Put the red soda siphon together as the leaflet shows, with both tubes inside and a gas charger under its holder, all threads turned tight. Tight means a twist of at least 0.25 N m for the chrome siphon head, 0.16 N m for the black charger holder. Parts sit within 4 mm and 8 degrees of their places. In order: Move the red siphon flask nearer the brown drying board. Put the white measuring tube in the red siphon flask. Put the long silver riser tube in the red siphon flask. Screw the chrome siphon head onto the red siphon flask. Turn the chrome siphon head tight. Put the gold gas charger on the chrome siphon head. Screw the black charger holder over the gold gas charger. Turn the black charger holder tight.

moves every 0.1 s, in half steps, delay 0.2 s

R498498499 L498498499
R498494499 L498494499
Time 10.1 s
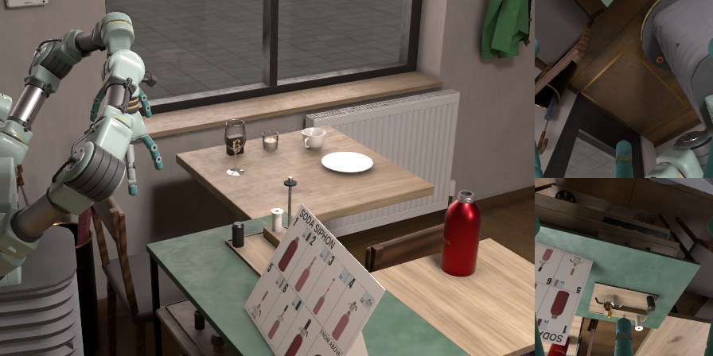C524 R426687676500600500476500597142t500418647i571541647m429541647e420658613 L408689768500600500525500403142t500582647i571459647m429459647e356660805

R498486499e502488501 L498484499e504488499
R498472499e502476501 L498470499e504474499
R498458499e502462501 L498458499e504460499
R498448499e499452502 L497448497e503452495
R498442499e497448503 L497442497e502448493
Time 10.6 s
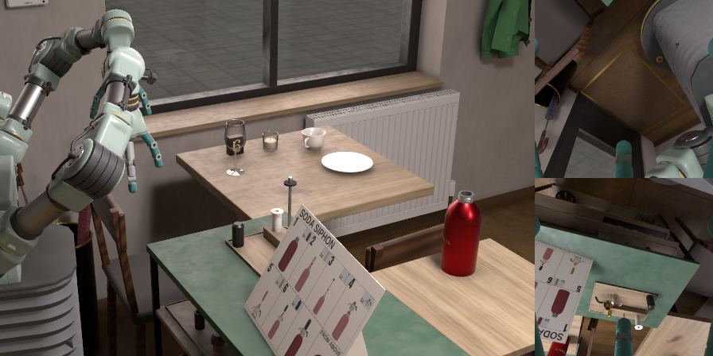C524 R426685676500600500476500597142t500418647i571541647m429541647e420656613 L408687768500600500525500403142t500582647i571459647m429459647e356657805

R497444497e497450503 L498444499e503448495
R497448497e501452502 L499448498e503452497
R498452499e502454501 L499452498e506454498
R499452498e502454501 L498452499e504454499
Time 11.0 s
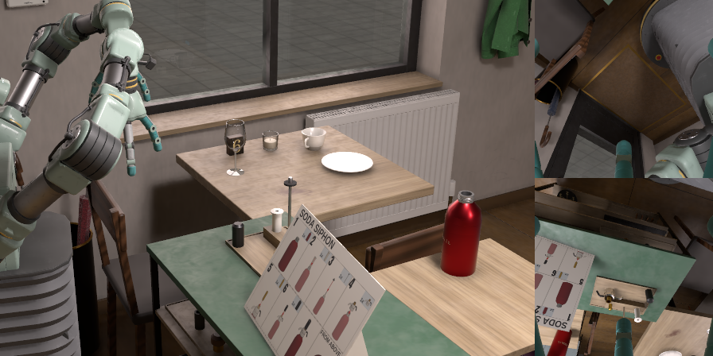C524 R426675676500600500476500597142t500418647i571541647m429541647e419646613 L408677768500600500525500403142t500582647i571459647m429459647e356647805

R499452498e502454501 L498452499e504454499
R498452499e502454501 L498450499e504454499
R496452499e502456501 L498452499e506454500
R498452499e502454501 L498450499e504454499
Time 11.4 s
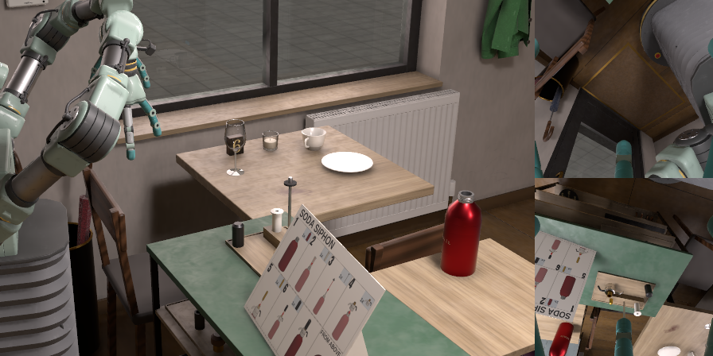C524 R426666676500600500476500597142t500418647i571541647m429541647e419637613 L408668768500600500525500403142t500582647i571459647m429459647e356638804

R498452499e502454501 L498452499e504454499
R498450499e502454501 L497450497e504454499
R498452499e502456501 L497452497e504454501
R498456499e506458500 L498456499e507456502
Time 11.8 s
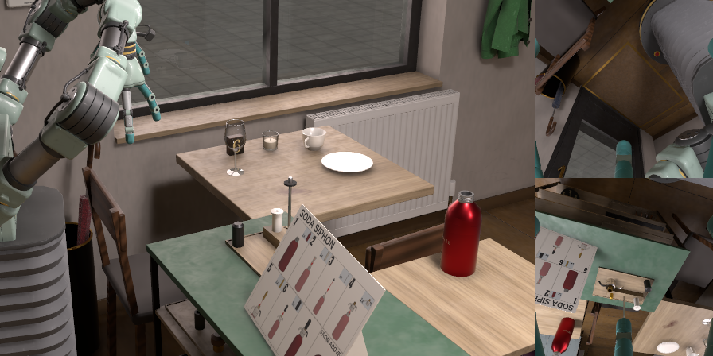C524 R426655676500600500476500597142t500418647i571541647m429541647e419625613 L408657768500600500525500403142t500582647i571459647m429459647e356627804

R497466497e510464499 L498464499e508464506
R497478497e510478499 L498478499e507478504
hold
hold
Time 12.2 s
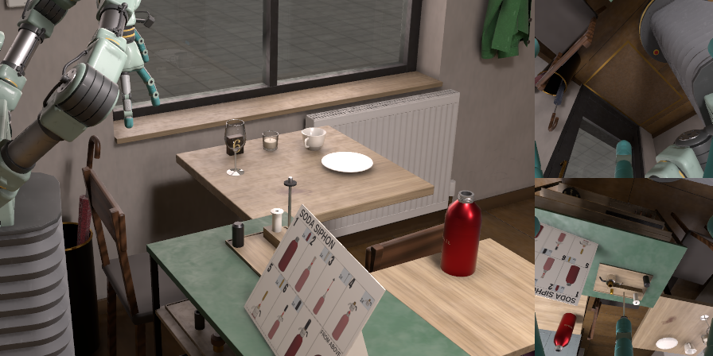C524 R426648676500600500476500597142t500418647i571541647m429541647e419619613 L408650768500600500525500403142t500582647i571459647m429459647e356621805

hold
hold
hold
hold
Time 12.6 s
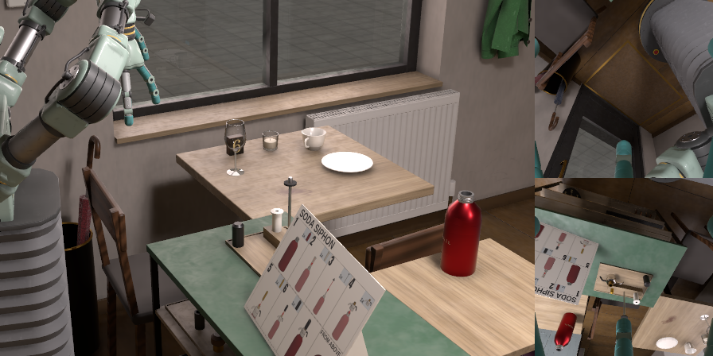C524 R426648676500600500476500597142t500418647i571541647m429541647e420618613 L408650768500600500525500403142t500582647i571459647m429459647e356620806

B503499496
B509497488
B515494480
B521491472
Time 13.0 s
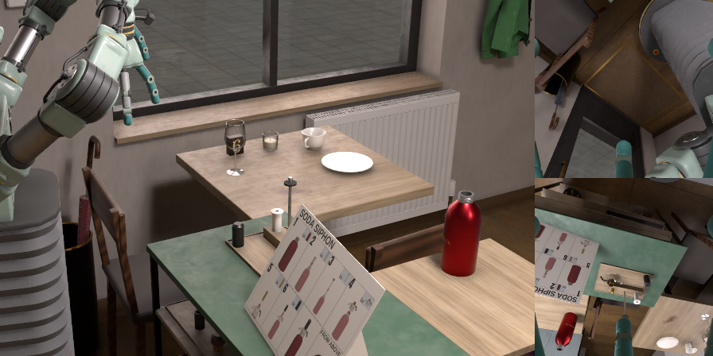C524 R426647675500600500476500597142t500418647i571541647m429541647e420618612 L409649768500600500524500403142t500582647i571459647m429459647e357620805

B527488464
B533486456
B537484450
B541482444
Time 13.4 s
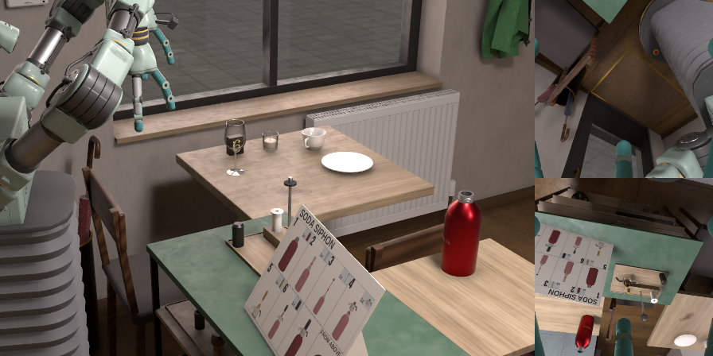C524 R436647664500600500486500599142t500418647i571541647m429541647e423618604 L428650758500600500515500401142t500582647i571459647m429459647e377620801

B545480439
B548479435
B550477432
B552476429
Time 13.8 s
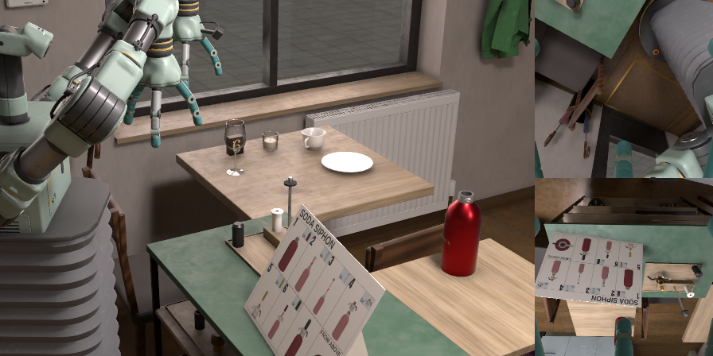C524 R452647639500600500506500600142t500418647i571541647m429541647e428618580 L463650733500600500495500400142t500582647i571459647m429459647e424620783

R497498495 B553476428
B553476427
B553476428
B552476429
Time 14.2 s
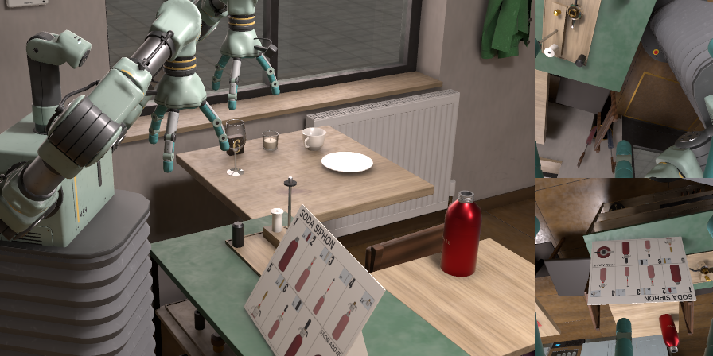C524 R463648612499600500524500597142t500418647i571541647m429541647e428618562 L491650702499600500476500403142t500582647i571459647m429459647e457620763

B550477432
B547478436
B544480440
B540482445
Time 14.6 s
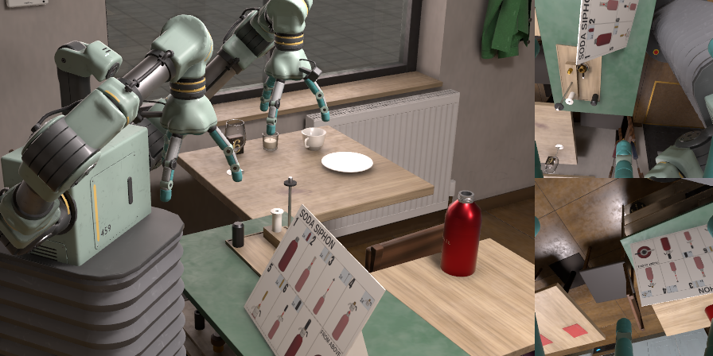C524 R469647581500600500544500590142t500418647i571541647m429541647e423618539 L515650663500600500456500410142t500582647i571459647m429459647e495620729

B536485451
B531487458
B526489465
B520492473
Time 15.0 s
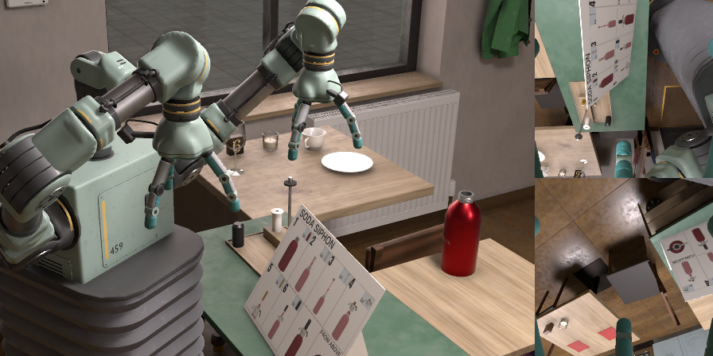C524 R468647556500600500558500582142t500418647i571541647m429541647e416618522 L527649630500600500442500418142t500582647i571459647m429459647e519620698

B514495482
B508497490
hold
hold
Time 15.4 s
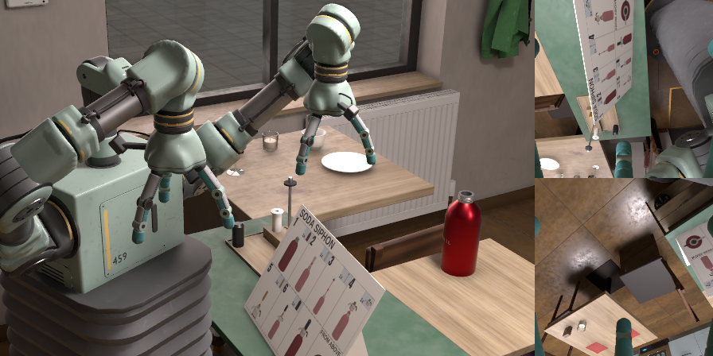C524 R466648545500600501564500577142t500418647i571541647m429541647e412618514 L530649614500600501436500423142t500582647i571459647m429459647e529620680

hold
hold
hold
hold
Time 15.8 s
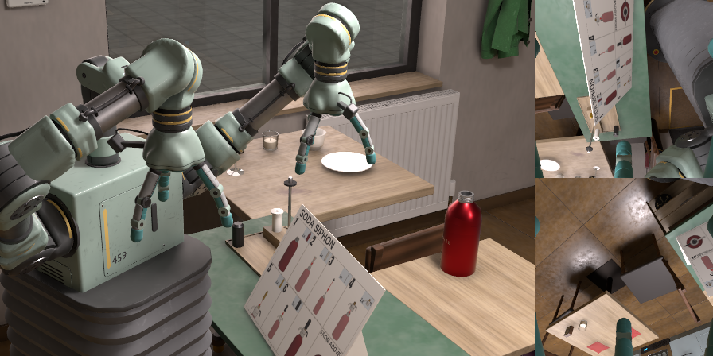C524 R466647546500600500564500577142t500418647i571541647m429541647e411618513 L530649615500600500436500423142t500582647i571459647m429459647e530620679

hold
hold
hold
hold
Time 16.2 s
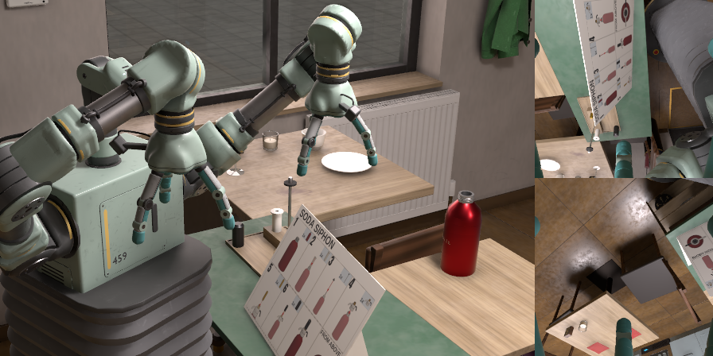C524 R467648545500600500564500577142t500418647i571541647m429541647e412618513 L531650614500600500436500423142t500582647i571459647m429459647e530620678

hold
Lt500496500i497502500m503502500
Lt500494501i491505502m509505502
Lt500472507i479512506m521512506
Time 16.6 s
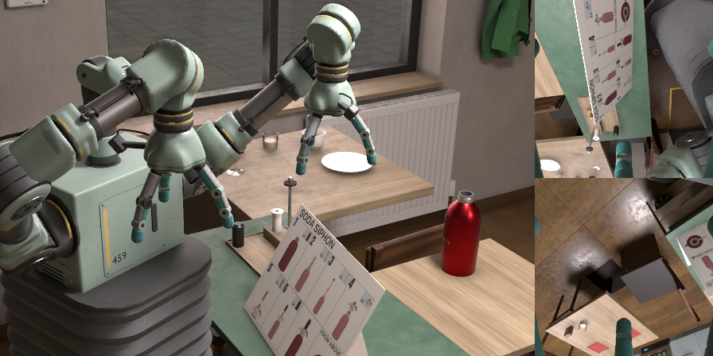C524 R466647545500600500564500577142t500418647i571541647m429541647e412618513 L530649615500600500436500423142t500582647i571459647m429459647e530620678

Lt500469507i479512505m521512505
Lt500469504i479512503m521512503
Lt500469500i479512501m521512501
Lt500473498i481511499m519511499
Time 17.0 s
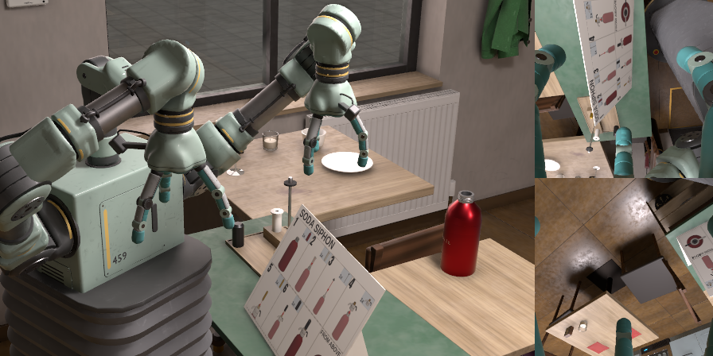C524 R466647545500600500564500577142t500418647i571541647m429541647e412618513 L531649614500600500436500423099t500554653i551470652m449470652e530620678

Lt500478496i485509498m515509498
Lt500485494i490506497m510506497
Lt500491495i492504497m508504497
Lt500495497i494504496m506503496
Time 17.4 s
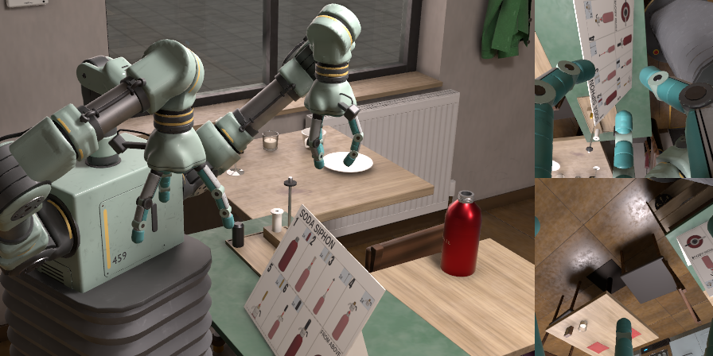C524 R466647545500600500564500577142t500418647i571541647m429541647e412618513 L531649614500600500436500423046t500522651i530482651m470483651e530620678

hold
hold
hold
hold
L494496502
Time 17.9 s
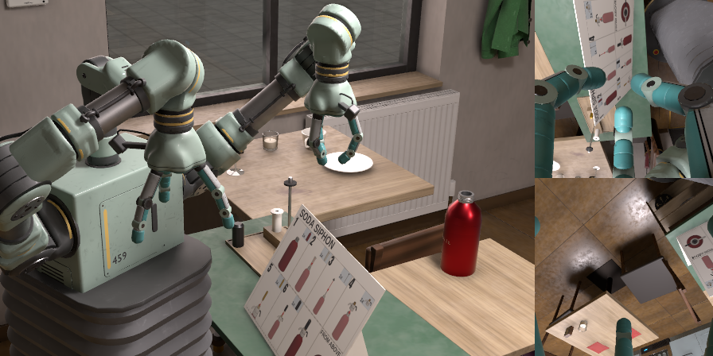C524 R466647545500600500564500577142t500418647i571541647m429541647e412618513 L531649614500600500436500423030t500516647i523487646m477486646e530620678

hold
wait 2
L515510525498486501500
L534524551495468503500
L557538580489450507500
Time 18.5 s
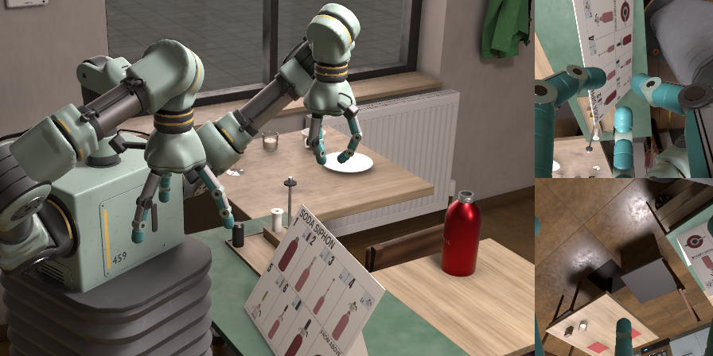C524 R466647545500600500564500577142t500418647i571541647m429541647e412618513 L530649615500600500436500423030t500516647i523487646m477486646e530620678

L570546597488440507500
L576552608487436506500
L576552608486434504500
L574554606488434501500
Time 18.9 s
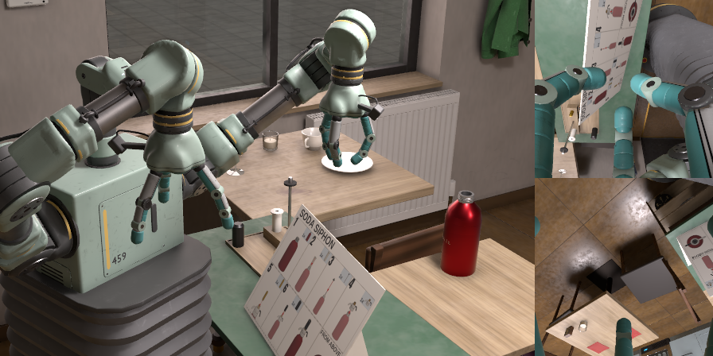C524 R466647545500600500564500577142t500418647i571541647m429541647e412618513 L542657629497600493466492406030t500516647i523487646m477486646e533633698

L574552605487432499500
L573552603487432497500
L574552605486432495500
L574552605488434495500
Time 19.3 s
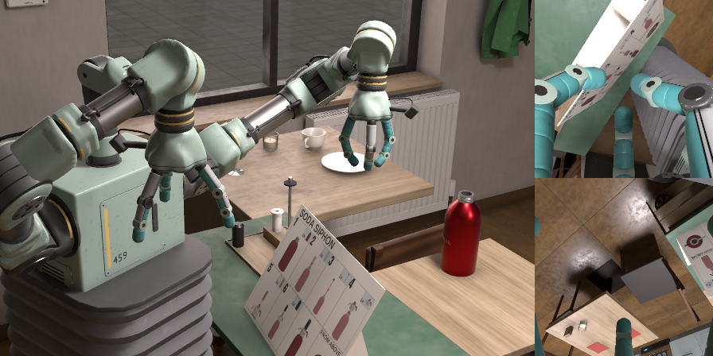C524 R466647546500600500564500577142t500418647i571541647m429541647e412618513 L557668650501598483509483402030t500516647i523487646m477486646e530650715

L574552606488434493500
L574552605490434492500
L574552605489434490500
L573552603491432490500
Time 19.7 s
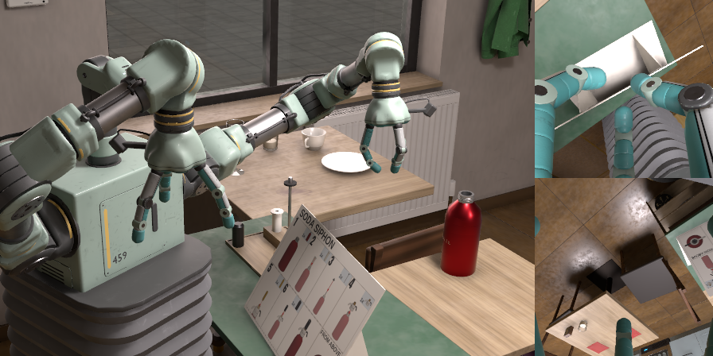C524 R466647546500600500564500577142t500418647i571541647m429541647e412618513 L570677667511597477545475414030t500516647i523487646m477486646e527662724

L573552603493432488500
L573550603494432487500
L573550603496434485500
L573550603496434485500
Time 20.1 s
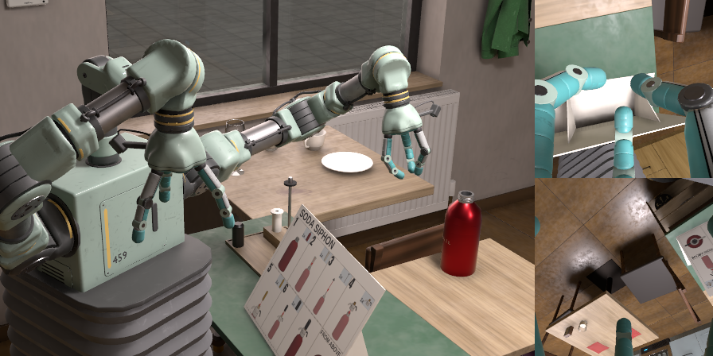C524 R466647545500600500564500577142t500418647i571541647m429541647e412618513 L586688687526594479576466444030t500516647i523487646m477486646e522674731

L575552602498432484500
L574552600498432484500
L576550600502432483500
L576550600502434485500
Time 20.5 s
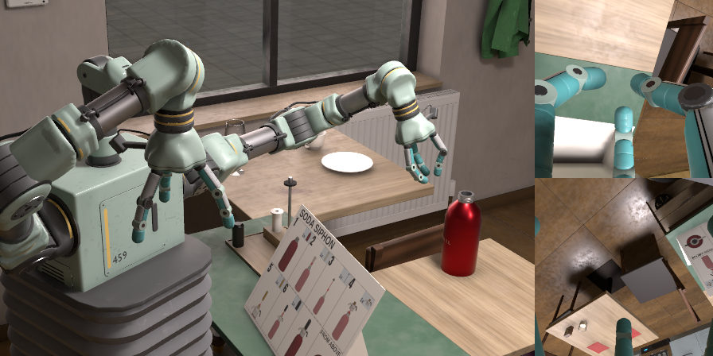C524 R466647545500600500564500577142t500418647i571541647m429541647e412618513 L601699708541591491589458483030t500516647i523487646m477486646e519681734

L576548598504436484500
L575548596505448486500
L573548594504462491500
L561538581502478493500
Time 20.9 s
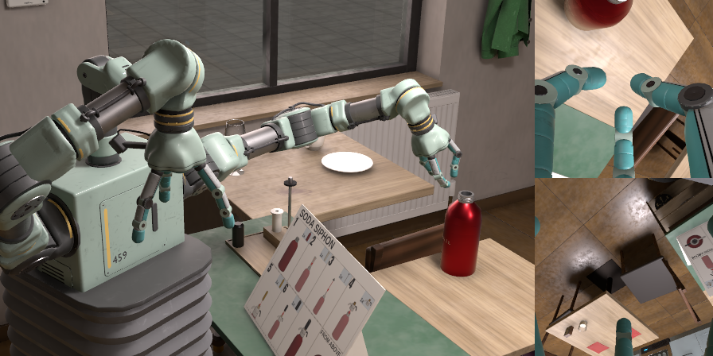C524 R466647545500600500564500577142t500418647i571541647m429541647e412618513 L616710728549587512584450521030t500516647i523487646m477486646e521679732

L547524560
L527508532
hold
hold
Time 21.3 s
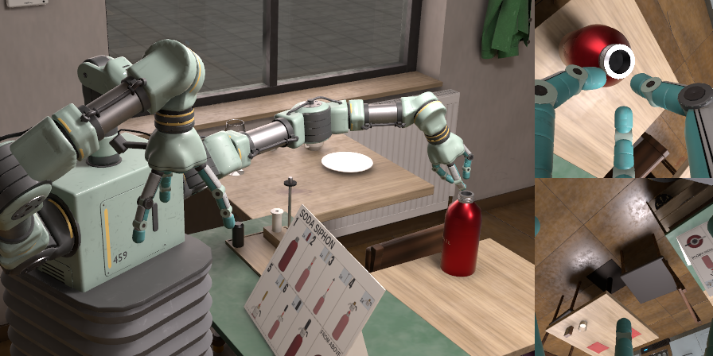C524 R467647545500600500564500577142t500418647i571541647m429541647e412618513 L628719744548585522577447536030t500516647i523487646m477486646e529672724

hold
L495496497
L495502497
L495512497
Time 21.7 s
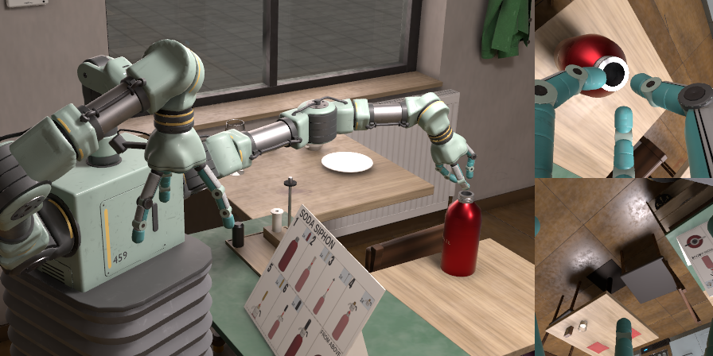C524 R466647545500600500564500577142t500418647i571541647m429541647e411618513 L630719746549584522576446535030t500516647i523487646m477486646e531671721

L493520498
L494528500
L494532500
L496534499
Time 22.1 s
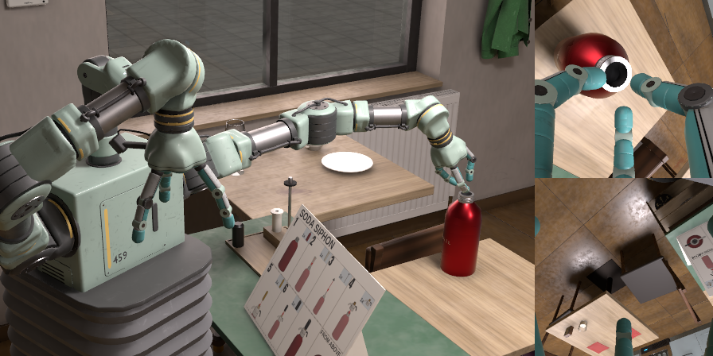C524 R467647545500600500564500577142t500418647i571541647m429541647e411618513 L630721746549584522576446535030t500516647i523487646m477486646e531672722

L495530497
L495522497
L495514497
L494508500
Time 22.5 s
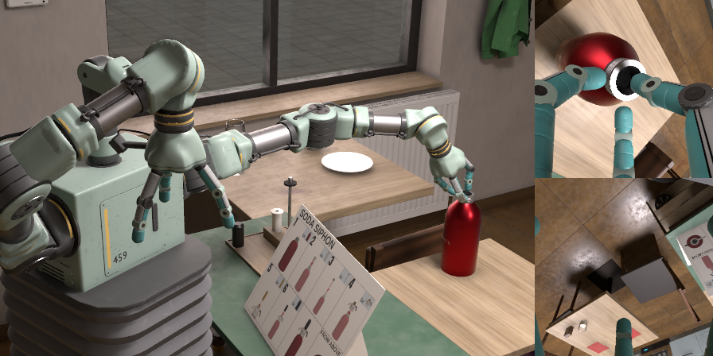C524 R466647545500600500564500577142t500418647i571541647m429541647e411618513 L630728746549584522576446535030t500516647i523487646m477486646e531674722

L494504500
hold
L496496499
hold
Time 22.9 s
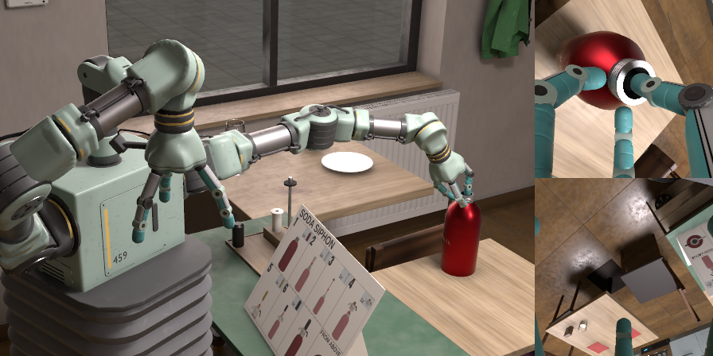C524 R466647545500600500564500577142t500418647i571541647m429541647e411618513 L630731746550584522576446535030t500516647i523487646m477486646e531675722

hold
hold
hold
L493494498
L493492496
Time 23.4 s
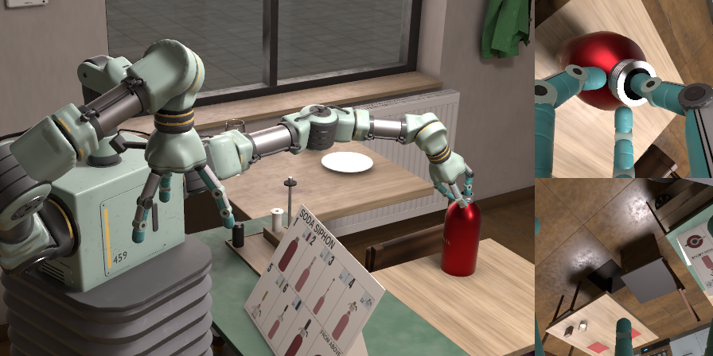C524 R466647545500600500564500577142t500418647i571541647m429541647e411618513 L630732746549584522576446535030t500516647i523487646m477486646e531675721

hold
hold
hold
Lt500489498i492504500m508505500
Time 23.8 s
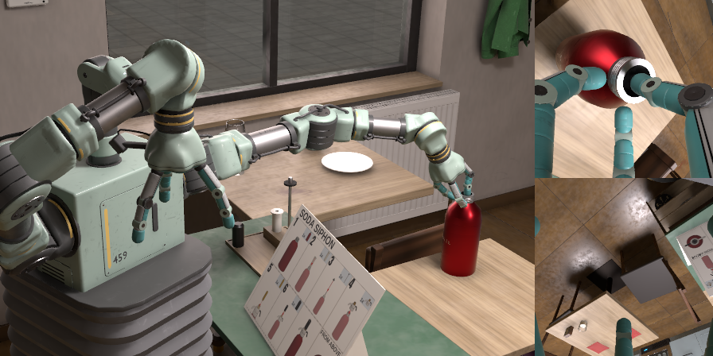C524 R466647545500600500564500577142t500418647i571541647m429541647e411618513 L630731745550584522576446535030t500516647i523487646m477486646e531675722

Lt500476488
hold
Lt500479486i496502500
Lt500476482i494505500m505504500
Lt500476481i491508499m507507499
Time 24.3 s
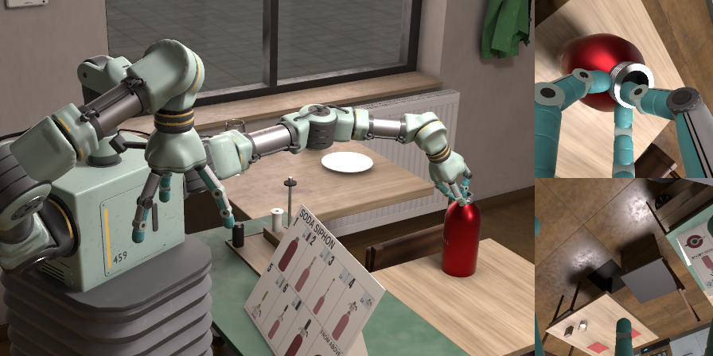C524 R466647545500600500564500577142t500418647i571541647m429541647e411618513 L630731745549584522576446535014t500503643i518489647m482489647e531675722

Li490511498m510510497
Li489513496m511514495
Li488516494m513517493
Li486518490m513519490
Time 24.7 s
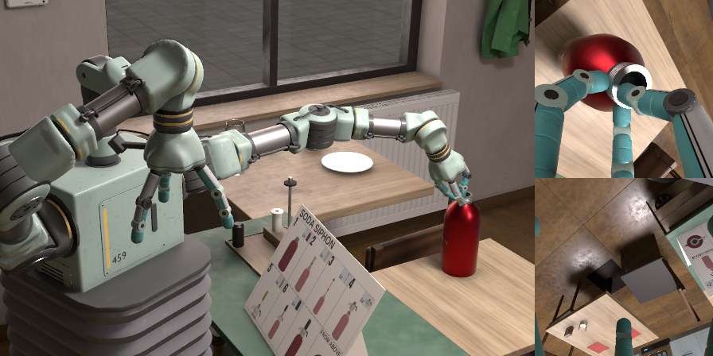C524 R466647545500600500564500577142t500418647i571541647m429541647e412618513 L630730745549585522577447535013t500501643i518488649m483488649e531675721

hold
hold
hold
L497492503
L497484503
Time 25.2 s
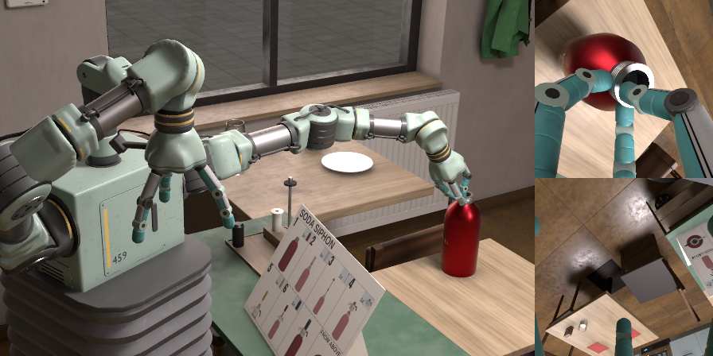C524 R466647545500600500564500577142t500418647i571541647m429541647e412618513 L630731745548585522577447535012t500502643i517491648m482491648e531675721

L498476501
L497472497
L495476497
hold
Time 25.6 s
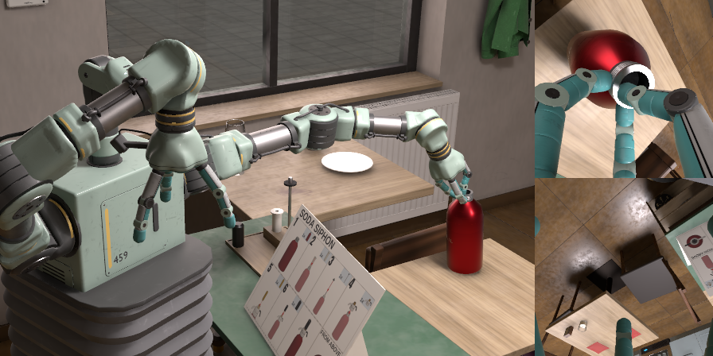C524 R467647546500600500564500577142t500418647i571541647m429541647e412618513 L630729746549585522577447535011t500501642i517491648m482491648e531675722

L493486498501500498500
hold
hold
hold
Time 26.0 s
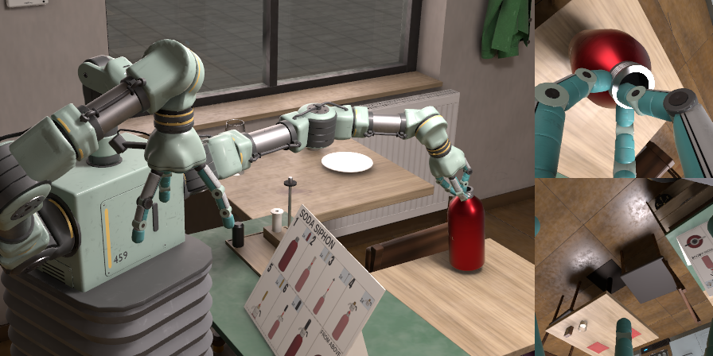C524 R466647545500600500564500577142t500418647i571541647m429541647e411618513 L630727745549584522577446535011t500501642i517490648m482491648e530674722

L474492488501504498500
L453492477501506498500
L436492471499508498500
L434490470499508498500
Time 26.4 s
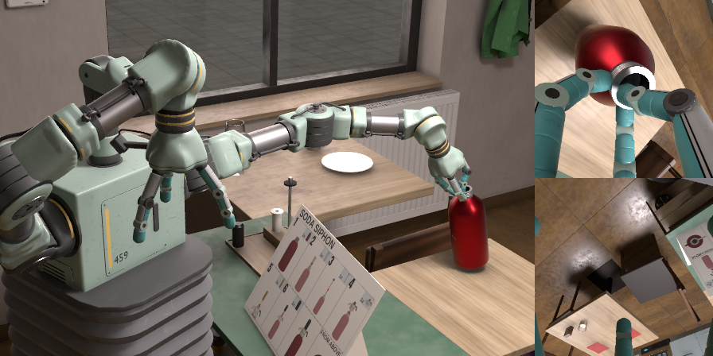C524 R467647545500600500564500577142t500418647i571541647m429541647e411618513 L628728744550584522577446534011t500500642i517491648m482491648e529675724

L434492470499510498500
L435492468502510499500
L435494468502510499500
L436494470500510500500
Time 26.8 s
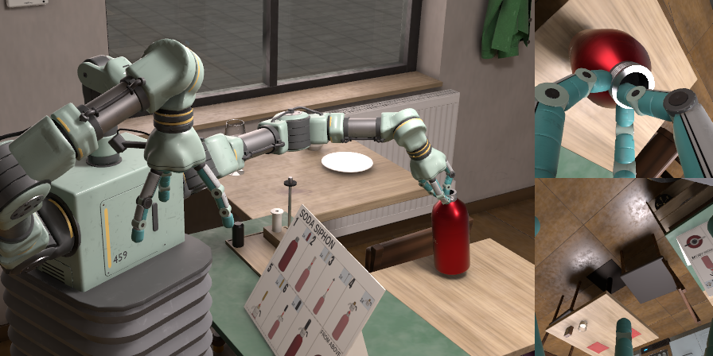C524 R466647546500600500564500577142t500418647i571541647m429541647e411618513 L616727739551584519578445530011t500501642i517490648m482491648e517683735

L436494470500510500500
L436494470500510500500
L436492470499508498500
L436494470499508498500
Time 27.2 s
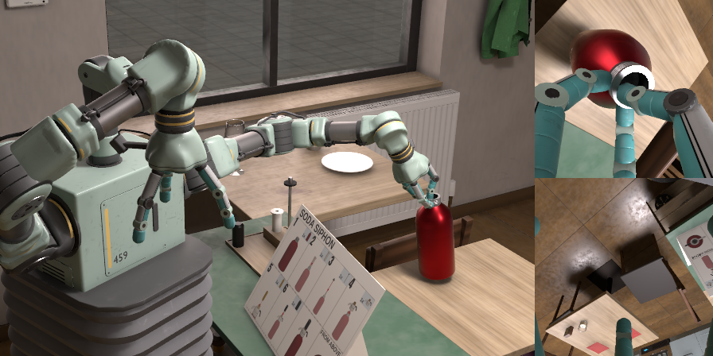C524 R467647545500600500564500577142t500418647i571541647m429541647e411618513 L605727733552584516580445524011t500501642i517490648m482491648e507688741

L436494470499508498500
L436494470500510500500e460518515
L436494470500510500500
L436494471500510500500
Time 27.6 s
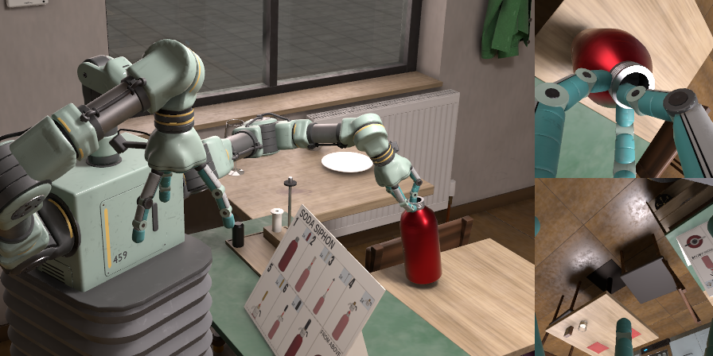C524 R467647546500600500564500577142t500418647i571541647m429541647e411618513 L591727726553584513581445519011t500501642i517490648m482491648e496692746

L436494471500508500500
L434494470500508500500
L436494470499510498500e465514507
L436496470499510498500
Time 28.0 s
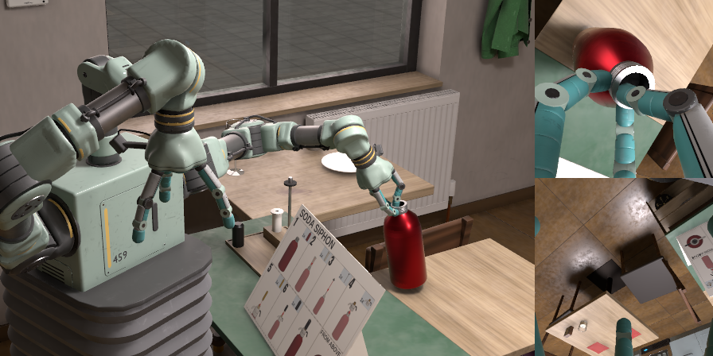C524 R467647546500600500564500577142t500418647i571541647m429541647e412618513 L581727722554584510583446515011t500500642i517490648m482491648e490694748

L436494471499510498500
L436494471500508500500
L441494472500508500500
L448494475500508500500
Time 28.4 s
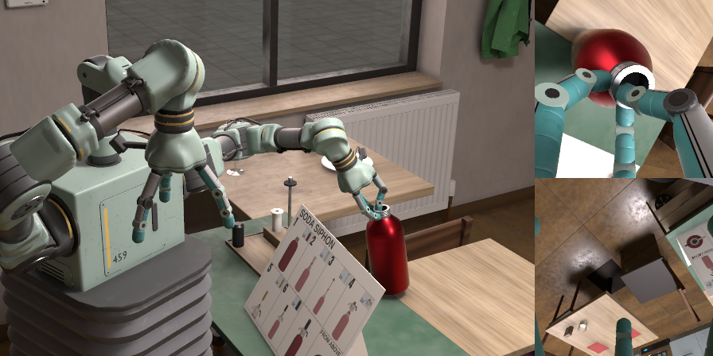C524 R467647545500600500564500577142t500418647i571541647m429541647e412618513 L570727716554584507583445510011t500500642i517490648m482491648e482696750

L465494485e485510500
Le494510500
hold
hold
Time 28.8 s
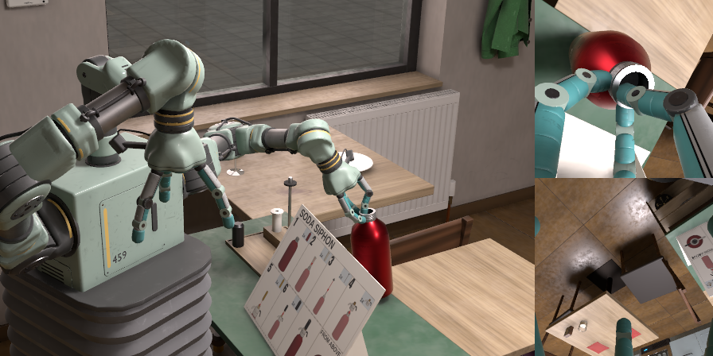C524 R466647545500600500564500577142t500418647i571541647m429541647e412618513 L561728712554584504584446506011t500501642i517490648m482491648e476697751

hold
L496492499499500498500
L498494499
hold
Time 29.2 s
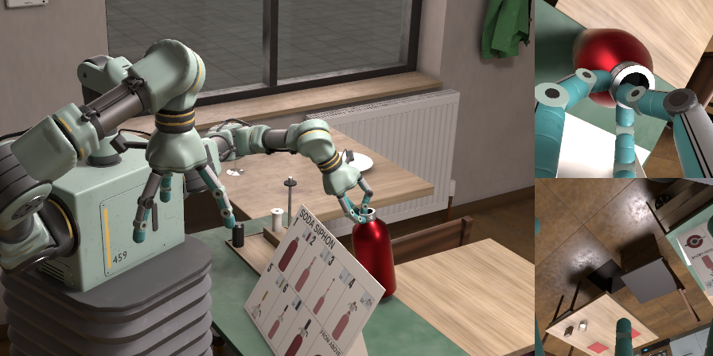C524 R467647546500600500564500577142t500418647i571541647m429541647e412618513 L562728712554584504584446506011t500501642i517490648m482491648e477697751

hold
hold
L496502499
L498510499
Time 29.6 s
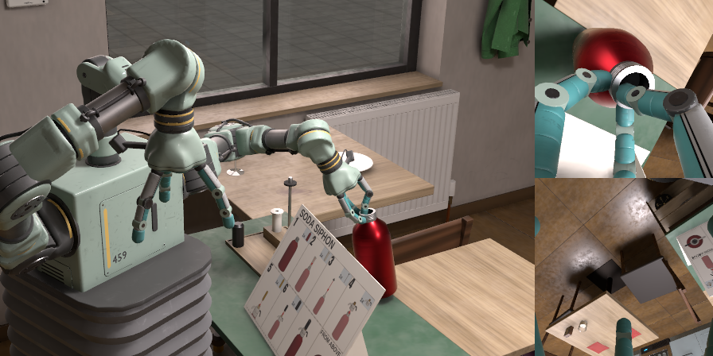C524 R466647545500600500564500577142t500418647i571541647m429541647e412618513 L562728712554584504584446506011t500500642i517490648m482491648e477697751

L504510499
L513504501
L519498501
L523500500
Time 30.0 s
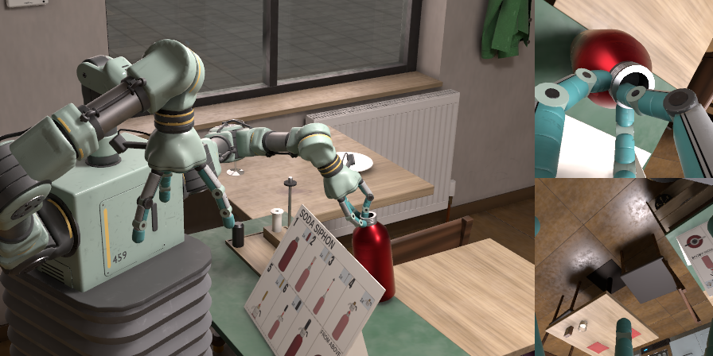C524 R466647546500600500564500577142t500418647i571541647m429541647e412618513 L563730712554584504584446506011t500501642i517490648m482491648e477698751

L523500500
L525500500
L525500500
L523500500
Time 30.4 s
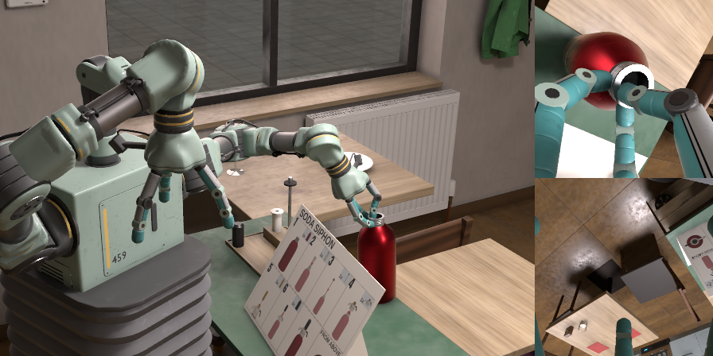C524 R466647545500600500564500577142t500418647i571541647m429541647e412618513 L568730712554584504584446506011t500502643i517490648m482491648e482697750

L514498498
hold
hold
hold
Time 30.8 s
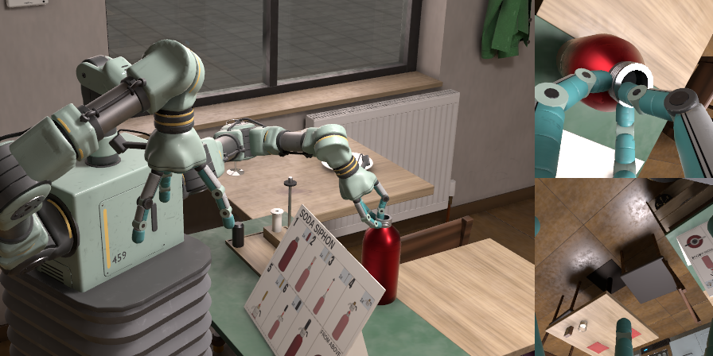C524 R466647545500600500564500577142t500418647i571541647m429541647e412618513 L572731712553584504584446506012t500502643i517490647m482491648e485696750

Lt500494495i510494500m490494500
Lt500516502i509495499m491495499
Lt500514501i509496498m492495498
L496496501t500516502i511494499m489494499
L496498501t500509502i505497500m495497500
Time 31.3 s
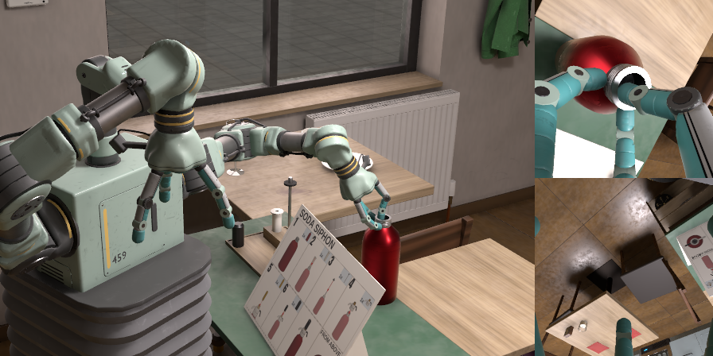C524 R467647545500600500564500577142t500418647i571541647m429541647e412618513 L572731712554584504584446506025t500507643i524486647m476488647e485696750

Lt500502503i502499501m499498501
Lt500499503i498501501
Lt500495502
Lt500494501
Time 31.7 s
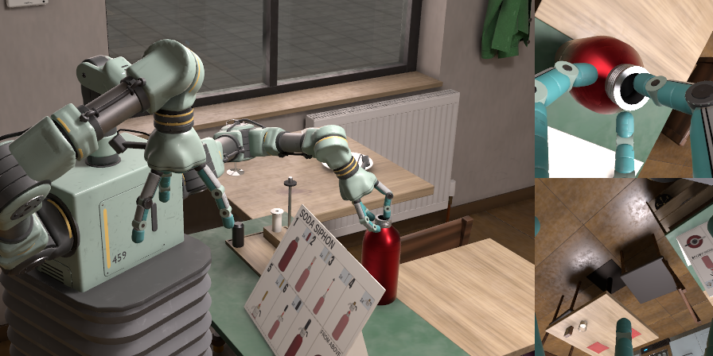C524 R466647545500600500564500577142t500418647i571541647m429541647e412618513 L572731712555584504583445506041t500518646i529483646m470484647e484696750

Lt500496501
Lt500501500
hold
hold
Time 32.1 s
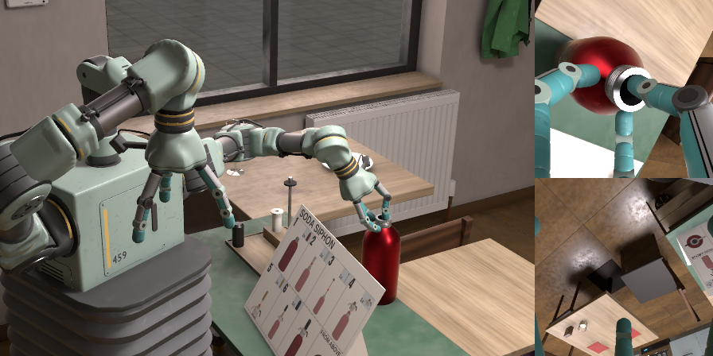C524 R467647545500600500564500577142t500418647i571541647m429541647e412618513 L572731712555584504583445506035t500512648i528484647m472484647e484697750

L496478499
L498460501501500504500e515486500
L500448500498500517500e542468493
L504446501497500534500
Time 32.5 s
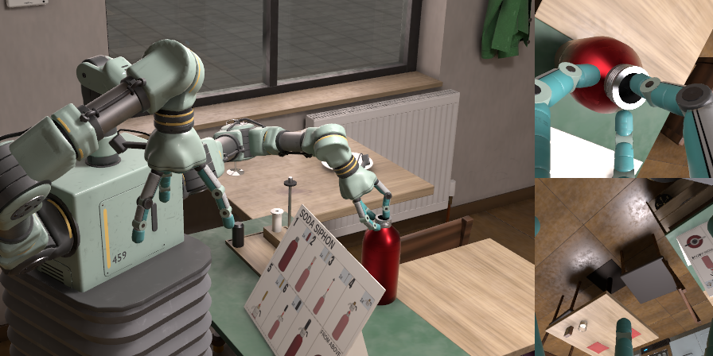C524 R466647545500600500564500577142t500418647i571541647m429541647e412618513 L572729712555584504583445506037t500515647i528484647m472484647e484696750

L513450501497500557500
L518454499496500571500
L519462495495500568500
L514470492496500553500
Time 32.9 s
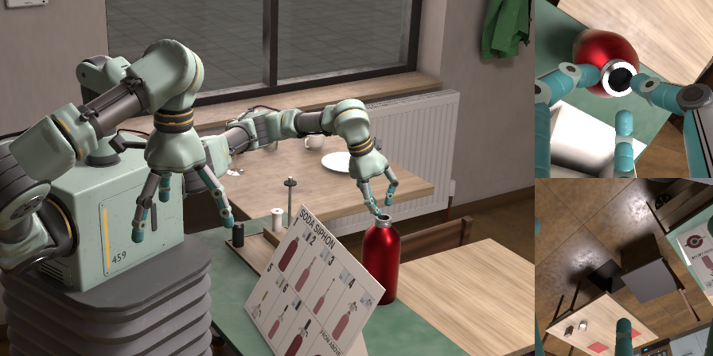C524 R466647546500600500564500577142t500418647i571541647m429541647e412618513 L573720713531595503595469507037t500515647i528484647m472484647e495687748

L507482494498500530500
hold
hold
hold
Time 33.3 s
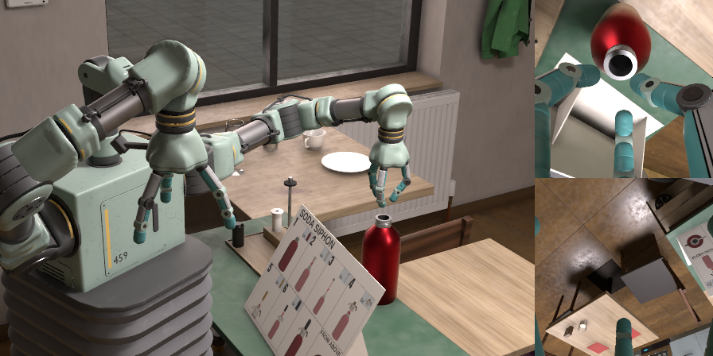C524 R467648545500600500564500577142t500418647i571541647m429541647e412618513 L575716711500600500600500507037t500515647i528484647m472484647e512676739

hold
hold
hold
hold
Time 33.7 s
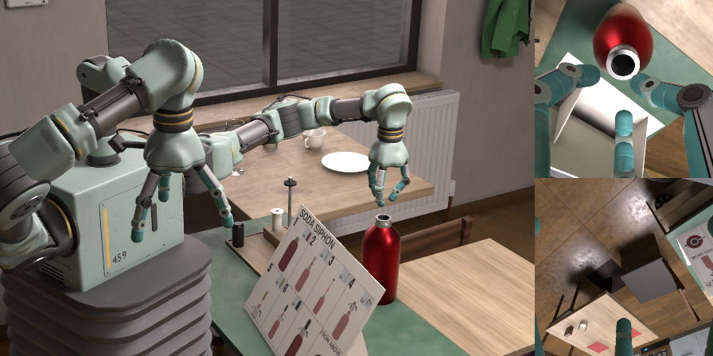C524 R466647546500600500564500577142t500418647i571541647m429541647e411618513 L575716711500600500600500507037t500515647i528484647m472484647e513676738

L498498501
hold
hold
hold
hold
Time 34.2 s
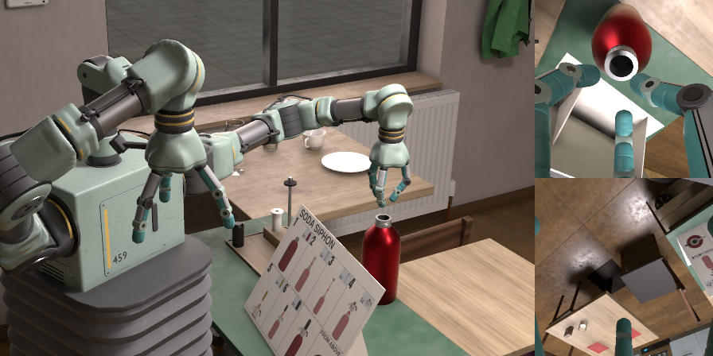C524 R466647545500600500564500577142t500418647i571541647m429541647e412618513 L575716711500600500600500507037t500515647i528484647m472484647e513676738

B503498505
B513491518
B526483536
B536477551
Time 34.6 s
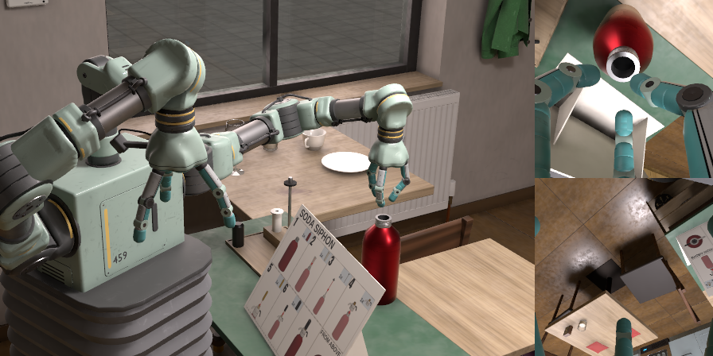C524 R467647546500600500563500578142t500418647i571541647m429541647e412618512 L575716713500600500600500508037t500515647i528484647m472484647e513676738

B542474558
B543474558
B537477550
B526484536
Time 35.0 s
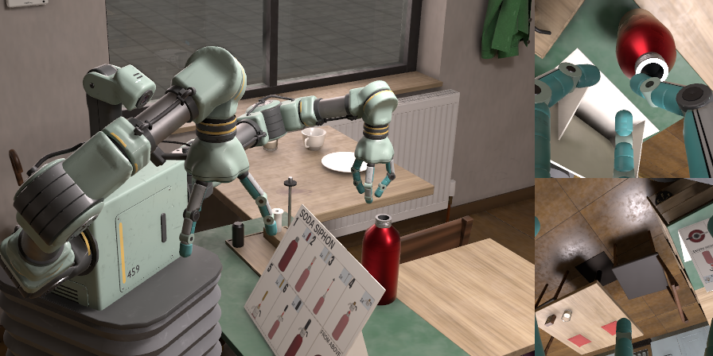C524 R489648533500600501549500587142t500418647i571541647m429541647e441619492 L565716717500600501597500526037t500515647i528484647m472484647e499676733

B512493518
hold
L489498511
hold
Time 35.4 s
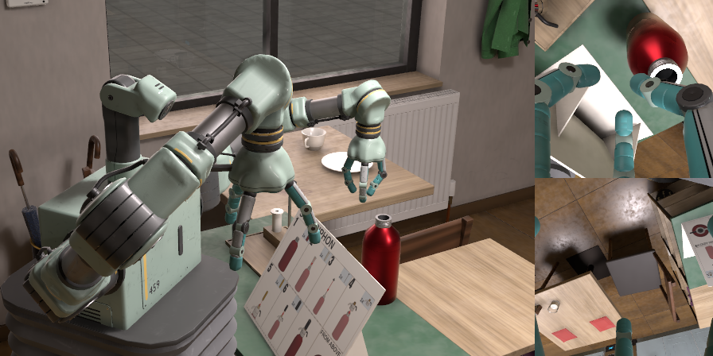C524 R499648530499600501542500591142t500418647i571541647m429541647e453618487 L562716719500600501595500532037t500515647i528484647m472484647e493676731

L504496491501500502500
hold
hold
hold
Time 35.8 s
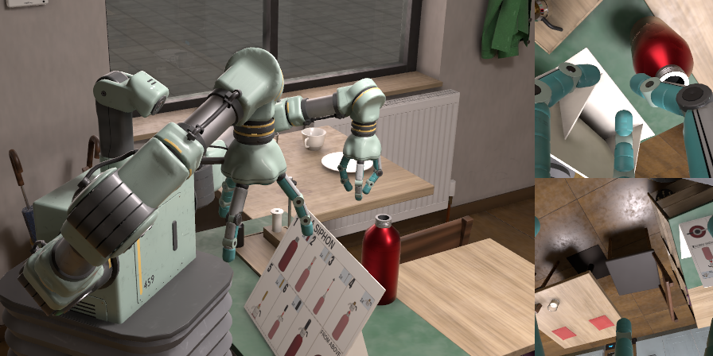C524 R498647532500600500543500591142t500418647i571541647m429541647e453618487 L561716720500600500595500532037t500515647i528484647m472484647e495676730

hold
hold
hold
hold
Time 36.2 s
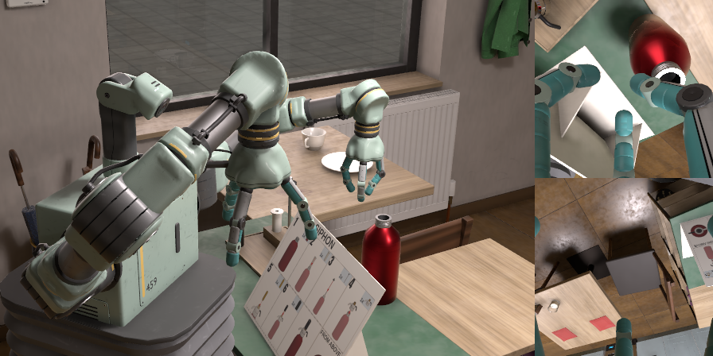C524 R498647532500600500543500590142t500418647i571541647m429541647e453618487 L562716720499600500595500532037t500515647i528484647m472484647e494676730

L499496496
Le501494498
R496498499 Le499486498
Le499480498
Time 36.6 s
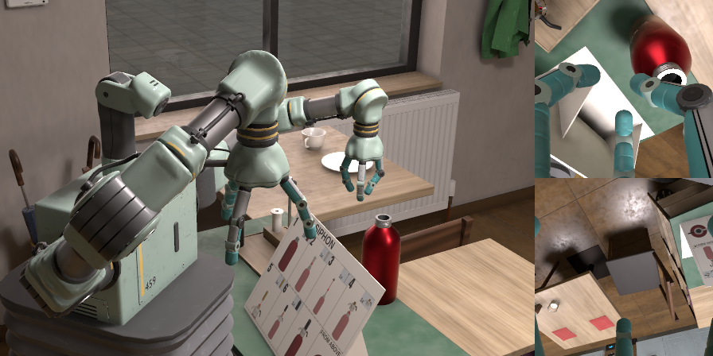C524 R498647532500600500543500590142t500418647i571541647m429541647e453618487 L561716720500600500595500532037t500515647i528484647m472484647e494676730

Le499478498
Le501480498
Le499478498
Le499478498
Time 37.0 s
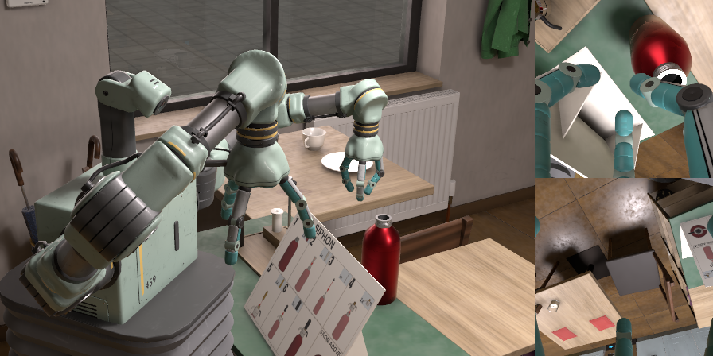C524 R497647532500600500543500590142t500418647i571541647m429541647e453618487 L561716720499600500595501532037t500515647i528484647m472484647e493673731

Le501476498
Le501476498
Le497470497
Le499468496
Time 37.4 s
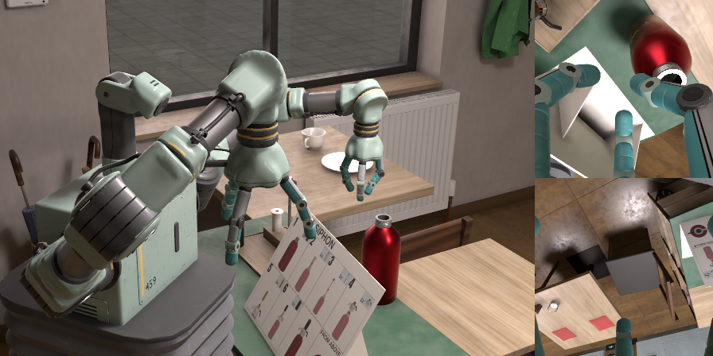C524 R498647532500600500543500590142t500418647i571541647m429541647e453618487 L561716720499600500595501532037t500515647i528484647m472484647e493669731

Le498466494
Le500466494
Le502468493
Le502464491
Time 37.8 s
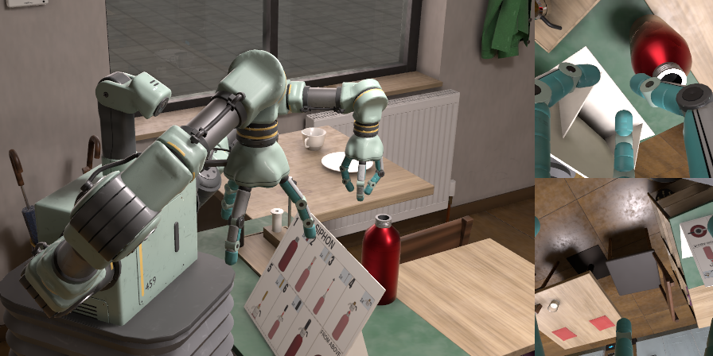C524 R498647532500600500543500590142t500418647i571541647m429541647e453618487 L561716720499600500595501532037t500515647i528484647m472484647e492660730

Le503458489
Le505456486
Le506454484
Le507454481
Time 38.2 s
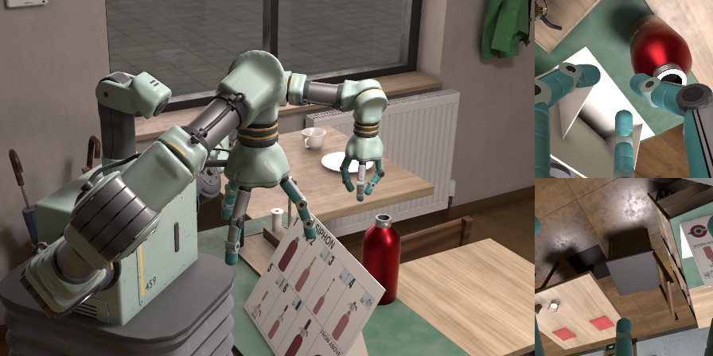C524 R498647532500600500543500590142t500418647i571541647m429541647e453618487 L561716720499600500595501532037t500515647i528484647m472484647e491655729

Le508464483
hold
hold
hold
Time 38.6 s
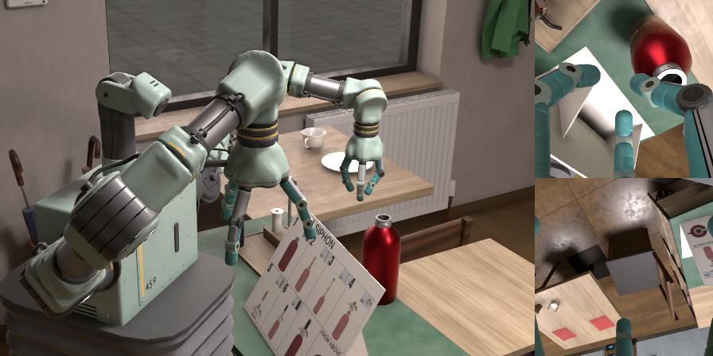C524 R498647532500600500543500590142t500418647i571541647m429541647e453618487 L561716720499600500595501532037t500515647i528484647m472484647e492645725

L480498524500504500500t500513500i496502500m504502500
L460498550499508498500t500521500i504498500m497498500
L437496581499512498500t500527500i511493500m489494500
L424496601498516499500t500521499i514492500m486492500
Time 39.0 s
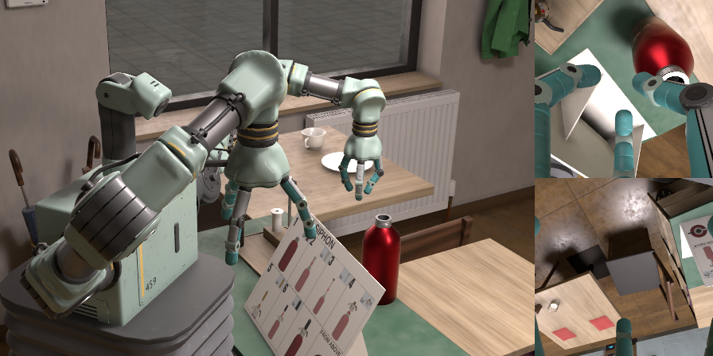C524 R498647532500600500543500590142t500418647i571541647m429541647e453618487 L560716723499600500595501531039t500521647i526485647m473485647e491645725

L415496614498518499500
L415498616499518498500
L415498616499518498500
L415498614500518500500
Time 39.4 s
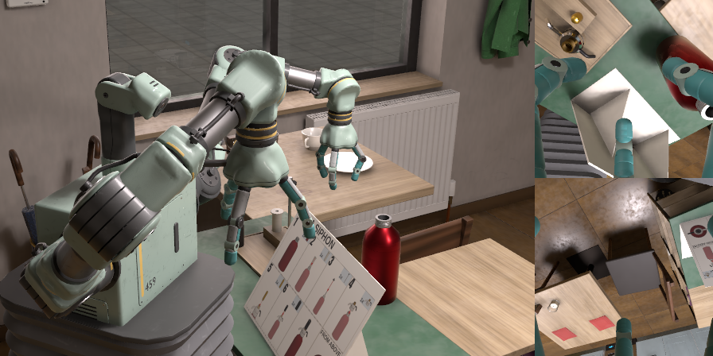C524 R497647532500600500543500590142t500418647i571541647m429541647e453618487 L546716742501600498598500521075t500546647i539478647m461477647e479642727

L415496614500518500500
L415496614500518500500e480524511
L416496613499516498500
L419498609499516498500
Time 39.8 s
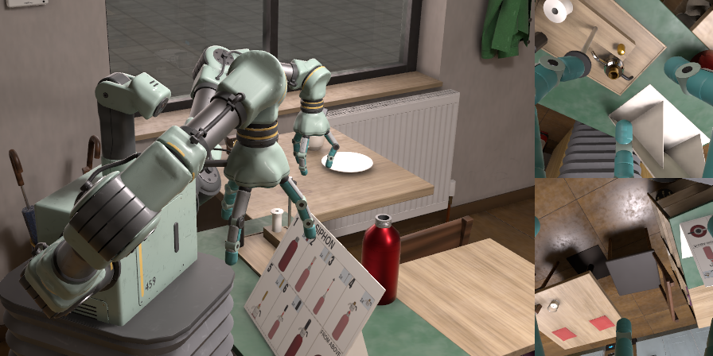C524 R498647532500600500543500590142t500418647i571541647m429541647e453618487 L530716765501600497600499509077t500547646i540477647m460477647e471643729

L433498588500514500500
L451498565502512501500
L474496534
L489496511
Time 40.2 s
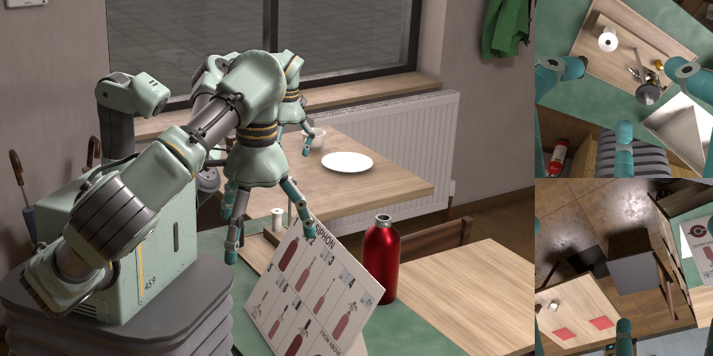C524 R497647532500600500543500591142t500418647i571541647m429541647e453618487 L515717785502600496600498499077t500547646i540477647m460477647e472650732

hold
hold
hold
hold
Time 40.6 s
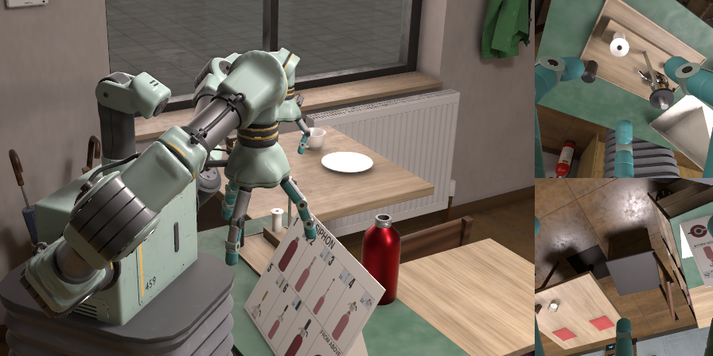C524 R498647532500600500543500590142t500418647i571541647m429541647e453618487 L514716787502600497600498498077t500547646i540477647m460477647e472651732

hold
L496498499
hold
hold
L496496499
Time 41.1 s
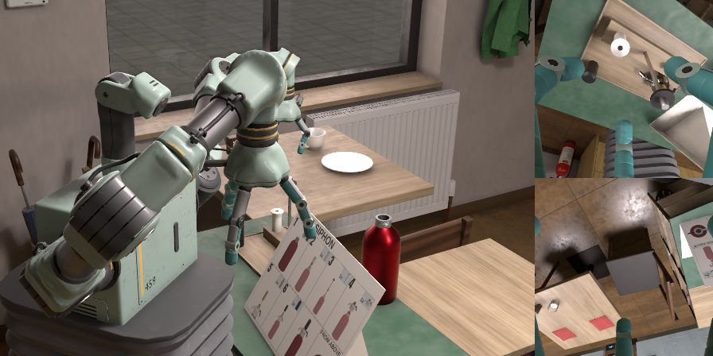C524 R498647532500600500543500590142t500418647i571541647m429541647e453618487 L514717787501600497600499498077t500547646i540477647m460477647e472651732

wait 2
L488520485
L480548472499500498500
L478582471
L484606479
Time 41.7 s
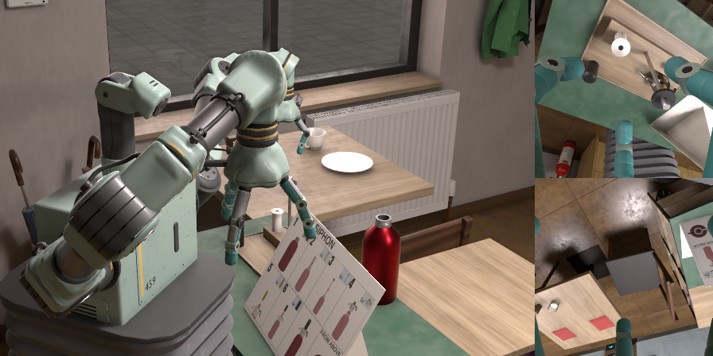C524 R498647532500600500543500590142t500418647i571541647m429541647e453618487 L514718787501600497600499498077t500547646i540477647m460477647e471651732

L493622489
L498622494e507574517
L499602498
L499574498
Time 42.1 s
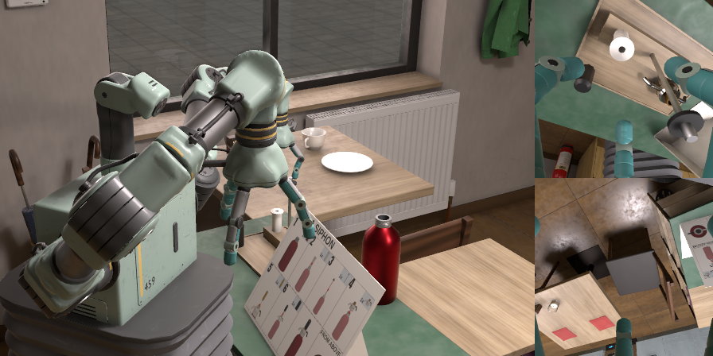C524 R497647532500600500543500590142t500418647i571541647m429541647e453618487 L511737783502600497600498498077t500547646i540477647m459477647e465657734

L496538499
hold
L495496497500500500500
hold
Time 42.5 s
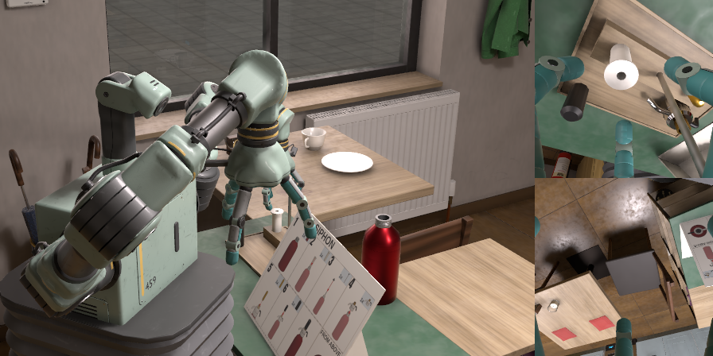C524 R498647532500600500543500590142t500418647i571541647m429541647e453618487 L511753782502600497600498498077t500547646i540477647m459477647e466667736

hold
L498518501t500492500i493504500m507504500
L498540501501500502500t500488500i489506500m510506500
L498550499t500488500m511506500
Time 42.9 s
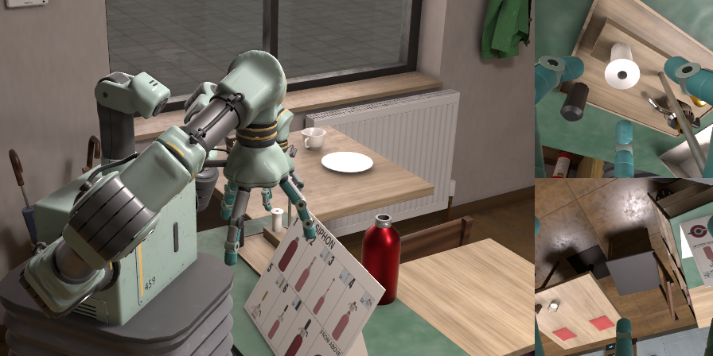C524 R497647532500600500543500590142t500418647i571541647m429541647e453618487 L511753782502600497600498498077t500547646i540477647m459477647e466667736

L498544499t500488500i489506500m511506500
L496524501t500488500i489507500m511506500
L498508499t500488500i489507500m511507500
Lt500491500
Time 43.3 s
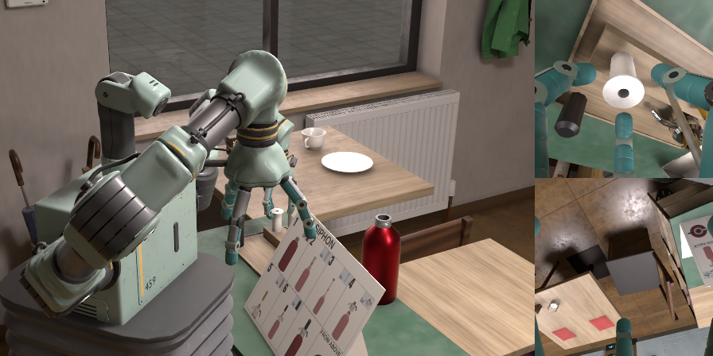C524 R498647532500600500543500590142t500418647i571541647m429541647e453618487 L511762782501600497600499498052t500533647i529483647m470483647e469672736

Lt500492497i488506495m512507495
Lt500497500i496502499m504502499
Lt500494498i491505496m509505496
Lt500487494i483510491m517509491
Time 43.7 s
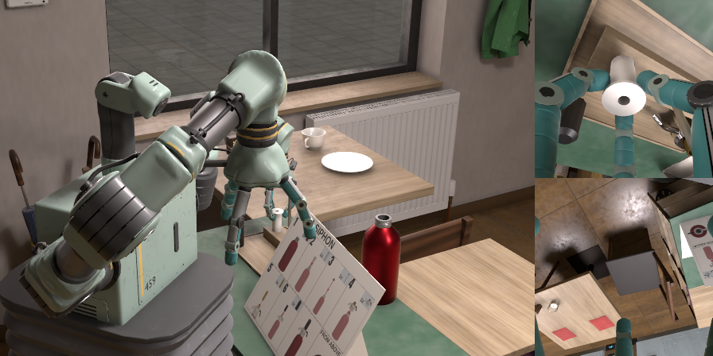C524 R497647532500600500543500590142t500418647i571541647m429541647e453618487 L511763782501600497600499498024t500520646i517490646m482490646e469673736

Lt500478488i473515482m527515482
Lt500481489i475514483m526514483
Lt500483491i477513485m524514484
Lt500484492i478512486m523513486
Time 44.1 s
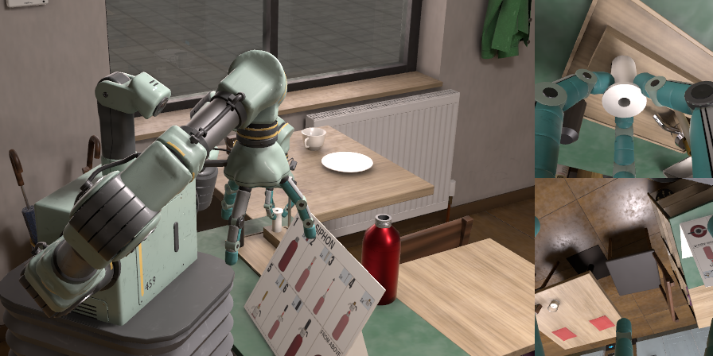C524 R498647532500600500543500590142t500418647i571541647m429541647e453618487 L511763783501600497600499498020t500518645i516492645m483491645e469673736

Lm524513485
L499496498
hold
hold
Lt500485492i478511487m523513486
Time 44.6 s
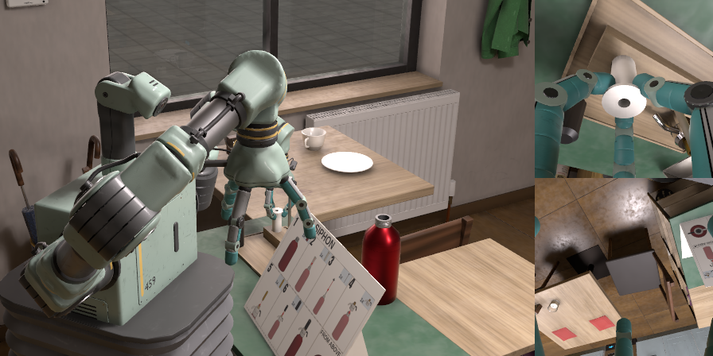C524 R498647532500600500543500590142t500418647i571541647m429541647e453618487 L511763782501600497600499498020t500517645i515492645m483491645e469673736

hold
L498486499
L497470497
L497446497
L497422497
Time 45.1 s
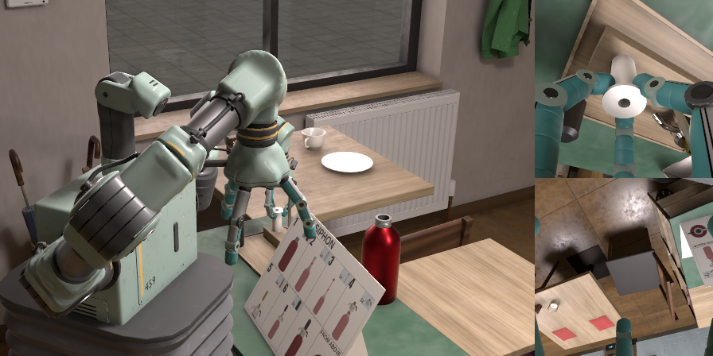C524 R498647532500600500543500590142t500418647i571541647m429541647e453618487 L511762782501600497600499498020t500517645i515491645m483491645e469673736

L496396499
L496376499e480436489
L505366497e493436488
L525370491
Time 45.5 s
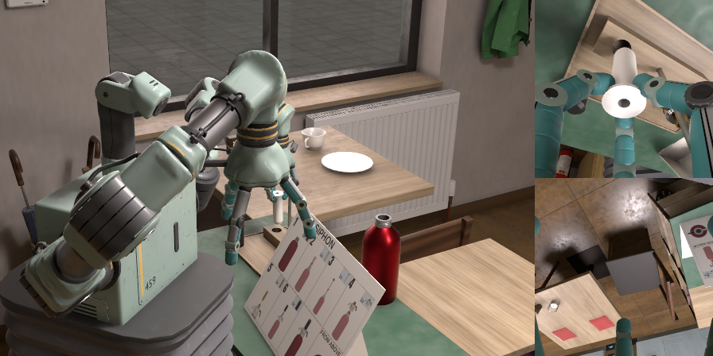C524 R498647532500600500543500590142t500418647i571541647m429541647e453618487 L511746782501600497600499497020t500517645i515491645m483491645e466664735

L555390481
L587414469
L610436454
L617450442499498498500
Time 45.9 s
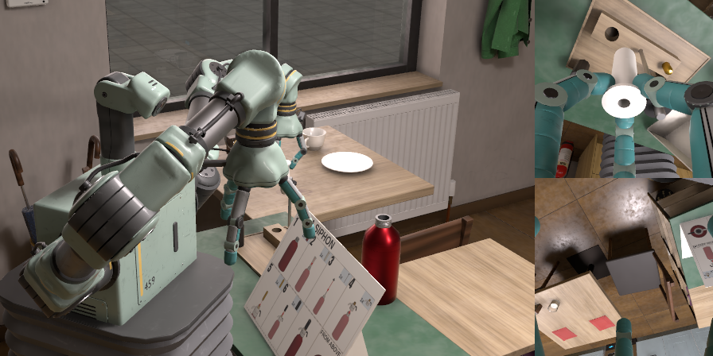C524 R497647532500600500543500590142t500418647i571541647m429541647e453618487 L520722779501600497600499497020t500517645i515491645m483491645e471650732

L612456431
L605458422499498498500e564492483
L599460413e561494482
L595464404e557494481
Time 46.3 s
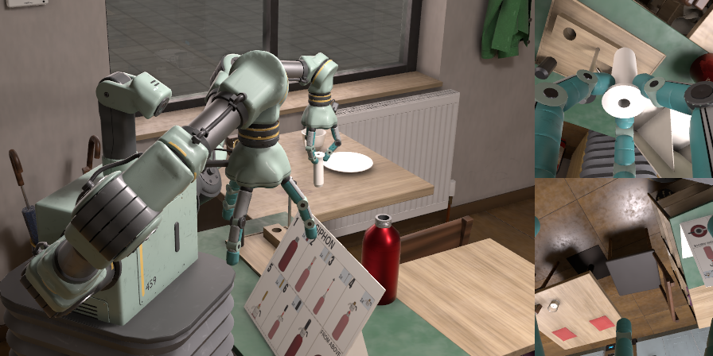C524 R498647532500600500543500590142t500418647i571541647m429541647e453618487 L540714769501600497600499498020t500517645i515491645m483491645e481647729

L589468398i478510487m524512485e554492479
L583468391499498498500
L572470383
L563474378
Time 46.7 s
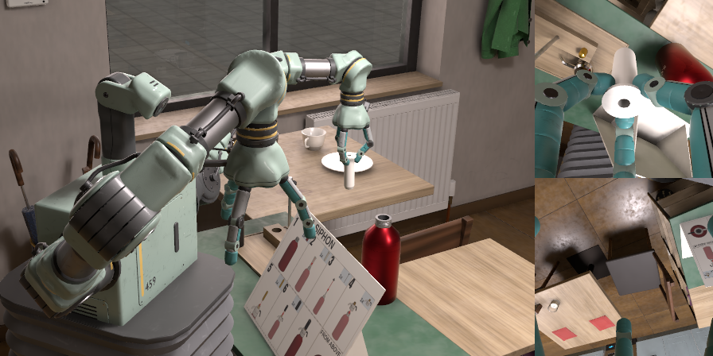C524 R498647532500600500543500590142t500418647i571541647m429541647e453618487 L561707748501600497600499499020t500517645i515491645m483491645e494645724

L553476374
L543480373
L529488385
L517500409
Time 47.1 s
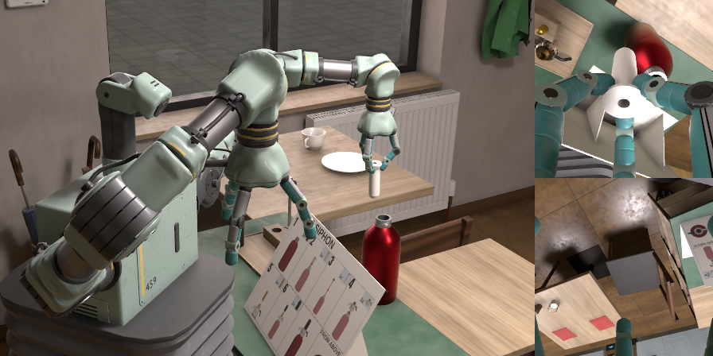C524 R498647532500600500543500590142t500418647i571541647m429541647e453618487 L571704727501600497600499500020t500517645i515491645m483491645e499642721

L507504440498498499500
hold
L496498493
hold
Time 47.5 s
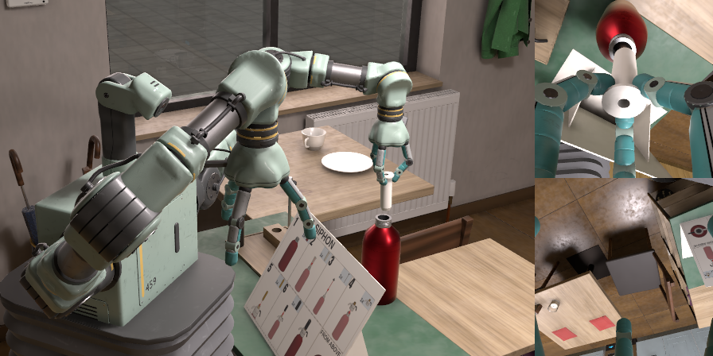C524 R498647532500600500543500590142t500418647i571541647m429541647e453618487 L575704711501600497600499500020t500517645i515491645m483491645e503640718

Li478511487m525512485
hold
hold
L496498499
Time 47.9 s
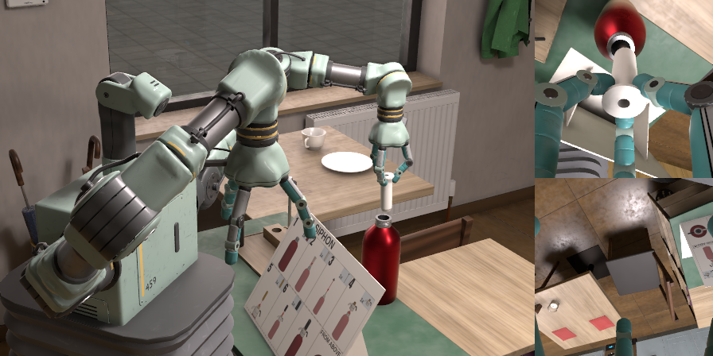C524 R497647532500600500543500591142t500418647i571541647m429541647e453618487 L575704711502600497600498500020t500517645i515491645m483491645e503640718

hold
hold
hold
L496502501500500508500
L497508503501500512500
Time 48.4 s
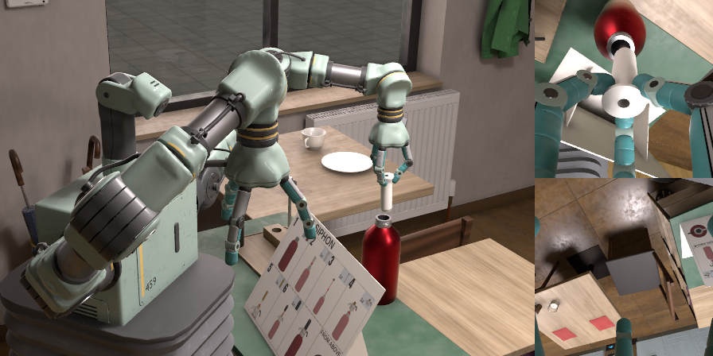C524 R498647532500600500543500590142t500418647i571541647m429541647e453618487 L575704711502600497600498500020t500517645i515491645m483491645e503640718

L499514502501500510500e528510488
L498516501e515516500
L496518499
L494518500
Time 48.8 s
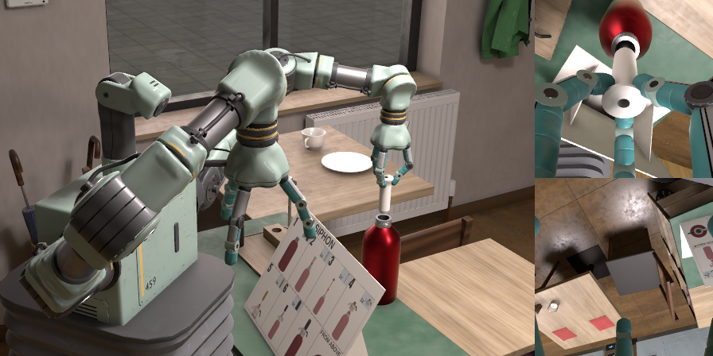C524 R498647532500600500543500590142t500418647i571541647m429541647e453618487 L575706712496600497600504500020t500517645i515491645m483491645e506640716

L494520500
L496520499
L498512499
hold
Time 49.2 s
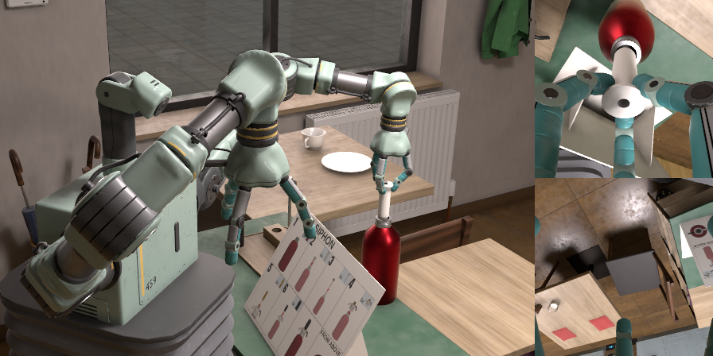C524 R497647532500600500543500590142t500418647i571541647m429541647e453618487 L575710712496600497600504500020t500517645i515491645m483491645e507643717

hold
hold
Lt499486493m525511484
hold
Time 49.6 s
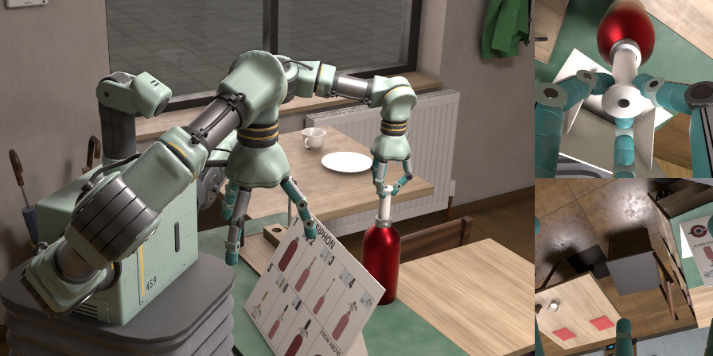C524 R498647532500600500543500590142t500418647i571541647m429541647e453618487 L575712712496600497600504500020t500517645i515491645m483491645e507645718

L496508499
L496530499
L496550499
L496558499
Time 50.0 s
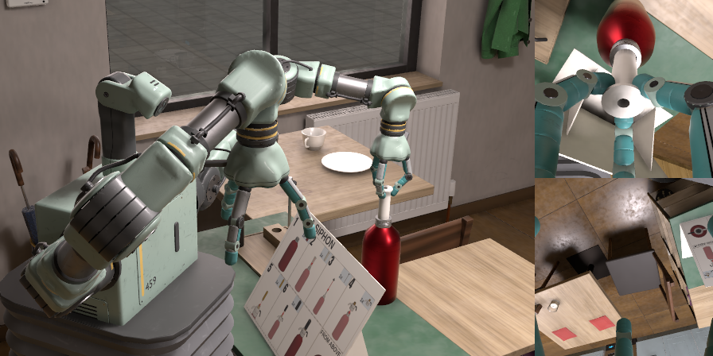C524 R497647532500600500543500590142t500418647i571541647m429541647e453618487 L575715712496600497600504500020t500517645i515491645m483490645e507646718

L496552499
L496538499
L496520499t499486493i477510486m525512484
hold
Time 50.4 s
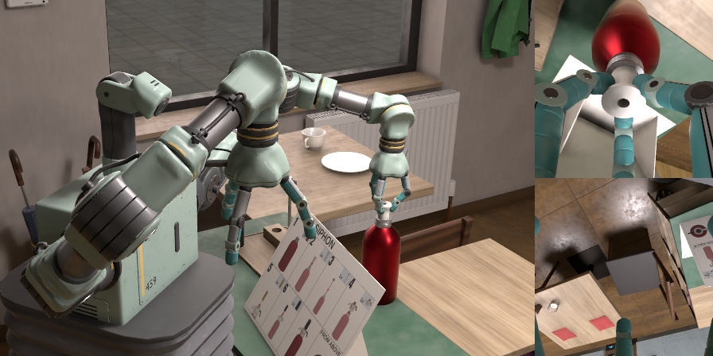C524 R498647532500600500543500590142t500418647i571541647m429541647e453618487 L575724712496600497600505500020t500517645i515491645m484490645e508651720

hold
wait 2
L496498499t499489495i482507490m520510489
L496500499t500496498i494503497m507503497
L496500499t500501500i501500500m499500500
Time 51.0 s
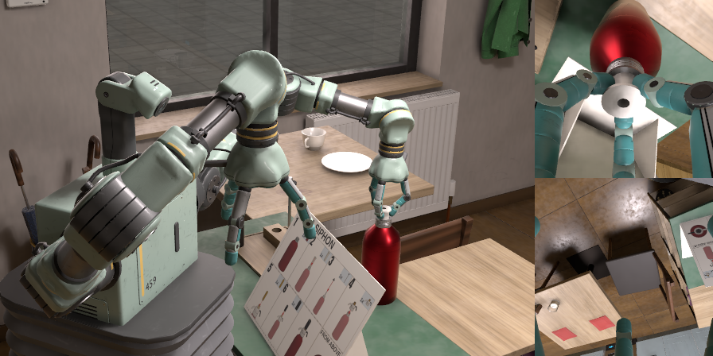C524 R498647532500600500543500590142t500418647i571541647m429541647e453618487 L575726712496600497600504500020t500517645i515491645m483490645e508653720

L496500499t500502500i502499500m499499500
Lt500503500i502499500m498499500
L496496499t500504500i503498500m497498500
L496480499t500514501i512493500m488493500
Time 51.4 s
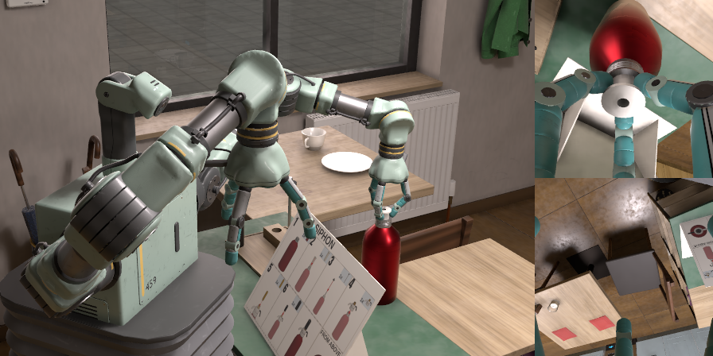C524 R498647532500600500543500590142t500418647i571541647m429541647e453618487 L575727712496600497600504500024t500519645i517490646m481489646e508653720

L496462499t500514501
L496454499t500511501
L495458497i505497501
L495472497
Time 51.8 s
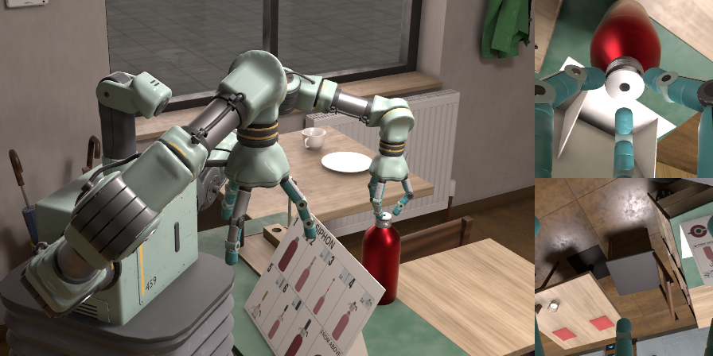C524 R498647532500600500543500590142t500418647i571541647m429541647e453618487 L575724712496600497600504500045t500531646i526485646m473485646e508651720

hold
hold
hold
Lm500500501
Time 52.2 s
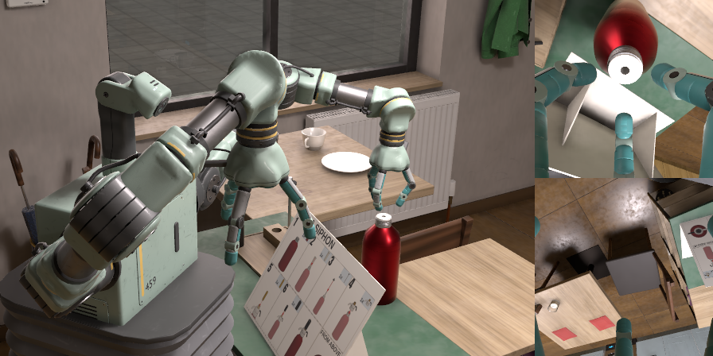C524 R497647532500600500543500590142t500418647i571541647m429541647e453618487 L575719712496600497600504500054t500535646i531483647m469482646e507648719

L492496502500498500500t500505501i504497500m496498501
L476496519500486500500t500513501i511493500m489494501
L455498541502472499500t500517500i515491500m486492500
L432496562501456498500
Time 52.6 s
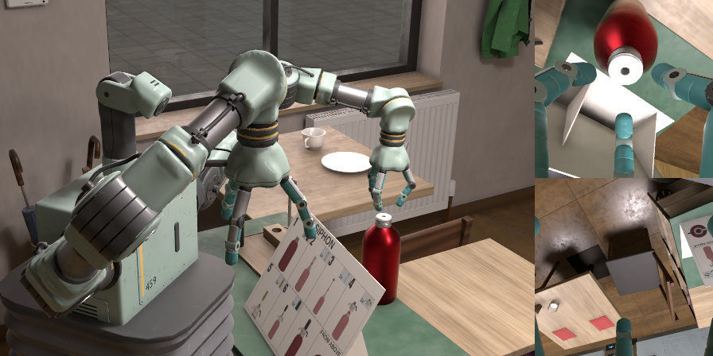C524 R498647532500600500543500590142t500418647i571541647m429541647e453618487 L574719712496600497600504501059t500538647i532481647m467481647e506648720

L419494576501446498500
L407492585502440499500
L402492590502436501500
L399490593504432501500
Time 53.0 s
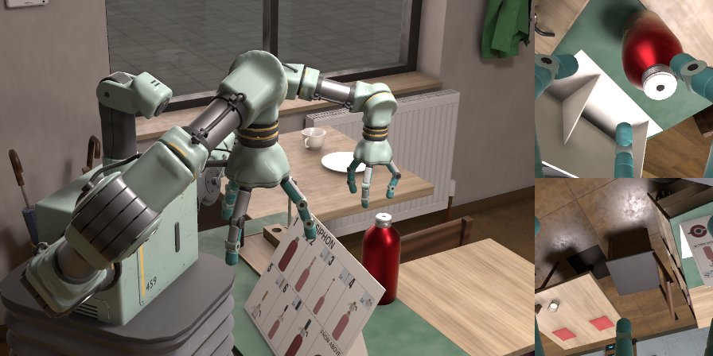C524 R498647532500600500543500590142t500418647i571541647m429541647e453618487 L564719722498600496597503526088t500552647i545474647m455475647e496646724

L399490595504430499500
L399494595504432499500e426488509
L399496595502432501500
L399502595502432501500
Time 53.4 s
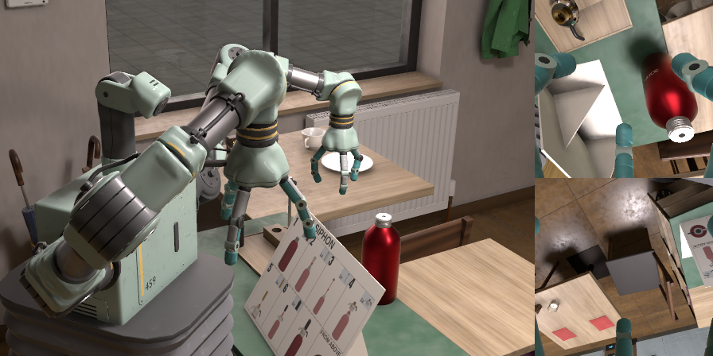C524 R497647532500600500543500590142t500418647i571541647m429541647e453618487 L546718740500600497576502565089t500553646i546473647m455474647e479640727

L403508592502434501500
L417512578502444501500
L437512558502456501500
L462508535502474501500
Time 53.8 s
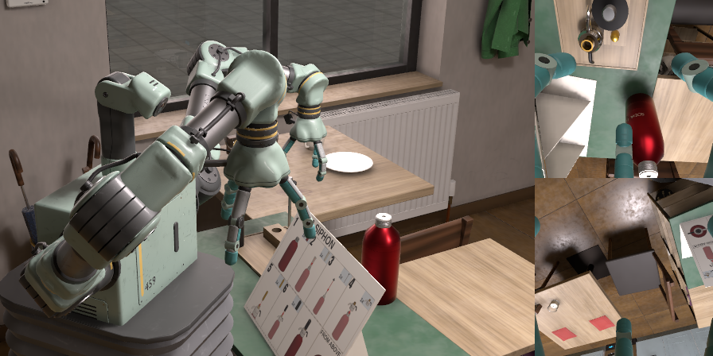C524 R497647532500600500543500591142t500418647i571541647m429541647e453618487 L525719761501600499535501594089t500553646i546473647m455474647e465640728

L481502513
hold
hold
hold
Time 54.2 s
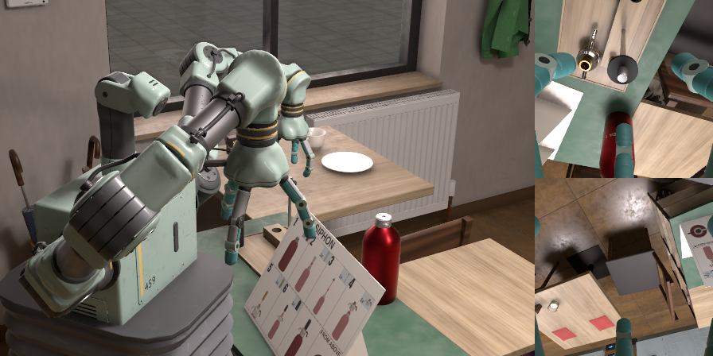C524 R498647532500600500543500590142t500418647i571541647m429541647e453618487 L519721767500600499520501598089t500553646i546473647m455474647e464641729

L498516499t500494500i495503500m505503500
L498536499502500499500t500488500i490506500m510506500
L499548498t500488500i490506500m510506500e504532514
L498544499t500488500i490506500m511506500
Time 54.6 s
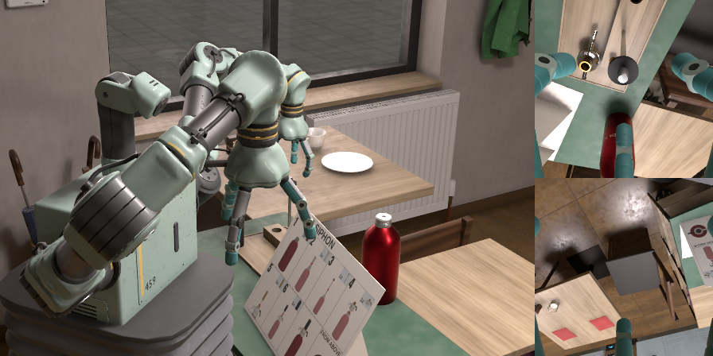C524 R498647532500600500543500590142t500418647i571541647m429541647e453618487 L519722767500600500520500598088t500552646i545474647m455474647e464641729

L498530499t500488500i490506500m511506500
L498514499t500488500i489506500m511506500
Lt500488500i489506500m511506500
Lt500490500i489506500m510506500
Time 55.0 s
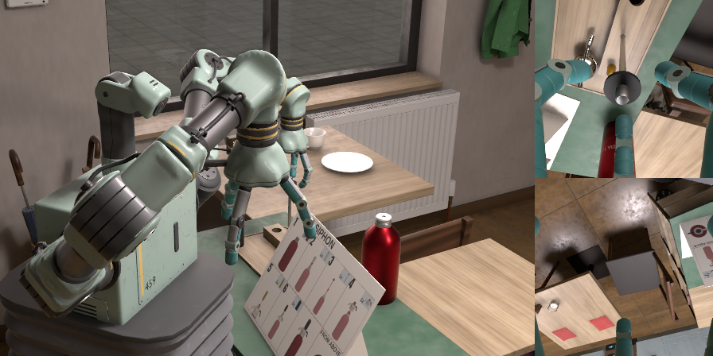C524 R498647532500600500543500590142t500418647i571541647m429541647e453618487 L519731767500600500520500598058t500536647i533481647m468482647e464646731

Lt500497499i495503498m505503498
Lt500498500i497502500m503502500
Lt500497499i496502498m504502498
Lt500492498i491506497m510505497
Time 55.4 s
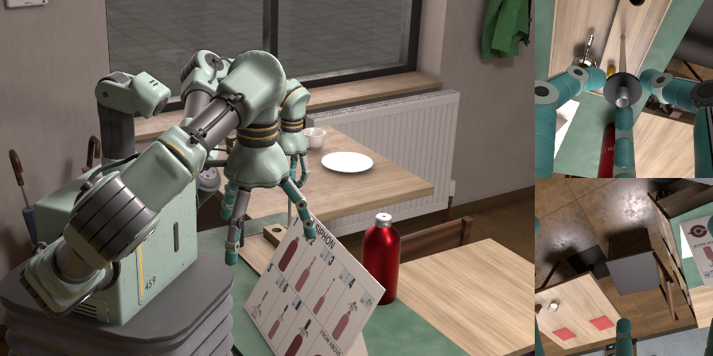C524 R498647532500600500543500590142t500418647i571541647m429541647e453618487 L519731767500600501520499598033t500524647i522487647m479488647e464646731

Lt500488495i485509493m515508493
Lt500488495i485509493m515509493
Li485508493
hold
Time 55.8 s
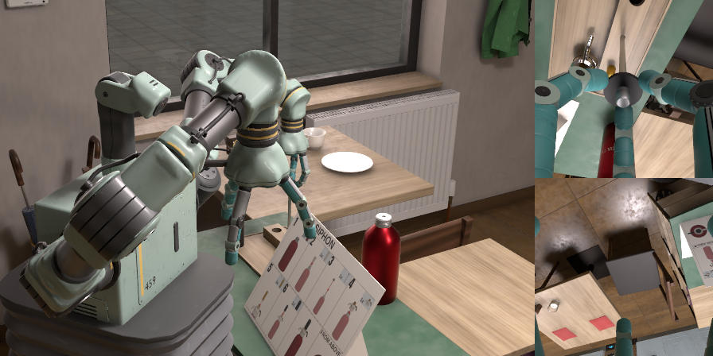C524 R498647532500600500543500590142t500418647i571541647m429541647e453618487 L519731767500600501520499598030t500523646i521489646m481489646e464646731

hold
L496476499
L496454499
L498430499500496500500
L499416496500494500500
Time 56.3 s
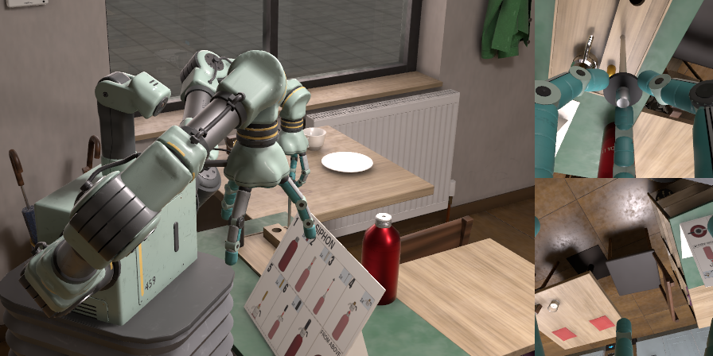C524 R498647532500600500543500590142t500418647i571541647m429541647e453618487 L519729767500600501520499598029t500522646i521489646m481489646e463644730

L506394490500486500500
L517376479500478500500
L532368465498474501500
L545372453498472501500
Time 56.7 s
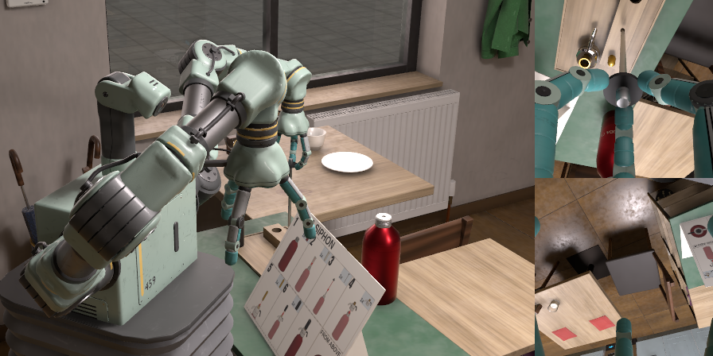C524 R497647532500600500543500590142t500418647i571541647m429541647e453618487 L519715767500600501516499599029t500522646i521489646m481489646e464637727

L560382438498472499500e544448461
L568392430499472498500
L576406422500474500500
L579416417500474500500i485507493
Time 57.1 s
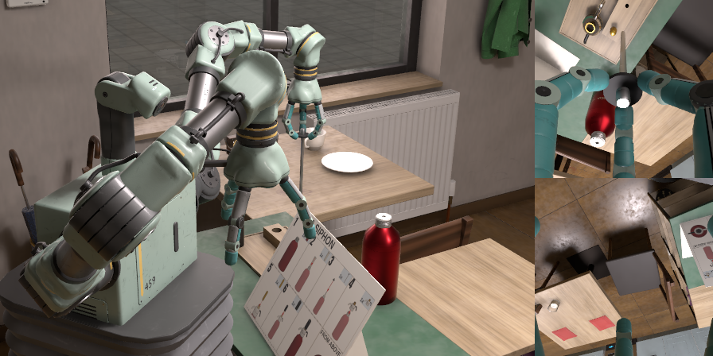C524 R498647532500600500543500590142t500418647i571541647m429541647e453618487 L528691759500600500498500600029t500522646i521489646m481489646e470625719

L586426411499472498500
L589436406498472499500
L592448403498472499500
L596460402499472498500
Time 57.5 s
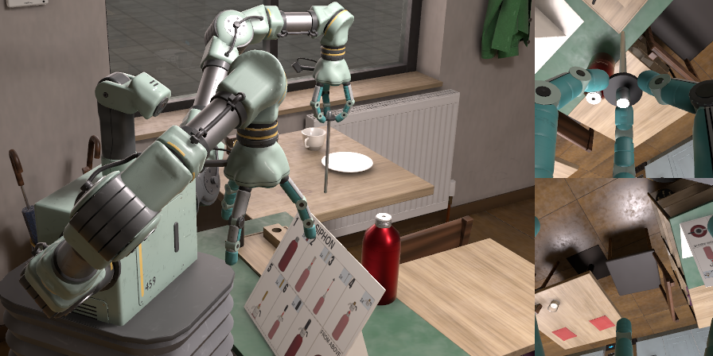C524 R498647532500600500543500590142t500418647i571541647m429541647e453618487 L544675743499600501480499598029t500522646i520488646m480489646e481616710

L596476402499474498500
L593490405499474498500e583506455
L574504420498478499500e567518474
L553512442499484498500e550518485
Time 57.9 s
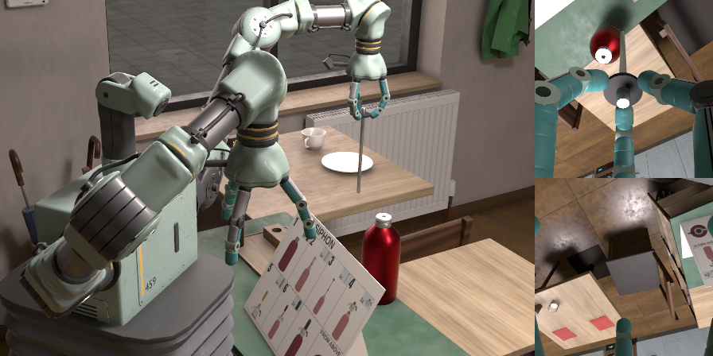C524 R498647532500600500543500590142t500418647i571541647m429541647e453618487 L563667724499600500462499593029t500522646i520488646m480489646e497612699

L527510470499492498500
hold
hold
hold
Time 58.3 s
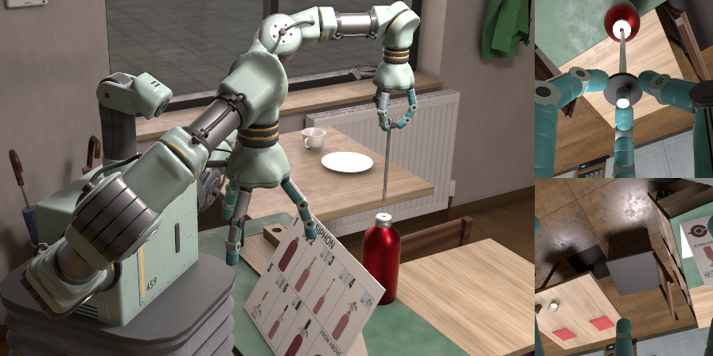C524 R498647532500600500543500590142t500418647i571541647m429541647e453618487 L575669712499600500452499588029t500522646i520488646m480489646e506615695

hold
L496512499
L496526499
L496528499
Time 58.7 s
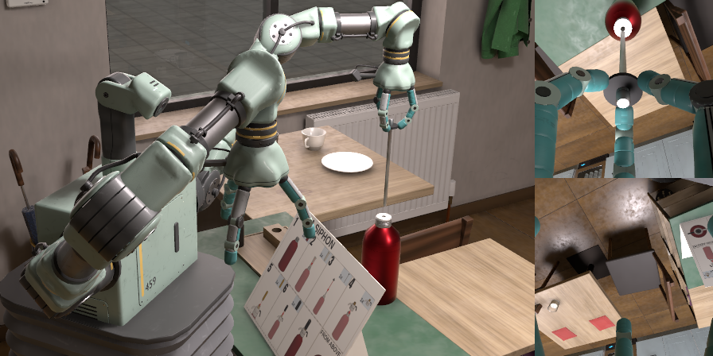C524 R497647532500600500543500590142t500418647i571541647m429541647e453618487 L575669712500600500452500588029t500522646i520488646m480489646e506615695

L496516499
L496504499
Lm515507493
hold
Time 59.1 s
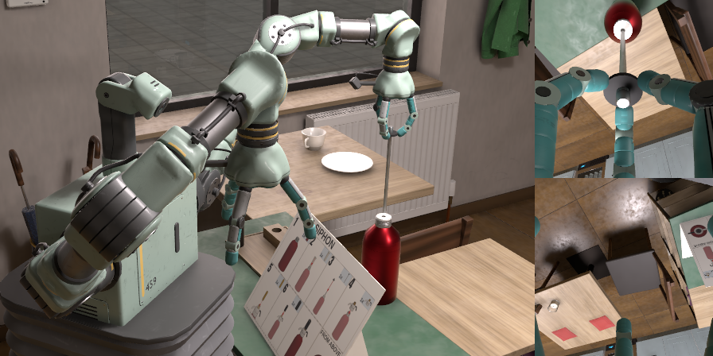C524 R498647532500600500543500590142t500418647i571541647m429541647e453618487 L575674712500600500452500588029t500522646i520488646m480489646e506616697

hold
hold
L496500499
L494502502
L494504500
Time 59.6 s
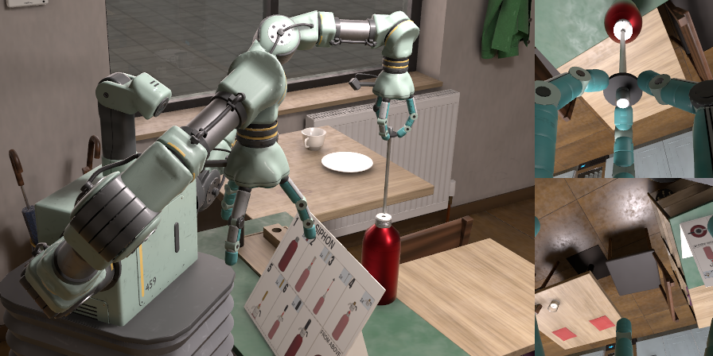C524 R498647532500600500543500590142t500418647i571541647m429541647e453618487 L575674712500600500452500588029t500522646i520488646m481489646e506616697

L496504499
L498506499
L498508499
hold
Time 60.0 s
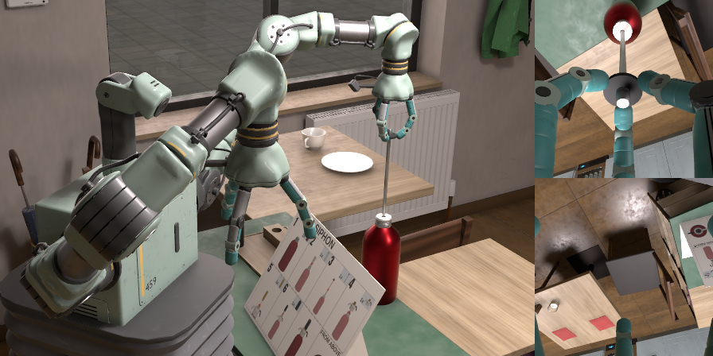C524 R498647532500600500543500590142t500418647i571541647m429541647e453618487 L575676712500600500452500588029t500522646i520488646m481489646e505616697

hold
hold
L495522497
L495548495
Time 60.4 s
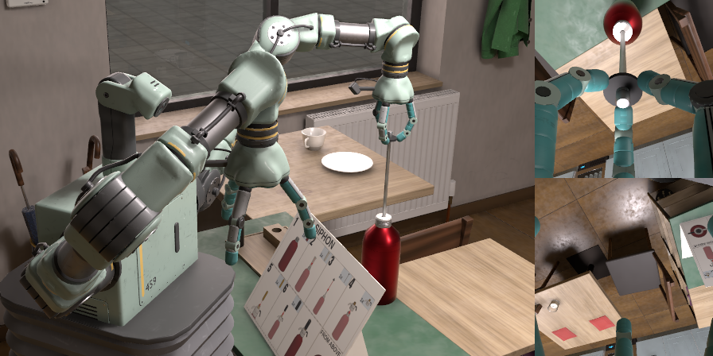C524 R498647532500600500543500590142t500418647i571541647m429541647e453618487 L575677712500600500452500588029t500522646i520488646m481489646e505617698

L495576495
L497590497
L498604499
L498612499
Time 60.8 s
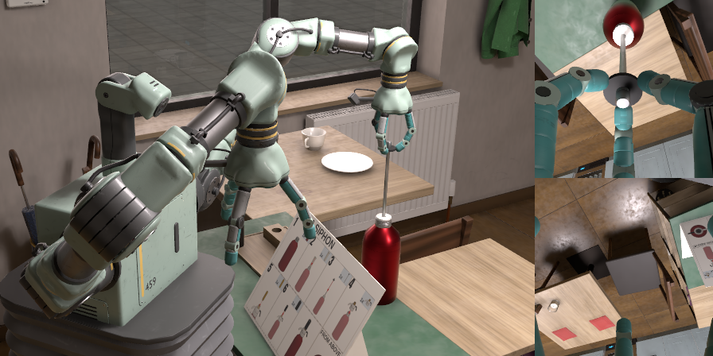C524 R497647532500600500543500590142t500418647i571541647m429541647e453618487 L575685712500600500452500588029t500522646i520488646m481489646e505619701

L498614499
L497614497
L495604497
L496588499
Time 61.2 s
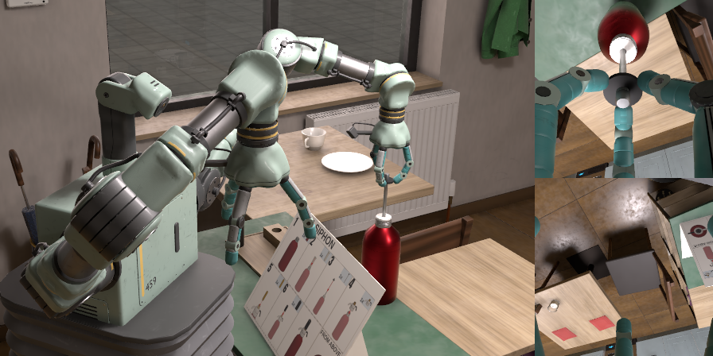C524 R498647532500600500543500590142t500418647i571541647m429541647e453618487 L575710712500600500452500588029t500522646i520488646m481489646e508630708

L496562499t500490496i484506493m515509493
L496536499
L496514499
hold
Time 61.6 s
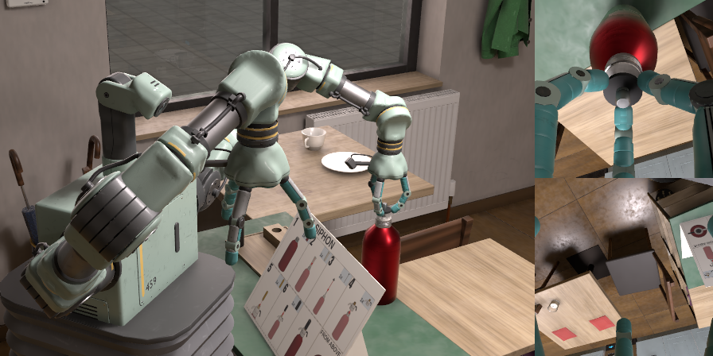C524 R498647532500600500543500590142t500418647i571541647m429541647e453618487 L575725712500600500452500588029t500522646i520488646m481489646e511636710

hold
L498496499i486508493m516508492
hold
Lt500495498i493504497m508504497
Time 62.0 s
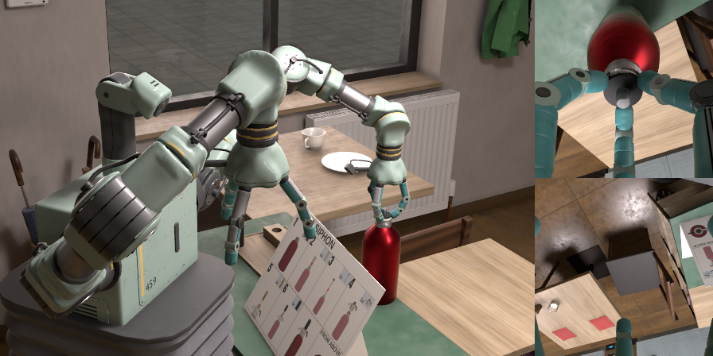C524 R497647532500600500543500590142t500418647i571541647m429541647e453618487 L575727712500600500452500588029t500522646i520487646m480489646e511637711

Lt500499500i500499500m500501500
Lt500501500i501499500m498499500
Lt500503500i502498500m498499500
Lt500504500i503498500m497498500
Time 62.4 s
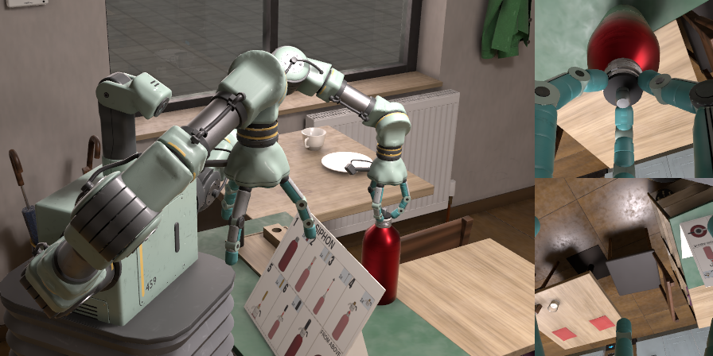C524 R498647532500600500543500590142t500418647i571541647m429541647e453618487 L575727712500600500452500588031t500523646i521487646m479488647e511637711

Lt500508500i507496500m493496500
Lt500510500i508496500m492495500
Lm493496500
hold
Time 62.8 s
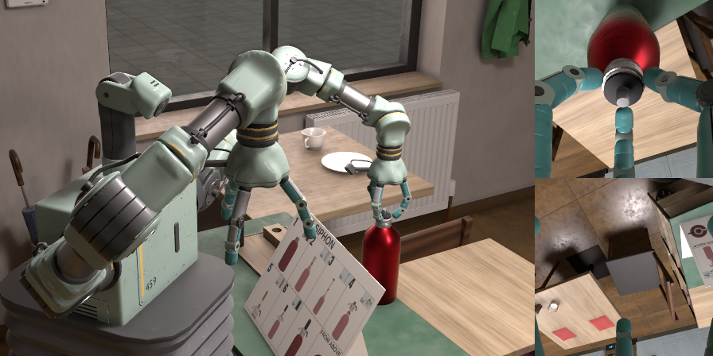C524 R498647532500600500543500590142t500418647i571541647m429541647e453618487 L575727712500600500452500588046t500531646i527484646m473485647e511637711

hold
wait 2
L496488499
L496470499
L496456499
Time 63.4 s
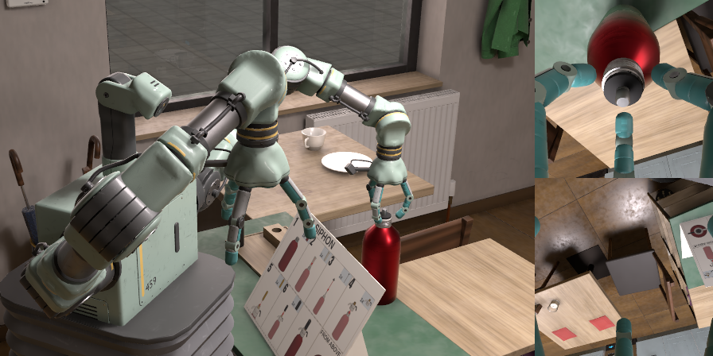C524 R498647532500600500543500590142t500418647i571541647m429541647e453618487 L575727712500600500452500588054t500535646i530482646m469483647e511637711

L496454499
L496464499
L498480499
hold
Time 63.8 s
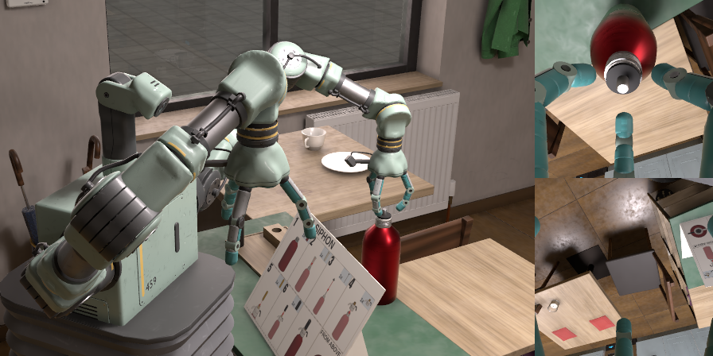C524 R498647532500600500543500590142t500418647i571541647m429541647e453618487 L575720712500600500452500588054t500535646i530482646m469483647e509633709

hold
hold
L486490524500504500500t500505501i505498501m496497500
L475484554500510500500t500513501i512494501m489493500
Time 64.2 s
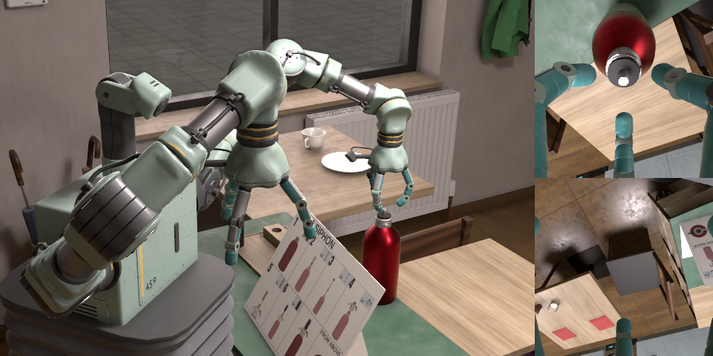C524 R498647532500600500543500590142t500418647i571541647m429541647e453618487 L575719712500600500452500588054t500535646i530482646m469483647e509633709

L457488586500518500500t500521500i518490500m482489500
L442500602500522500500i515491500
L427520606500524500500
L418538596500524500500
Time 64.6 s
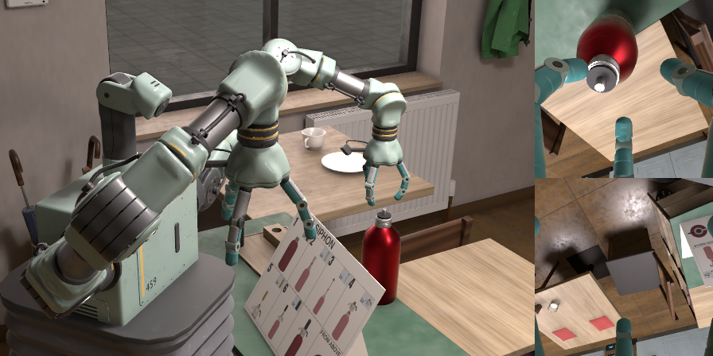C524 R498647532500600500543500590142t500418647i571541647m429541647e453618487 L570718723500600500459500591084t500551647i543475647m457475647e503634714

L409558576502524499500
L401570557502524499500
L396578538502524499500
L394582522502524501500
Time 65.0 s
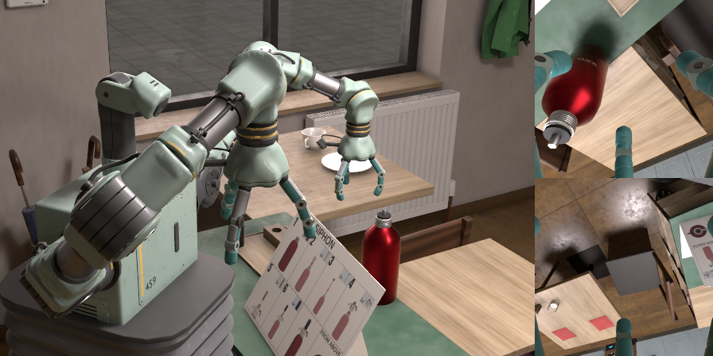C524 R497647532500600500543500591142t500418647i571541647m429541647e453618487 L557725739500600499472501596097t500557646i549471647m451472647e494637720

L394584508501524502500
L395586495501524502500
L401588485500524500500e465520518
L407584477500522500500
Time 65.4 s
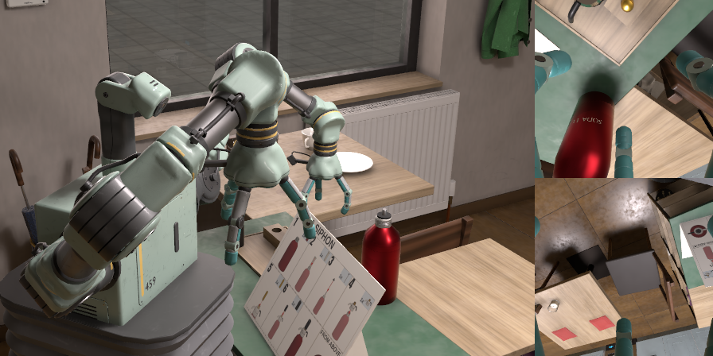C524 R497647532500600500543500590142t500418647i571541647m429541647e453618487 L535743745500600500490500600097t500557646i549471647m451471647e482640726

L425570476500518500500
L447552481500514500500
L472528489
L488510495
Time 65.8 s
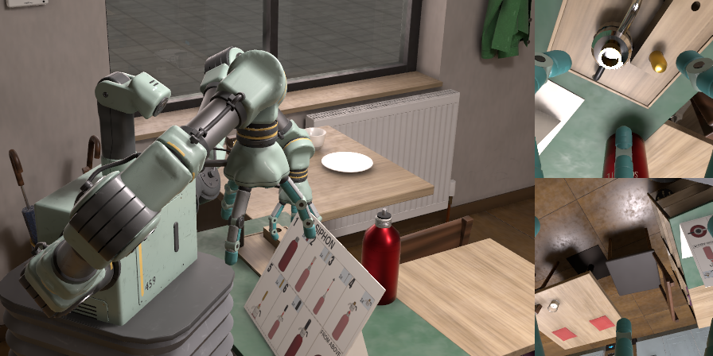C524 R497647532500600500543500590142t500418647i571541647m429541647e453618487 L520757742500600500503500600097t500557646i549471647m451471647e478643728

hold
hold
hold
hold
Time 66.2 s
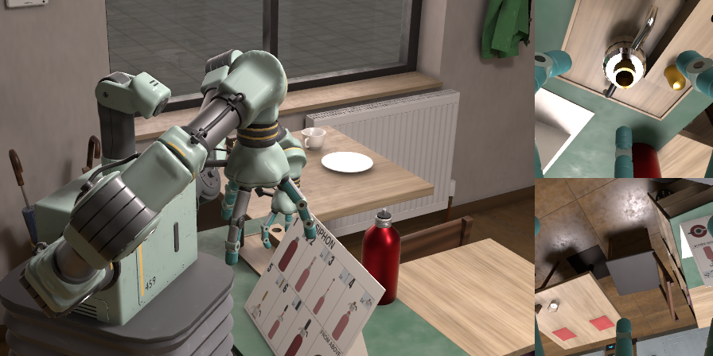C524 R498647532500600500543500590142t500418647i571541647m429541647e453618487 L517761740500600499506501600097t500557646i549471647m451471647e479644728

hold
L501496502
hold
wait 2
L495520497502496499500t500495501i497502500m503502500
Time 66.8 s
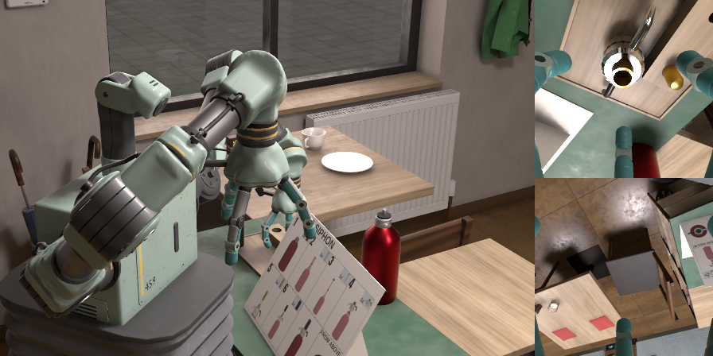C524 R498647532500600500543500590142t500418647i571541647m429541647e453618487 L517761741500600499506501600097t500557646i549471647m451471647e479644728

L495544497502490499500t500487501i491506500m510506500
L495560497t500487500i491506500
L498558499500494500500i490506500m510506500
L498546501t500489500i490506500m510506500
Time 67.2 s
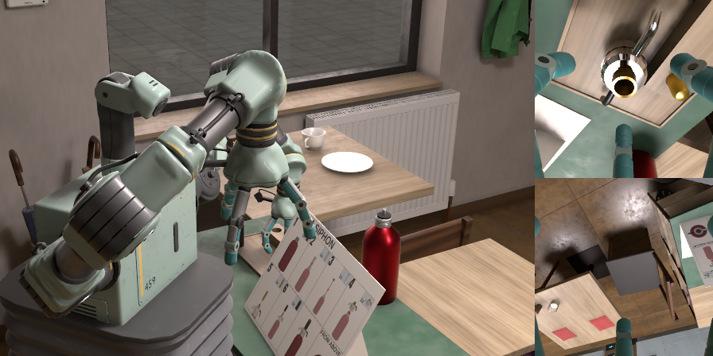C524 R497647532500600500543500590142t500418647i571541647m429541647e453618487 L517768740500600500502500600080t500546647i543476647m458476647e483649729

L498530499t500488500i489506500m510506500
L498512499t500488500i489506500m511506500
L498502499t500496499i494503499m506503499
Lt500485495i481511493m519511493
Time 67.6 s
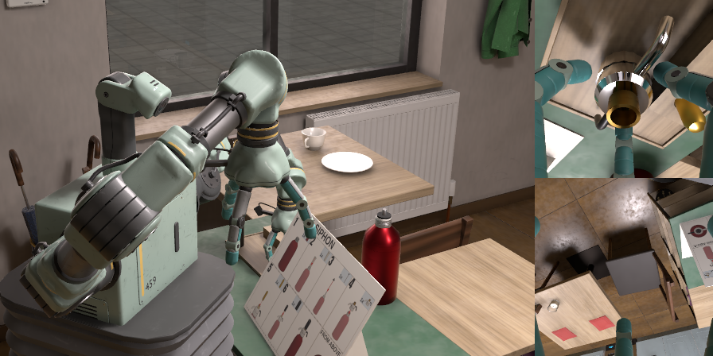C524 R498647532500600500543500590142t500418647i571541647m429541647e453618487 L517775741500600500501500600057t500535647i533481647m467481647e486653730

Lt500497499i496502499m503502499
Lt500488497i485508495m514508495
Lt500484494i479512491m520512491
Li480512491m520512491
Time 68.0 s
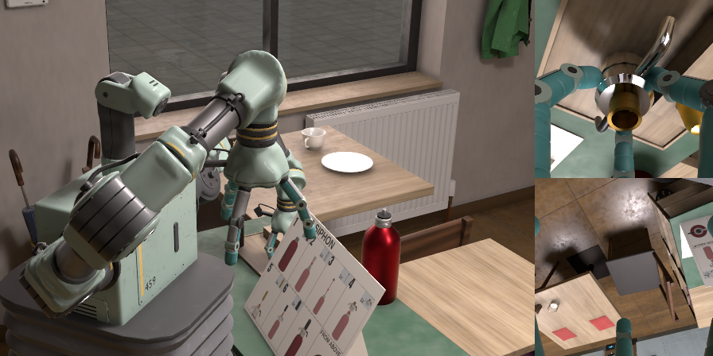C524 R497647532500600500543500590142t500418647i571541647m429541647e453618487 L517776740500600500501500600044t500529646i526485646m474485646e486654730

Lt500487495i483510492m517510492
Lt500489496i486509494m515509494
L498484499t500491497i488507495m513507495
L498466499t500492497
L498434499i489506496m512506496e469456494
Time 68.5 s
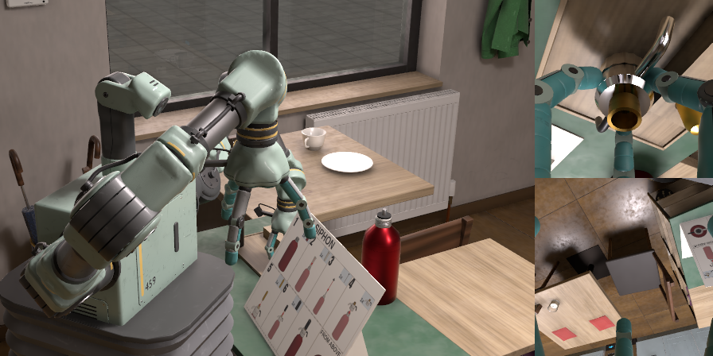C524 R498647532500600500543500590142t500418647i571541647m429541647e453618487 L517776741500600500501500600042t500528646i525485646m474485646e486654730

L496402499m511506496e456438489
L498376499500488500500m512506496e449420480
L500362500500466500500m512507496e453414471
L512360499500444500500e464418464
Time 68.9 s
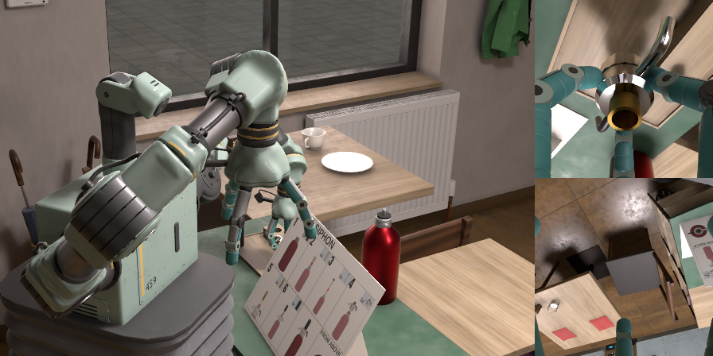C524 R498647532500600500543500590142t500418647i571541647m429541647e453618487 L517762741500600500500500600042t500529646i525485646m474485646e481646729

L526362497499432498500
L545368496499426498500
L561376494498424499500
L577388486498422501500
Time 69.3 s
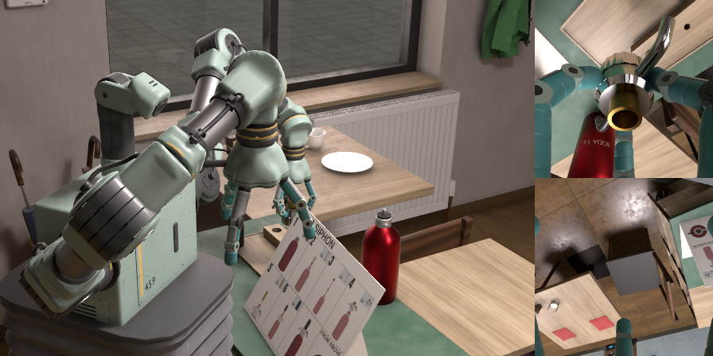C524 R497647532500600500543500590142t500418647i571541647m429541647e453618487 L520736740500600501464499593042t500529646i525485646m474485646e473630722

L591400478498422501500
L603414468500424500500
L611428458499424498500
L612442447499424498500e589490453
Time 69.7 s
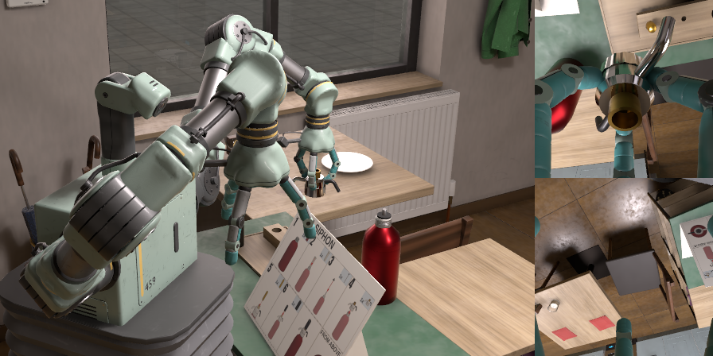C524 R498647532500600500543500590142t500418647i571541647m429541647e453618487 L536716738499600500423499563042t500529646i525485646m474485646e480620713

L611454435499424498500
L606466426499424498500
L600478415499426498500
L582490420499434498500t500492498m512506496
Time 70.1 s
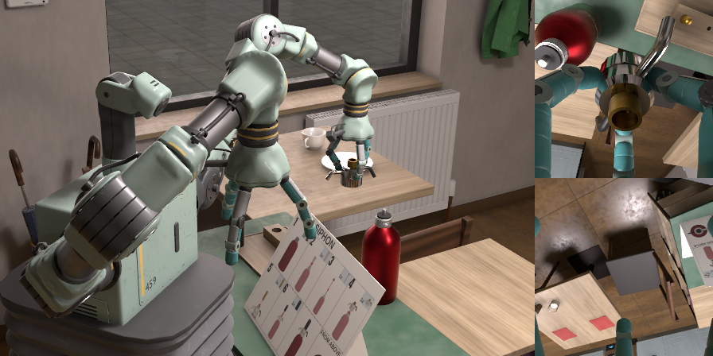C524 R498647532500600500543500590142t500418647i571541647m429541647e453618487 L561705725499600500401499512042t500529646i525485646m474485646e502616700

L559502433499448498500
L532506458501466498500
L511504480499484498500i490505496m511505496
Lt500493498i491504497m510505497
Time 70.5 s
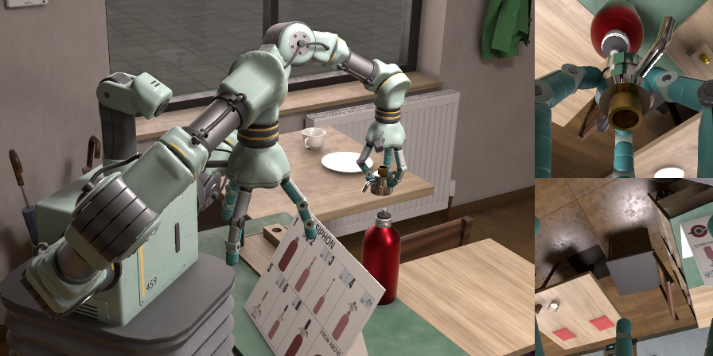C524 R498647532500600500543500590142t500418647i571541647m429541647e453618487 L574706712499600500403500475043t500529646i525485646m474485646e514616690

Lm509504497
Lt500494498i492504497
L496498499501498498500t500495498m508504497
L497516497502482499500i493504497
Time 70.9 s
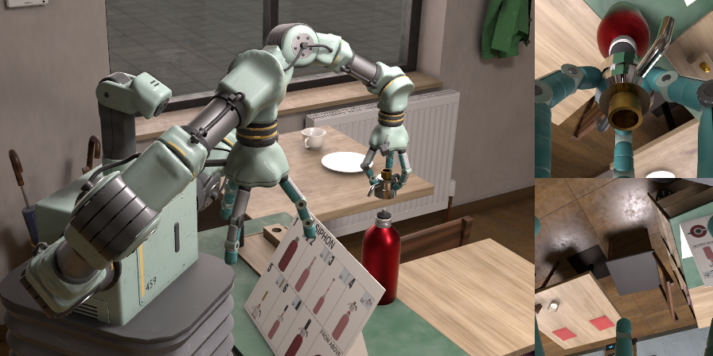C524 R497647532500600500543500591142t500418647i571541647m429541647e453618487 L574706712500600500404500473043t500529646i525485646m474485646e514617689

L497536497500466500500
L497552497500456500500t500494498i492504497m509505497
L498552499500458500500t500492497i490505496m511506496e537522482
L498536499500470500500t500491497i489506496m512506496e534516479
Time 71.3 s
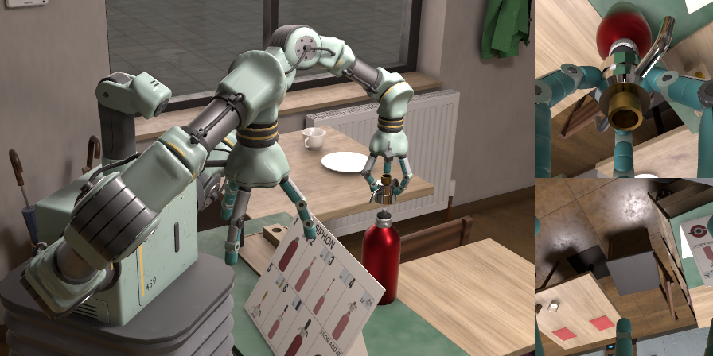C524 R498647532500600500543500590142t500418647i571541647m429541647e453618487 L575711711500600500408500460043t500529646i526485646m474485646e516617689

L498518501e523510484
L496504499499496498500i488506496m512507495
hold
hold
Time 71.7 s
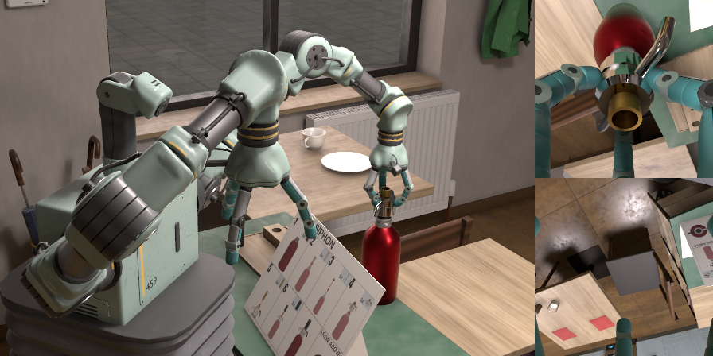C524 R498647532500600500543500590142t500418647i571541647m429541647e453618487 L575718712500600500417500445043t500528646i526485646m474485646e521620686

hold
hold
L498498499
L497498497
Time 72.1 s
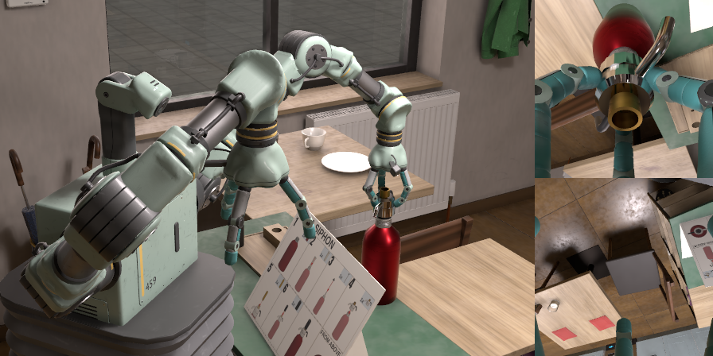C524 R497647532500600500543500590142t500418647i571541647m429541647e453618487 L575718711500600500417500445042t500529646i525485646m474485646e521620686

L497500497
L497500497
L498502499i489505496m512506496
L498504499
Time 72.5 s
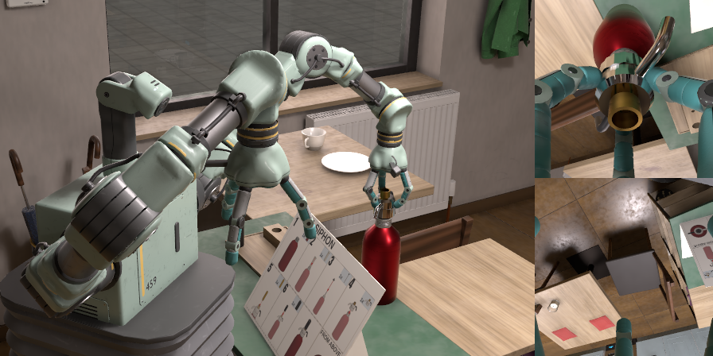C524 R498647532500600500543500590142t500418647i571541647m429541647e453618487 L575719711500600500417500445042t500529646i525485646m474485646e521620686

L496508499
L496512499
L496514499
L498510499
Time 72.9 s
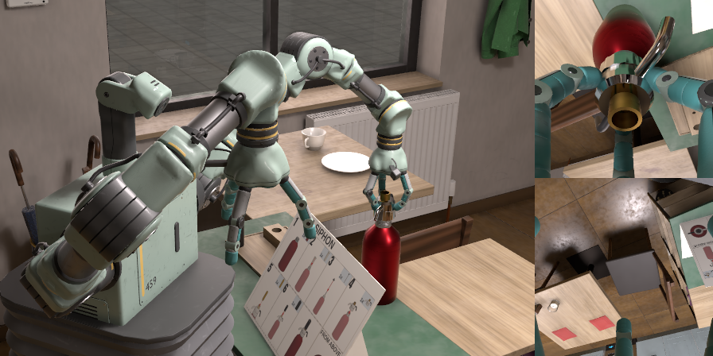C524 R498647532500600500543500590142t500418647i571541647m429541647e453618487 L575721711500600500417500445043t500528646i525485646m474485646e521621686

L498504499
hold
hold
L496498499500546500500
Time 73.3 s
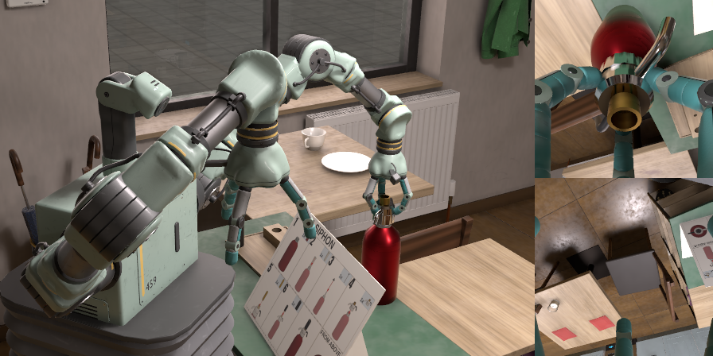C524 R498647532500600500543500590142t500418647i571541647m429541647e453618487 L575723711500600500417500445043t500528646i525485646m474485646e522623687

L496500499500592500500
L494502500500622500500
L494502500500626500500
L494502500500626500500
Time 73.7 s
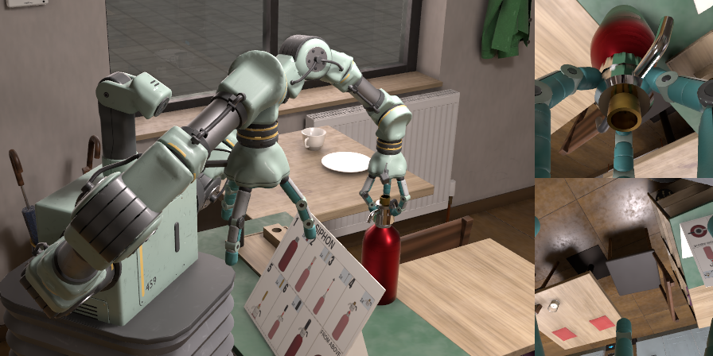C524 R498647532500600500543500590142t500418647i571541647m429541647e453618487 L575723711500600500402500479043t500528646i525484646m474485646e521623689

L494502500500626500500
L496502499500626500500
L496502501500626500500
L496502501500626500500
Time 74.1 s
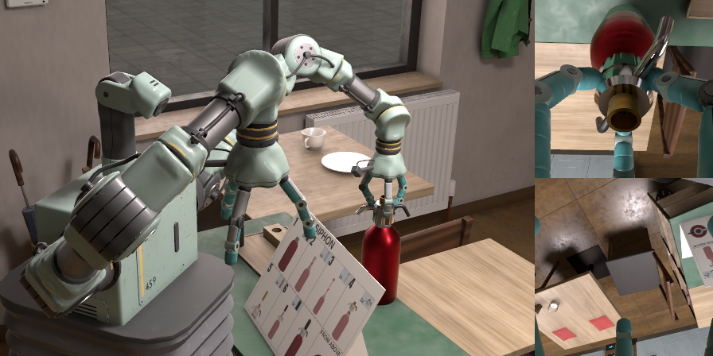C524 R497647532500600500543500590142t500418647i571541647m429541647e453618487 L574723711500600500419500558042t500528646i525484646m474485646e516625697

L496502501500628500500
L496502501502628501500
L496502501502626501500
L496502501501626502500
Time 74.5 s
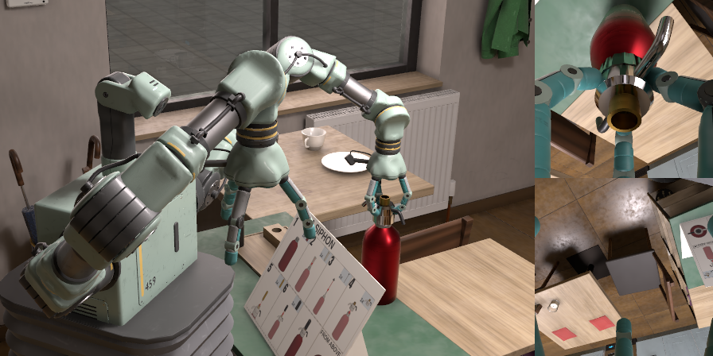C524 R497647532500600500543500590142t500418647i571541647m429541647e453618487 L574724712501600500489500599042t500528646i525484646m474485646e513629704

L498502501500626500500
L498502501500626500500
L498502501500628500500
L498502501501628502500
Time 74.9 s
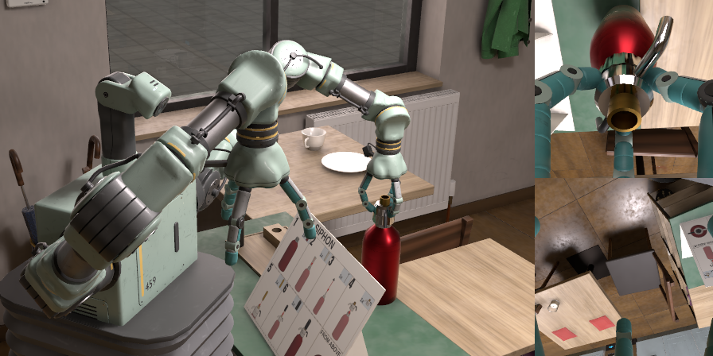C524 R497647532500600500543500590142t500418647i571541647m429541647e453618487 L575724712501600500573499568042t500528646i525484646m474485646e510634710

L498502501502626501500
L498502501502626499500i490507496m513505495
L498502499500626500500
L498502499500628500500
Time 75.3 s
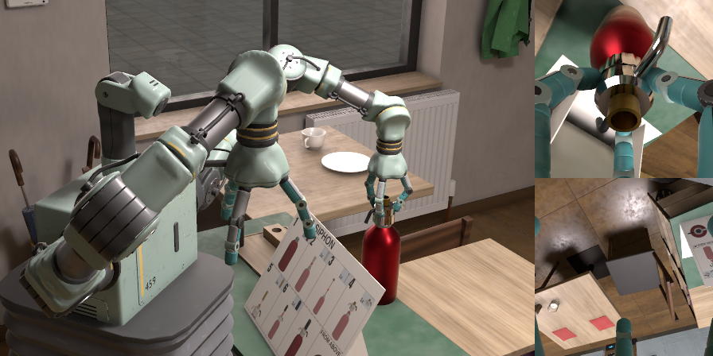C524 R497647532500600500543500590142t500418647i571541647m429541647e453618487 L575724712500600500600500502043t500528646i525484646m474485646e510637712

L498502499502628499500i489507496m514506495
L498500499502626499500t500491497i488507496
L498502499502626501500m515507495
L498502499501626502500
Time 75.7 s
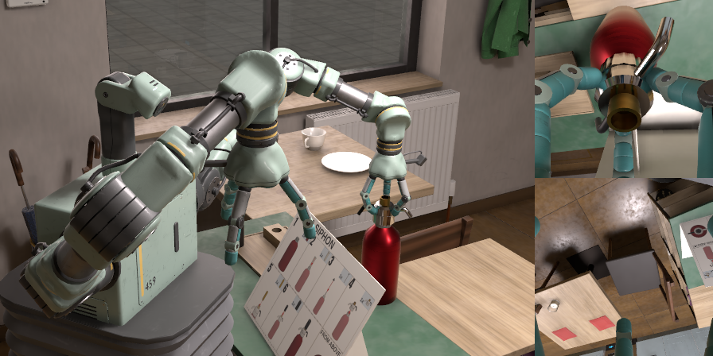C524 R497647532500600500543500590142t500418647i571541647m429541647e453618487 L575724712501600500568500427042t500528646i525485646m474484645e509639714

L497502497500628500500
L497500497500628500500
L495502497500626500500i489507496m514506495
L495502497500626500500
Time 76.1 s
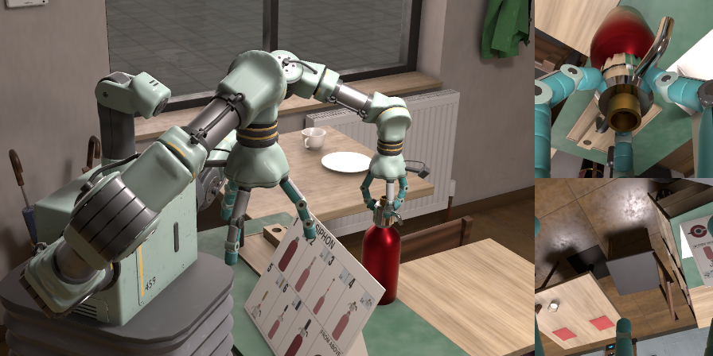C524 R497647532500600500543500590142t500418647i571541647m429541647e453618487 L575724711500600500492500400042t500528646i525485646m474484646e508641715

L495502497500622500500
L496500499500594500500
L496500499500560500500
L496500499500528500500
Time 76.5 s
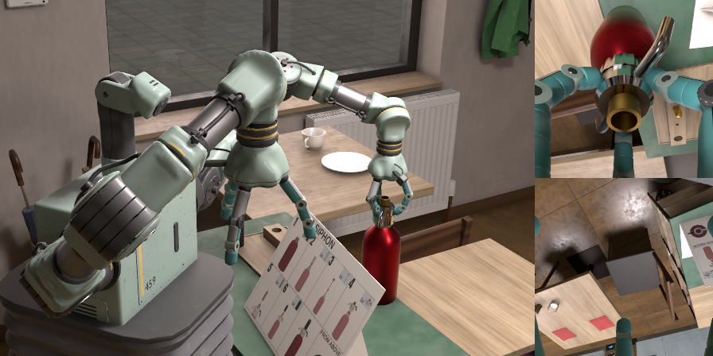C524 R497647532500600500543500591142t500418647i571541647m429541647e453618487 L575724711500600500419500442042t500528646i525485646m474484646e508643716

hold
hold
L498500499
hold
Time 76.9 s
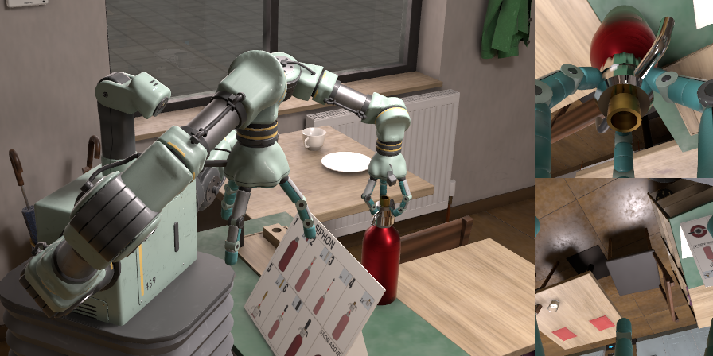C524 R497647532500600500543500590142t500418647i571541647m429541647e453618487 L575724711500600500412500452042t500528646i525485646m474484646e507643716

hold
L496496499t500496499i494503499m507503498
L496488499t500499500i499500500m501500500
L498474499500494500500t500502500i501499500m499499500
L498462499502482499500t500503500i502499500m498499500
L495460497502450499500t500503500i503498500m497499500
L493468498500416500500t500507500i507496500m493497500
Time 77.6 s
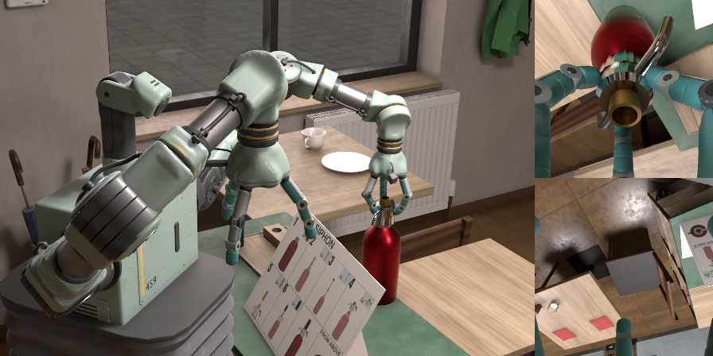C524 R498647532500600500543500590142t500418647i571541647m429541647e453618487 L575722711500600500413500450047t500531646i526484646m472483646e507642716

L495482497500390500500t500516500i514493500m487493500
L498492501500378500500
L498498501500374500500
L496498501499372498500i504498500m497498500
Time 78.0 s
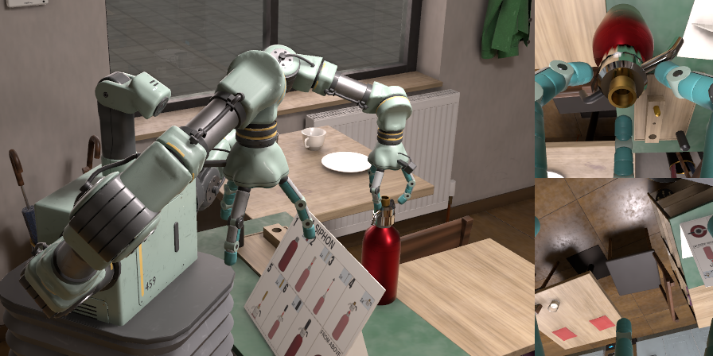C524 R497647532500600500543500590142t500418647i571541647m429541647e453618487 L575717711500600501453500412067t500542646i535479646m464479646e507638714

L496498499499372498500
L495496497499372498500
L495496497500372500500
L496496499500374500500
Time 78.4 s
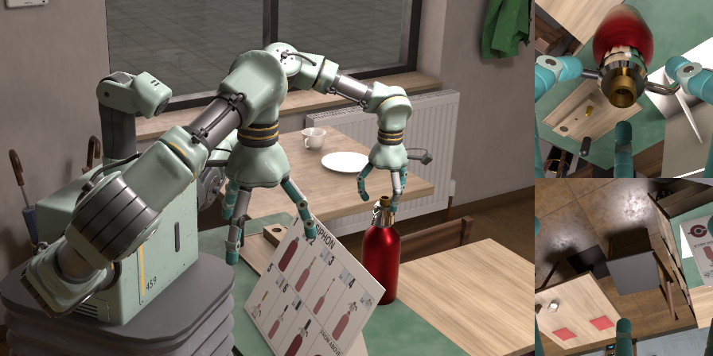C524 R498647532500600500543500590142t500418647i571541647m429541647e453618487 L575717711500600500535500406079t500547646i541476646m459476646e507636713

L498496499500374500500
L498496501500372500500
L496496499500372500500
L496496499499372498500
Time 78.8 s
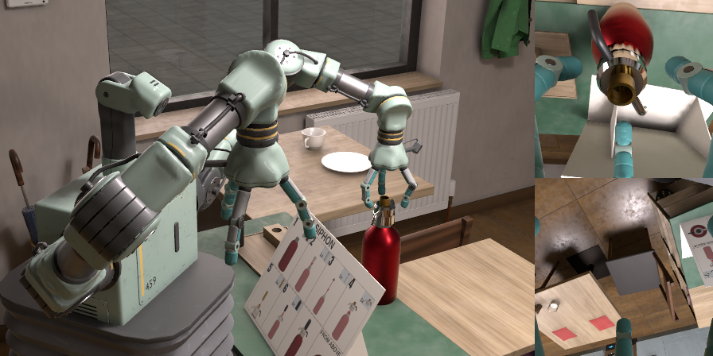C524 R498647532500600500543500590142t500418647i571541647m429541647e453618487 L575717711500600500593500463079t500547646i541476646m459476646e508634711

L496496499501374498500
L496496499500372500500
L497498497500372500500
L498496499500372500500
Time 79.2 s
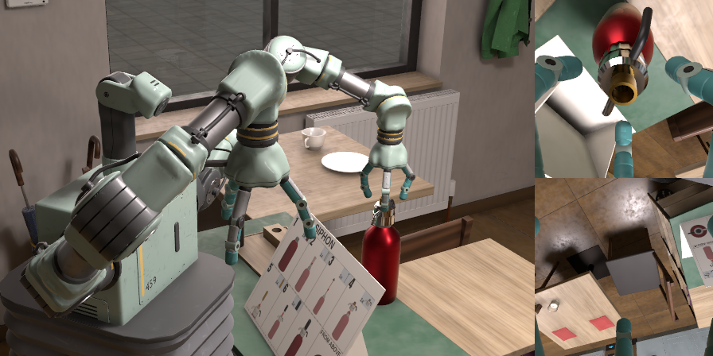C524 R498647532500600500543500590142t500418647i571541647m429541647e453618487 L575717711500600500589500545079t500547646i541476646m459476646e509630708

L498498499500374500500
L496496499499374498500
L496496499500372500500
L496494499500372500500
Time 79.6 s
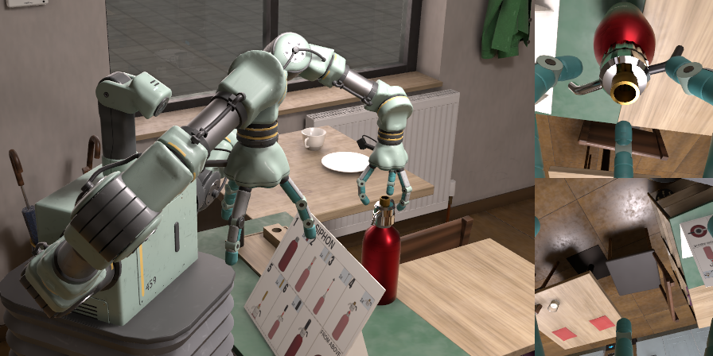C524 R498647532500600500543500590142t500418647i571541647m429541647e453618487 L575717711500600500526500597079t500547646i541476646m459476646e511627703

L498496499500372500500
L498498499499374498500
L498496499499374498500
L496496499500374500500
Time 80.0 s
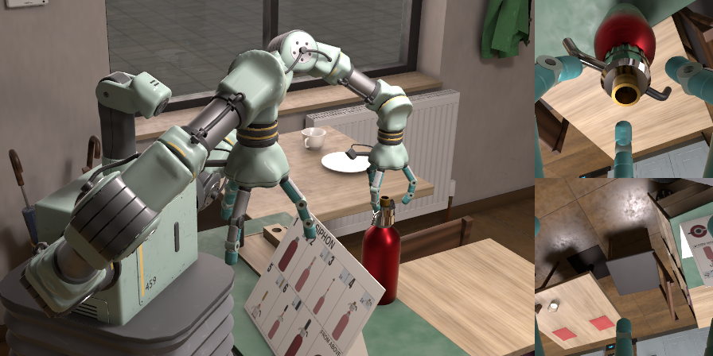C524 R498647532500600500543500590142t500418647i571541647m429541647e453618487 L575717711500600500445500583079t500547646i541476646m459476646e514623697

L496496499500372500500e527494460
L496496499500372500500
L498496499499374498500
L498496499499382498500
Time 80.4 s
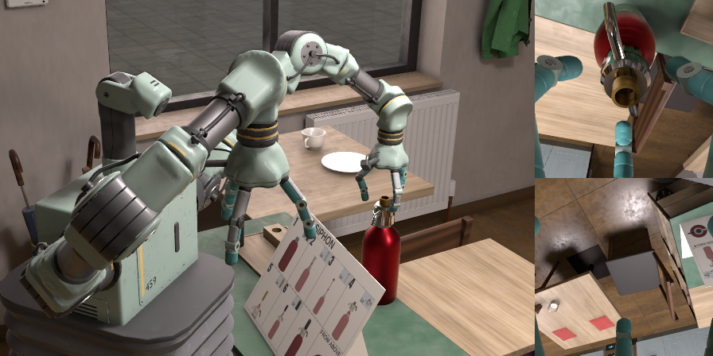C524 R498647532500600500543500590142t500418647i571541647m429541647e453618487 L575717711500600500401500514079t500547646i541476646m459476646e519620689

L496498499500420500500
L496498499500464500500
L496496499500492500500
hold
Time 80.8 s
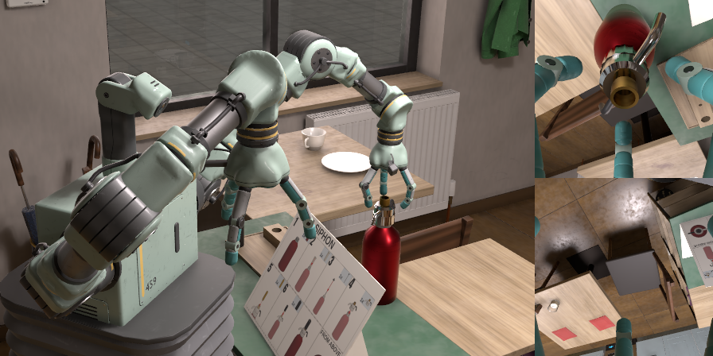C524 R498647532500600500543500590142t500418647i571541647m429541647e453618487 L575717711500600500413500450079t500547646i541476646m459476646e523620681

hold
hold
hold
hold
L497496497
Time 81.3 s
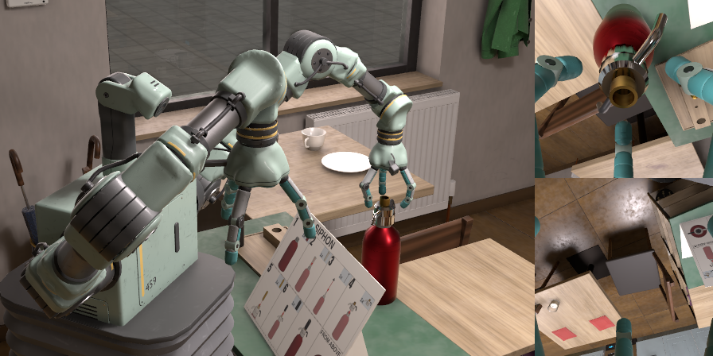C524 R498647532500600500543500591142t500418647i571541647m429541647e453618487 L575717711500600500414500449079t500547646i541476646m459476646e523619681

hold
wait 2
L495508503t500492500i493504500m507505500
L496518507500502500500t500488500i490506500m510506500
L495528505t500488500i490506500m510506500
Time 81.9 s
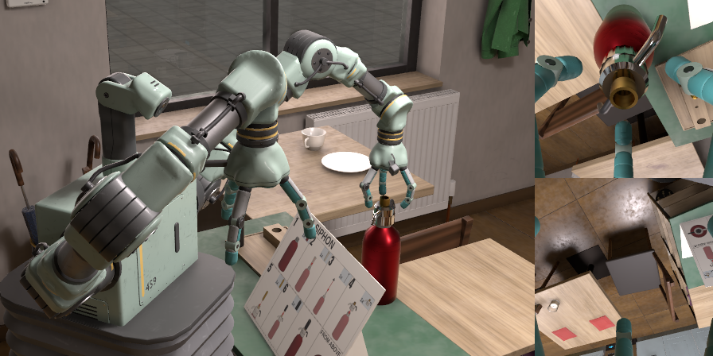C524 R498647532500600500543500590142t500418647i571541647m429541647e453618487 L575717711500600500414500449079t500547646i541476646m459476646e523619681

L497526503t500489500i490506500m510506500
L496520499t500497499i495503499m505503499
L498512499t500486496i482510494m518510494
Lt500497500i500499500m503502500
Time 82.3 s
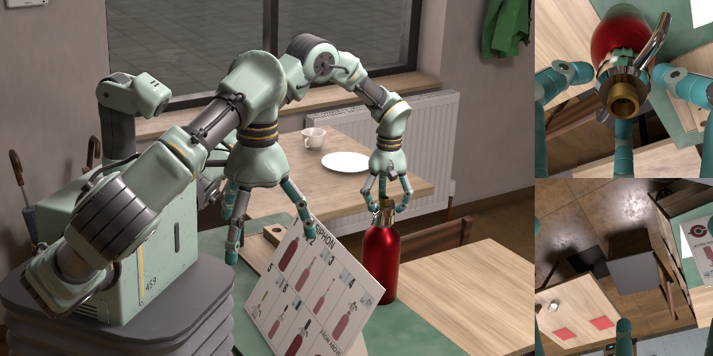C524 R498647532500600500543500590142t500418647i571541647m429541647e453618487 L574722712500600500413500450054t500534646i531482646m469482646e525622682

L496500499500504500500t500490498i487508496m512507496
L496498499500524500500t500481493i475515488m523514489
L496500499500548500500t500478490i470518483m528517484
L496502501500582500500t500481492i474516486m525514487
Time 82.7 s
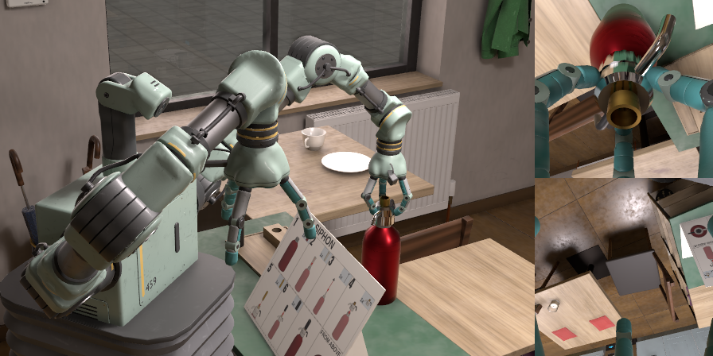C524 R498647532500600500543500590142t500418647i571541647m429541647e453618487 L575724712500600500413500451044t500529646i527484646m475485645e525623683

L496502499500608500500t500484493i478514489m521512489
L496504499500622500500t500485494i481514491m519511491
L496504499500626500500t500486495i482513492m518510492
L496504501500626500500t500487495m517510492
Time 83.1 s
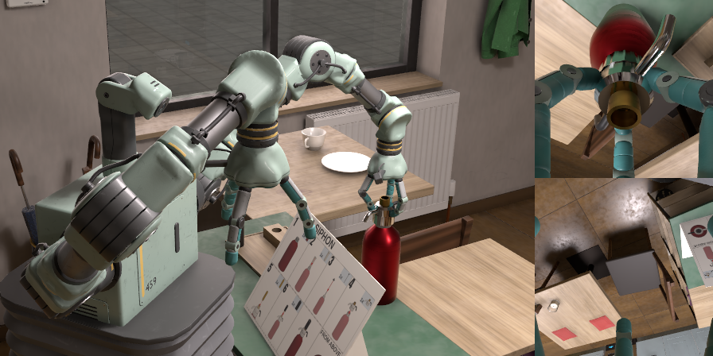C524 R498647532500600500543500590142t500418647i571541647m429541647e453618487 L575724712500600500400500506041t500528645i525484645m476486645e521624690

L496504501500626500500i483512492
L494504502500626500500
L494504502500628500500
L496504501500628500500m517509493
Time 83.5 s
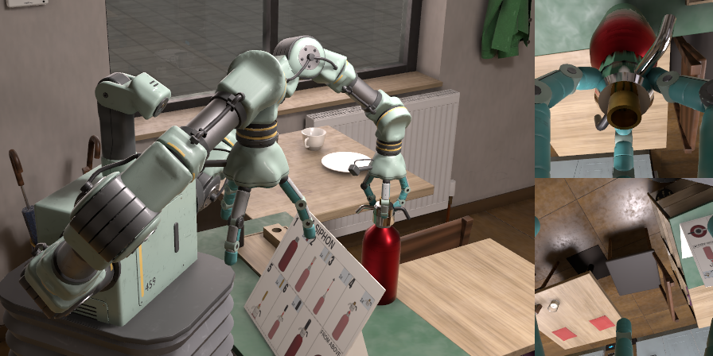C524 R497647532500600500543500590142t500418647i571541647m429541647e453618487 L575724712500600500429500571042t500529645i525484645m476486645e518626696

L496504501500628500500
L496504501502626499500
L496504501502626499500
L496504501502628501500
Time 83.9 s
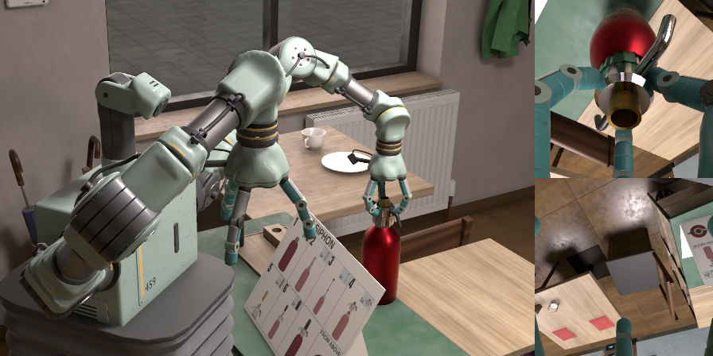C524 R497647532500600500543500590142t500418647i571541647m429541647e453618487 L575724712501600500505500600042t500529645i525484645m476486645e514629703

L496504501501628502500
L496504501500628500500
L496504501500626500500
L496504501500626500500
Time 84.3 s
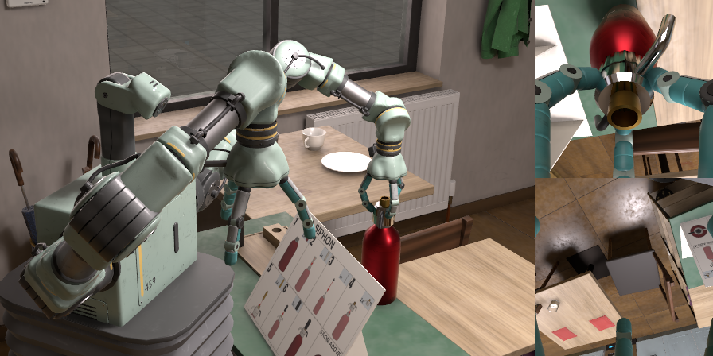C524 R497647532500600500543500590142t500418647i571541647m429541647e453618487 L575724712500600500577500563042t500529645i525484645m476486645e512633708

L496504501502628499500
L496504501502628499500i483513492m518509492
L496504501502628499500
L496504501500626500500
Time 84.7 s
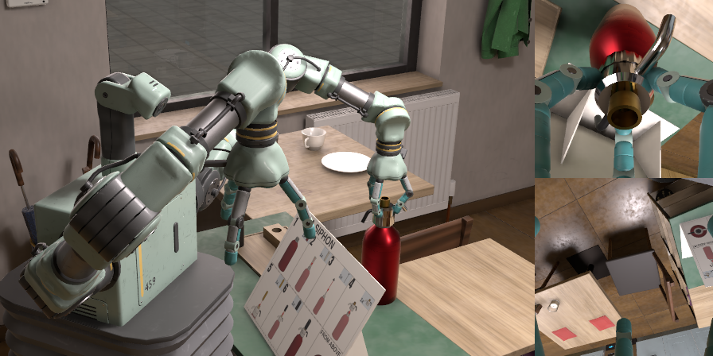C524 R497647532500600500543500590142t500418647i571541647m429541647e453618487 L575724712500600500599500485042t500529645i525485645m476486645e510637711

L498504501500626500500
L498504501500628500500t500485494i481513491m518510492
L498504501502628499500
L496504499502628499500
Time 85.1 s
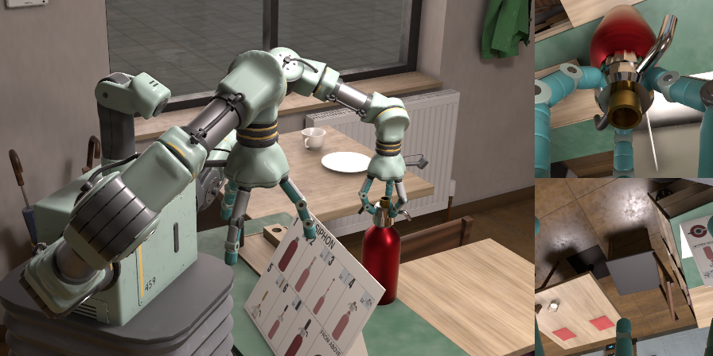C524 R497647532500600500543500590142t500418647i571541647m429541647e453618487 L574725712500600500547500412042t500529645i526485645m476486645e508640714

L496504499500628500500
L496504499500628500500
L496504499500624500500m519511491
L496504499500614500500
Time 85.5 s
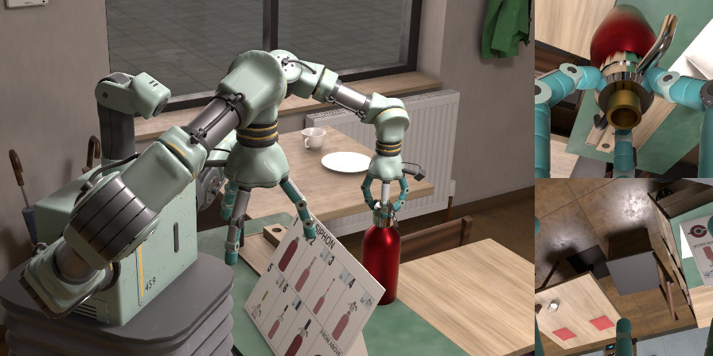C524 R498647532500600500543500590142t500418647i571541647m429541647e453618487 L575725712500600500465500406042t500529645i526485645m476486645e508642716

L496504499501598502500t500484494i480514490
L496502499500564500500
hold
L496502499500508500500
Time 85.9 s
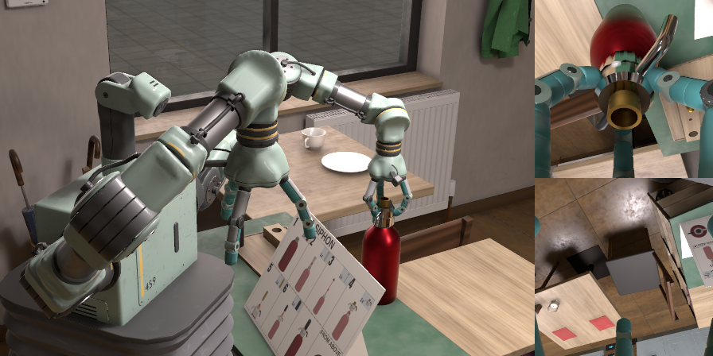C524 R497647532500600500543500590142t500418647i571541647m429541647e453618487 L575725712500600500413500451042t500529645i526485645m476486645e508643716

hold
hold
hold
L496498499t500492497i490507496m510506496
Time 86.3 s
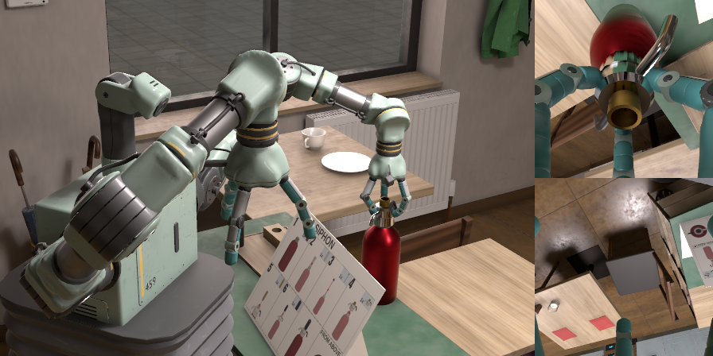C524 R497647532500600500543500590142t500418647i571541647m429541647e453618487 L575725712500600500409500457041t500529645i526485645m476486645e508643716

L494490500500498500500t500499500i499500500m501500500
L494476500500494500500t500502500i501499500m499499500
L496462499500482500500t500503500i502499500m498499500
L496458499500450500500t500503500i502499500m497499500
L495466497500416500500t500507500i507497500m492496500
L495482497500390500500t500514501i513493501m486492501
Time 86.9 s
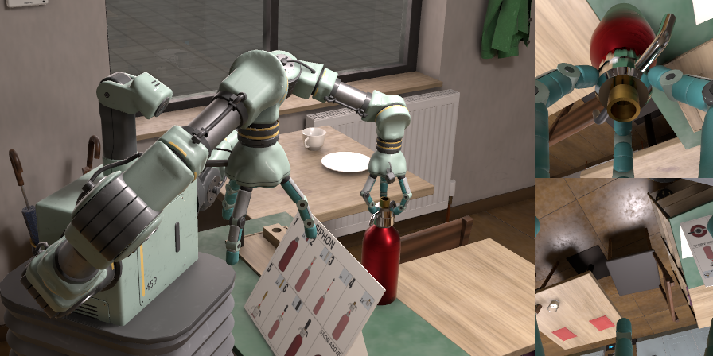C524 R498647532500600500543500590142t500418647i571541647m429541647e453618487 L575722712500600500412500453047t500532646i528483646m474484645e507641716

L498494499500378500500t500513501m487493501
L498498501500374500500t500509501
L498498501500374500500
L496496499499374498500m498499500
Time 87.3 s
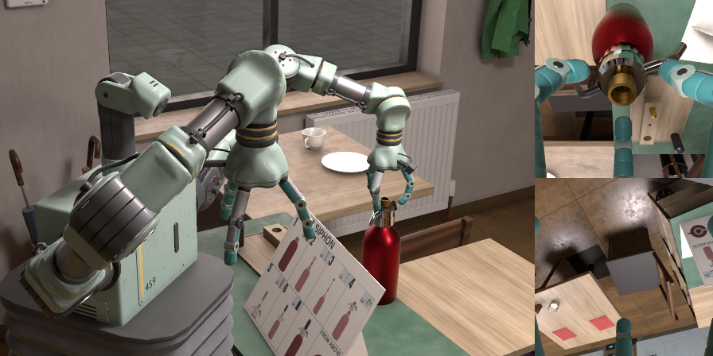C524 R497647532500600500543500590142t500418647i571541647m429541647e453618487 L574718712500600500458500409071t500544646i538478647m463478646e507637714

L496496499499374498500i501499500
L496494499500374500500
L496496499500372500500
L498498499500372500500
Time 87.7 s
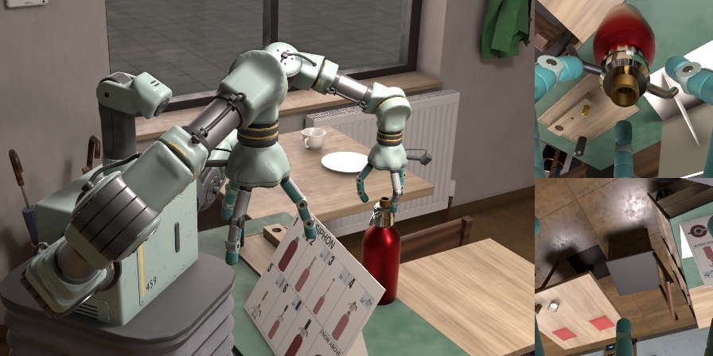C524 R498647532500600500543500590142t500418647i571541647m429541647e453618487 L575718712500600500539500408078t500547647i541477647m459476646e507635713

L498498499500374500500
L496496499500374500500
L496496499500374500500
L496496499500374500500
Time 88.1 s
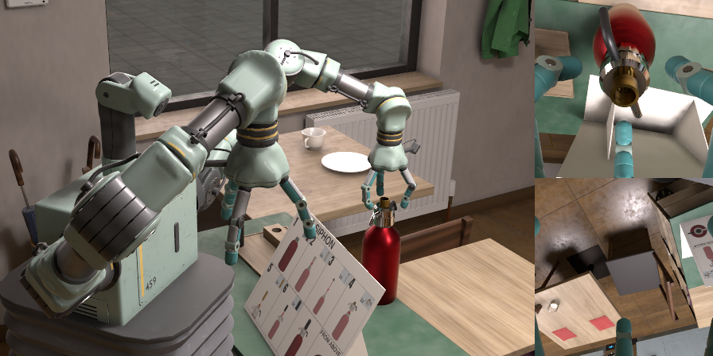C524 R498647532500600500543500590142t500418647i571541647m429541647e453618487 L575718712500600500597500477079t500548647i541476647m459476646e509632709

L496496499500374500500
L496496499500372500500
L498496499500372500500
L498496499500374500500
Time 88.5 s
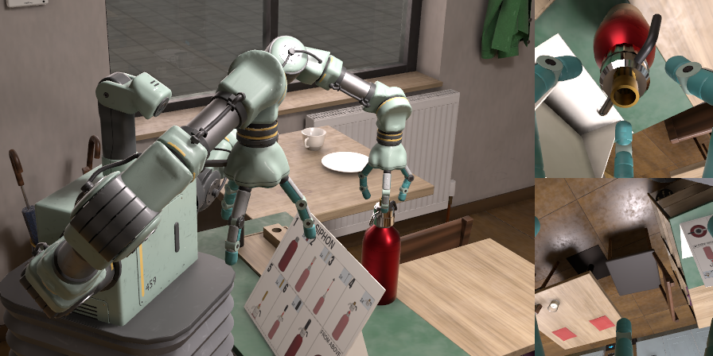C524 R498647532500600500543500590142t500418647i571541647m429541647e453618487 L574718712500600500588500548079t500548647i541476647m459476646e510630706

L498496499500374500500
L496496499500374500500
L496496499500374500500
L496496499500374500500
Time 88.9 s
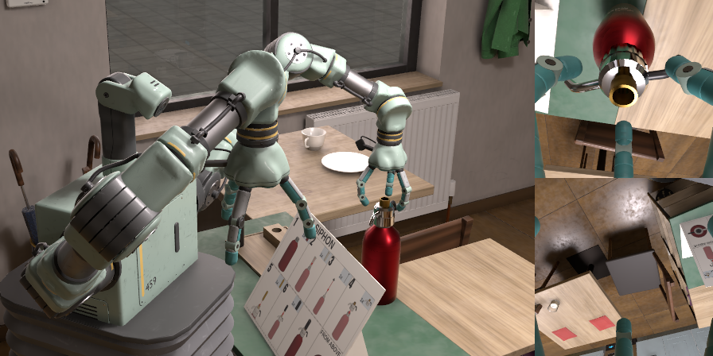C524 R498647532500600500543500590142t500418647i571541647m429541647e453618487 L575718712500600500523500597079t500548647i541476647m459476646e512626701

L498498499500374500500
L498498499500374500500
L498496499500374500500
L496496499500374500500e520494468
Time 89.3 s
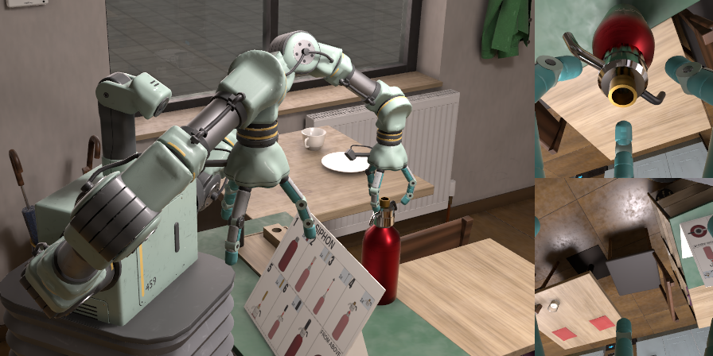C524 R498647532500600500543500590142t500418647i571541647m429541647e453618487 L574718712500600500435500576079t500548647i541476647m459476646e517622693

L496496499500374500500
L496496499500374500500
L498496499500380500500e528498457
L498496499500420500500
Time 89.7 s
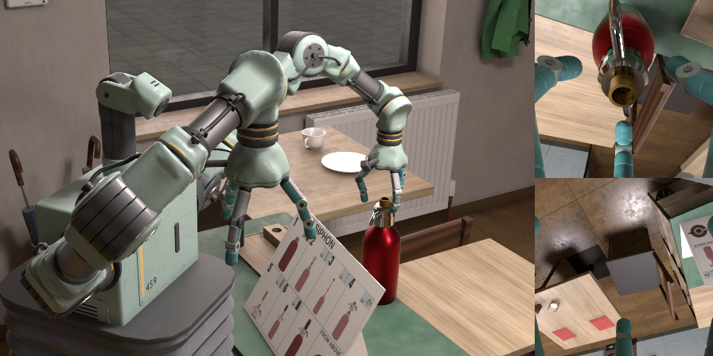C524 R498647532500600500543500590142t500418647i571541647m429541647e453618487 L574718712500600500400500502079t500548647i541476647m459476646e521620685

L498496499500464500500
hold
hold
hold
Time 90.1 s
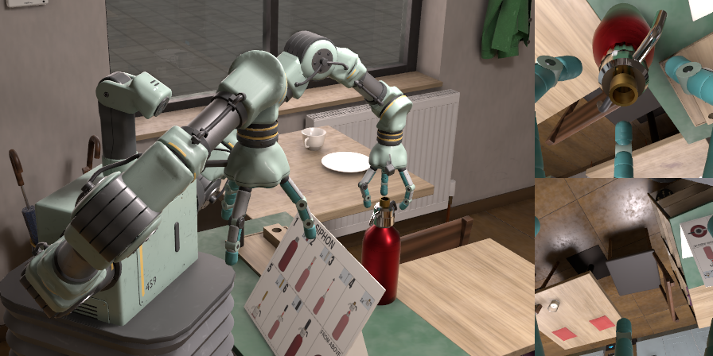C524 R498647532500600500543500590142t500418647i571541647m429541647e453618487 L575718712500600500410500457079t500548647i541476647m459476646e523620682

L496506499501502498500t500491500i493504500m507504500
L496518499501504498500t500488500i490506500m510506500
L498526499t500488500i490506500m510506500
L498526499t500489500i490506500m510506500
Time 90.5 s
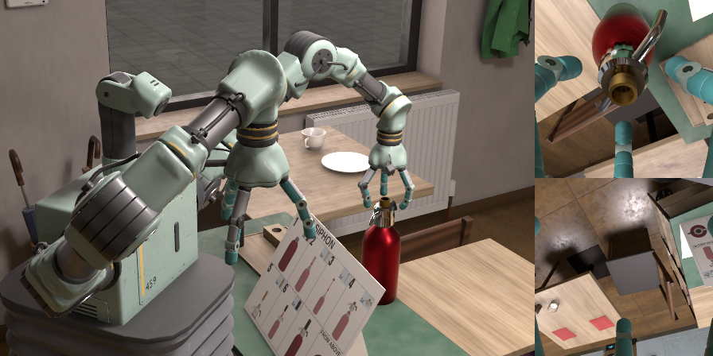C524 R497647532500600500543500591142t500418647i571541647m429541647e453618487 L574718712500600500410500457077t500546647i540476647m460477646e523620682

L498520499t500494500i495503500m504502500
L496512499t500495500i495503500m504502500
Lt500497499i497502499
L496498499500504500500t500491497i489506496m510506497
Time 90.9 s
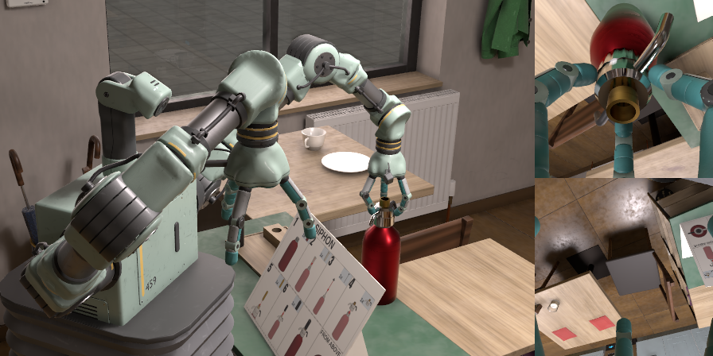C524 R498647532500600500543500590142t500418647i571541647m429541647e453618487 L575724712501600500409501459049t500531647i529483647m471483646e525623683

L498498499500524500500t500486494i482511492m517510493
L498498501500550500500t500486495i481512492m516510493
L496500501500582500500t500488496i484511494m514508495
L496500501502606499500t500489496i486510494m512507495
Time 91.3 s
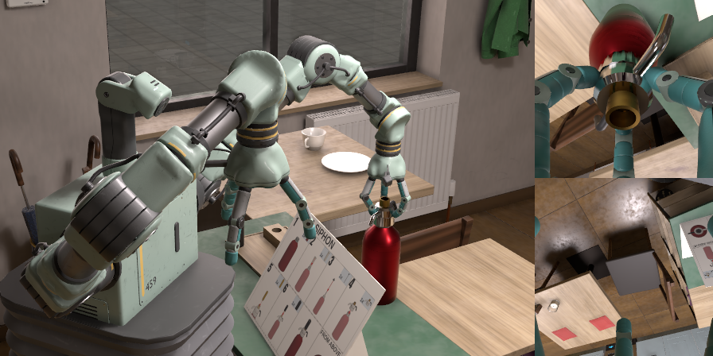C524 R498647532500600500543500590142t500418647i571541647m429541647e453618487 L575725712500600500407500463043t500529646i526484646m475485646e525623684

L496500499502622499500i487510495m512506496
L496502499502626499500t500490497i488510495m511506496
L496502501501626502500
L496502501501626502500m511506496
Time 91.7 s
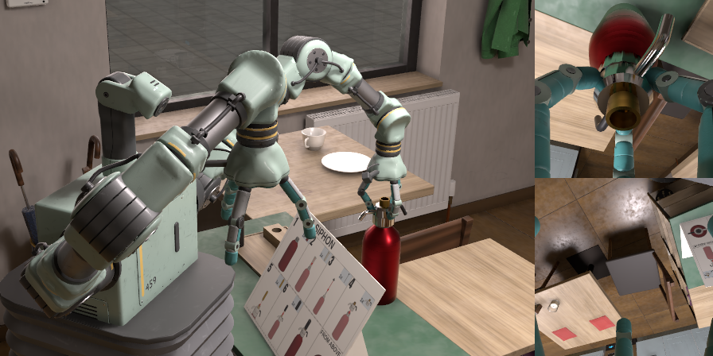C524 R497647532500600500543500590142t500418647i571541647m429541647e453618487 L575725712501600500403501526042t500528646i526484646m475486645e521624690

L496502501501626502500t500491497i489510495
L496502499502626499500i489510496m510505496
L496502499502626499500
L496502499500626500500
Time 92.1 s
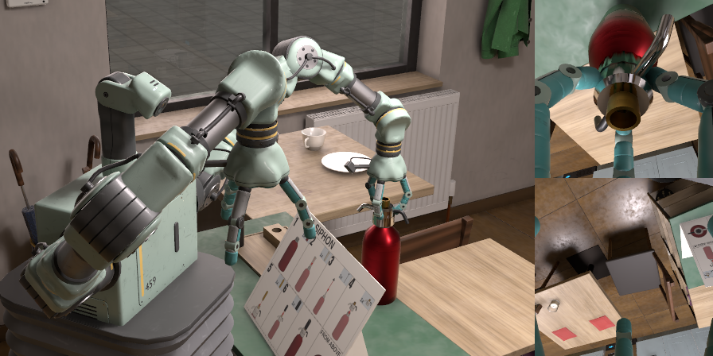C524 R498647532500600500543500590142t500418647i571541647m429541647e453618487 L575725712500600500464500593042t500528646i526484646m475485645e516628700

L496502501501626502500
L496502501501626502500
L496502501502626499500
L496502501502626499500
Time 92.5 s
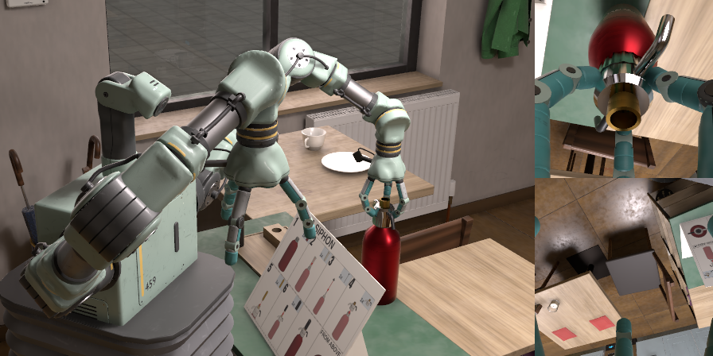C524 R497647532500600500543500590142t500418647i571541647m429541647e453618487 L575725712500600500545500589043t500528646i526484646m475485645e513632706

L494502500500626500500t500490497i488511495m512506496
L496502501501626502500
L496502501501626502500
L496502501502626499500
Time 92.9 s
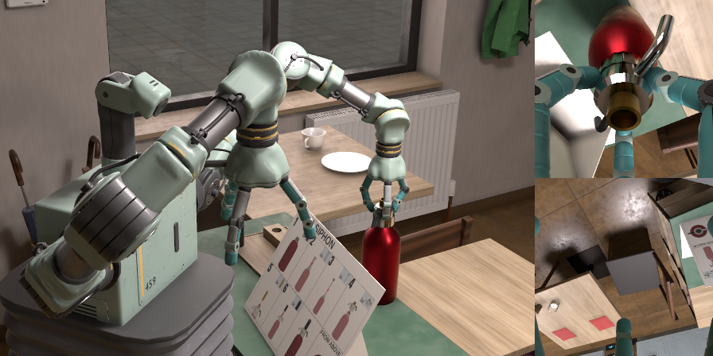C524 R497647532500600500543500590142t500418647i571541647m429541647e453618487 L575725712501600500596499527042t500529646i526484646m475486645e511635710

L496502501500626500500t500490497i489510496m511505497
L496502501500622500500
L496502501501606502500
L496502501502584499500t500491497i490510496m511504497
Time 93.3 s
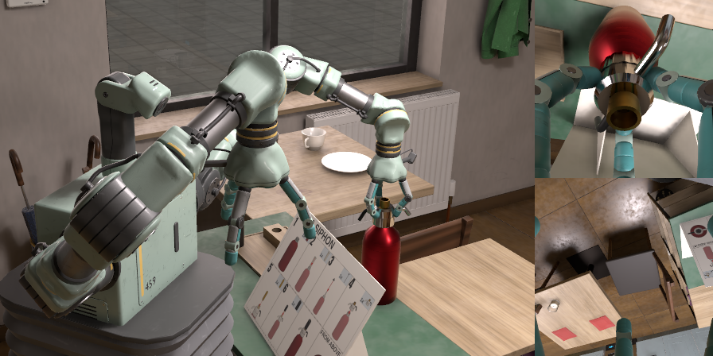C524 R497647532500600500543500590142t500418647i571541647m429541647e453618487 L575725712501600500590500456043t500529646i526484646m475486645e509638712

L496502501502550499500
Li491509496m510503497
Lt500492497i492509496m509503497
hold
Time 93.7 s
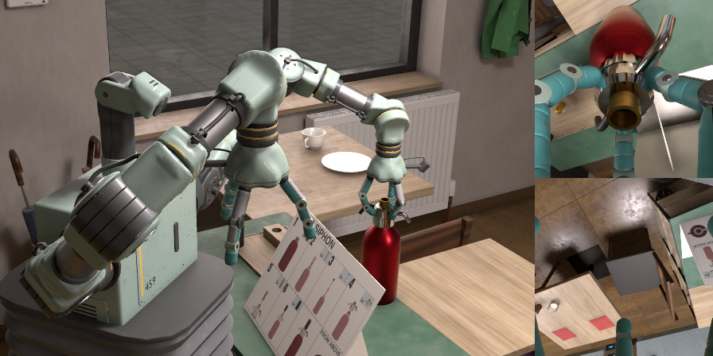C524 R497647532500600500543500590142t500418647i571541647m429541647e453618487 L575725712501600500551500414043t500529646i526485646m475486645e509639714

hold
L496496501t500496499i495504499m504502499
L496488501t500499500i499500500m500500501
L496474499500494500500t500501500i501499500m499499500
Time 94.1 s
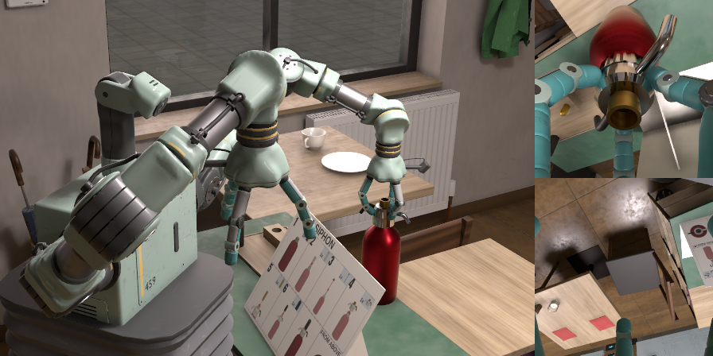C524 R497647532500600500543500590142t500418647i571541647m429541647e453618487 L575726712501600501549500413043t500529646i527485646m475486645e509639714

L498460499500482500500t500502500i502498500m498499500
L496458499500448500500t500503500i504498500m497498500
L495468497500414500500t500508500i507496500m494497500
L495484497500388500500t500515500i513492500m486492500
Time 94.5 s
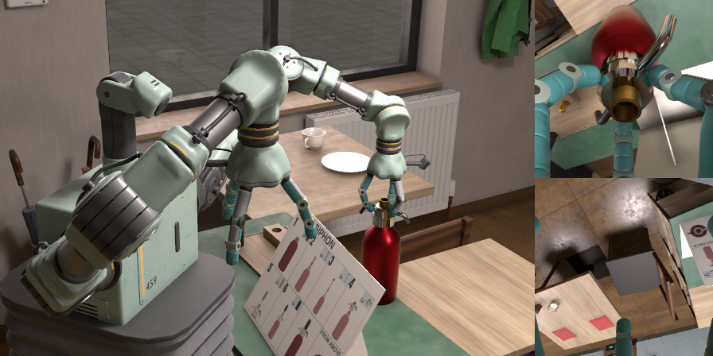C524 R498647532500600500543500590142t500418647i571541647m429541647e453618487 L575722712500600500553500415048t500532647i528484646m473484646e508637713

L498492499499378498500
L498496501499374498500m491495500
L496498499498372499500t500503500i503498500
L496498499498372501500
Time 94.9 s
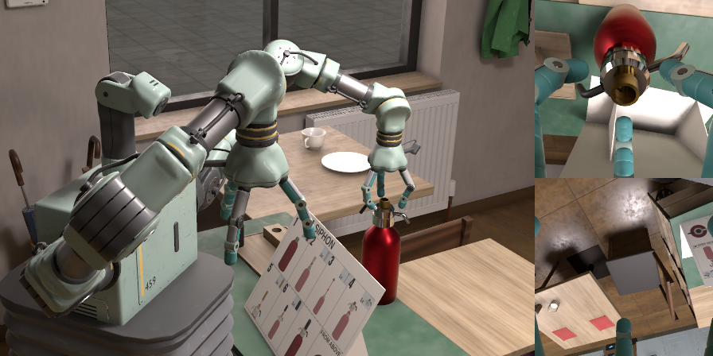C524 R497647532500600500543500590142t500418647i571541647m429541647e453618487 L575718712501600501597500476075t500546647i540477646m461477646e508632710

L495496497500372500500
L496496499500372500500
L496496499500380500500
L498496499500420500500
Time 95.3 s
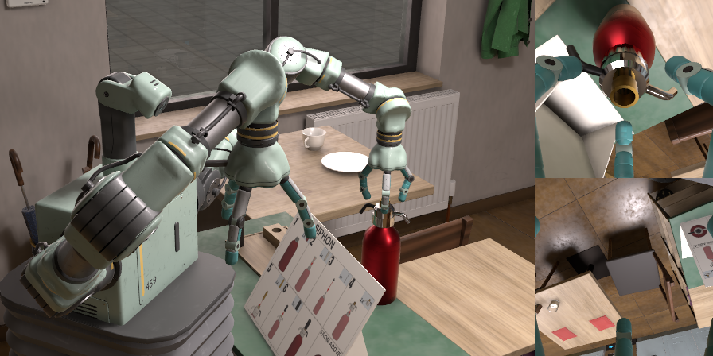C524 R498647532500600500543500590142t500418647i571541647m429541647e453618487 L575719712500600500588500547079t500547647i541476646m459476646e510630707

L498496499500464500500
hold
hold
L496508499499506498500t500496500i496502500m504502500
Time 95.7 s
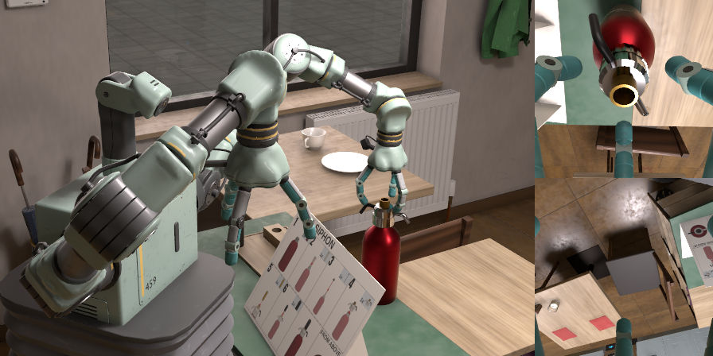C524 R498647532500600500543500590142t500418647i571541647m429541647e453618487 L575719712500600500548500587079t500547647i541476646m459476646e511628704

L496518499499510498500t500488500i490506500m510506500
L496526499t500488500i490506500m510506500
L498526499t500488500i490506500m510506500
L498520499t500499500i499501500m501501500
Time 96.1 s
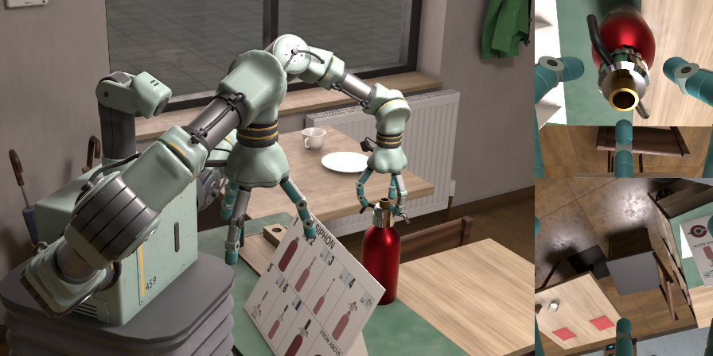C524 R497647532500600500543500590142t500418647i571541647m429541647e453618487 L574721712501600500552500586066t500541647i536479647m464479646e511630705

L498512499t500491498i488507497m511506497
Lt500496500i497502500m502501500
L496500499500504500500i496502500m503502500
L496500499500524500500t500497499i496502499m504502499
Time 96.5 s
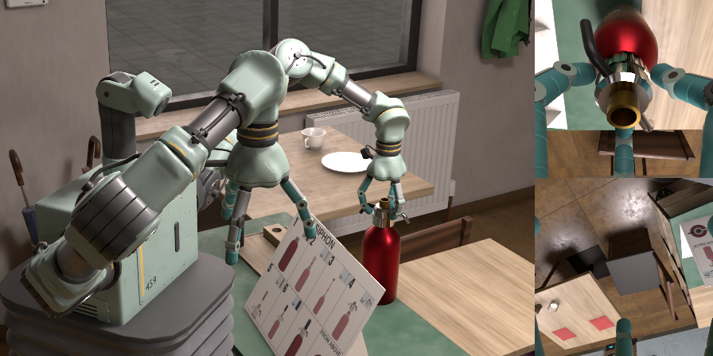C524 R498647532500600500543500590142t500418647i571541647m429541647e453618487 L575725712501600500552500585052t500534646i530483646m470483646e512631706

L496502499500550500500t500487495i484509493m517509493
L498506499502582499500t500479491i475514487m526514487
L498508499502606499500t500482493i479513490m524512490
L496510499500622500500t500484494i480513491m523511491
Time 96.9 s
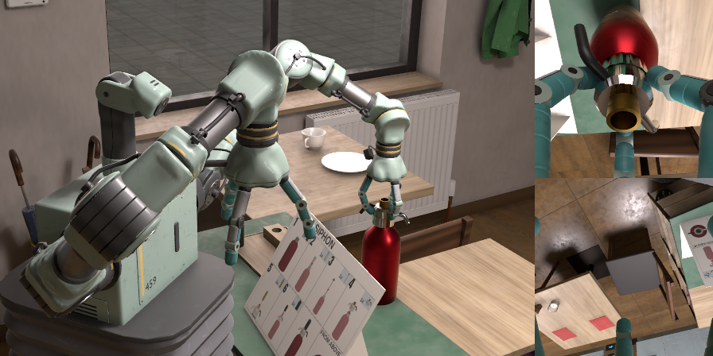C524 R498647532500600500543500590142t500418647i571541647m429541647e453618487 L575726712500600500564500577043t500530646i525485645m473486645e512632707

L496512501500626500500i481512492m521509492
L496514501500628500500t500485494
L496514501502622499500i482511492m520508492
L496514501502594499500i483511493
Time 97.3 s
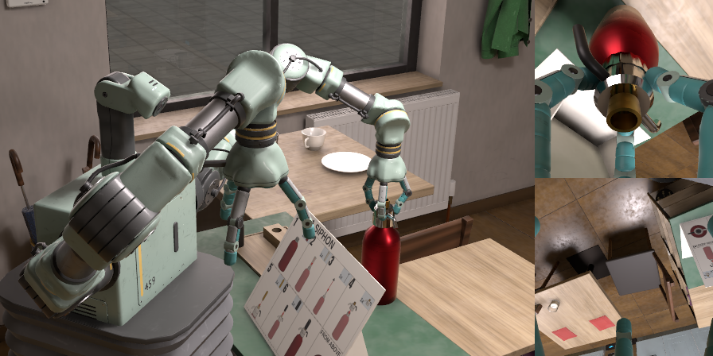C524 R497647532500600500543500590142t500418647i571541647m429541647e453618487 L575726712501600500600499502042t500529646i524485645m474487645e510637711

L496512501500566500500t500486495m520507493
L496512501500554500500
L496512501500556500500
L496512501500554500500
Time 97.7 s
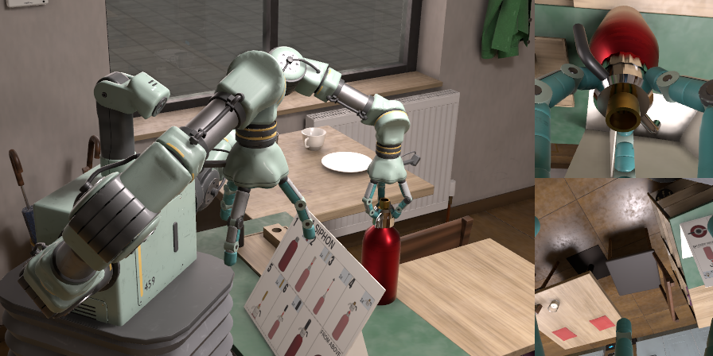C524 R497647532500600500543500590142t500418647i571541647m429541647e453618487 L575726712501600500587500450042t500529646i525486645m475486645e510638712

L497512503500546500500
L497512503500528500500
hold
hold
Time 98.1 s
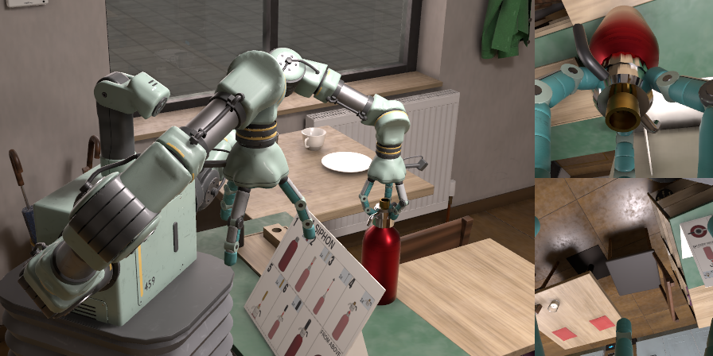C524 R497647532500600500543500590142t500418647i571541647m429541647e453618487 L575726711500600501565500424042t500529646i525485645m474487645e510639713

Li484511493m520505493
hold
L497512503498514501500
L497512503500536500500
L497512503500552500500
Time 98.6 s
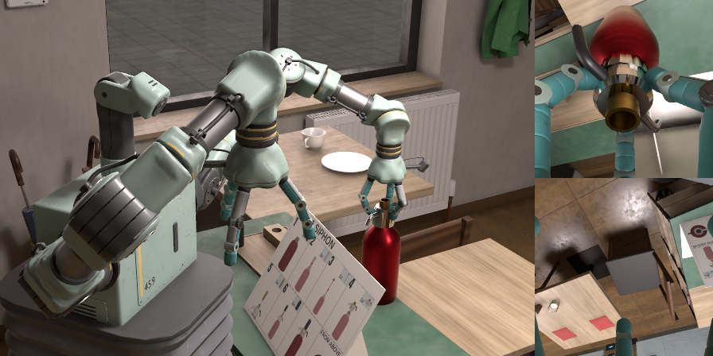C524 R497647532500600500543500590142t500418647i571541647m429541647e453618487 L575726711500600501561500421042t500529646i525485645m474487645e510639713

L496512501500556500500
L497512503498546501500i486513494m521502494
L497512503t500488495i488515494m522499494
Li489517494m522497494
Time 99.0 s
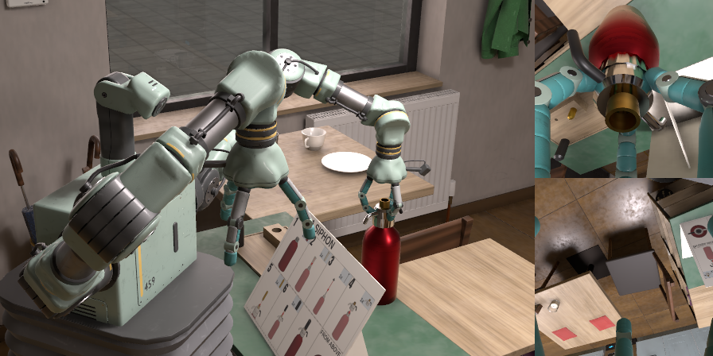C524 R497647532500600500543500590142t500418647i571541647m429541647e453618487 L575726711500600501538501407041t500528645i523483645m473489644e509640714

L497512503500504500500t500489496i490517495m522496494
Lm522495494
Li491518495
L499512502498506501500m522495494
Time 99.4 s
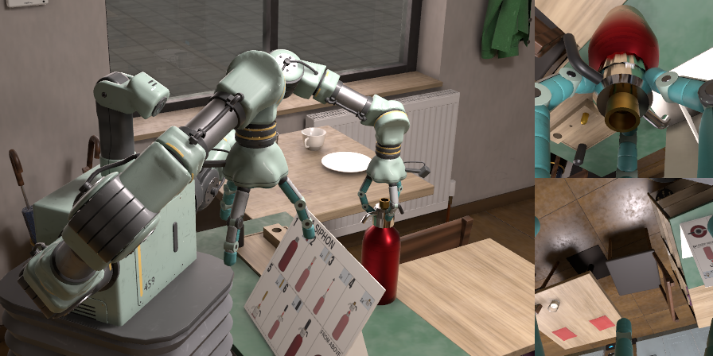C524 R497647532500600500543500590142t500418647i571541647m429541647e453618487 L574726712501600501528501404041t500528645i523482645m473490644e509640714

L498512501498524501500
L498512501498540501500
L498512499496536501500
hold
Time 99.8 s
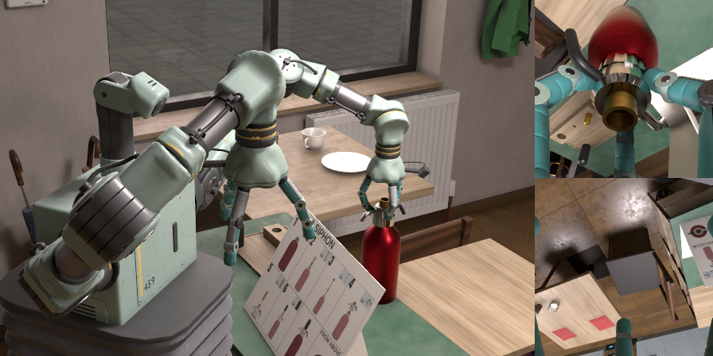C524 R497647532500600500543500590142t500418647i571541647m429541647e453618487 L575726712501600502523501403041t500527645i526483645m476486644e509640714

L495512495t500491496i487518494m517499495
hold
hold
L495512495499528502500
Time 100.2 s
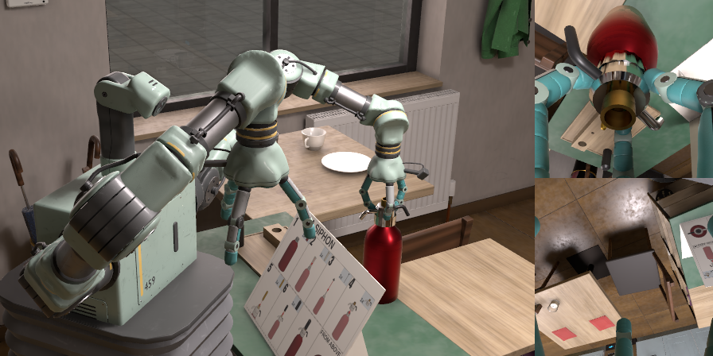C524 R497647532500600500543500590142t500418647i571541647m429541647e453618487 L575726712502600501508501400041t500527645i527483645m477486644e508641715

L493512496499548504500t500490496i485519493m519500494
L493512496497542505500
L493512498497522505500
hold
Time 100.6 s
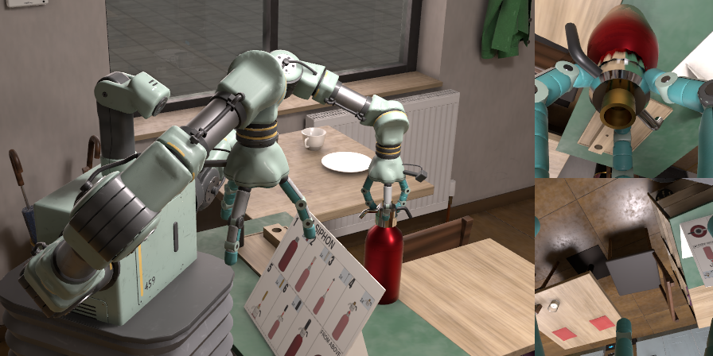C524 R497647532500600500543500590142t500418647i571541647m429541647e453618487 L575726712502600501490502401041t500527645i528484645m478486644e508641715

hold
hold
L491504498499482502500t500494498i491509497m508501497
L491498498497466503500t500499500i499500500m500500501
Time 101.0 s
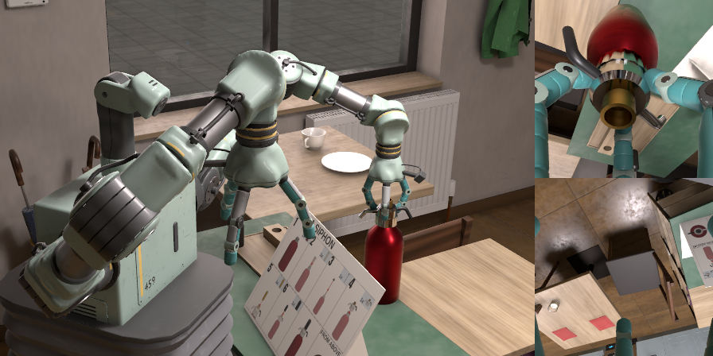C524 R497647532500600500543500590142t500418647i571541647m429541647e453618487 L575726712502600501485501401041t500527645i528483645m478486644e508641715

L493498498497470503500t500502500i500499500m498499500
L493494498499486502500t500503500i500497500m497499500
L493472498t500504500i501497500m496499500
L493446498t500507500i503496500m493497500
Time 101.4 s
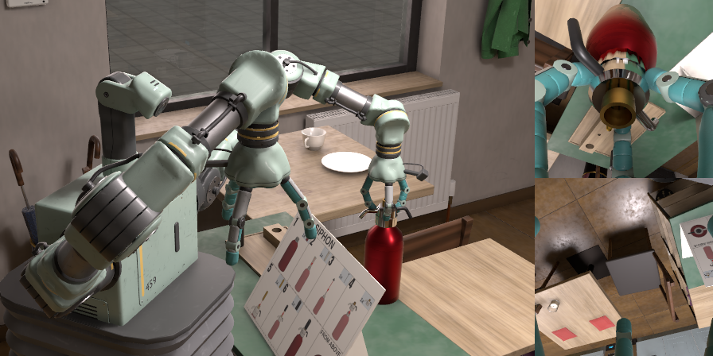C524 R498647532500600500543500590142t500418647i571541647m429541647e453618487 L575726712501600500501500400044t500529645i531483646m477485645e508641715

L495432497t500507501i504497500m492497501
L495436497t500506501i504498501m493497502
L496458499i500501501
hold
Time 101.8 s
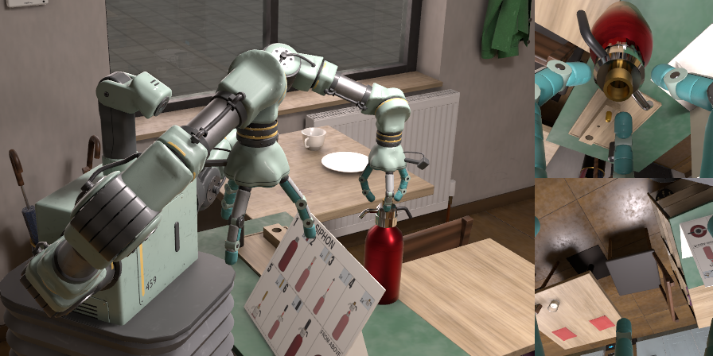C524 R497647532500600500543500590142t500418647i571541647m429541647e453618487 L575717712501600500502500400057t500536646i534479646m470482645e507637714

Lm499499500
hold
hold
Lt500501500
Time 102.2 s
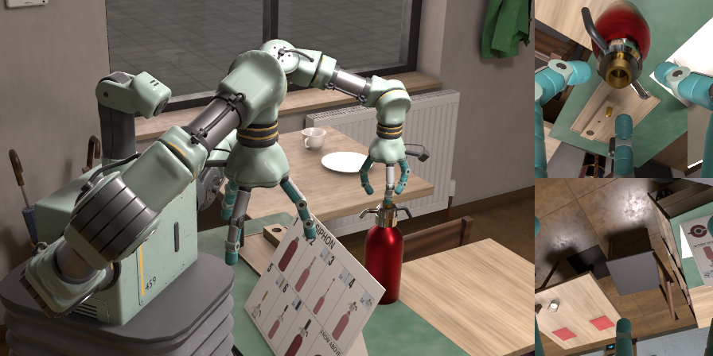C524 R498647532500600500543500590142t500418647i571541647m429541647e453618487 L575714712501600500502500400060t500538646i534480647m467481647e506634713

L492494500500498500500t500502500i501500500m498499500
L474490517500486500500
L450486538500470500500
L423502562500452500500
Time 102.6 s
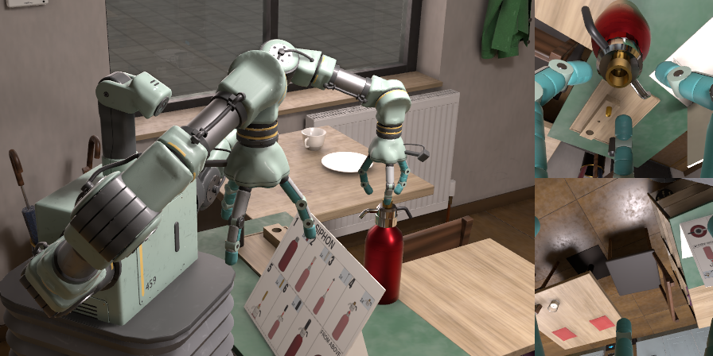C524 R498647532500600500543500590142t500418647i571541647m429541647e453618487 L573713713500600500505500400062t500539646i534481647m466480646e505634713

L406524575500438500500
L400554576500432500500
L408576572501430502500
L416594566501430502500
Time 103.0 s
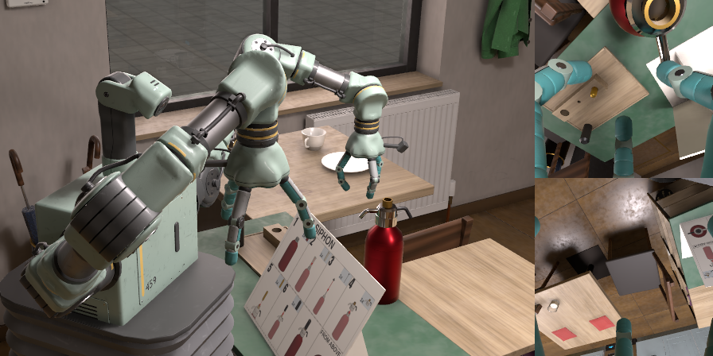C524 R497647532500600500543500590142t500418647i571541647m429541647e453618487 L560716724501600500536500407063t500540646i534481647m465480646e495632718

L421602560501430502500
L424604558500430500500
L426606557500430500500
L426604557500432500500
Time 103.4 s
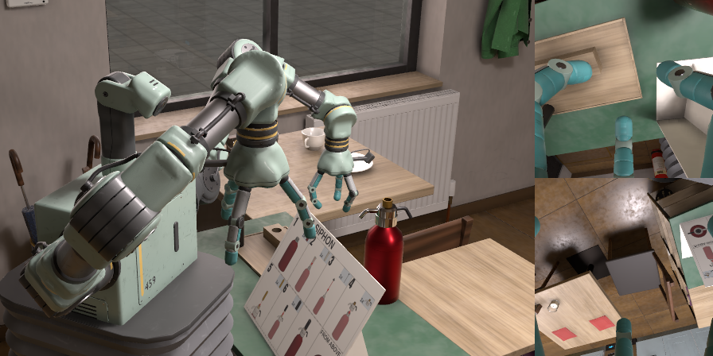C524 R498647532500600500543500590142t500418647i571541647m429541647e453618487 L544735737500600500574500433063t500540646i534480647m465480646e486637723

L430600556502434501500
L442580547502446499500
L455558535502460499500
L474530519500478500500
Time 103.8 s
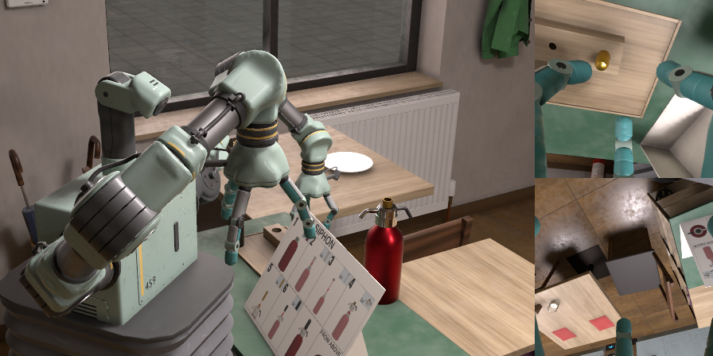C524 R497647532500600500543500590142t500418647i571541647m429541647e453618487 L530757749500600500597500475063t500540646i534480647m465480646e485647728

L487510506
hold
L498496499502500499500
hold
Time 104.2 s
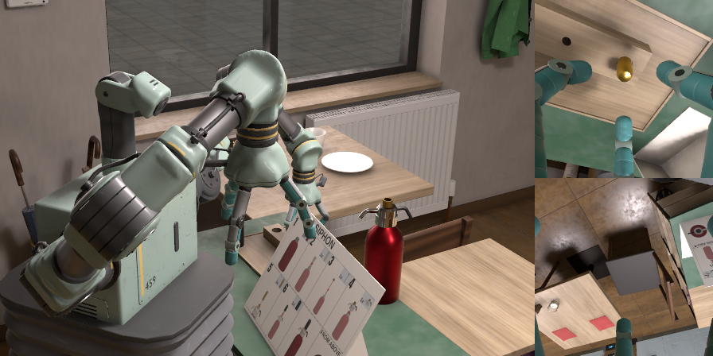C524 R498647532500600500543500590142t500418647i571541647m429541647e453618487 L527761751500600499599500485063t500540646i534480647m465480646e485650729

hold
hold
hold
L498512499t500497500i496502500m503502500
L498528499t500489500i489506500m510506500
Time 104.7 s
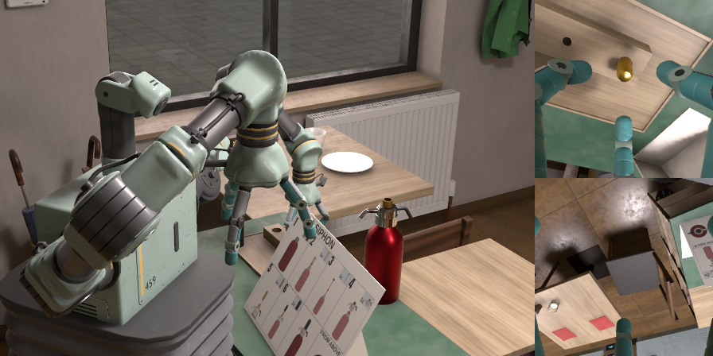C524 R498647532500600500543500590142t500418647i571541647m429541647e453618487 L527761752500600500599500485063t500540646i534480647m465480646e485649729

L498538499t500489500m510506500
L500538500t500489500i489506500m510506500
L500530500t500489500i489506500m510506500
L498520499t500489500i489506500m510506500
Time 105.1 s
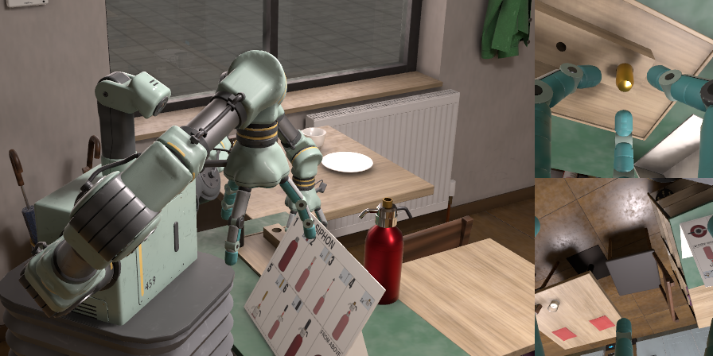C524 R498647532500600500543500590142t500418647i571541647m429541647e453618487 L527767752500600500599500485041t500529646i524486647m475485647e487654730

L498506499500500500500t500489500i493504500m510506500
Lt500496501i495503500m505503500
Lt500496501i497502500m505503500
Lt500497499i494503498m504503498
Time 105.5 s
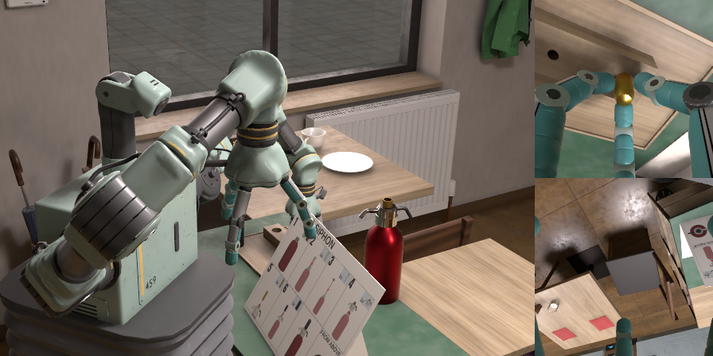C524 R498647532500600500543500590142t500418647i571541647m429541647e453618487 L527770752500600500599500485019t500517646i515491647m484491647e488656730

Lt500490495i487508493m513507493
Lt500485492i481511488m519511488
Lt500489494i485509490m515508491
Li486509491m514507492
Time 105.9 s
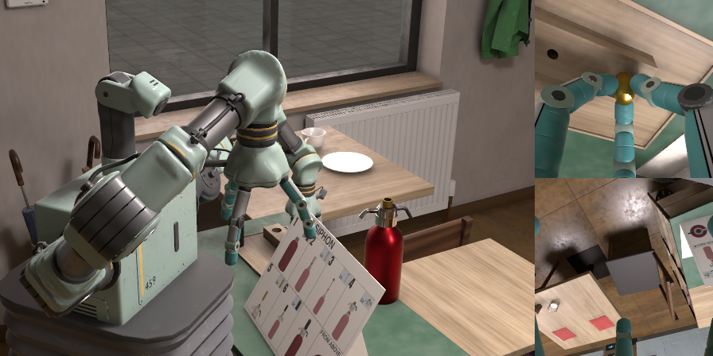C524 R498647532500600500543500590142t500418647i571541647m429541647e453618487 L527770751500600500599500485013t500515646i512493646m487493646e489656730

Lt500490495i486508492
L496486499
L496466499i486509491
L498442499500498500500
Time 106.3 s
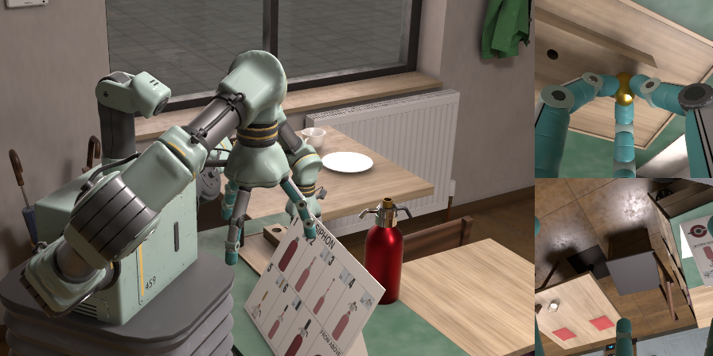C524 R498647532500600500543500590142t500418647i571541647m429541647e453618487 L527770751500600500599500485012t500514646i511493646m487493646e489656730

L501424498500492500500
L510406489500480500500
L525388477500464500500
L544376461499452498500
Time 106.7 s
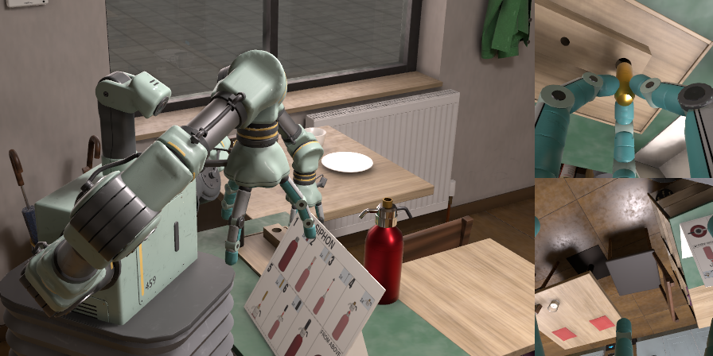C524 R498647532500600500543500590142t500418647i571541647m429541647e453618487 L527760751500600500599500488012t500514646i511493646m487493646e486650729

L555374452499448498500
L562378446498448501500
L566382443498446501500
L571386442500446500500
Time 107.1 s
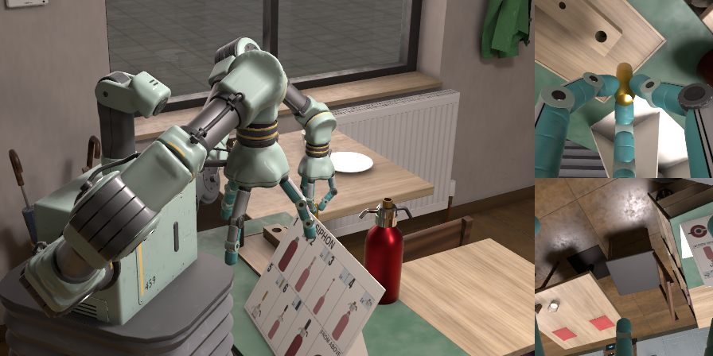C524 R498647532500600500543500590142t500418647i571541647m429541647e453618487 L536737744500600500598500519012t500514646i511493646m487493646e485635723

L575388439499446498500
L578394436499448498500
L579398431498446499500
L584410428498446501500
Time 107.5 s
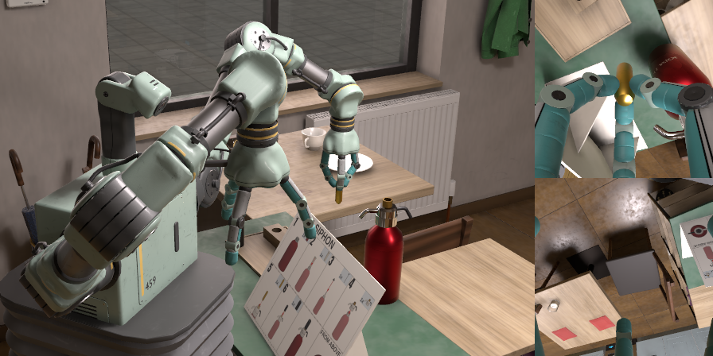C524 R498647532500600500543500590142t500418647i571541647m429541647e453618487 L551715733500600500585500552012t500514646i511493646m487493646e491623713

L591426424500448500500
L586452427500454500500
L571478440499464498500
L545496461499476498500m515507491
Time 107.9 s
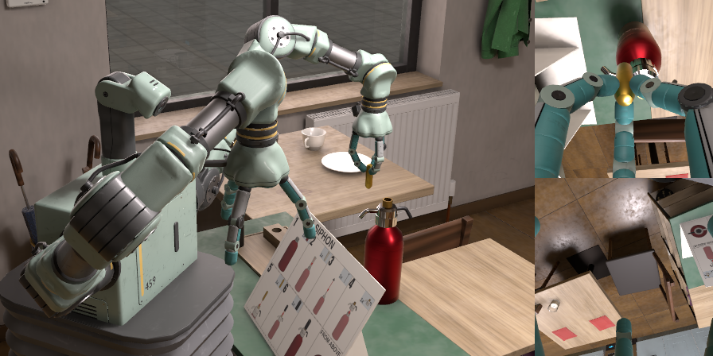C524 R497647532500600500543500590142t500418647i571541647m429541647e453618487 L568700719500600501562500578012t500514646i511493646m487493646e502617700

L520500482
hold
hold
hold
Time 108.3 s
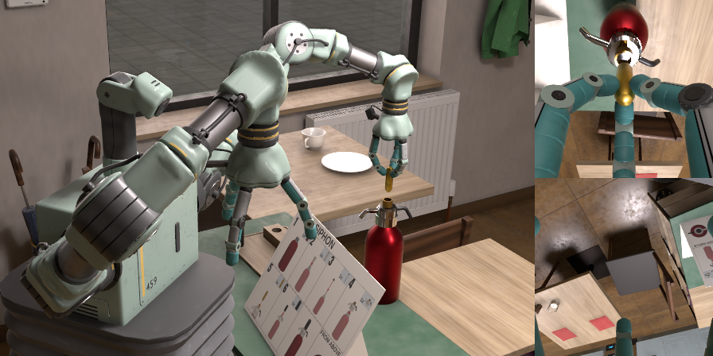C524 R498647532500600500543500590142t500418647i571541647m429541647e453618487 L576699712500600500550500586012t500514646i512493646m488493646e511617693

L497496495
L498496492
hold
hold
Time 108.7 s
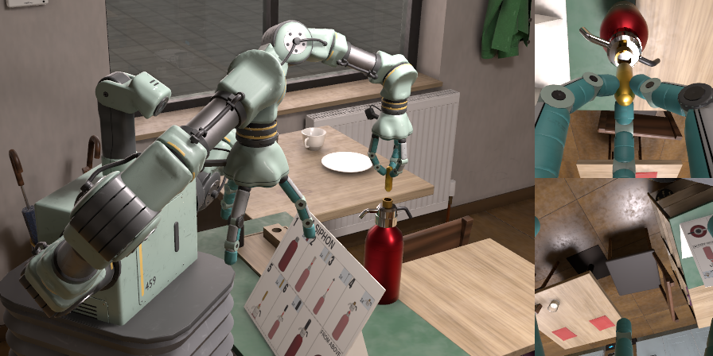C524 R497647532500600500543500590142t500418647i571541647m429541647e453618487 L576699712500600500551500586012t500514646i512493646m488493646e511617693

hold
hold
hold
L496496499
hold
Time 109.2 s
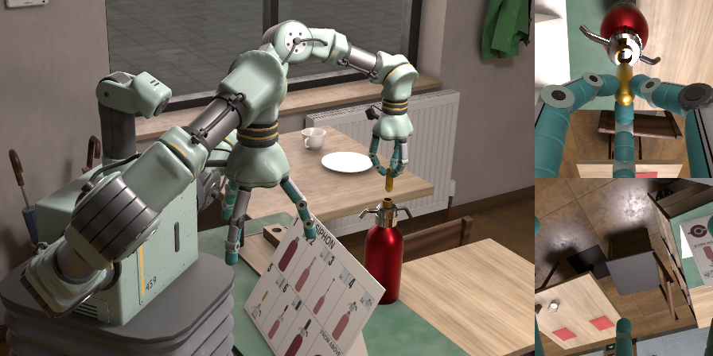C524 R498647532500600500543500590142t500418647i571541647m429541647e453618487 L576699712500600500551500586012t500514646i512493646m488493646e511617693

hold
hold
hold
L498498499
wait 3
L495494497
hold
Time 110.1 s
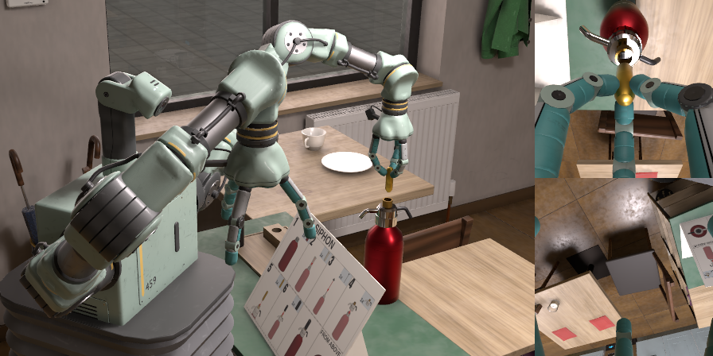C524 R498647532500600500543500590142t500418647i571541647m429541647e453618487 L576699712500600500551500586012t500514646i512493646m488493646e511617693

hold
hold
L498502501498500501500
L497510505498500499500
L497516503
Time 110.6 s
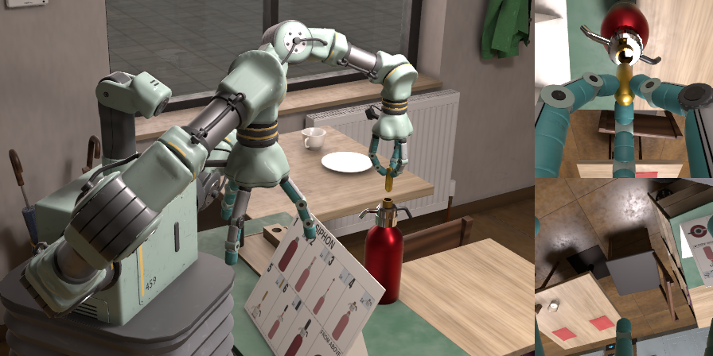C524 R498647532500600500543500590142t500418647i571541647m429541647e453618487 L576699712500600500551500586012t500514646i512493646m488493646e511617693

L496518501t500489495i485510491
L496520499
L496520499
L498518499
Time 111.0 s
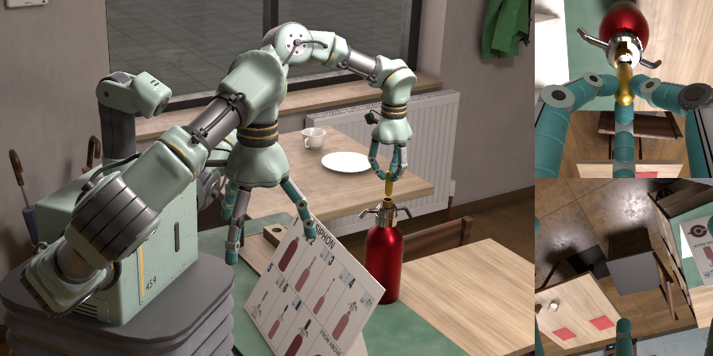C524 R498647532500600500543500590142t500418647i571541647m429541647e453618487 L576702712501600499551501586012t500515646i512494646m488493646e511618695

L498518499
L498518499i485509491m514507492
L496514499
L496508499
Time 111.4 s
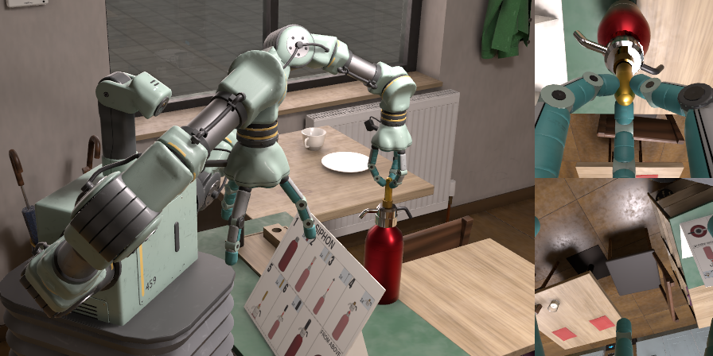C524 R498647532500600500543500590142t500418647i571541647m429541647e453618487 L576707712501600499551500586012t500515646i512494646m488493646e512620696

hold
hold
hold
Lt500495498i493504496m507503497
Lt500499500i499500500m501500500
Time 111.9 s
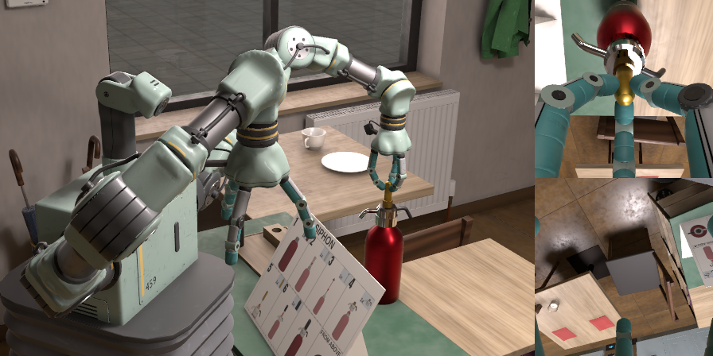C524 R498647532500600500543500590142t500418647i571541647m429541647e453618487 L576709712501600499551500586012t500515646i512494646m488493646e513621696

Lt500502500i501499500m499499500
Lt500503500i502499500m498499500
Lt500504499i503499499m497498499
Lt500508500i508495500m493496500
Lt500508500i509495500m493496500
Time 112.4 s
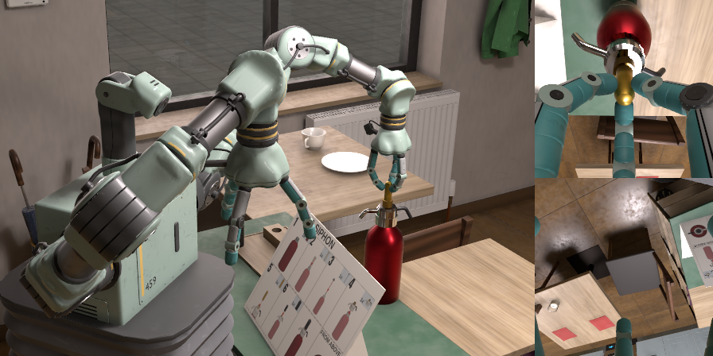C524 R498647532500600500543500590142t500418647i571541647m429541647e453618487 L576709712501600499551500586016t500517646i513492647m486492646e513621696

hold
hold
hold
hold
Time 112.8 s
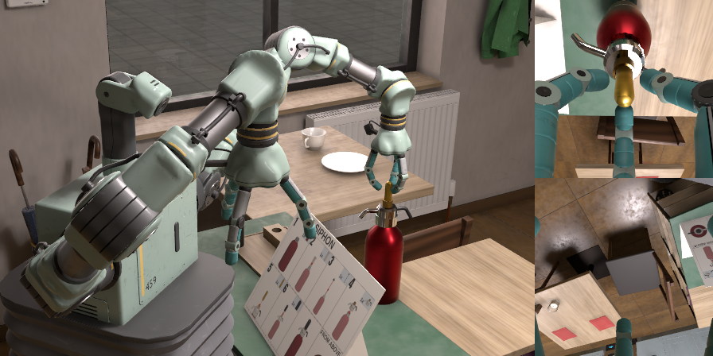C524 R498647532500600500543500590142t500418647i571541647m429541647e453618487 L576709712501600499551500586033t500525646i521488646m479488646e513621696

hold
L498488499
L498472499
L496460499
L496458499
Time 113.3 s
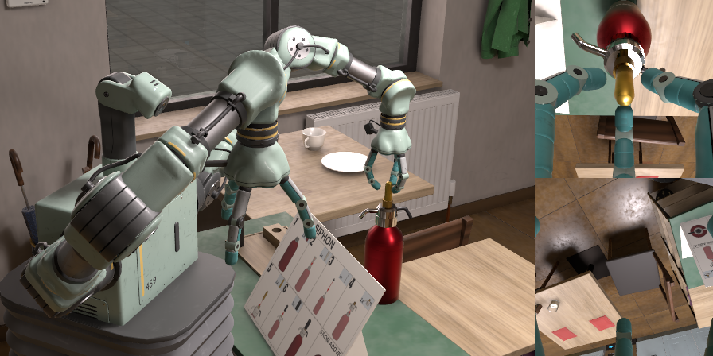C524 R498647532500600500543500590142t500418647i571541647m429541647e453618487 L576708712501600499551500586035t500526646i523487646m478488646e513621696

L495468497
hold
L498492499
hold
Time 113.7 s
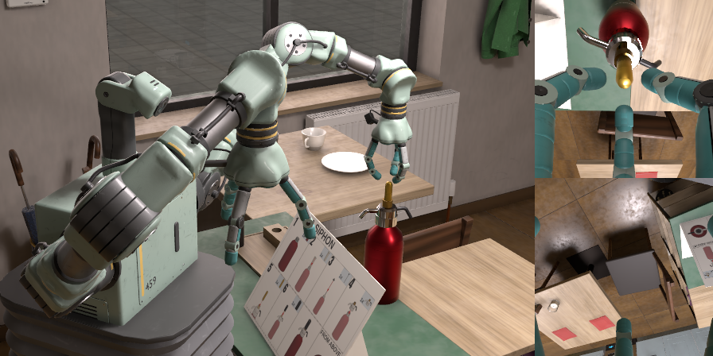C524 R497647532500600500543500590142t500418647i571541647m429541647e453618487 L576701712501600499551500586035t500526646i523487646m478488646e511618695

hold
L469494517500484500500t500505500i504497500m495497500
L438494537500466500500t500513500i511493500m488493500
L404498559500448500500t500521500i518489500m481489500
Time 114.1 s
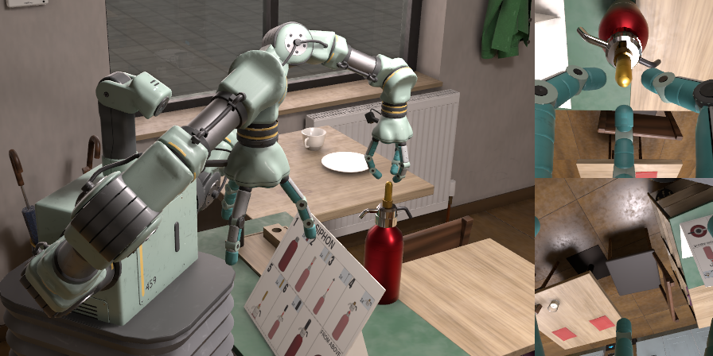C524 R498647532500600500543500590142t500418647i571541647m429541647e453618487 L576701712501600499550500587035t500526646i523487646m478488646e511618695

L385508572500438500500t500518500i516491500m483490500
L378524576500430500500i511494500
L380538578501428502500m495497500
L383552575501428502500
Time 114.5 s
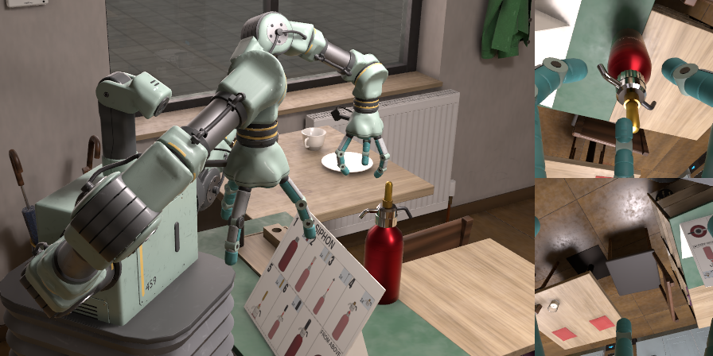C524 R497647532500600500543500590142t500418647i571541647m429541647e453618487 L558702724501600499517501598075t500546646i539477647m461478646e500614699

L387562572501428502500
L388570569501428502500
L392576568501428502500
L394580568501430502500
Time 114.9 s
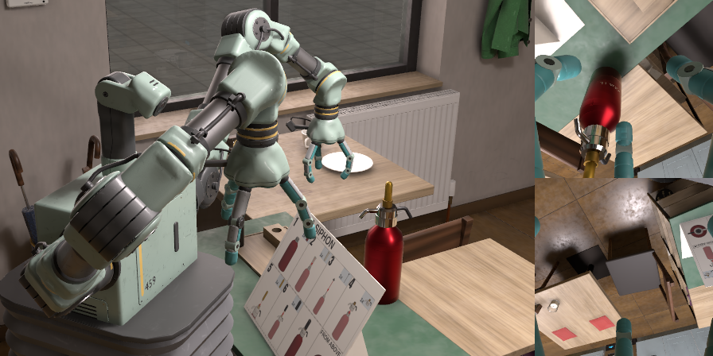C524 R498647532500600500543500590142t500418647i571541647m429541647e453618487 L534715740501600499464501593081t500549646i542476647m458476646e489614706

L396582567502430501500
L397586565502428501500
L399586564502428499500
L399588564500428500500
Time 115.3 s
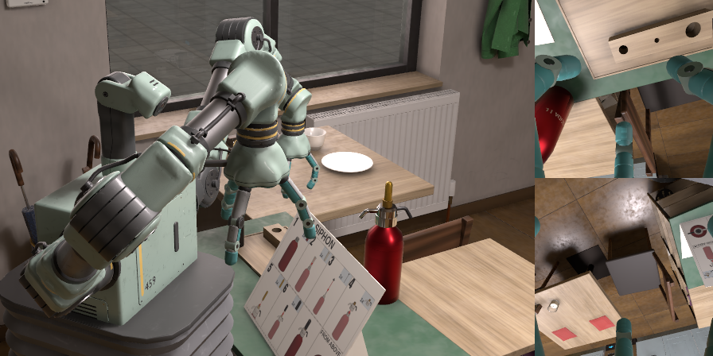C524 R497647532500600500543500590142t500418647i571541647m429541647e453618487 L517729752500600500429500571081t500549646i542476647m458476646e486619712

L399588564501430502500
L399586564501430502500
L403582561502432501500
L418566551502444499500
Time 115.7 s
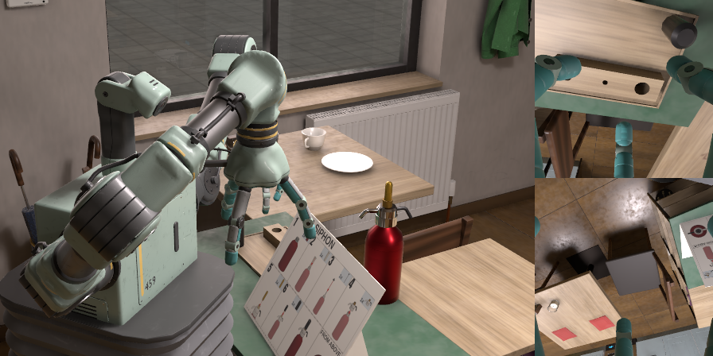C524 R498647532500600500543500590142t500418647i571541647m429541647e453618487 L498747765500600499405500530081t500549646i542476647m458476646e482632722

L438548537502458499500
L464524520502476499500
hold
hold
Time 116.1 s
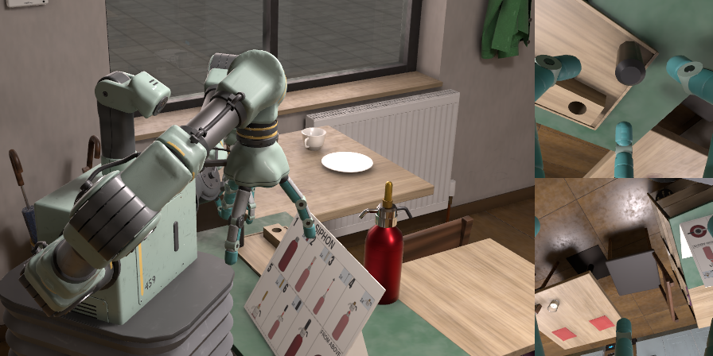C524 R497647532500600500543500591142t500418647i571541647m429541647e453618487 L483760774501600500400501494081t500549646i542476647m458476646e478646729

hold
hold
L498498501
L498500501t500496500i496502500m504502500
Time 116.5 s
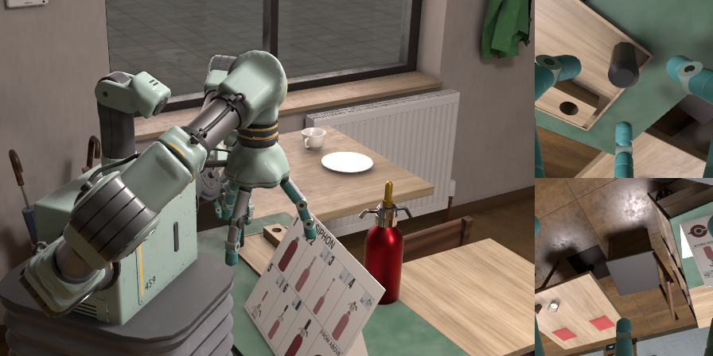C524 R498647532500600500543500590142t500418647i571541647m429541647e453618487 L483760774500600500400500493081t500549646i542476647m458476646e478647729

L498516501t500488500i490506500m511506500
L498534501499500502500t500488500i490506500
L498546501t500488500i490506500m510506500
L498546501t500488500i490506500m510506500
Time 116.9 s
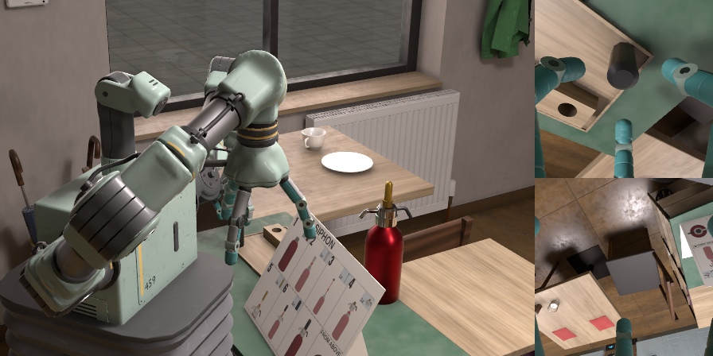C524 R497647532500600500543500590142t500418647i571541647m429541647e453618487 L483762774500600500400500493068t500542647i537479647m463479646e478647730

L498538501t500488500i489506500m510506500
L498526499t500488500i489506500m510506500
L496510499t500497499i496502499m504502499
Lt500487494i483510492m517510492
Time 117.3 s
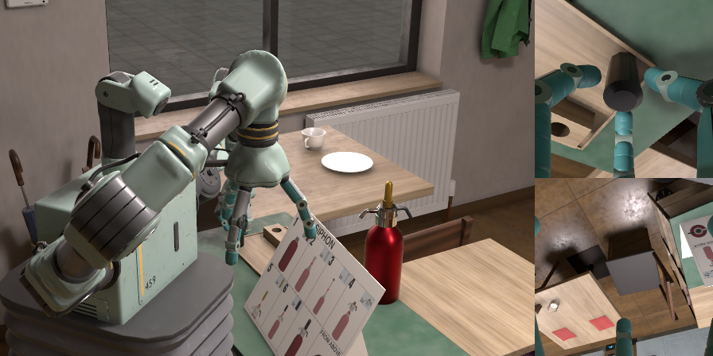C524 R498647532500600500543500590142t500418647i571541647m429541647e453618487 L483771775499600499400499493040t500527647i525486647m475486646e480655732

Lt500499500i498501500m502501500
Lt500491498i489506496m510505497
Lt500484494i480511490m519510491
Lt500478489i474516483m526515484
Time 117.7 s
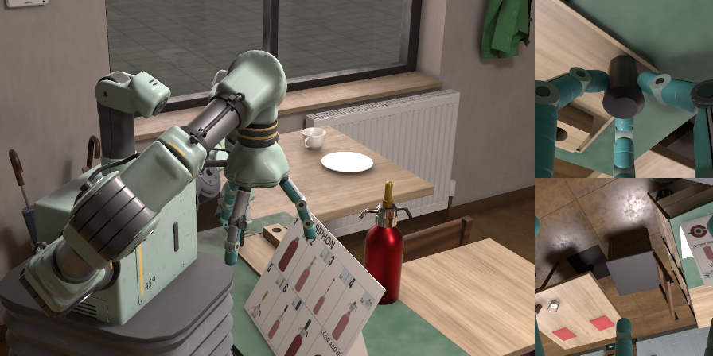C524 R497647532500600500543500590142t500418647i571541647m429541647e453618487 L483772775499600500400499493030t500523646i520488646m480489646e481657732

Lt500481491i477515486m523513486
Lt500484492i480513488m521512488
Li481512489m519511489
L498484499t500486493i482512490m518510490
L498460499
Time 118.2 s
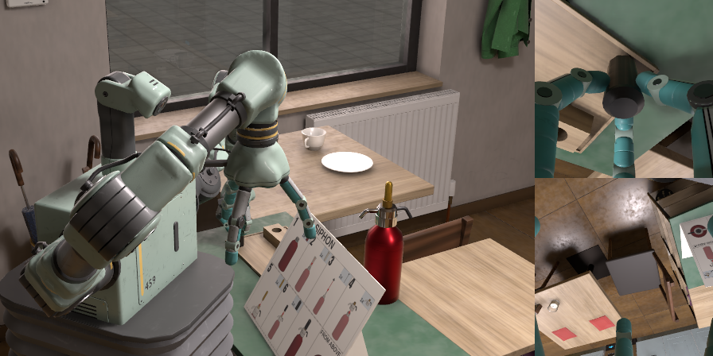C524 R498647532500600500543500590142t500418647i571541647m429541647e453618487 L483772775499600500400499493027t500521646i519489646m481489645e481657732

L506430492499496498500i483511490
L520400482499492498500e501418473
L540384471500488500500t500485493i482512490e514404459
L558382460500488500500t500484492i480512489m520511489
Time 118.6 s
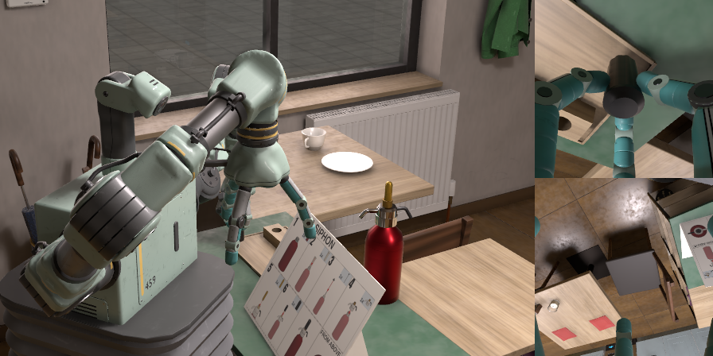C524 R498647532500600500543500590142t500418647i571541647m429541647e453618487 L483765774499600500400499493027t500521646i519489646m481489645e480651731

L570388450500488500500t500483492i480513488m521511488
L579394446499488498500
L582400443499486498500
L585406440499486498500
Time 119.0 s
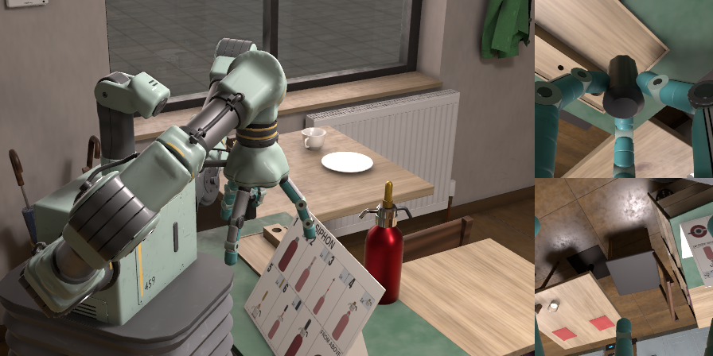C524 R497647532500600500543500590142t500418647i571541647m429541647e453618487 L493744767499600500401499485027t500521646i519489646m481489645e484632721

L587408437498488499500
L591412436498488499500
L593414436498488499500
L595418435499486498500
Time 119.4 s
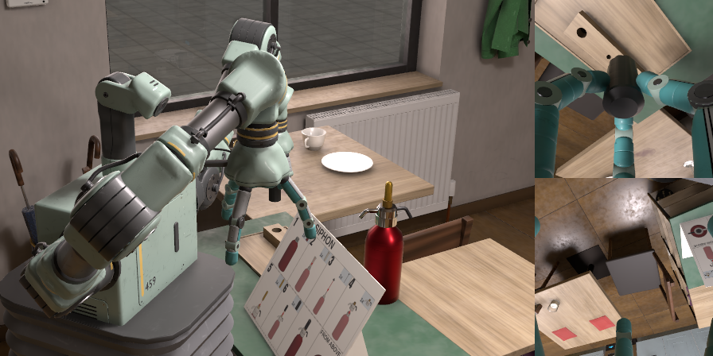C524 R498647532500600500543500590142t500418647i571541647m429541647e453618487 L513724755500600500403500475027t500521646i519489646m481489645e496616703

L595422435499486498500e544470426
L591430436499488498500e540478431
L589436437498490501500e509480463
L593436436499488498500e481482491
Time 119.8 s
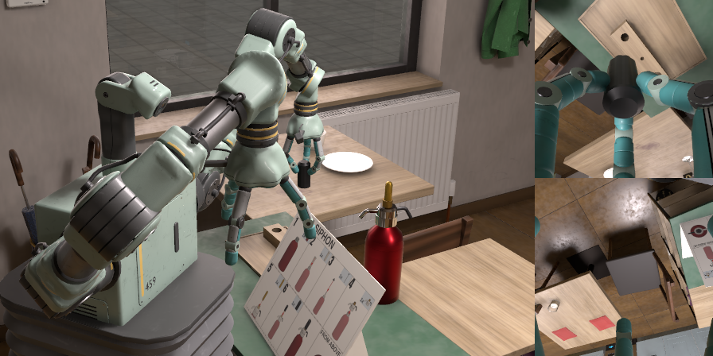C524 R498647532500600500543500590142t500418647i571541647m429541647e453618487 L531709742500600500406500467027t500521646i519489646m481489645e505610689

L598436432499488498500e478488504
L601440429499486498500e505500495
L606448426499486498500e533510483
L608460425500488500500e553518473
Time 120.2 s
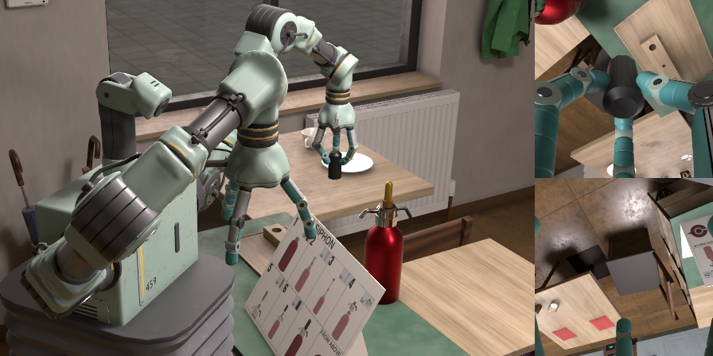C524 R497647532500600500543500590142t500418647i571541647m429541647e453618487 L550697730500600500408500460027t500521646i519489646m481489645e503607687

L603470429500490500500e557524474
L584484442499490498500e552526478
L558494460499492498500e540522481
L525496479
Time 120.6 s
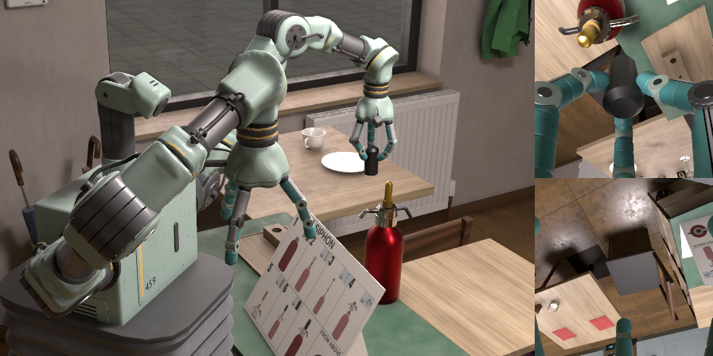C524 R498647532500600500543500590142t500418647i571541647m429541647e453618487 L568691718500600501412500453027t500521646i519489646m481489645e511610683

hold
hold
hold
L498522499499500502500
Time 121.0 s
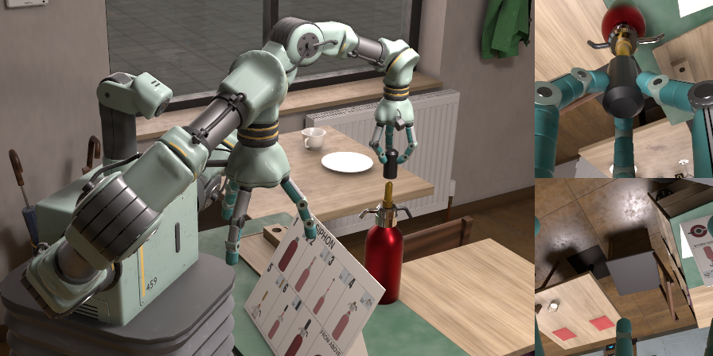C524 R498647532500600500543500590142t500418647i571541647m429541647e453618487 L576690712500600500413500450027t500521646i519489646m481489645e515612680

L499548498497500505500
L500566500
L498564501
L496546499
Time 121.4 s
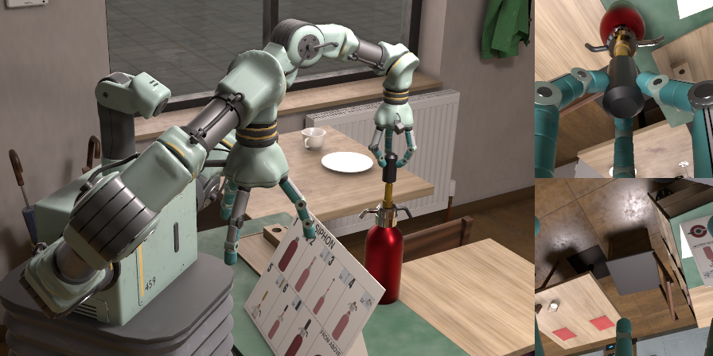C524 R497647532500600500543500590142t500418647i571541647m429541647e453618487 L576694712499600499413498450027t500521646i519489646m481489645e517614681

L495524497
L495506497
hold
hold
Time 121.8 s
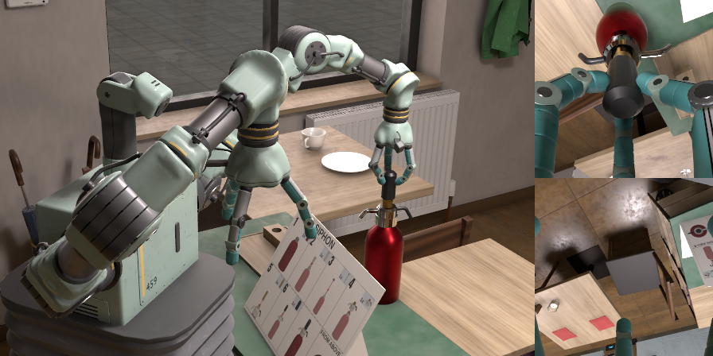C524 R498647532500600500543500590142t500418647i571541647m429541647e453618487 L576705712498600499413497450027t500521646i519489646m481489645e520617683

L498498499
hold
hold
L496498501
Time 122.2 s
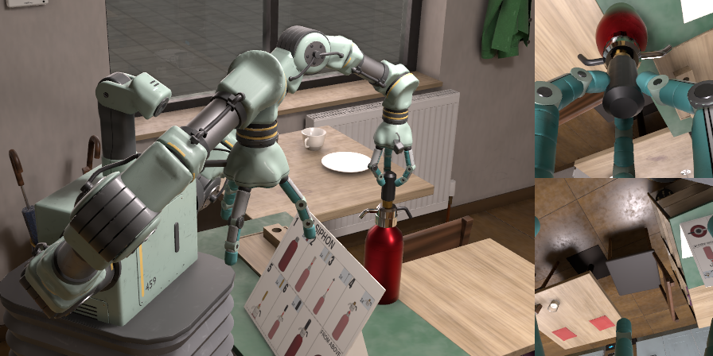C524 R498647532500600500543500590142t500418647i571541647m429541647e453618487 L576705712498600499413498450027t500521646i519489646m481489645e520617683

hold
L496500499
L496502499
L498504499
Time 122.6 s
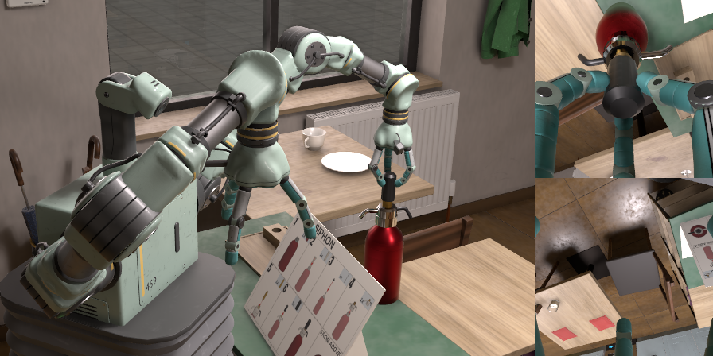C524 R498647532500600500543500590142t500418647i571541647m429541647e453618487 L576705712498600499413498450027t500521646i519489646m481489645e520617683

L498504499
L498506499
L496504499
hold
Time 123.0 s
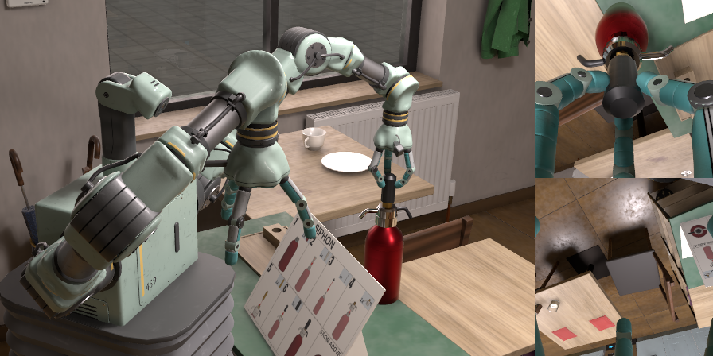C524 R498647532500600500543500590142t500418647i571541647m429541647e453618487 L576707712498600499413498450027t500521646i519489646m481489645e520618683

hold
hold
L496502501501546498500
L496504501503594495500
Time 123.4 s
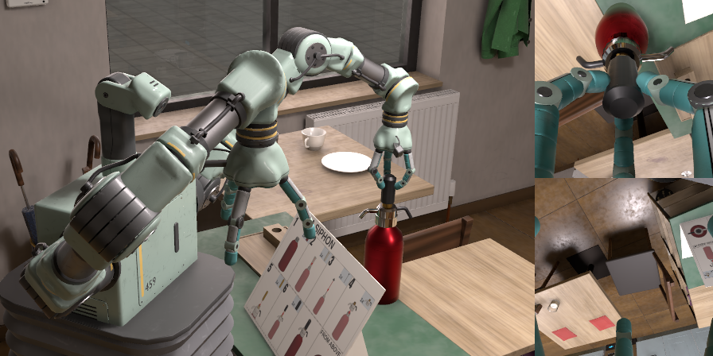C524 R497647532500600500543500590142t500418647i571541647m429541647e453618487 L576707712498600499413498450027t500521646i519489645m481489645e520618683

L496504501501622496500
L498506501499626498500
L498506501500628500500
L498506501501628502500
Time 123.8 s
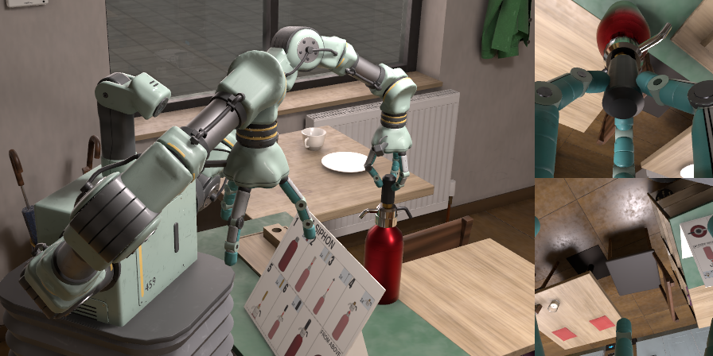C524 R497647532500600500543500590142t500418647i571541647m429541647e453618487 L576707712500600500400500506027t500521646i519489645m481489645e517618688

L498506501501628502500
L498506501500628500500
L498506501500628500500t500482491i480514488m521511488
L498506501500628500500
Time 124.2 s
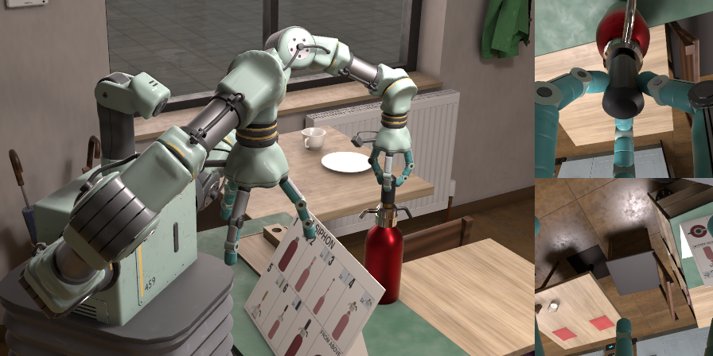C524 R497647532500600500543500590142t500418647i571541647m429541647e453618487 L576707712500600501437499578027t500521645i519489645m481489645e514621695

L498506501501628502500
L498506499501628502500i479514488m522512488
L498506499500628500500m522512487
L496506499498628501500i478515487
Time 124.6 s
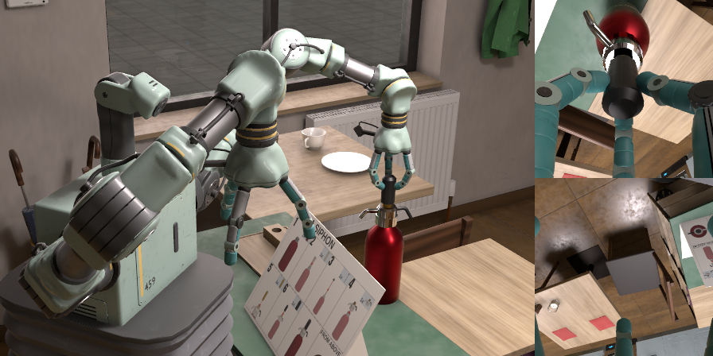C524 R497647532500600500543500590142t500418647i571541647m429541647e453618487 L577707712500600501516499599027t500520645i519489645m481489645e511624701

L496504499500628500500
L496506499501626502500
L496506499501626502500
L496506499501628502500
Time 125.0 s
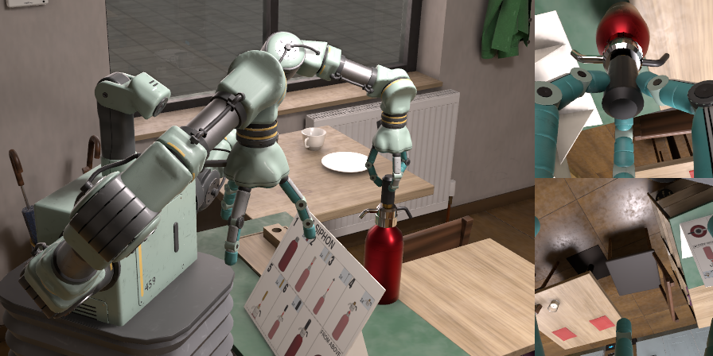C524 R497647532500600500543500590142t500418647i571541647m429541647e453618487 L577707712501600500584499555027t500520645i519489645m481489645e509628706

L496504501500628500500
L496504501500628500500
L496506501501628502500
L496506501501628502500
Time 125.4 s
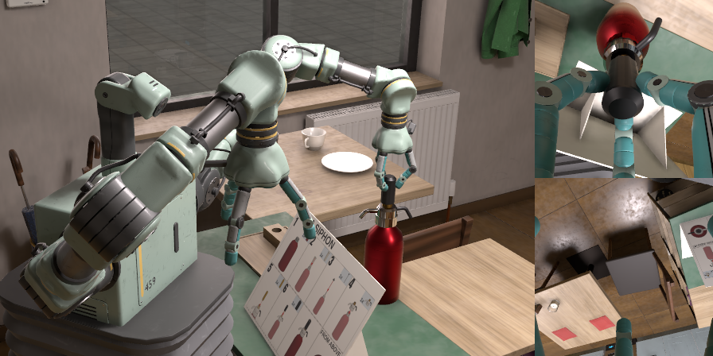C524 R497647532500600500543500590142t500418647i571541647m429541647e453618487 L577707712501600500597499475027t500520645i519489645m481489645e508630709

L496506501501628502500
L494504502500628500500
L496504501500628500500
L496506501501628502500
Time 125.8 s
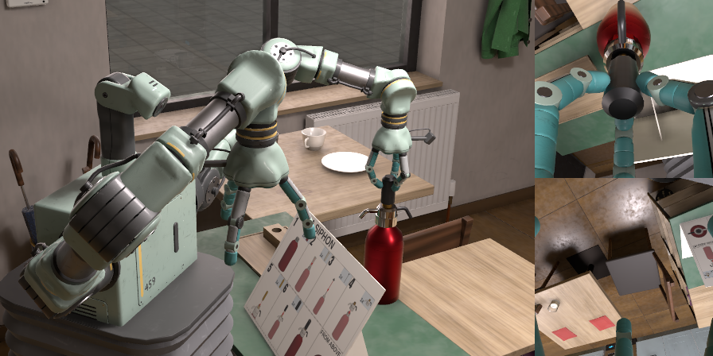C524 R497647532500600500543500590142t500418647i571541647m429541647e453618487 L576708712500600500537500407027t500521645i519489645m481489645e507633711

L496506501501628502500
L497506503501626502500
L497504503500620500500
L497504503500608500500
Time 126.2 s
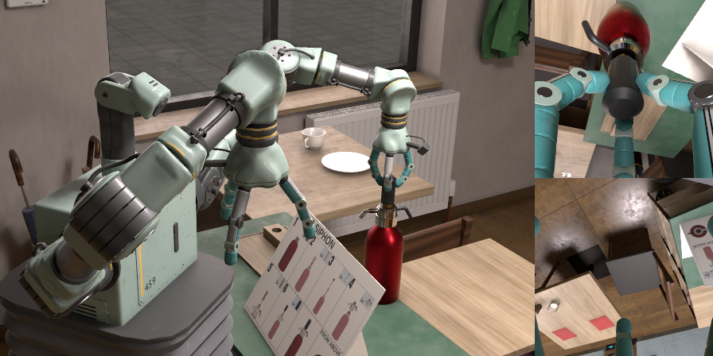C524 R497647532500600500543500590142t500418647i571541647m429541647e453618487 L576708712500600500466500406027t500521645i519489645m481489645e507634712

L496506501502572499500
L496504501502534499500
Lt500481491m523512487
hold
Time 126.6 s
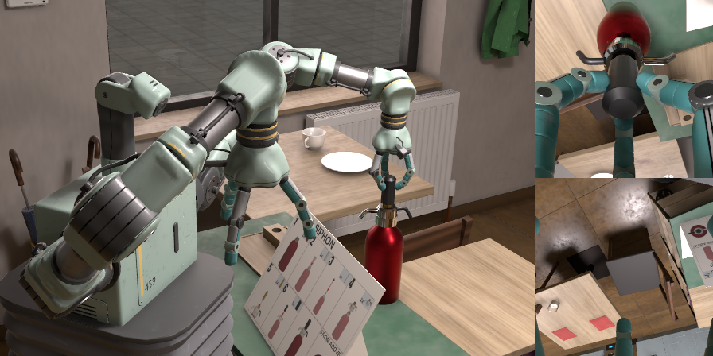C524 R497647532500600500543500590142t500418647i571541647m429541647e453618487 L576708712500600500419500441027t500521645i519489645m481489645e507636713

hold
L498502501t500490496i488508495m512506495
L498498501t500501500i499500500m501500500
L498498501500494500500t500502500i501499500m499499500
L496498501500482500500t500502500i502499500m498499500
L496498501500450500500t500503500i503498500m497498500
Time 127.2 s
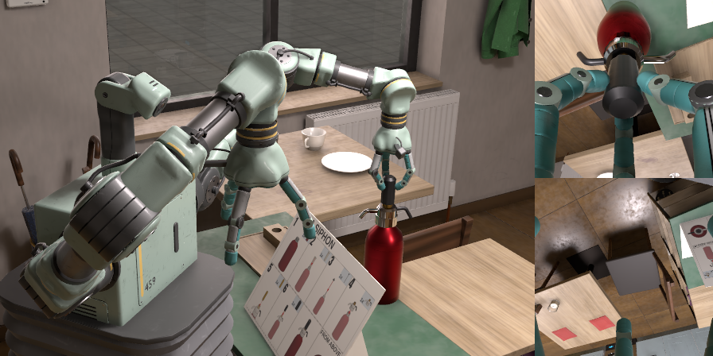C524 R497647532500600500543500590142t500418647i571541647m429541647e453618487 L576707712500600500418500443029t500522646i520488646m480489646e507635713

L496496499500414500500t500508500i507496500m493496500
L496496499500388500500t500512500i509495500m492495501
L496496499500378500500m493496501
L496496499499372498500t500504501
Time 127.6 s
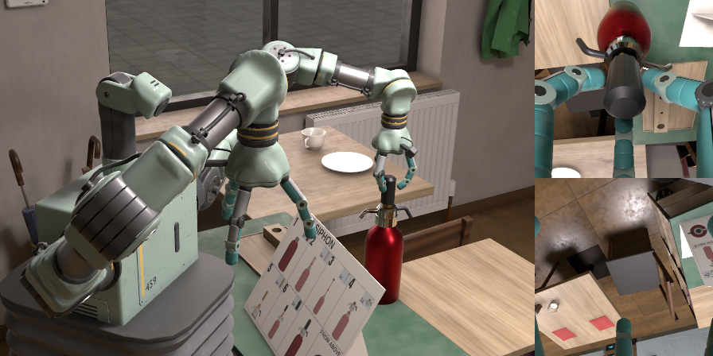C524 R498647532500600500543500590142t500418647i571541647m429541647e453618487 L576708713500600500446500416040t500528646i525486646m476486646e507635712

L496496499501372498500
L496496499502372499500e507498494
L498496499500372500500m499499500
L498498499499370498500
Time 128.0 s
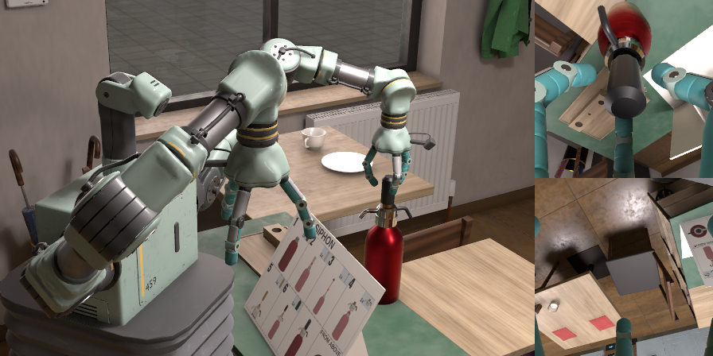C524 R498647532500600500543500590142t500418647i571541647m429541647e453618487 L576708713500600500526500403053t500535647i530482646m471483647e507633711

L498498499499370498500
L496496499500372500500
L496496499500372500500
L495496497500372500500
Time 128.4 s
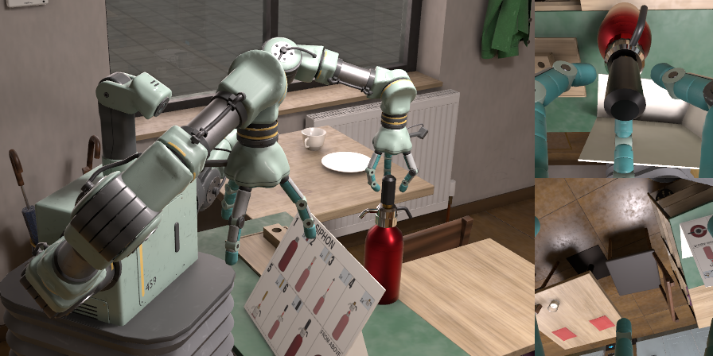C524 R498647532500600500543500590142t500418647i571541647m429541647e453618487 L576708713500600500594500466054t500535647i531482646m470482647e507632710

L496496499500372500500
L496496499500372500500
L498496499501372498500
L498496499502370499500
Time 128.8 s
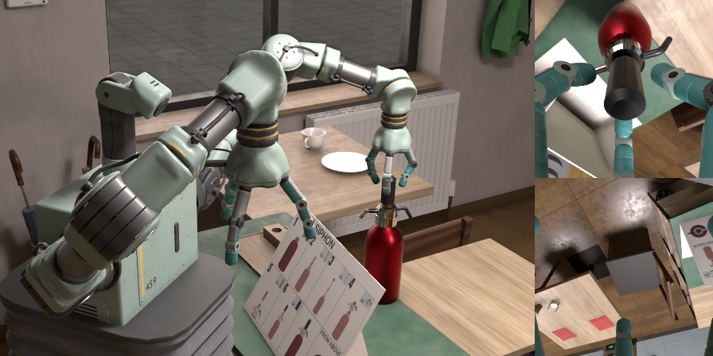C524 R498647532500600500543500590142t500418647i571541647m429541647e453618487 L576708713500600500588500548054t500535647i531482646m470482647e508629707

L496498499500370500500
L496496499499372498500
L496496499499372498500
L496496499500372500500
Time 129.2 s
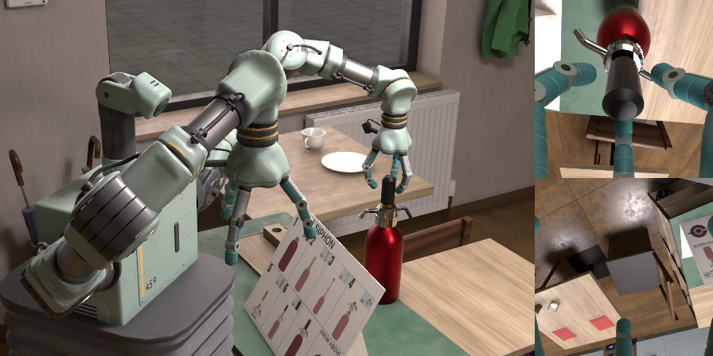C524 R498647532500600500543500590142t500418647i571541647m429541647e453618487 L576708713500600500532500595054t500535647i531482646m470482647e509626704

L498496499500372500500
L498496499500372500500
L498496499500372500500
L496496499499372498500
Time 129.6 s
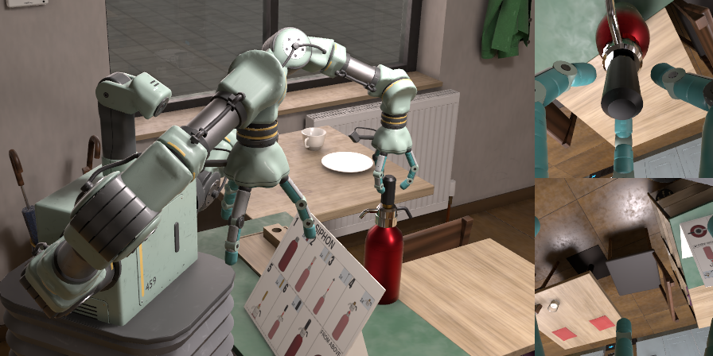C524 R498647532500600500543500590142t500418647i571541647m429541647e453618487 L576708713500600500441500581054t500535647i531482646m470482647e512622698

L496496499501372498500
L496498499500372500500
L498496499500372500500
L498496499500372500500
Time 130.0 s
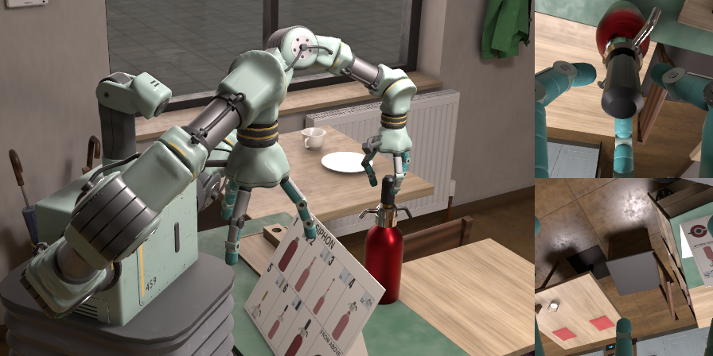C524 R498647532500600500543500590142t500418647i571541647m429541647e453618487 L576708713500600500400500509054t500535647i531482646m470482647e515619691

L498496499499380498500
L496496499499418498500
L496496499
L496496499500492500500
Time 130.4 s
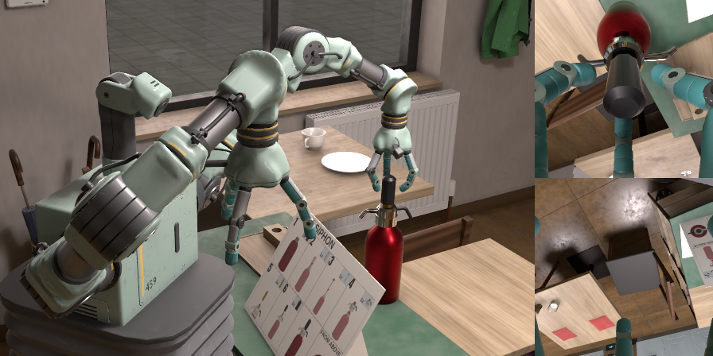C524 R498647532500600500543500590142t500418647i571541647m429541647e453618487 L577708712500600500418500443054t500535647i531482646m470482647e519618684

hold
hold
Lt500491500i493504500m507504500
Lt500487500i490506500m510506500
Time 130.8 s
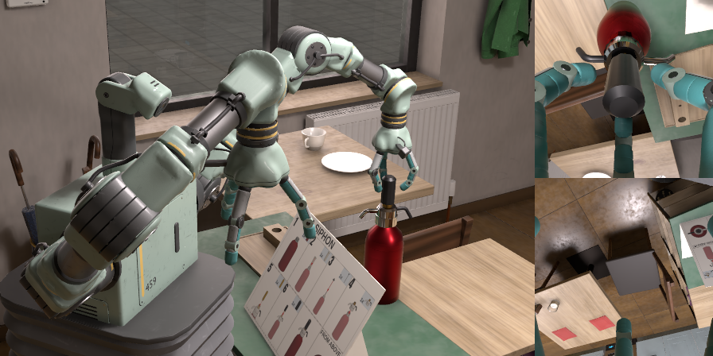C524 R497647532500600500543500590142t500418647i571541647m429541647e453618487 L576708713500600500423500436054t500535647i531482646m470482647e520617682

L495496497t500488499m510506500
Lt500494500i495503500m504503500
Lt500499500i496502500m504503500
Lt500496499i496502499m504503499
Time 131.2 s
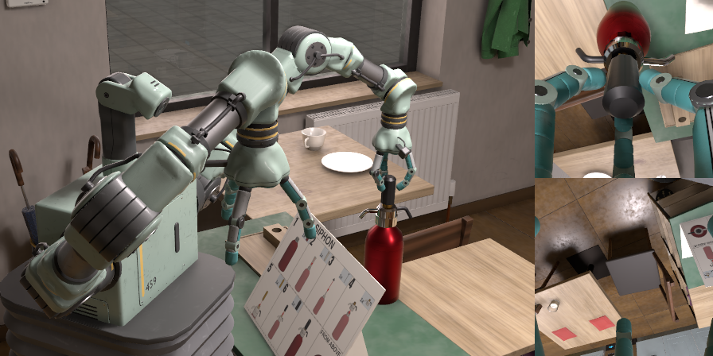C524 R498647532500600500543500590142t500418647i571541647m429541647e453618487 L576708712500600500423500436033t500523647i522487646m479488647e520617682

Lt500489495i487507494m513508494
Lt500484493i482510491m518510490
Lt500487494i485509492m515509492
L498496499t500488495i486508493m513508493
hold
Lt500489495i487507494
L498496499500512500500
L498498499500534500500
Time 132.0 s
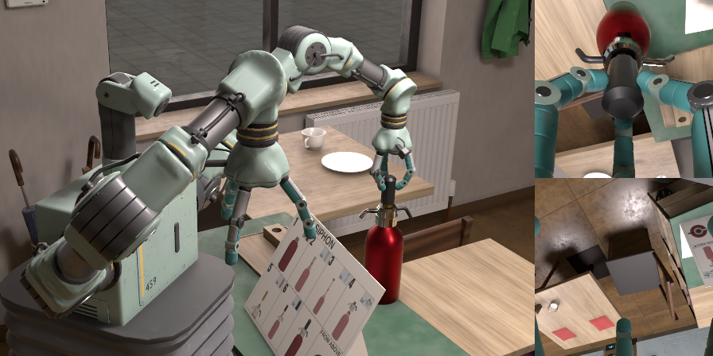C524 R498647532500600500543500590142t500418647i571541647m429541647e453618487 L576708712500600500423500436028t500521646i520489646m481489646e520617682

L498498499500566500500i487508494
L496500499500596500500t500491496i490507495m511505495
L496502499500616500500t500490496i490508495m512505495
L496502499500624500500
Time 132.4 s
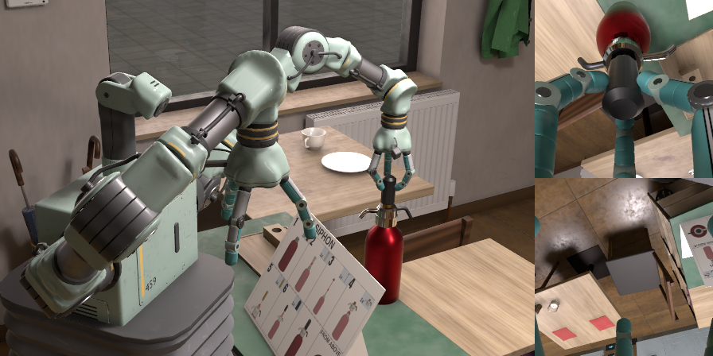C524 R498647532500600500543500590142t500418647i571541647m429541647e453618487 L576708712500600500408500461028t500521646i519488646m481490646e519618685

L496502499500626500500t500488495i488510494m515507493
L496502499500626500500t500487494i486511492m517508491
L496502499500626500500t500485493i484512491m518509490
L496502499501626502500
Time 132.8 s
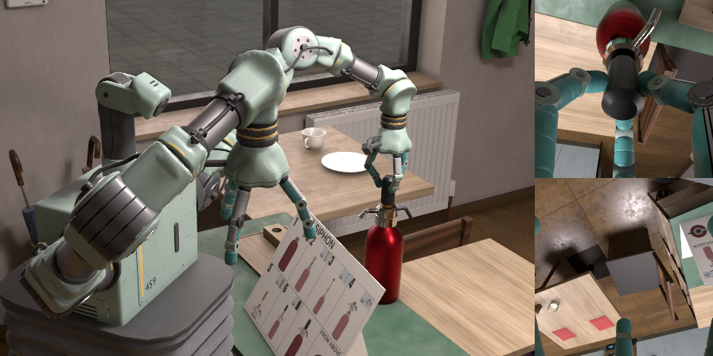C524 R497647532500600500543500590142t500418647i571541647m429541647e453618487 L576708712500600500408500540028t500521646i519488646m481490646e515620692

L496502499501626502500i483513490m519510490
L496502499501626502500t500484493m520510490
L496502499500626500500i482513489m521510489
L496502499500626500500t500484492
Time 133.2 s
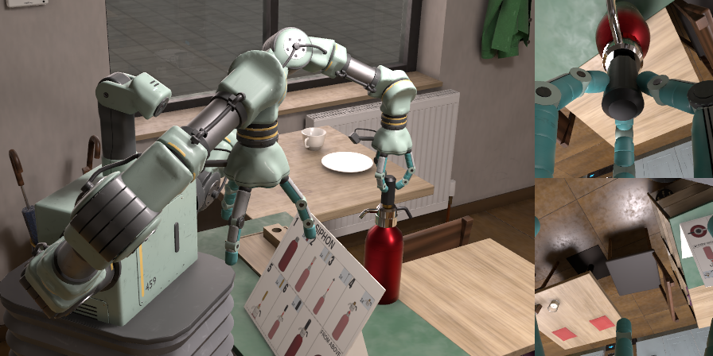C524 R498647532500600500543500590142t500418647i571541647m429541647e453618487 L576708712500600500468500595027t500521646i519488645m481490646e512623699

L496502499500626500500
L496502499501626502500
L496502499501626502500
L494502500501626502500t500483492i481515489m522511488
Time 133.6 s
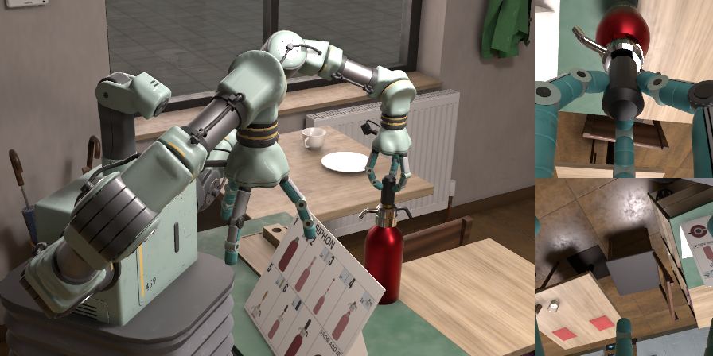C524 R497647532500600500543500590142t500418647i571541647m429541647e453618487 L577708712501600500549500587027t500521646i519488645m481490646e509626704

L494502500500626500500
L494502500500626500500
L494502500501626502500
L494502500501626502500
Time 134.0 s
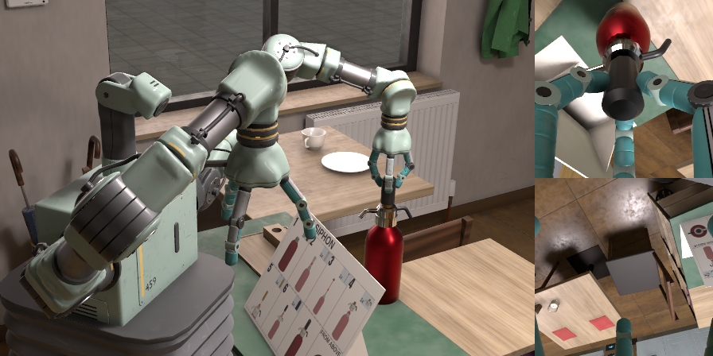C524 R498647532500600500543500590142t500418647i571541647m429541647e453618487 L577708712501600500599499512027t500521646i519489645m481490646e508630709

L496502501501626502500
L496502501500626500500
L496502501500626500500
L494502502500626500500
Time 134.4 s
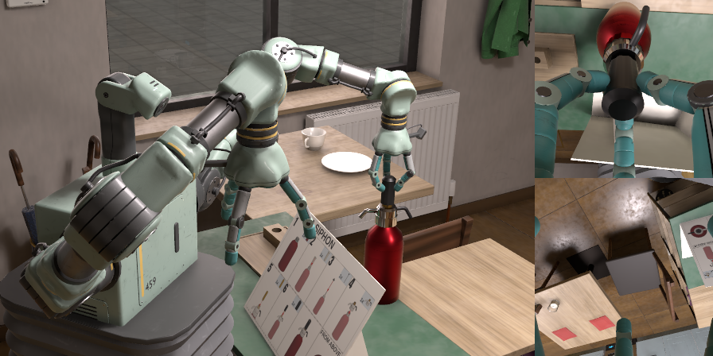C524 R498647532500600500543500590142t500418647i571541647m429541647e453618487 L577708712500600500582500443027t500521646i519489645m481490645e508632710

L496502501501626502500
L496502501501626502500
L496502499501626502500
L496502499500628500500
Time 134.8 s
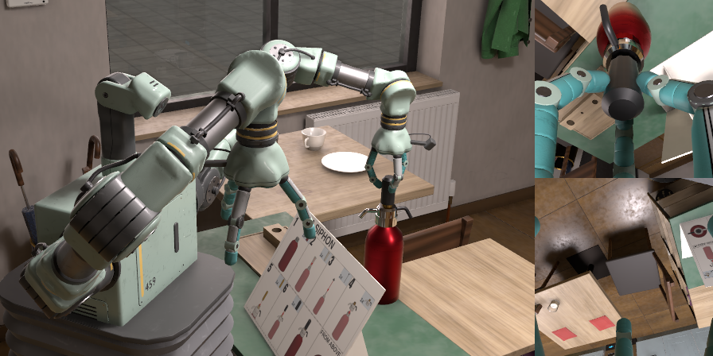C524 R497647532500600500543500590142t500418647i571541647m429541647e453618487 L576708712500600500503500400027t500521646i519489645m481490645e507635712

L496502499500622500500i482515489m521510489
L496502501500610500500
L496502501500582500500
L498502499500544500500
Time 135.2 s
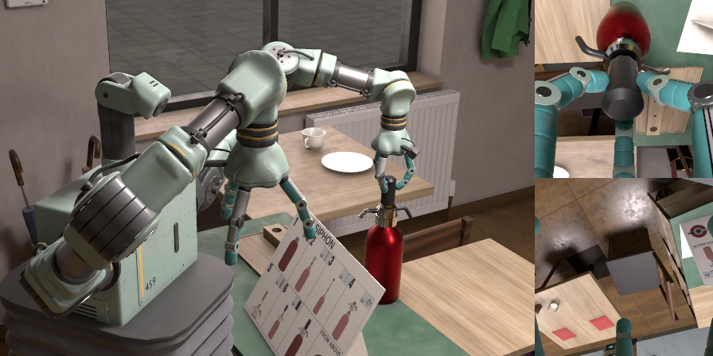C524 R497647532500600500543500590142t500418647i571541647m429541647e453618487 L576709712500600500437500422027t500521646i519489645m481489645e507636713

hold
hold
L496502499500500500500
hold
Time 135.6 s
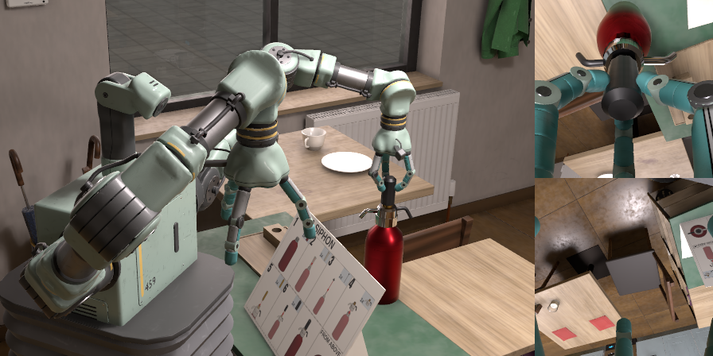C524 R497647532500600500543500590142t500418647i571541647m429541647e453618487 L576709712500600500418500443027t500521646i520489645m482489645e507636713

hold
L498498499t500487494i486511492m516508492
L498494499t500496498i495504498m506503498
L498494499500492500500t500501500i501500500m499500500
L496494499500482500500t500502500i502499500m498499500
L496494499500448500500t500502500i502498500m497498500
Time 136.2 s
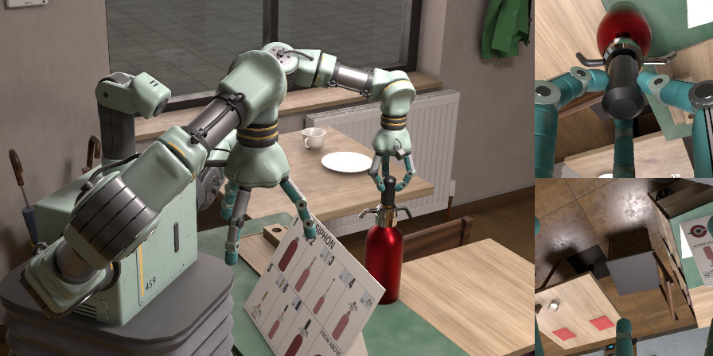C524 R498647532500600500543500590142t500418647i571541647m429541647e453618487 L576708712500600500418500443028t500522646i520489646m481489646e507636713

L496496499500414500500t500503500i503498500m497498500
L496496499500388500500t500511500i508494500m491495500
L496496499500378500500
L496496499500372500500
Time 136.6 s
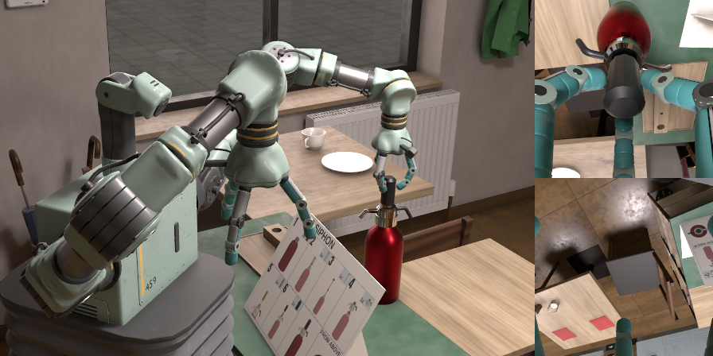C524 R498647532500600500543500590142t500418647i571541647m429541647e453618487 L576708712500600500446500416036t500526646i523487646m478487646e507635713

L496498499500372500500i502498501m497498501
L496498499501372498500
L498496499501372498500e505496495
L498496499499372498500
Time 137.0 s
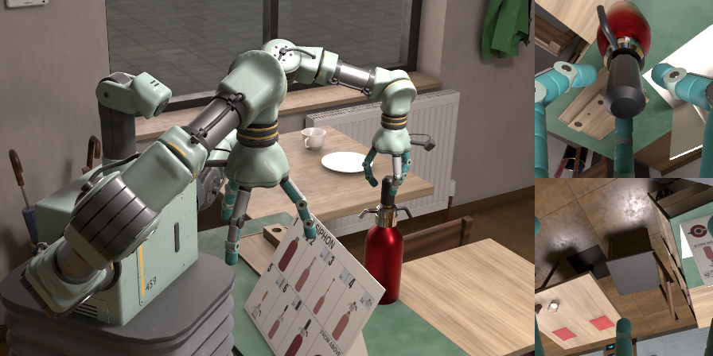C524 R498647532500600500543500590142t500418647i571541647m429541647e453618487 L576708712500600500536500407054t500535646i530482646m470483647e507633711

L496496499500370500500
L496496499500370500500
L496496499500372500500
L497496497499372498500i501500500
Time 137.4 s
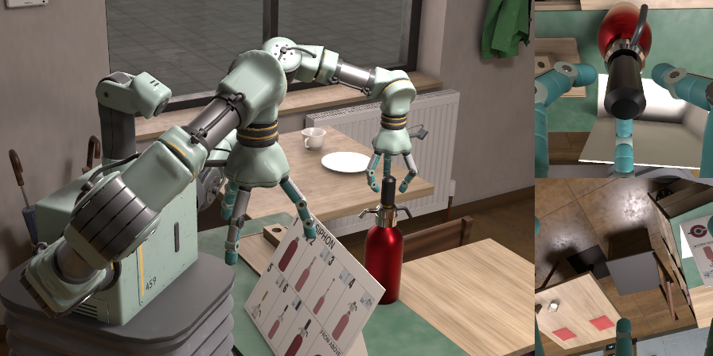C524 R498647532500600500543500590142t500418647i571541647m429541647e453618487 L576708713500600500594500466054t500535646i530482647m470483647e508631710

L496496499500372500500
L496496499500372500500
L496498499500372500500
L498496499502372499500
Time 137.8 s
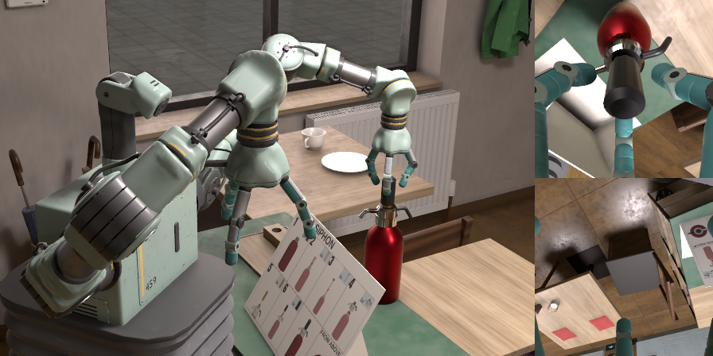C524 R498647532500600500543500590142t500418647i571541647m429541647e453618487 L576708712500600500588500548054t500535646i530482647m470483647e508629707

L498496499502372499500
L498496499499370498500
L496498499499370498500
L496496499500372500500
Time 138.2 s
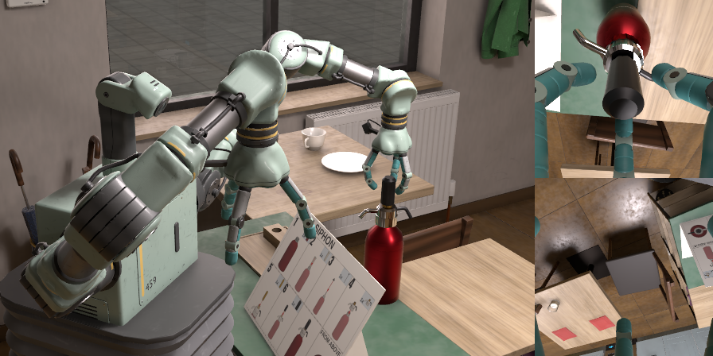C524 R498647532500600500543500590142t500418647i571541647m429541647e453618487 L576708713500600501532499595054t500535646i531482647m470483647e510626704

L496496499500372500500
L496496499500372500500
L496496499499372498500
L498496499499372498500
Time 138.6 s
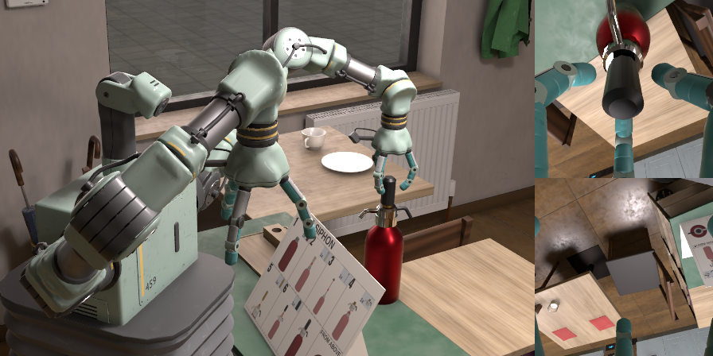C524 R498647532500600500543500590142t500418647i571541647m429541647e453618487 L576708712500600500450500587054t500535646i531482647m470483647e512623699

L498496499500372500500
L498498499500372500500
L496496499500372500500
L496496499500372500500
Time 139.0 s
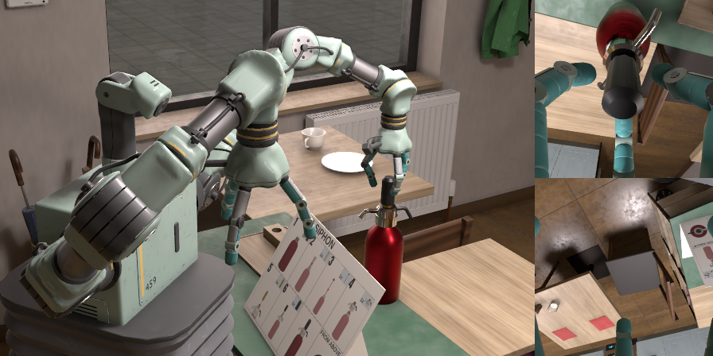C524 R498647532500600500543500590142t500418647i571541647m429541647e453618487 L576708712500600500402500520054t500535646i531482647m470483647e515620692

L496496499500380500500
L498496499501418498500
hold
hold
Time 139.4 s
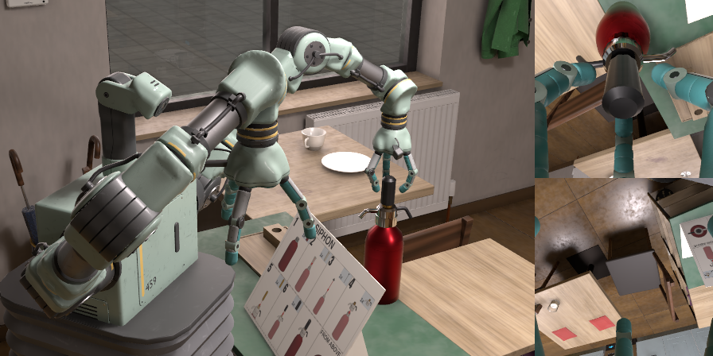C524 R498647532500600500543500590142t500418647i571541647m429541647e453618487 L576708712500600500418500443054t500535646i531482647m470483647e520618684

L496496499500500500500
hold
Lt500492501i493504500m508505500
L496496499498500501500t500489501i489506500m511506500
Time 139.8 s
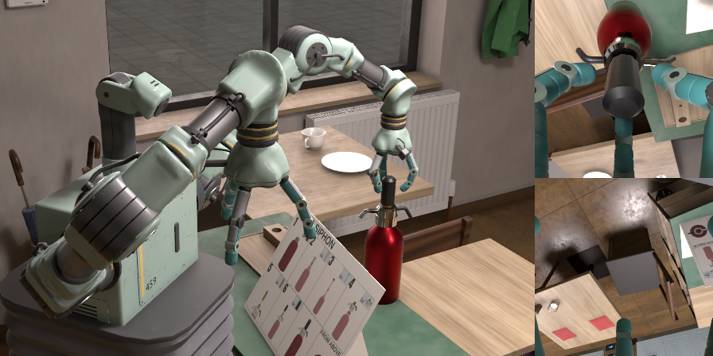C524 R497647532500600500543500590142t500418647i571541647m429541647e453618487 L576708712500600501423501436054t500535646i531482647m470483647e520617682

Lt500488500i489506500m511506500
Lt500494500i495503500m505503500
Lt500498499i499501499m502501499
Lt500495498i493504497m507504497
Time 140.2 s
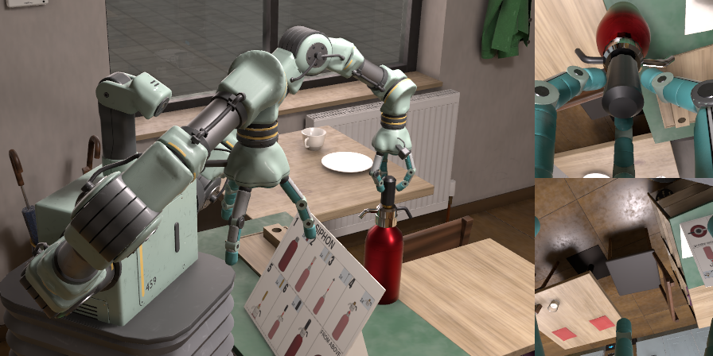C524 R498647532500600500543500590142t500418647i571541647m429541647e453618487 L576708712500600500423500436032t500524647i521487647m480488647e520617682

L496498499500514500500t500490496i487508494m513508494
L498498499500536500500t500485494i481511490m519511490
L498498499500566500500t500484492i479512488m521512488
L496500499500596500500t500485493i481512489m520510489
L496502499499616498500t500486494i483512491m519509490
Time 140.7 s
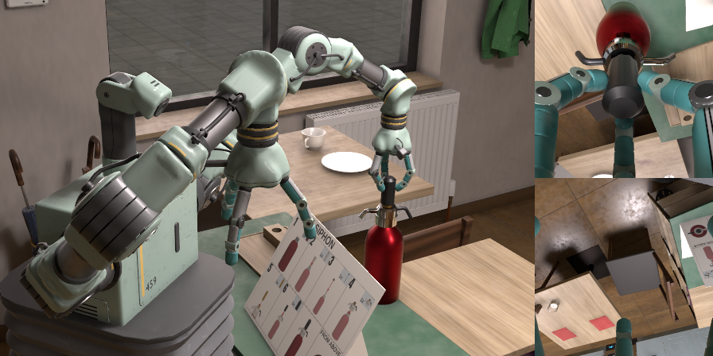C524 R498647532500600500543500590142t500418647i571541647m429541647e453618487 L576708712500600500415499448028t500522646i519488646m481490646e519618684

L496502499500624500500m520509490
L496502499500626500500t500486494i482513490m520509489
L496502499500626500500
L496502499498626501500
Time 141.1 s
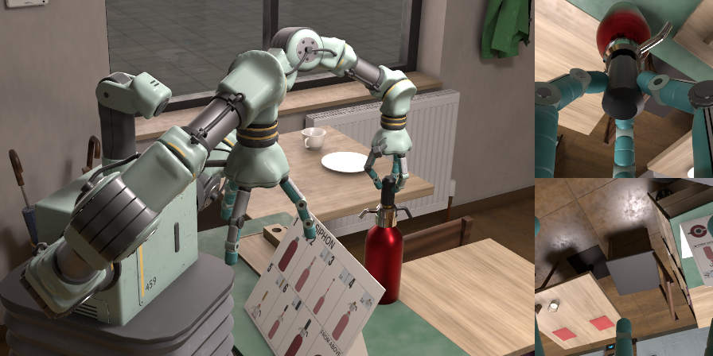C524 R497647532500600500543500590142t500418647i571541647m429541647e453618487 L576708712500600500401500510027t500521646i519488646m481490646e516619690

L496502499500626500500
L496502499500626500500
L494502500500626500500t500486493m521509489
L494502500500626500500
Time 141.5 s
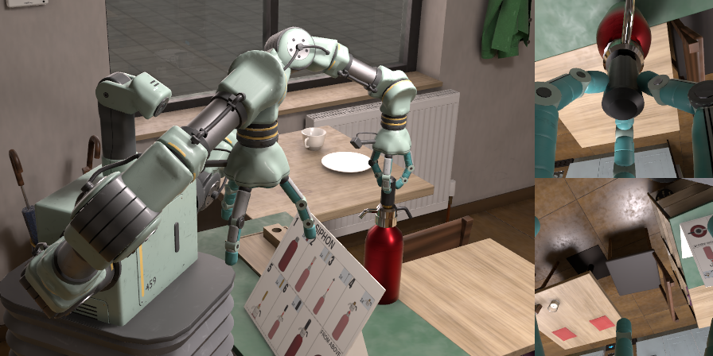C524 R498647532500600500543500590142t500418647i571541647m429541647e453618487 L576709712500600500441500580027t500521646i519488646m481490646e513622698

L496502499500626500500
L496502499500626500500t500485493i481514489m522510488
L496502499500626500500t500484493i480515488m523510487
L494502500500626500500m524510487
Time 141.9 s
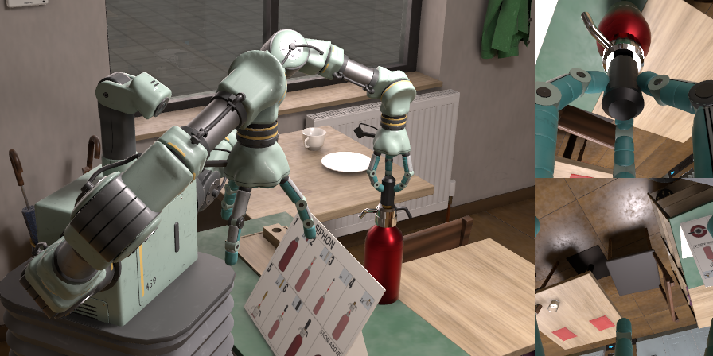C524 R498647532500600500543500590142t500418647i571541647m429541647e453618487 L576709712500600500520500598027t500521645i519488646m481490646e510626703

L494502500500626500500
L494502500500626500500
L494502500500626500500m523510487
L496502501500626500500
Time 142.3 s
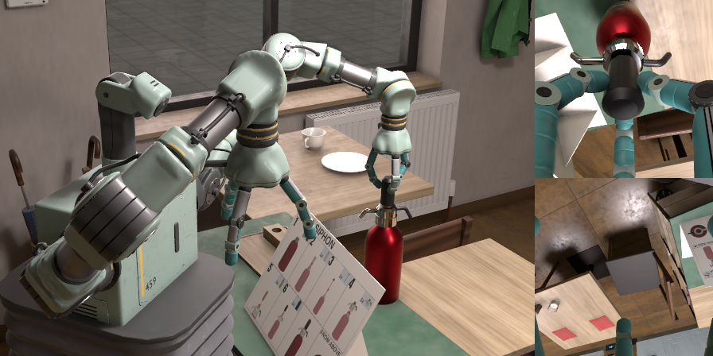C524 R498647532500600500543500590142t500418647i571541647m429541647e453618487 L576709712500600499586500551027t500521645i519488646m482490646e508629707

L496502501500626500500
L496502501500620500500
L494502500500612500500
L496502501500584500500
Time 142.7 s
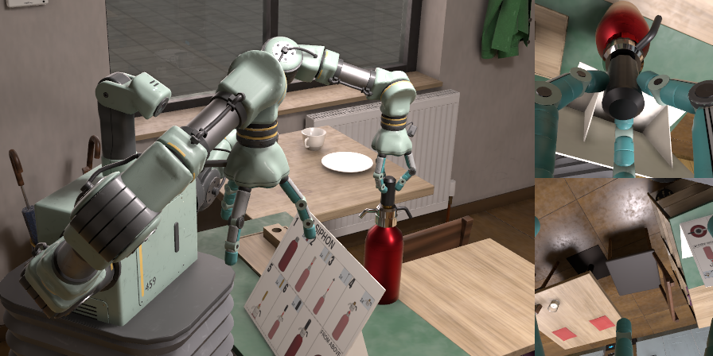C524 R497647532500600500543500590142t500418647i571541647m429541647e453618487 L576709712500600499592500462027t500521646i519488646m482490646e508633710

L496502501500546500500
hold
hold
hold
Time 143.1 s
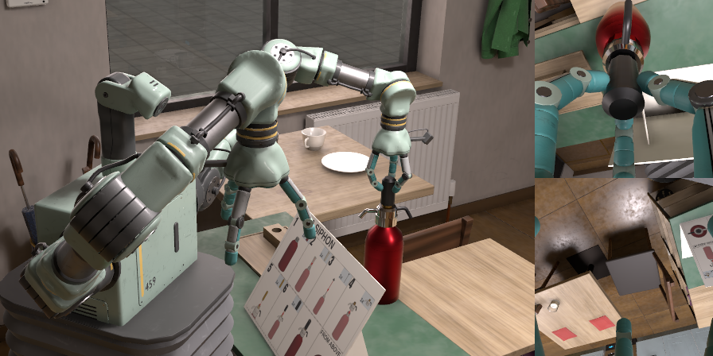C524 R497647532500600500543500590142t500418647i571541647m429541647e453618487 L576709712500600499565499424027t500521646i519489646m482490646e507634711

L496498499t500491497i489507495m512505495
L496494499t500501500i499500500m501500500
L496494501500494500500t500501500i501499500m499499500
L496494501500484500500t500502500i502499500m498499500
L496496499502454499500t500503500i503498500m498498500
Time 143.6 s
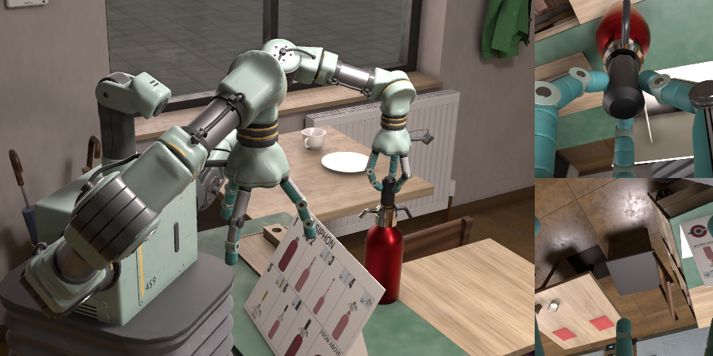C524 R498647532500600500543500590142t500418647i571541647m429541647e453618487 L576709712500600499564499423030t500523646i520488646m480489646e507633711

L496496499502424499500t500508500i507496500m493495500
L496496499501400502500t500511500i508496501m490494500
L496496499500390500500t500508500m492495500
L498496499500386500500i504498500
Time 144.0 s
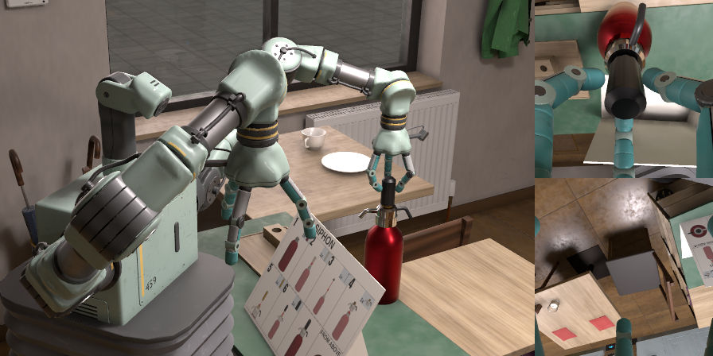C524 R498647532500600500543500590142t500418647i571541647m429541647e453618487 L576709713500600500586500450041t500529646i525485646m476486646e507632711

L495496497500394500500i502499500
L496496499500428500500
hold
L498498499500492500500
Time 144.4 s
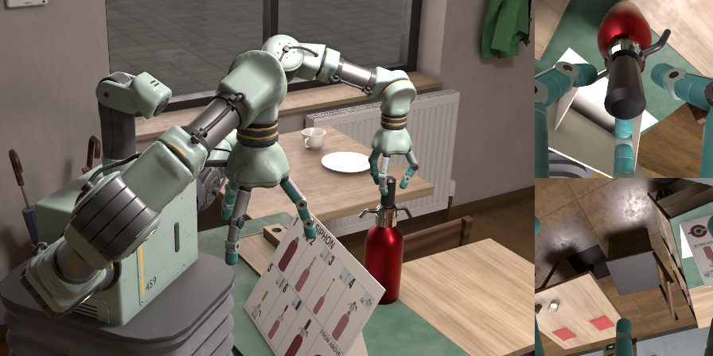C524 R498647532500600500543500590142t500418647i571541647m429541647e453618487 L576708712500600500598500522053t500535646i530483647m470482647e508630708

hold
hold
Lt500492500i493504500m507504500
Lt500489500i490506500m510506500
Lt500489500i489506500m510506500
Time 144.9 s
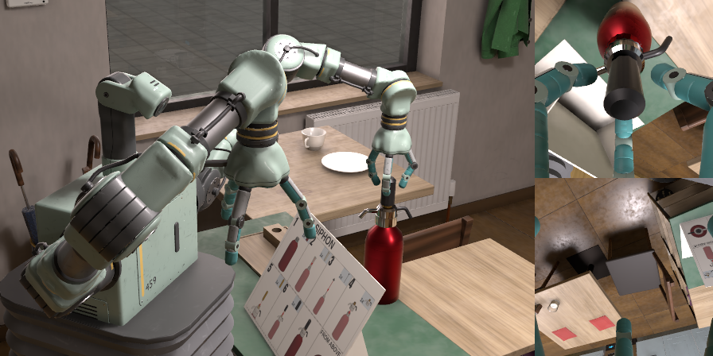C524 R498647532500600500543500590142t500418647i571541647m429541647e453618487 L576709712500600500597501526053t500535646i530483647m470482647e508630708

Lt500497499i495503498m505503498
Lt500487495i483510492m517510492
L498496499502504499500t500477489i473516483m527516483
L498496499502524499500t500472485i467519476m534520476
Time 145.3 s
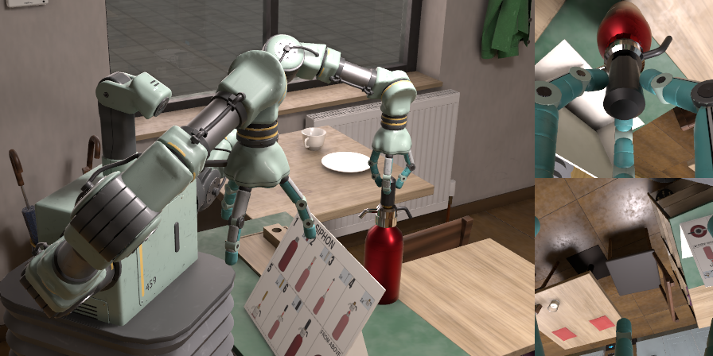C524 R498647532500600500543500590142t500418647i571541647m429541647e453618487 L576709712500600500597501526032t500524646i520488647m479488646e508630708

L498498499500548500500t500473485i467519476m533520476
L495504497499582498500t500474486i469518477m532519477
L496508499499608498500t500476487i471518479m531517479
L496510499500622500500i472518480m531516480
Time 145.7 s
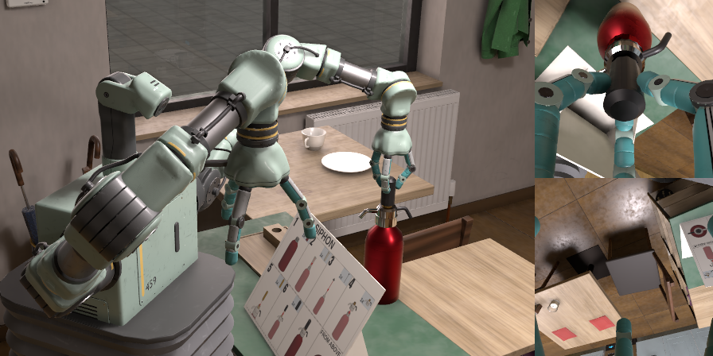C524 R498647532500600500543500590142t500418647i571541647m429541647e453618487 L576709713500600500600500505026t500521645i517489645m480490645e508631709

L496512499501626502500t500477488i473518481m530515481
L496512499501626502500
L496512499501620502500t500478488i474518481
L496512499501592502500m530515482
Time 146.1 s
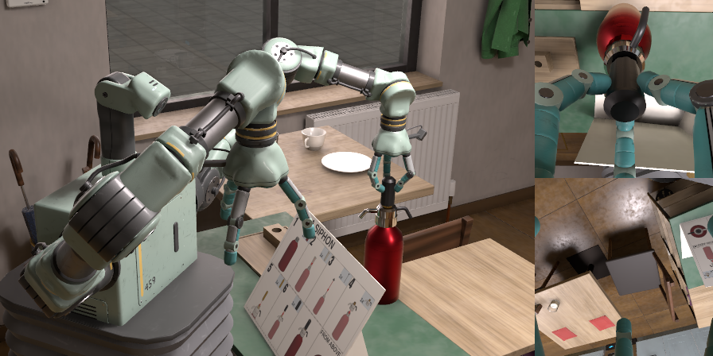C524 R497647532500600500543500590142t500418647i571541647m429541647e453618487 L577709712501600500580500441026t500521645i517489645m480490645e508633711

L496512499501562502500
L494512500498552501500m531514480
L494512500498556501500t500477488i474520481m532514480
L494512500501554502500
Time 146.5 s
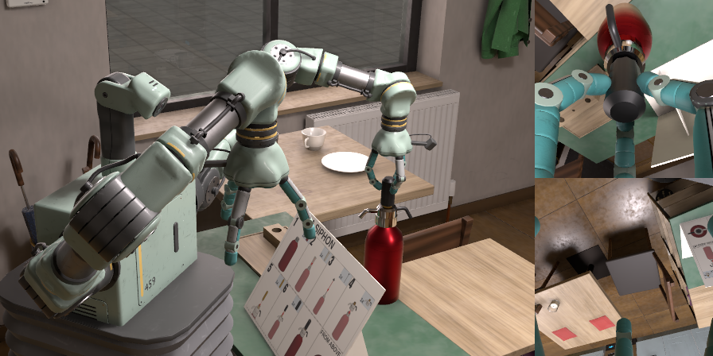C524 R497647532500600500543500590142t500418647i571541647m429541647e453618487 L577709712500600501530500405026t500521645i516488645m480490645e508634712

L494510500501546502500i475522481m534512480
L494510500501528502500i476523481m534510481
hold
L494510500500504500500i477525481m535508481
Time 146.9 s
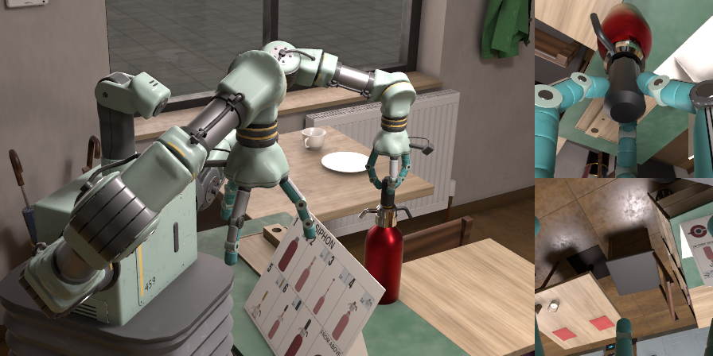C524 R497647532500600500543500590142t500418647i571541647m429541647e453618487 L577709712500600500494500400026t500521645i515486644m479493645e507635712

hold
hold
Li478526481m535507480
L494510502499514502500
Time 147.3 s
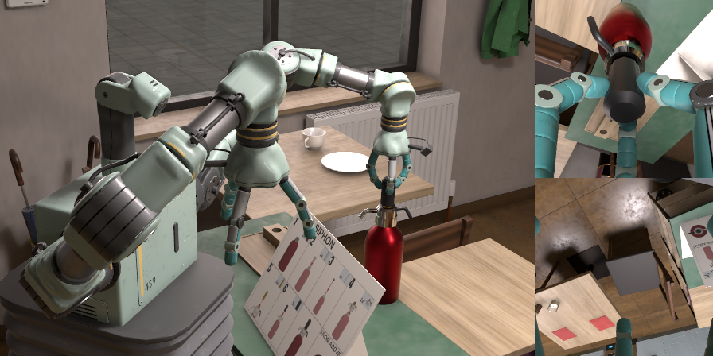C524 R497647532500600500543500590142t500418647i571541647m429541647e453618487 L577709712501600500492500400026t500521645i515486644m479492645e507635712

L494510502499536502500
L494510500501550502500t499477488i477526480m535506480
L494510500500552500500
L496510501500540500500t499477488i478528480m536505480
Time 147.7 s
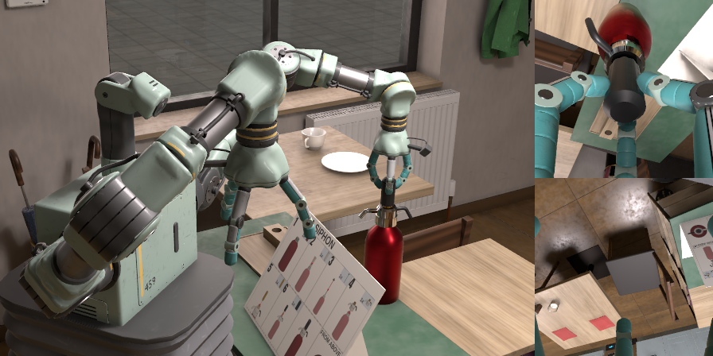C524 R497647532500600500543500590142t500418647i571541647m429541647e453618487 L577709712500600500478500402026t500521645i515487644m480492644e507636713

Lt499477488i480530480m537504480
hold
Lt499477488i480532480m538502480
hold
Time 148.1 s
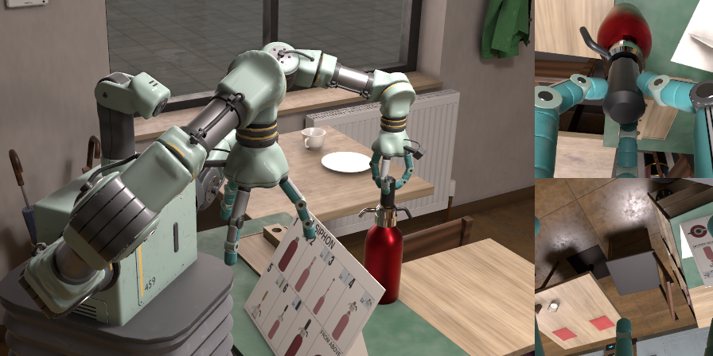C524 R497647532500600500543500590142t500418647i571541647m429541647e453618487 L576710712501600500459500409026t500521645i514485644m479493644e507636713

L496508501501500502500t499482491i482525484m531504485
L496504499501484502500t500494498i493508497m510502497
L496498499500470500500t500501500i500499500m499501500
L496498499498472501500t500502500i501499500m498500500
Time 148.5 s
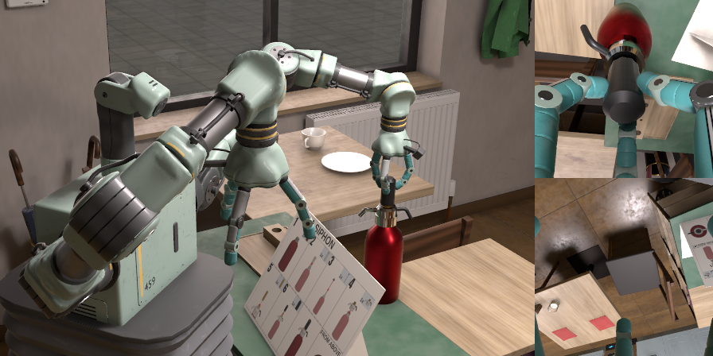C524 R497647532500600500543500590142t500418647i571541647m429541647e453618487 L577710712500600500459500409026t500521645i515486644m479493644e507636713

L496494499t500503500i502498500m497499500
L495474497t500503500i502498500m497499500
L495446497t500507501i508498501m495495501
L495422497i509499501m497494501
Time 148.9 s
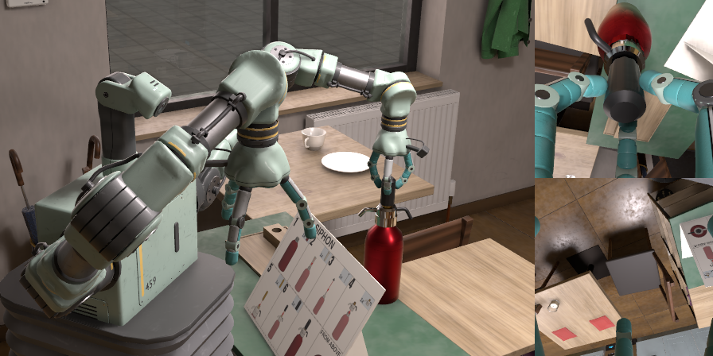C524 R498647532500600500543500590142t500418647i571541647m429541647e453618487 L577709712500600499474499404033t500524645i517484645m476491645e507635712

L494412500i508500501
L496418499m499497501
L498434499t500501501i502501501m499498501
L498462499t500501500
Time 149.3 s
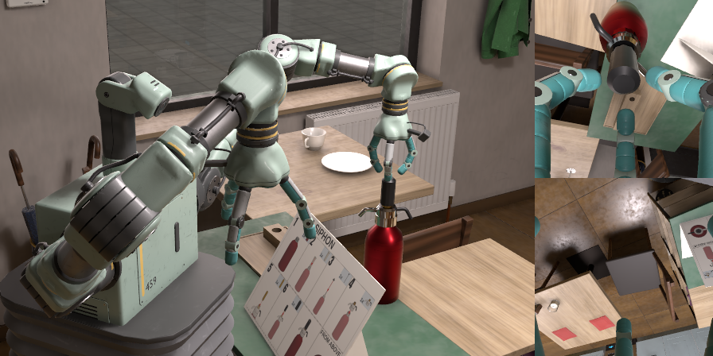C524 R497647532500600500543500590142t500418647i571541647m429541647e453618487 L576695712500600500474500403045t500531646i526483646m473486646e506628708

Lt500501500i501501500
hold
hold
hold
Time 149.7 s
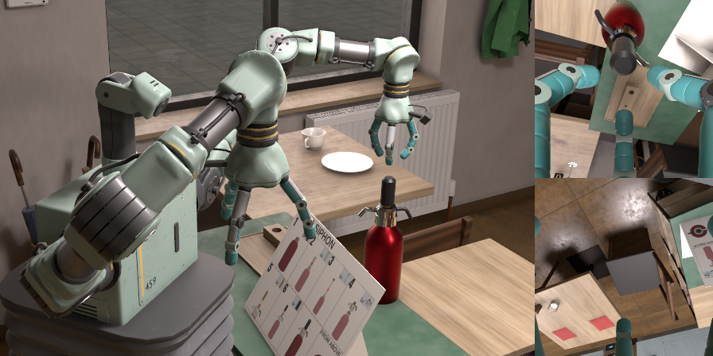C524 R498647532500600500543500590142t500418647i571541647m429541647e453618487 L576689712500600499474499403047t500532646i527484647m472484647e506626706

hold
hold
hold
hold
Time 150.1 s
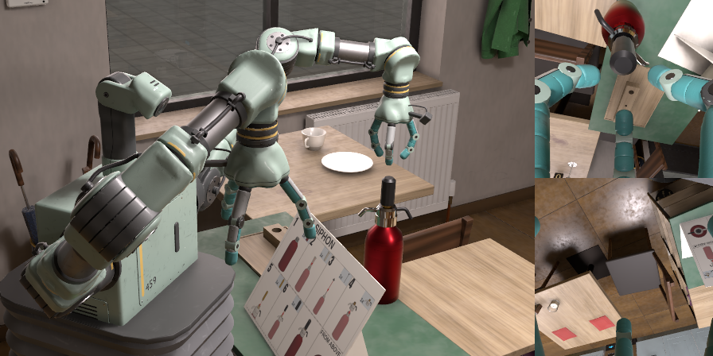C524 R498647532500600500543500590142t500418647i571541647m429541647e453618487 L576689712500600500474500403047t500532646i527484646m472484647e506626706

hold
hold
hold
hold
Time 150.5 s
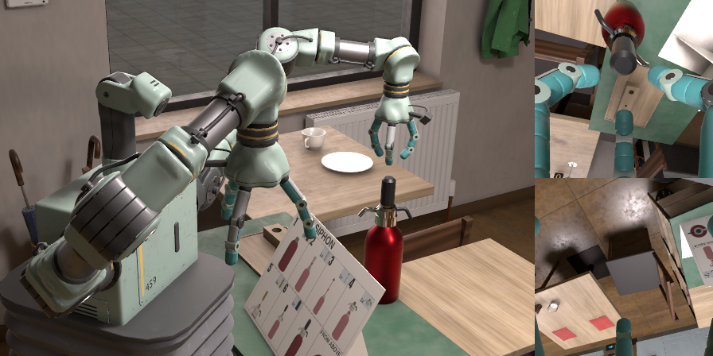C524 R498647532500600500543500590142t500418647i571541647m429541647e453618487 L576689712500600500474500403047t500532646i527484646m472484647e506626706

hold
hold
hold
hold
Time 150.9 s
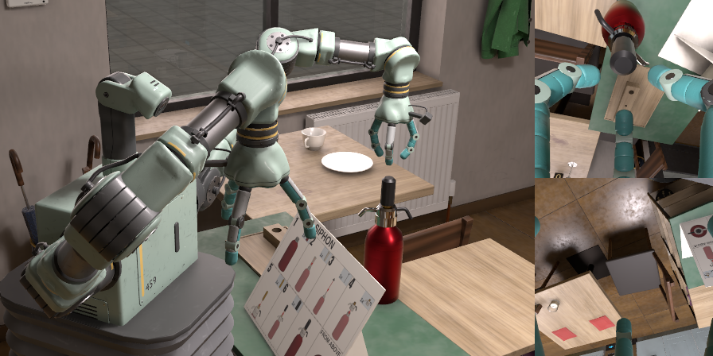C524 R498647532500600500543500590142t500418647i571541647m429541647e453618487 L576689712500600500474500403047t500532646i527484646m472484647e506626706

done
